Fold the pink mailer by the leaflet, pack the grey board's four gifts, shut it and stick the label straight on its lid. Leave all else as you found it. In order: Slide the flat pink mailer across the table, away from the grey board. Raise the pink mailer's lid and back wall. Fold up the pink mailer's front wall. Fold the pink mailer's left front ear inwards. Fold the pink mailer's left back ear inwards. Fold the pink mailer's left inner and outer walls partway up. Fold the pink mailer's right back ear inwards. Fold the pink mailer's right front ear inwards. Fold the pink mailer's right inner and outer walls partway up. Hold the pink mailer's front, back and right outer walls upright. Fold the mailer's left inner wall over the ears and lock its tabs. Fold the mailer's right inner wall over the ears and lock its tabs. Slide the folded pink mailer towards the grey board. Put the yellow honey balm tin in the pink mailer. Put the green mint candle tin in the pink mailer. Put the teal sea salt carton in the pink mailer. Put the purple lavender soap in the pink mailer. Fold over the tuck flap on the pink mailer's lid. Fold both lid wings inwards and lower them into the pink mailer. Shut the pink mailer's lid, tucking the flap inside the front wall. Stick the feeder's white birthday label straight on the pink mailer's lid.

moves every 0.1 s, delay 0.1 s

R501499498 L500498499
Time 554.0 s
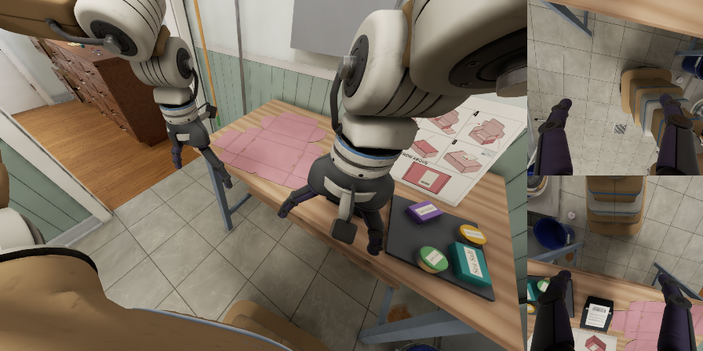C545 R523570290500600500410500544126t500426646i500574647e566490255 L461580332500600500590500456126t500575646i500426647e410497317 E526546

E490500
E465500
R500499499 L501499498 E430500
E399500
E382500
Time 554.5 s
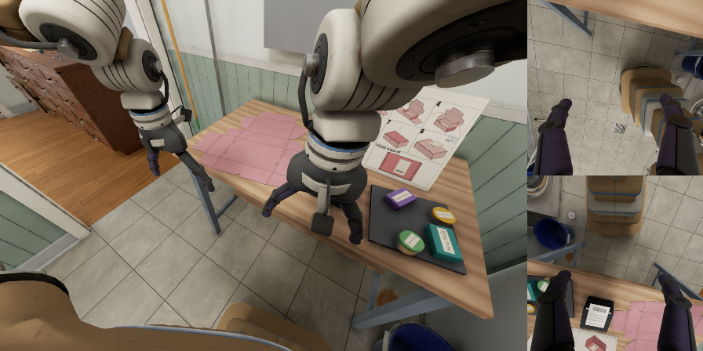C545 R510570294500600500403500523126t500426646i500574647e560490269 L441580321500600500597500477126t500575646i500426647e394497296 E513546

E386500
E409500
E444500
hold
hold
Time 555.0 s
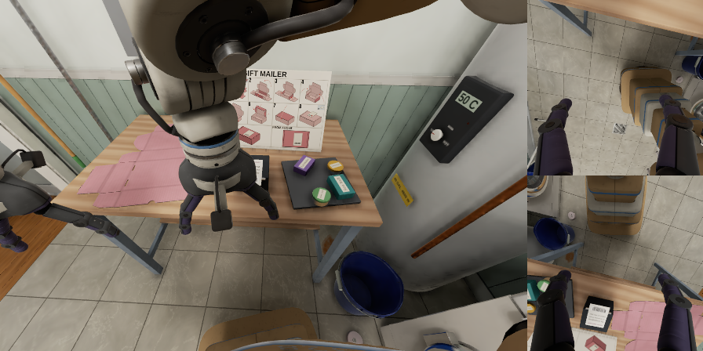C545 R483570293500600500402500480126t500426646i500574647e538490292 L408580289500600500598500520126t500575646i500426647e377497246 E488546

hold
hold
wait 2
B500501500
B501506498
B503514496
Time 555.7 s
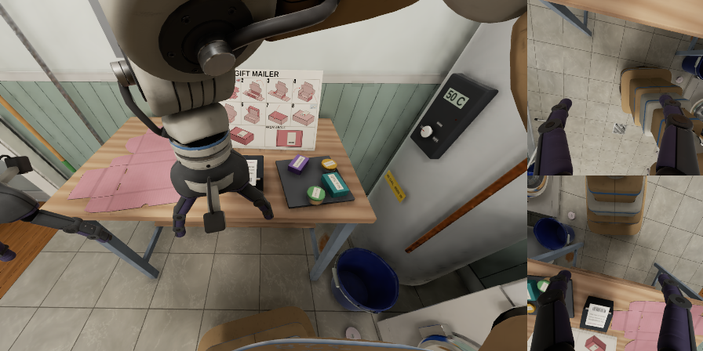C545 R482570293500600500402500479126t500426646i500574647e537490292 L408580288500600500598500521126t500575646i500426647e376497245 E487546

B505523493
B506532491
B508540488
B510548486
B511555483
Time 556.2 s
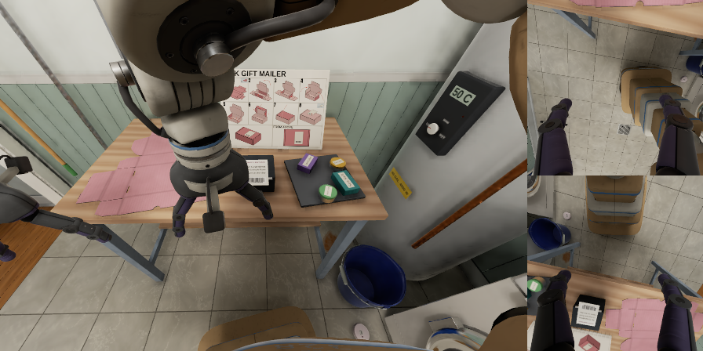C545 R482570293500600500402500479126t500426646i500574647e537490293 L407580288500600500598500521126t500575646i500426647e376497245 E487546

B512561482
B513565480
B514568480
B515571479
B515572479
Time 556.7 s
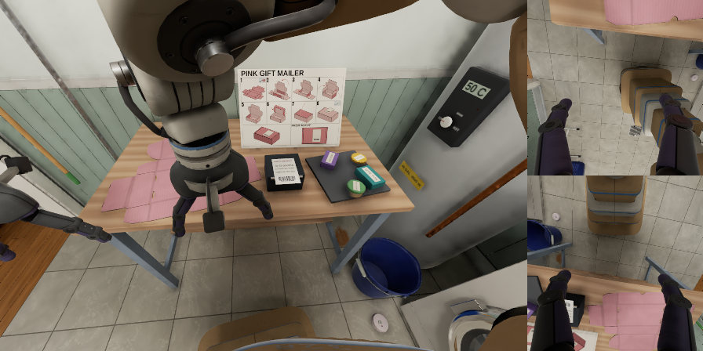C545 R482570293500600500402500479126t500426646i500574647e537490293 L408580288500600500598500521126t500575646i500426647e377497245 E487546

B515573478
B515572478
B514569479
B514566480
B512560482
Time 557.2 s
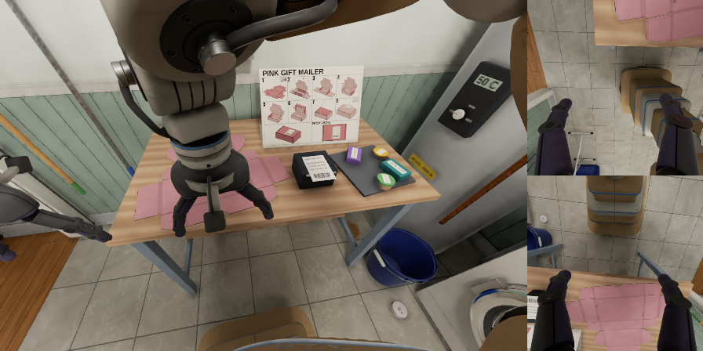C545 R482570293500600500402500479126t500426646i500574647e538490293 L408580288500600500598499521126t500575646i500426647e377497245 E487546

B511555484
B510550486
B508540488
B506533490
B505523493
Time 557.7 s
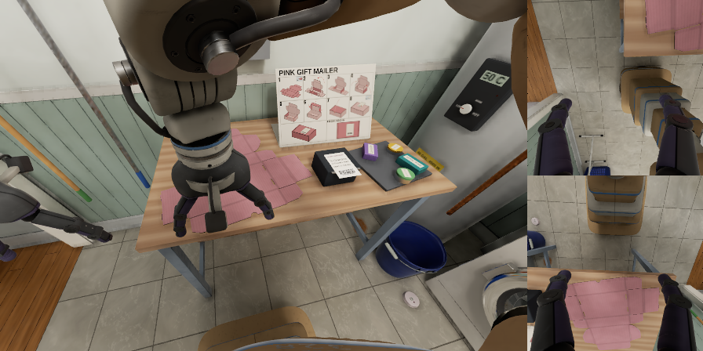C545 R483570293500600500402500479126t500426646i500574647e539490293 L408580288501600500598499521126t500575646i500426647e378497245 E487546

B503515496
hold
hold
hold
hold
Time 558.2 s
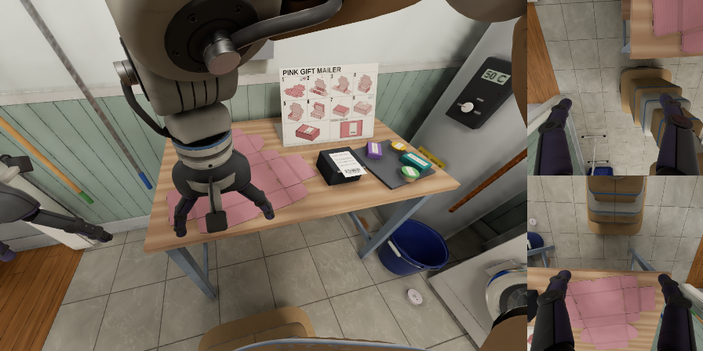C545 R483570293500600500402500479126t500426646i500574647e538490293 L408580288500600500598500521126t500575646i500426647e377497245 E487546

hold
R500498499 L500498499
R501493499e498502505 L502493499e495505505
R502485499e496499510 L502484499e491506509
R502477499e495494510 L501476499e491501510
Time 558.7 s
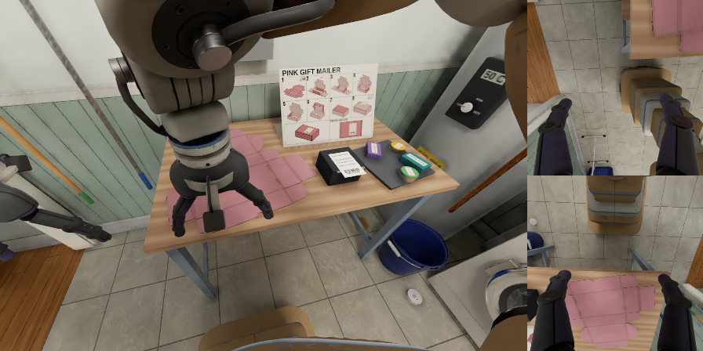C545 R482569293500600500402500479126t500426646i500574647e537492295 L408579288500600500598500521126t500575646i500426647e375500246 E487546

R502472499e494489506 L501471499e496489506
R501471499e495485502 L502471499e500481502
R501476499e497483500 L502476499e502479501
R502479499e498481499 L501479499e501480501
R502482499e499481500 L501481499e500481502
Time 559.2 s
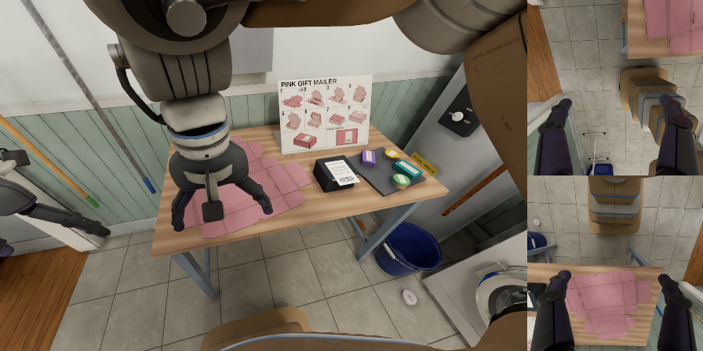C545 R482568295500600500402500479126t500426646i500574647e535495297 L407578289500600500598500521126t500575646i500426647e374503249 E487546

R501487499e498486502 L501487499e500485502
hold
hold
hold
hold
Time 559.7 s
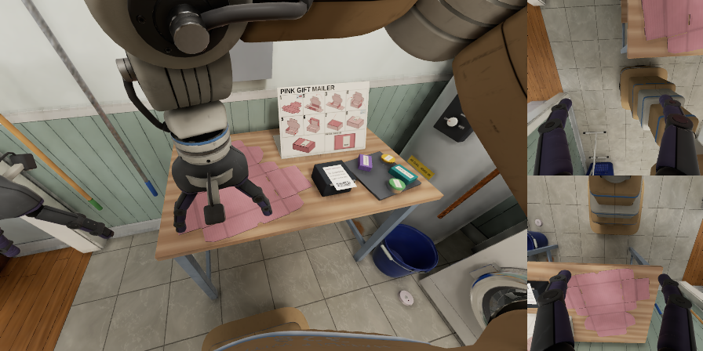C545 R482570295500600500402500479126t500426646i500574647e535497298 L407580290500600500598500521126t500575646i500426647e374504249 E487546

L502498499
R504505509502499501500e505499502 L505502504502492499500e501500501
R508516527506497504500e515497507 L510509514505478496500e502498501
R512525541509496506500e522497510 L514514521507468494500e502500503
R514528546510495506500e522503514 L515516525509463494500e500506507
R514527545510495506500 L515516524509463494500e499511510
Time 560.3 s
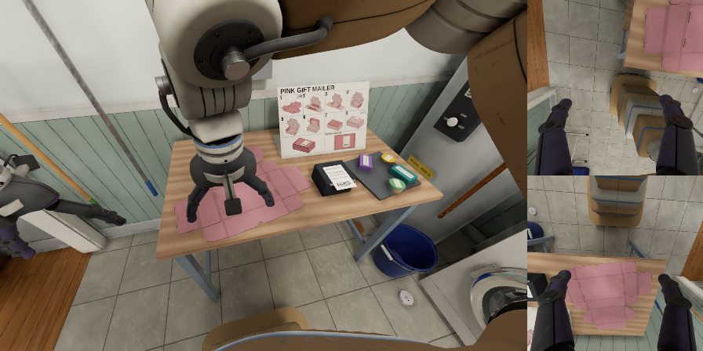C545 R485578308495600508403497475126t500426646i500574647e543496302 L411585296505600507586492551126t500575646i500426647e375504251 E487546

R512527544511496506500 L515516523509463493500
R513528545511496507500 L515517523509463493500
R513527545511495507500 L516516523509463494500
R513527546511495506500 L516516524509463494500
R513527545511495506500 L516516523509464494500
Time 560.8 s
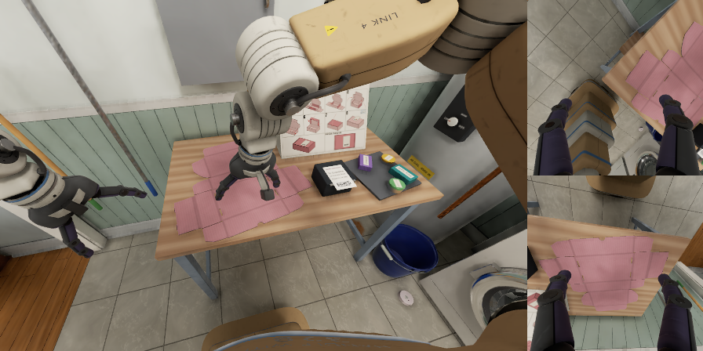C545 R490592331483595525406493466126t500426646i500574647e553506311 L418594309505597526536474590126t500575646i500426647e377510260 E487546

R513528545511496506500e520525515 L516517523510463493500
R513528546511496506500e520527514 L517517524510463493500
R512528546511495506500e520527512 L517517525509464491500
R513528546511495507500 L518519528508464488500
R512528546511496507500 L518521531508467484500
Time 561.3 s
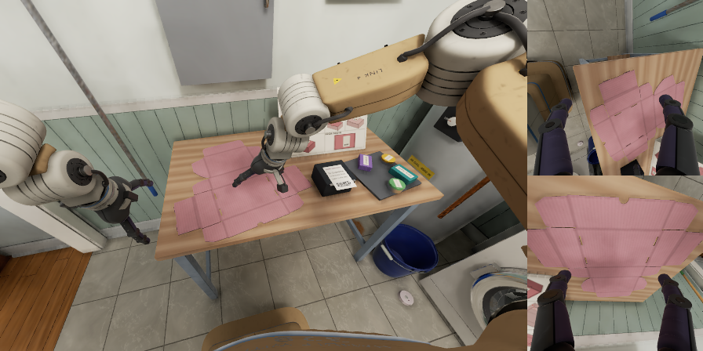C545 R496607355472588539410491456126t500426646i500574647e563519318 L426603323496591540471460587126t500575646i500426647e388517273 E487546

R512527545511496507500e522541509 L519523533509471479500
R512527546512495506500e521545507 L520525535510474474500
R512527546512495506500e519546503 L521526536510475473500
R513528546511495506500e511546501 L521527537510475472500
R513528547511496507500e505548498 L522527538511475471500
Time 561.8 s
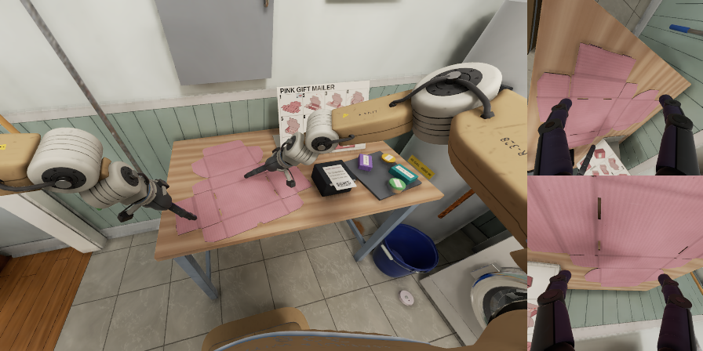C545 R501621379460576551415491448126t500426646i500574647e572539320 L437616341508584553421473555126t500575646i500426647e389535278 E487546

R510522537509496506500 L521526538511475471500
R505511518506498503500 L520526537511475472500
L515520529509481478500
L507509513505490489500
L502501503503497496500
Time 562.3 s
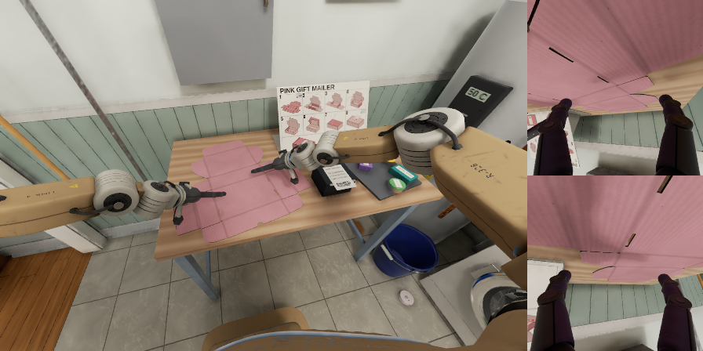C546 R505629391453568557418491443126t500426646i500574647e572549319 L446629359517569570402508517126t500575646i500426647e393556278 E487546

hold
hold
hold
hold
hold
R500497497 L500496498
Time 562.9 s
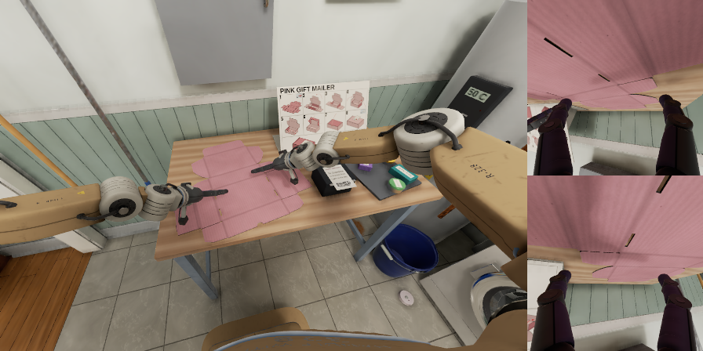C546 R505629391453568557418491443126t500426646i500574647e572550319 L447629359518568571402509516126t500575646i500426647e392556278 E487546

hold
R500497498
hold
hold
R500510499 L499511499
R500521499 L499522499
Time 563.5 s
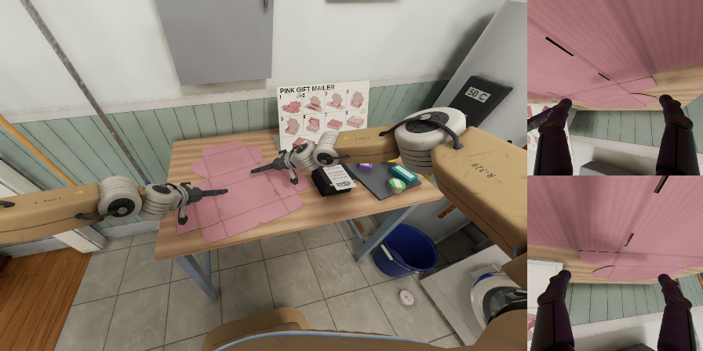C545 R504630391453568557418491443126t500426646i500574647e572550319 L446630359518568571402509516126t500575646i500426647e392557278 E487546

R500523498 L500523498
R500515499500500500500 L500515498
R500507498 L500507498
hold
hold
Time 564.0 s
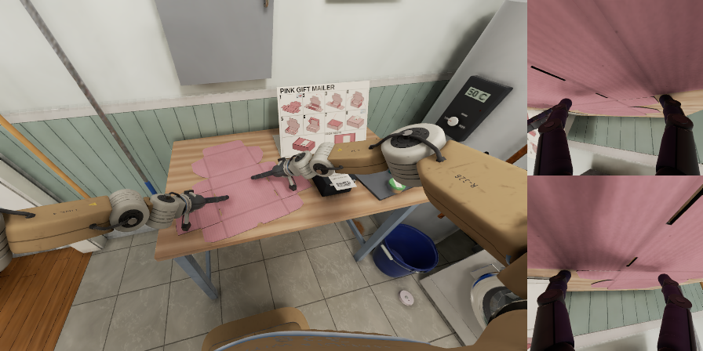C545 R504638391453568557418491443126t500425646i500574647e569556318 L446638359518568572402509516126t500575646i500426647e394562278 E487546

hold
R498498494 L505498498
R496497487 L509498495
R496497476 L505497489
R497497467e511493501 L497498484e491496496
R497498462 L491498481500501500500
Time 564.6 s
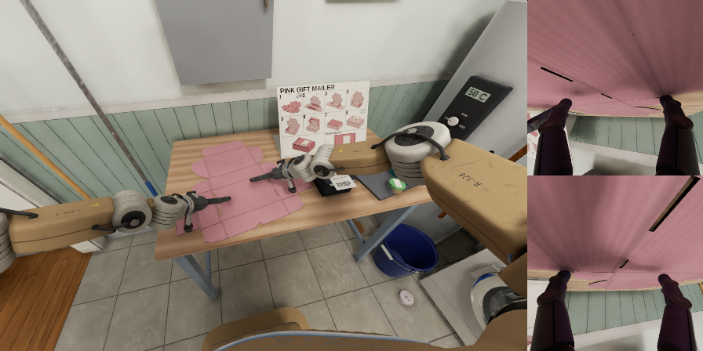C546 R503638384454568557418492443126t500424646i500574647e573554318 L448638356517568571402509516126t500575646i500426647e393561277 E487546

R496498461t500502501 L490498479
R496499462 L489499478
R495499462 L490499478
R494499463e501500500 L490499478
R494499463t500503501 L491499476
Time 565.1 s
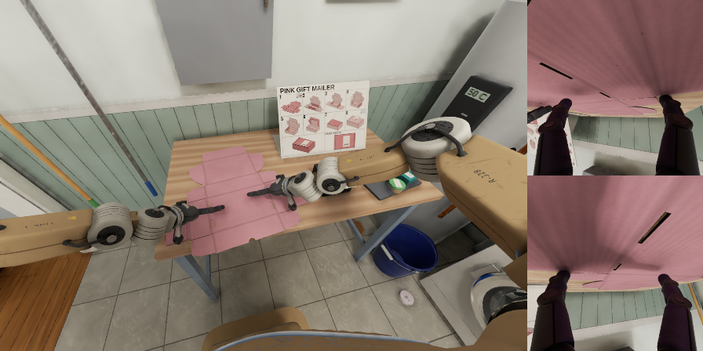C545 R501637366454568557418492443126t500424646i500574647e578553318 L443637346518568571402508517126t500575646i500426647e384560271 E487546

R493499465 L491499476
R493499465 L491499475
R492499465t500504501 L491499475
R492499467 L491499474
R493499474e493504500 L493499479e491498490
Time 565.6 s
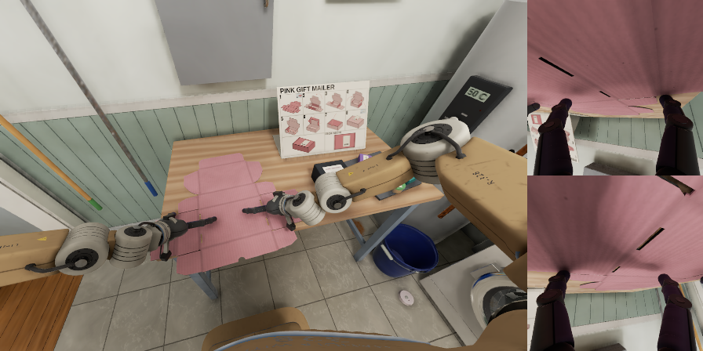C545 R497637348454568557418492443126t500424645i500574647e577555318 L438637334518568571402508517126t500575646i500426647e377560264 E487546

R496499484t500504502e493502500 L496499487
R498499492t500504502 L498499494t500499501
Lt500498501
hold
Rt500505502
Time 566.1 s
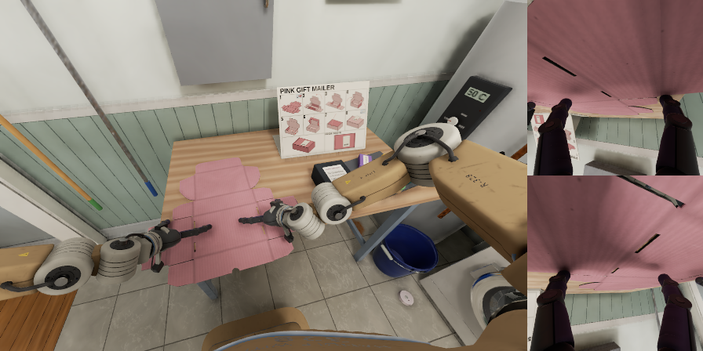C545 R496637343454568557418492443126t500424646i500574647e576556318 L436637329518568571402508517126t500575646i500426647e375560262 E487546

R500499500
R501496505 L500499501
R501494511 L499499503
R503495517t500504501 L499499505t500499500
R504498518t500498499 L499500505500499499500
R504502513t500497499 L500501505
R501505504t500496499 L501501503
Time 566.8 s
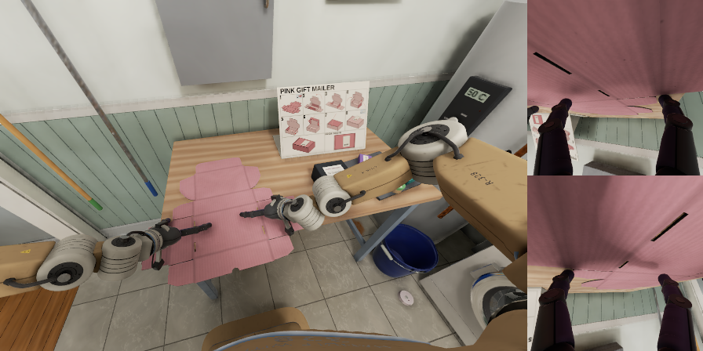C545 R497637349453568557418491443126t500428647i500574647e577554318 L436638332518568571402509516126t500574646i500426647e376560263 E487546

R499504496 L503500499
R497501491 L506500496
R497500486 L504500494
R498499483t500501500 L501500493
R499499484e496501500 L499500493
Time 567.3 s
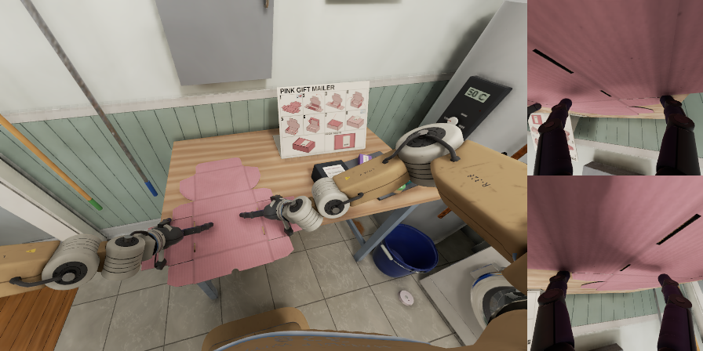C545 R496638346454568557418492443126t500423645i500574647e576556318 L437638331517568571402508516126t500576645i500426647e376560263 E487546

R500499489t500504501 L499500495
R500499495 L499500497
Rt500504501 Lt500498501
R500499498 Lt500498501
Rt500504502
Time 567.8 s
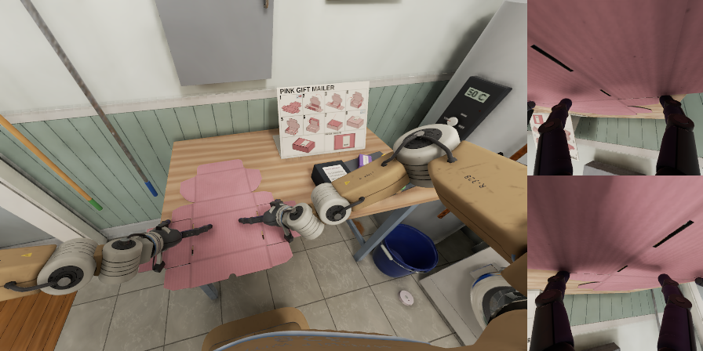C545 R496638343454568557418492443126t500424645i500574647e575556318 L436638330518568571402508516126t500575646i500426647e376561262 E487546

R500497498499501500500 L499498499t500493501i500506500
R504490496497502499500t500505502 L496489504500499496500t500487500i500512500
R508483491494503498500 L492480511500497492500i500512500
R512485476489506494500t500501501e493490502 L487479520500495485500t500500499i500511500
R512493461485509490500t500498499e471493504 L484485525500493479500t500509500i500511500
R513497453483510487500t500497499e456493504 L482489527501491475500i500511500
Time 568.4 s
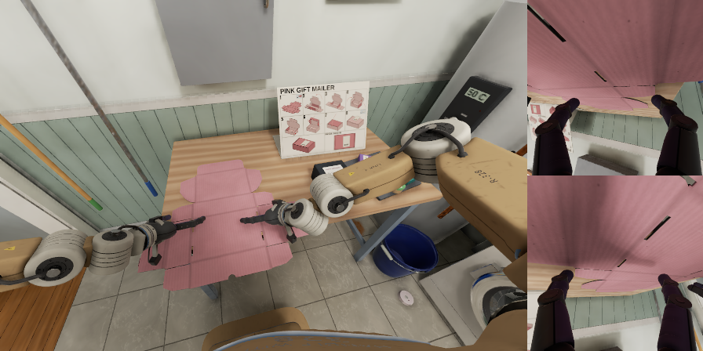C545 R499634336460576551415490449126t500428647i500574647e573553319 L433632336524565572403522511108t500565646i500440647e372557259 E487546

R513497450482511486500e448485503 L481490528502491474500t500505500i500511500
R515497449481512486500e447473500 L480490528502491474500i500511500
R515499451482512486500e449467496 L480491527501491474500i500511500
R513506461486509488500e462476495 L481492526501491474500t500497500i500500499
R510513473490506491500e477495495 L483493527502491474500t500485502i500511499
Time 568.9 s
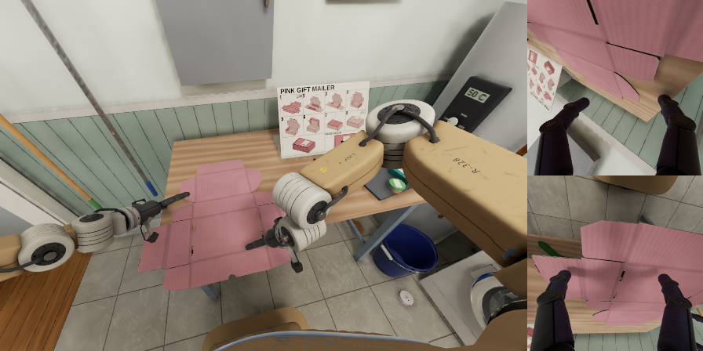C545 R506634311486594530406496467126t500425646i500574647e550542319 L423627351538550578423563497099t500573646i500456647e372562256 E487546

R506515486494504495500e490506497 L483494527502491475500t500493500i500503500
R503514494 L483495526501491475500t500486499i500505500
R501511498 L483495526501491474500t500488498i500501500
R501511499 L486497525501491475500t500486499
R501507499 L506500520501493484500t500488500i500501500
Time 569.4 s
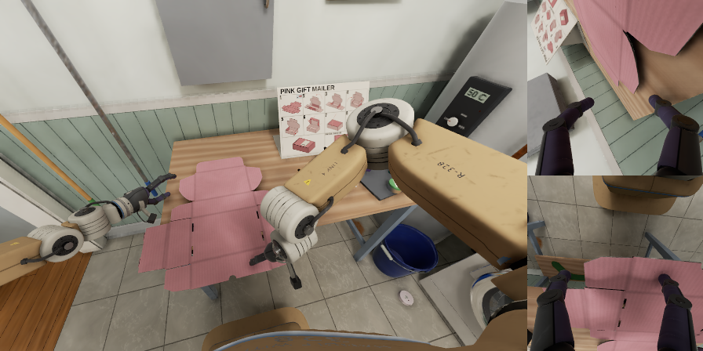C545 R508642306493597523404500472126t500425646i500574647e547546318 L414625365544529585460591489076t500553646i500461646e380573259 E487546

L529503514500495493500t500489500
L539502509t500490500
L533502506t500490499i500521496
R500496499 L520502503t500498500i500501500
R500492499 L508502500t500499500
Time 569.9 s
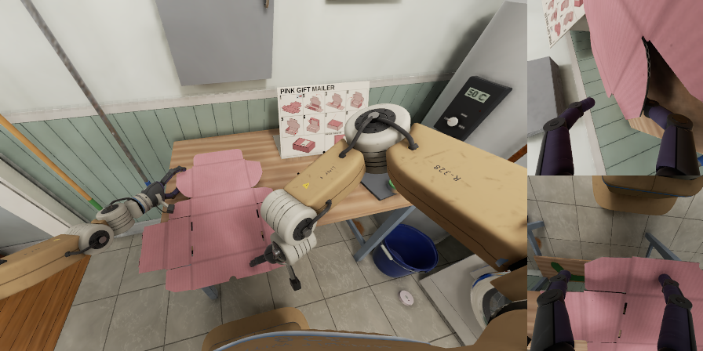C545 R508643306493597523404500472126t500425646i500574647e547547318 L426627372542524587471595487051t500537646i500470645e388578263 E487546

R500489499 L501501498t500502501i500490502
R500488500 L500501498
R497485505504498501500e496485500 L500501499
R492483512508497503500e490479497 L500501499i500499500
R484488523515495506500e486485496 L500501498
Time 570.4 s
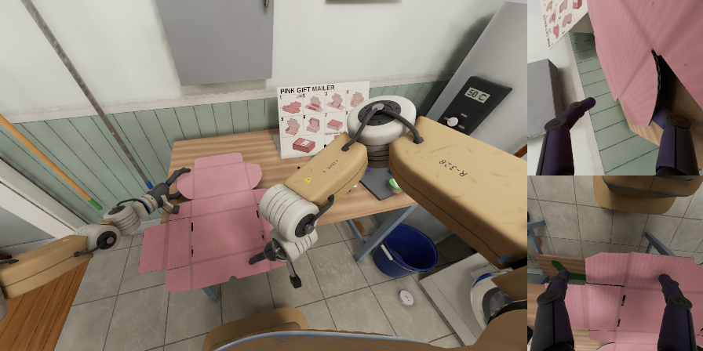C545 R507637307491596526405500470126t500425646i500574647e545540317 L427628372542525587471595487060t500539647i500463647e389579263 E487546

R478496532521494509500 L500501498
R475501537524493510500e490516496 Lt500499499
R475502537524492510500e495521497
R477505533522493509500e499524498 Lt500499499
R482509527518494508500e506525499
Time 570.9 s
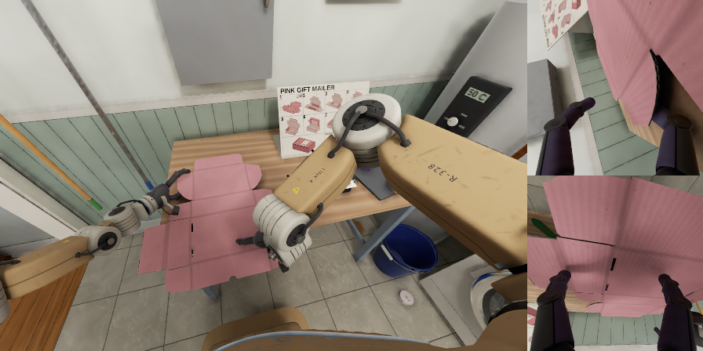C545 R494636325474578556409499459126t500425646i500574647e540545316 L427629371542525587471595487060t500539646i500462647e389580263 E487546

R490511516512497505500e509522500 Le502497504
R497511507e508516500
R501507500e504507500
R502505499e501502500
Rt500502501e500501500 Lt500499501
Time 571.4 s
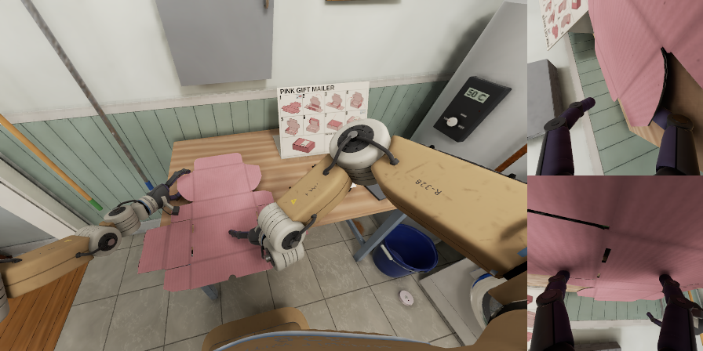C545 R490639332467568566410500456126t500424645i500575646e543552316 L426629371542525587471595487060t500539645i500462647e389579264 E487546

Ri500498501
Rt500503501
hold
Rt500504501 Lt500498500
Ri500497501 L502498500
Rt500504502
hold
Rt500505503i500496502 L501497500
Rt500505502
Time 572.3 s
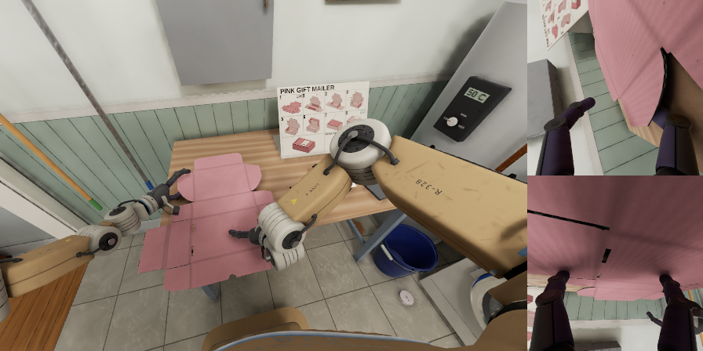C545 R490639332467568566410500456126t500424645i500575646e543552316 L427629372542525587471595487060t500539646i500462647e389579265 E487546

L502493497503504502500t500498499
Rt500506502i500496502 L505485492509512505500
Ri500495502 L507478487515518508500
L508475485519520509500
Rt500506502 L509474483520521509500
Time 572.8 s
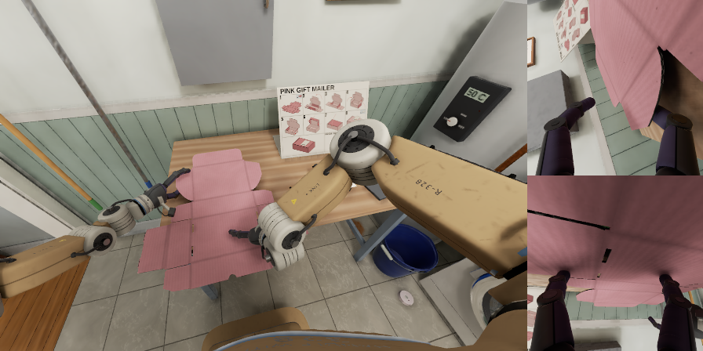C545 R490639332467568566410500456126t500424646i500575646e543552316 L428623368555516582463593507060t500539646i500462647e388578264 E487546

L510475481519521510500
Rt500507503i500494502 L511475479519519511500
L513476477519518512500t500496500
Rt500508503 L515476474519517515500
L515477470519515517500t500495501
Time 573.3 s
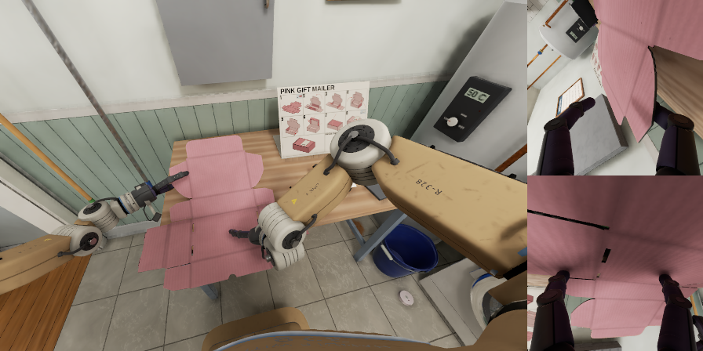C545 R490639332467568566410500456126t500424646i500575646e543552316 L432613359576505565456577545062t500540646i500462647e385575264 E487546

Rt500509503i500494502 L515479466519513519500
L514483462519511519500t500494501
Rt500509503 L512488460520510519500
L511493458520511519500t500495500
Rt500509503i500492503 L511498457521510518500e483480483
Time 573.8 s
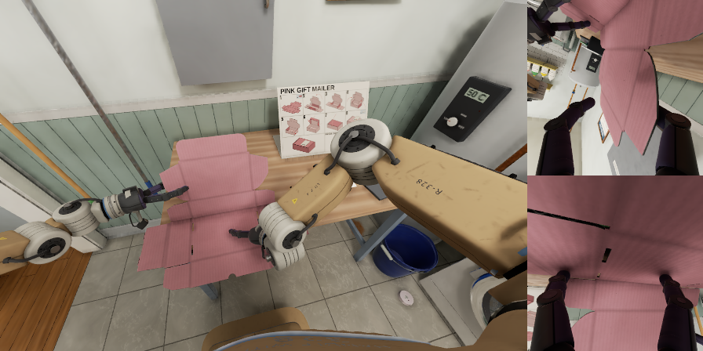C545 R490639332467567566410500456126t500424646i500575646e543552316 L438604340585513551448536578059t500538647i500462647e371556259 E487546

L512502455522509517500e483490476
Rt500510503 L511509454523508516500t500497499e485501472
L511515453525507515500t500498499e488508472
Ri500491503 L510521455525507514500e493514476
L509527457526506514500e497517481
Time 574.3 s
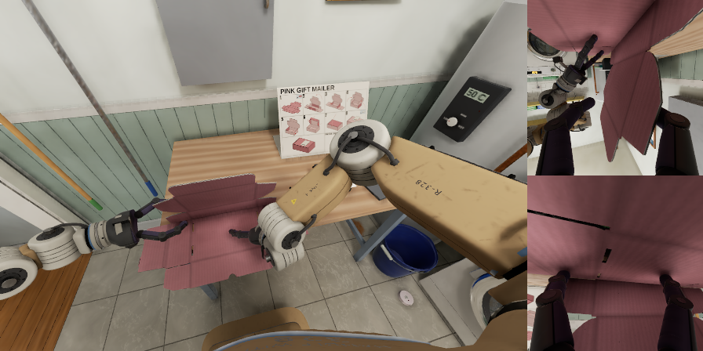C545 R490639332468568566410500456126t500424645i500576646e543553316 L443608319587518546454493589058t500537646i500462647e365555248 E487546

L507525465522505511500e500515488
Rt500511504i500490504 L504515481512503506500e501509495
L502504494t500498500
hold
Ri500489504 Lt500499500
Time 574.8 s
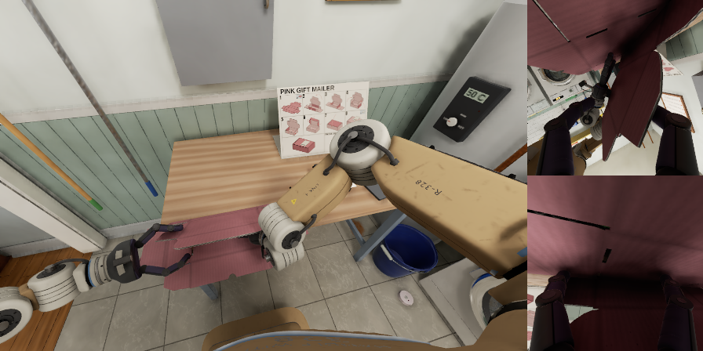C545 R490639333468568566410500456126t500425646i500575646e543553316 L445618306587518546464462585059t500538646i500462647e364561242 E487546

Rt500511504
hold
Rt500512504
Ri500488504
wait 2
L493486514490498495500t500499499
Rt500513504i500487504 L484473529480496490500
L475469538475495488500
L470474537475495487500
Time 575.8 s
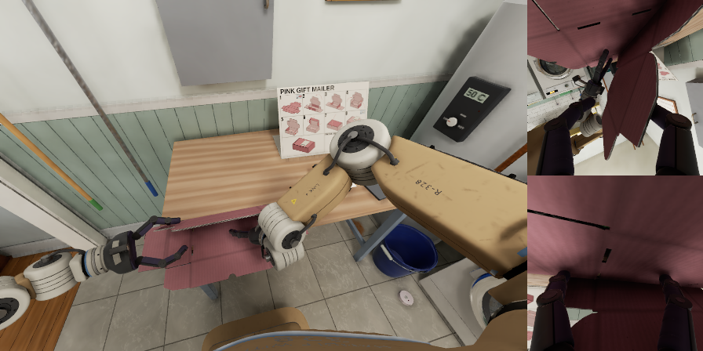C545 R490639333468568566410500456126t500425646i500575646e543552316 L441611313587518545458481589059t500538645i500462647e363557243 E487546

Ri500487504 L462481533477495488500
R501505498498499499500 L459487524481496492500
R501505499494499497500i500487504e506498502 L462494509487498502500t500500501
R501505500489500495500t500512504e512498504 L473500494493501512500t500501501
R501506500487500493500i500487504e509496504 L487505486495504521500
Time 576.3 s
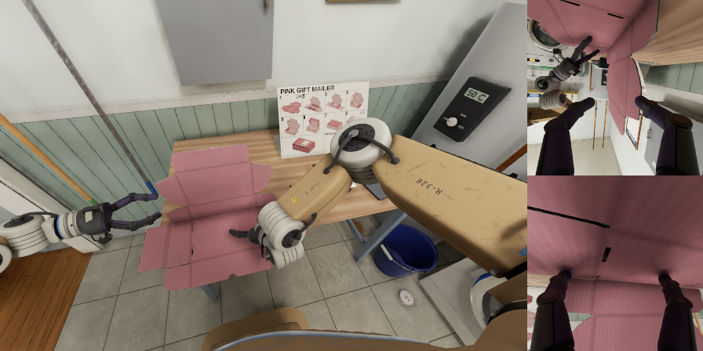C545 R490639333469571563410500455126t500426646i500574646e545551317 L422605325586525544452514587059t500538646i500462647e362551243 E487546

R501506500486500493500 L500507483496506526500
R501507500486500492500 L507508482496507528500
R501507501486500492500 L508508482496507529500e500476504
R501508501487500492500t500510503 L509508482496507529500e502479508
R501508501487500492500 L509509481496507529500e505480513
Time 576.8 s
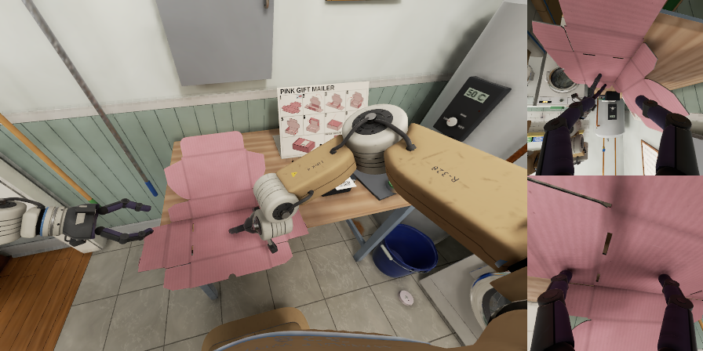C545 R489639333478587545410501456126t500427647i500574646e546545318 L421610316570564533458499591060t500539646i500462647e361537243 E487546

R500509501487500492500t500509503i500487505 L511510480496507530500
R501509501487500492500i500487505 L515512479497506528500
R501510501487500492500t500508503 L527514478500504522500
R501510500489500492500 L539517477503501514500
R501510499493500494500 L547519477506498506500
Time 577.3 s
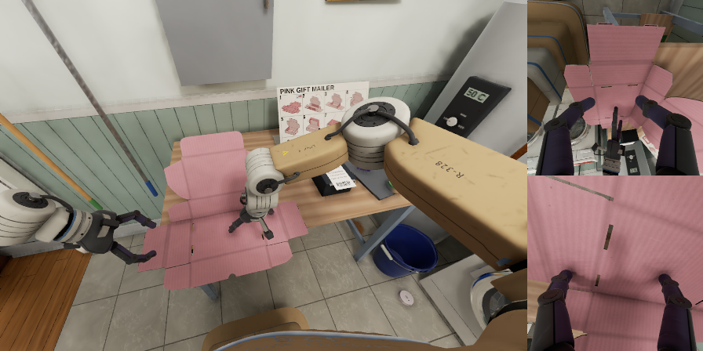C545 R489639334489597524411501455126t500427647i500574647e543544317 L429618305538589526470485594060t500539646i500462647e367530256 E487546

Rt500507502 L549518479507497500500
Rt500506502 L550518479508496497500e521524530
L550518479509496497500
Rt500505502i500487504 L549519480509496497500
L546521483509496497500
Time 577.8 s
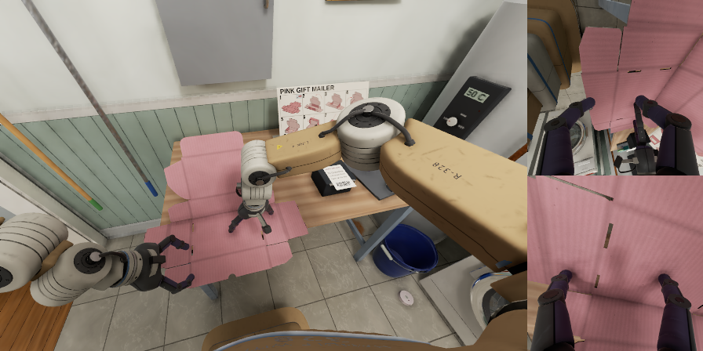C545 R489639334491598519411500455126t500427647i500574647e542544317 L451627296535585538465474590060t500539646i500462647e377540269 E487546

L532527492510496498500
Rt500505502 L515533502510495500500
Rt500504501 L498520512507496501500
L493499519503499500500
L495479522498502499500
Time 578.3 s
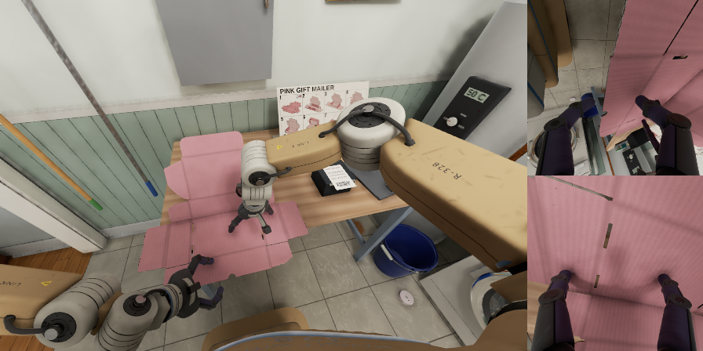C545 R489639334490598519411500455126t500426647i500573647e542544317 L464640293534578552459462583060t500539646i500462647e383567268 E487546

L497470520493504498500
Rt500504502i500488504 L495470524490505498500i500506500
Ri500489504 L494475531488506498500i500511500
Rt500503502 L493483537488506498500i500515500
R503510498500500497500t500503501 L492491540489505498500i500519500
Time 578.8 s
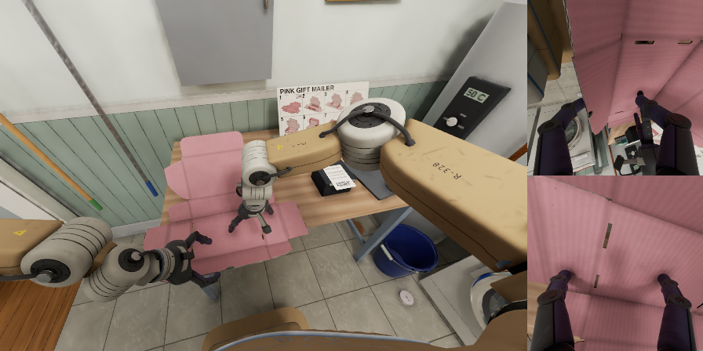C545 R489639334490598519411500455126t500426646i500573647e542544317 L462628305542583537466476591072t500539646i500449646e382546274 E487546

L491499541493503499500i500521499e509490508
L491505539497501500500i500523499e511497509
Ri500490503 L492508527i500521499
Rt500502501 L495505513i500516499
hold
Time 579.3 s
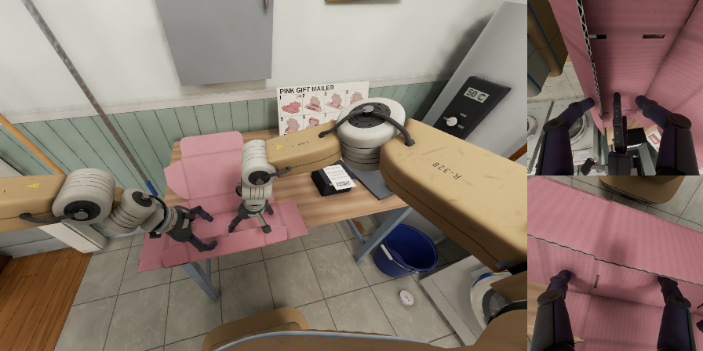C545 R488639334490598519411500455126t500426646i500573647e542544317 L459629321545585526470486594059t500539646i500463646e386543277 E487546

hold
Li500510499
Ri500491503
Rt500502500 Li500508499
L500498495i500507499
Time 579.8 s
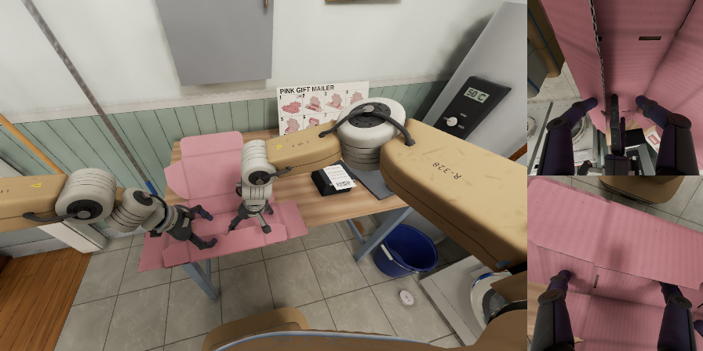C545 R488639334490598519411500455126t500426646i500573647e542544317 L459629321545585527470486594056t500539646i500466647e386543277 E487546

Rt500501500 L504494476504498501500i500506499
R503510498t500502501i500491503 L503492459505497504500i500504499
Ri500492503 L490497454501498510500i500500499
L475503462496498515500i500497500
Rt500503501 L466506470491495516500i500493501e507479506
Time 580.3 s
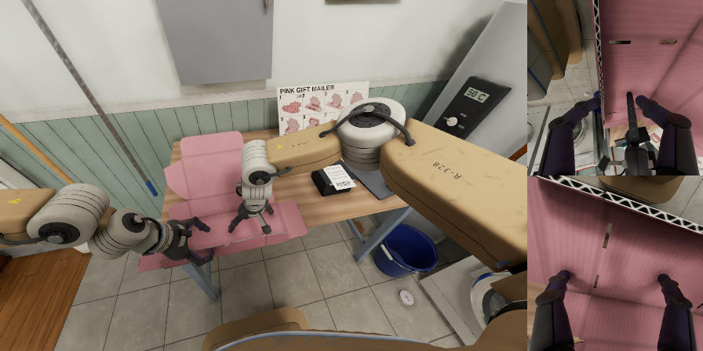C545 R488639334490598519411500455126t500425646i500573647e542544317 L457627306536588531469480593051t500539646i500471645e383541275 E487546

Rt500504502 L465506477488489513500i500492501
L472505484488481506500
Ri500492503 L479504487490475500500
L483503489492472497500
L484502490493471496500
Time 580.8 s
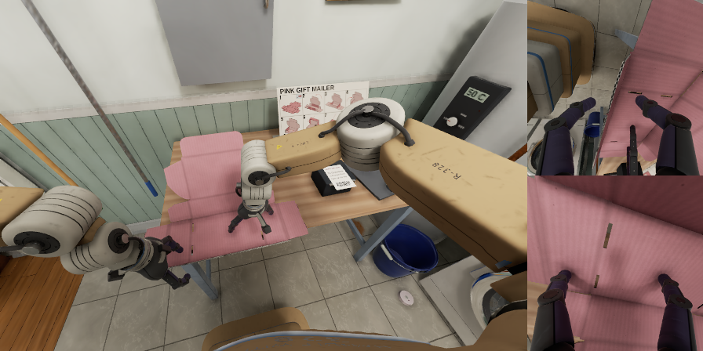C545 R489639334491598519411500455126t500426646i500573647e542544317 L442631296519596522444492583059t500539646i500463646e382537274 E487546

Ri500493503 L486502490493472496500
L486503490493472496500
L485503490493472496500
Rt500503501 L485503490493471496500e490500490
L486502490493472496500
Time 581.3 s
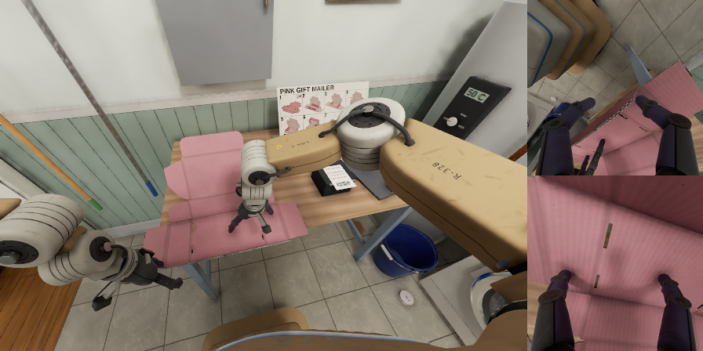C545 R489639334491598519411500455126t500426647i500574647e542544317 L434632291516597519411506545059t500539646i500463646e376539269 E487546

L486502490493473496500
Rt500502501 L485503489493472496500
L485503491493472497500
L485502494493472497500
L485501502494476497500
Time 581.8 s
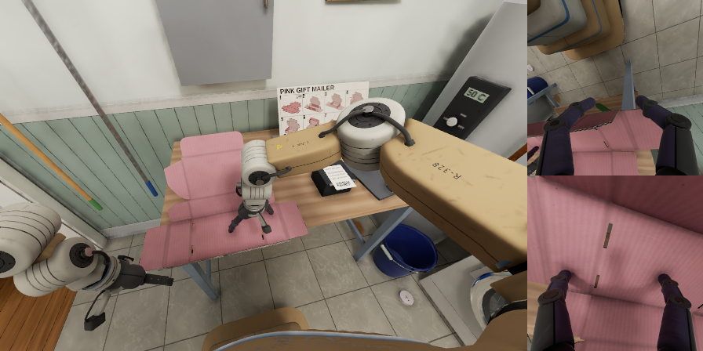C545 R489639334490598519411500455126t500426646i500573647e542544317 L427634287515598515401515501059t500539646i500463646e372540263 E487546

L488500517496486498500
L493500529499495499500e505496507
Rt500502500i500494502 L501499536
Rt500501500 L508499536
L517499531
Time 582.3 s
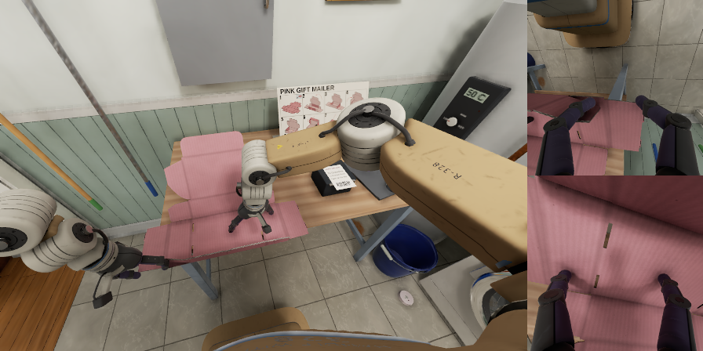C545 R489639334490598519411500455126t500426646i500573647e542544317 L422635296515598512404518478059t500539646i500463646e372539264 E487546

L525499526
Rt500502501 L532499518i500498501
L535499510
L533499499
Rt500503501i500495502 L527498492i500498500e518501513
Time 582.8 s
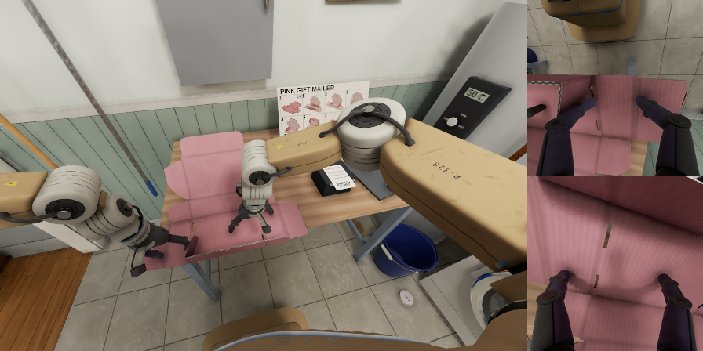C545 R489639334490598519411500455126t500426646i500573647e542544317 L437635308515598512404517478059t500539646i500462647e386540277 E487546

L520498488e511499508
L513499488500500500500e507498505
L507500492e503502502
L502499497e502500501
Rt500503502i500494503
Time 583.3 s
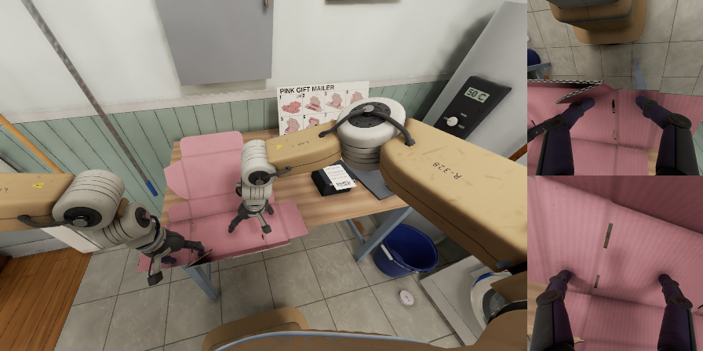C545 R489639334491598519411500455126t500426646i500574646e542544317 L444635303515598512404517478060t500539646i500462647e389540279 E487546

Rt500504502
hold
L495499502
Rt500503501 L478499511
L460499518
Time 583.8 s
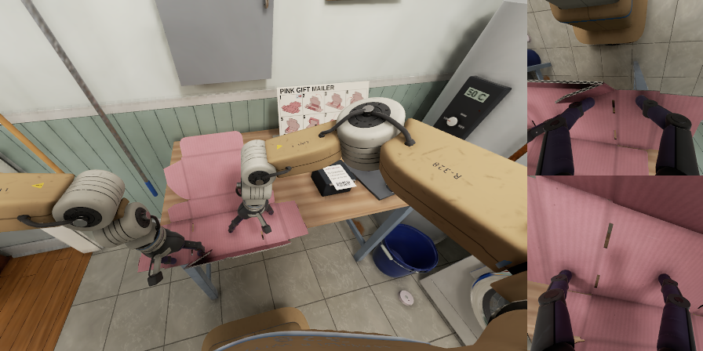C545 R489639334491598519411500455126t500427647i500574647e541544317 L442635304515598512404517478061t500539646i500461647e387539278 E487546

Ri500494502 L449499516i500500499
Rt500502501 L448499514502500500500i500501500
L452499519506499501500
L457499527509498503500
L462499535511498503500
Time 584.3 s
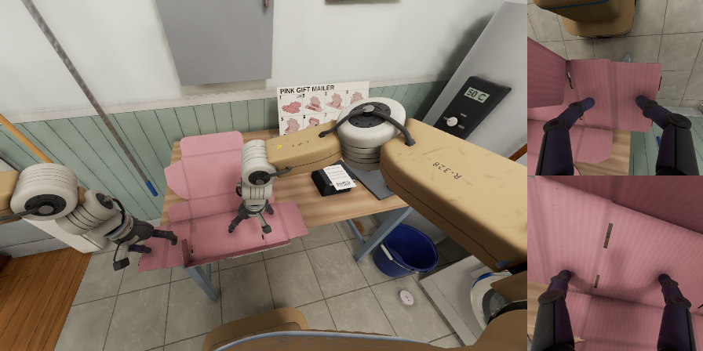C545 R489639334491598519411500455126t500426647i500574647e542544317 L420635313515598515404518479060t500539646i500462647e377539269 E487546

Rt500502501 L468499540511498503500e499502499
L473499544510498503500e506503507
Rt500501500 L480498547510498503500e511505512
L489498549510498503500e516509516
L500499544509498502500e519507517
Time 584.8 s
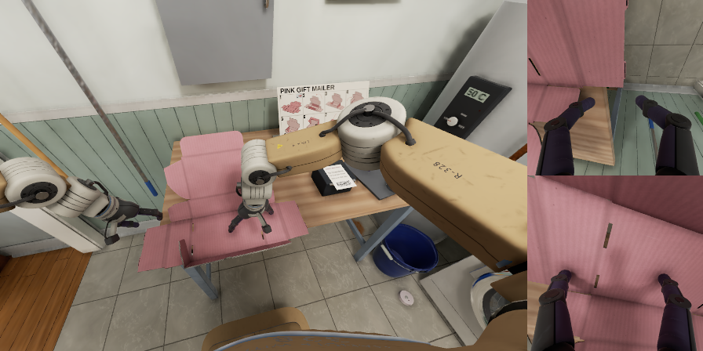C545 R489639334491598519411500455126t500426646i500574647e542544317 L403635337509594534404517478060t500539646i500462647e378541270 E487546

Rt500501500 L517499525
L527499501500500500500
Ri500495501 L526499481497501500500
L519498471495501499500
Rt500502501 L517499467494501499500
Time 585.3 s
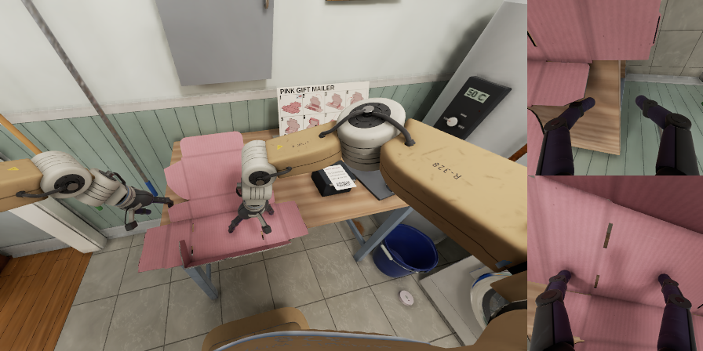C545 R489639334490598519411500455126t500426646i500574647e542544317 L409635343508592538404517478060t500539646i500462647e382542274 E487546

Ri500495502 L522503467493502499500
Rt500503502 L528500474495502499500
L531499481497501500500i500498500
Rt500503502i500495503 L534499489
Rt500503501 L535499499499500500500e521499517
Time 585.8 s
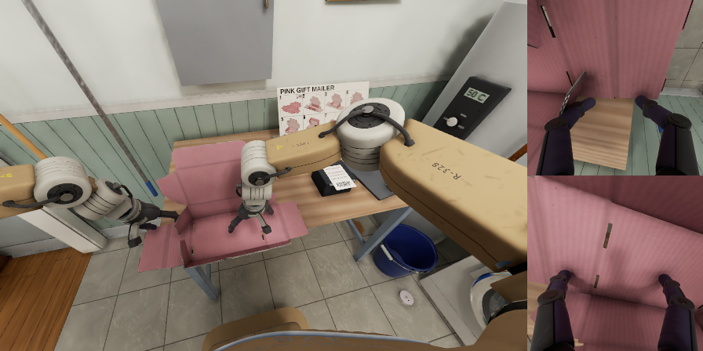C545 R489639334491598519411500455126t500426646i500574646e542544317 L422635329510595530404517478059t500539646i500463647e383542275 E487546

L534499508
L529499515
Rt500502500 L520499517
L511498514i500497500
Rt500501500 L505498508
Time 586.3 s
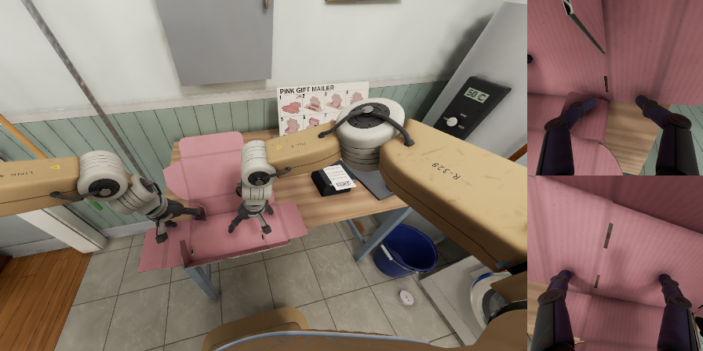C545 R489639334491598519411500455126t500426646i500574647e542544317 L436635334511595529404517478059t500539646i500463647e393542282 E487546

Rt500501501
Rt500502501
Li500498500
Rt500503501
hold
L500500500
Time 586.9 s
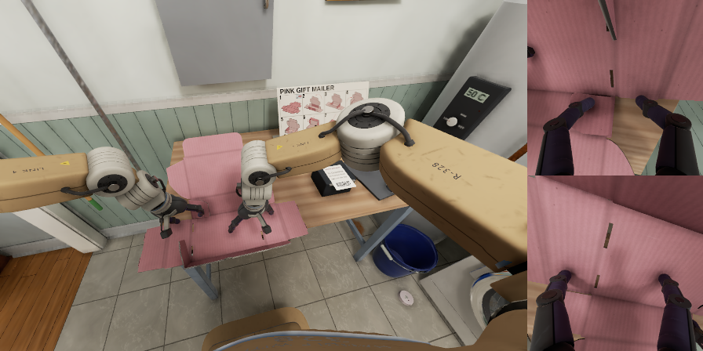C545 R489639334491598519411500455126t500426646i500574647e542544317 L436635335511595529404518478060t500539646i500462646e394542282 E487546

hold
L500500499
Rt500504502
hold
L500499499i500500501
Ri500494502 L490499488i500501500
L476499473
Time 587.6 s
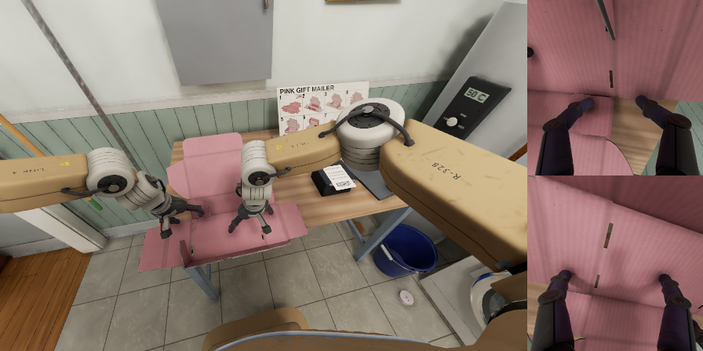C545 R489639334491598519411500455126t500426647i500574647e541544317 L436635335511595529404518478061t500539646i500460647e392542281 E487546

L463499464
Rt500503501 L458499464500500498500e458497465
L464497462502500491500e451500450
L475494458504500481500e448506433
Rt500503501 L483492454505501475500e452511420
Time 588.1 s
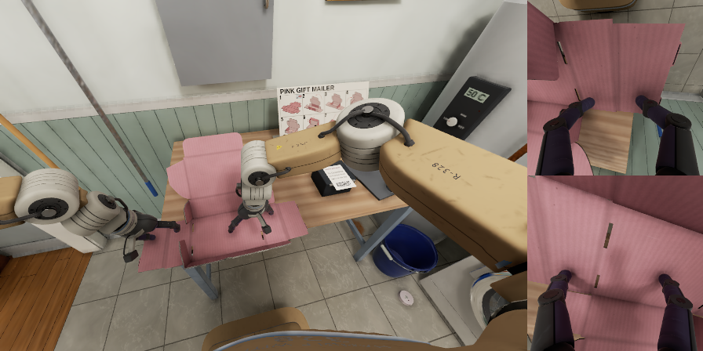C545 R489639334491598519411500455126t500426646i500574646e542544317 L419635317518593531406526479060t500539646i500462646e369542259 E487546

L486491453506501471500e463512417
L490494457507500472500e477509426
Ri500494503 L492501460506500473500
L499511477505500481500
L508521498
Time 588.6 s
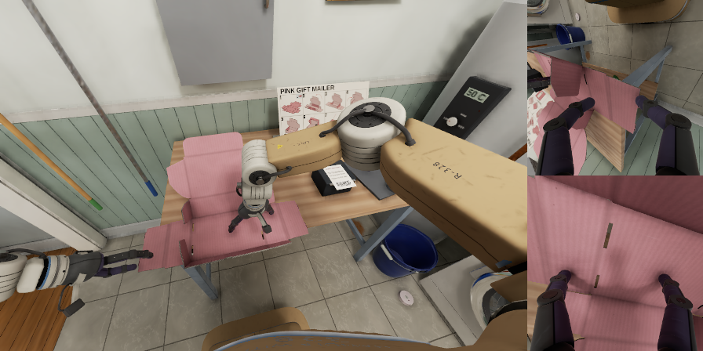C545 R489639335491598519411500455126t500426646i500574647e542544317 L414632296558572539428567483060t500539646i500462646e358547227 E487546

L516516513
L520502519
L516482515500500500500
Ri500493502 L510465509
L512456509t500495500
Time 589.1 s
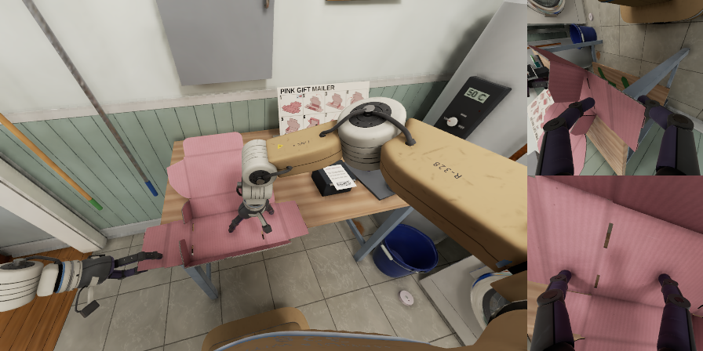C545 R489639335491598519411500455126t500426646i500574647e543544317 L420634301560569540431570484065t500543646i500462646e359548233 E487546

L516457510t500495500
L521458513
L524461515t500496500
L529466516e505488523
Rt500504502 L534471516e507487528
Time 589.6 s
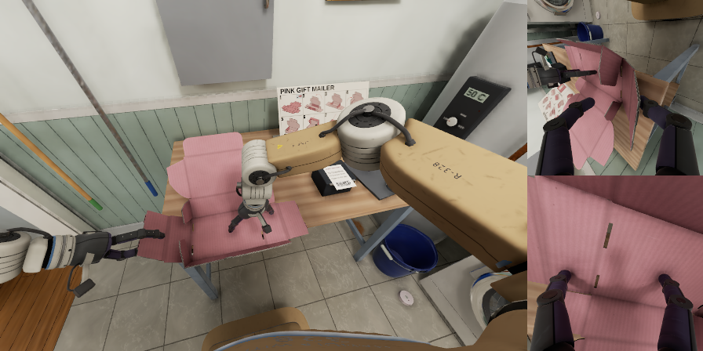C545 R489639334491598519411500455126t500426646i500574646e542544317 L429613307561569540431570484060t500538646i500462646e359542237 E487546

L538478515
L541485513
L543491511
L544497510
Ri500493503 L533499507t500499499
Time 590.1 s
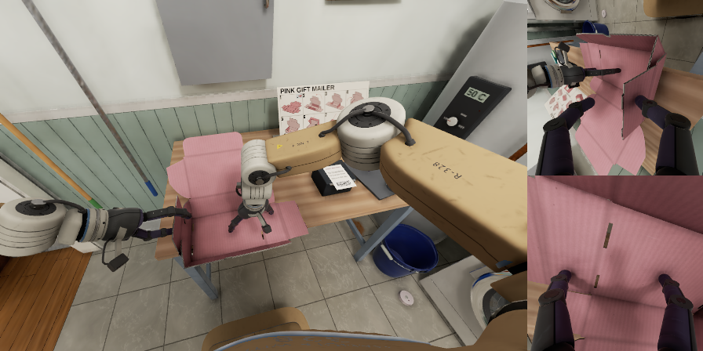C545 R489638334491598519411500455126t500426647i500574646e542544317 L449605314561569540431570484059t500538646i500462646e366540255 E487546

Rt500503501 L516499503
hold
hold
Rt500502501 L486495495500500502500t500498500
L471489492499500504500
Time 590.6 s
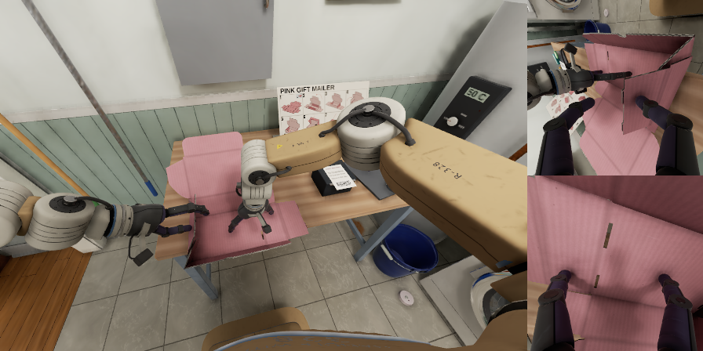C545 R489638334491598519411500455126t500426646i500574647e542543317 L455605315561569540431570485060t500538645i500462646e367539256 E487546

L463485491498500507500e487481476
Rt500502500 L463483491497500509500e490478479
L464481491497500513500e495476485
L471482493496500516500t500500501
Rt500502501 L497489506493501523500t500501500
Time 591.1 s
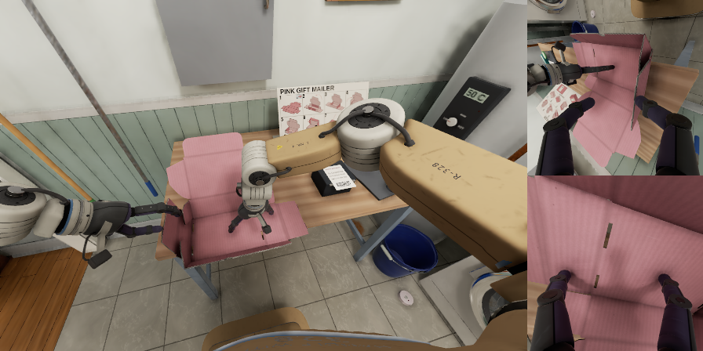C545 R489639334490598519411500455126t500425646i500574647e542544317 L436598311549578538421558483059t500537646i500462646e363530247 E487546

L525498518490501530500
L543507526489501534500t500501500
L547514526489500534500
L540527519492500527500
L529541511496500515500
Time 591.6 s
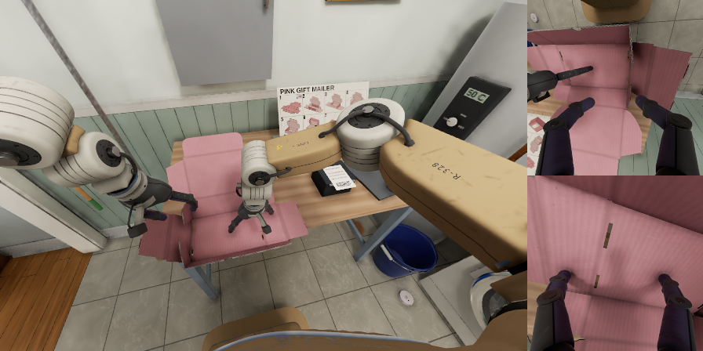C545 R488639334491598519411500455126t500425646i500574647e541544317 L449602320504597522403508478060t500539646i500462646e406515283 E487546

Rt500503501 L516551504
L509556501
L504543500501500500500
L502521500
hold
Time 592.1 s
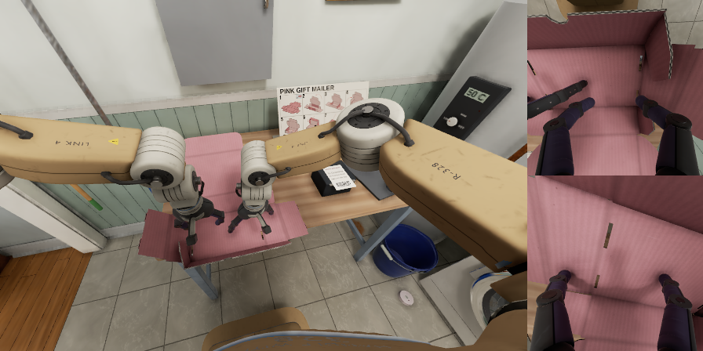C545 R488639334491598519411500455126t500426646i500575646e541544317 L455625322495598520402500478060t500539646i500462646e417530289 E487546

hold
R502508498t500504502i500492503 L499501499
R502499498t500513501i500486501 L498507499
R505489498t500512500i500487500 L499514499
R521483504t500511499i500488500 L509520500
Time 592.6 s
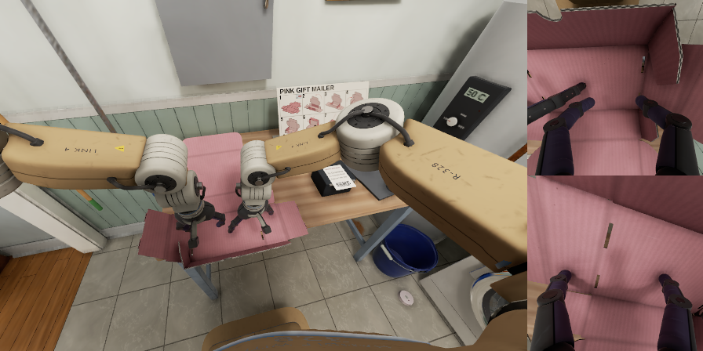C545 R489638334491598519411501455120t500432647i500569647e542543316 L455628322495598520402500478060t500539646i500462646e417532289 E487546

R536483509t500506499i500491499 L520522502
R541487511t500506500i500489500 L525520504
R535490510t500505500i500489500e531489506 L523516504
R530492508500501500500t500506500i500488500 L514512502
R528492508t500507500i500489500 L506509500
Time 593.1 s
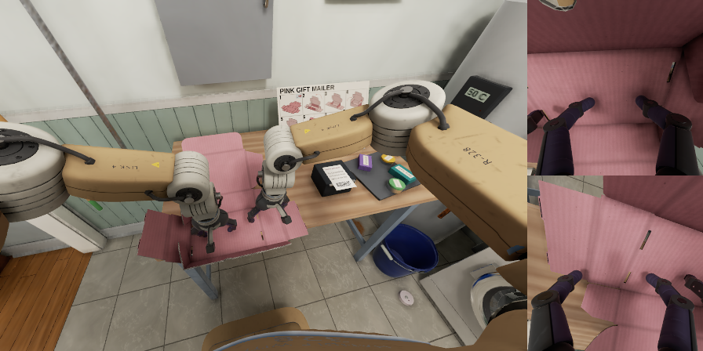C545 R505632338492598520411502455091t500444646i500551647e558536320 L464638323495598520402500478060t500539646i500462646e427540290 E487546

R526494509499503502500t500507500i500489500 L501507499
R524495511499505504500t500508500i500495500 L500508499
R521496512498507506500t500508500i500495500
R517496513498508506500t500508500 L499508498t500498500i500497502
R511497513498510508500t500503500i500499500 Li500496502
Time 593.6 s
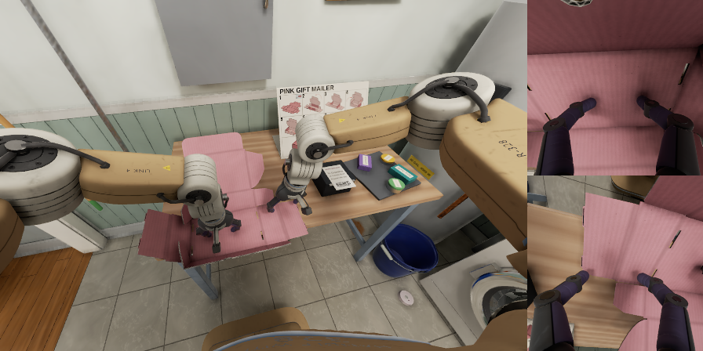C545 R517629344487597519407495463068t500455646i500540647e573536321 L465638324495598520402500478059t500541646i500464645e427541291 E487546

R505498514499512509500t500511499i500478496 L498508498t500497501i500495503
R502498517500511508500t500503500i500499500 Lt500496501
R500497520502507506500t500512498i500485497 Li500495503
R498495525504504504500t500498500i500509501 Li500494503
R496494528505502503500 Lt500496500i500494503
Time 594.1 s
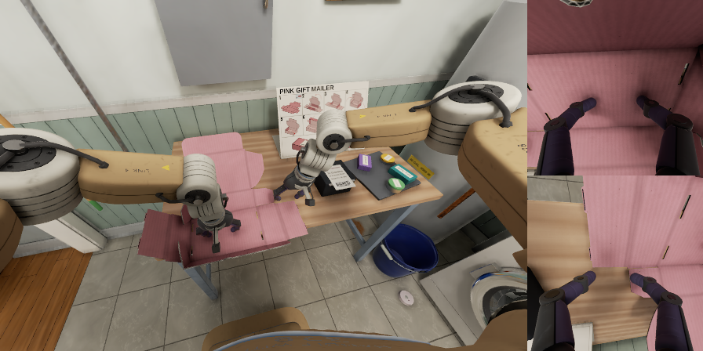C545 R519628353478595521404483478046t500466645i500529645e579539320 L465638324495598520402500478059t500540646i500464646e427541291 E487546

R494495530506501502500e490499502 Li500493503
R493498530507501501500 Lt500495500
R492499529507501501500i500502500 Li500492503
R493500527506502501500
R496499517504501501500 Li500492503
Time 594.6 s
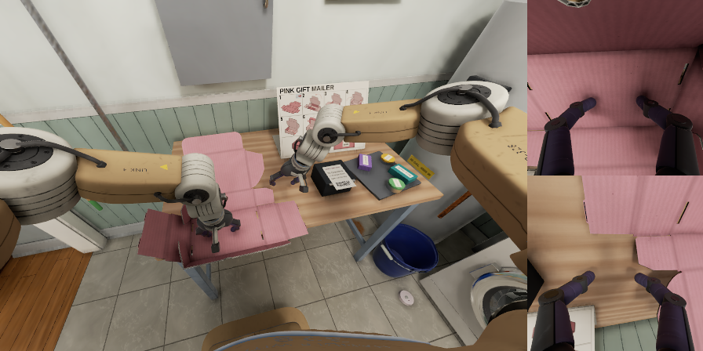C545 R516627369476592531404482478059t500462646i500537646e574539321 L465638324496598520402501478059t500539646i500464646e427541291 E487546

R498499507 Li500491503
Lt500495500
hold
Li500490502
hold
Lt500494500
Li500490502
Li500489502
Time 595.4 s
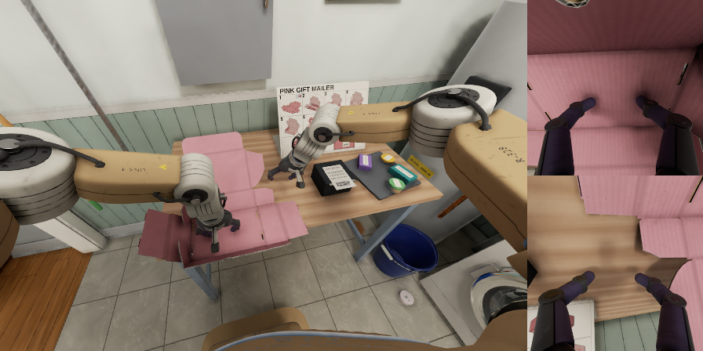C545 R516627372476591534404482479059t500461646i500537646e573540321 L465638324496598520402501478059t500538646i500463646e426541291 E487546

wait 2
R498512501
R496523500 Li500489502
R497521487498500499500
R500509473496499499500
R501502465494499499500
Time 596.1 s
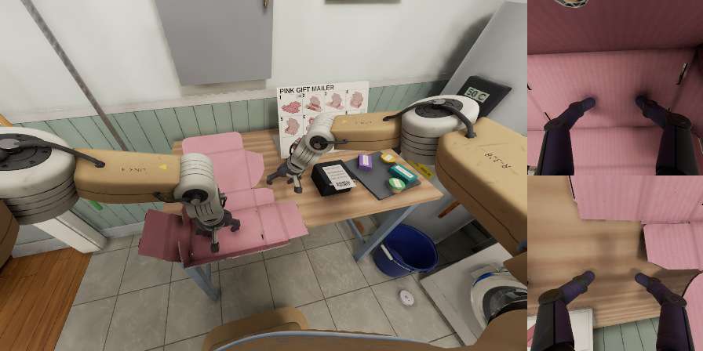C545 R515635369476592532404483479059t500461646i500537646e573544321 L465638324496598520402501478059t500538646i500463646e426541291 E487546

R500499463494499499500e505494500 Lt500496500
R494505458493497497500 Li500488502
R487510457494496496500i500504501
R477503468497498497500i500504501
R473499474
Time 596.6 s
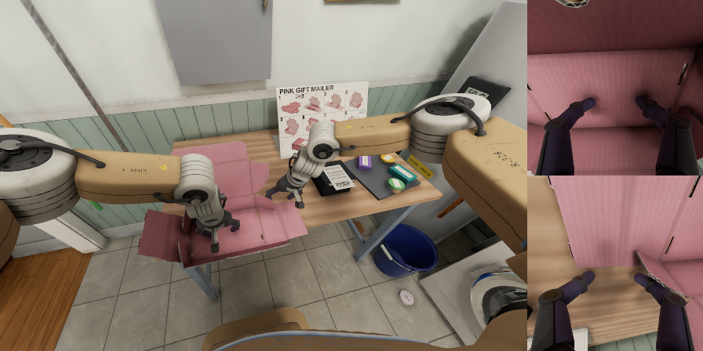C545 R512635352477595522404481479059t500461646i500537646e572543321 L465638324496598520402501478059t500538646i500463646e426541291 E487546

R468499484
R467498493i500503500 Li500487502
R477498498
hold
R499499500
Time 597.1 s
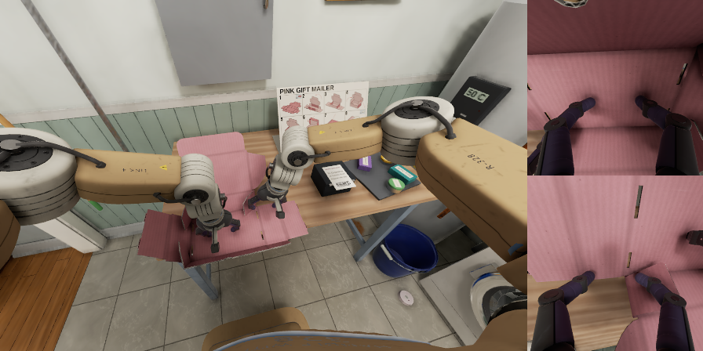C545 R498635346478595522404483478060t500461646i500538647e561545321 L465638324496598520402501478059t500538646i500462646e427541291 E487546

hold
Lt500497500i500487502
hold
Ri500501500
R501499500
Lt500498500
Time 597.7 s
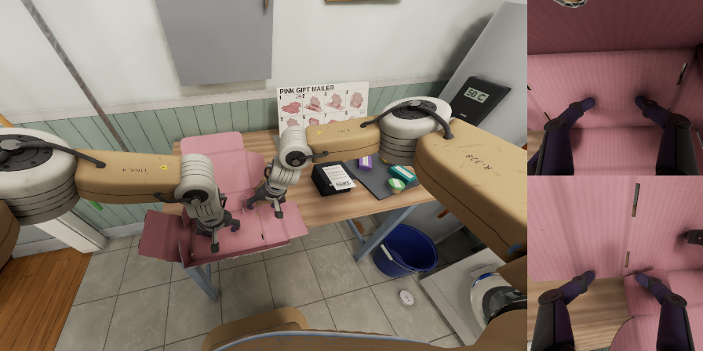C545 R498635346478595522404482478061t500461646i500539647e561545321 L465638324496598520402501478059t500538646i500462646e426541291 E487546

R501499500
hold
Li500486502
Ri500500501
R510499493498500499500
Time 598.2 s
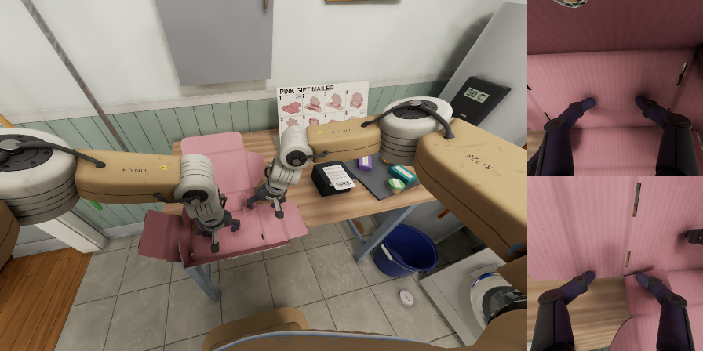C545 R498635347478595522404482478061t500461646i500539647e561545321 L465638324496598521402501478059t500538646i500462646e426541291 E487546

R528499481495499499500i500499500 Lt500498501
R544499475493499499500e540494500
R553499476493499498500 Lt500499501
R554500477494499498500
R549499474494499499500
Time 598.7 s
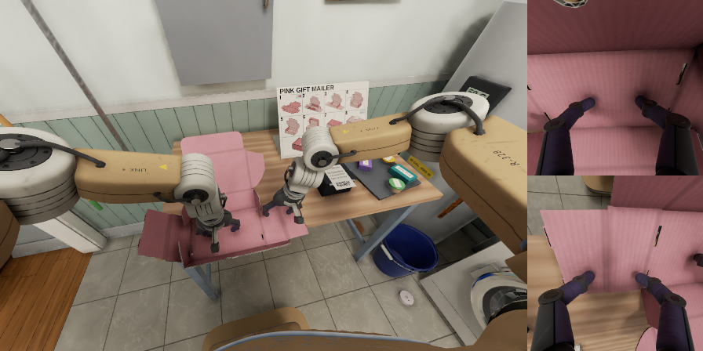C545 R516635337480597513404483479060t500461646i500538647e580542320 L465638324496598520402500478059t500538646i500462646e426541291 E487546

R543499465494499499500
R535499456495499498500e533499489 Lt500499500i500485502
R522500451496499498500e519500493
R507500448e504502499
R492499462e488503505 Lt500499500
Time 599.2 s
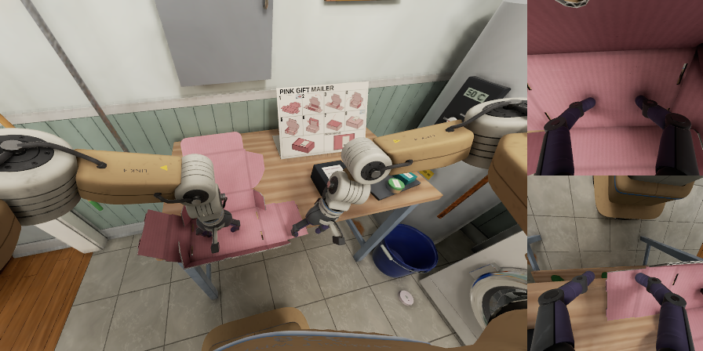C545 R534635317481598506404483478060t500461646i500538647e594543316 L465638324496598521402501478059t500538646i500463646e426541292 E487546

R479498489e477500509 Li500484502
R475499515499500500500e476498508
R479499529
R479499532
R476499529 Li500483502
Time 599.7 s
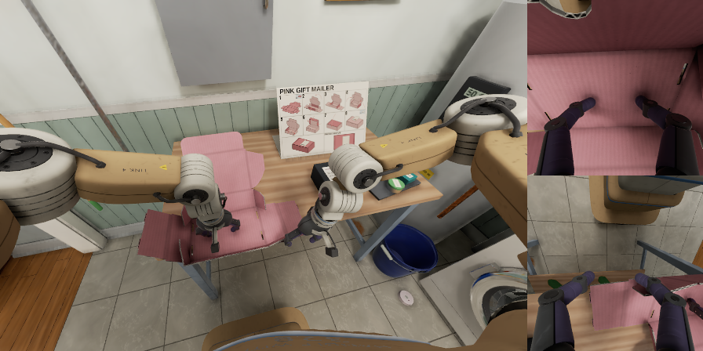C545 R525635318481598504404483478059t500461646i500538647e585542319 L465638324496598521402501478059t500538646i500463646e426541292 E487546

R470500521
R466499512
R463499502i500501500
R464499492
R472499489 Li500482502
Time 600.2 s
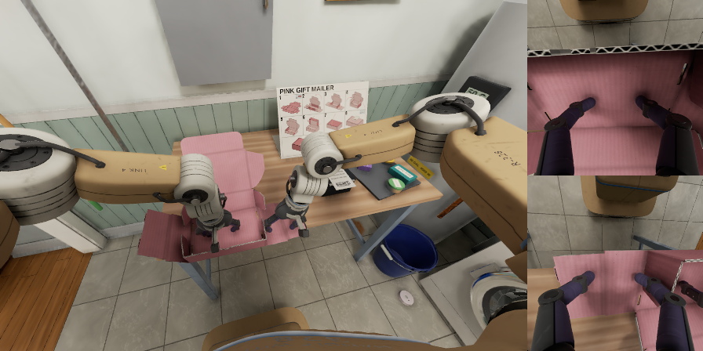C545 R509635325481598504404483478059t500461646i500537647e568543321 L465638324496598521402501478059t500538646i500463646e426541291 E487546

R486499492i500502500
hold
hold
Ri500502500
R508499510502500500500 Li500482501
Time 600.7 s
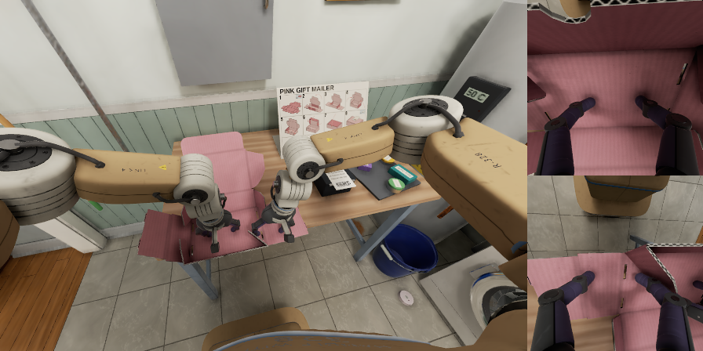C545 R503635323481598505404483479060t500461646i500538647e565544321 L465638324496598521402501479059t500538646i500462647e426541291 E487546

R520499527504501501500e521495500
R534497536506502503500e540494498 Lt500500501
R544494531507502507500i500499500e558497493 Li500482501
R545493513505502514500i500499500e573501484 Lt500501501
R538493490501502522500e587510469
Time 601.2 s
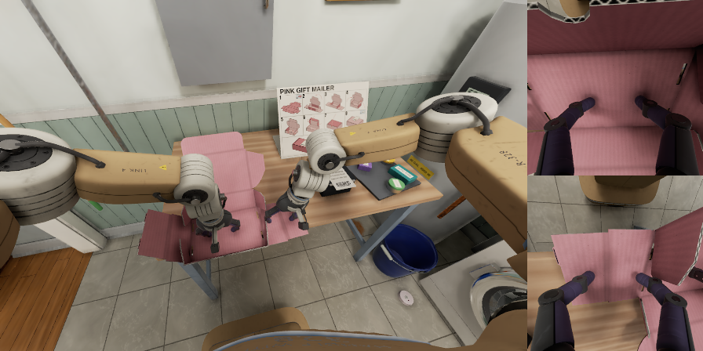C545 R517634335475596513405478479061t500461646i500539647e587542318 L465638324496598520402501478059t500538646i500462646e426541291 E487546

R532492475498502528500e590518454
R528492469496502530500e580519444
R522501472496501528500e559517448 Lt500501500
R513514479497501523500 Li500481501
R499521489498501516500
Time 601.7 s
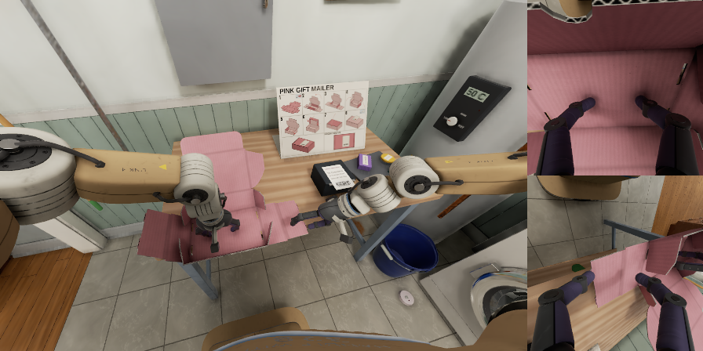C545 R530632324435575511424437484060t500461646i500538647e620551296 L464638325496598521402500478059t500538646i500463646e426541292 E487546

R483519500499500508500
R476504506
R480484506
R485466504
R484456503t500503500 Lt500501501i500480502
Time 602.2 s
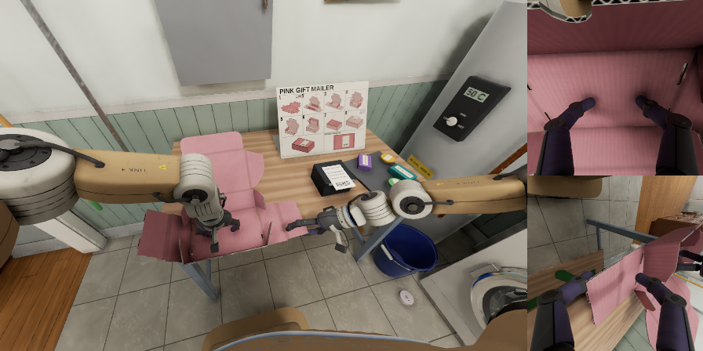C545 R524634324428569510431430485063t500459646i500538647e617553298 L464638324496598521402501478059t500539646i500463646e426541291 E487546

R481456503
R476457503t500503500 Li500480501
R470461502e483483518
R464464501e477483522 Li500479501
R461471499t500503500e472488523
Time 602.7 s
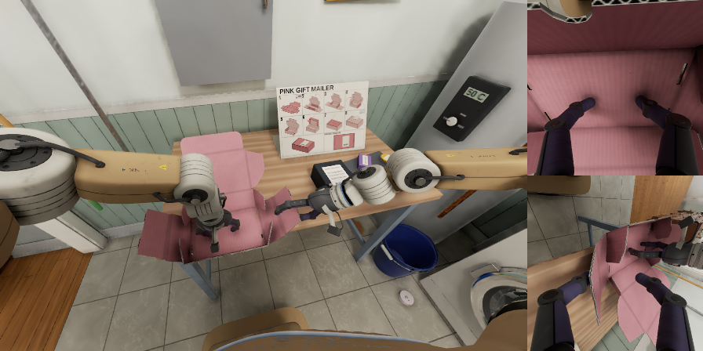C545 R512613326428568511431429485061t500461646i500538647e611545305 L464638325496598521402501478059t500538646i500463646e426541292 E487546

R457478496e466491524
R454485493
R453492492
R463496492
R481498495
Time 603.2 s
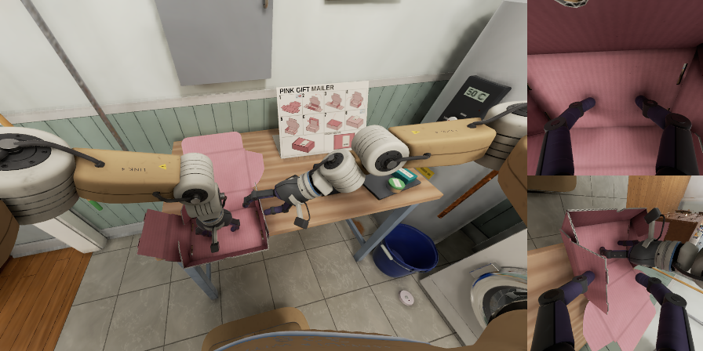C545 R490605323428569510431430485061t500461646i500538647e593543316 L465638324496598520402501478059t500538646i500462647e426541291 E487546

R504498500t500503500 Li500479501
R524497504 Lt500502500
R536498507t500503500
R540499508e535496481
R539502508 Li500478501
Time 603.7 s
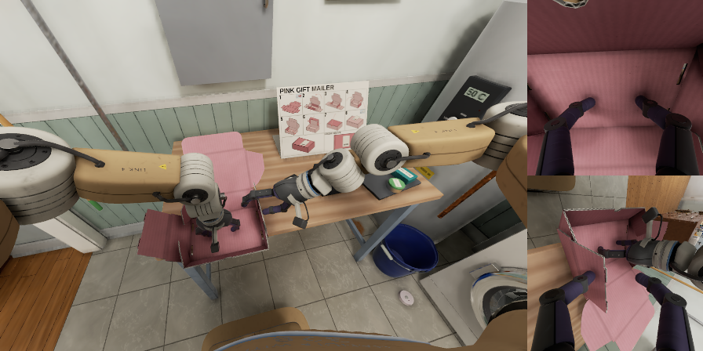C545 R498605325428568511431429485059t500462646i500538647e604542311 L465638324496598521402501478059t500538646i500462646e426541291 E487546

R539505509
R530505506t500499500
R516503503 Lt500502501
hold
Rt500499500
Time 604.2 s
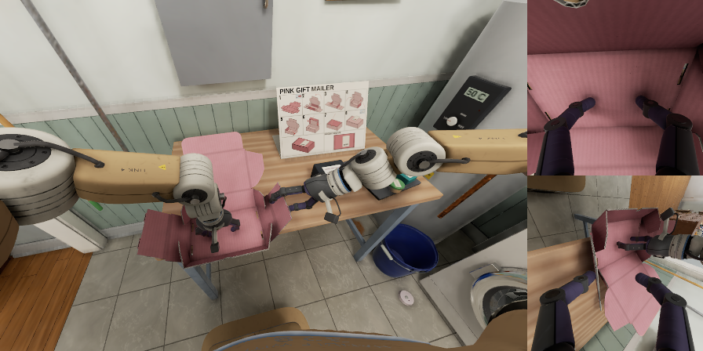C545 R512607328428568511431429485060t500462646i500538647e613543304 L464638324496598521402501478060t500539646i500462647e426541292 E487546

hold
R500499499 Li500478500
hold
Rt500490501i500510501
Rt500468498i500532498
Rt500450489i500550490
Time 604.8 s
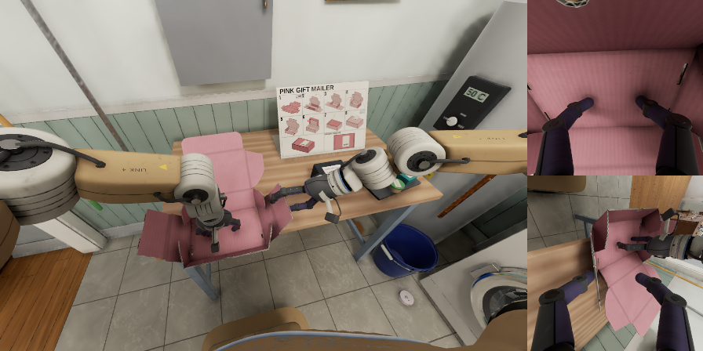C545 R512607328428568510431429485069t500457647i500542647e613542304 L464638324496598521402500478062t500539646i500460646e426541291 E487546

Rt500449480i500554481 Li500481501
Ri500538482
Rt500483489 Li500482501
Rt500491493 Li500483501
Rt500493493
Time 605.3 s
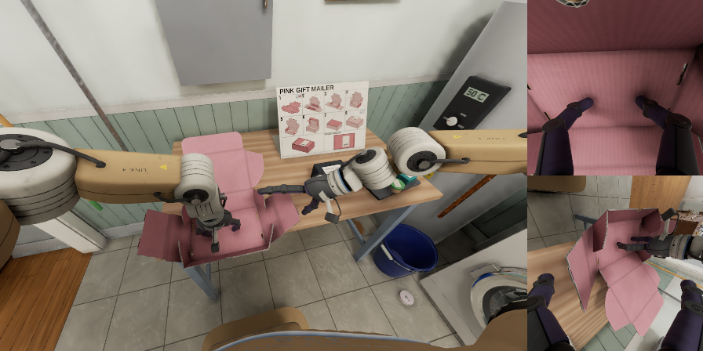C545 R512607328428568510431429485126t500401631i500601630e613542304 L465638324496598521402501478062t500538646i500459646e426541291 E487546

Li500484501
R500500501501498500500 Lt500496500i500502501
R506507506507486500500 Lt500491499i500512499
R513515512514473499500 Lt500486498i500519497
R517519516518466499500 Lt500486498
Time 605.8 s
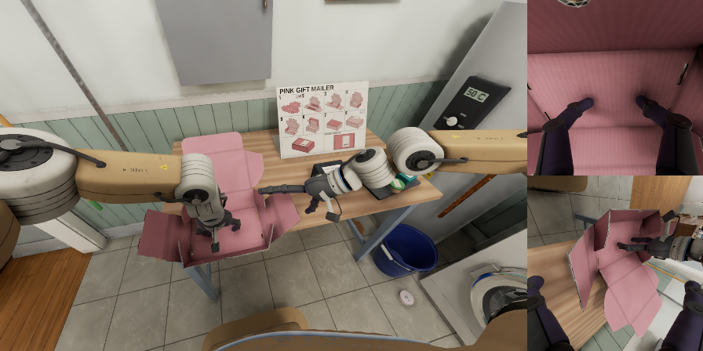C545 R514609330427568506434431472126t500399627i500602629e613543304 L465638325496598521402500478061t500539646i500461646e427541291 E487546

R517519516520465499500e487499511 Lt500489499i500516499
R514518514521466500500e483496514 Lt500495500i500505501
R512517512522467501500 Lt500498501i500497502
R508516508524468502500 Lt500499501i500494502
R504514506526469503500 Lt500500501i500493502
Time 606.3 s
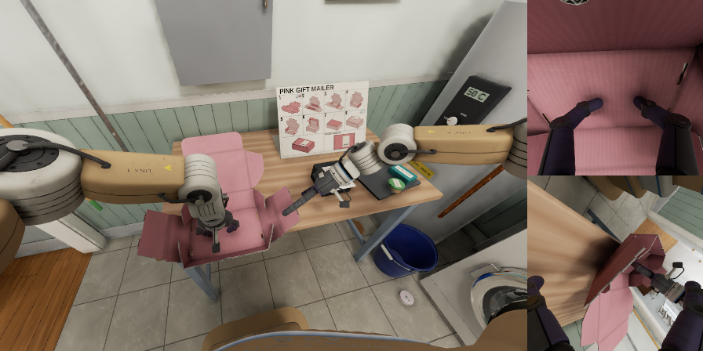C545 R521618336429569488463448423126t500399627i500602629e607543308 L464639324494598520402498478044t500535645i500475644e428541291 E487546

R499512503527471504500 Li500491502
R495513501528472505500 Lt500501501
R488520498525476505500 Li500490503
R480526497520480504500 Lt500502501
R472529496512489502500
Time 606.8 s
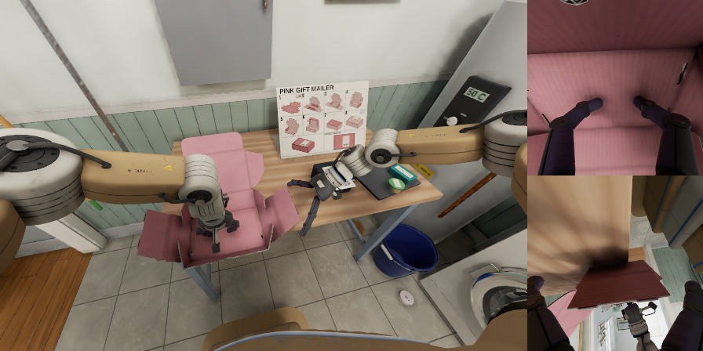C545 R519628337431570484515493401126t500399627i500602629e598546313 L464639324494598520402498478044t500535645i500474644e428541291 E487546

R469528494505496501500 Li500489503
R468523493
R468518492
R470511493
R473505493500501499500
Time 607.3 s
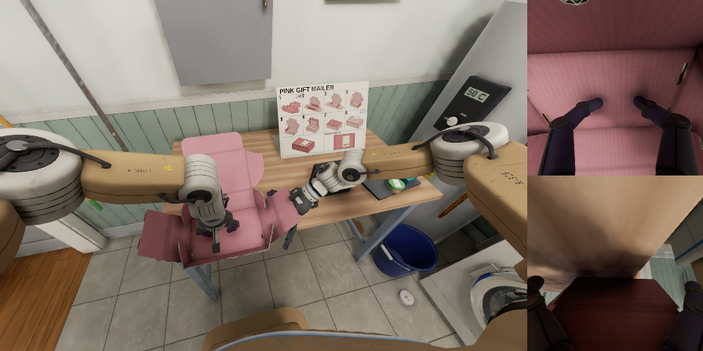C545 R504641335431570484522500402126t500399627i500602629e586555316 L465639324494598520402498478044t500535645i500474644e428541291 E487546

R475501493501500498500e480501505
R477498493e481499505
R484492494500500501500
R490488496499501504500
R495485497499501506500
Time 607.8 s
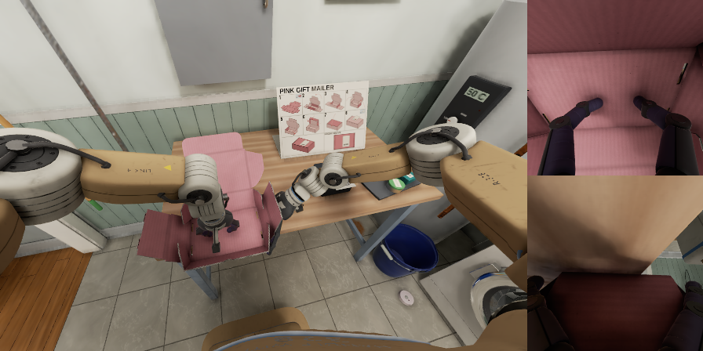C545 R494640332431571484522500402126t500399627i500603628e580555318 L465638324494598520402498478044t500535645i500474644e428541291 E487546

R495481497499500508500 Lt500502501
R495479498498500510500 Lt500502501i500488503
R495479499498501510500
R496484500498501507500
R497489500i500503498
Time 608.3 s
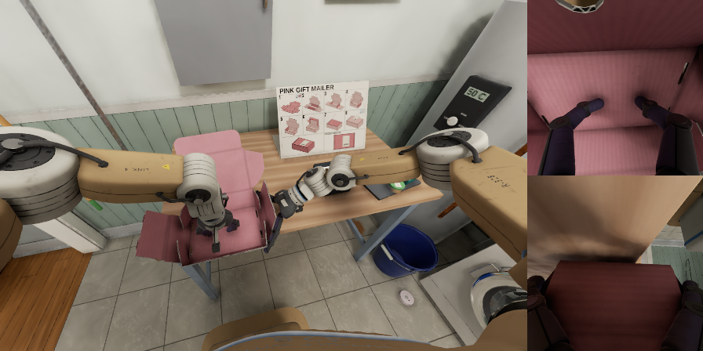C545 R492634331422560483522501402126t500399627i500601630e585557316 L465638324495598520402499478044t500537645i500476642e427540291 E487546

Rt500498499i500503497
hold
Rt500498499i500502498
Rt500508506i500489508
R498494500499500502500t500518511i500473516
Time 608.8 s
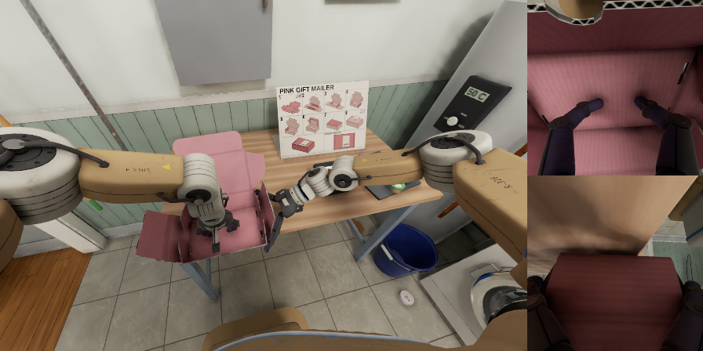C545 R492633331421558483522500402126t500398626i500602629e586557316 L465638324494598520402499478044t500537645i500476643e427541291 E487546

R499495500499500504500t500527515i500458521
R498495500499500504500t500523512
R497496499498500504500t500529513i500455512
R496496499498500504500t500528512i500456511
R497496499499501504500
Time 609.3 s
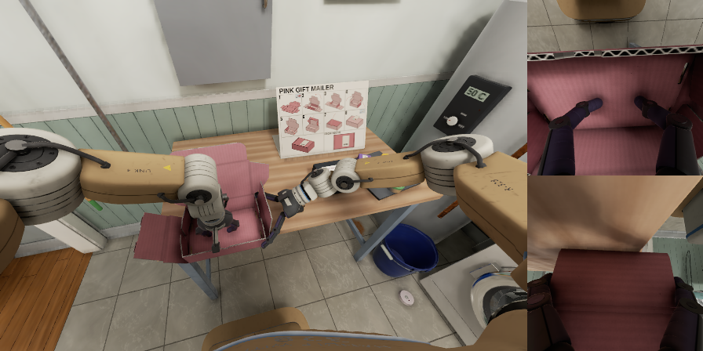C545 R493633331417553481522500403126t500413636i500583640e587560315 L464638324494598520402498478046t500536645i500474644e427541291 E487546

R497497500499501504500t500528511i500462509
R497497500499500503500
hold
hold
hold
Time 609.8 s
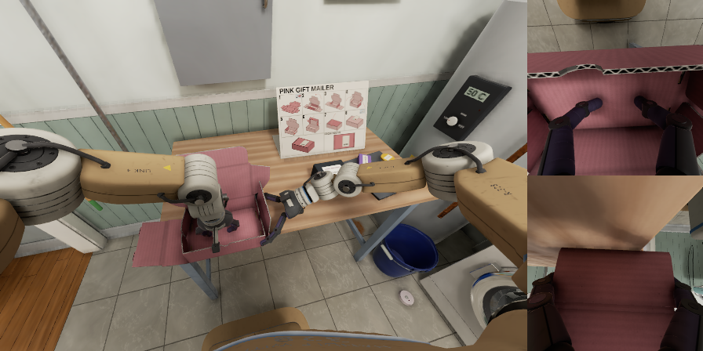C545 R493632332415549482521501402126t500416638i500581640e588561314 L464638324494598520402498478046t500536645i500474644e427541291 E487546

hold
R498497498 L500498497
L499487497
L494469498501501499500
R500498498499499500500 L488456497501504500500t500501500i500496500
L481455495502516501500e473463494
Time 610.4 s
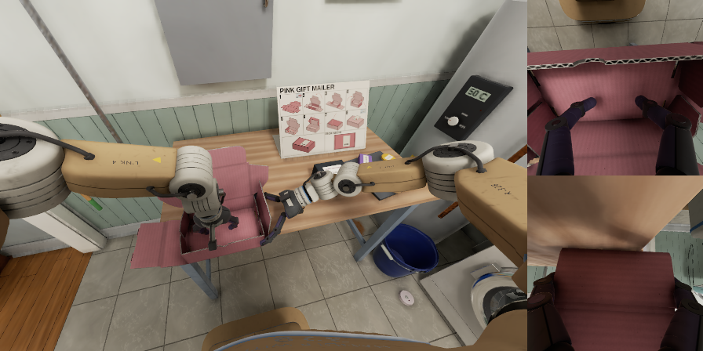C546 R493632331414548481521500402126t500416638i500581640e589561313 L463628323495598521402499480058t500538646i500464647e423534290 E487546

Rt500525509i500461509 L476464493504528503500
L474474492505535504500
L474480492505538504500
L475486495505538504500
L476490498506538504500
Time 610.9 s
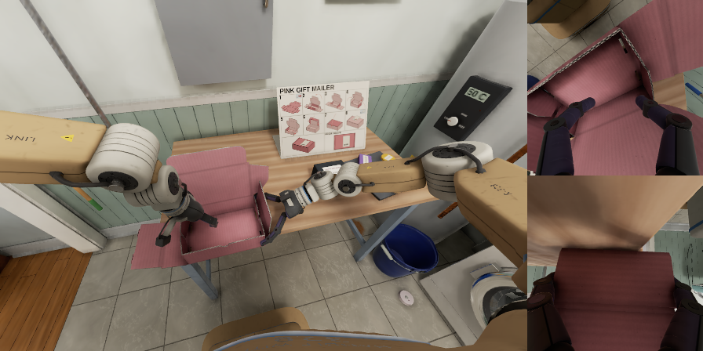C545 R493632331414548481522500402126t500416638i500580640e589561313 L451615321505595530408493538060t500539646i500462646e404521284 E487546

L476494501507538504500e465496482
L475497504507538504500
L475500507508538504500
L476501508508537503500
L476504504508535503500
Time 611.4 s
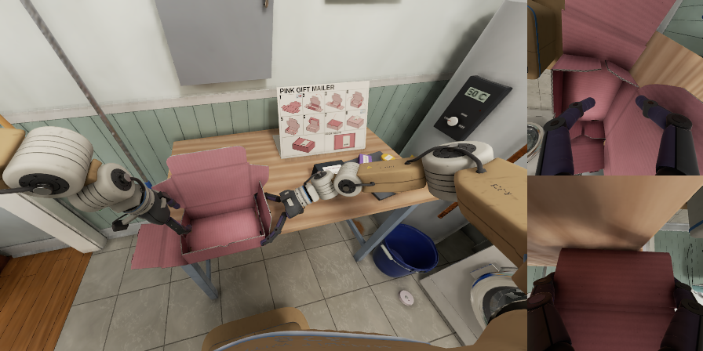C545 R494632331414548481522500402126t500416638i500580640e589561313 L439614324520592534451480585060t500539646i500462646e386521274 E487546

L476508499507532503500e472516480
L480518484505520502500e474523481
Rt500524509i500461509 L486526473e479524484
L498529476e492522496
L510528488e505518508
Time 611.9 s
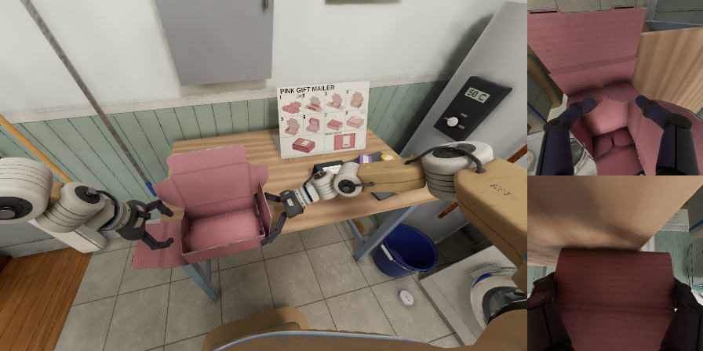C545 R494632331415548481522500402126t500416638i500580640e589562313 L431625317527590533478472594060t500539646i500462646e375532266 E487546

L519518498
L523507503
L516500503
L507499500
hold
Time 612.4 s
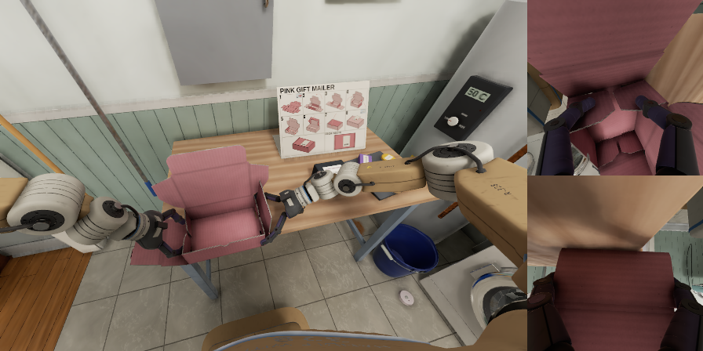C545 R494632331415548481522500402126t500416638i500579640e589561313 L439630317527590533478472594059t500539646i500462646e380534271 E487546

hold
hold
hold
R500499498
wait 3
L484483496497498493500
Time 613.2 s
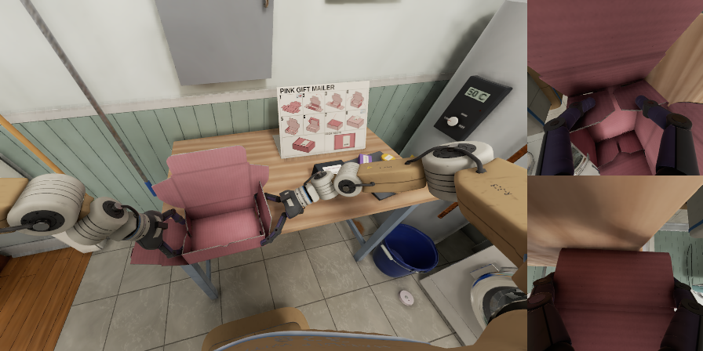C545 R494632331415548481522500402126t500416638i500579640e589561313 L439630317527590533478472594059t500539646i500462646e380534271 E487546

L467467492494496487500
L454461489495495482500
L451466488497497481500
L449475488501499480500
L447484488503500479500
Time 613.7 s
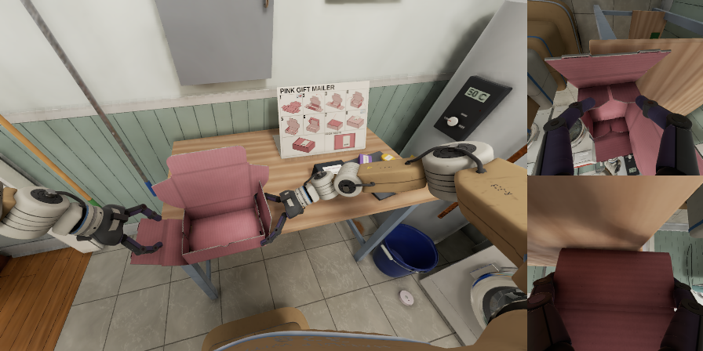C545 R494632331414548481522500402126t500416638i500579640e589561313 L421615313547583530468485594059t500539646i500462646e362533245 E487546

L454508490504500480500
L466530493504499482500
L490538499501497483500
L511531504497493483500
R501498499 L520513505487486483500
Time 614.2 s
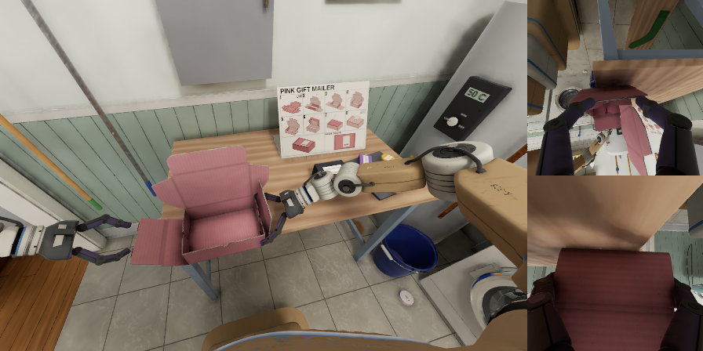C545 R494632331415548481522500402126t500416638i500579640e590561314 L406624311571562534462493592059t500539646i500462646e360546239 E487546

L518496505476479483500
Ri500460509 L514487504471476484500
L513488503469476485500
L511492502469477485500
L510495501469477485500
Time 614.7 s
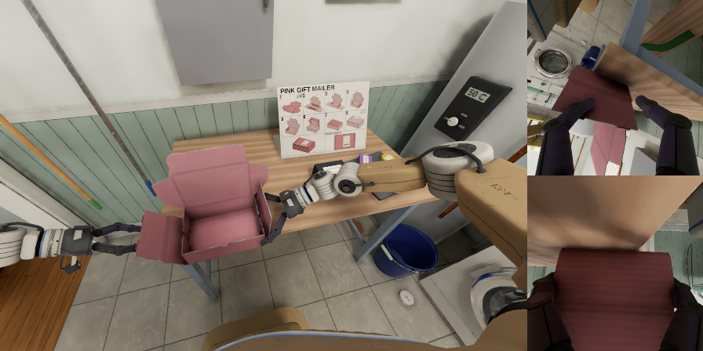C545 R494632331415548481522500402126t500415638i500579640e589561313 L412623313574556536438537569059t500539646i500462646e360549239 E487546

L512496500470477485500
L517495500470477484500
L523493502471478483500
L530492503474481483500
L534492505481486487500
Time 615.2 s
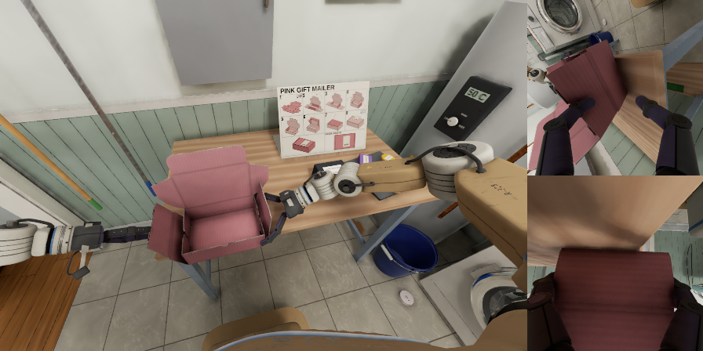C545 R494632331415548481522500402126t500415638i500579640e589561313 L421621314576554536440580504059t500539646i500462646e361552239 E487546

L535494507490492493500i500499501e506505515
L535498508
L535501508499499501500
L531504506497500512500
L525505504494500524500
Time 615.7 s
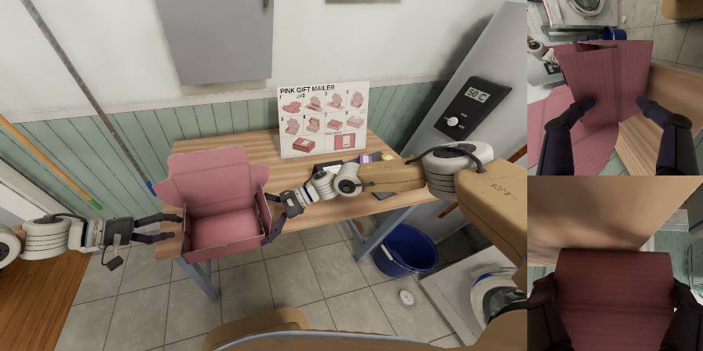C545 R494632331415548481522500402126t500415638i500579640e590561313 L438620318576554536447584487058t500539646i500464647e365554248 E487546

L519510503492501532500i500497500
L513516502492500534500i500497500
L506522501495500523500e527489539
L501524500e515503518
L498518498
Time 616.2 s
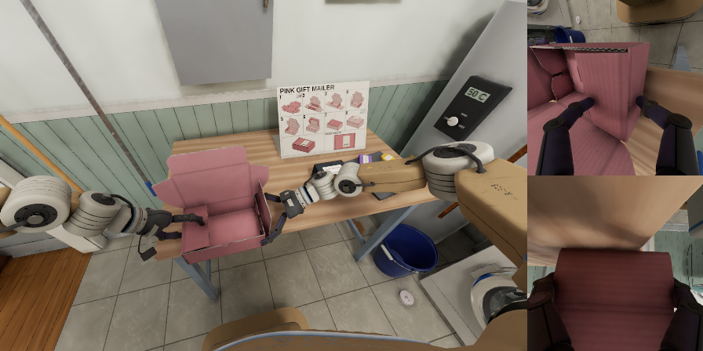C545 R493632331414548481522500402126t500415638i500579640e589561313 L445629320545584529417551480062t500539646i500460647e375549265 E487546

L498507498i500501500
hold
Li500502500
Lt500495500i500500501
L500501499499500505500i500500501
L500503499498500509500t500495500i500500501
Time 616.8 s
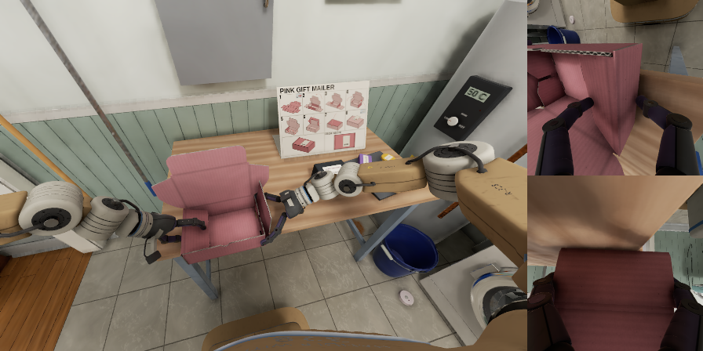C545 R494632331414548481522500402126t500415638i500579640e589561313 L444632320544585529416551480060t500537646i500460647e376549266 E487546

L501503499497500510500t500495500i500501500
L501504499497500510500t500495500i500499500
L500504499497500512500t500495500
L500503499497500513500t500495499i500508499
L500503499497500513500i500510499
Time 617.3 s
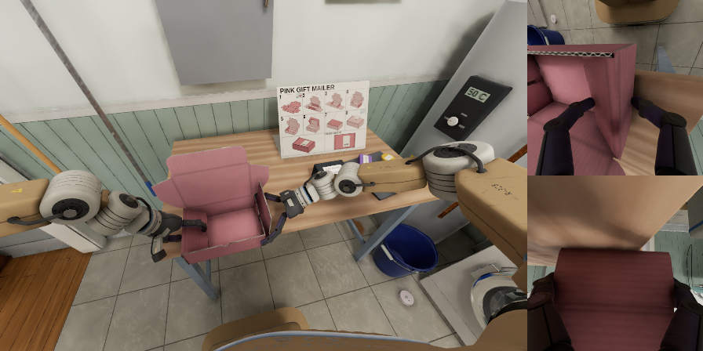C545 R494632331414548481522501402126t500415638i500579640e589561313 L444634320529592525409534478051t500530646i500462646e384546274 E487546

L500503499497500513500t500496499i500511499
L499502499496500513500t500495499i500507500
L498502499496500513500t500494499
L498502498497500513500t500493499i500504500
L498502498497500513500t500493499i500505500
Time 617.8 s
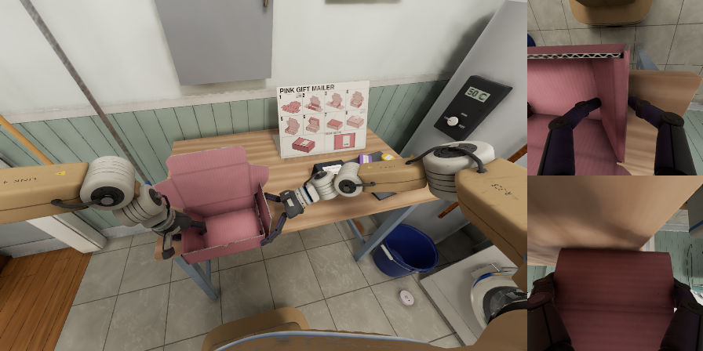C545 R493632331414548481522501402126t500415638i500579640e589561313 L443635319508598520404513476034t500525645i500473645e396543283 E487546

L499501498497500513500t500493499i500507500
L499501498497500512500t500492499i500508500
L498501498498500509500t500491498i500508499
Rt500523509i500460509 L497500498499500505500t500489497i500508499
L497500498499500503500t500489496i500510498
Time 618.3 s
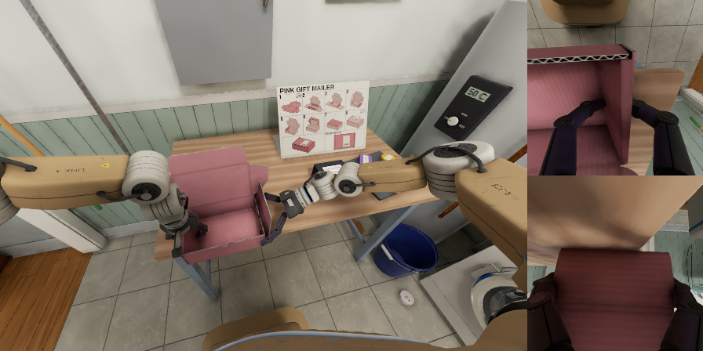C545 R493632331414548481522501402126t500415638i500579640e589561313 L442636319491598516403495476023t500519645i500480644e407542287 E487546

L497501498499500501500t500488496i500512497
L496501498500500497500t500488496i500513497
L495500498502500493500t500487495i500515496e480498493
L495500497502500491500t500487495i500516495e477500491
L495500497502500491500t500487495i500518494
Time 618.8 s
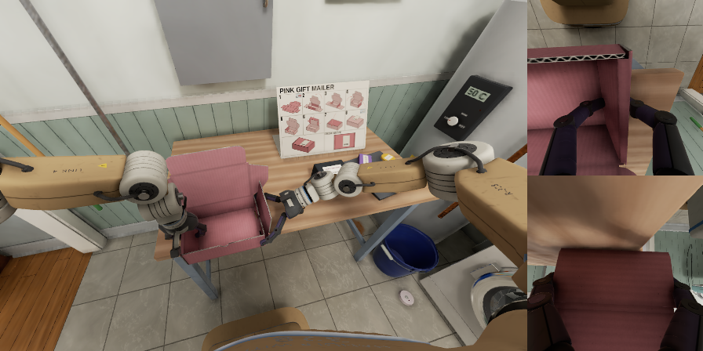C545 R493632331414548481522501402126t500415638i500579640e589561313 L442636319496598517403500477021t500517645i500478645e401542285 E487546

L495500498502500491500t500487495i500520493
L495499498502500491500i500522492
L495499498502500491500t500487494i500524491
L496499497502500492500t500486494i500527490
L496499498502500492500t500485494i500528488
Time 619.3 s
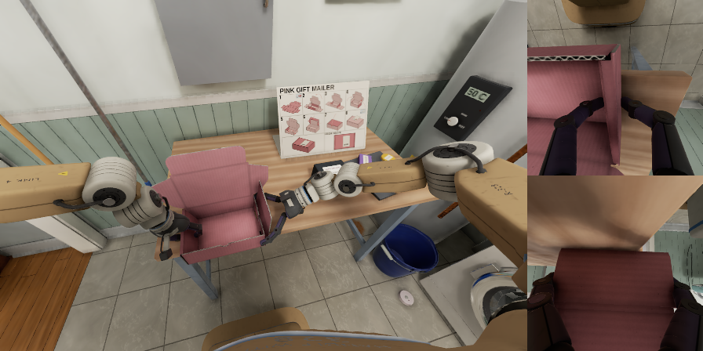C545 R493632331414548481522500402126t500415638i500579640e589561313 L441636319511597521404516477019t500514644i500478646e390544279 E487546

L496499498502500493500i500530487
Lt500485494i500532486
Li500533484
L499498499500500499500t500485493i500535483
Lt500484493i500536482
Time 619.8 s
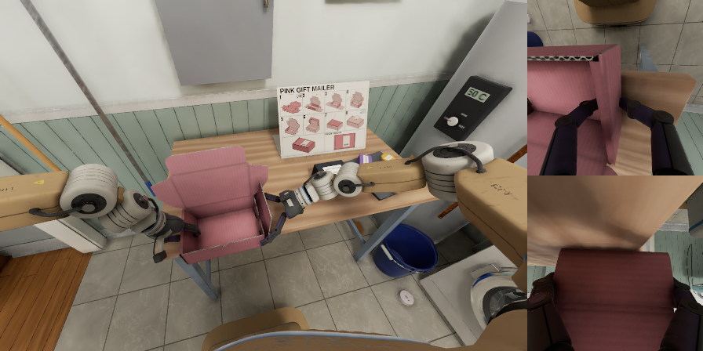C545 R493632331414548481522500402126t500415638i500579640e589561313 L440636319518596522405524477018t500512643i500477647e386545276 E487546

Lt500483492i500537481
Li500538480
hold
Lt500482491i500539479
hold
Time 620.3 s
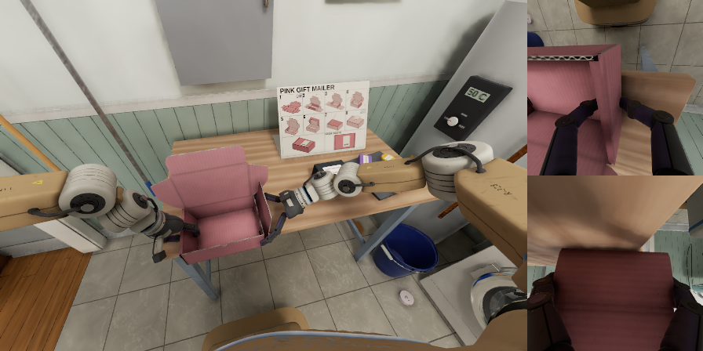C545 R493632331414548481522500402126t500415638i500579640e589561313 L440636319519596522406524477018t500512643i500478647e386545276 E487546

hold
L501500499499499506500t500487495i500531486
L503500499497499512500t500493497i500523490
L504501500496500516500t500496499i500518493
L504502500496500516500t500497499i500514495
L504502499496500517500t500497500i500511497
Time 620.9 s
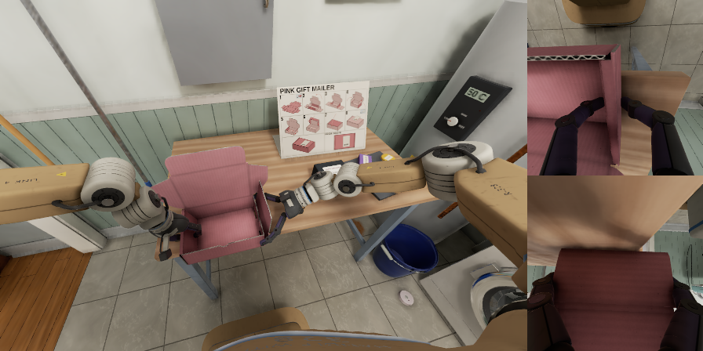C545 R493632331414548481522501402126t500415638i500578640e589561313 L441636319506598519403511476019t500515644i500479646e394544282 E487546

L503503499496500516500t500497499i500507498
L502503499497500511500i500505499
Lt500496499i500502501
Li500501501
hold
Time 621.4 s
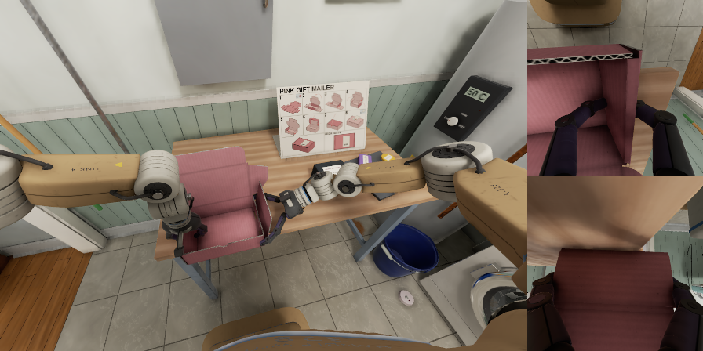C545 R493632331414548481522501402126t500415638i500578641e589562313 L442636319486598515403490476021t500519646i500481644e410542288 E487546

Lt500491497i500504500
Lt500482492i500519494
Lt500471485i500533484
Lt500467481i500540477
L499502498500500500500
L498502498501500496500
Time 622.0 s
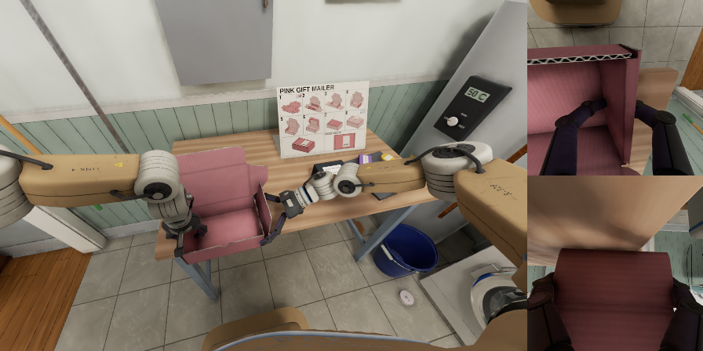C545 R493632331414548481522501402126t500415638i500578641e589562313 L442636319487598515403490476019t500517645i500481644e410542288 E487546

L496501498502500492500
L496500497503500490500
L496500497503500489500
L497499498503501489500t500472484e473502487
L497498498502501489500
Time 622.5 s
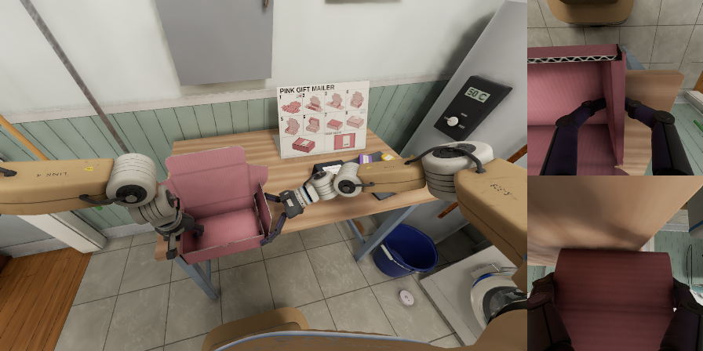C545 R493632331414548481522501402126t500415638i500578640e589561313 L441637319500598518403504476015t500513644i500482644e399543284 E487546

L497498498502500489500
L497498498503500489500t500475486i500541476
L498497498503500492500t500478488i500534479
hold
Li500535477
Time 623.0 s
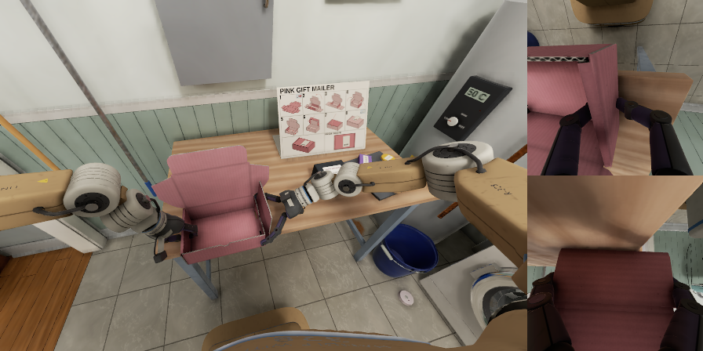C545 R494632331415548481522500402126t500415638i500578640e589561313 L440636318517596523405522477002t500507641i500488643e386545276 E487546

hold
L501499499499500501500t500481489i500533479
L502500499498500506500t500486493i500526485
L503500500497500511500t500492497i500518491
L504500500497500514500t500497500i500511496
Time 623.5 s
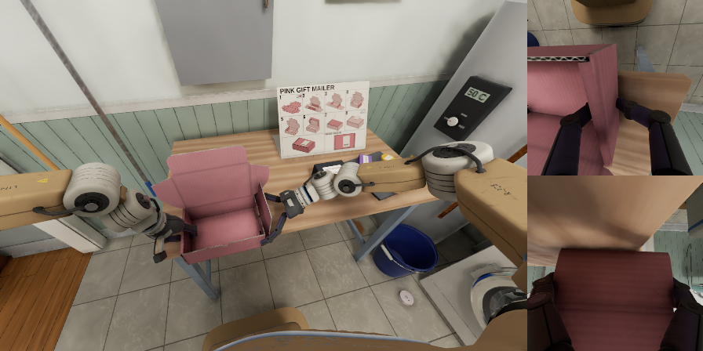C545 R494632331415548481522500402126t500415638i500578640e589561313 L440637318512597521404517477003t500508642i500488644e391544280 E487546

L504500500497500515500t500498500i500506498
L504500500496500516500t500499500i500503499
L504501500496500515500t500499500i500499500
L503501500498500510500t500500501i500498501
Li500497501
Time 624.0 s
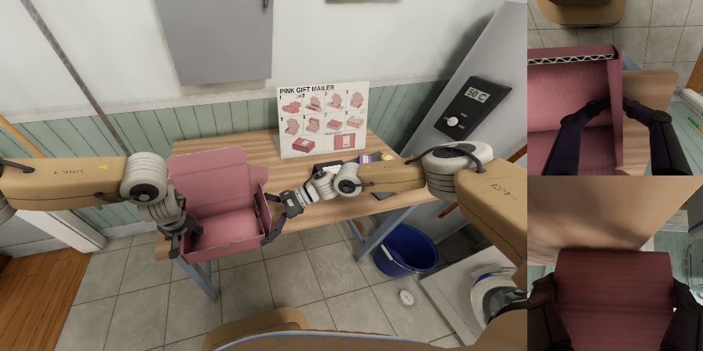C545 R493632331415548481522501403126t500415638i500578640e589561313 L441637319488598515403491477007t500512645i500488644e409543288 E487546

Lt500499500i500497501
Li500499500
Lt500499499i500499500
L499500499500500499500t500498499i500501500
L499500499501500497500
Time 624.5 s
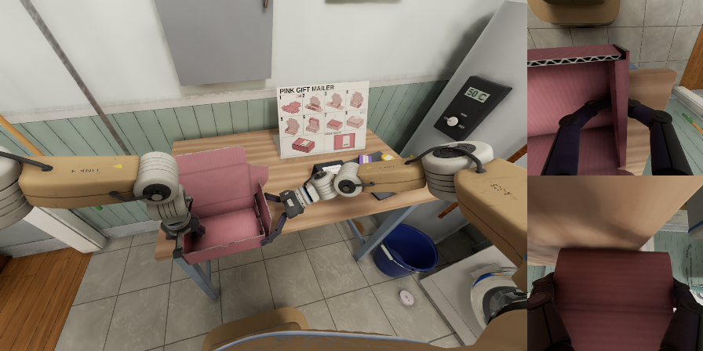C545 R494632331414548481522501402126t500415638i500578640e589561313 L441637319486598515403490477010t500512645i500486645e409543288 E487546

Lt500496499i500503499
hold
R500499499500500500500 L500499499
Li500502500
hold
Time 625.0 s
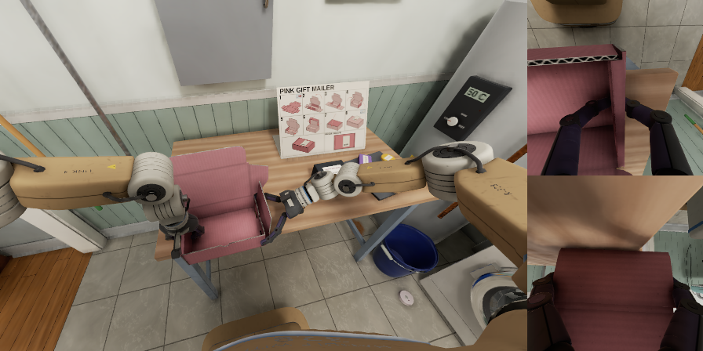C545 R494632331414548481522501403126t500415638i500578640e589561313 L441637319488598515403492477007t500511645i500487645e407543287 E487546

hold
Lt500496499i500503499
hold
R499498499t500516507i500473508
R498498498t500510505i500482507 L499501499500500499500
R498498498499501499500t500507504i500488506 L499501498500500498500
Rt500505503i500492504 L499501498501500496500
Rt500504503i500494504 L499501498501500495500
R499499499500500500500t500503502i500495503 L498501498501500495500
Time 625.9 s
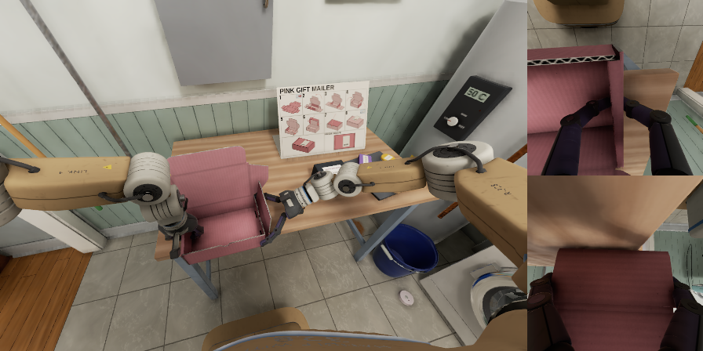C545 R493632331415549481522500402126t500412636i500581640e589561313 L440637319492598516403496477006t500510644i500488645e404543286 E487546

Rt500503502i500496502 L499501498501500496500i500503499
Rt500503502i500496502 Lt500498500
Ri500497502 Li500504499
Rt500503502
Ri500497502
R500498499t500501501i500498501 Lt500492497i500512495
R501498499t500499500i500499500 Lt500484492i500523488
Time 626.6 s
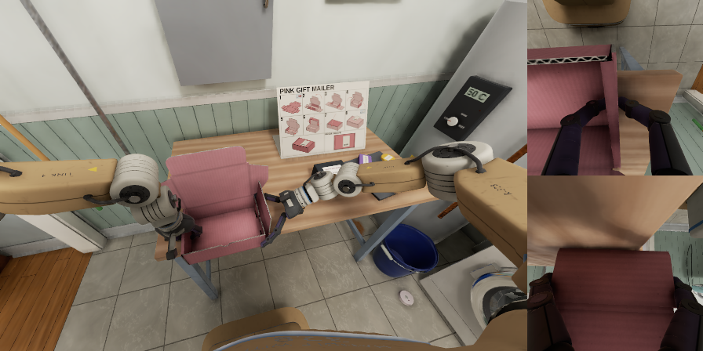C545 R493632331415548481522500402126t500411636i500584639e589561313 L440637319496598517403500476005t500510644i500488645e401543285 E487546

R506498502500499498500t500498498i500502498 Lt500481490i500528484
R514497506501498495500t500497497i500503498 Lt500481490
R524496508501498493500
R532495509501499493500
R538495509502500493500
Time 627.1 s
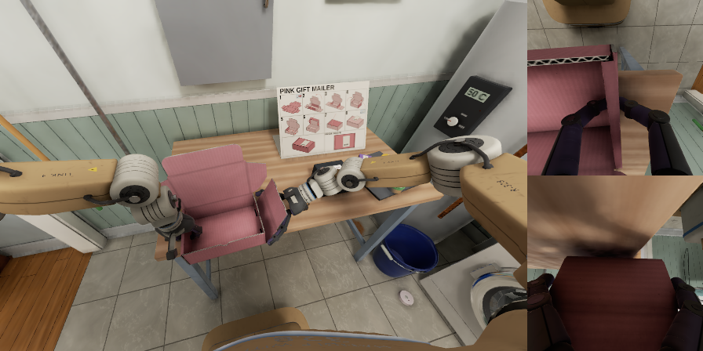C545 R501631333418554480524500403126t500407633i500587637e593556313 L440637318496598517403500476003t500508644i500489644e401544285 E487546

R540495509502500492500i500502499
R530496506501499494500i500504498
R513498502t500499500i500505498
R503499500i500505498
Ri500503498
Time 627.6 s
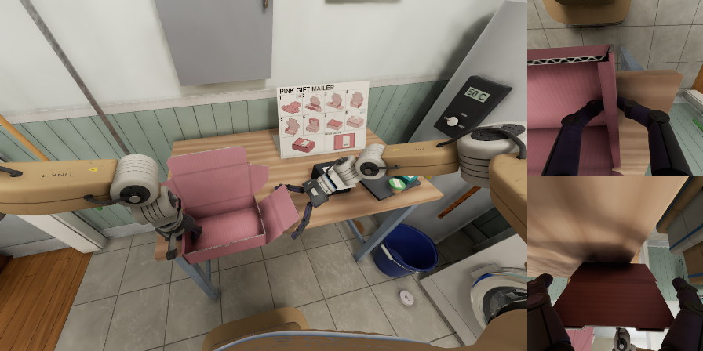C545 R515631337423561481524500403126t500406633i500591635e598551312 L440637319496598517403500476003t500508644i500489644e401544285 E487546

Ri500502499
Ri500501499
R501498499499502499500t500508506i500494504
R509497502496507497500t500513509i500489507
R518495504493513496500t500512509i500489508
R523495506490516495500t500511507i500487508
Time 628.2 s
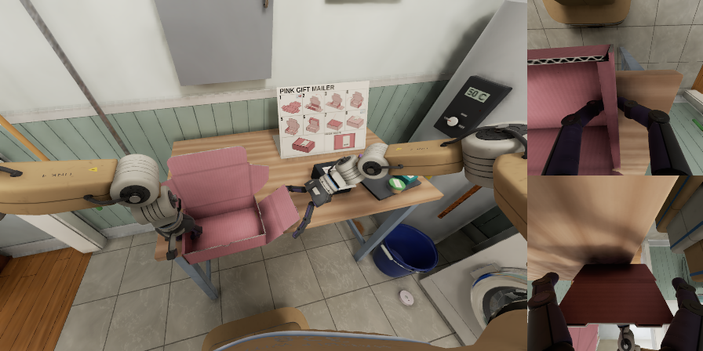C545 R519630338424563485515494401126t500416641i500586639e601550311 L440637318496598517403500476003t500508644i500489644e401544285 E487546

R522494506490516495500t500510505i500488507
R519495505490516494500t500510504i500487505
R517496504490516494500t500507502i500488503
R515497503489516495500t500505501i500489501
R513497503490516495500t500504500i500487500
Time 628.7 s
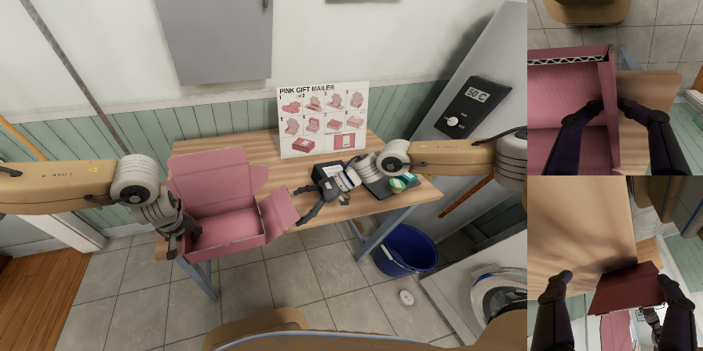C545 R529629341427568494485475404122t500429646i500568647e609548306 L440637319496598517403500476003t500508644i500489644e401544285 E487546

R510498501490517494500t500505500i500488500e506494496
R508498501490517494500t500510500i500488500
R506498501490516495500t500510500i500488500
R505499500490516495500t500509500i500488500
R504499499490516494500t500507500i500488500
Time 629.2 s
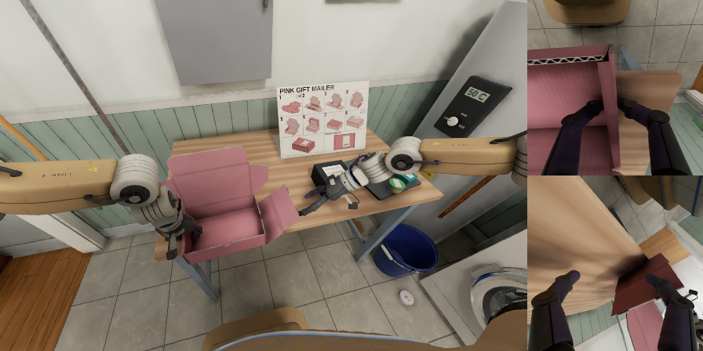C545 R533628343432574501458463417094t500441646i500552647e612546304 L440637319496598517403500476003t500508644i500489644e401544285 E487546

R504499500490516494500t500507500i500488500
R504499500490516495500t500508500i500495500
R504500500490516495500t500509500i500495500
R504500500489516494500t500509500
R503499500490516494500t500509500
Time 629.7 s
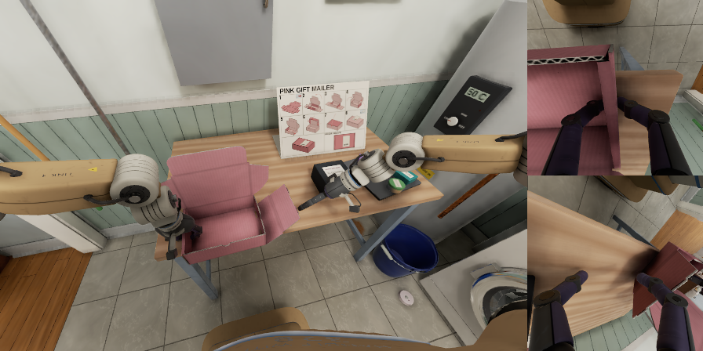C545 R536629343442581506431454444069t500454646i500539647e612545304 L440637319496598517403500476003t500508644i500489644e401544285 E487546

R503499500490516495500t500498500i500498500
R503499500490516495500t500504499i500488498
R504499500490516494500t500504500i500499500
R500499499490514497500t500510499i500489499
R487496495491509508500t500503500i500506501
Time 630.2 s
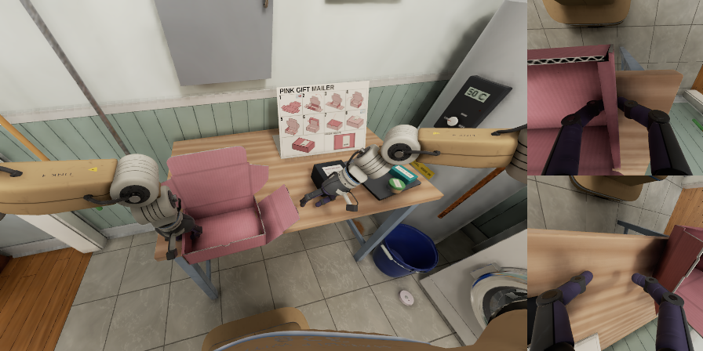C545 R538630344450587506416454472057t500460646i500533646e610544306 L440637319496598517403500476003t500508644i500489644e401544285 E487546

R473493491492503519500e501511498
R465491490493500526500
R463491490493500528500
R463491489494500524500
R463489489496500519500
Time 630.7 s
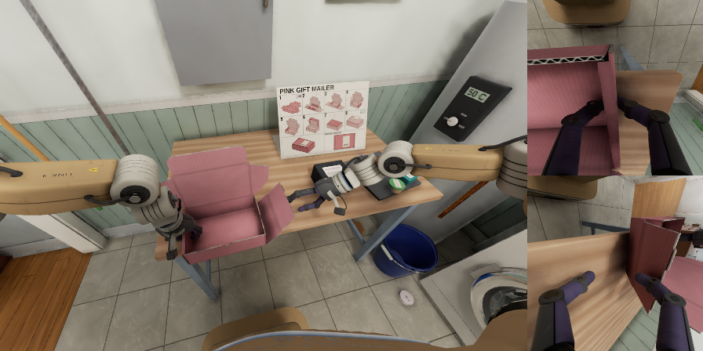C545 R521626339421561497440422485059t500462646i500538647e610553304 L440637319496598517403500476003t500508644i500489644e401544285 E487546

R463488489498500511500
R464489489499500506500
R463491489
R464495489501500500500
R467499490502500495500
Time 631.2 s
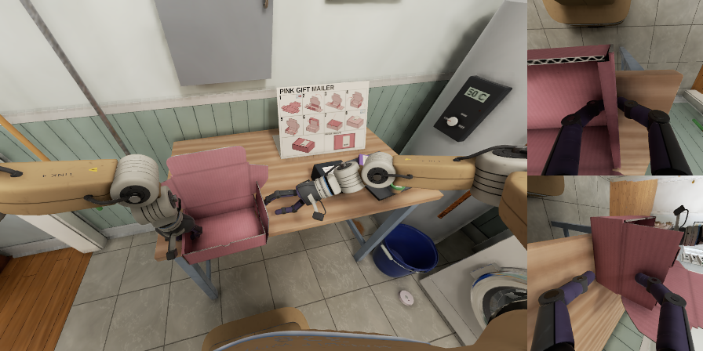C545 R502622335415553496448415487059t500462646i500537647e603559307 L440637319496598517403500476003t500508644i500489644e401544285 E487546

R471501491503500489500e474492517
R479501493505500481500e468480521
R485502494507500474500i500503501
R489507496508500472500
R491513497507500474500 Lt500482491i500528484
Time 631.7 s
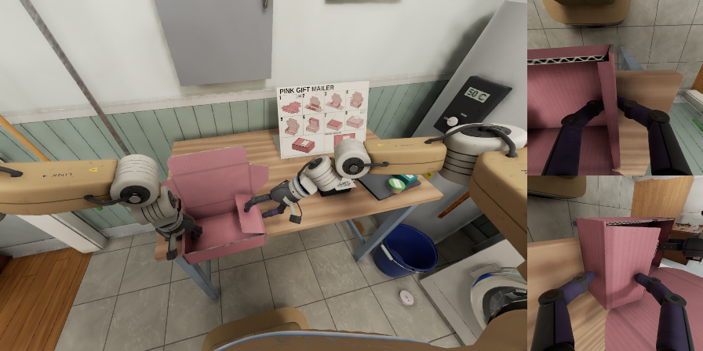C545 R493624332433574500427434481059t500462646i500538647e592552315 L440638319496598517403500476003t500508644i500489644e401544285 E487546

R494519498505500484500i500502500
R497521499i500501500
R500515499
R501505499
Ri500500501
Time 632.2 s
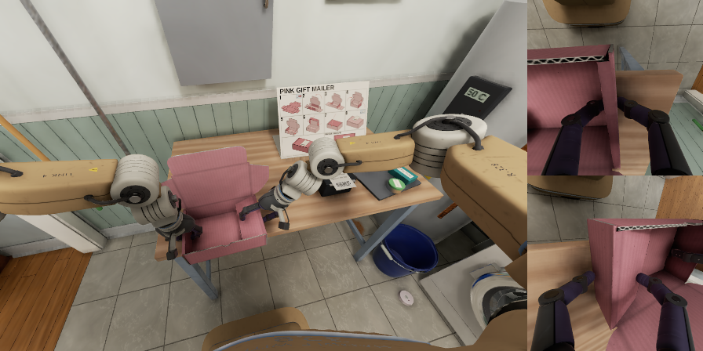C545 R491632332447585504417449478061t500462646i500539646e578551319 L440637319496598517403500476003t500508644i500489644e401544285 E487546

hold
R500500499500500499500t500505500i500501500
R499501499501500495500i500501500
R499503499502500491500t500505500
R499503498503500489500t500505500
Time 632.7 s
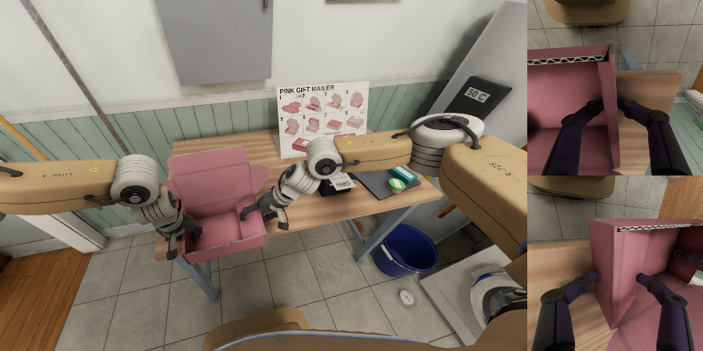C545 R491633332452588506414454478056t500466646i500538646e575550319 L440637319496598517403500476003t500508644i500489644e401544285 E487546

R499503498503500489500t500506499i500491499
R499503499503500489500
R500503499503500488500t500505499i500491500
R500503499503500487500t500506499
R501503499504500487500t500506499i500495500e465490499
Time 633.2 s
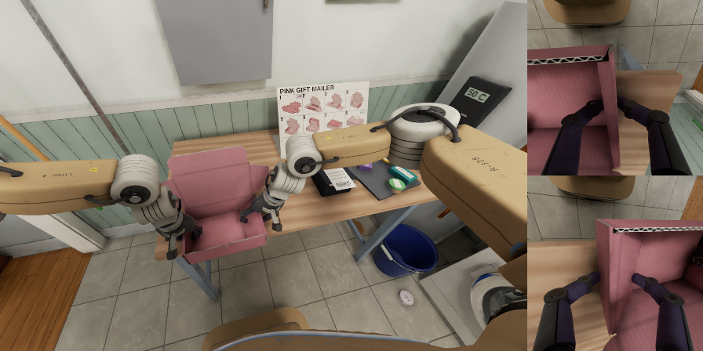C545 R492635332469595510407472476041t500472645i500530645e563546320 L440637319496598517403500476003t500508644i500489644e401544285 E487546

R501502499504500487500t500506499i500496500
R501502499503500487500t500507499i500495500
R501502499503500487500t500507499i500495500
R501502499503500487500t500508499i500494500
R501502499504500487500t500508499i500494500
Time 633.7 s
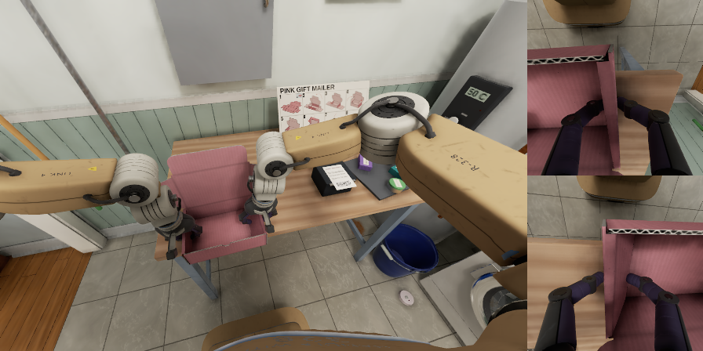C545 R493635332490598515403494475026t500479645i500522644e547542318 L441637319496598517403500476003t500508644i500489644e402543285 E487546

R501501499503500488500t500509498i500493500
R501501499502500492500t500510497i500493499
R502501499501500495500t500511497i500491499
R503501499t500512496i500490498
R504501499500500499500t500513496i500488498
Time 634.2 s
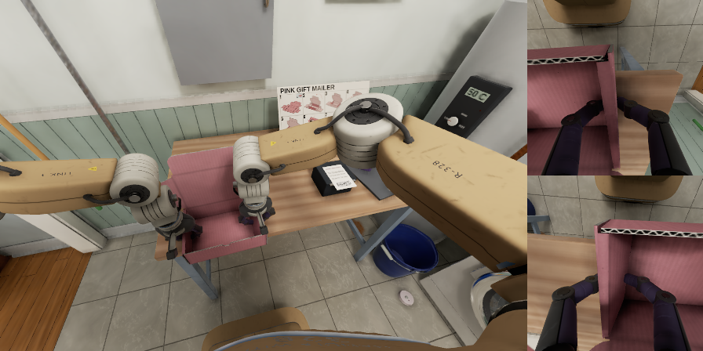C545 R493636332502598518403507475022t500481645i500520644e539541315 L441637319496598517403500476003t500508644i500488644e402543285 E487546

R505501500499500503500t500513495i500487497
R505501500498500507500t500514495i500485496
R506501500498500509500t500514494i500483495
R506501500498500509500i500481494
R505500500497500509500t500513494i500479493
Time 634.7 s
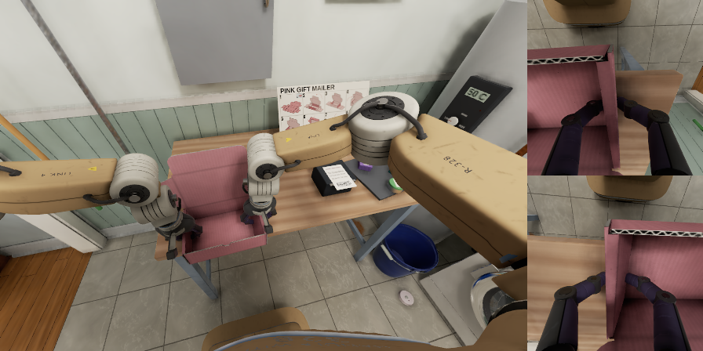C545 R494636333490598516403494475020t500484644i500521645e549542319 L441637319496598517403500476003t500508644i500488644e402543285 E487546

R505500500497500509500t500513494i500477491
R505500500498500508500t500513494i500475490
R505500500498500507500
R505499500498500507500t500515494i500472488
R505499500498501507500i500470487 Li500529483
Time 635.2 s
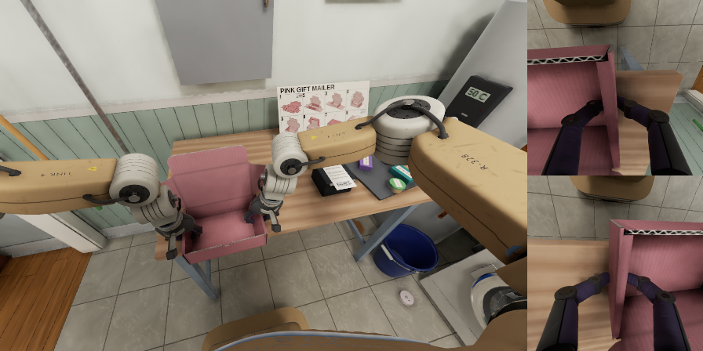C545 R495636333476596512405480475018t500487643i500522646e560544320 L441637318496598517403500476003t500508644i500488644e402543285 E487546

Rt500515494i500468486
Ri500466484
R503499500500500500500t500515493i500465482
hold
Rt500517492i500463481
R503499500500500501500i500462480
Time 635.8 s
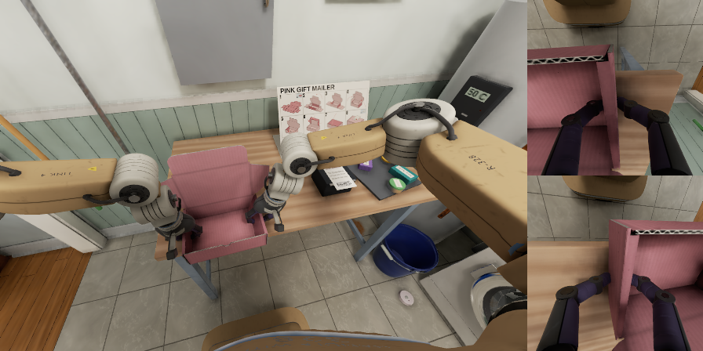C545 R495636333473596511406476475018t500488643i500522646e563545320 L441637318496598517403500476003t500508644i500488644e402543285 E487546

R504498500499500505500t500518491i500461478
R505498500498500508500i500460478
R505498500497501511500t500519490i500459476
R504497501497501510500
R504497501498500507500t500519491i500457474
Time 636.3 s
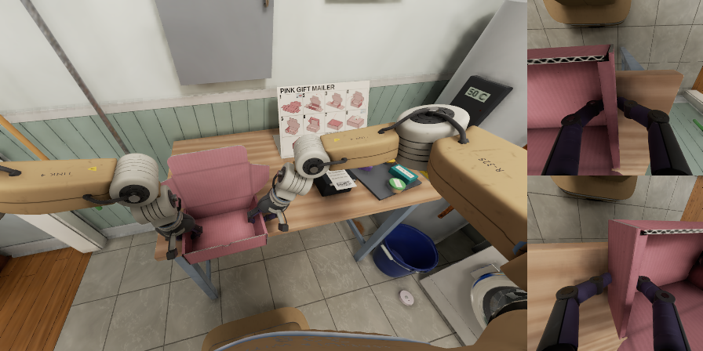C545 R496636332461592508410464477017t500489642i500522647e572548320 L441637318496598517403500476003t500508644i500488644e401543285 E487546

Ri500455472
hold
Ri500454470
hold
R500498499501501495500t500512495i500463479e485492502
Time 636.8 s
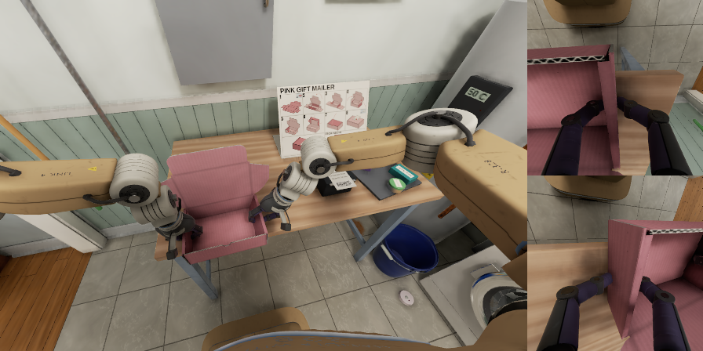C545 R496636333459591507411462476015t500489642i500522647e574549320 L441637318496598517403500476003t500508644i500488644e402543285 E487546

R498499499503501486500t500506499i500471486
R496500499506500480500t500502500i500478490
R495501498506500478500t500500501i500483493
R495502498506500477500t500501500i500487495
R496504498506500477500t500501500i500492497 Lt500483492
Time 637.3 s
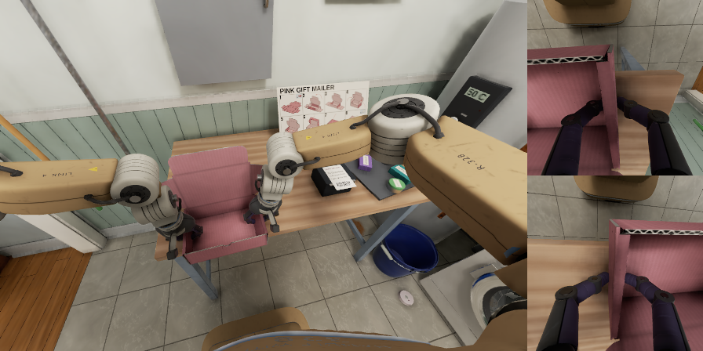C545 R495636333489598515404493474018t500484645i500518644e550542319 L441637319496598517403500476003t500508644i500488644e402544285 E487546

R497504498506500482500i500496499
R499503499503501491500t500502500i500499501
R501503499t500503499i500500502
R502503499500500499500i500501502
Rt500503499
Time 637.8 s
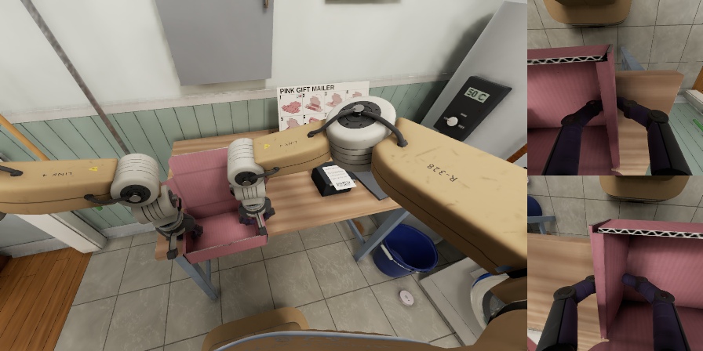C545 R494636333506598520404510475019t500481646i500517643e536542314 L441637319496598517403500477003t500508644i500488644e402543285 E487546

Ri500502502
Rt500513495i500491498
Rt500524489i500476490
Rt500533482i500464480
Rt500532482i500463480
R502503499499500503500i500463479
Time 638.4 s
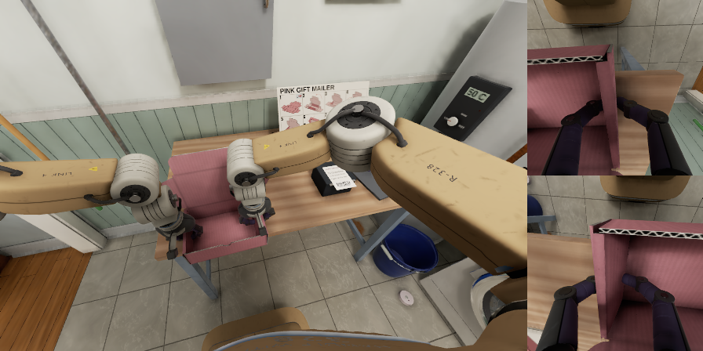C545 R494636333506598520404510475017t500483645i500517643e536542314 L441637319496598517403500477003t500508644i500488644e402543285 E487546

R503502500498500507500
R504501500497500510500 Li500530482
R504500500497499511500
R504500500497499511500
R504499500497500511500
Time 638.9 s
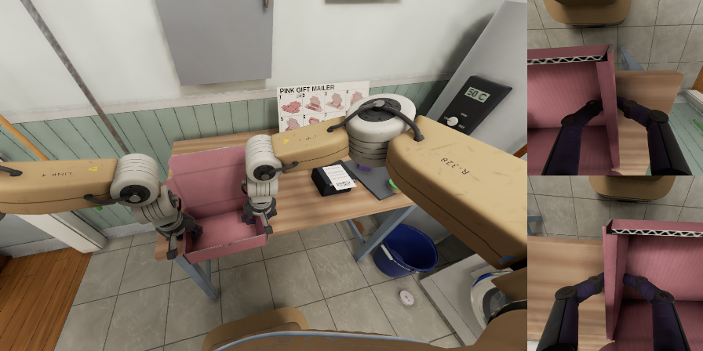C545 R495636333493598517403498475014t500486644i500517643e546543318 L441637319496598517403500477003t500508644i500488644e402543285 E487546

R504499500497500511500t500526485i500461478
R504498500497500511500
R503498500497500509500t500524487i500459476
hold
Rt500523487i500458473
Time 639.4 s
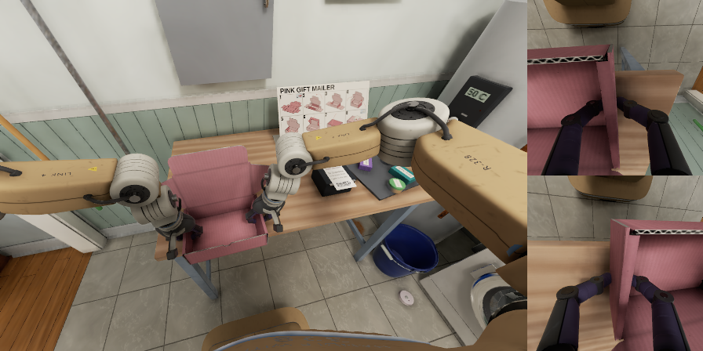C545 R496636333475596511406478475013t500489643i500519645e562545320 L441637319496598517403500477003t500508644i500488644e401543285 E487546

hold
hold
R499499498502500494500t500520489i500461476e483494499
R498500498503500488500t500514493i500468483
R496500498504500485500t500509497i500476489
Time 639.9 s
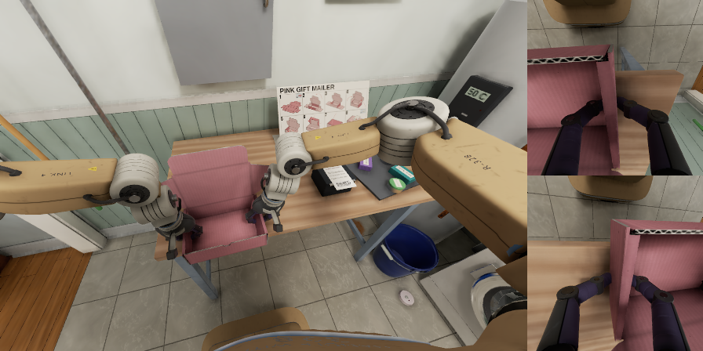C545 R495636333482598513404486475013t500488643i500518645e556543320 L441637318496598517403500476003t500508644i500488644e401543285 E487546

R496501498504500485500t500504499i500484494
R496502498504500485500t500503499i500490497
R496503498504500485500t500503499i500494499
R498503498503501490500t500502499i500497500
Ri500500501
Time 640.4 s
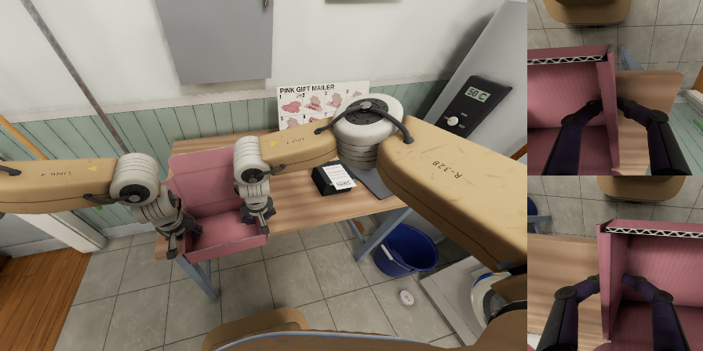C545 R494636333504598519404509474015t500483645i500515643e539542316 L441637319496598517403500476003t500508644i500488644e402543285 E487546

Rt500503500i500501502
R501502499i500502502
Rt500506498i500499501
Rt500517493i500485495
Rt500527485i500470484
Rt500531482i500464479
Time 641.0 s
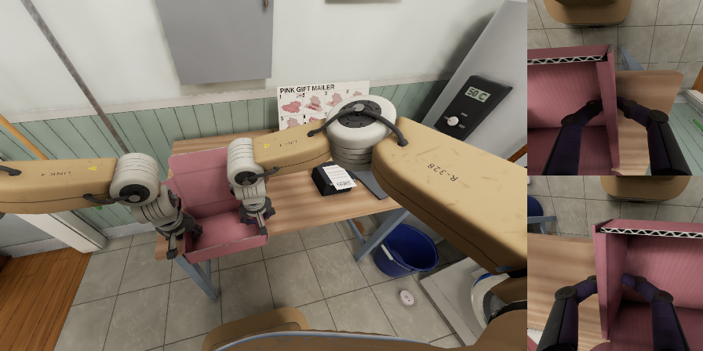C545 R494636333506598519404511475015t500484645i500515643e536542314 L441637319496598517403500476003t500508644i500488644e402543285 E487546

R500502499500499501500t500531482i500464479
R501502499499499504500
R503501499498500508500
R502500499497500511500i500466480
R502499499496500512500
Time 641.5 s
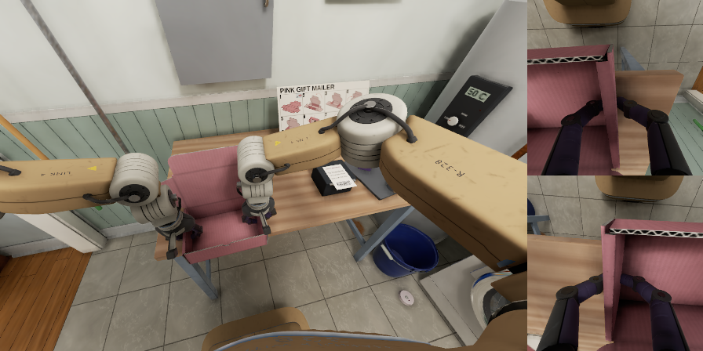C545 R495636333497598517403501475007t500488643i500512642e544542317 L441637319496598517403500476003t500508644i500488644e401543285 E487546

R502498499496500512500
R501497499497500512500t500525485i500468480
R501497499497500512500t500525486
R502497499497500511500t500524486i500467479
R501497499498500508500i500466478
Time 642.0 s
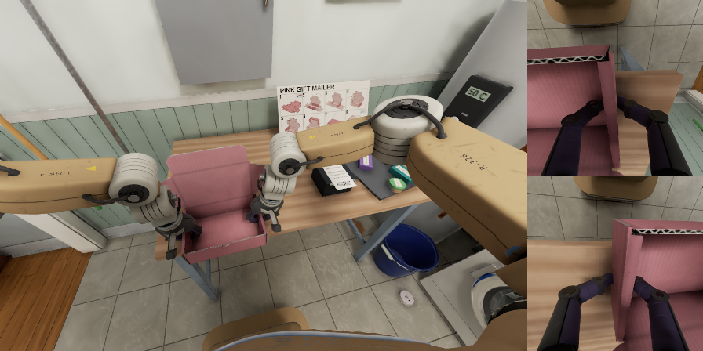C545 R496636333477597512405481476003t500492642i500511644e560544320 L440637318496598517403500476003t500508644i500488644e401543285 E487546

R500498499e508500500
Rt500522487i500464476e500498500
hold
hold
R499499499501500496500t500520489i500467478
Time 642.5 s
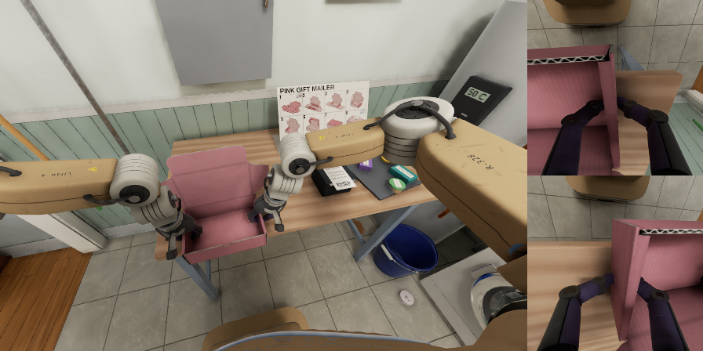C545 R496636333475596511406478476003t500492642i500511644e562544320 L440637318496598517403500476003t500508644i500488644e401543285 E487546

R498500498502500492500t500515493i500474485
R498501498503500490500t500509497i500482491
R498501498503500490500t500506498i500488494
R498501498503500490500t500504499i500492497
R498502498502500490500t500503499i500495498
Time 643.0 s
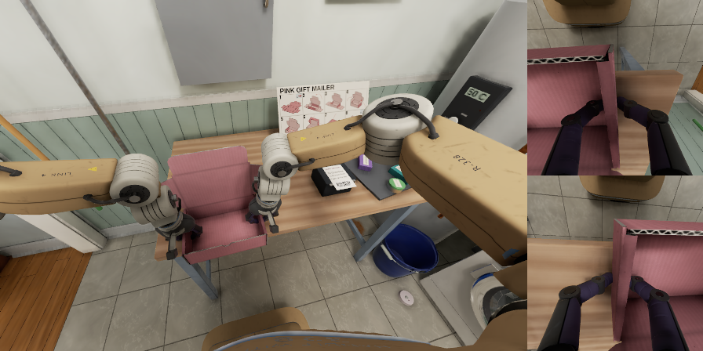C545 R496637333490598516403494475004t500490644i500511644e550543319 L441637319496598517403500476003t500508644i500488644e401543285 E487546

R499502498502500493500t500502500i500497499
Rt500501500i500498500
Rt500501500i500499500
Ri500500501
hold
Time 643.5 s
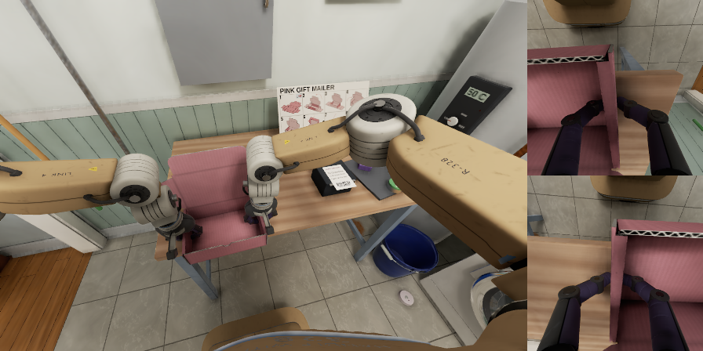C545 R496637333496598517403500475006t500489644i500511644e545543318 L441637319496598517403500476003t500508644i500488644e401543285 E487546

hold
R500502499i500500499
R500503499t500501500
R500504499i500501500
hold
Rt500500501
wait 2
R507499506t500502499i500497499 L505498507t500485493i500528484
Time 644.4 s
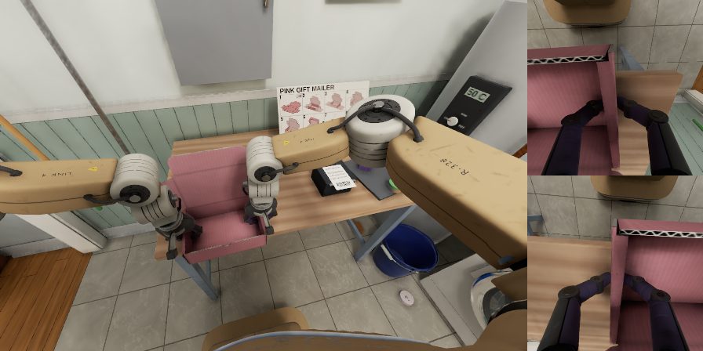C545 R496637333496598517403500475007t500489644i500513644e545543318 L441637319496598517403500476003t500508644i500488644e401543285 E487546

R515496513t500506498i500491497 L513495515500501500500t500488494i500525486
R523495521500501500500t500508496i500488495 L521494525t500489494i500522488
R526496524500502500500t500505499i500492498 L524496527500502500500t500490495i500521489
R527497525500502500500t500502500i500497500 L525497528t500490496i500519490
R526498525500502500500 L525497528501502500500t500491496i500518491
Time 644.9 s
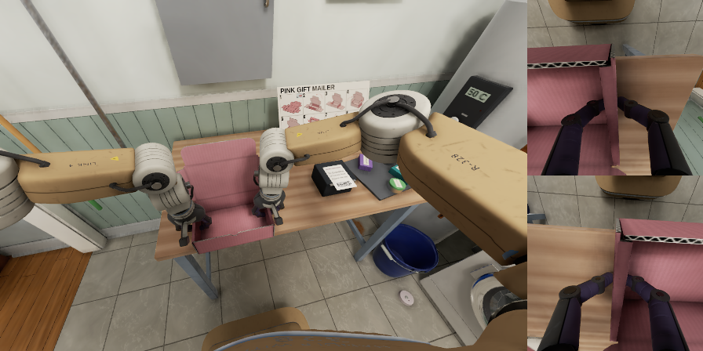C546 R504636341496598517403500476005t500490644i500512644e554541319 L449636328496599516402500479003t500509645i500489644e415543289 E487546

R526498525500502500500t500503500i500495499 L524497528
R525498524500502500500t500503499i500494498e514496501 L523497526501502500500t500491496
R516498515t500504499 L515497516i500517491
Ri500493498
hold
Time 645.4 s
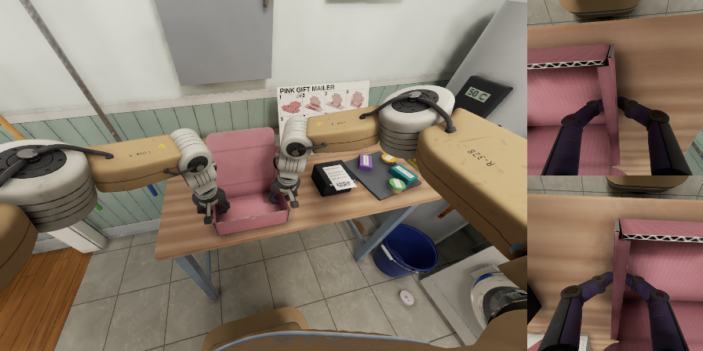C546 R515636352496599517402500479006t500490645i500513645e560540320 L459636340496599517402500481004t500509645i500488644e430545290 E487546

R499498498 L498499499t500492497i500517492
hold
Rt500505498
L499498498
hold
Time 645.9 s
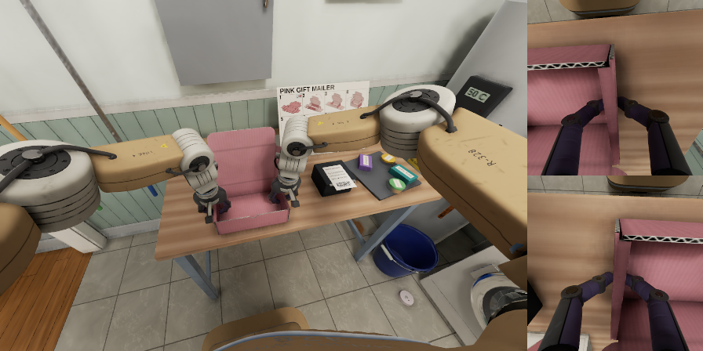C546 R515636352496599517402500479005t500491645i500513646e560540320 L459636341497598517402500481004t500509645i500488645e430545290 E487546

B502498500
B509493500
B519485501
B527478502
B533473502
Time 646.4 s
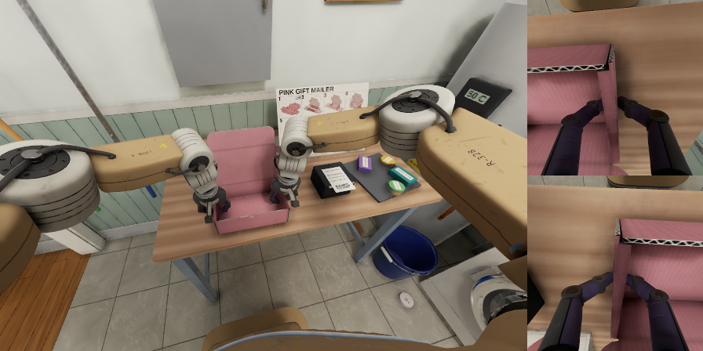C545 R515636353497598517402500479005t500491645i500513646e561541323 L459635341497598517402500481004t500509645i500488645e432545293 E487546

B536471501
B536472501
B532475501
B524481501
B515488501
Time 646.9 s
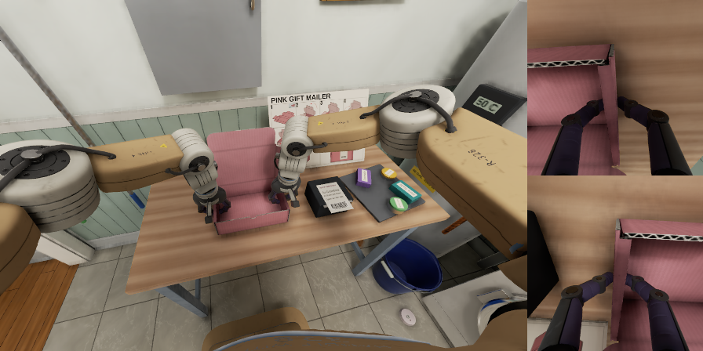C546 R515636352496599517402500479005t500491645i500513646e560540321 L459636340496598517402500481004t500509645i500488645e430545291 E487546

hold
Rt500504499i500492497
hold
hold
hold
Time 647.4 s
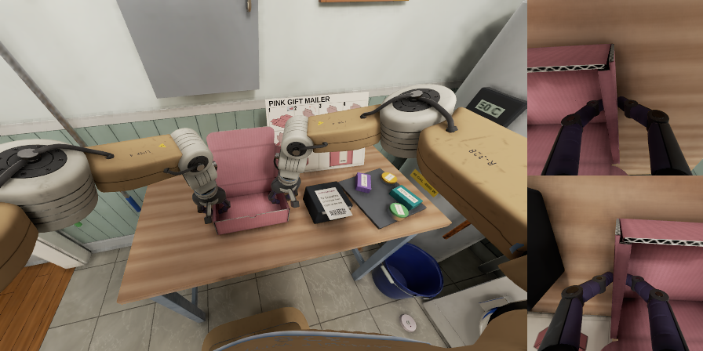C545 R515636352496598517402500479005t500491646i500513646e560540320 L459635341497598517402500481004t500509645i500488645e430545291 E487546

hold
hold
R500501498t500503498i500493497 L499501498t500493497i500514493
R500504499t500501499i500497499 L499504498t500497499i500506498
Rt500499500i500501500 Lt500501500i500499500
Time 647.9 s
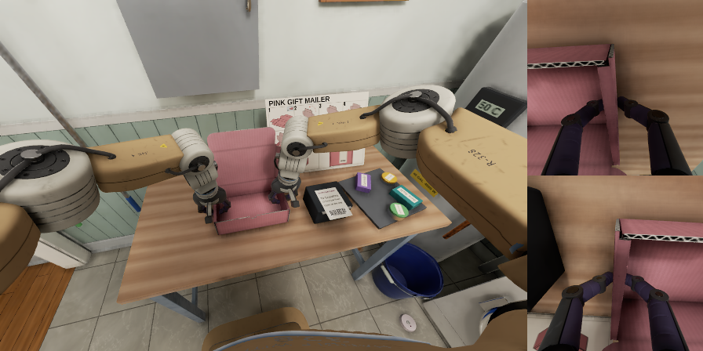C545 R515637352496599517402500479005t500491645i500513646e560541320 L459636340497598517402500481004t500509645i500488645e430545290 E487546

R500497499t500497500i500503500 L500497499t500503500i500497500
R500483499t500495500i500505500 L500482499t500505500i500496500
R500467499t500483500i500515500 L500466498t500513500i500490500
R500456498t500473501i500527501 L499456498i500490501
R501453498t500471501i500527501 L498454497501501500500i500494501e494469500
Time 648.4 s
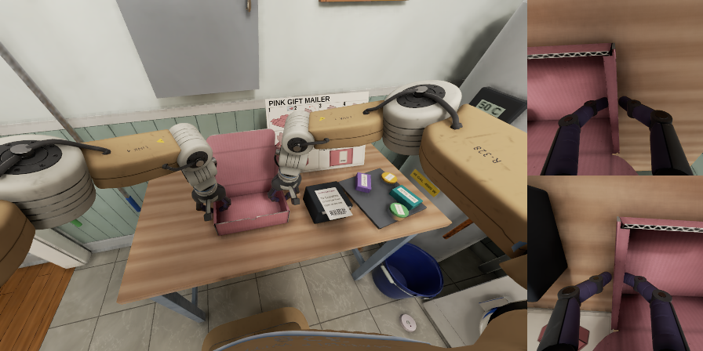C546 R515629352496598517402500479025t500480646i500522646e562535320 L459628340497598518402500481020t500518645i500481645e428539290 E487546

R509454501i500518500 L491455496504503500500t500503501e481465496
R519458504501500500500 L482458494508506500500e465467493
R535475506502500500500 L466468490515510500500e440479486
R547486510503500501500i500501500 L454472490521514500500
R555498510503500500500 L448480487524517499500
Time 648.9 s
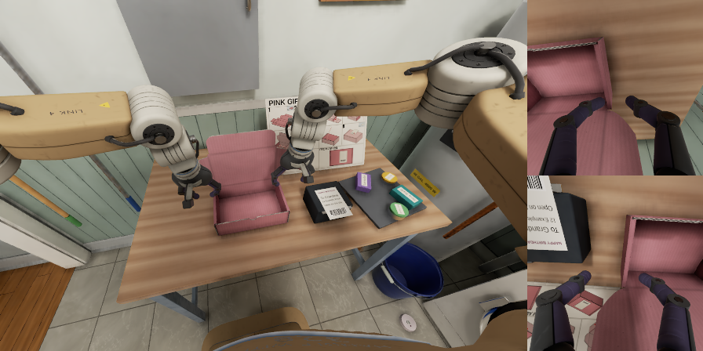C546 R525611355496598519402500479072t500456646i500544646e576525318 L449608339499594534400502492030t500524646i500477646e404525285 E487546

R555499511503500500500e545499490 L449482487525517499500
R555500512503500500500 L449483486525517499500
R555499512503500501500 L452484487524516500500
R554499511503500501500 L469489491515510500500
R555499511504500500500 L486495496
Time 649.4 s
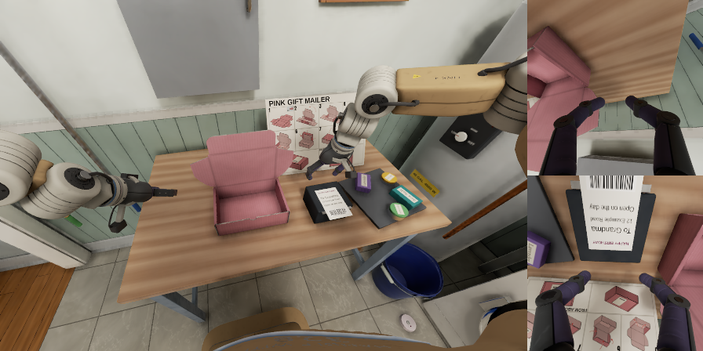C545 R554611361494597524402499479072t500455646i500544646e600526311 L425599334514572568402500521030t500524646i500477646e369532257 E487546

R556500512504501500500 L499498500501501500500
R556500513504501500500
R555499512503500501500e524504483 L501499499
R554498511503500501500e520502484
R555498511504500500500
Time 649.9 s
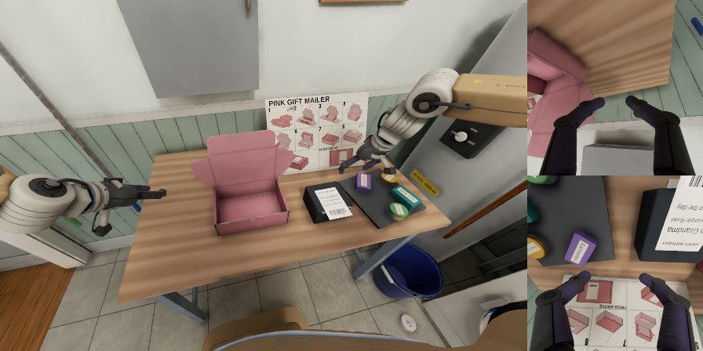C545 R581611368493595530402499479072t500455646i500544646e614528301 L423599334516571569403500523030t500524646i500477646e367532256 E487546

R555499511504500500500
R555499512504500500500
R553499512504500500500
R553501512504501500500
R550507510504501500500
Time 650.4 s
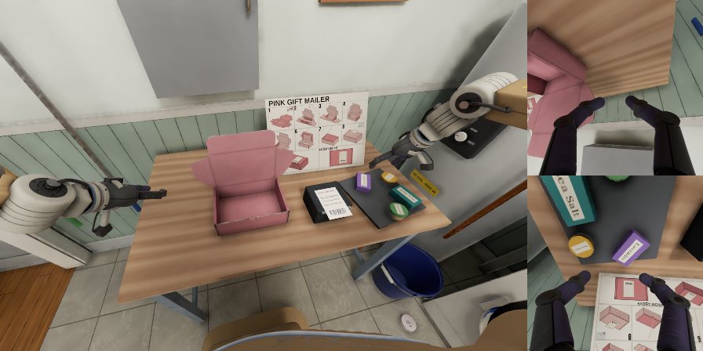C545 R610611374492593536402499479072t500455646i500544646e620532296 L423599334516571569403500523030t500524646i500477646e367532256 E487546

R535524507
R518538503
R505530500
hold
R498499498501500500500
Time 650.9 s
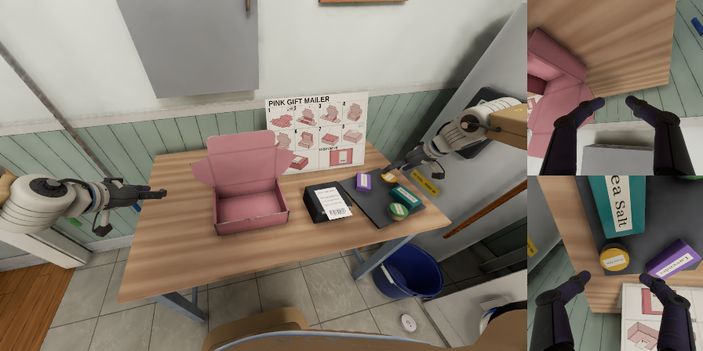C545 R623624377492592538402500479072t500455646i500544646e618539298 L423599334516571569403500523030t500524646i500477646e367532256 E487546

hold
hold
hold
hold
R498498499
R498497499
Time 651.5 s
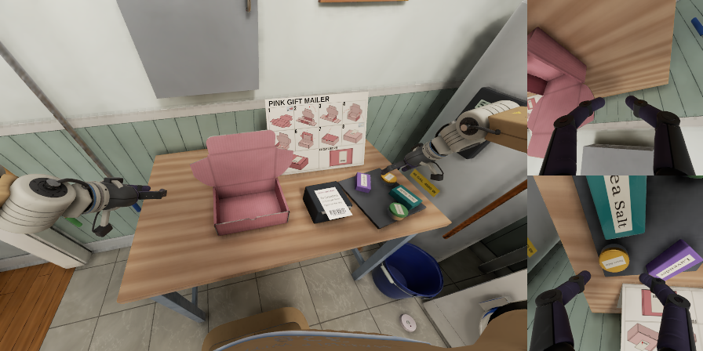C545 R622624377492592538402500479072t500455646i500544646e618539298 L423599334516571569403500523030t500524646i500477646e367532256 E487546

hold
hold
hold
R500512500500501500500t500505500i500495500
R501524502
R501527502500501500500i500495500
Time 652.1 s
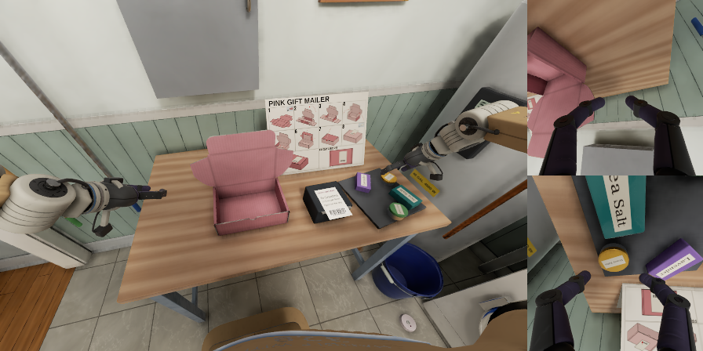C545 R622626378492592538402500480071t500456646i500544646e618540299 L423599334516571569403500523030t500524646i500477646e367532256 E487546

R500521500t500505500i500495500
R500511498t500505500i500495500
R499503498t500505500i500495500
Rt500505500i500495500
Rt500505500i500495500
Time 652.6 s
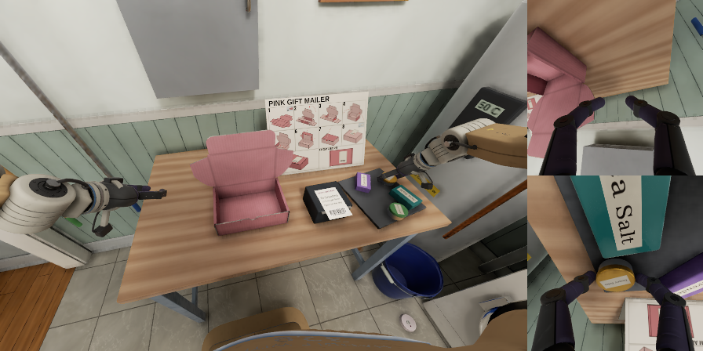C545 R623635378492592538402500480054t500464646i500536646e615546302 L423599334516571569403500523030t500524646i500477646e367532256 E487546

Rt500501500i500499500
Rt500505499i500492499
Rt500510497i500484496
Rt500514496i500479495
hold
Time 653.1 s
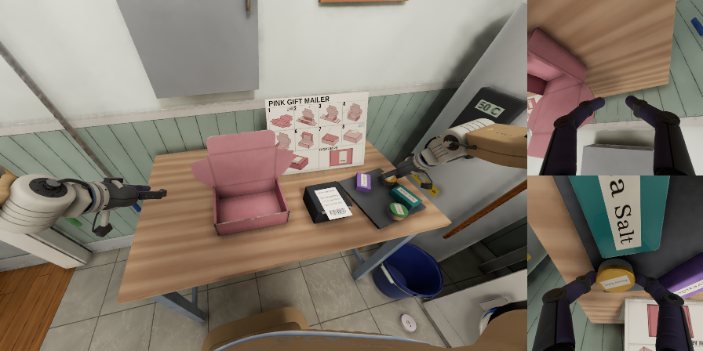C545 R623635378492592538402500480049t500467646i500533646e615546302 L423599334516571569403500523030t500524646i500477646e367532256 E487546

Rt500514497i500479495
R499494498
R499479498
R499461499
R497450498
R490450496500499500500
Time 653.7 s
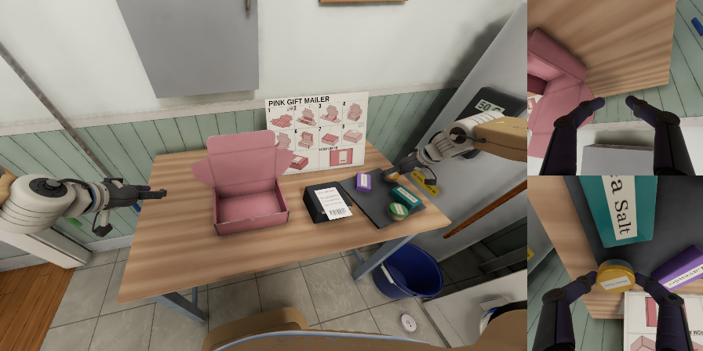C545 R623625378492592539402500481049t500468646i500533646e618539299 L423599334516571569403500523030t500524646i500477646e367532256 E487546

R472460490500498500500
R451471485500497500500
R437481481500496500500
R432488479499496500500e498491501
R430492479499496500500e492491508
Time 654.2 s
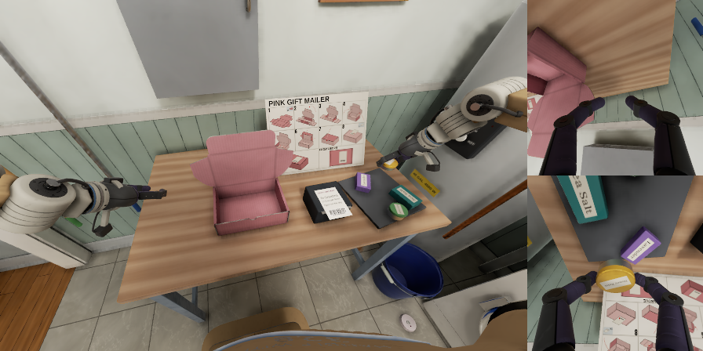C545 R602610373491592539403500476049t500468646i500533646e622532294 L423599334516571569403500523030t500524646i500477646e367532256 E487546

R431494479499496500500e486491514
R430494480500496501500
R430494481500496501500
R429495481499496501500
R429497482499496500500
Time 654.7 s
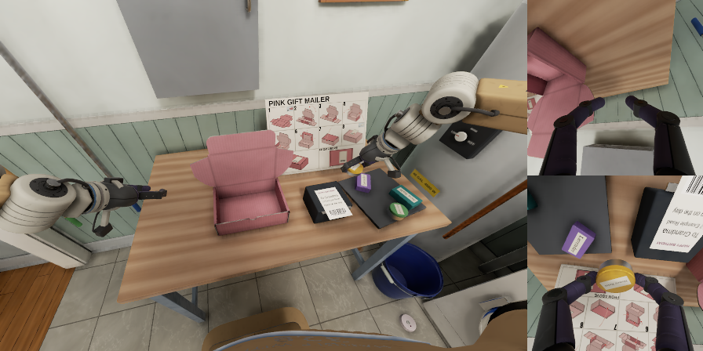C545 R567608363489592538405501470049t500468646i500533646e612528304 L423599334516571569403500523030t500524646i500477646e367532256 E487546

R431498483500496500500e456492528
R429498484500496501500e449492527
R431498486500496501500e444494524
R431500487500496501500e439498521
R431501489500496500500e437500516
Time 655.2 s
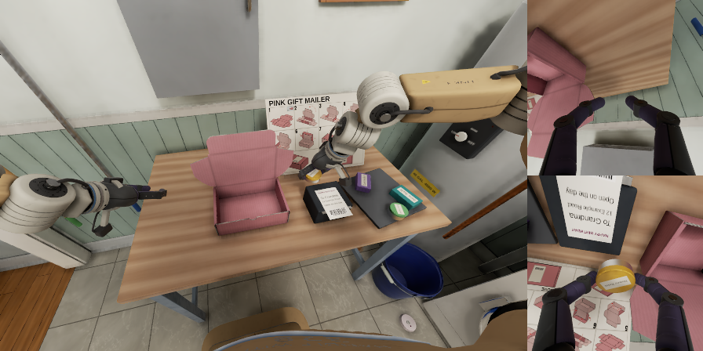C545 R531607356486592537407501464048t500468646i500533646e586525317 L423599334516571569403500523030t500524646i500477646e368532256 E487546

R431502491500496500500e435504511
R431504494500496501500e435506505
R430506496500496501500
R440514497500496501500
R452523499
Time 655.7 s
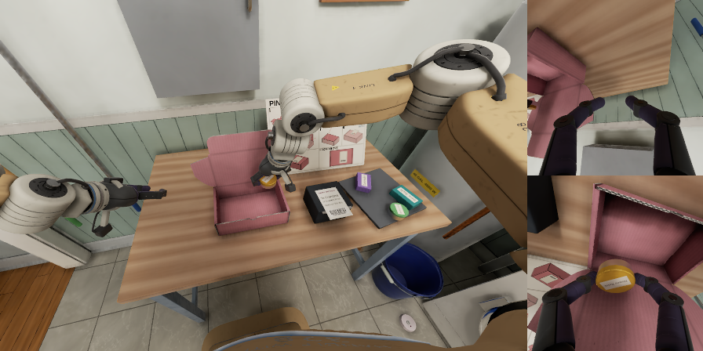C545 R495610353484592535409500458048t500468646i500533646e553528319 L423599334516571569403500523030t500524646i500477646e368532256 E487546

R473535500501498501500
R491542501
R501545500
R504542500
R503531500e493519497
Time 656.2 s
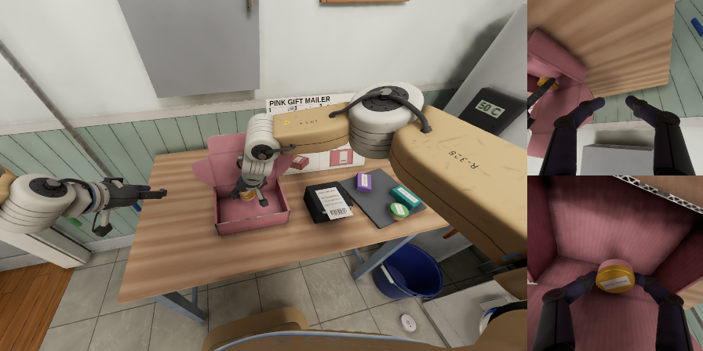C545 R485630353483592535410500456048t500468646i500533646e544543317 L424599334516571569403500523030t500524646i500477646e368532256 E487546

R503520500e496512498
R502509499500500500500
hold
hold
hold
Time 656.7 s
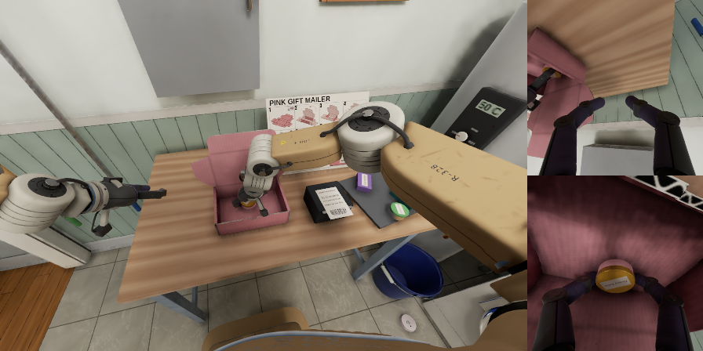C545 R485638353483592535410500456048t500468646i500533646e543545317 L423598334516571569403500523030t500524646i500477646e368532256 E487546

hold
hold
R503498500
R504499500
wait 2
R502498499t500512498i500482496
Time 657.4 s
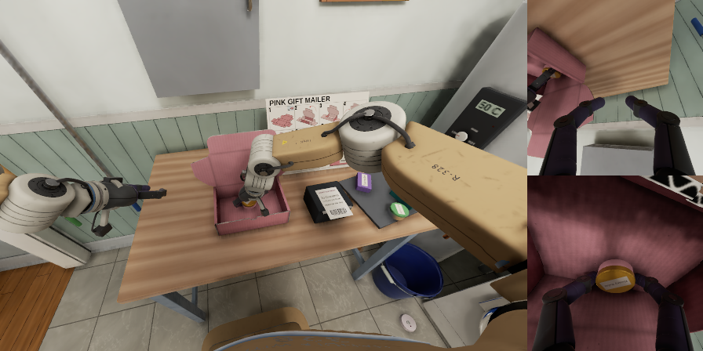C545 R486638353483592535410500456048t500468646i500533646e544545317 L423599334516571569403500523030t500524646i500477646e368532256 E487546

R502497499t500505499i500492499
Rt500499500i500501500
Rt500498500i500503500
Rt500496500i500504500
R501495499t500489500i500510500
R501481499t500489500i500510500
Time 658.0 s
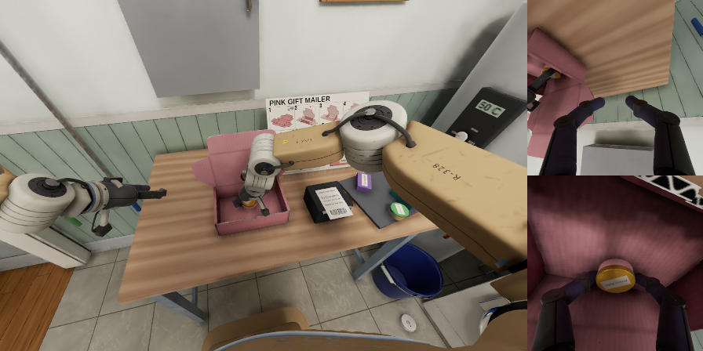C545 R486637353483592535410500456054t500465646i500536646e544545317 L423599334516571569403500523030t500524646i500477646e368532256 E487546

R501465499t500493500i500507500
R501454499
R503453498
R513456498499503500500
R525462497498507500500
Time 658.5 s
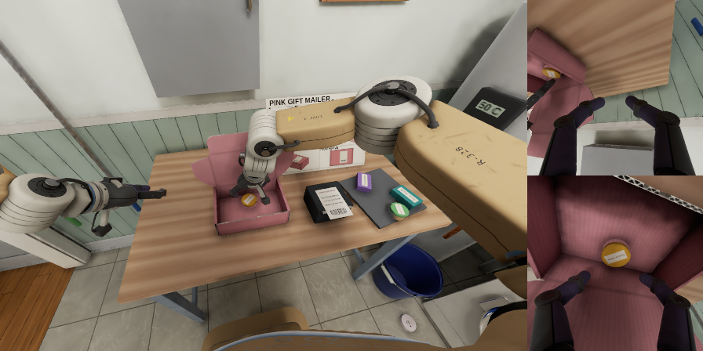C545 R487619353483592535410500456072t500455646i500544646e549532318 L423599334516571569403500523030t500524646i500477646e368532256 E487546

R541475495498511500500e530482504
R552490494497513500500e538488504
R558497494496514500500
R559499493496515500500
R558499493496515500500
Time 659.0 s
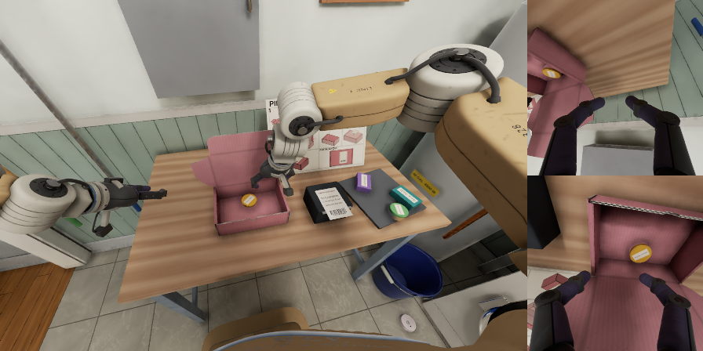C545 R510611351489593534403498475072t500455646i500544646e569527320 L423599334516571569403500523030t500524646i500477646e368532256 E487546

R558499493496515500500e541496495
R558499494496515500500e540489491
R558498493496515500500
R559498493496515500500
R557499493496515500500
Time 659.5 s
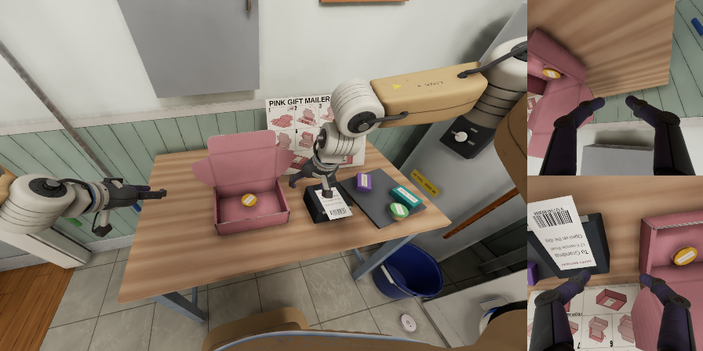C545 R539610348497595530400496502072t500455646i500544646e592524314 L423599334516571569403500523030t500524646i500477646e368532256 E487546

R558499493496515500500e539501482
R557498494497515500500e536495479
R558497494497515500500e534496477
R557498493496515500500
R556498494496515500500
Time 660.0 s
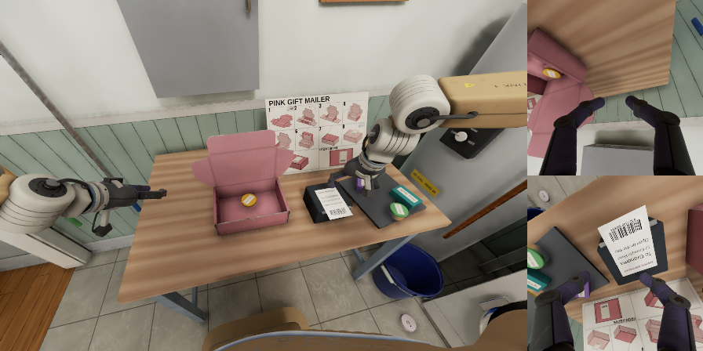C545 R569610344503597524404496528072t500455646i500544646e612524303 L423599334516571569403500523030t500524646i500477646e368532256 E487546

R557499493497515499500
R557498494497515499500
R558498494497515500500
R556500494497514500500
R553505493497513499500
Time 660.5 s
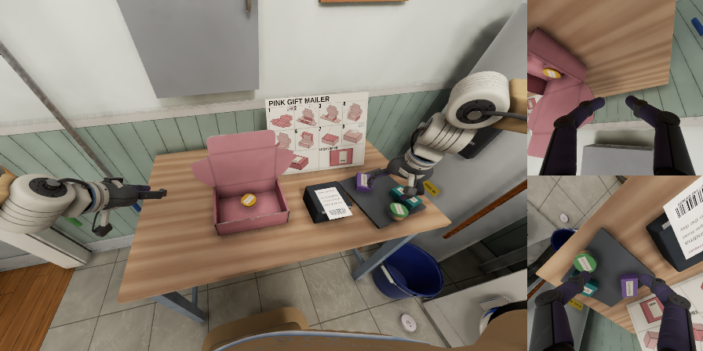C545 R599610341507598516415498553072t500455646i500544646e626529289 L423599334516571569403500523030t500524646i500477646e367532256 E487546

R537523495498510499500
R519538497499506499500
R507531499
R501511499
hold
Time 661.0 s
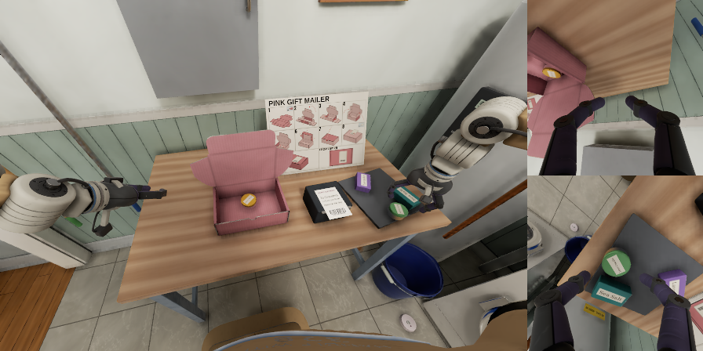C545 R612622340510599512422500563072t500455646i500544646e627534287 L423599334516571569403500523030t500524646i500477646e367532256 E487546

hold
hold
hold
R498499500
R497498499
R497498499
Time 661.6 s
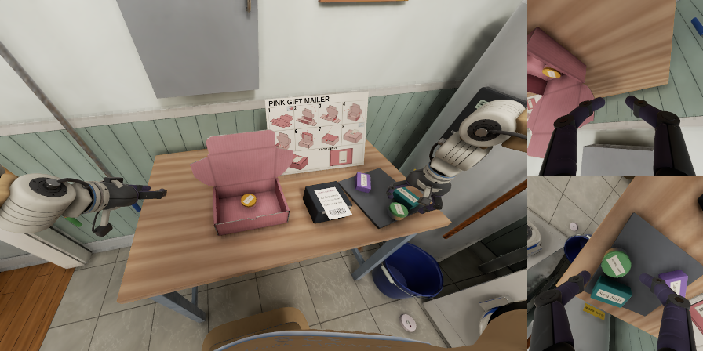C545 R612623340510599512422500563072t500455646i500544646e627534287 L423599335516571569403500523030t500524646i500477646e367532257 E487546

hold
hold
R500512500t500503500i500497500
R500524501t500505500i500495500
R500527500t500505500
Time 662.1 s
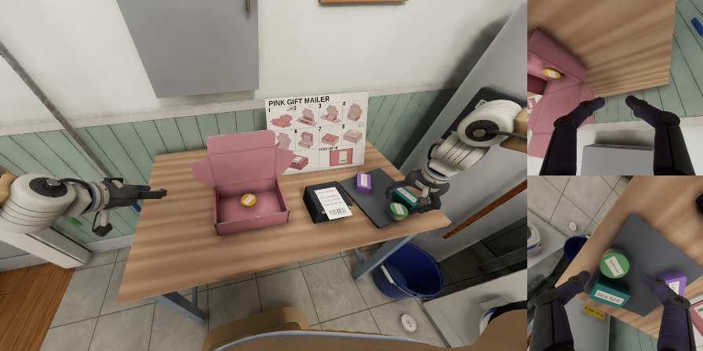C545 R611626340510599512422500563070t500456646i500543646e627536289 L423599335516571569403500523030t500524646i500477646e367532257 E487546

R500521499t500505500i500495500
R500511499t500505500i500495500
Rt500505500i500495500
Rt500505500i500495500
Rt500505500i500495500
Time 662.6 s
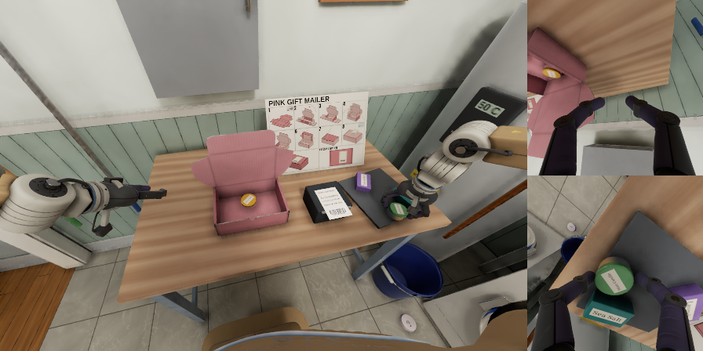C545 R612634340510599512422500563056t500464646i500536646e626538290 L423599334516571569403500523030t500524646i500477646e367532257 E487546

Rt500505500i500495500
Rt500502500i500497500
Rt500507498i500489498
Rt500512497i500482496
Rt500513497i500479495
Rt500514497i500479495
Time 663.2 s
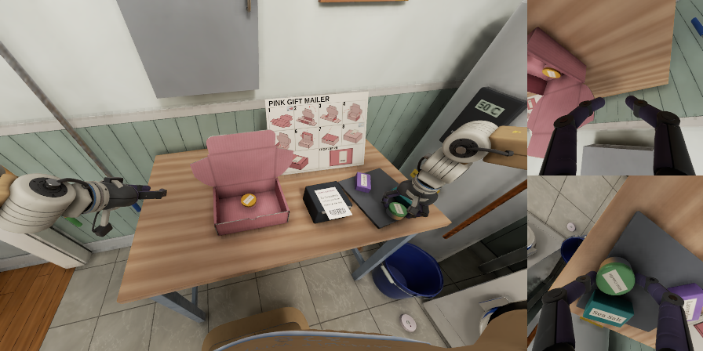C545 R612634340510599513422500563049t500468646i500533646e626538290 L423599334516571569403500523030t500524646i500477646e367532256 E487546

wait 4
R500498498
hold
hold
hold
R499479499
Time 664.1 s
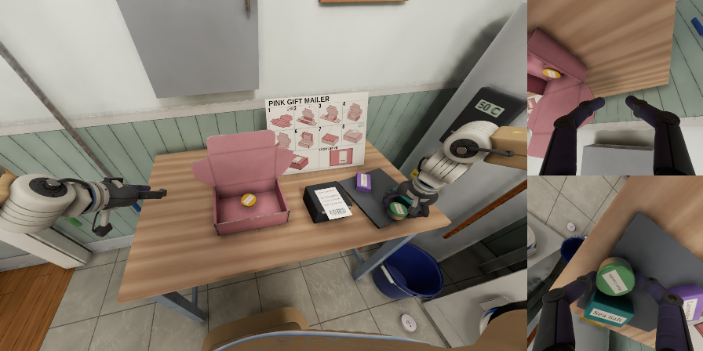C545 R612634340510599513422500563048t500468646i500533646e626538289 L423599334516571569403500523030t500524646i500477646e367532257 E487546

R499460499
R498449499
R495451499499498500500
R479460499499492500500
R461472499500485500500e488483514
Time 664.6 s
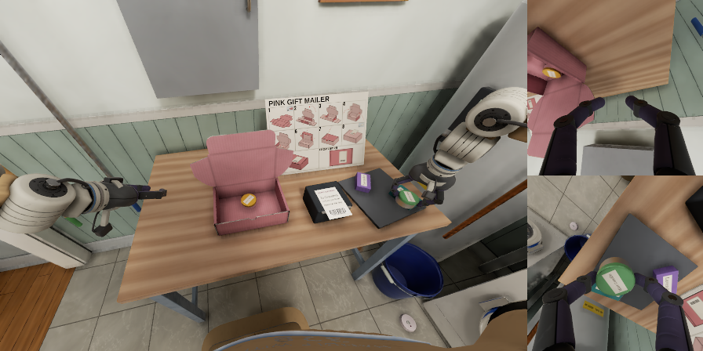C545 R608613340509599513419499559048t500468646i500533646e627532287 L423599335516571569403500523030t500524646i500477646e367532257 E487546

R449484498500480499500e483482520
R445488499500478500500e479483523
R444491499499478500500e475483525
R443491499499478501500e470481526
R443492499500480500500e468483526
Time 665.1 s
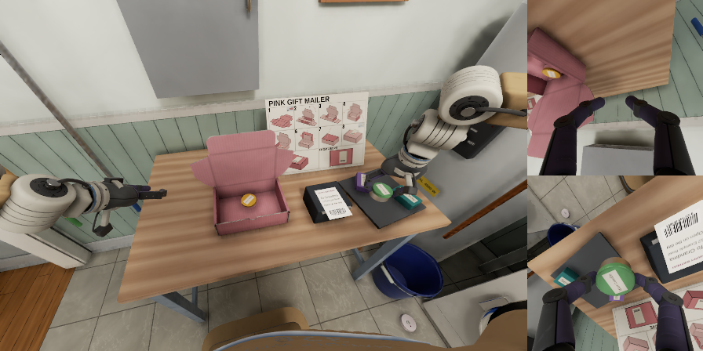C545 R581608340505599515403501526048t500468646i500533646e617523298 L423599334516571569403500523030t500524646i500477646e367532256 E487546

R443493499500481501500e466487525
R442494499500482501500e462490525
R444496499500483501500e460492523
R442497499500484501500
R443498498500486501500
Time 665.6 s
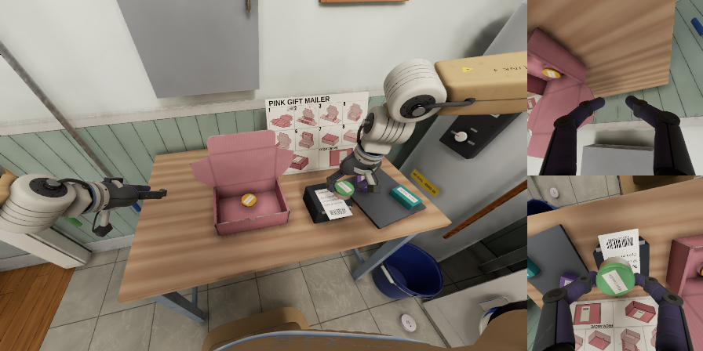C545 R552606341500599516400500494048t500468646i500533646e598517310 L423599334516571569403500523030t500524646i500477646e368532256 E487546

R444499498500487501500
R444499498500488500500
R443500497500489500500
R443501497500489501500e449501508
R444502497500489501500e449501504
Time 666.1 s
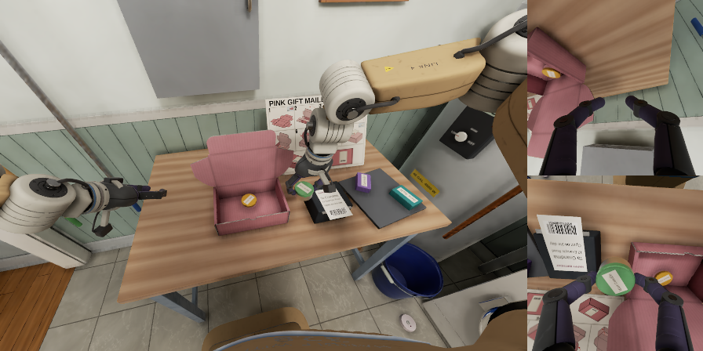C545 R522607340496599514404500473048t500468646i500533646e573517317 L423599334516571569403500523030t500524646i500477646e368532256 E487546

R445503497501490501500e449504501
R444503496501491501500e448507498
R446505496501492501500e449507494
R451512497500493501500e452514493
R461522498500494501500
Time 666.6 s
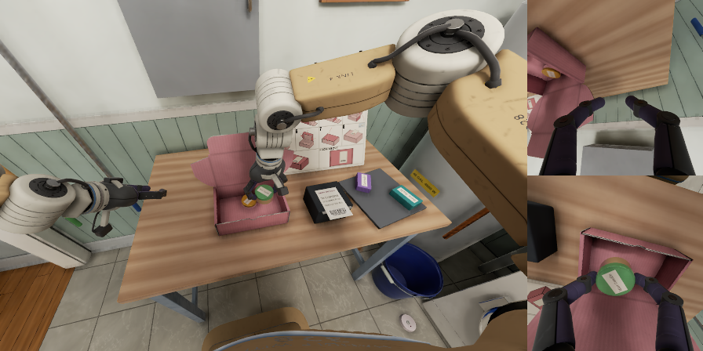C545 R494610339494599514409500459048t500468646i500533646e547520316 L423599334516571569403500523030t500524646i500477646e368532256 E487546

R479533498
R494541499
R501544499501499500500
R502541499
R502532499
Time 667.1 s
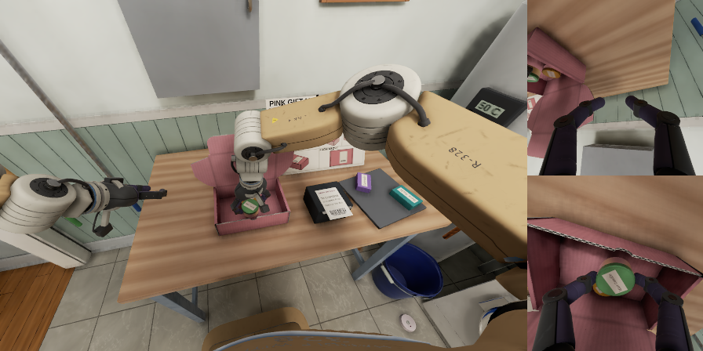C545 R488631339494599513411500455048t500468646i500533646e538535315 L423599334516571569403500523030t500524646i500477646e368532256 E487546

R502519500
R502508500
hold
hold
hold
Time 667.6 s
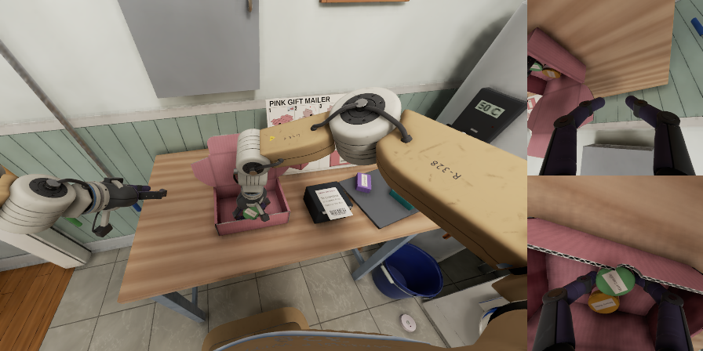C545 R488636339494599514411500455048t500468646i500533646e538539315 L423599334516571569403500523030t500524646i500477646e368532256 E487546

hold
hold
R503499499
hold
hold
hold
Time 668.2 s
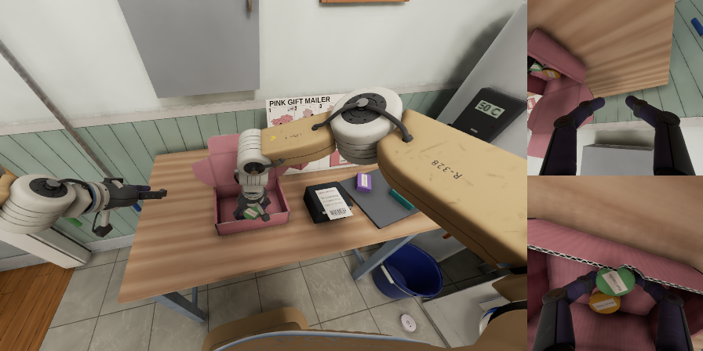C545 R489636339493599514411500455048t500468646i500533646e538539315 L423599334516571569403500523030t500524646i500477646e368532256 E487546

R501498499t500507499i500489498
R501497499t500501500i500499500
Rt500498500i500502500
Rt500496500i500504500
Rt500489500i500510500
R502496499t500475499i500524499
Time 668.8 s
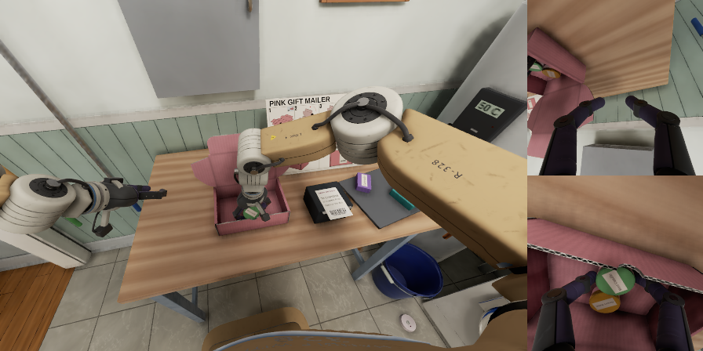C545 R489636339493599514411500455055t500464646i500536646e538539315 L423599334516571569403500523030t500524646i500477646e368532256 E487546

R502482499t500476500i500523500
R502466499t500484500
R501454499i500507500
R504452499500502500500
R520456501499507500500
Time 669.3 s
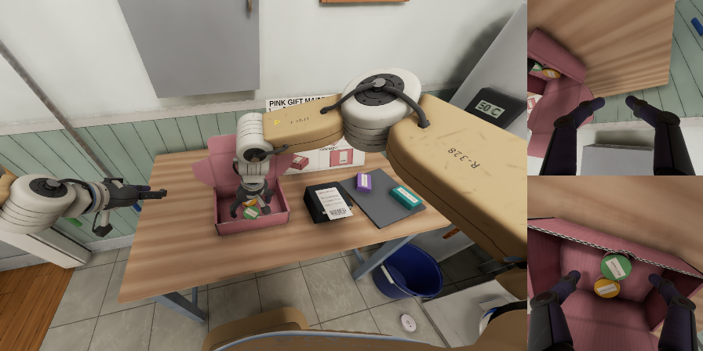C545 R489622339493599514410500455103t500440646i500559647e542528315 L423599334516571569403500523030t500524646i500477646e368532256 E487546

R540467504499513500500
R556481506499518501500e547485508
R565492507499521500500
R569498507499522500500
R569499507499522500500
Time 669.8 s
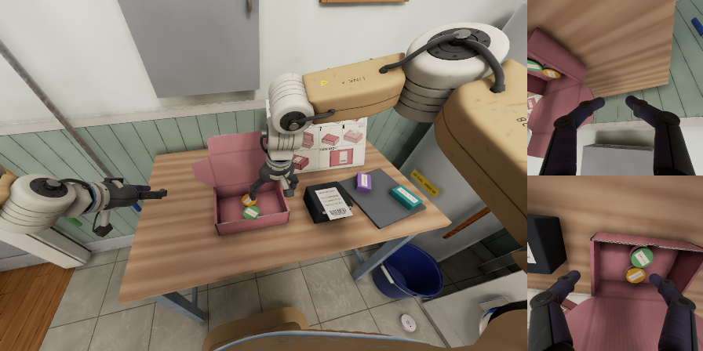C545 R513611342496599515402499481103t500440646i500560647e566522319 L423599334516571569403500523030t500524646i500477646e368532256 E487546

R567499507499522500500e551493494
R567499507498522500500e547491490
R569498507498523500500
R567498507499522500500
R567499507499522499500
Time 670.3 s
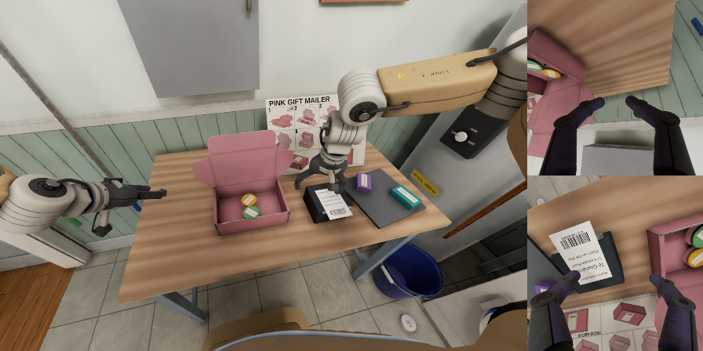C545 R547611346501599513402498521103t500440646i500560647e593520313 L423599334516571569403500523030t500524646i500477646e368532256 E487546

R567498508499522499500
R568498507499522499500
R568498507500522500500e531504481
R568498507500523500500
R567498508500523499500
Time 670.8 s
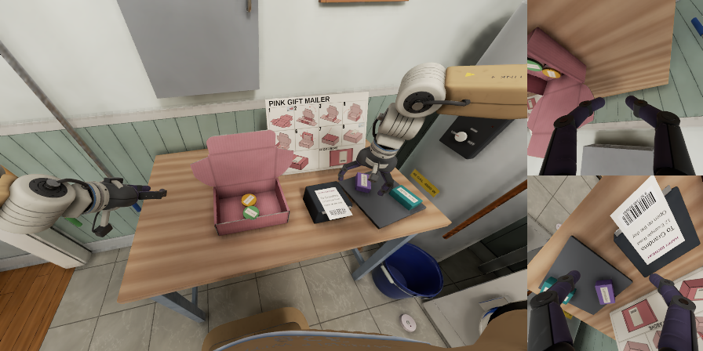C545 R578611349505599510415499553103t500440646i500560647e609523305 L423599334516571569403500523030t500524646i500477646e368532256 E487546

R566498508499522499500
R566498508499522499500
R567499507500522499500
R563503507500521499500
R547522505500516499500
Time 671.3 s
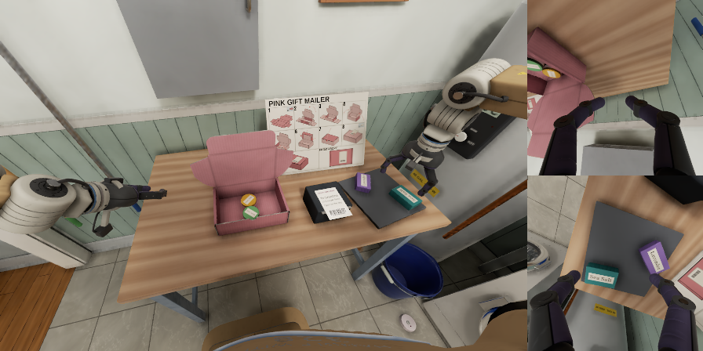C545 R616611353508600506446499584103t500440646i500560647e617527299 L423599334516571569403500523030t500524646i500477646e367532256 E487546

R528539503500510499500
R511532501
hold
hold
R498498499
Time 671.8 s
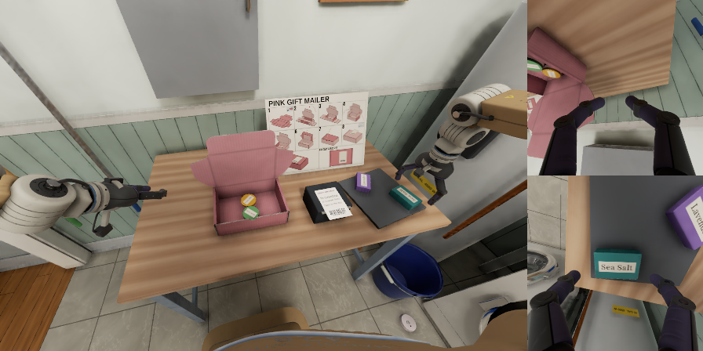C545 R627623355509600504457500590103t500440646i500560647e615534301 L423599334516571569403500523030t500524646i500477646e367532256 E487546

R499501499t500506500i500495500
R498512501
R498523502i500495500
R498525501i500495500
R499520499i500495500
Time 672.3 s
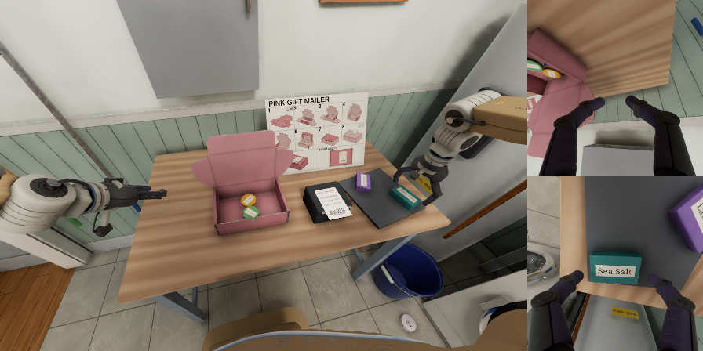C545 R627630356509600504457500590093t500445646i500555647e613538303 L423599334516571569403500523030t500524646i500477646e367532256 E487546

R499511499t500501500i500495500
Rt500503500i500495500
Rt500504500i500495500
Rt500504500i500495500
Rt500503500i500495500
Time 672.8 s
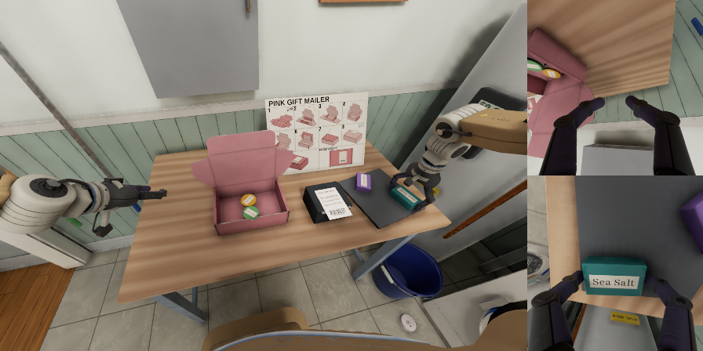C545 R627634356509599504457500590083t500448646i500548646e613540304 L423599334516571569403500523030t500524646i500477646e367532256 E487546

Rt500501500
Rt500507500i500488500
Rt500513500i500480499
Rt500514500i500479498
Rt500516499i500477497
Rt500517499
hold
R498498498t500516499
R497498498
hold
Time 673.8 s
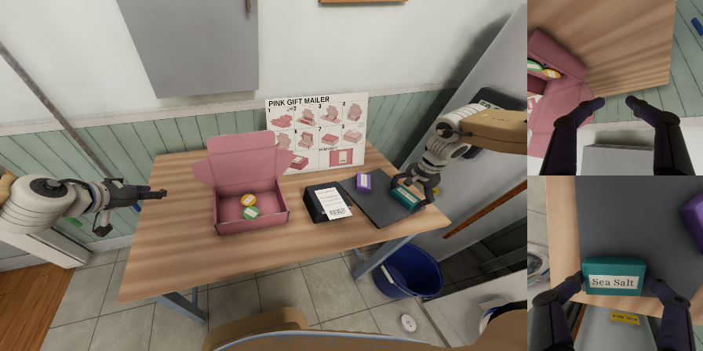C545 R626634356509599504457500590079t500450646i500545647e613540304 L423599334516571569403500523030t500524646i500477646e367532256 E487546

hold
hold
R499479498
R499459498
R495448498501498500500
R488450497500495500500
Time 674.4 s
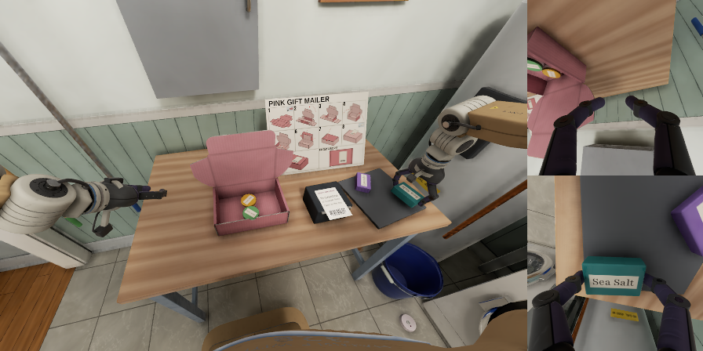C545 R626624355509599505457500590079t500450646i500545647e615534301 L423599334516571569403500523030t500524646i500477646e367532256 E487546

R472463496500489499500
R455475496499482499500
R446487495499478500500
R443493495499475500500
R442495494500472500500e487490509
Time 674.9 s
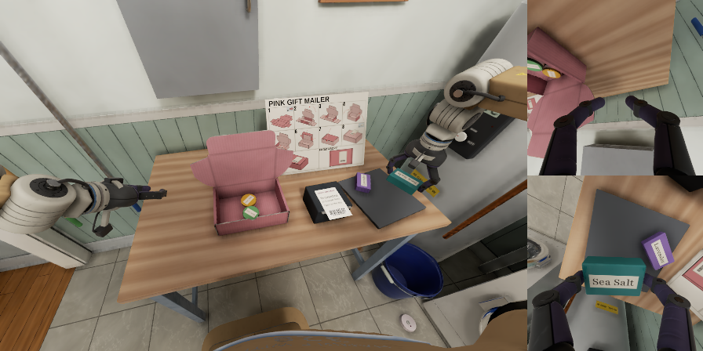C545 R610611355509599507437500578079t500450646i500545647e616528300 L423599334516571569403500523030t500524646i500477646e367532256 E487546

R445495494500471501500e484486510
R448494493500470501500e484488510
R453495493499470501500e483491511
R457495494499469500500
R462495495500469500500
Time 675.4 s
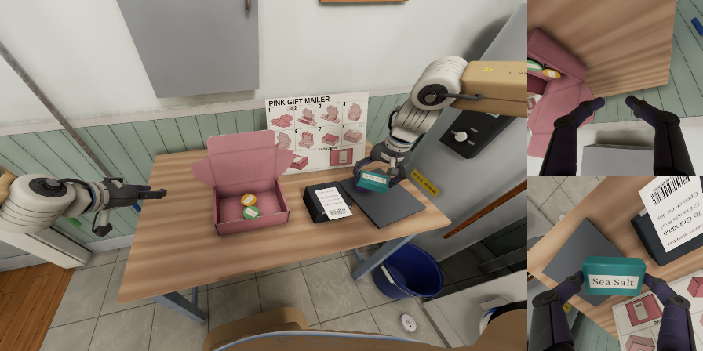C545 R581609352504599510405501532079t500450646i500545647e608522305 L423599334516571569403500523030t500524646i500477646e368532256 E487546

R465494496500469501500
R469494496500469501500
R471495496500470501500
R472495496500470500500
R473496496500470500500
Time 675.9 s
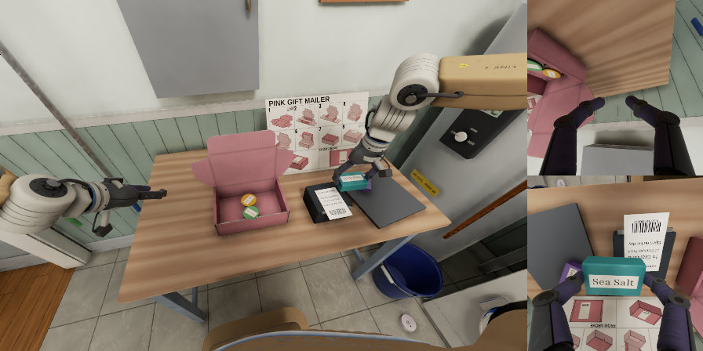C545 R564607351498599510403500477079t500450646i500545647e601520309 L423599334516571569403500523030t500524646i500477646e368532256 E487546

R473496496500470500500
R472497496500470501500
R471497497500470501500
R468498498500469500500
R467499498500469500500
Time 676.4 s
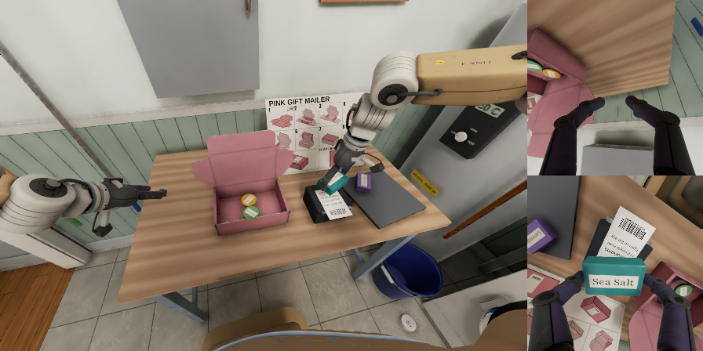C545 R549606349492599508428500430079t500450646i500545647e593518312 L423599334516571569403500523030t500524646i500477646e368532256 E487546

R463499498500470500500
R459500498500470500500
R455501498500469500500
R451503499500470501500
R448503499501471501500e447500504
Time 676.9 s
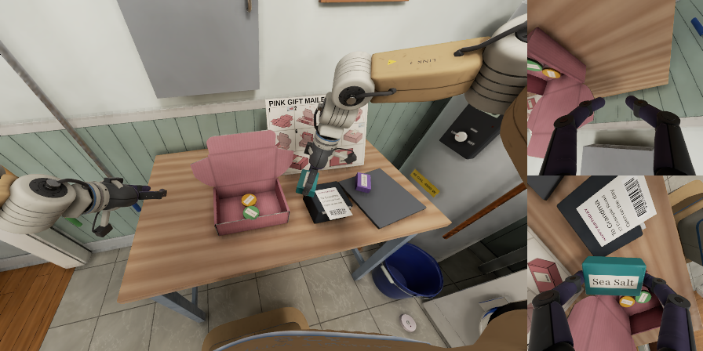C545 R528607349490600502475500403079t500450646i500545647e574518317 L423599334516571569403500523030t500524646i500477646e368532256 E487546

R445505499501473500500
R450511499501476500500
R457521499500480501500
R476532499500488501500
R492541499
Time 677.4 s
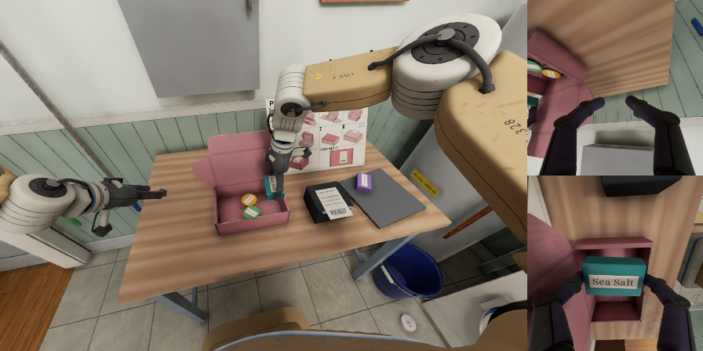C545 R505613349490599498516499401079t500450646i500545647e552521317 L423599334516571569403500523030t500524646i500477646e368532256 E487546

R501545500
R503543500
R502531499
R502520498
R502508498
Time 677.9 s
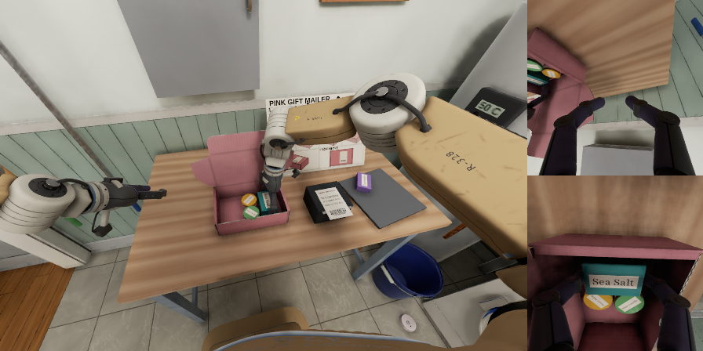C545 R502635349490599497520499402079t500450646i500545647e546538318 L423599334516571569403500523030t500524646i500477646e368532256 E487546

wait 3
R501499499t500508500i500488499
Rt500499500i500499500
R502498499t500498500i500502500
Rt500496500i500504500
Rt500491500i500510500
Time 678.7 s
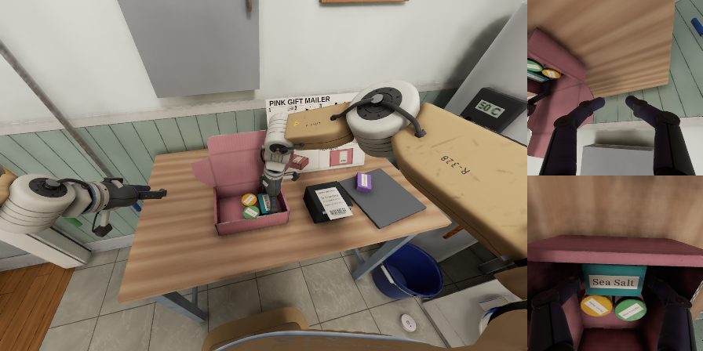C545 R502636349490599498519500402083t500448646i500548646e546538318 L423599334516571569403500523030t500524646i500477646e368532256 E487546

R501496499t500492500i500511500
R501482499t500496500i500507500
R501467499t500501500
R502457499
R503455498
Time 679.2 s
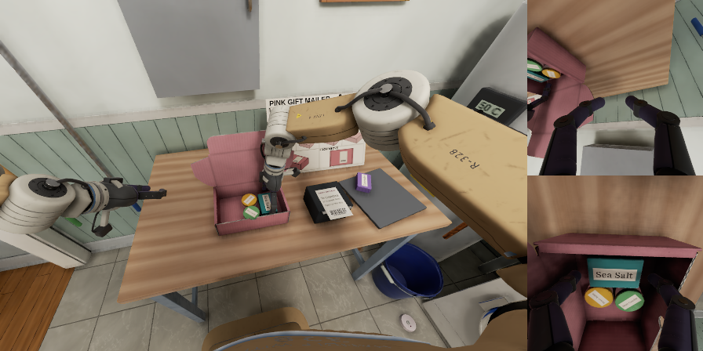C545 R502627349490599498519500402099t500442646i500557647e549530318 L423599334516571569403500523030t500524646i500477646e368532256 E487546

R513458497500503501500
R525464497500506503500
R541477498500511505500
R551491499500514506500
R556497503500515507500
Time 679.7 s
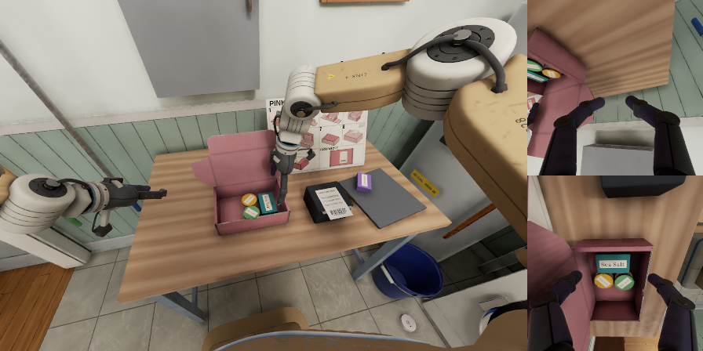C545 R514611349485599501508502400098t500442646i500557647e571520318 L423599334516571569403500523030t500524646i500477646e368532256 E487546

R555498506500514506500
R555498510500513505500
R555498512500511505500
R555498514500510504500
R553498516500508503500
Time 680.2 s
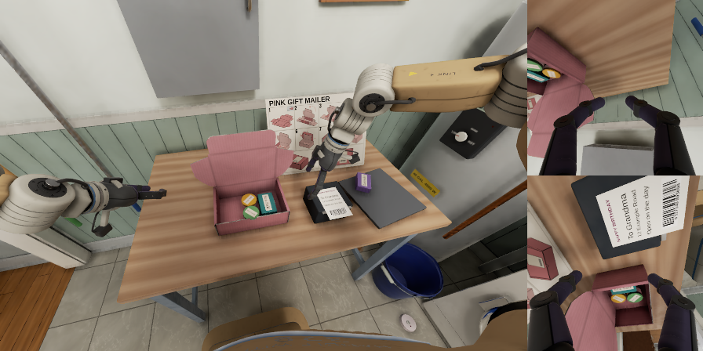C545 R538610353476597505487502401098t500442646i500557647e593523314 L423599334516571569403500523030t500524646i500477646e368532256 E487546

R551499516500507503500e522503489
R552499517500507503500e519504490
R551499517501506502500e516508492
R553499518501505502500
R552499517500505502500
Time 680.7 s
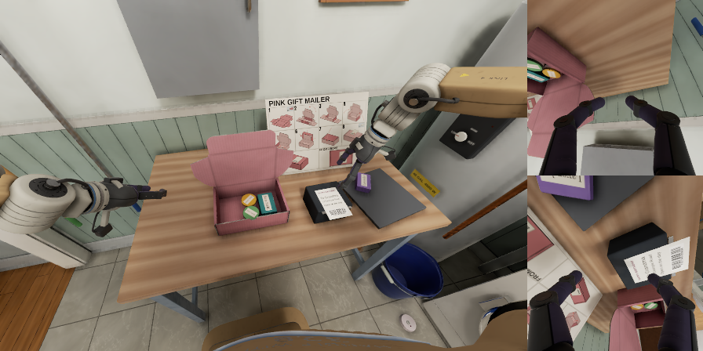C545 R568611363471595509473501404098t500442646i500557647e608526306 L423599334516571569403500523030t500524646i500477646e367532256 E487546

R552499518500505502500
R550502518500505501500
R547508517501504501500e482520515
R532524511501503500500
R516537504
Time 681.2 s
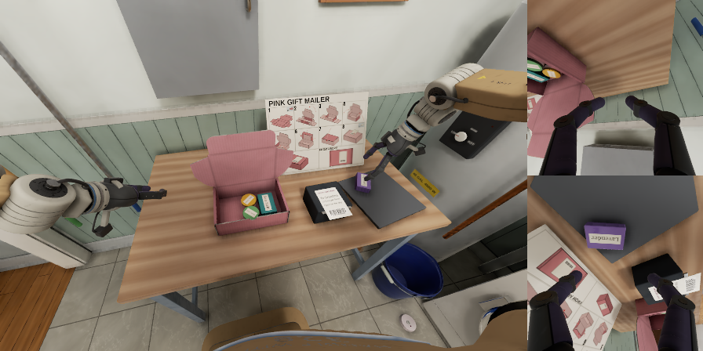C545 R593613372468594511466500406098t500442646i500557647e603534310 L423599334516571569403500523030t500524646i500477646e367532256 E487546

R505529501
R501510499501501500500
hold
R499498498
R499501499t500506500i500495500
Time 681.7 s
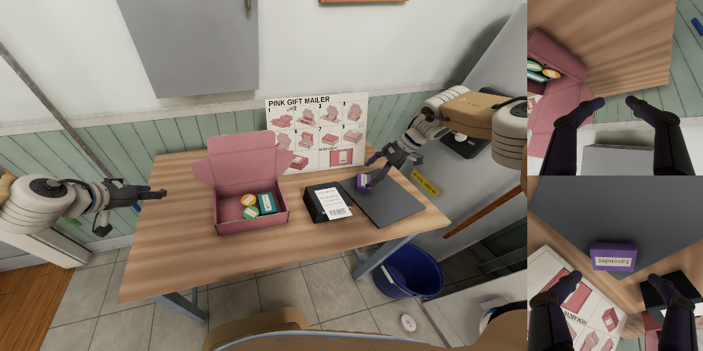C545 R596623373468594512465500406098t500442646i500557647e602539311 L423599334516571569403500523030t500524646i500477646e367532256 E487546

R503512499
R507522499i500495500
R506525499i500495500
R502521498i500495500
R500512498t500501500i500495500
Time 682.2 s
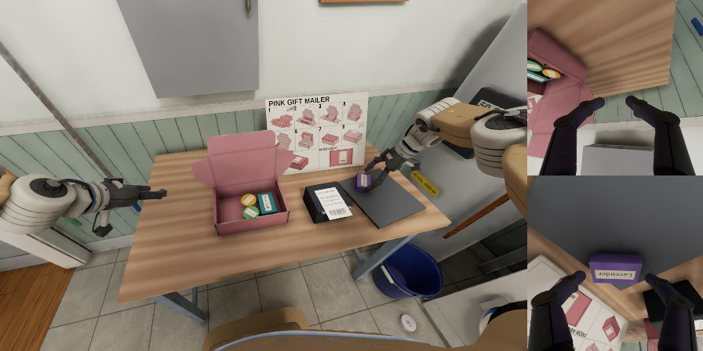C545 R598632373468594512465500406087t500448646i500551647e598547313 L423599334516571569403500523030t500524646i500477646e367532256 E487546

Rt500502500i500495500
Rt500504500i500495500
Rt500504500i500495500
Rt500504500i500500501
Rt500499500i500499500
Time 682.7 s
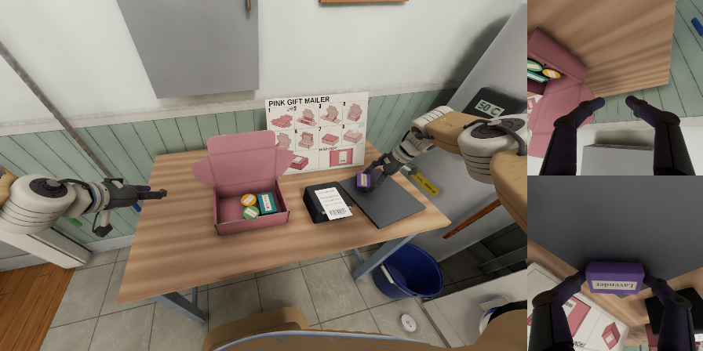C545 R598634374468594512465500406078t500452646i500546647e598549313 L423599334516571569403500523030t500524646i500477646e367532256 E487546

R499498498500499500500t500504500i500491500
Rt500509500i500482498
Rt500514499i500478497
hold
R499495497t500516499i500478497
R499479497
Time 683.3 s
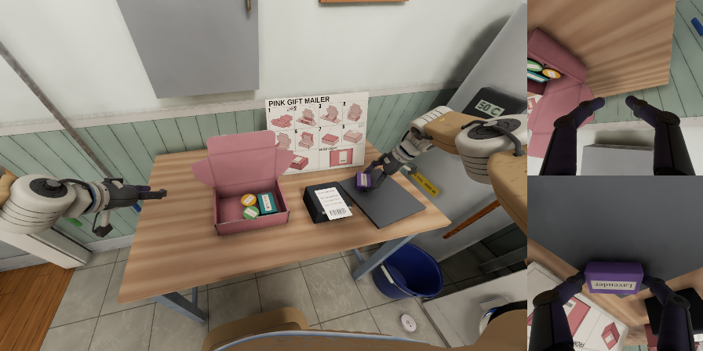C545 R598635374468594512466500406075t500452646i500543646e598549313 L423599334516571569403500523030t500524646i500477646e367532256 E487546

R499462497
R496452497
R490452494
R476460489500499500500
R464470484499497500500
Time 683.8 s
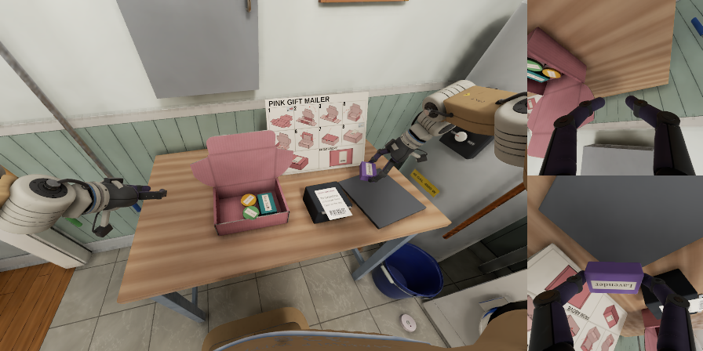C545 R596618373468594512466501406074t500453646i500543646e603536311 L423599334516571569403500523030t500524646i500477646e367532256 E487546

R453479481500495500500
R449488480500495500500
R448492480500495500500
R447493480499495500500
R446493480499495501500
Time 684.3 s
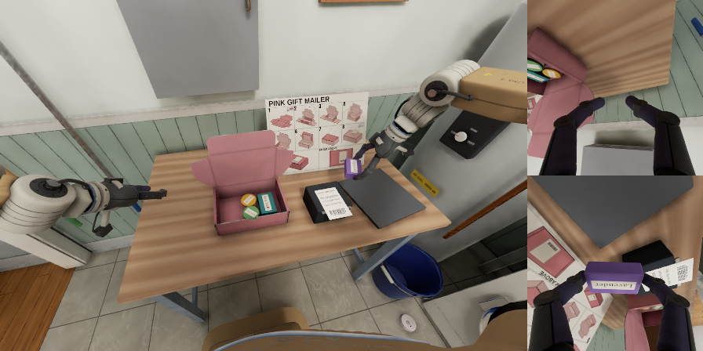C545 R571609364468594510473501404074t500453646i500543646e609530306 L423599334516571569403500523030t500524646i500477646e367532256 E487546

R447494481499495501500
R446495481500495501500
R448495482500495501500e479496512
R447496482500494501500
R447496483500494500500
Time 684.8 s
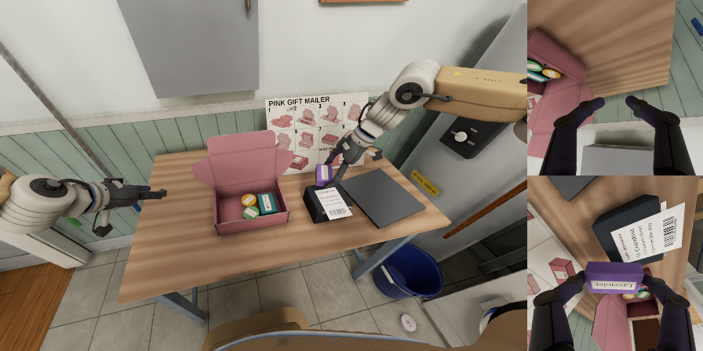C545 R544607355467594507481500402074t500453646i500543646e601528311 L423599334516571569403500523030t500524646i500477646e368532256 E487546

R446497483500494500500
R447499484500494500500
R447500485500494501500
R446500486500494501500
R446500487500493501500
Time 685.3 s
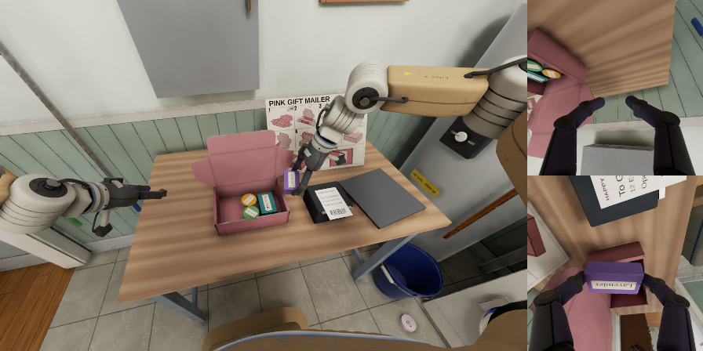C545 R517607348467594503492500400074t500453646i500543646e583529318 L423599334516571569403500523030t500524646i500477646e368532256 E487546

R446501488500492500500
R446502489500492500500e447500504
R447503491500492501500e447501500
R446504494500490501500e442502496
R448506497501489501500
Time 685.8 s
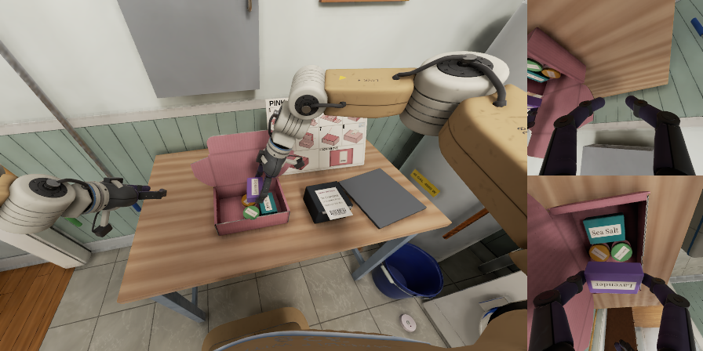C545 R489608343466594498506500400074t500453646i500543646e557529319 L423599334516571569403500523030t500524646i500477646e368532256 E487546

R457515500501490500500
R468525502501492500500
R484535502
R497540501501499501500
R503542500
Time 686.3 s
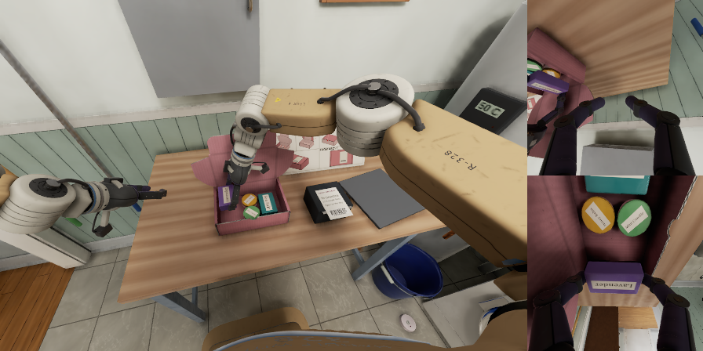C545 R472621343467594493520500402074t500453646i500543646e537539314 L424599334516571569403500523030t500524646i500477646e369532257 E487546

R503540500
R502529499
R502519499
R502508498
hold
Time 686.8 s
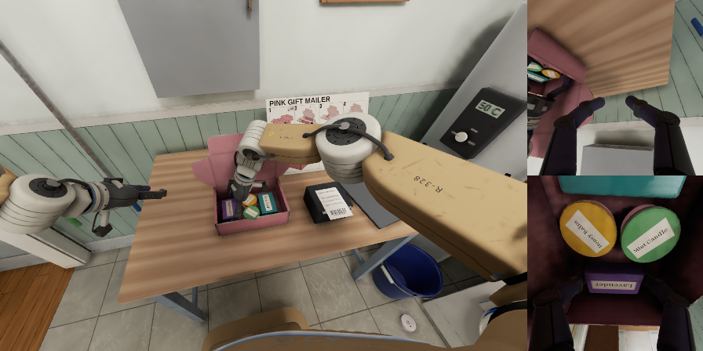C545 R472637344467594494520500402074t500453646i500544646e534549312 L423599334516571569403500523030t500524646i500477646e368532256 E487546

hold
Rt500511500i500483499 L510481508507499499500t500494500i500504501
R502500498t500504500i500494500 L519463516515497497500
Rt500499500i500501500 L524453520519497496500t500494499i500504500
Rt500497500i500503500 L524454520518497497500t500496500i500506500
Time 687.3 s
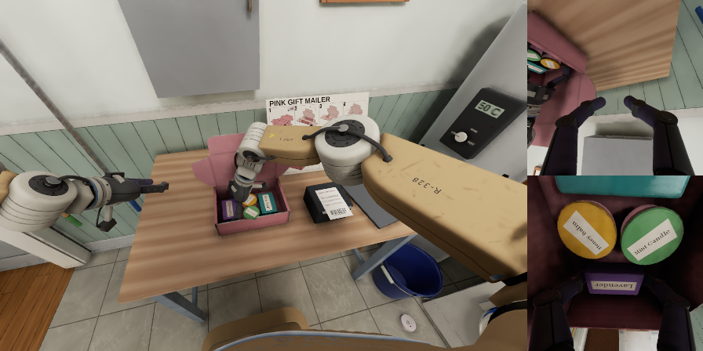C545 R472637344467594494519501402076t500452646i500544646e534549312 L428590339516561578402500520022t500519646i500480647e370531259 E487546

R502499498t500495500i500505500 L525454521518497497500t500496499i500506498
R502496498t500495500i500506500 L527457521518497497500t500498500i500504500e515496519
R502483498t500498500 L533466523514497497500t500495499i500507498
R502468499i500502500 L540477524509498498500t500501501i500500501
R502458499t500502500 L546488526505499499500t500501500
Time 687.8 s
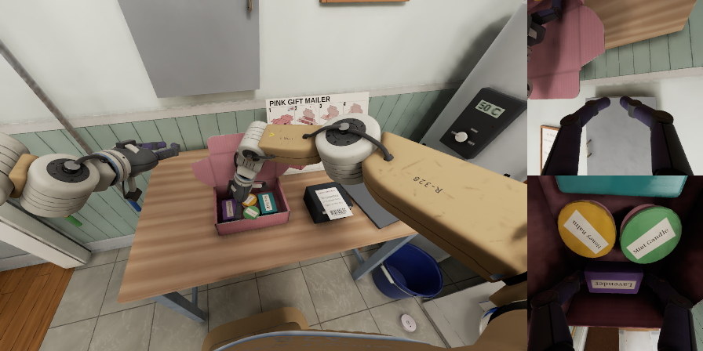C545 R472635344467594494519500402087t500447646i500550646e535547313 L440571349514538591401500516011t500514646i500486646e377528267 E487546

R504456499 L549495526
R509455498499501500500 L549497526t500501500e548500531
R517458498499503500500 L546498523e546499525
R532470498500507499500 L530498514
R546483499500510499500
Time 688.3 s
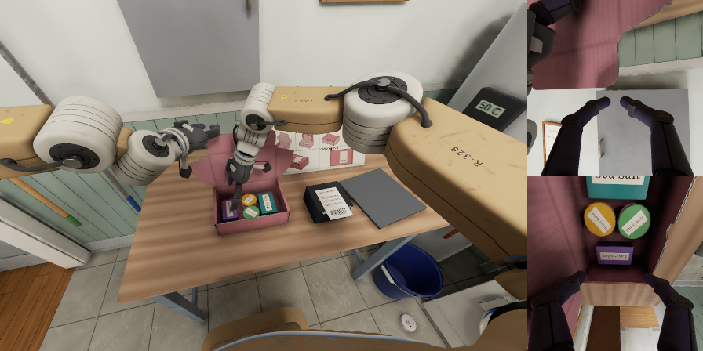C546 R475614344467594495517500401085t500449646i500551646e542533316 L463568363514534593401500515013t500515646i500486647e399528283 E487546

R552493499499511499500
R553493500499511499500
R552493500499511499500
R551493500499511499500e547495497
R551493499500511499500
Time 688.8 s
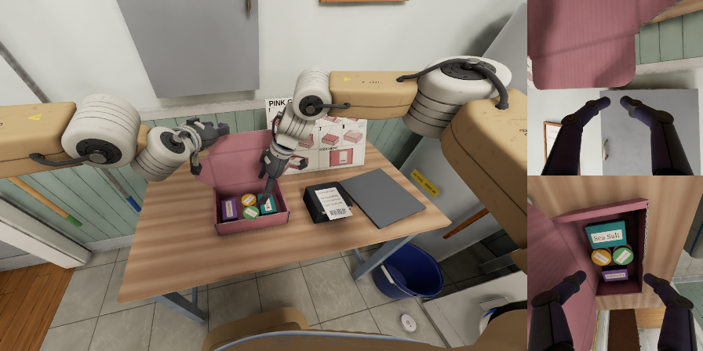C545 R502608344467595502496500400085t500449646i500551646e575529319 L466568365514534593401500515013t500516646i500485647e402528284 E487546

R551493499500511499500
R551493500499512499500
R552493500499512499500
R552493500499511499500
R549493500500511499500
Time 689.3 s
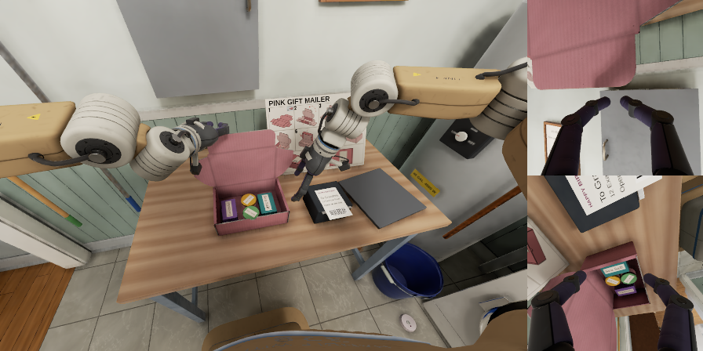C545 R529605345469595508475500403085t500449646i500551646e599528312 L466568365514534593401500515013t500516646i500485647e402528284 E487546

R530496499500507499500
hold
hold
R498498499
hold
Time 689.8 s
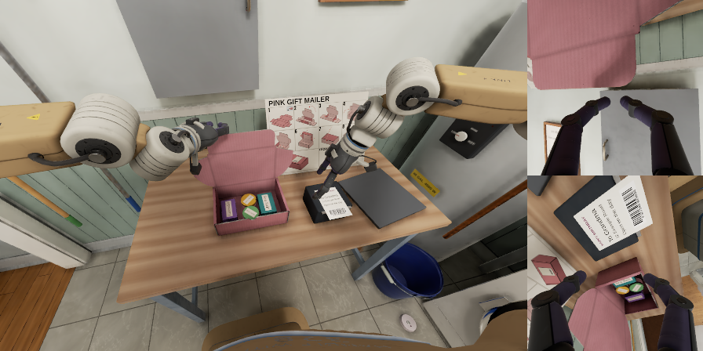C545 R539604345471595510467500405085t500449646i500551646e604529309 L466568365514534593401500515013t500516646i500485647e401528284 E487546

hold
L500498498
L500498497
hold
L499498498
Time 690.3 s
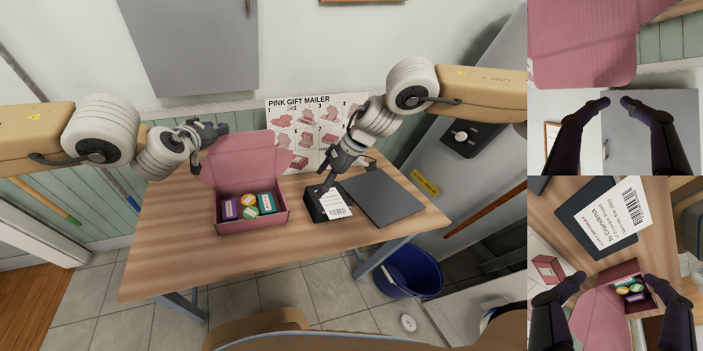C545 R539604345471595510468500405085t500449646i500551646e604528309 L466567364514534593401500515013t500516646i500485647e402528284 E487546

hold
hold
R494499517501496505500t500511500i500488500 L500504497
R489499536502493510500e489504507 L500509496
R486499546503491513500t500510500i500488500 L500513495
R485498547504491513500t500505500i500488500 L500511493
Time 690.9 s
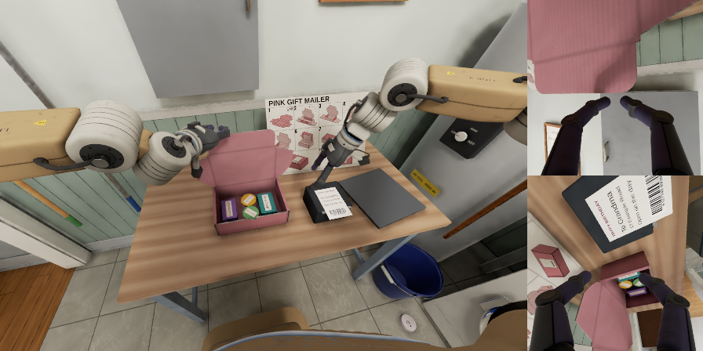C545 R535604357460591509475499403065t500459646i500540646e601530311 L466571364514534593401500515013t500516646i500485647e401530285 E487546

R485499545504491513500t500503500i500488500 L501508486500501500500
R486498543504491513500t500511500i500488500 L503506480
R491498528503494509500t500512500i500494500 L503509478i500499500
Rt500512500i500495500 L504512479
Rt500501500i500497500 L503517481
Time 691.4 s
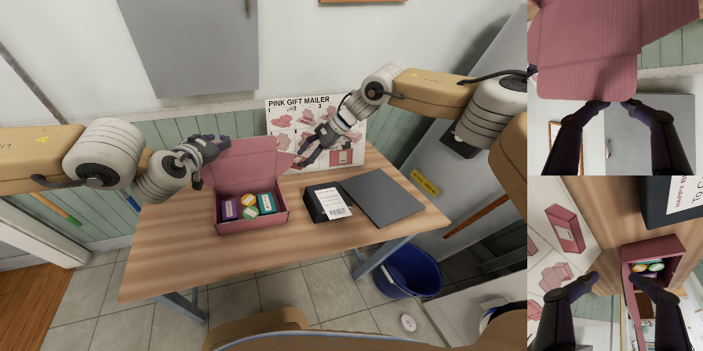C545 R530604374444583506488499401039t500472646i500527647e589534317 L468573356515533593401501515013t500516646i500486646e400534285 E487546

Rt500504499i500489498 L503521483
R499499500i500497499 L502526486e505510503
Rt500509498i500491497 L501529489e506509502
Rt500501500i500499500 L502522489i500499501e506507502
R500497498501500500500t500499501i500503501 L502519487e506504503
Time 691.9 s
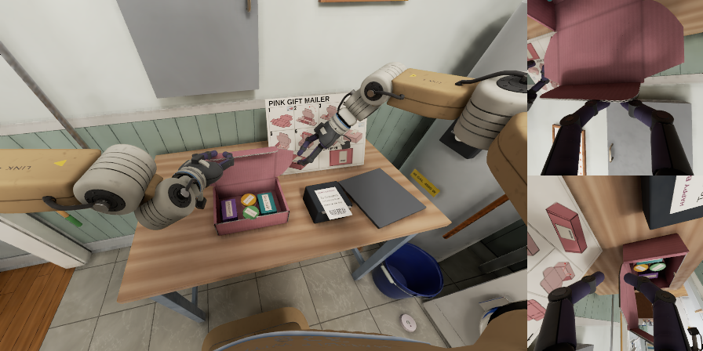C546 R530604374444583507487500401024t500478645i500519645e590534316 L469583349515534593401501516014t500516646i500485646e402539285 E487546

R500497497 L502519490e508495504
Rt500499501 L501521495e513487503
Ri500502501 L499521501e515482505
L498520505i500501500e517483505
L498513504e512489503
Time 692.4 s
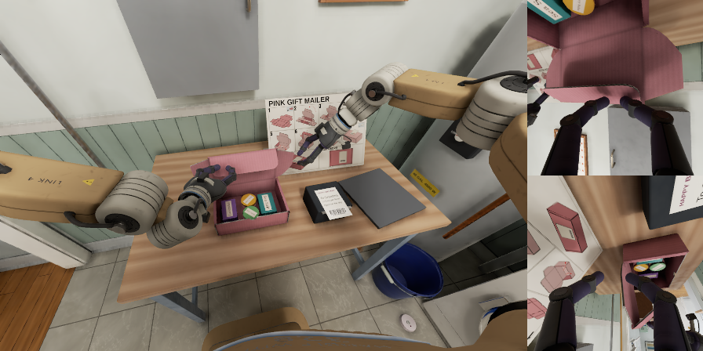C545 R530604374444583508487500401032t500475646i500524647e590534316 L469594348514534593401500515013t500514646i500484647e407534287 E487546

Le505496501
hold
Lt500502501
L500497499t500508501i500494500
L500489497t500514501i500491500
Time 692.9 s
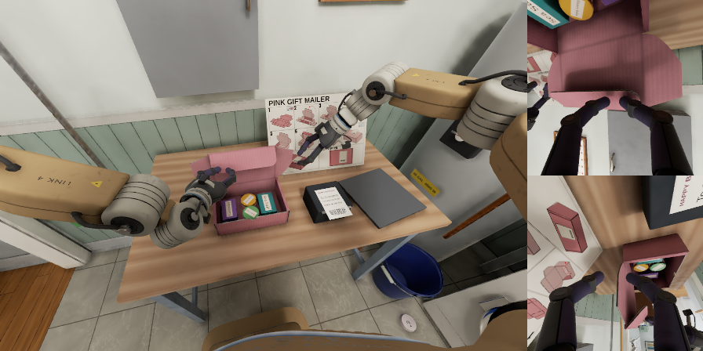C545 R530604374444583508487500401032t500476646i500524647e590534316 L469594349515534593401500516014t500515646i500484647e408533287 E487546

L498480496t500515501e485507495
L492475496t500512500e481504494
L485476496t500508500e479497492
L473480495t500504500e475483488
L462485493500500501500i500502499e470470482
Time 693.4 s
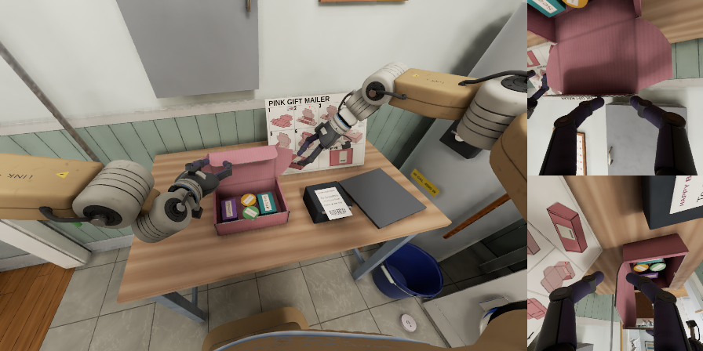C545 R530604374444583508487500401032t500476646i500524647e590534316 L463585347515534593401500516039t500531646i500475647e398533283 E487546

R499498498 L456494494496505503500t500492499i500510497e458469470
L456499496493511504500t500486497i500518494e449482461
L463504501490517506500t500485496i500519494e453497461
L472508505488521508500t500500501i500493502e468497469
L480511507487523509500
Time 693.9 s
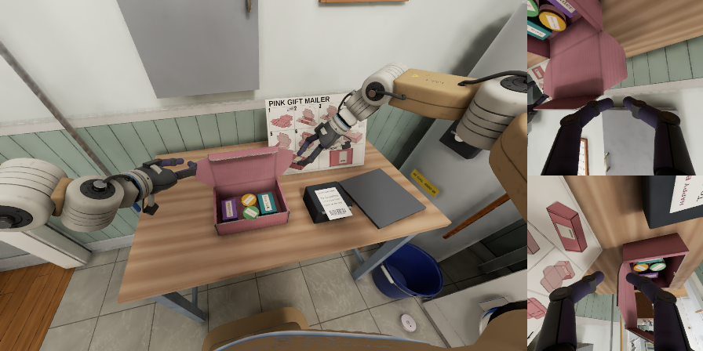C545 R530604374444583508487500401032t500476646i500524647e591534316 L445586347527546585405495532009t500518643i500492642e380526270 E487546

L484513507486523509500
L485513507485523509500e503495502
L485513507485523509500e509499510
L485514507485523509500
L487514507486522509500
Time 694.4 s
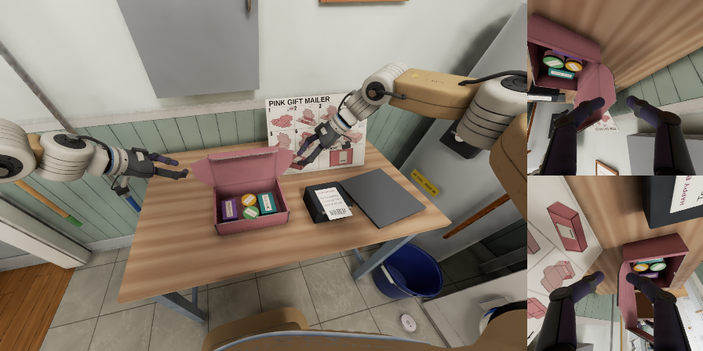C545 R530604374444583508487500401032t500476646i500524647e591534316 L436594351547571552430494571031t500525646i500477646e379523268 E487546

L495519507487520508500
L503524507490516507500
L506519505494510504500e527514523
Le512509510
hold
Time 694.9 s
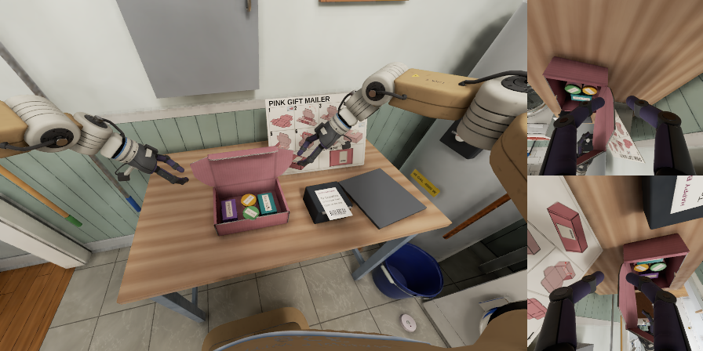C546 R530604373444583508487500401032t500476646i500524647e591534316 L436604354550582529449500586031t500525646i500477646e391526278 E487546

hold
hold
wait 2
L499500499
hold
hold
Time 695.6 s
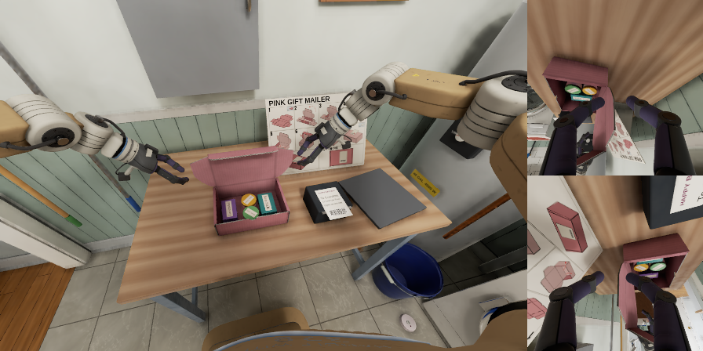C546 R530604374444583508487500401032t500476646i500524647e591534316 L436604354549582530449500586031t500525646i500477646e391526278 E487546

hold
R490499496t500505500i500495500 L510498501500501501500t500495500i500504500
R479499494 L521498504499501501500
R474499493t500505500i500495500 L526499506499502501500t500495500i500505500
R476498493499499499500t500505500i500495500 L524499505t500495500i500505500
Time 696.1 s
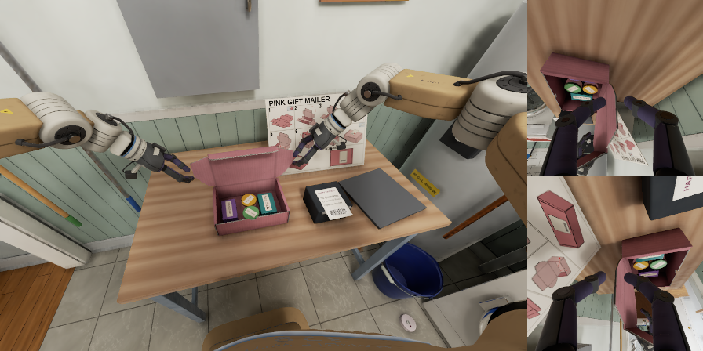C546 R524604372444583508487500401023t500480646i500520647e588534317 L442604356549583528450500587023t500520646i500480646e396526281 E487546

R484498495t500505500i500495500 L516498503500501501500t500495500i500505500
R493498497500500500500t500505500i500495500 Lt500495500i500505500
Rt500505500i500494500 Lt500495500i500505500
Rt500505500i500494500 Lt500495500i500505500
Rt500505500i500494500 Lt500495500i500505500
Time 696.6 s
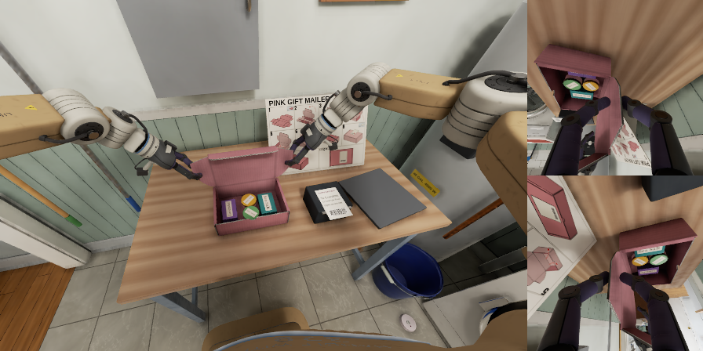C546 R520604371444583507488500401008t500488646i500512647e586534318 L446604357548583527451500587009t500513646i500487646e399526283 E487546

Rt500505500i500494500 Lt500495500i500505500
Rt500505500i500494500 L500499498t500494500i500505500
Rt500501499i500498499 Lt500495500i500505500
Rt500508495i500487493 Lt500496498i500505498
Rt500516491i500476486 Lt500489494i500517492
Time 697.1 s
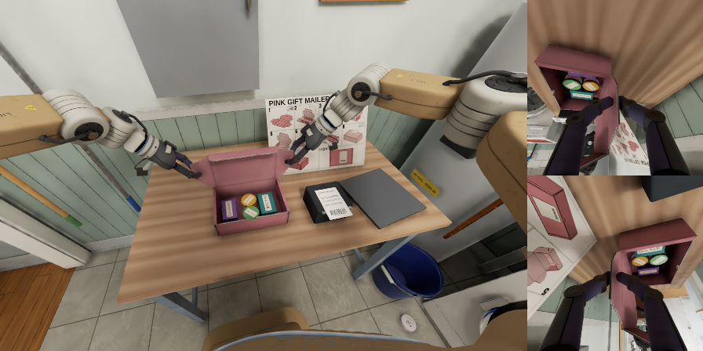C546 R520604371445583507488500401001t500491646i500508647e586534318 L446604357548583527451500587000t500508647i500491647e399526283 E487546

Rt500521488i500470481 Lt500482489i500527484
Rt500520489 Lt500479488i500530481
hold
Ri500472483
L499498498
L499497498
hold
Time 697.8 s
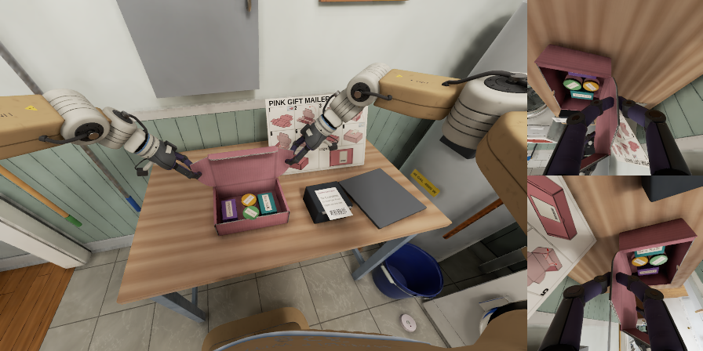C546 R520604371444583507488500401000t500493645i500507646e586534317 L447604357549583527451500587000t500506645i500493646e399526283 E487546

hold
hold
R501500492501508505500 L500499493503492495500
R501500486502517510500 L502500487506483491500
R501499482504521513500 L505499483509479489500
R499499482505520513500e540521479 L508499484509480490500
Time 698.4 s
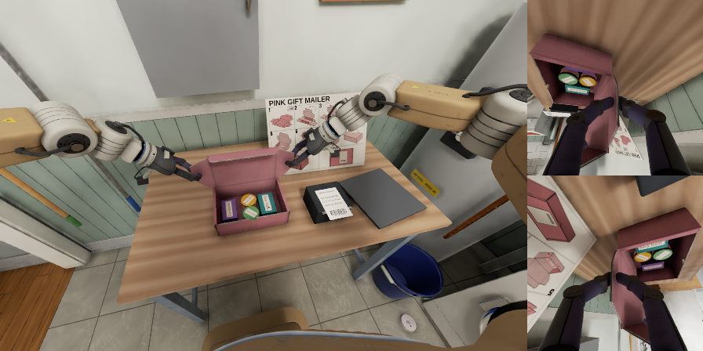C546 R520604368439576520470501405000t500493645i500507646e599540312 L447604353550576542436499577000t500507646i500493646e388529277 E487546

R495499483505520513500 L510499486509480490500
R492499484505520512500 L513499488509480491500
R489499484504520508500 L515499489507480494500
R488499484502520504500 L517499490504480497500
R486500484501520502500 L519500491502480499500
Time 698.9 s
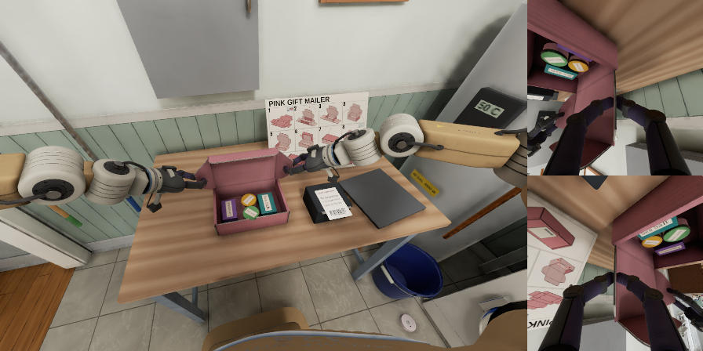C545 R517604362441565547438500422000t500493645i500506646e609548306 L452604349537564567413500549000t500506645i500493646e382535274 E487546

R485501485501519502500 L519501491502481499500
R485502485502518502500 L519502492502481499500e533502523
R486503486503516502500 L517503492503483499500
R488504486504512502500e481509511 L515504492504488499500
R490506486504507502500t500517491i500471481 L513505491505493499500
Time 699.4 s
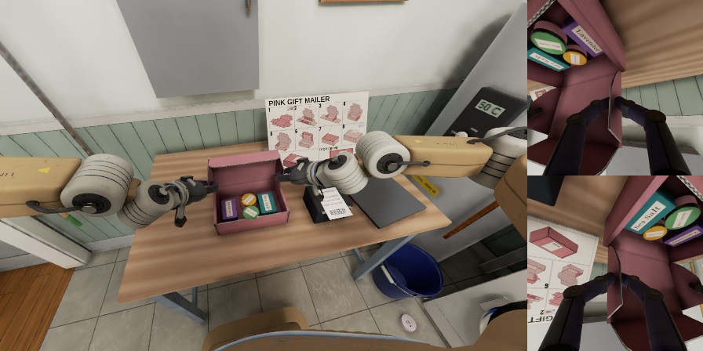C545 R512606356455561566417500444000t500494644i500507646e601552310 L459606345517561578402500521000t500505645i500492646e396537282 E487546

R493508485505502503500 L510508489506498499500
R495511484505499504500 L509511488506500499500
R498514484506498504500 L507513487507501499500t500482491i500531481e503508502
R499516485506498503500 L506516487507501499500e509501505
R500517487506498503500 L504516488507501499500e518494508
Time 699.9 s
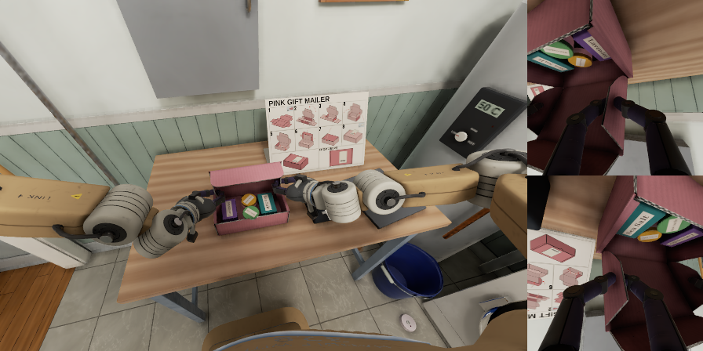C545 R512612350454552572416500446000t500494644i500508647e604563306 L462612340516551584402500518000t500505644i500491647e399542284 E487546

R499517489506498503500 L504516490506501499500e530489512
R499515491506499503500e493522493 L503514493505501500500e533490512
R499512493505499502500e492516495 L505512494503502499500e522503507
R498511494504499502500t500515493i500469480 L507511495503503499500e500530498
R497510495503499501500 L502509496503502500500t500484492i500532479e485545491
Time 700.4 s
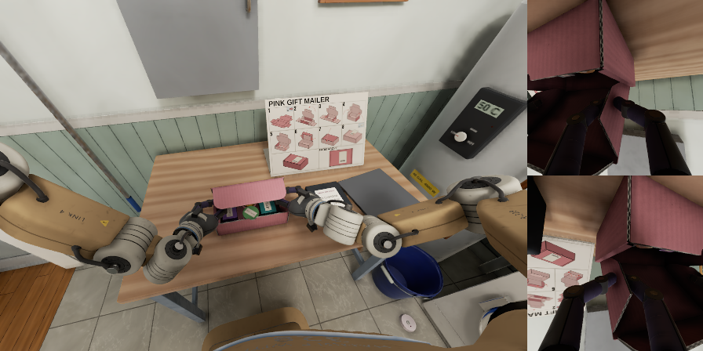C545 R513618347452544576416499446000t500495643i500508647e602573301 L463618337516544588402501518000t500505644i500491647e408544288 E487546

L498505497e487532492
hold
hold
hold
Lt500488494i500527484
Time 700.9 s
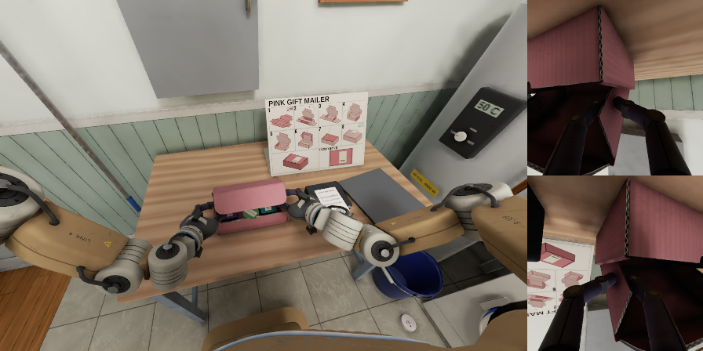C545 R513619347451542577415500447000t500495644i500508647e601575301 L462619337516542589402500518000t500504644i500491647e406551286 E487546

L503500498t500495498i500511495e495506497
Lt500501500i500499500e495507497
L502500498t500503500i500497500
L502500498500501500500t500505500i500495500
Rt500514494i500468479 L502500496499502500500t500517501i500485499
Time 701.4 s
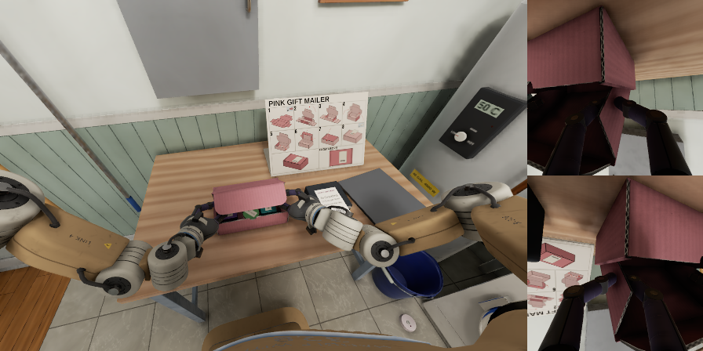C545 R513619347451542577415500447000t500495644i500508647e601575301 L463619337516542589402500518003t500508644i500488648e405552286 E487546

L502498486496505501500t500532501i500475499e482504492
L503497474492509502500t500538499i500476499e462508481
L500495468489513503500t500525499e447509470
L493493468488517505500t500505500e443495466
L479491475487522507500t500495501i500498500e449468469
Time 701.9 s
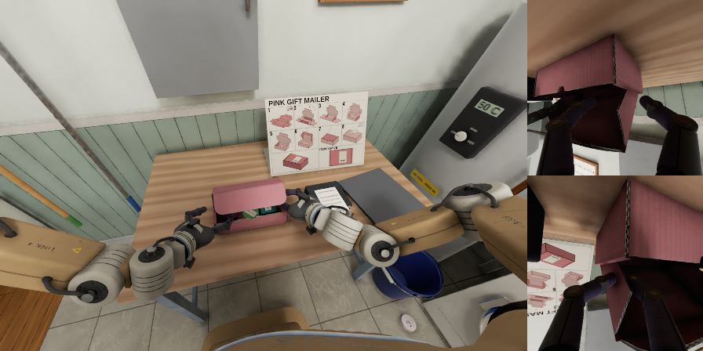C545 R513619347451542577415500447000t500495644i500508647e601575301 L463618325528555579406499534066t500545645i500462647e387554276 E487546

R497501498 L469490482486525509500t500493501e457453471
L469486489489525512500e469455475
L476479496495524514500e483458485
Rt500513494i500468478 L490471505503522516500
L501466512509521518500
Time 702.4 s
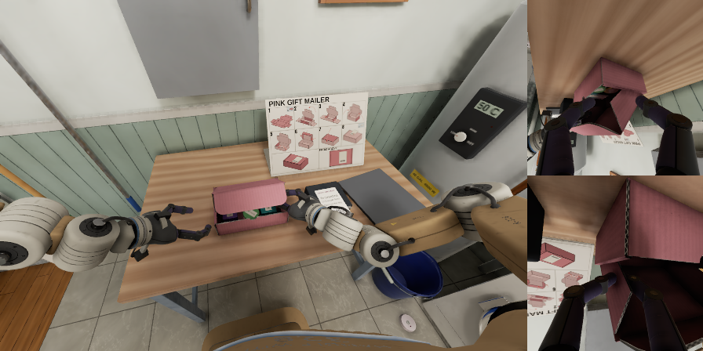C545 R513619347451542577415500447000t500495644i500508647e602575301 L452609321543570557430486570060t500539646i500462647e374533266 E487546

L512464517513520518500
L521466518513518517500
L535477516509512511500
L547488514504505505500e547485532
L555496513e554490533
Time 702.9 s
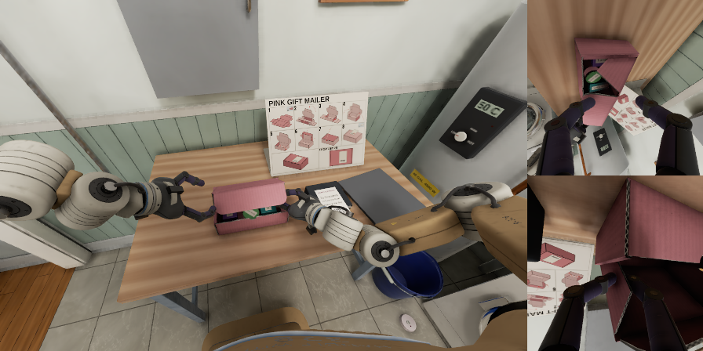C545 R513619347451542577415500447000t500495644i500508647e601575301 L464596329541570558455460580059t500539646i500462647e384522273 E487546

Ri500467477 L552499511
L541504511499500499500
L526508512497500498500
L511511512496500497500
L502510510496500497500
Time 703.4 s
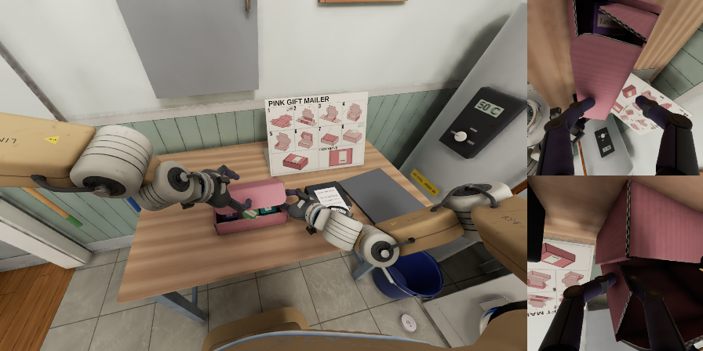C545 R512619347451542577415500447000t500495644i500508647e601575301 L484599335542571556455463581059t500539646i500462647e406521285 E487546

L499507506
hold
hold
Rt500512495i500467476
hold
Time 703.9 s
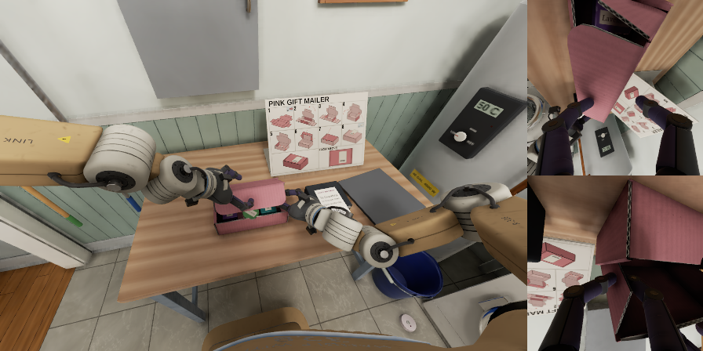C545 R513619347451541577415500447000t500495644i500508647e601576301 L485601337544573553455467583061t500539646i500460646e406524286 E487546

Rt500510496i500472482 L499502501i500503501
Rt500504499i500488495 L499500500502499501500
Rt500499500i500501500 L500499498503498501500
Rt500497500i500503500 L500499498i500503501
R497500496498498499500t500495500i500504499 L500499499502499501500i500503501
R499498486496495497500t500488501i500510499 Li500503501
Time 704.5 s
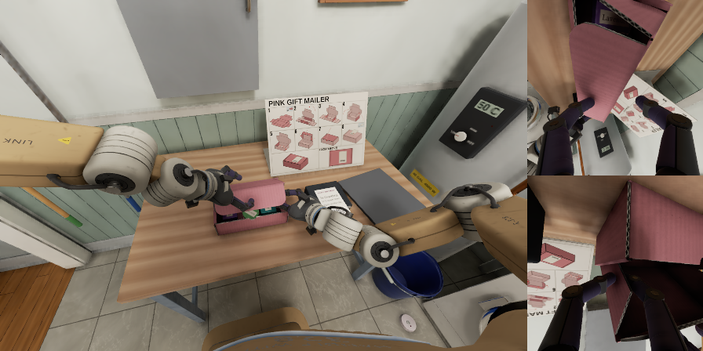C545 R513620347451542576416500446002t500492644i500510647e601575301 L485600336543572554454466582060t500539646i500461647e407524286 E487546

R502496474494491494500t500486502i500511499
R508494469492487492500t500488501i500511499 L498501500
R514493471491483491500t500493501i500503500 L498503500502500501500
R523493482490480490500t500501501i500499501 L498502501
R531494494490477488500t500505501i500497501
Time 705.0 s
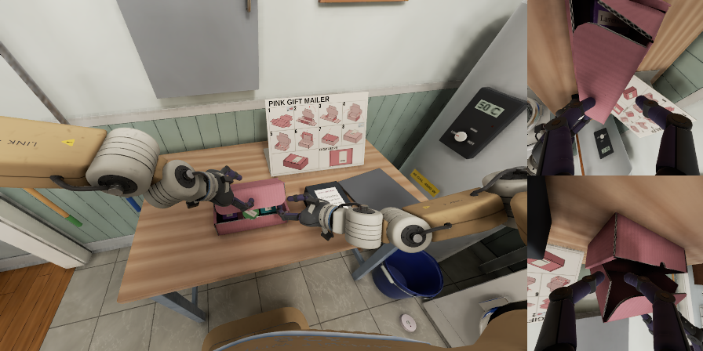C545 R517617335441557557431501428028t500476646i500520646e614558299 L485601337542572556454464581059t500539646i500463647e407524286 E487546

R532495503490475487500t500506500
R524496509491474487500 L499499499
R512497515494473488500e490473513 Li500502499
R501498519496473490500 Li500501499
R493498523497472492500
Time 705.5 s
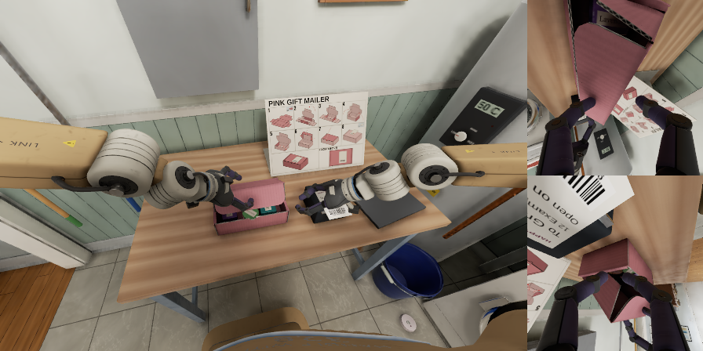C545 R527617339437574522470502405020t500481646i500518647e616541300 L485602337542572556454464581059t500539646i500463647e407524286 E487546

R488498524498472493500
R485499524499472493500
R484500523499473493500
R482502515500480495500
R481506506500489497500 Li500501500
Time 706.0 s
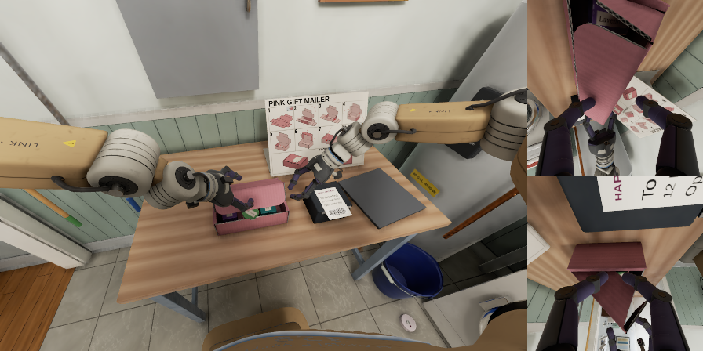C545 R521617349442581492513500401020t500482646i500518647e599536313 L485602337542572556454464581059t500539646i500462646e407524286 E487546

R486506500500495499500 Li500501500
hold
hold
hold
hold
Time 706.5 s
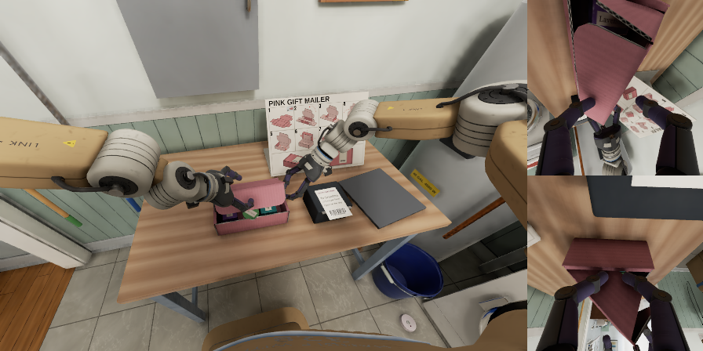C545 R517620350444582488520500402020t500482646i500518647e589537317 L485601337542572556454464581059t500539646i500463646e407524286 E487546

hold
L499500500
R500499499 Li500500501
Li500499500
hold
R499498499
R499499499
R498501499
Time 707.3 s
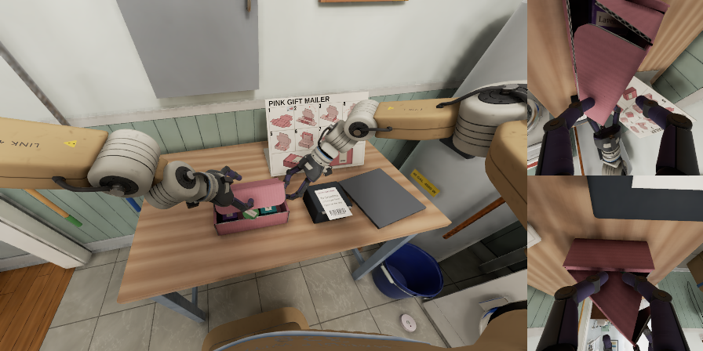C545 R517620350444582488520500402020t500482646i500518647e589537317 L485602337542572556454464581060t500539646i500462646e407524286 E487546

R496504499
R496505499 Li500501500
R498505498
R499506497t500499500 L500505498503500501500
R500507498500500499500 L500512498507500503500
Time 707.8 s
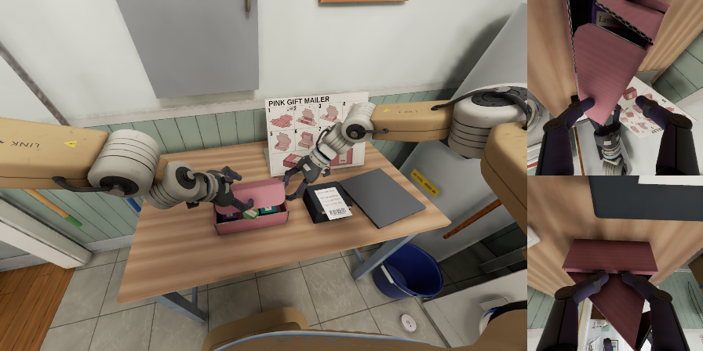C545 R516621350443582489520500402019t500482646i500518647e588538317 L485602337542571556454463581060t500539646i500462646e407525286 E487546

R500507498 L500516498508500505500i500500501e510511505
R500507498 L499517499507500504500e509512505
Rt500499501 L499517500505500503500e506514504
Rt500501500i500497499 L499517500e503515503
Rt500505499i500491498 L499516501499500499500i500501500e501512503
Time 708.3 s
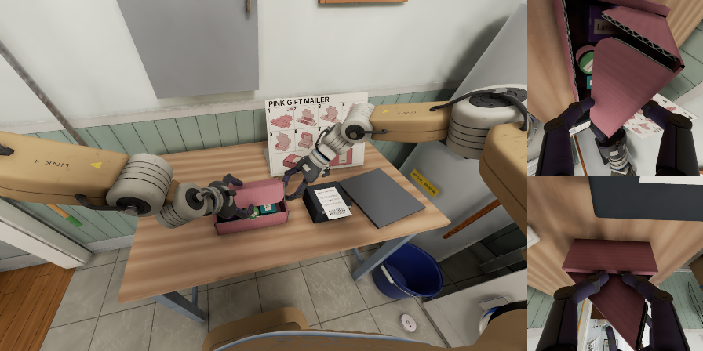C545 R516621351443582489520500402020t500482645i500519646e588539318 L485610337538567563457452577059t500539646i500462647e411531289 E487546

Rt500509497i500485495 L498516502496500497500
Rt500511496i500483494 L498513502491500495500
Rt500507498i500490497 L497510501488500493500i500499500
Rt500492503i500511504 L497506500486500492500
Rt500489505 L497506499485500492500t500501501
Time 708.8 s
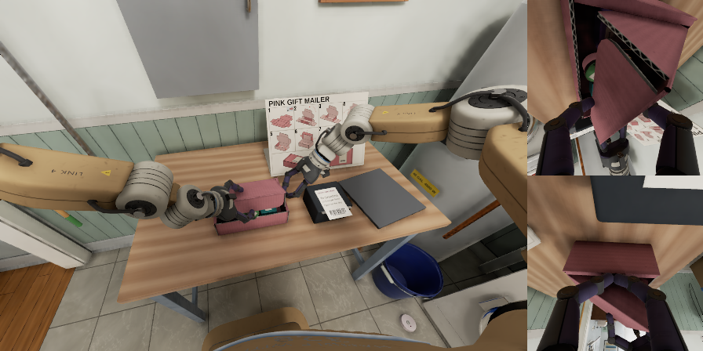C545 R516623351444582489520501402000t500490642i500504642e588539318 L484617338543572555454465582061t500538645i500460647e407535288 E487546

Rt500488505 L497505500489499494500t500499501i500507500
Rt500488505i500509503 Lt500496501i500513499
Rt500487505i500509503 Lt500497500
Rt500486505i500509503 Li500514498
Rt500485505i500510503
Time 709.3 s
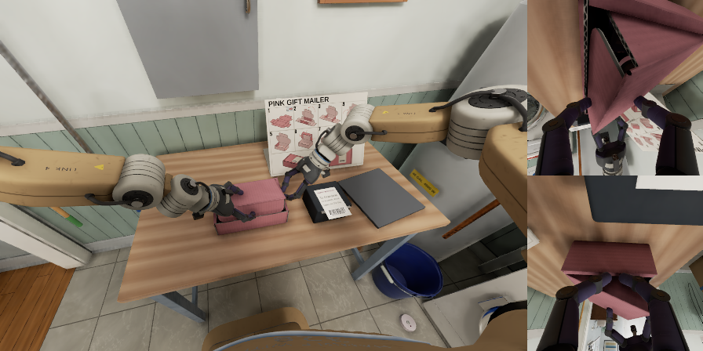C545 R516622351444582489520500402011t500487644i500514645e588539318 L484617338547574547452476585060t500536645i500458647e406536288 E487546

Rt500484505i500510503 Li500512498
Rt500484505i500510503 L498503500
R498504498t500483505
R499501498500501499500t500483505i500509504
R502497499t500483504i500508503 L498503499496500498500
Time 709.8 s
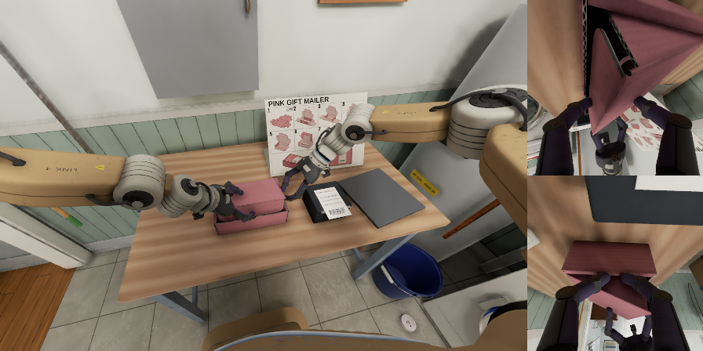C545 R517622351444582489520500402021t500481646i500519647e588539318 L484617338547574548452476585059t500535645i500459647e406536288 E487546

R506491500t500485503 L498504497492500496500
R508486500t500493501 L498505495488500494500t500497501i500510499
R507487499t500507498i500496499 L498506493486500493500
R503493499t500513497i500494498 L498506492485500492500t500498501i500507499
Rt500512497i500494498 L498507492484500492500t500497500i500506499
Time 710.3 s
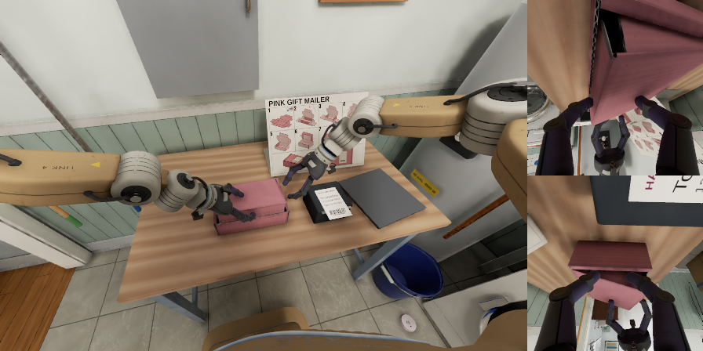C545 R520618351444582489519500402031t500474648i500522648e591536316 L485618336554576536452493587060t500538646i500461647e403538286 E487546

Ri500496499 L498508492484499492500i500504499
Rt500503499 L498509493484499492500t500496500
L498509493485500493500i500503500
L499504495490500495500t500500501i500497500
L500503495t500501500
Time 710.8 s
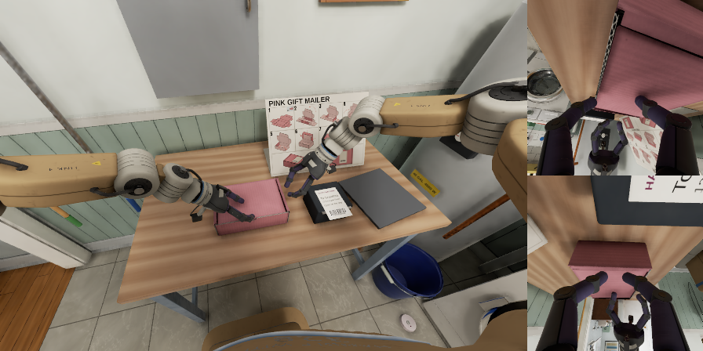C545 R520618351444582489519500402020t500481646i500518647e591536316 L485621334563575521452515586056t500538646i500465646e403542286 E487546

hold
hold
L499499499500500500500
Lt500499501
hold
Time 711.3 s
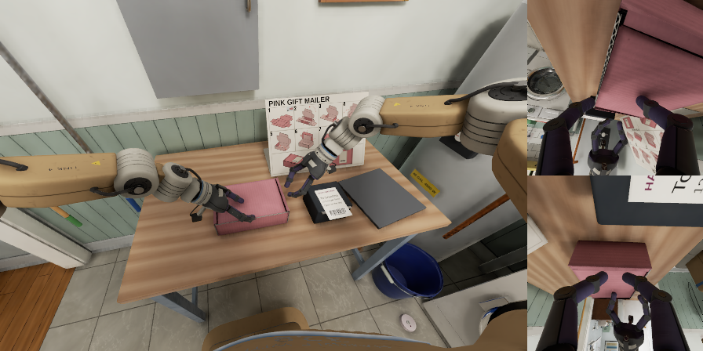C545 R520618351444582489519500402020t500481646i500518647e591536316 L485621334562575522452515586060t500539646i500462646e402542286 E487546

hold
hold
R500498498 L501502496497500499500
R500498498500500501500 L501504495496500499500
hold
L501505495497501500500
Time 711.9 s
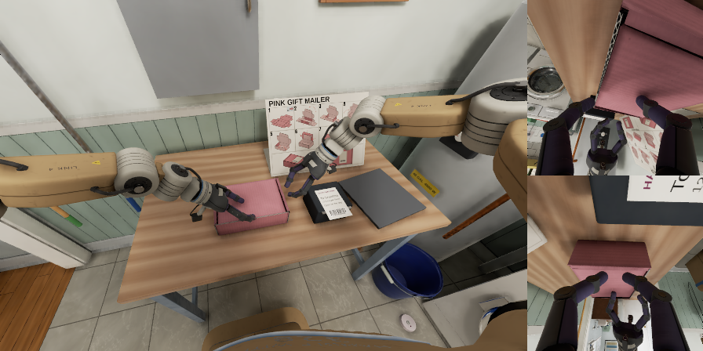C545 R520618350443582489519500402020t500481646i500518647e592536316 L485620334563575521452517586061t500540646i500462646e403542286 E487546

R500499499
Lt500498500
R501497499500502501500t500499500i500501500 L500503495t500494500i500506500
R507490501501515505500 L498495496t500488500i500512500
R514481502502529511500 L493486499498500500500
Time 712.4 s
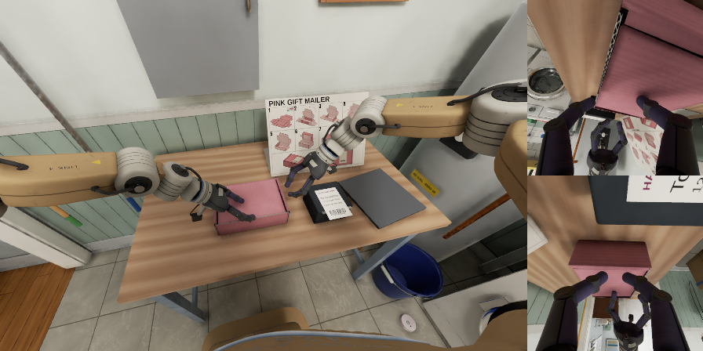C546 R521616351441580494512501401021t500481646i500519647e596536314 L485620333563576520452517586053t500536646i500466646e403542285 E487546

R518476502502537514500 L485480511502499501500t500488500i500512500
R518475502501539515500 L475482522505498503500t500488500i500511500
R521482499494535516500 L470486529506497503500t500495499i500507499
R526489495486529517500 L468487531507497504500t500496500i500503500
R535497489477522519500 L468486532507497504500t500496499i500505499
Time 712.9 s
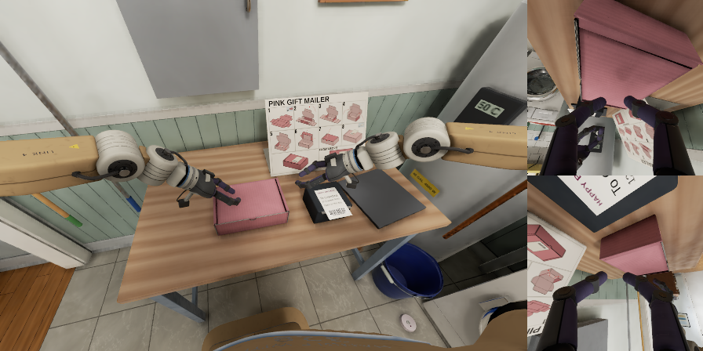C545 R531607352430565530452489413022t500480646i500519647e621542296 L473613345558576528448508585025t500522646i500480646e399536284 E487546

R541503484471516521500 L471487529507497504500t500487496i500516495
R546505481468513521500 L482491517t500497499i500503499
R548504479467512522500 L492496506502499502500t500491497i500513495
R548503478467511522500 Lt500506502i500493503
R546504477468511522500 Lt500505502
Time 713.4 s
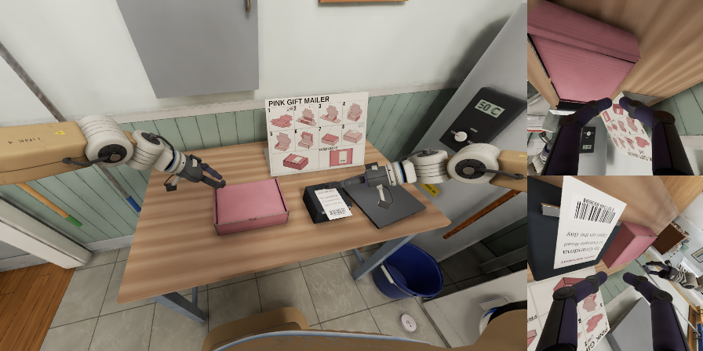C545 R554608343415549518449430449022t500480646i500519647e631545280 L465609353554577534446501584004t500512643i500491643e398534284 E487546

R545505476467512522500
R541506475467512522500
R533507476471510520500
R527510477473509519500
R515518481478507515500
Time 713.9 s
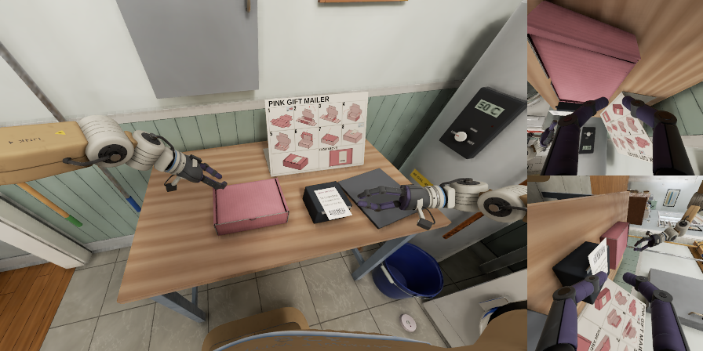C545 R574612331404524517476403505022t500480646i500519647e633550273 L464609354554577534446501584019t500519646i500482646e398534284 E487546

R497533489487504509500
R486537495494503505500
R488522499
R495506499
R499498499500500500500
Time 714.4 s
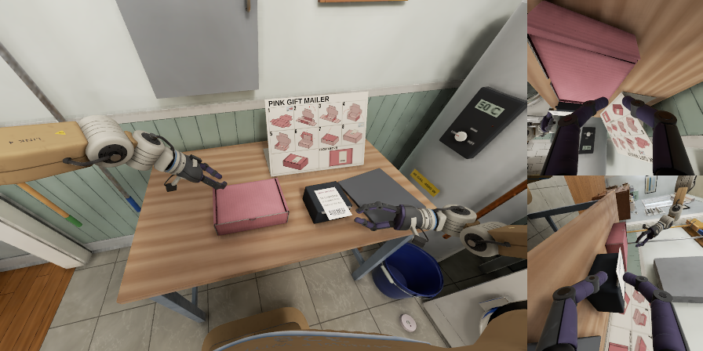C545 R572624329403518518486403518022t500480646i500519647e629563276 L464609353554577534446501584019t500519646i500482646e398534284 E487546

hold
hold
R490498500
R481498499e497497509
R477498499
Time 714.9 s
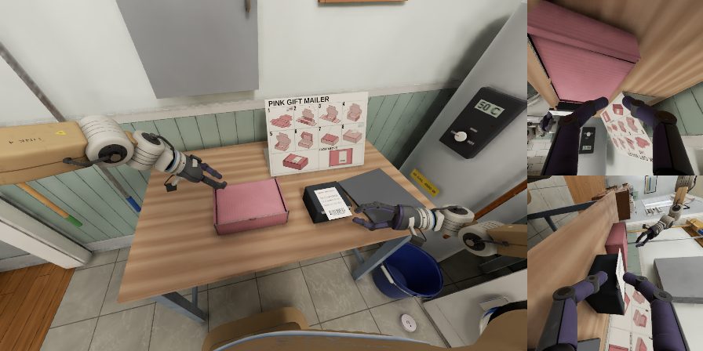C545 R569624329403518518486403518022t500480646i500519647e628562277 L464609354554577534446501584019t500519646i500482646e398534284 E487546

R478498499
R486498499
R494498499
hold
hold
R490498498t500505500i500494500
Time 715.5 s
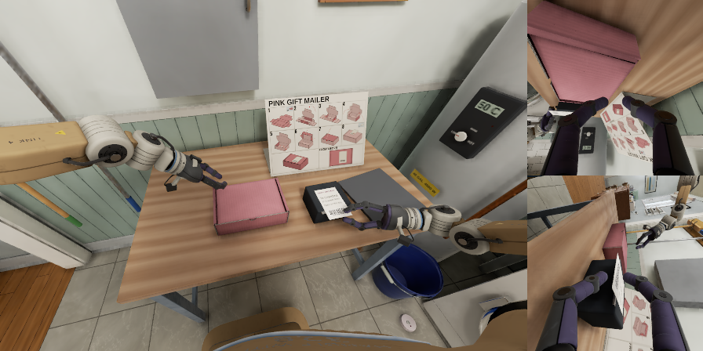C545 R563624329403518518486403518022t500480646i500519647e628561279 L465609353554577534446501584019t500519646i500482646e398534284 E487546

R483498498500501500500
R485498499i500494500
Rt500505500i500494499
Rt500505500i500494499
R500498498i500494500
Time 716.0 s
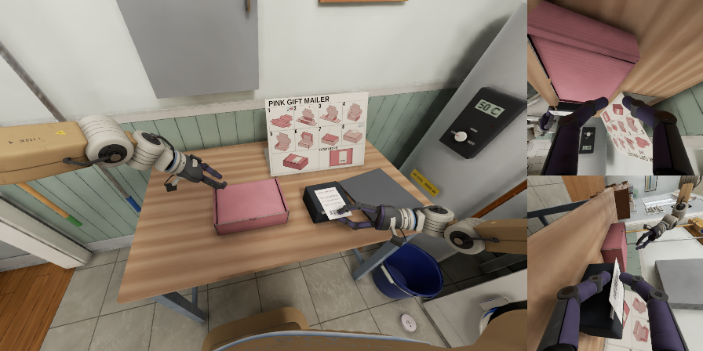C545 R558624329403518519486403518009t500487646i500512647e628561280 L465609353554577534446501584019t500519646i500482646e399534284 E487546

Rt500505500i500495500
Rt500505500i500496500
Ri500496500
Rt500503499i500494498
Rt500510495i500482491
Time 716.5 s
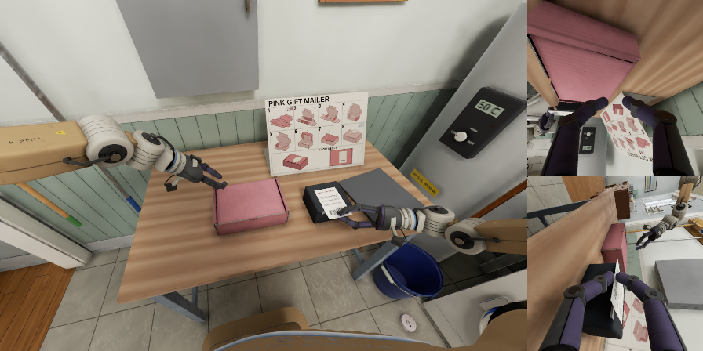C545 R558624329403518519486403518000t500492646i500508647e628561280 L465609353554577534446501584019t500519646i500482646e398534284 E487546

Rt500518490i500473483
Rt500520488i500470481
Rt500520488i500470481
R500497499499500499500
R500490501494500498500t500519489i500471482
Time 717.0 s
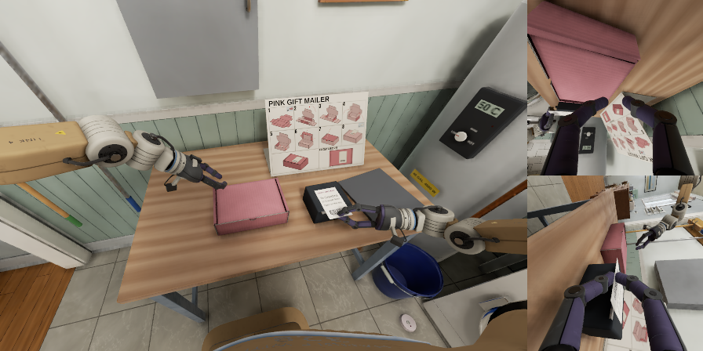C545 R558624329403518519486403518000t500494645i500505646e628560280 L465609354554577534446501584019t500519646i500482646e399534284 E487546

R502481503490500497500
R509477505490500497500
R517477507493500498500
R515477510
R507476512499500500500
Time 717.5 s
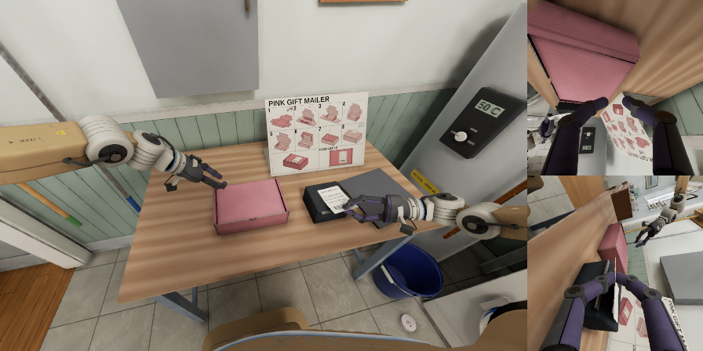C545 R563615332404523516483407531000t500494645i500505646e632551277 L465609353554577534446501584019t500519646i500482646e399534284 E487546

R483480508499500501500
R460485504
R447488502499501501500
R447490501499501501500
R446492500499501501500
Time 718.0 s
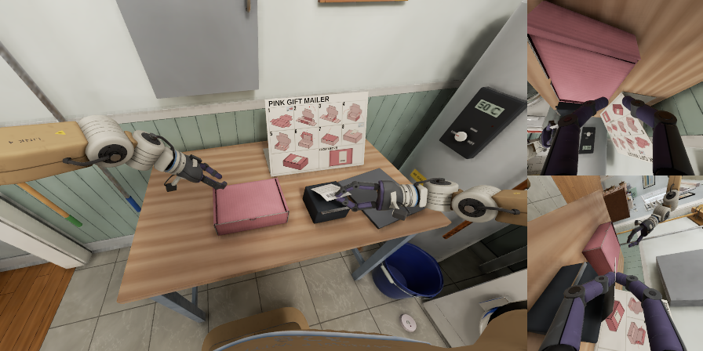C545 R551608335404522516484407533000t500494645i500505646e631551279 L464609353554577534446501584019t500519646i500482646e398534284 E487546

R447494500499501501500e485510522
R447497500499501501500e482510525
R447498500499501502500
R446500499498501502500
R447502500498502502500
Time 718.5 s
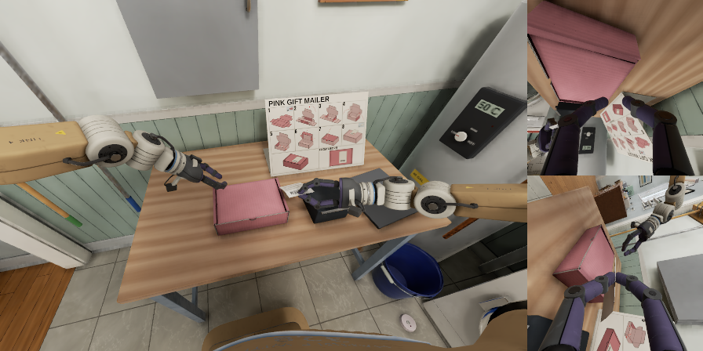C545 R521606336403520517487407535000t500494645i500505646e621558292 L465609353554577534446501584019t500519646i500482646e399534284 E487546

R447503500498502502500
R448504501497502502500
R458507501493502501500e470515519
R471511500489502499500
R486515498487501498500
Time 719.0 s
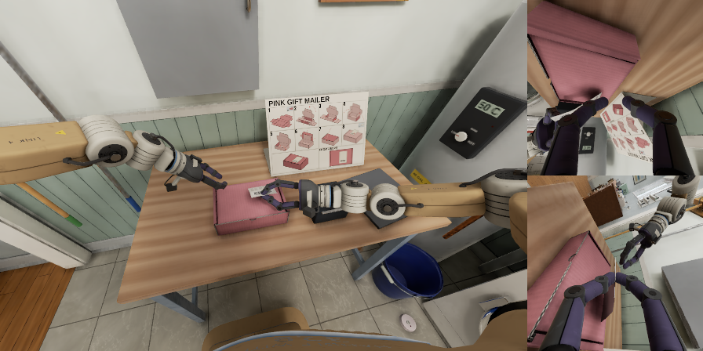C545 R497609337403518518491410543000t500494645i500505646e607566302 L465609353554577534446501584019t500519646i500482646e399534284 E487546

R496517497486501497500
R500511497
R500504498496500499500
hold
hold
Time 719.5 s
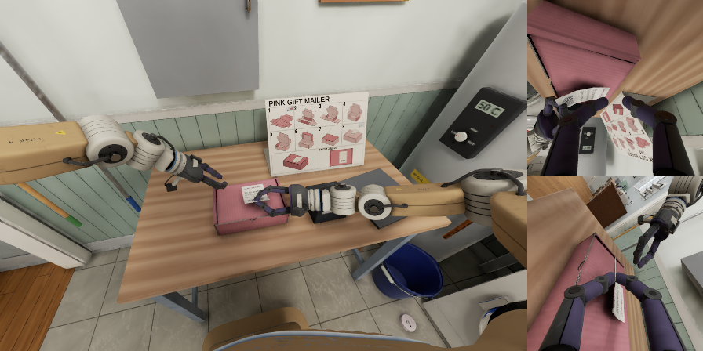C545 R495615337404524516489419557000t500494645i500505646e605568302 L465609353554577534446501584019t500519646i500482646e399534284 E487546

R500498500 L514504499501500500500
L529509499e522506508
R500499500500501500500 L537511498502500501500
R500499500 L536510498
R500501500495501499500 L533512498502499501500
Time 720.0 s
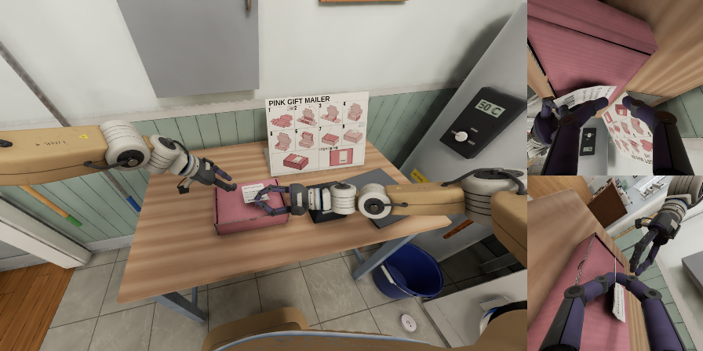C545 R495615337404524516489419557000t500494645i500505646e605567302 L474612353554577535446499584019t500519646i500482646e405535286 E487546

R500505500490500498500 L527513498
R499506499488500497500 L516513498502500500500
R499506499488500497500 L507513499501500500500
R499503499 L501512499
L499510498
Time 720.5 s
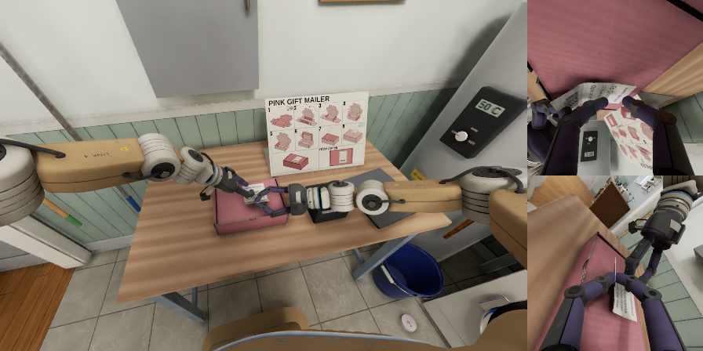C545 R495618337405529512487430570000t500494645i500505646e604567303 L486620353553577537446497584019t500519646i500482646e415542289 E487546

R499499498500500500500 L499506498
hold
Lt500496499i500505499
Lt500492498i500511497
Rt500514493i500478488 Lt500489496i500516494
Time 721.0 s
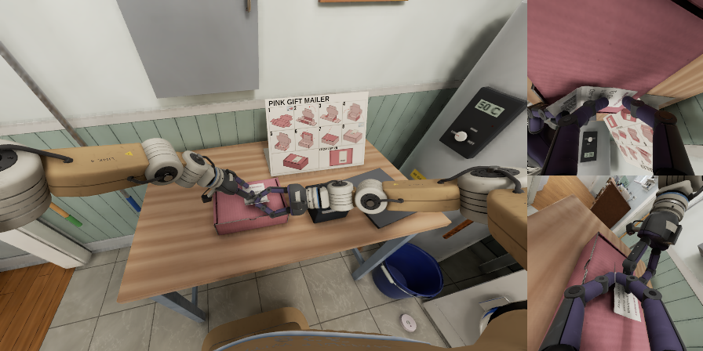C545 R495618337405529512487430570000t500494645i500505646e603567304 L486621354553576538446496584016t500517645i500484645e415543289 E487546

R500498500t500505498i500492497 Lt500491497i500512495
R499498501t500499500i500501500 Lt500506502i500490503
R499498502t500497500i500503500 Lt500510504
Rt500495500i500505500 Lt500512505i500487505
Rt500491500i500509500 L499503498t500511505
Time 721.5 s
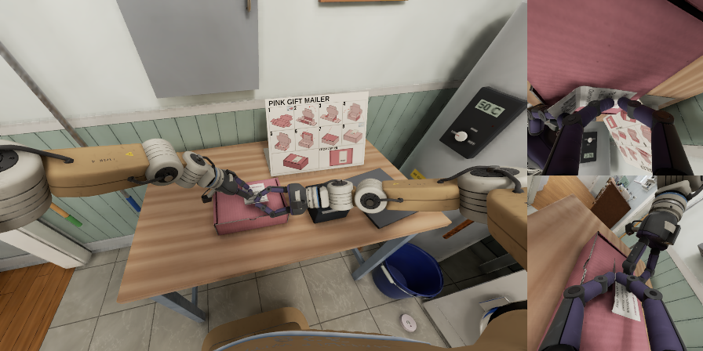C545 R495618338405529512487430570000t500492645i500507646e603567304 L486622354553576538446496584009t500513644i500487644e415543290 E487546

Rt500490500 Lt500511504i500494502
Rt500491501i500505500 L499499499500500500500t500512504i500493503
Rt500494501 Lt500512504
Rt500496501 Lt500510503i500494502
Rt500497501
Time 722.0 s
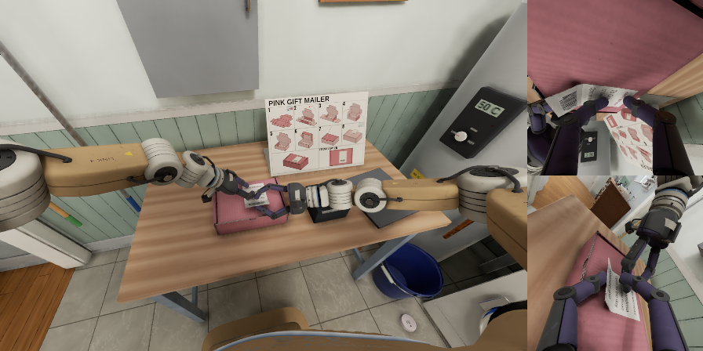C545 R495618338405529512487430571016t500482645i500515646e603567304 L486621354553576538446496584022t500521647i500482647e414543289 E487546

Rt500498501 Lt500504501
R499499498t500499501 L498502499
R499498498 L497505499499500501500t500502500
R498498498t500500501 L497507498t500501500i500498501
R498497499 Lt500501500i500499501
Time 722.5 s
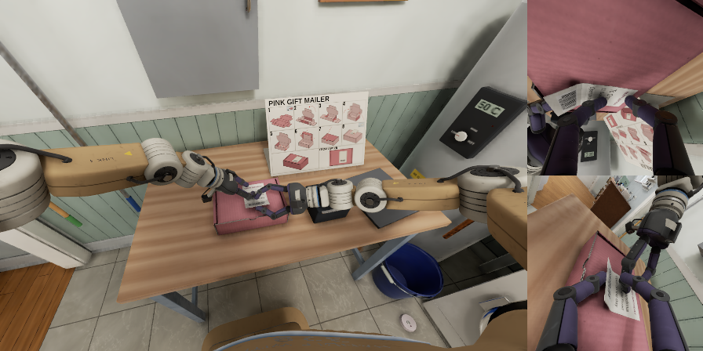C545 R495618338405530512487430570017t500481646i500515646e603567304 L486621354553576538446496584026t500522647i500480647e415543289 E487546

Rt500501501 Lt500499500
R498496500 L496507498i500500501
Lt500498500
Lt500498500
Lt500497499i500501500
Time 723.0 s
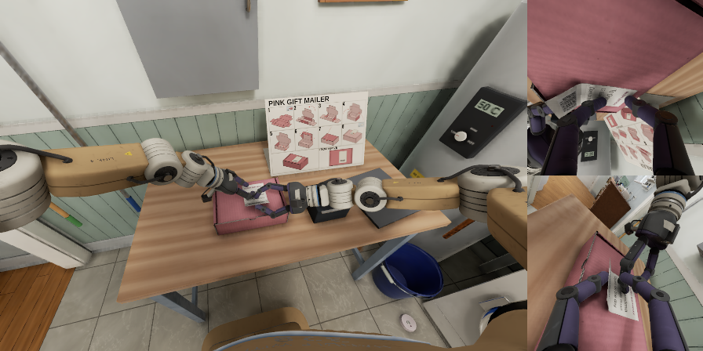C545 R495618339405530512487430570015t500483647i500515646e603567304 L486621354553576538446496584025t500522647i500480647e414543290 E487546

Li500502500
Lt500496499
L497507497t500496499i500503501
R499499497
R499499495t500500499 Lt500497499i500504500
R500498494 Li500503501
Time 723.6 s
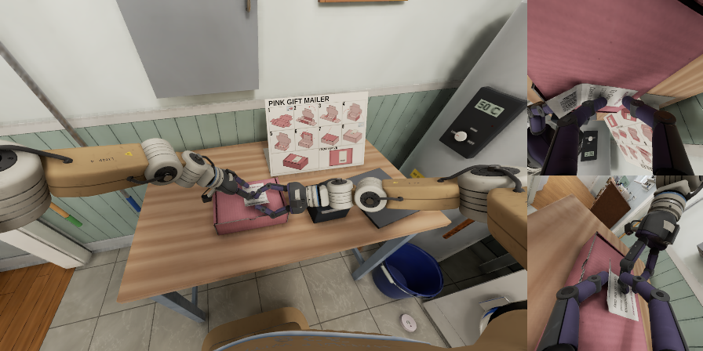C545 R495618338405530512487430570015t500483647i500515646e603567304 L486621354554576537446497584020t500518646i500481646e414543289 E487546

R500497493 Li500503501
R501498493t500501500
R501499494t500501500 Lt500501501i500503501
R500499494
R500499494
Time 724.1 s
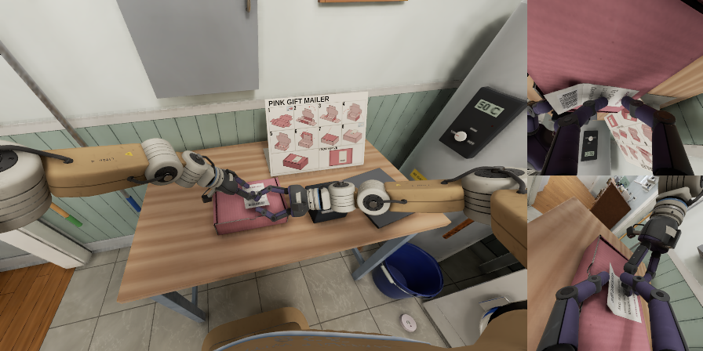C545 R495617335405529512487430570014t500484646i500515646e605567303 L486621354554576537446497584018t500517646i500482647e414543290 E487546

R501499493 Lt500502500
R501499491
R501499490
R501499492 Li500502500
R501499495
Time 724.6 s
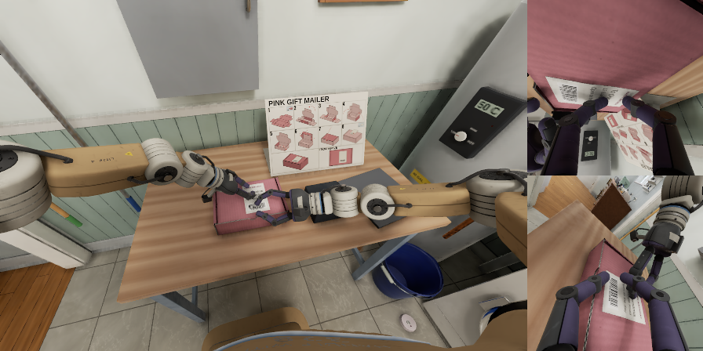C545 R496617332405529512487430570014t500484646i500515646e606567302 L486621354554576537446497584020t500519646i500482647e414543290 E487546

hold
R499499499
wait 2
R518495497500498500500t500497500i500503500 L497506495501500503500t500500501
R536492496500497500500t500487500i500513500 L498505492503500504500
R547489497t500488500 L499505489504500505500
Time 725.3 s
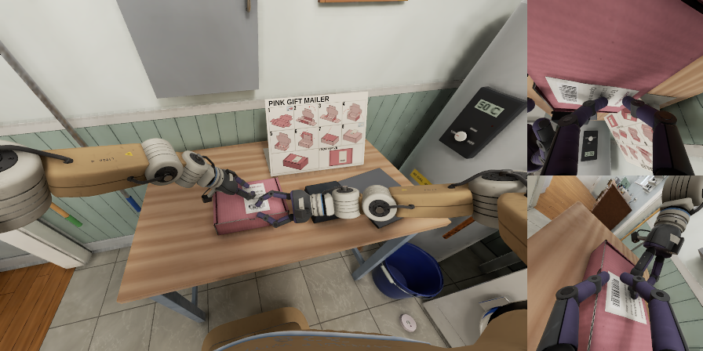C545 R501617330405530510486430570017t500483646i500516646e612564299 L486621353553576538446496584019t500519646i500483646e414543289 E487546

R546487499500498501500 L499504487504500505500
R544485502 L499502486504500504500t500498499i500497502
R543484505500498500500e520478485 L500501486503500503500i500493503
R543483506 L501501485502500503500t500499499i500491503
R543483506 L502501484501500502500t500501500i500489504
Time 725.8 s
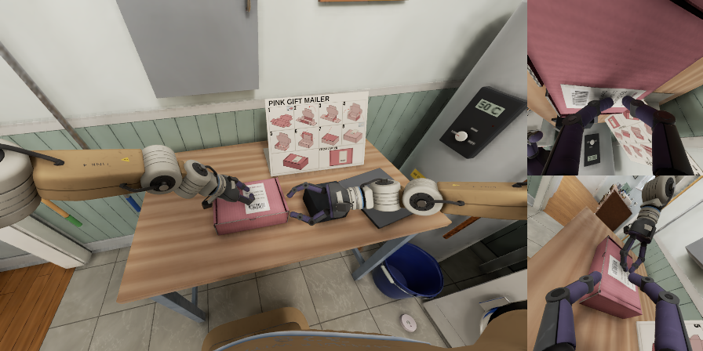C545 R524610331405529508484430570039t500472646i500527646e624554289 L487621348549576544446487583011t500518646i500489645e412541289 E487546

R545483506500499500500 L502501484501500501500t500501500i500488503
R541485505 L502501484501500501500i500488503
R525489504 L501501484i500488503
R508495501500499500500 L501501484501501501500i500488503
L501500485i500488503
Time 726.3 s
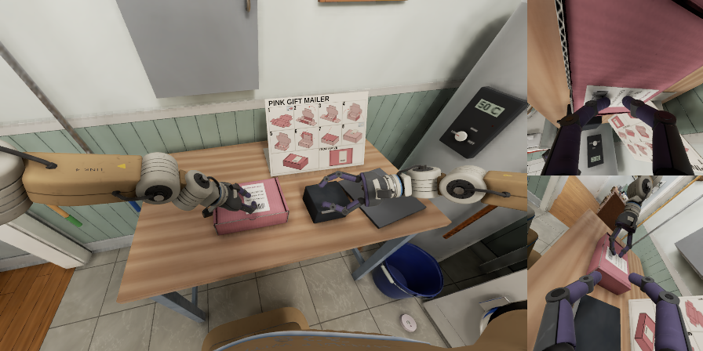C545 R542604334405529507484430570039t500472646i500528646e629549282 L488621341547575545446484583017t500519646i500484646e410541288 E487546

L501498487
L499493498500500501500i500489503
L497488512
L494490528i500499500e508494502
L491495539i500507498e513499503
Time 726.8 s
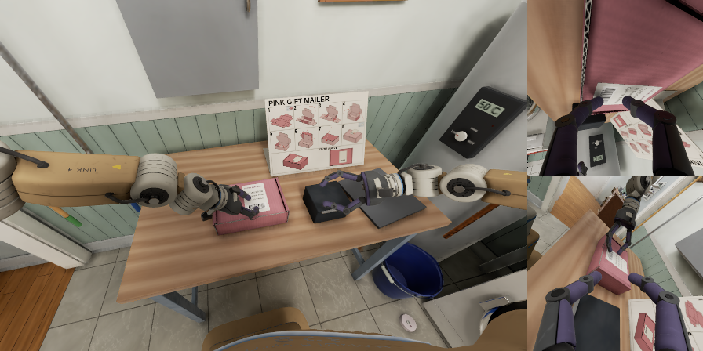C545 R542604334405529506483430570039t500472646i500528646e629549282 L488619342547576546446483583029t500519646i500473649e411539289 E487546

L490499543i500508498
L490500541i500507498
L494499526
L497498509
L499498499i500501500
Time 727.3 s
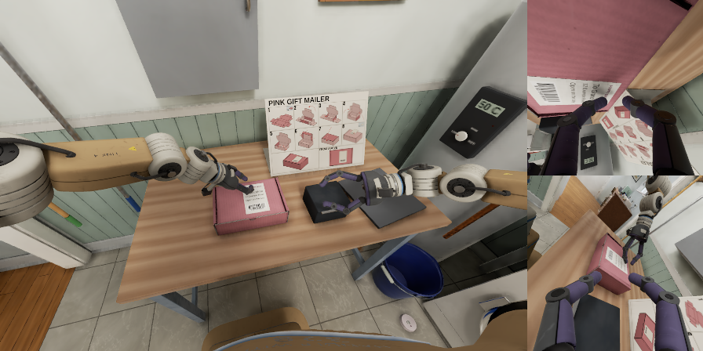C545 R542604334405529506483430570039t500472646i500528646e629549282 L485619360547576545447483583020t500519646i500481646e417541290 E487546

hold
hold
hold
L503502500
L506505501
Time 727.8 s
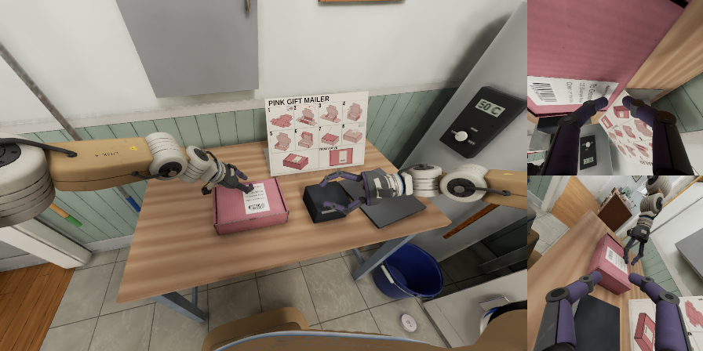C545 R542604334405529506483430570039t500472646i500528646e629549282 L485619360547576546447483583020t500519646i500482646e417541290 E487546

L504507501
L501506499
L498504499
Li500498501
hold
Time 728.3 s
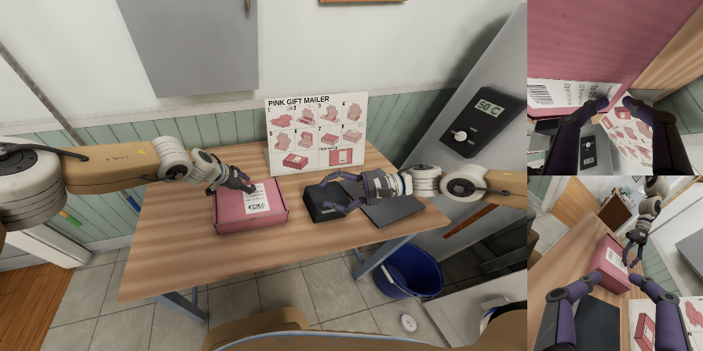C545 R542604334405529506483430570039t500472646i500528646e629549283 L486621361547575546447483583019t500519646i500483645e419543290 E487546

L498503499i500498502
L498501499t500507500i500490502
L497489498t500510500i500485502
L495476497i500483502
L484467490i500489501
R500498498 L470470481i500499499
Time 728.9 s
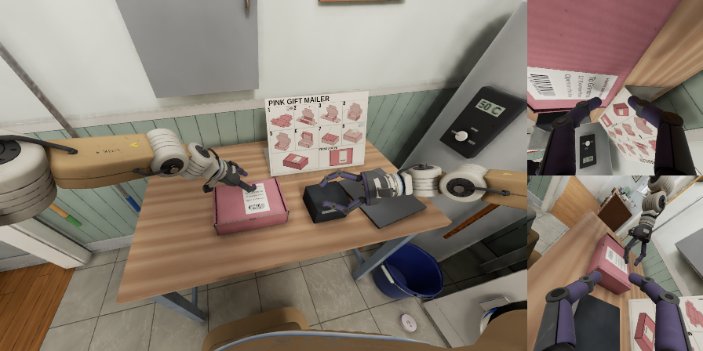C546 R542604334405529506483430570039t500472646i500528646e629549282 L484613359547576546446483583043t500528646i500468647e415537289 E487546

L460476475i500503499e456477486
L454481472e453479481
L452483471i500502500e455482478
L454484472
L454483472i500501500
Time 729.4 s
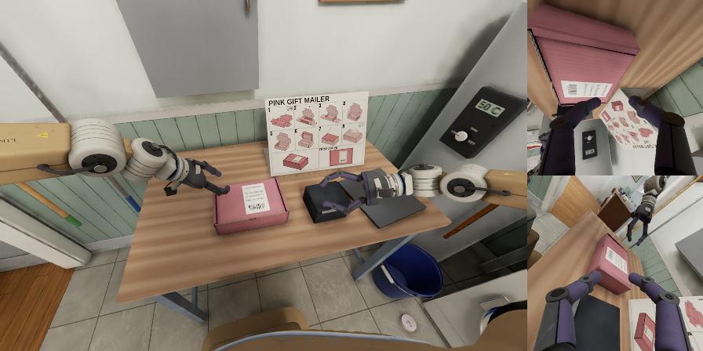C545 R543604334405529506483430570039t500472646i500528646e629549282 L462604346547575546446482582040t500529646i500471647e391527279 E487546

L452484471
L452485471
L456485473e468491465
L472490482
hold
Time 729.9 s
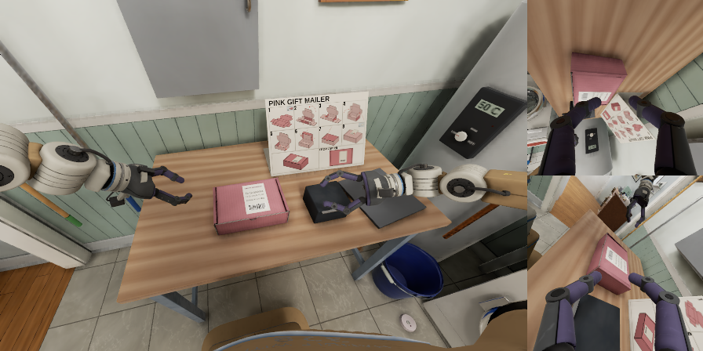C545 R543604334405529506483430570039t500472646i500528646e630549283 L441597334547575546446483583040t500529646i500472647e374523263 E487546

hold
hold
hold
hold
hold
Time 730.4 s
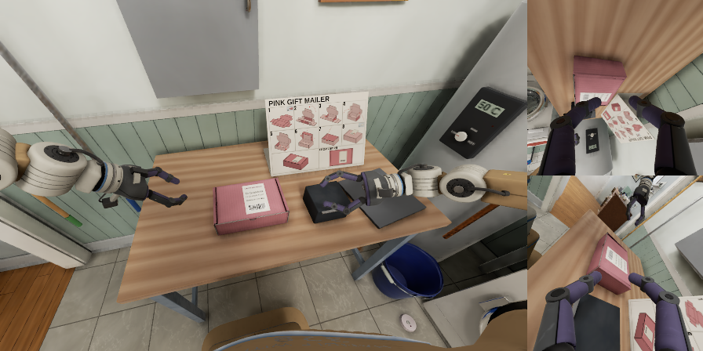C545 R543604334405529506483430570039t500472646i500528646e630549282 L441597334547576546447483583040t500529646i500472647e374523263 E487546

hold
hold
hold
hold
hold
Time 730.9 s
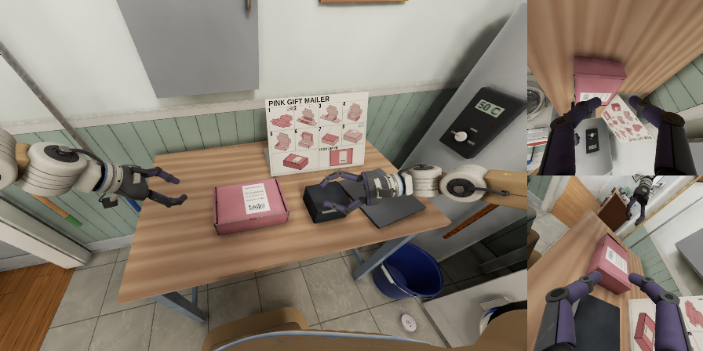C545 R543604334405529506483430570039t500472646i500528646e630549282 L441597334547576546447483583040t500529646i500472647e374523263 E487546

done
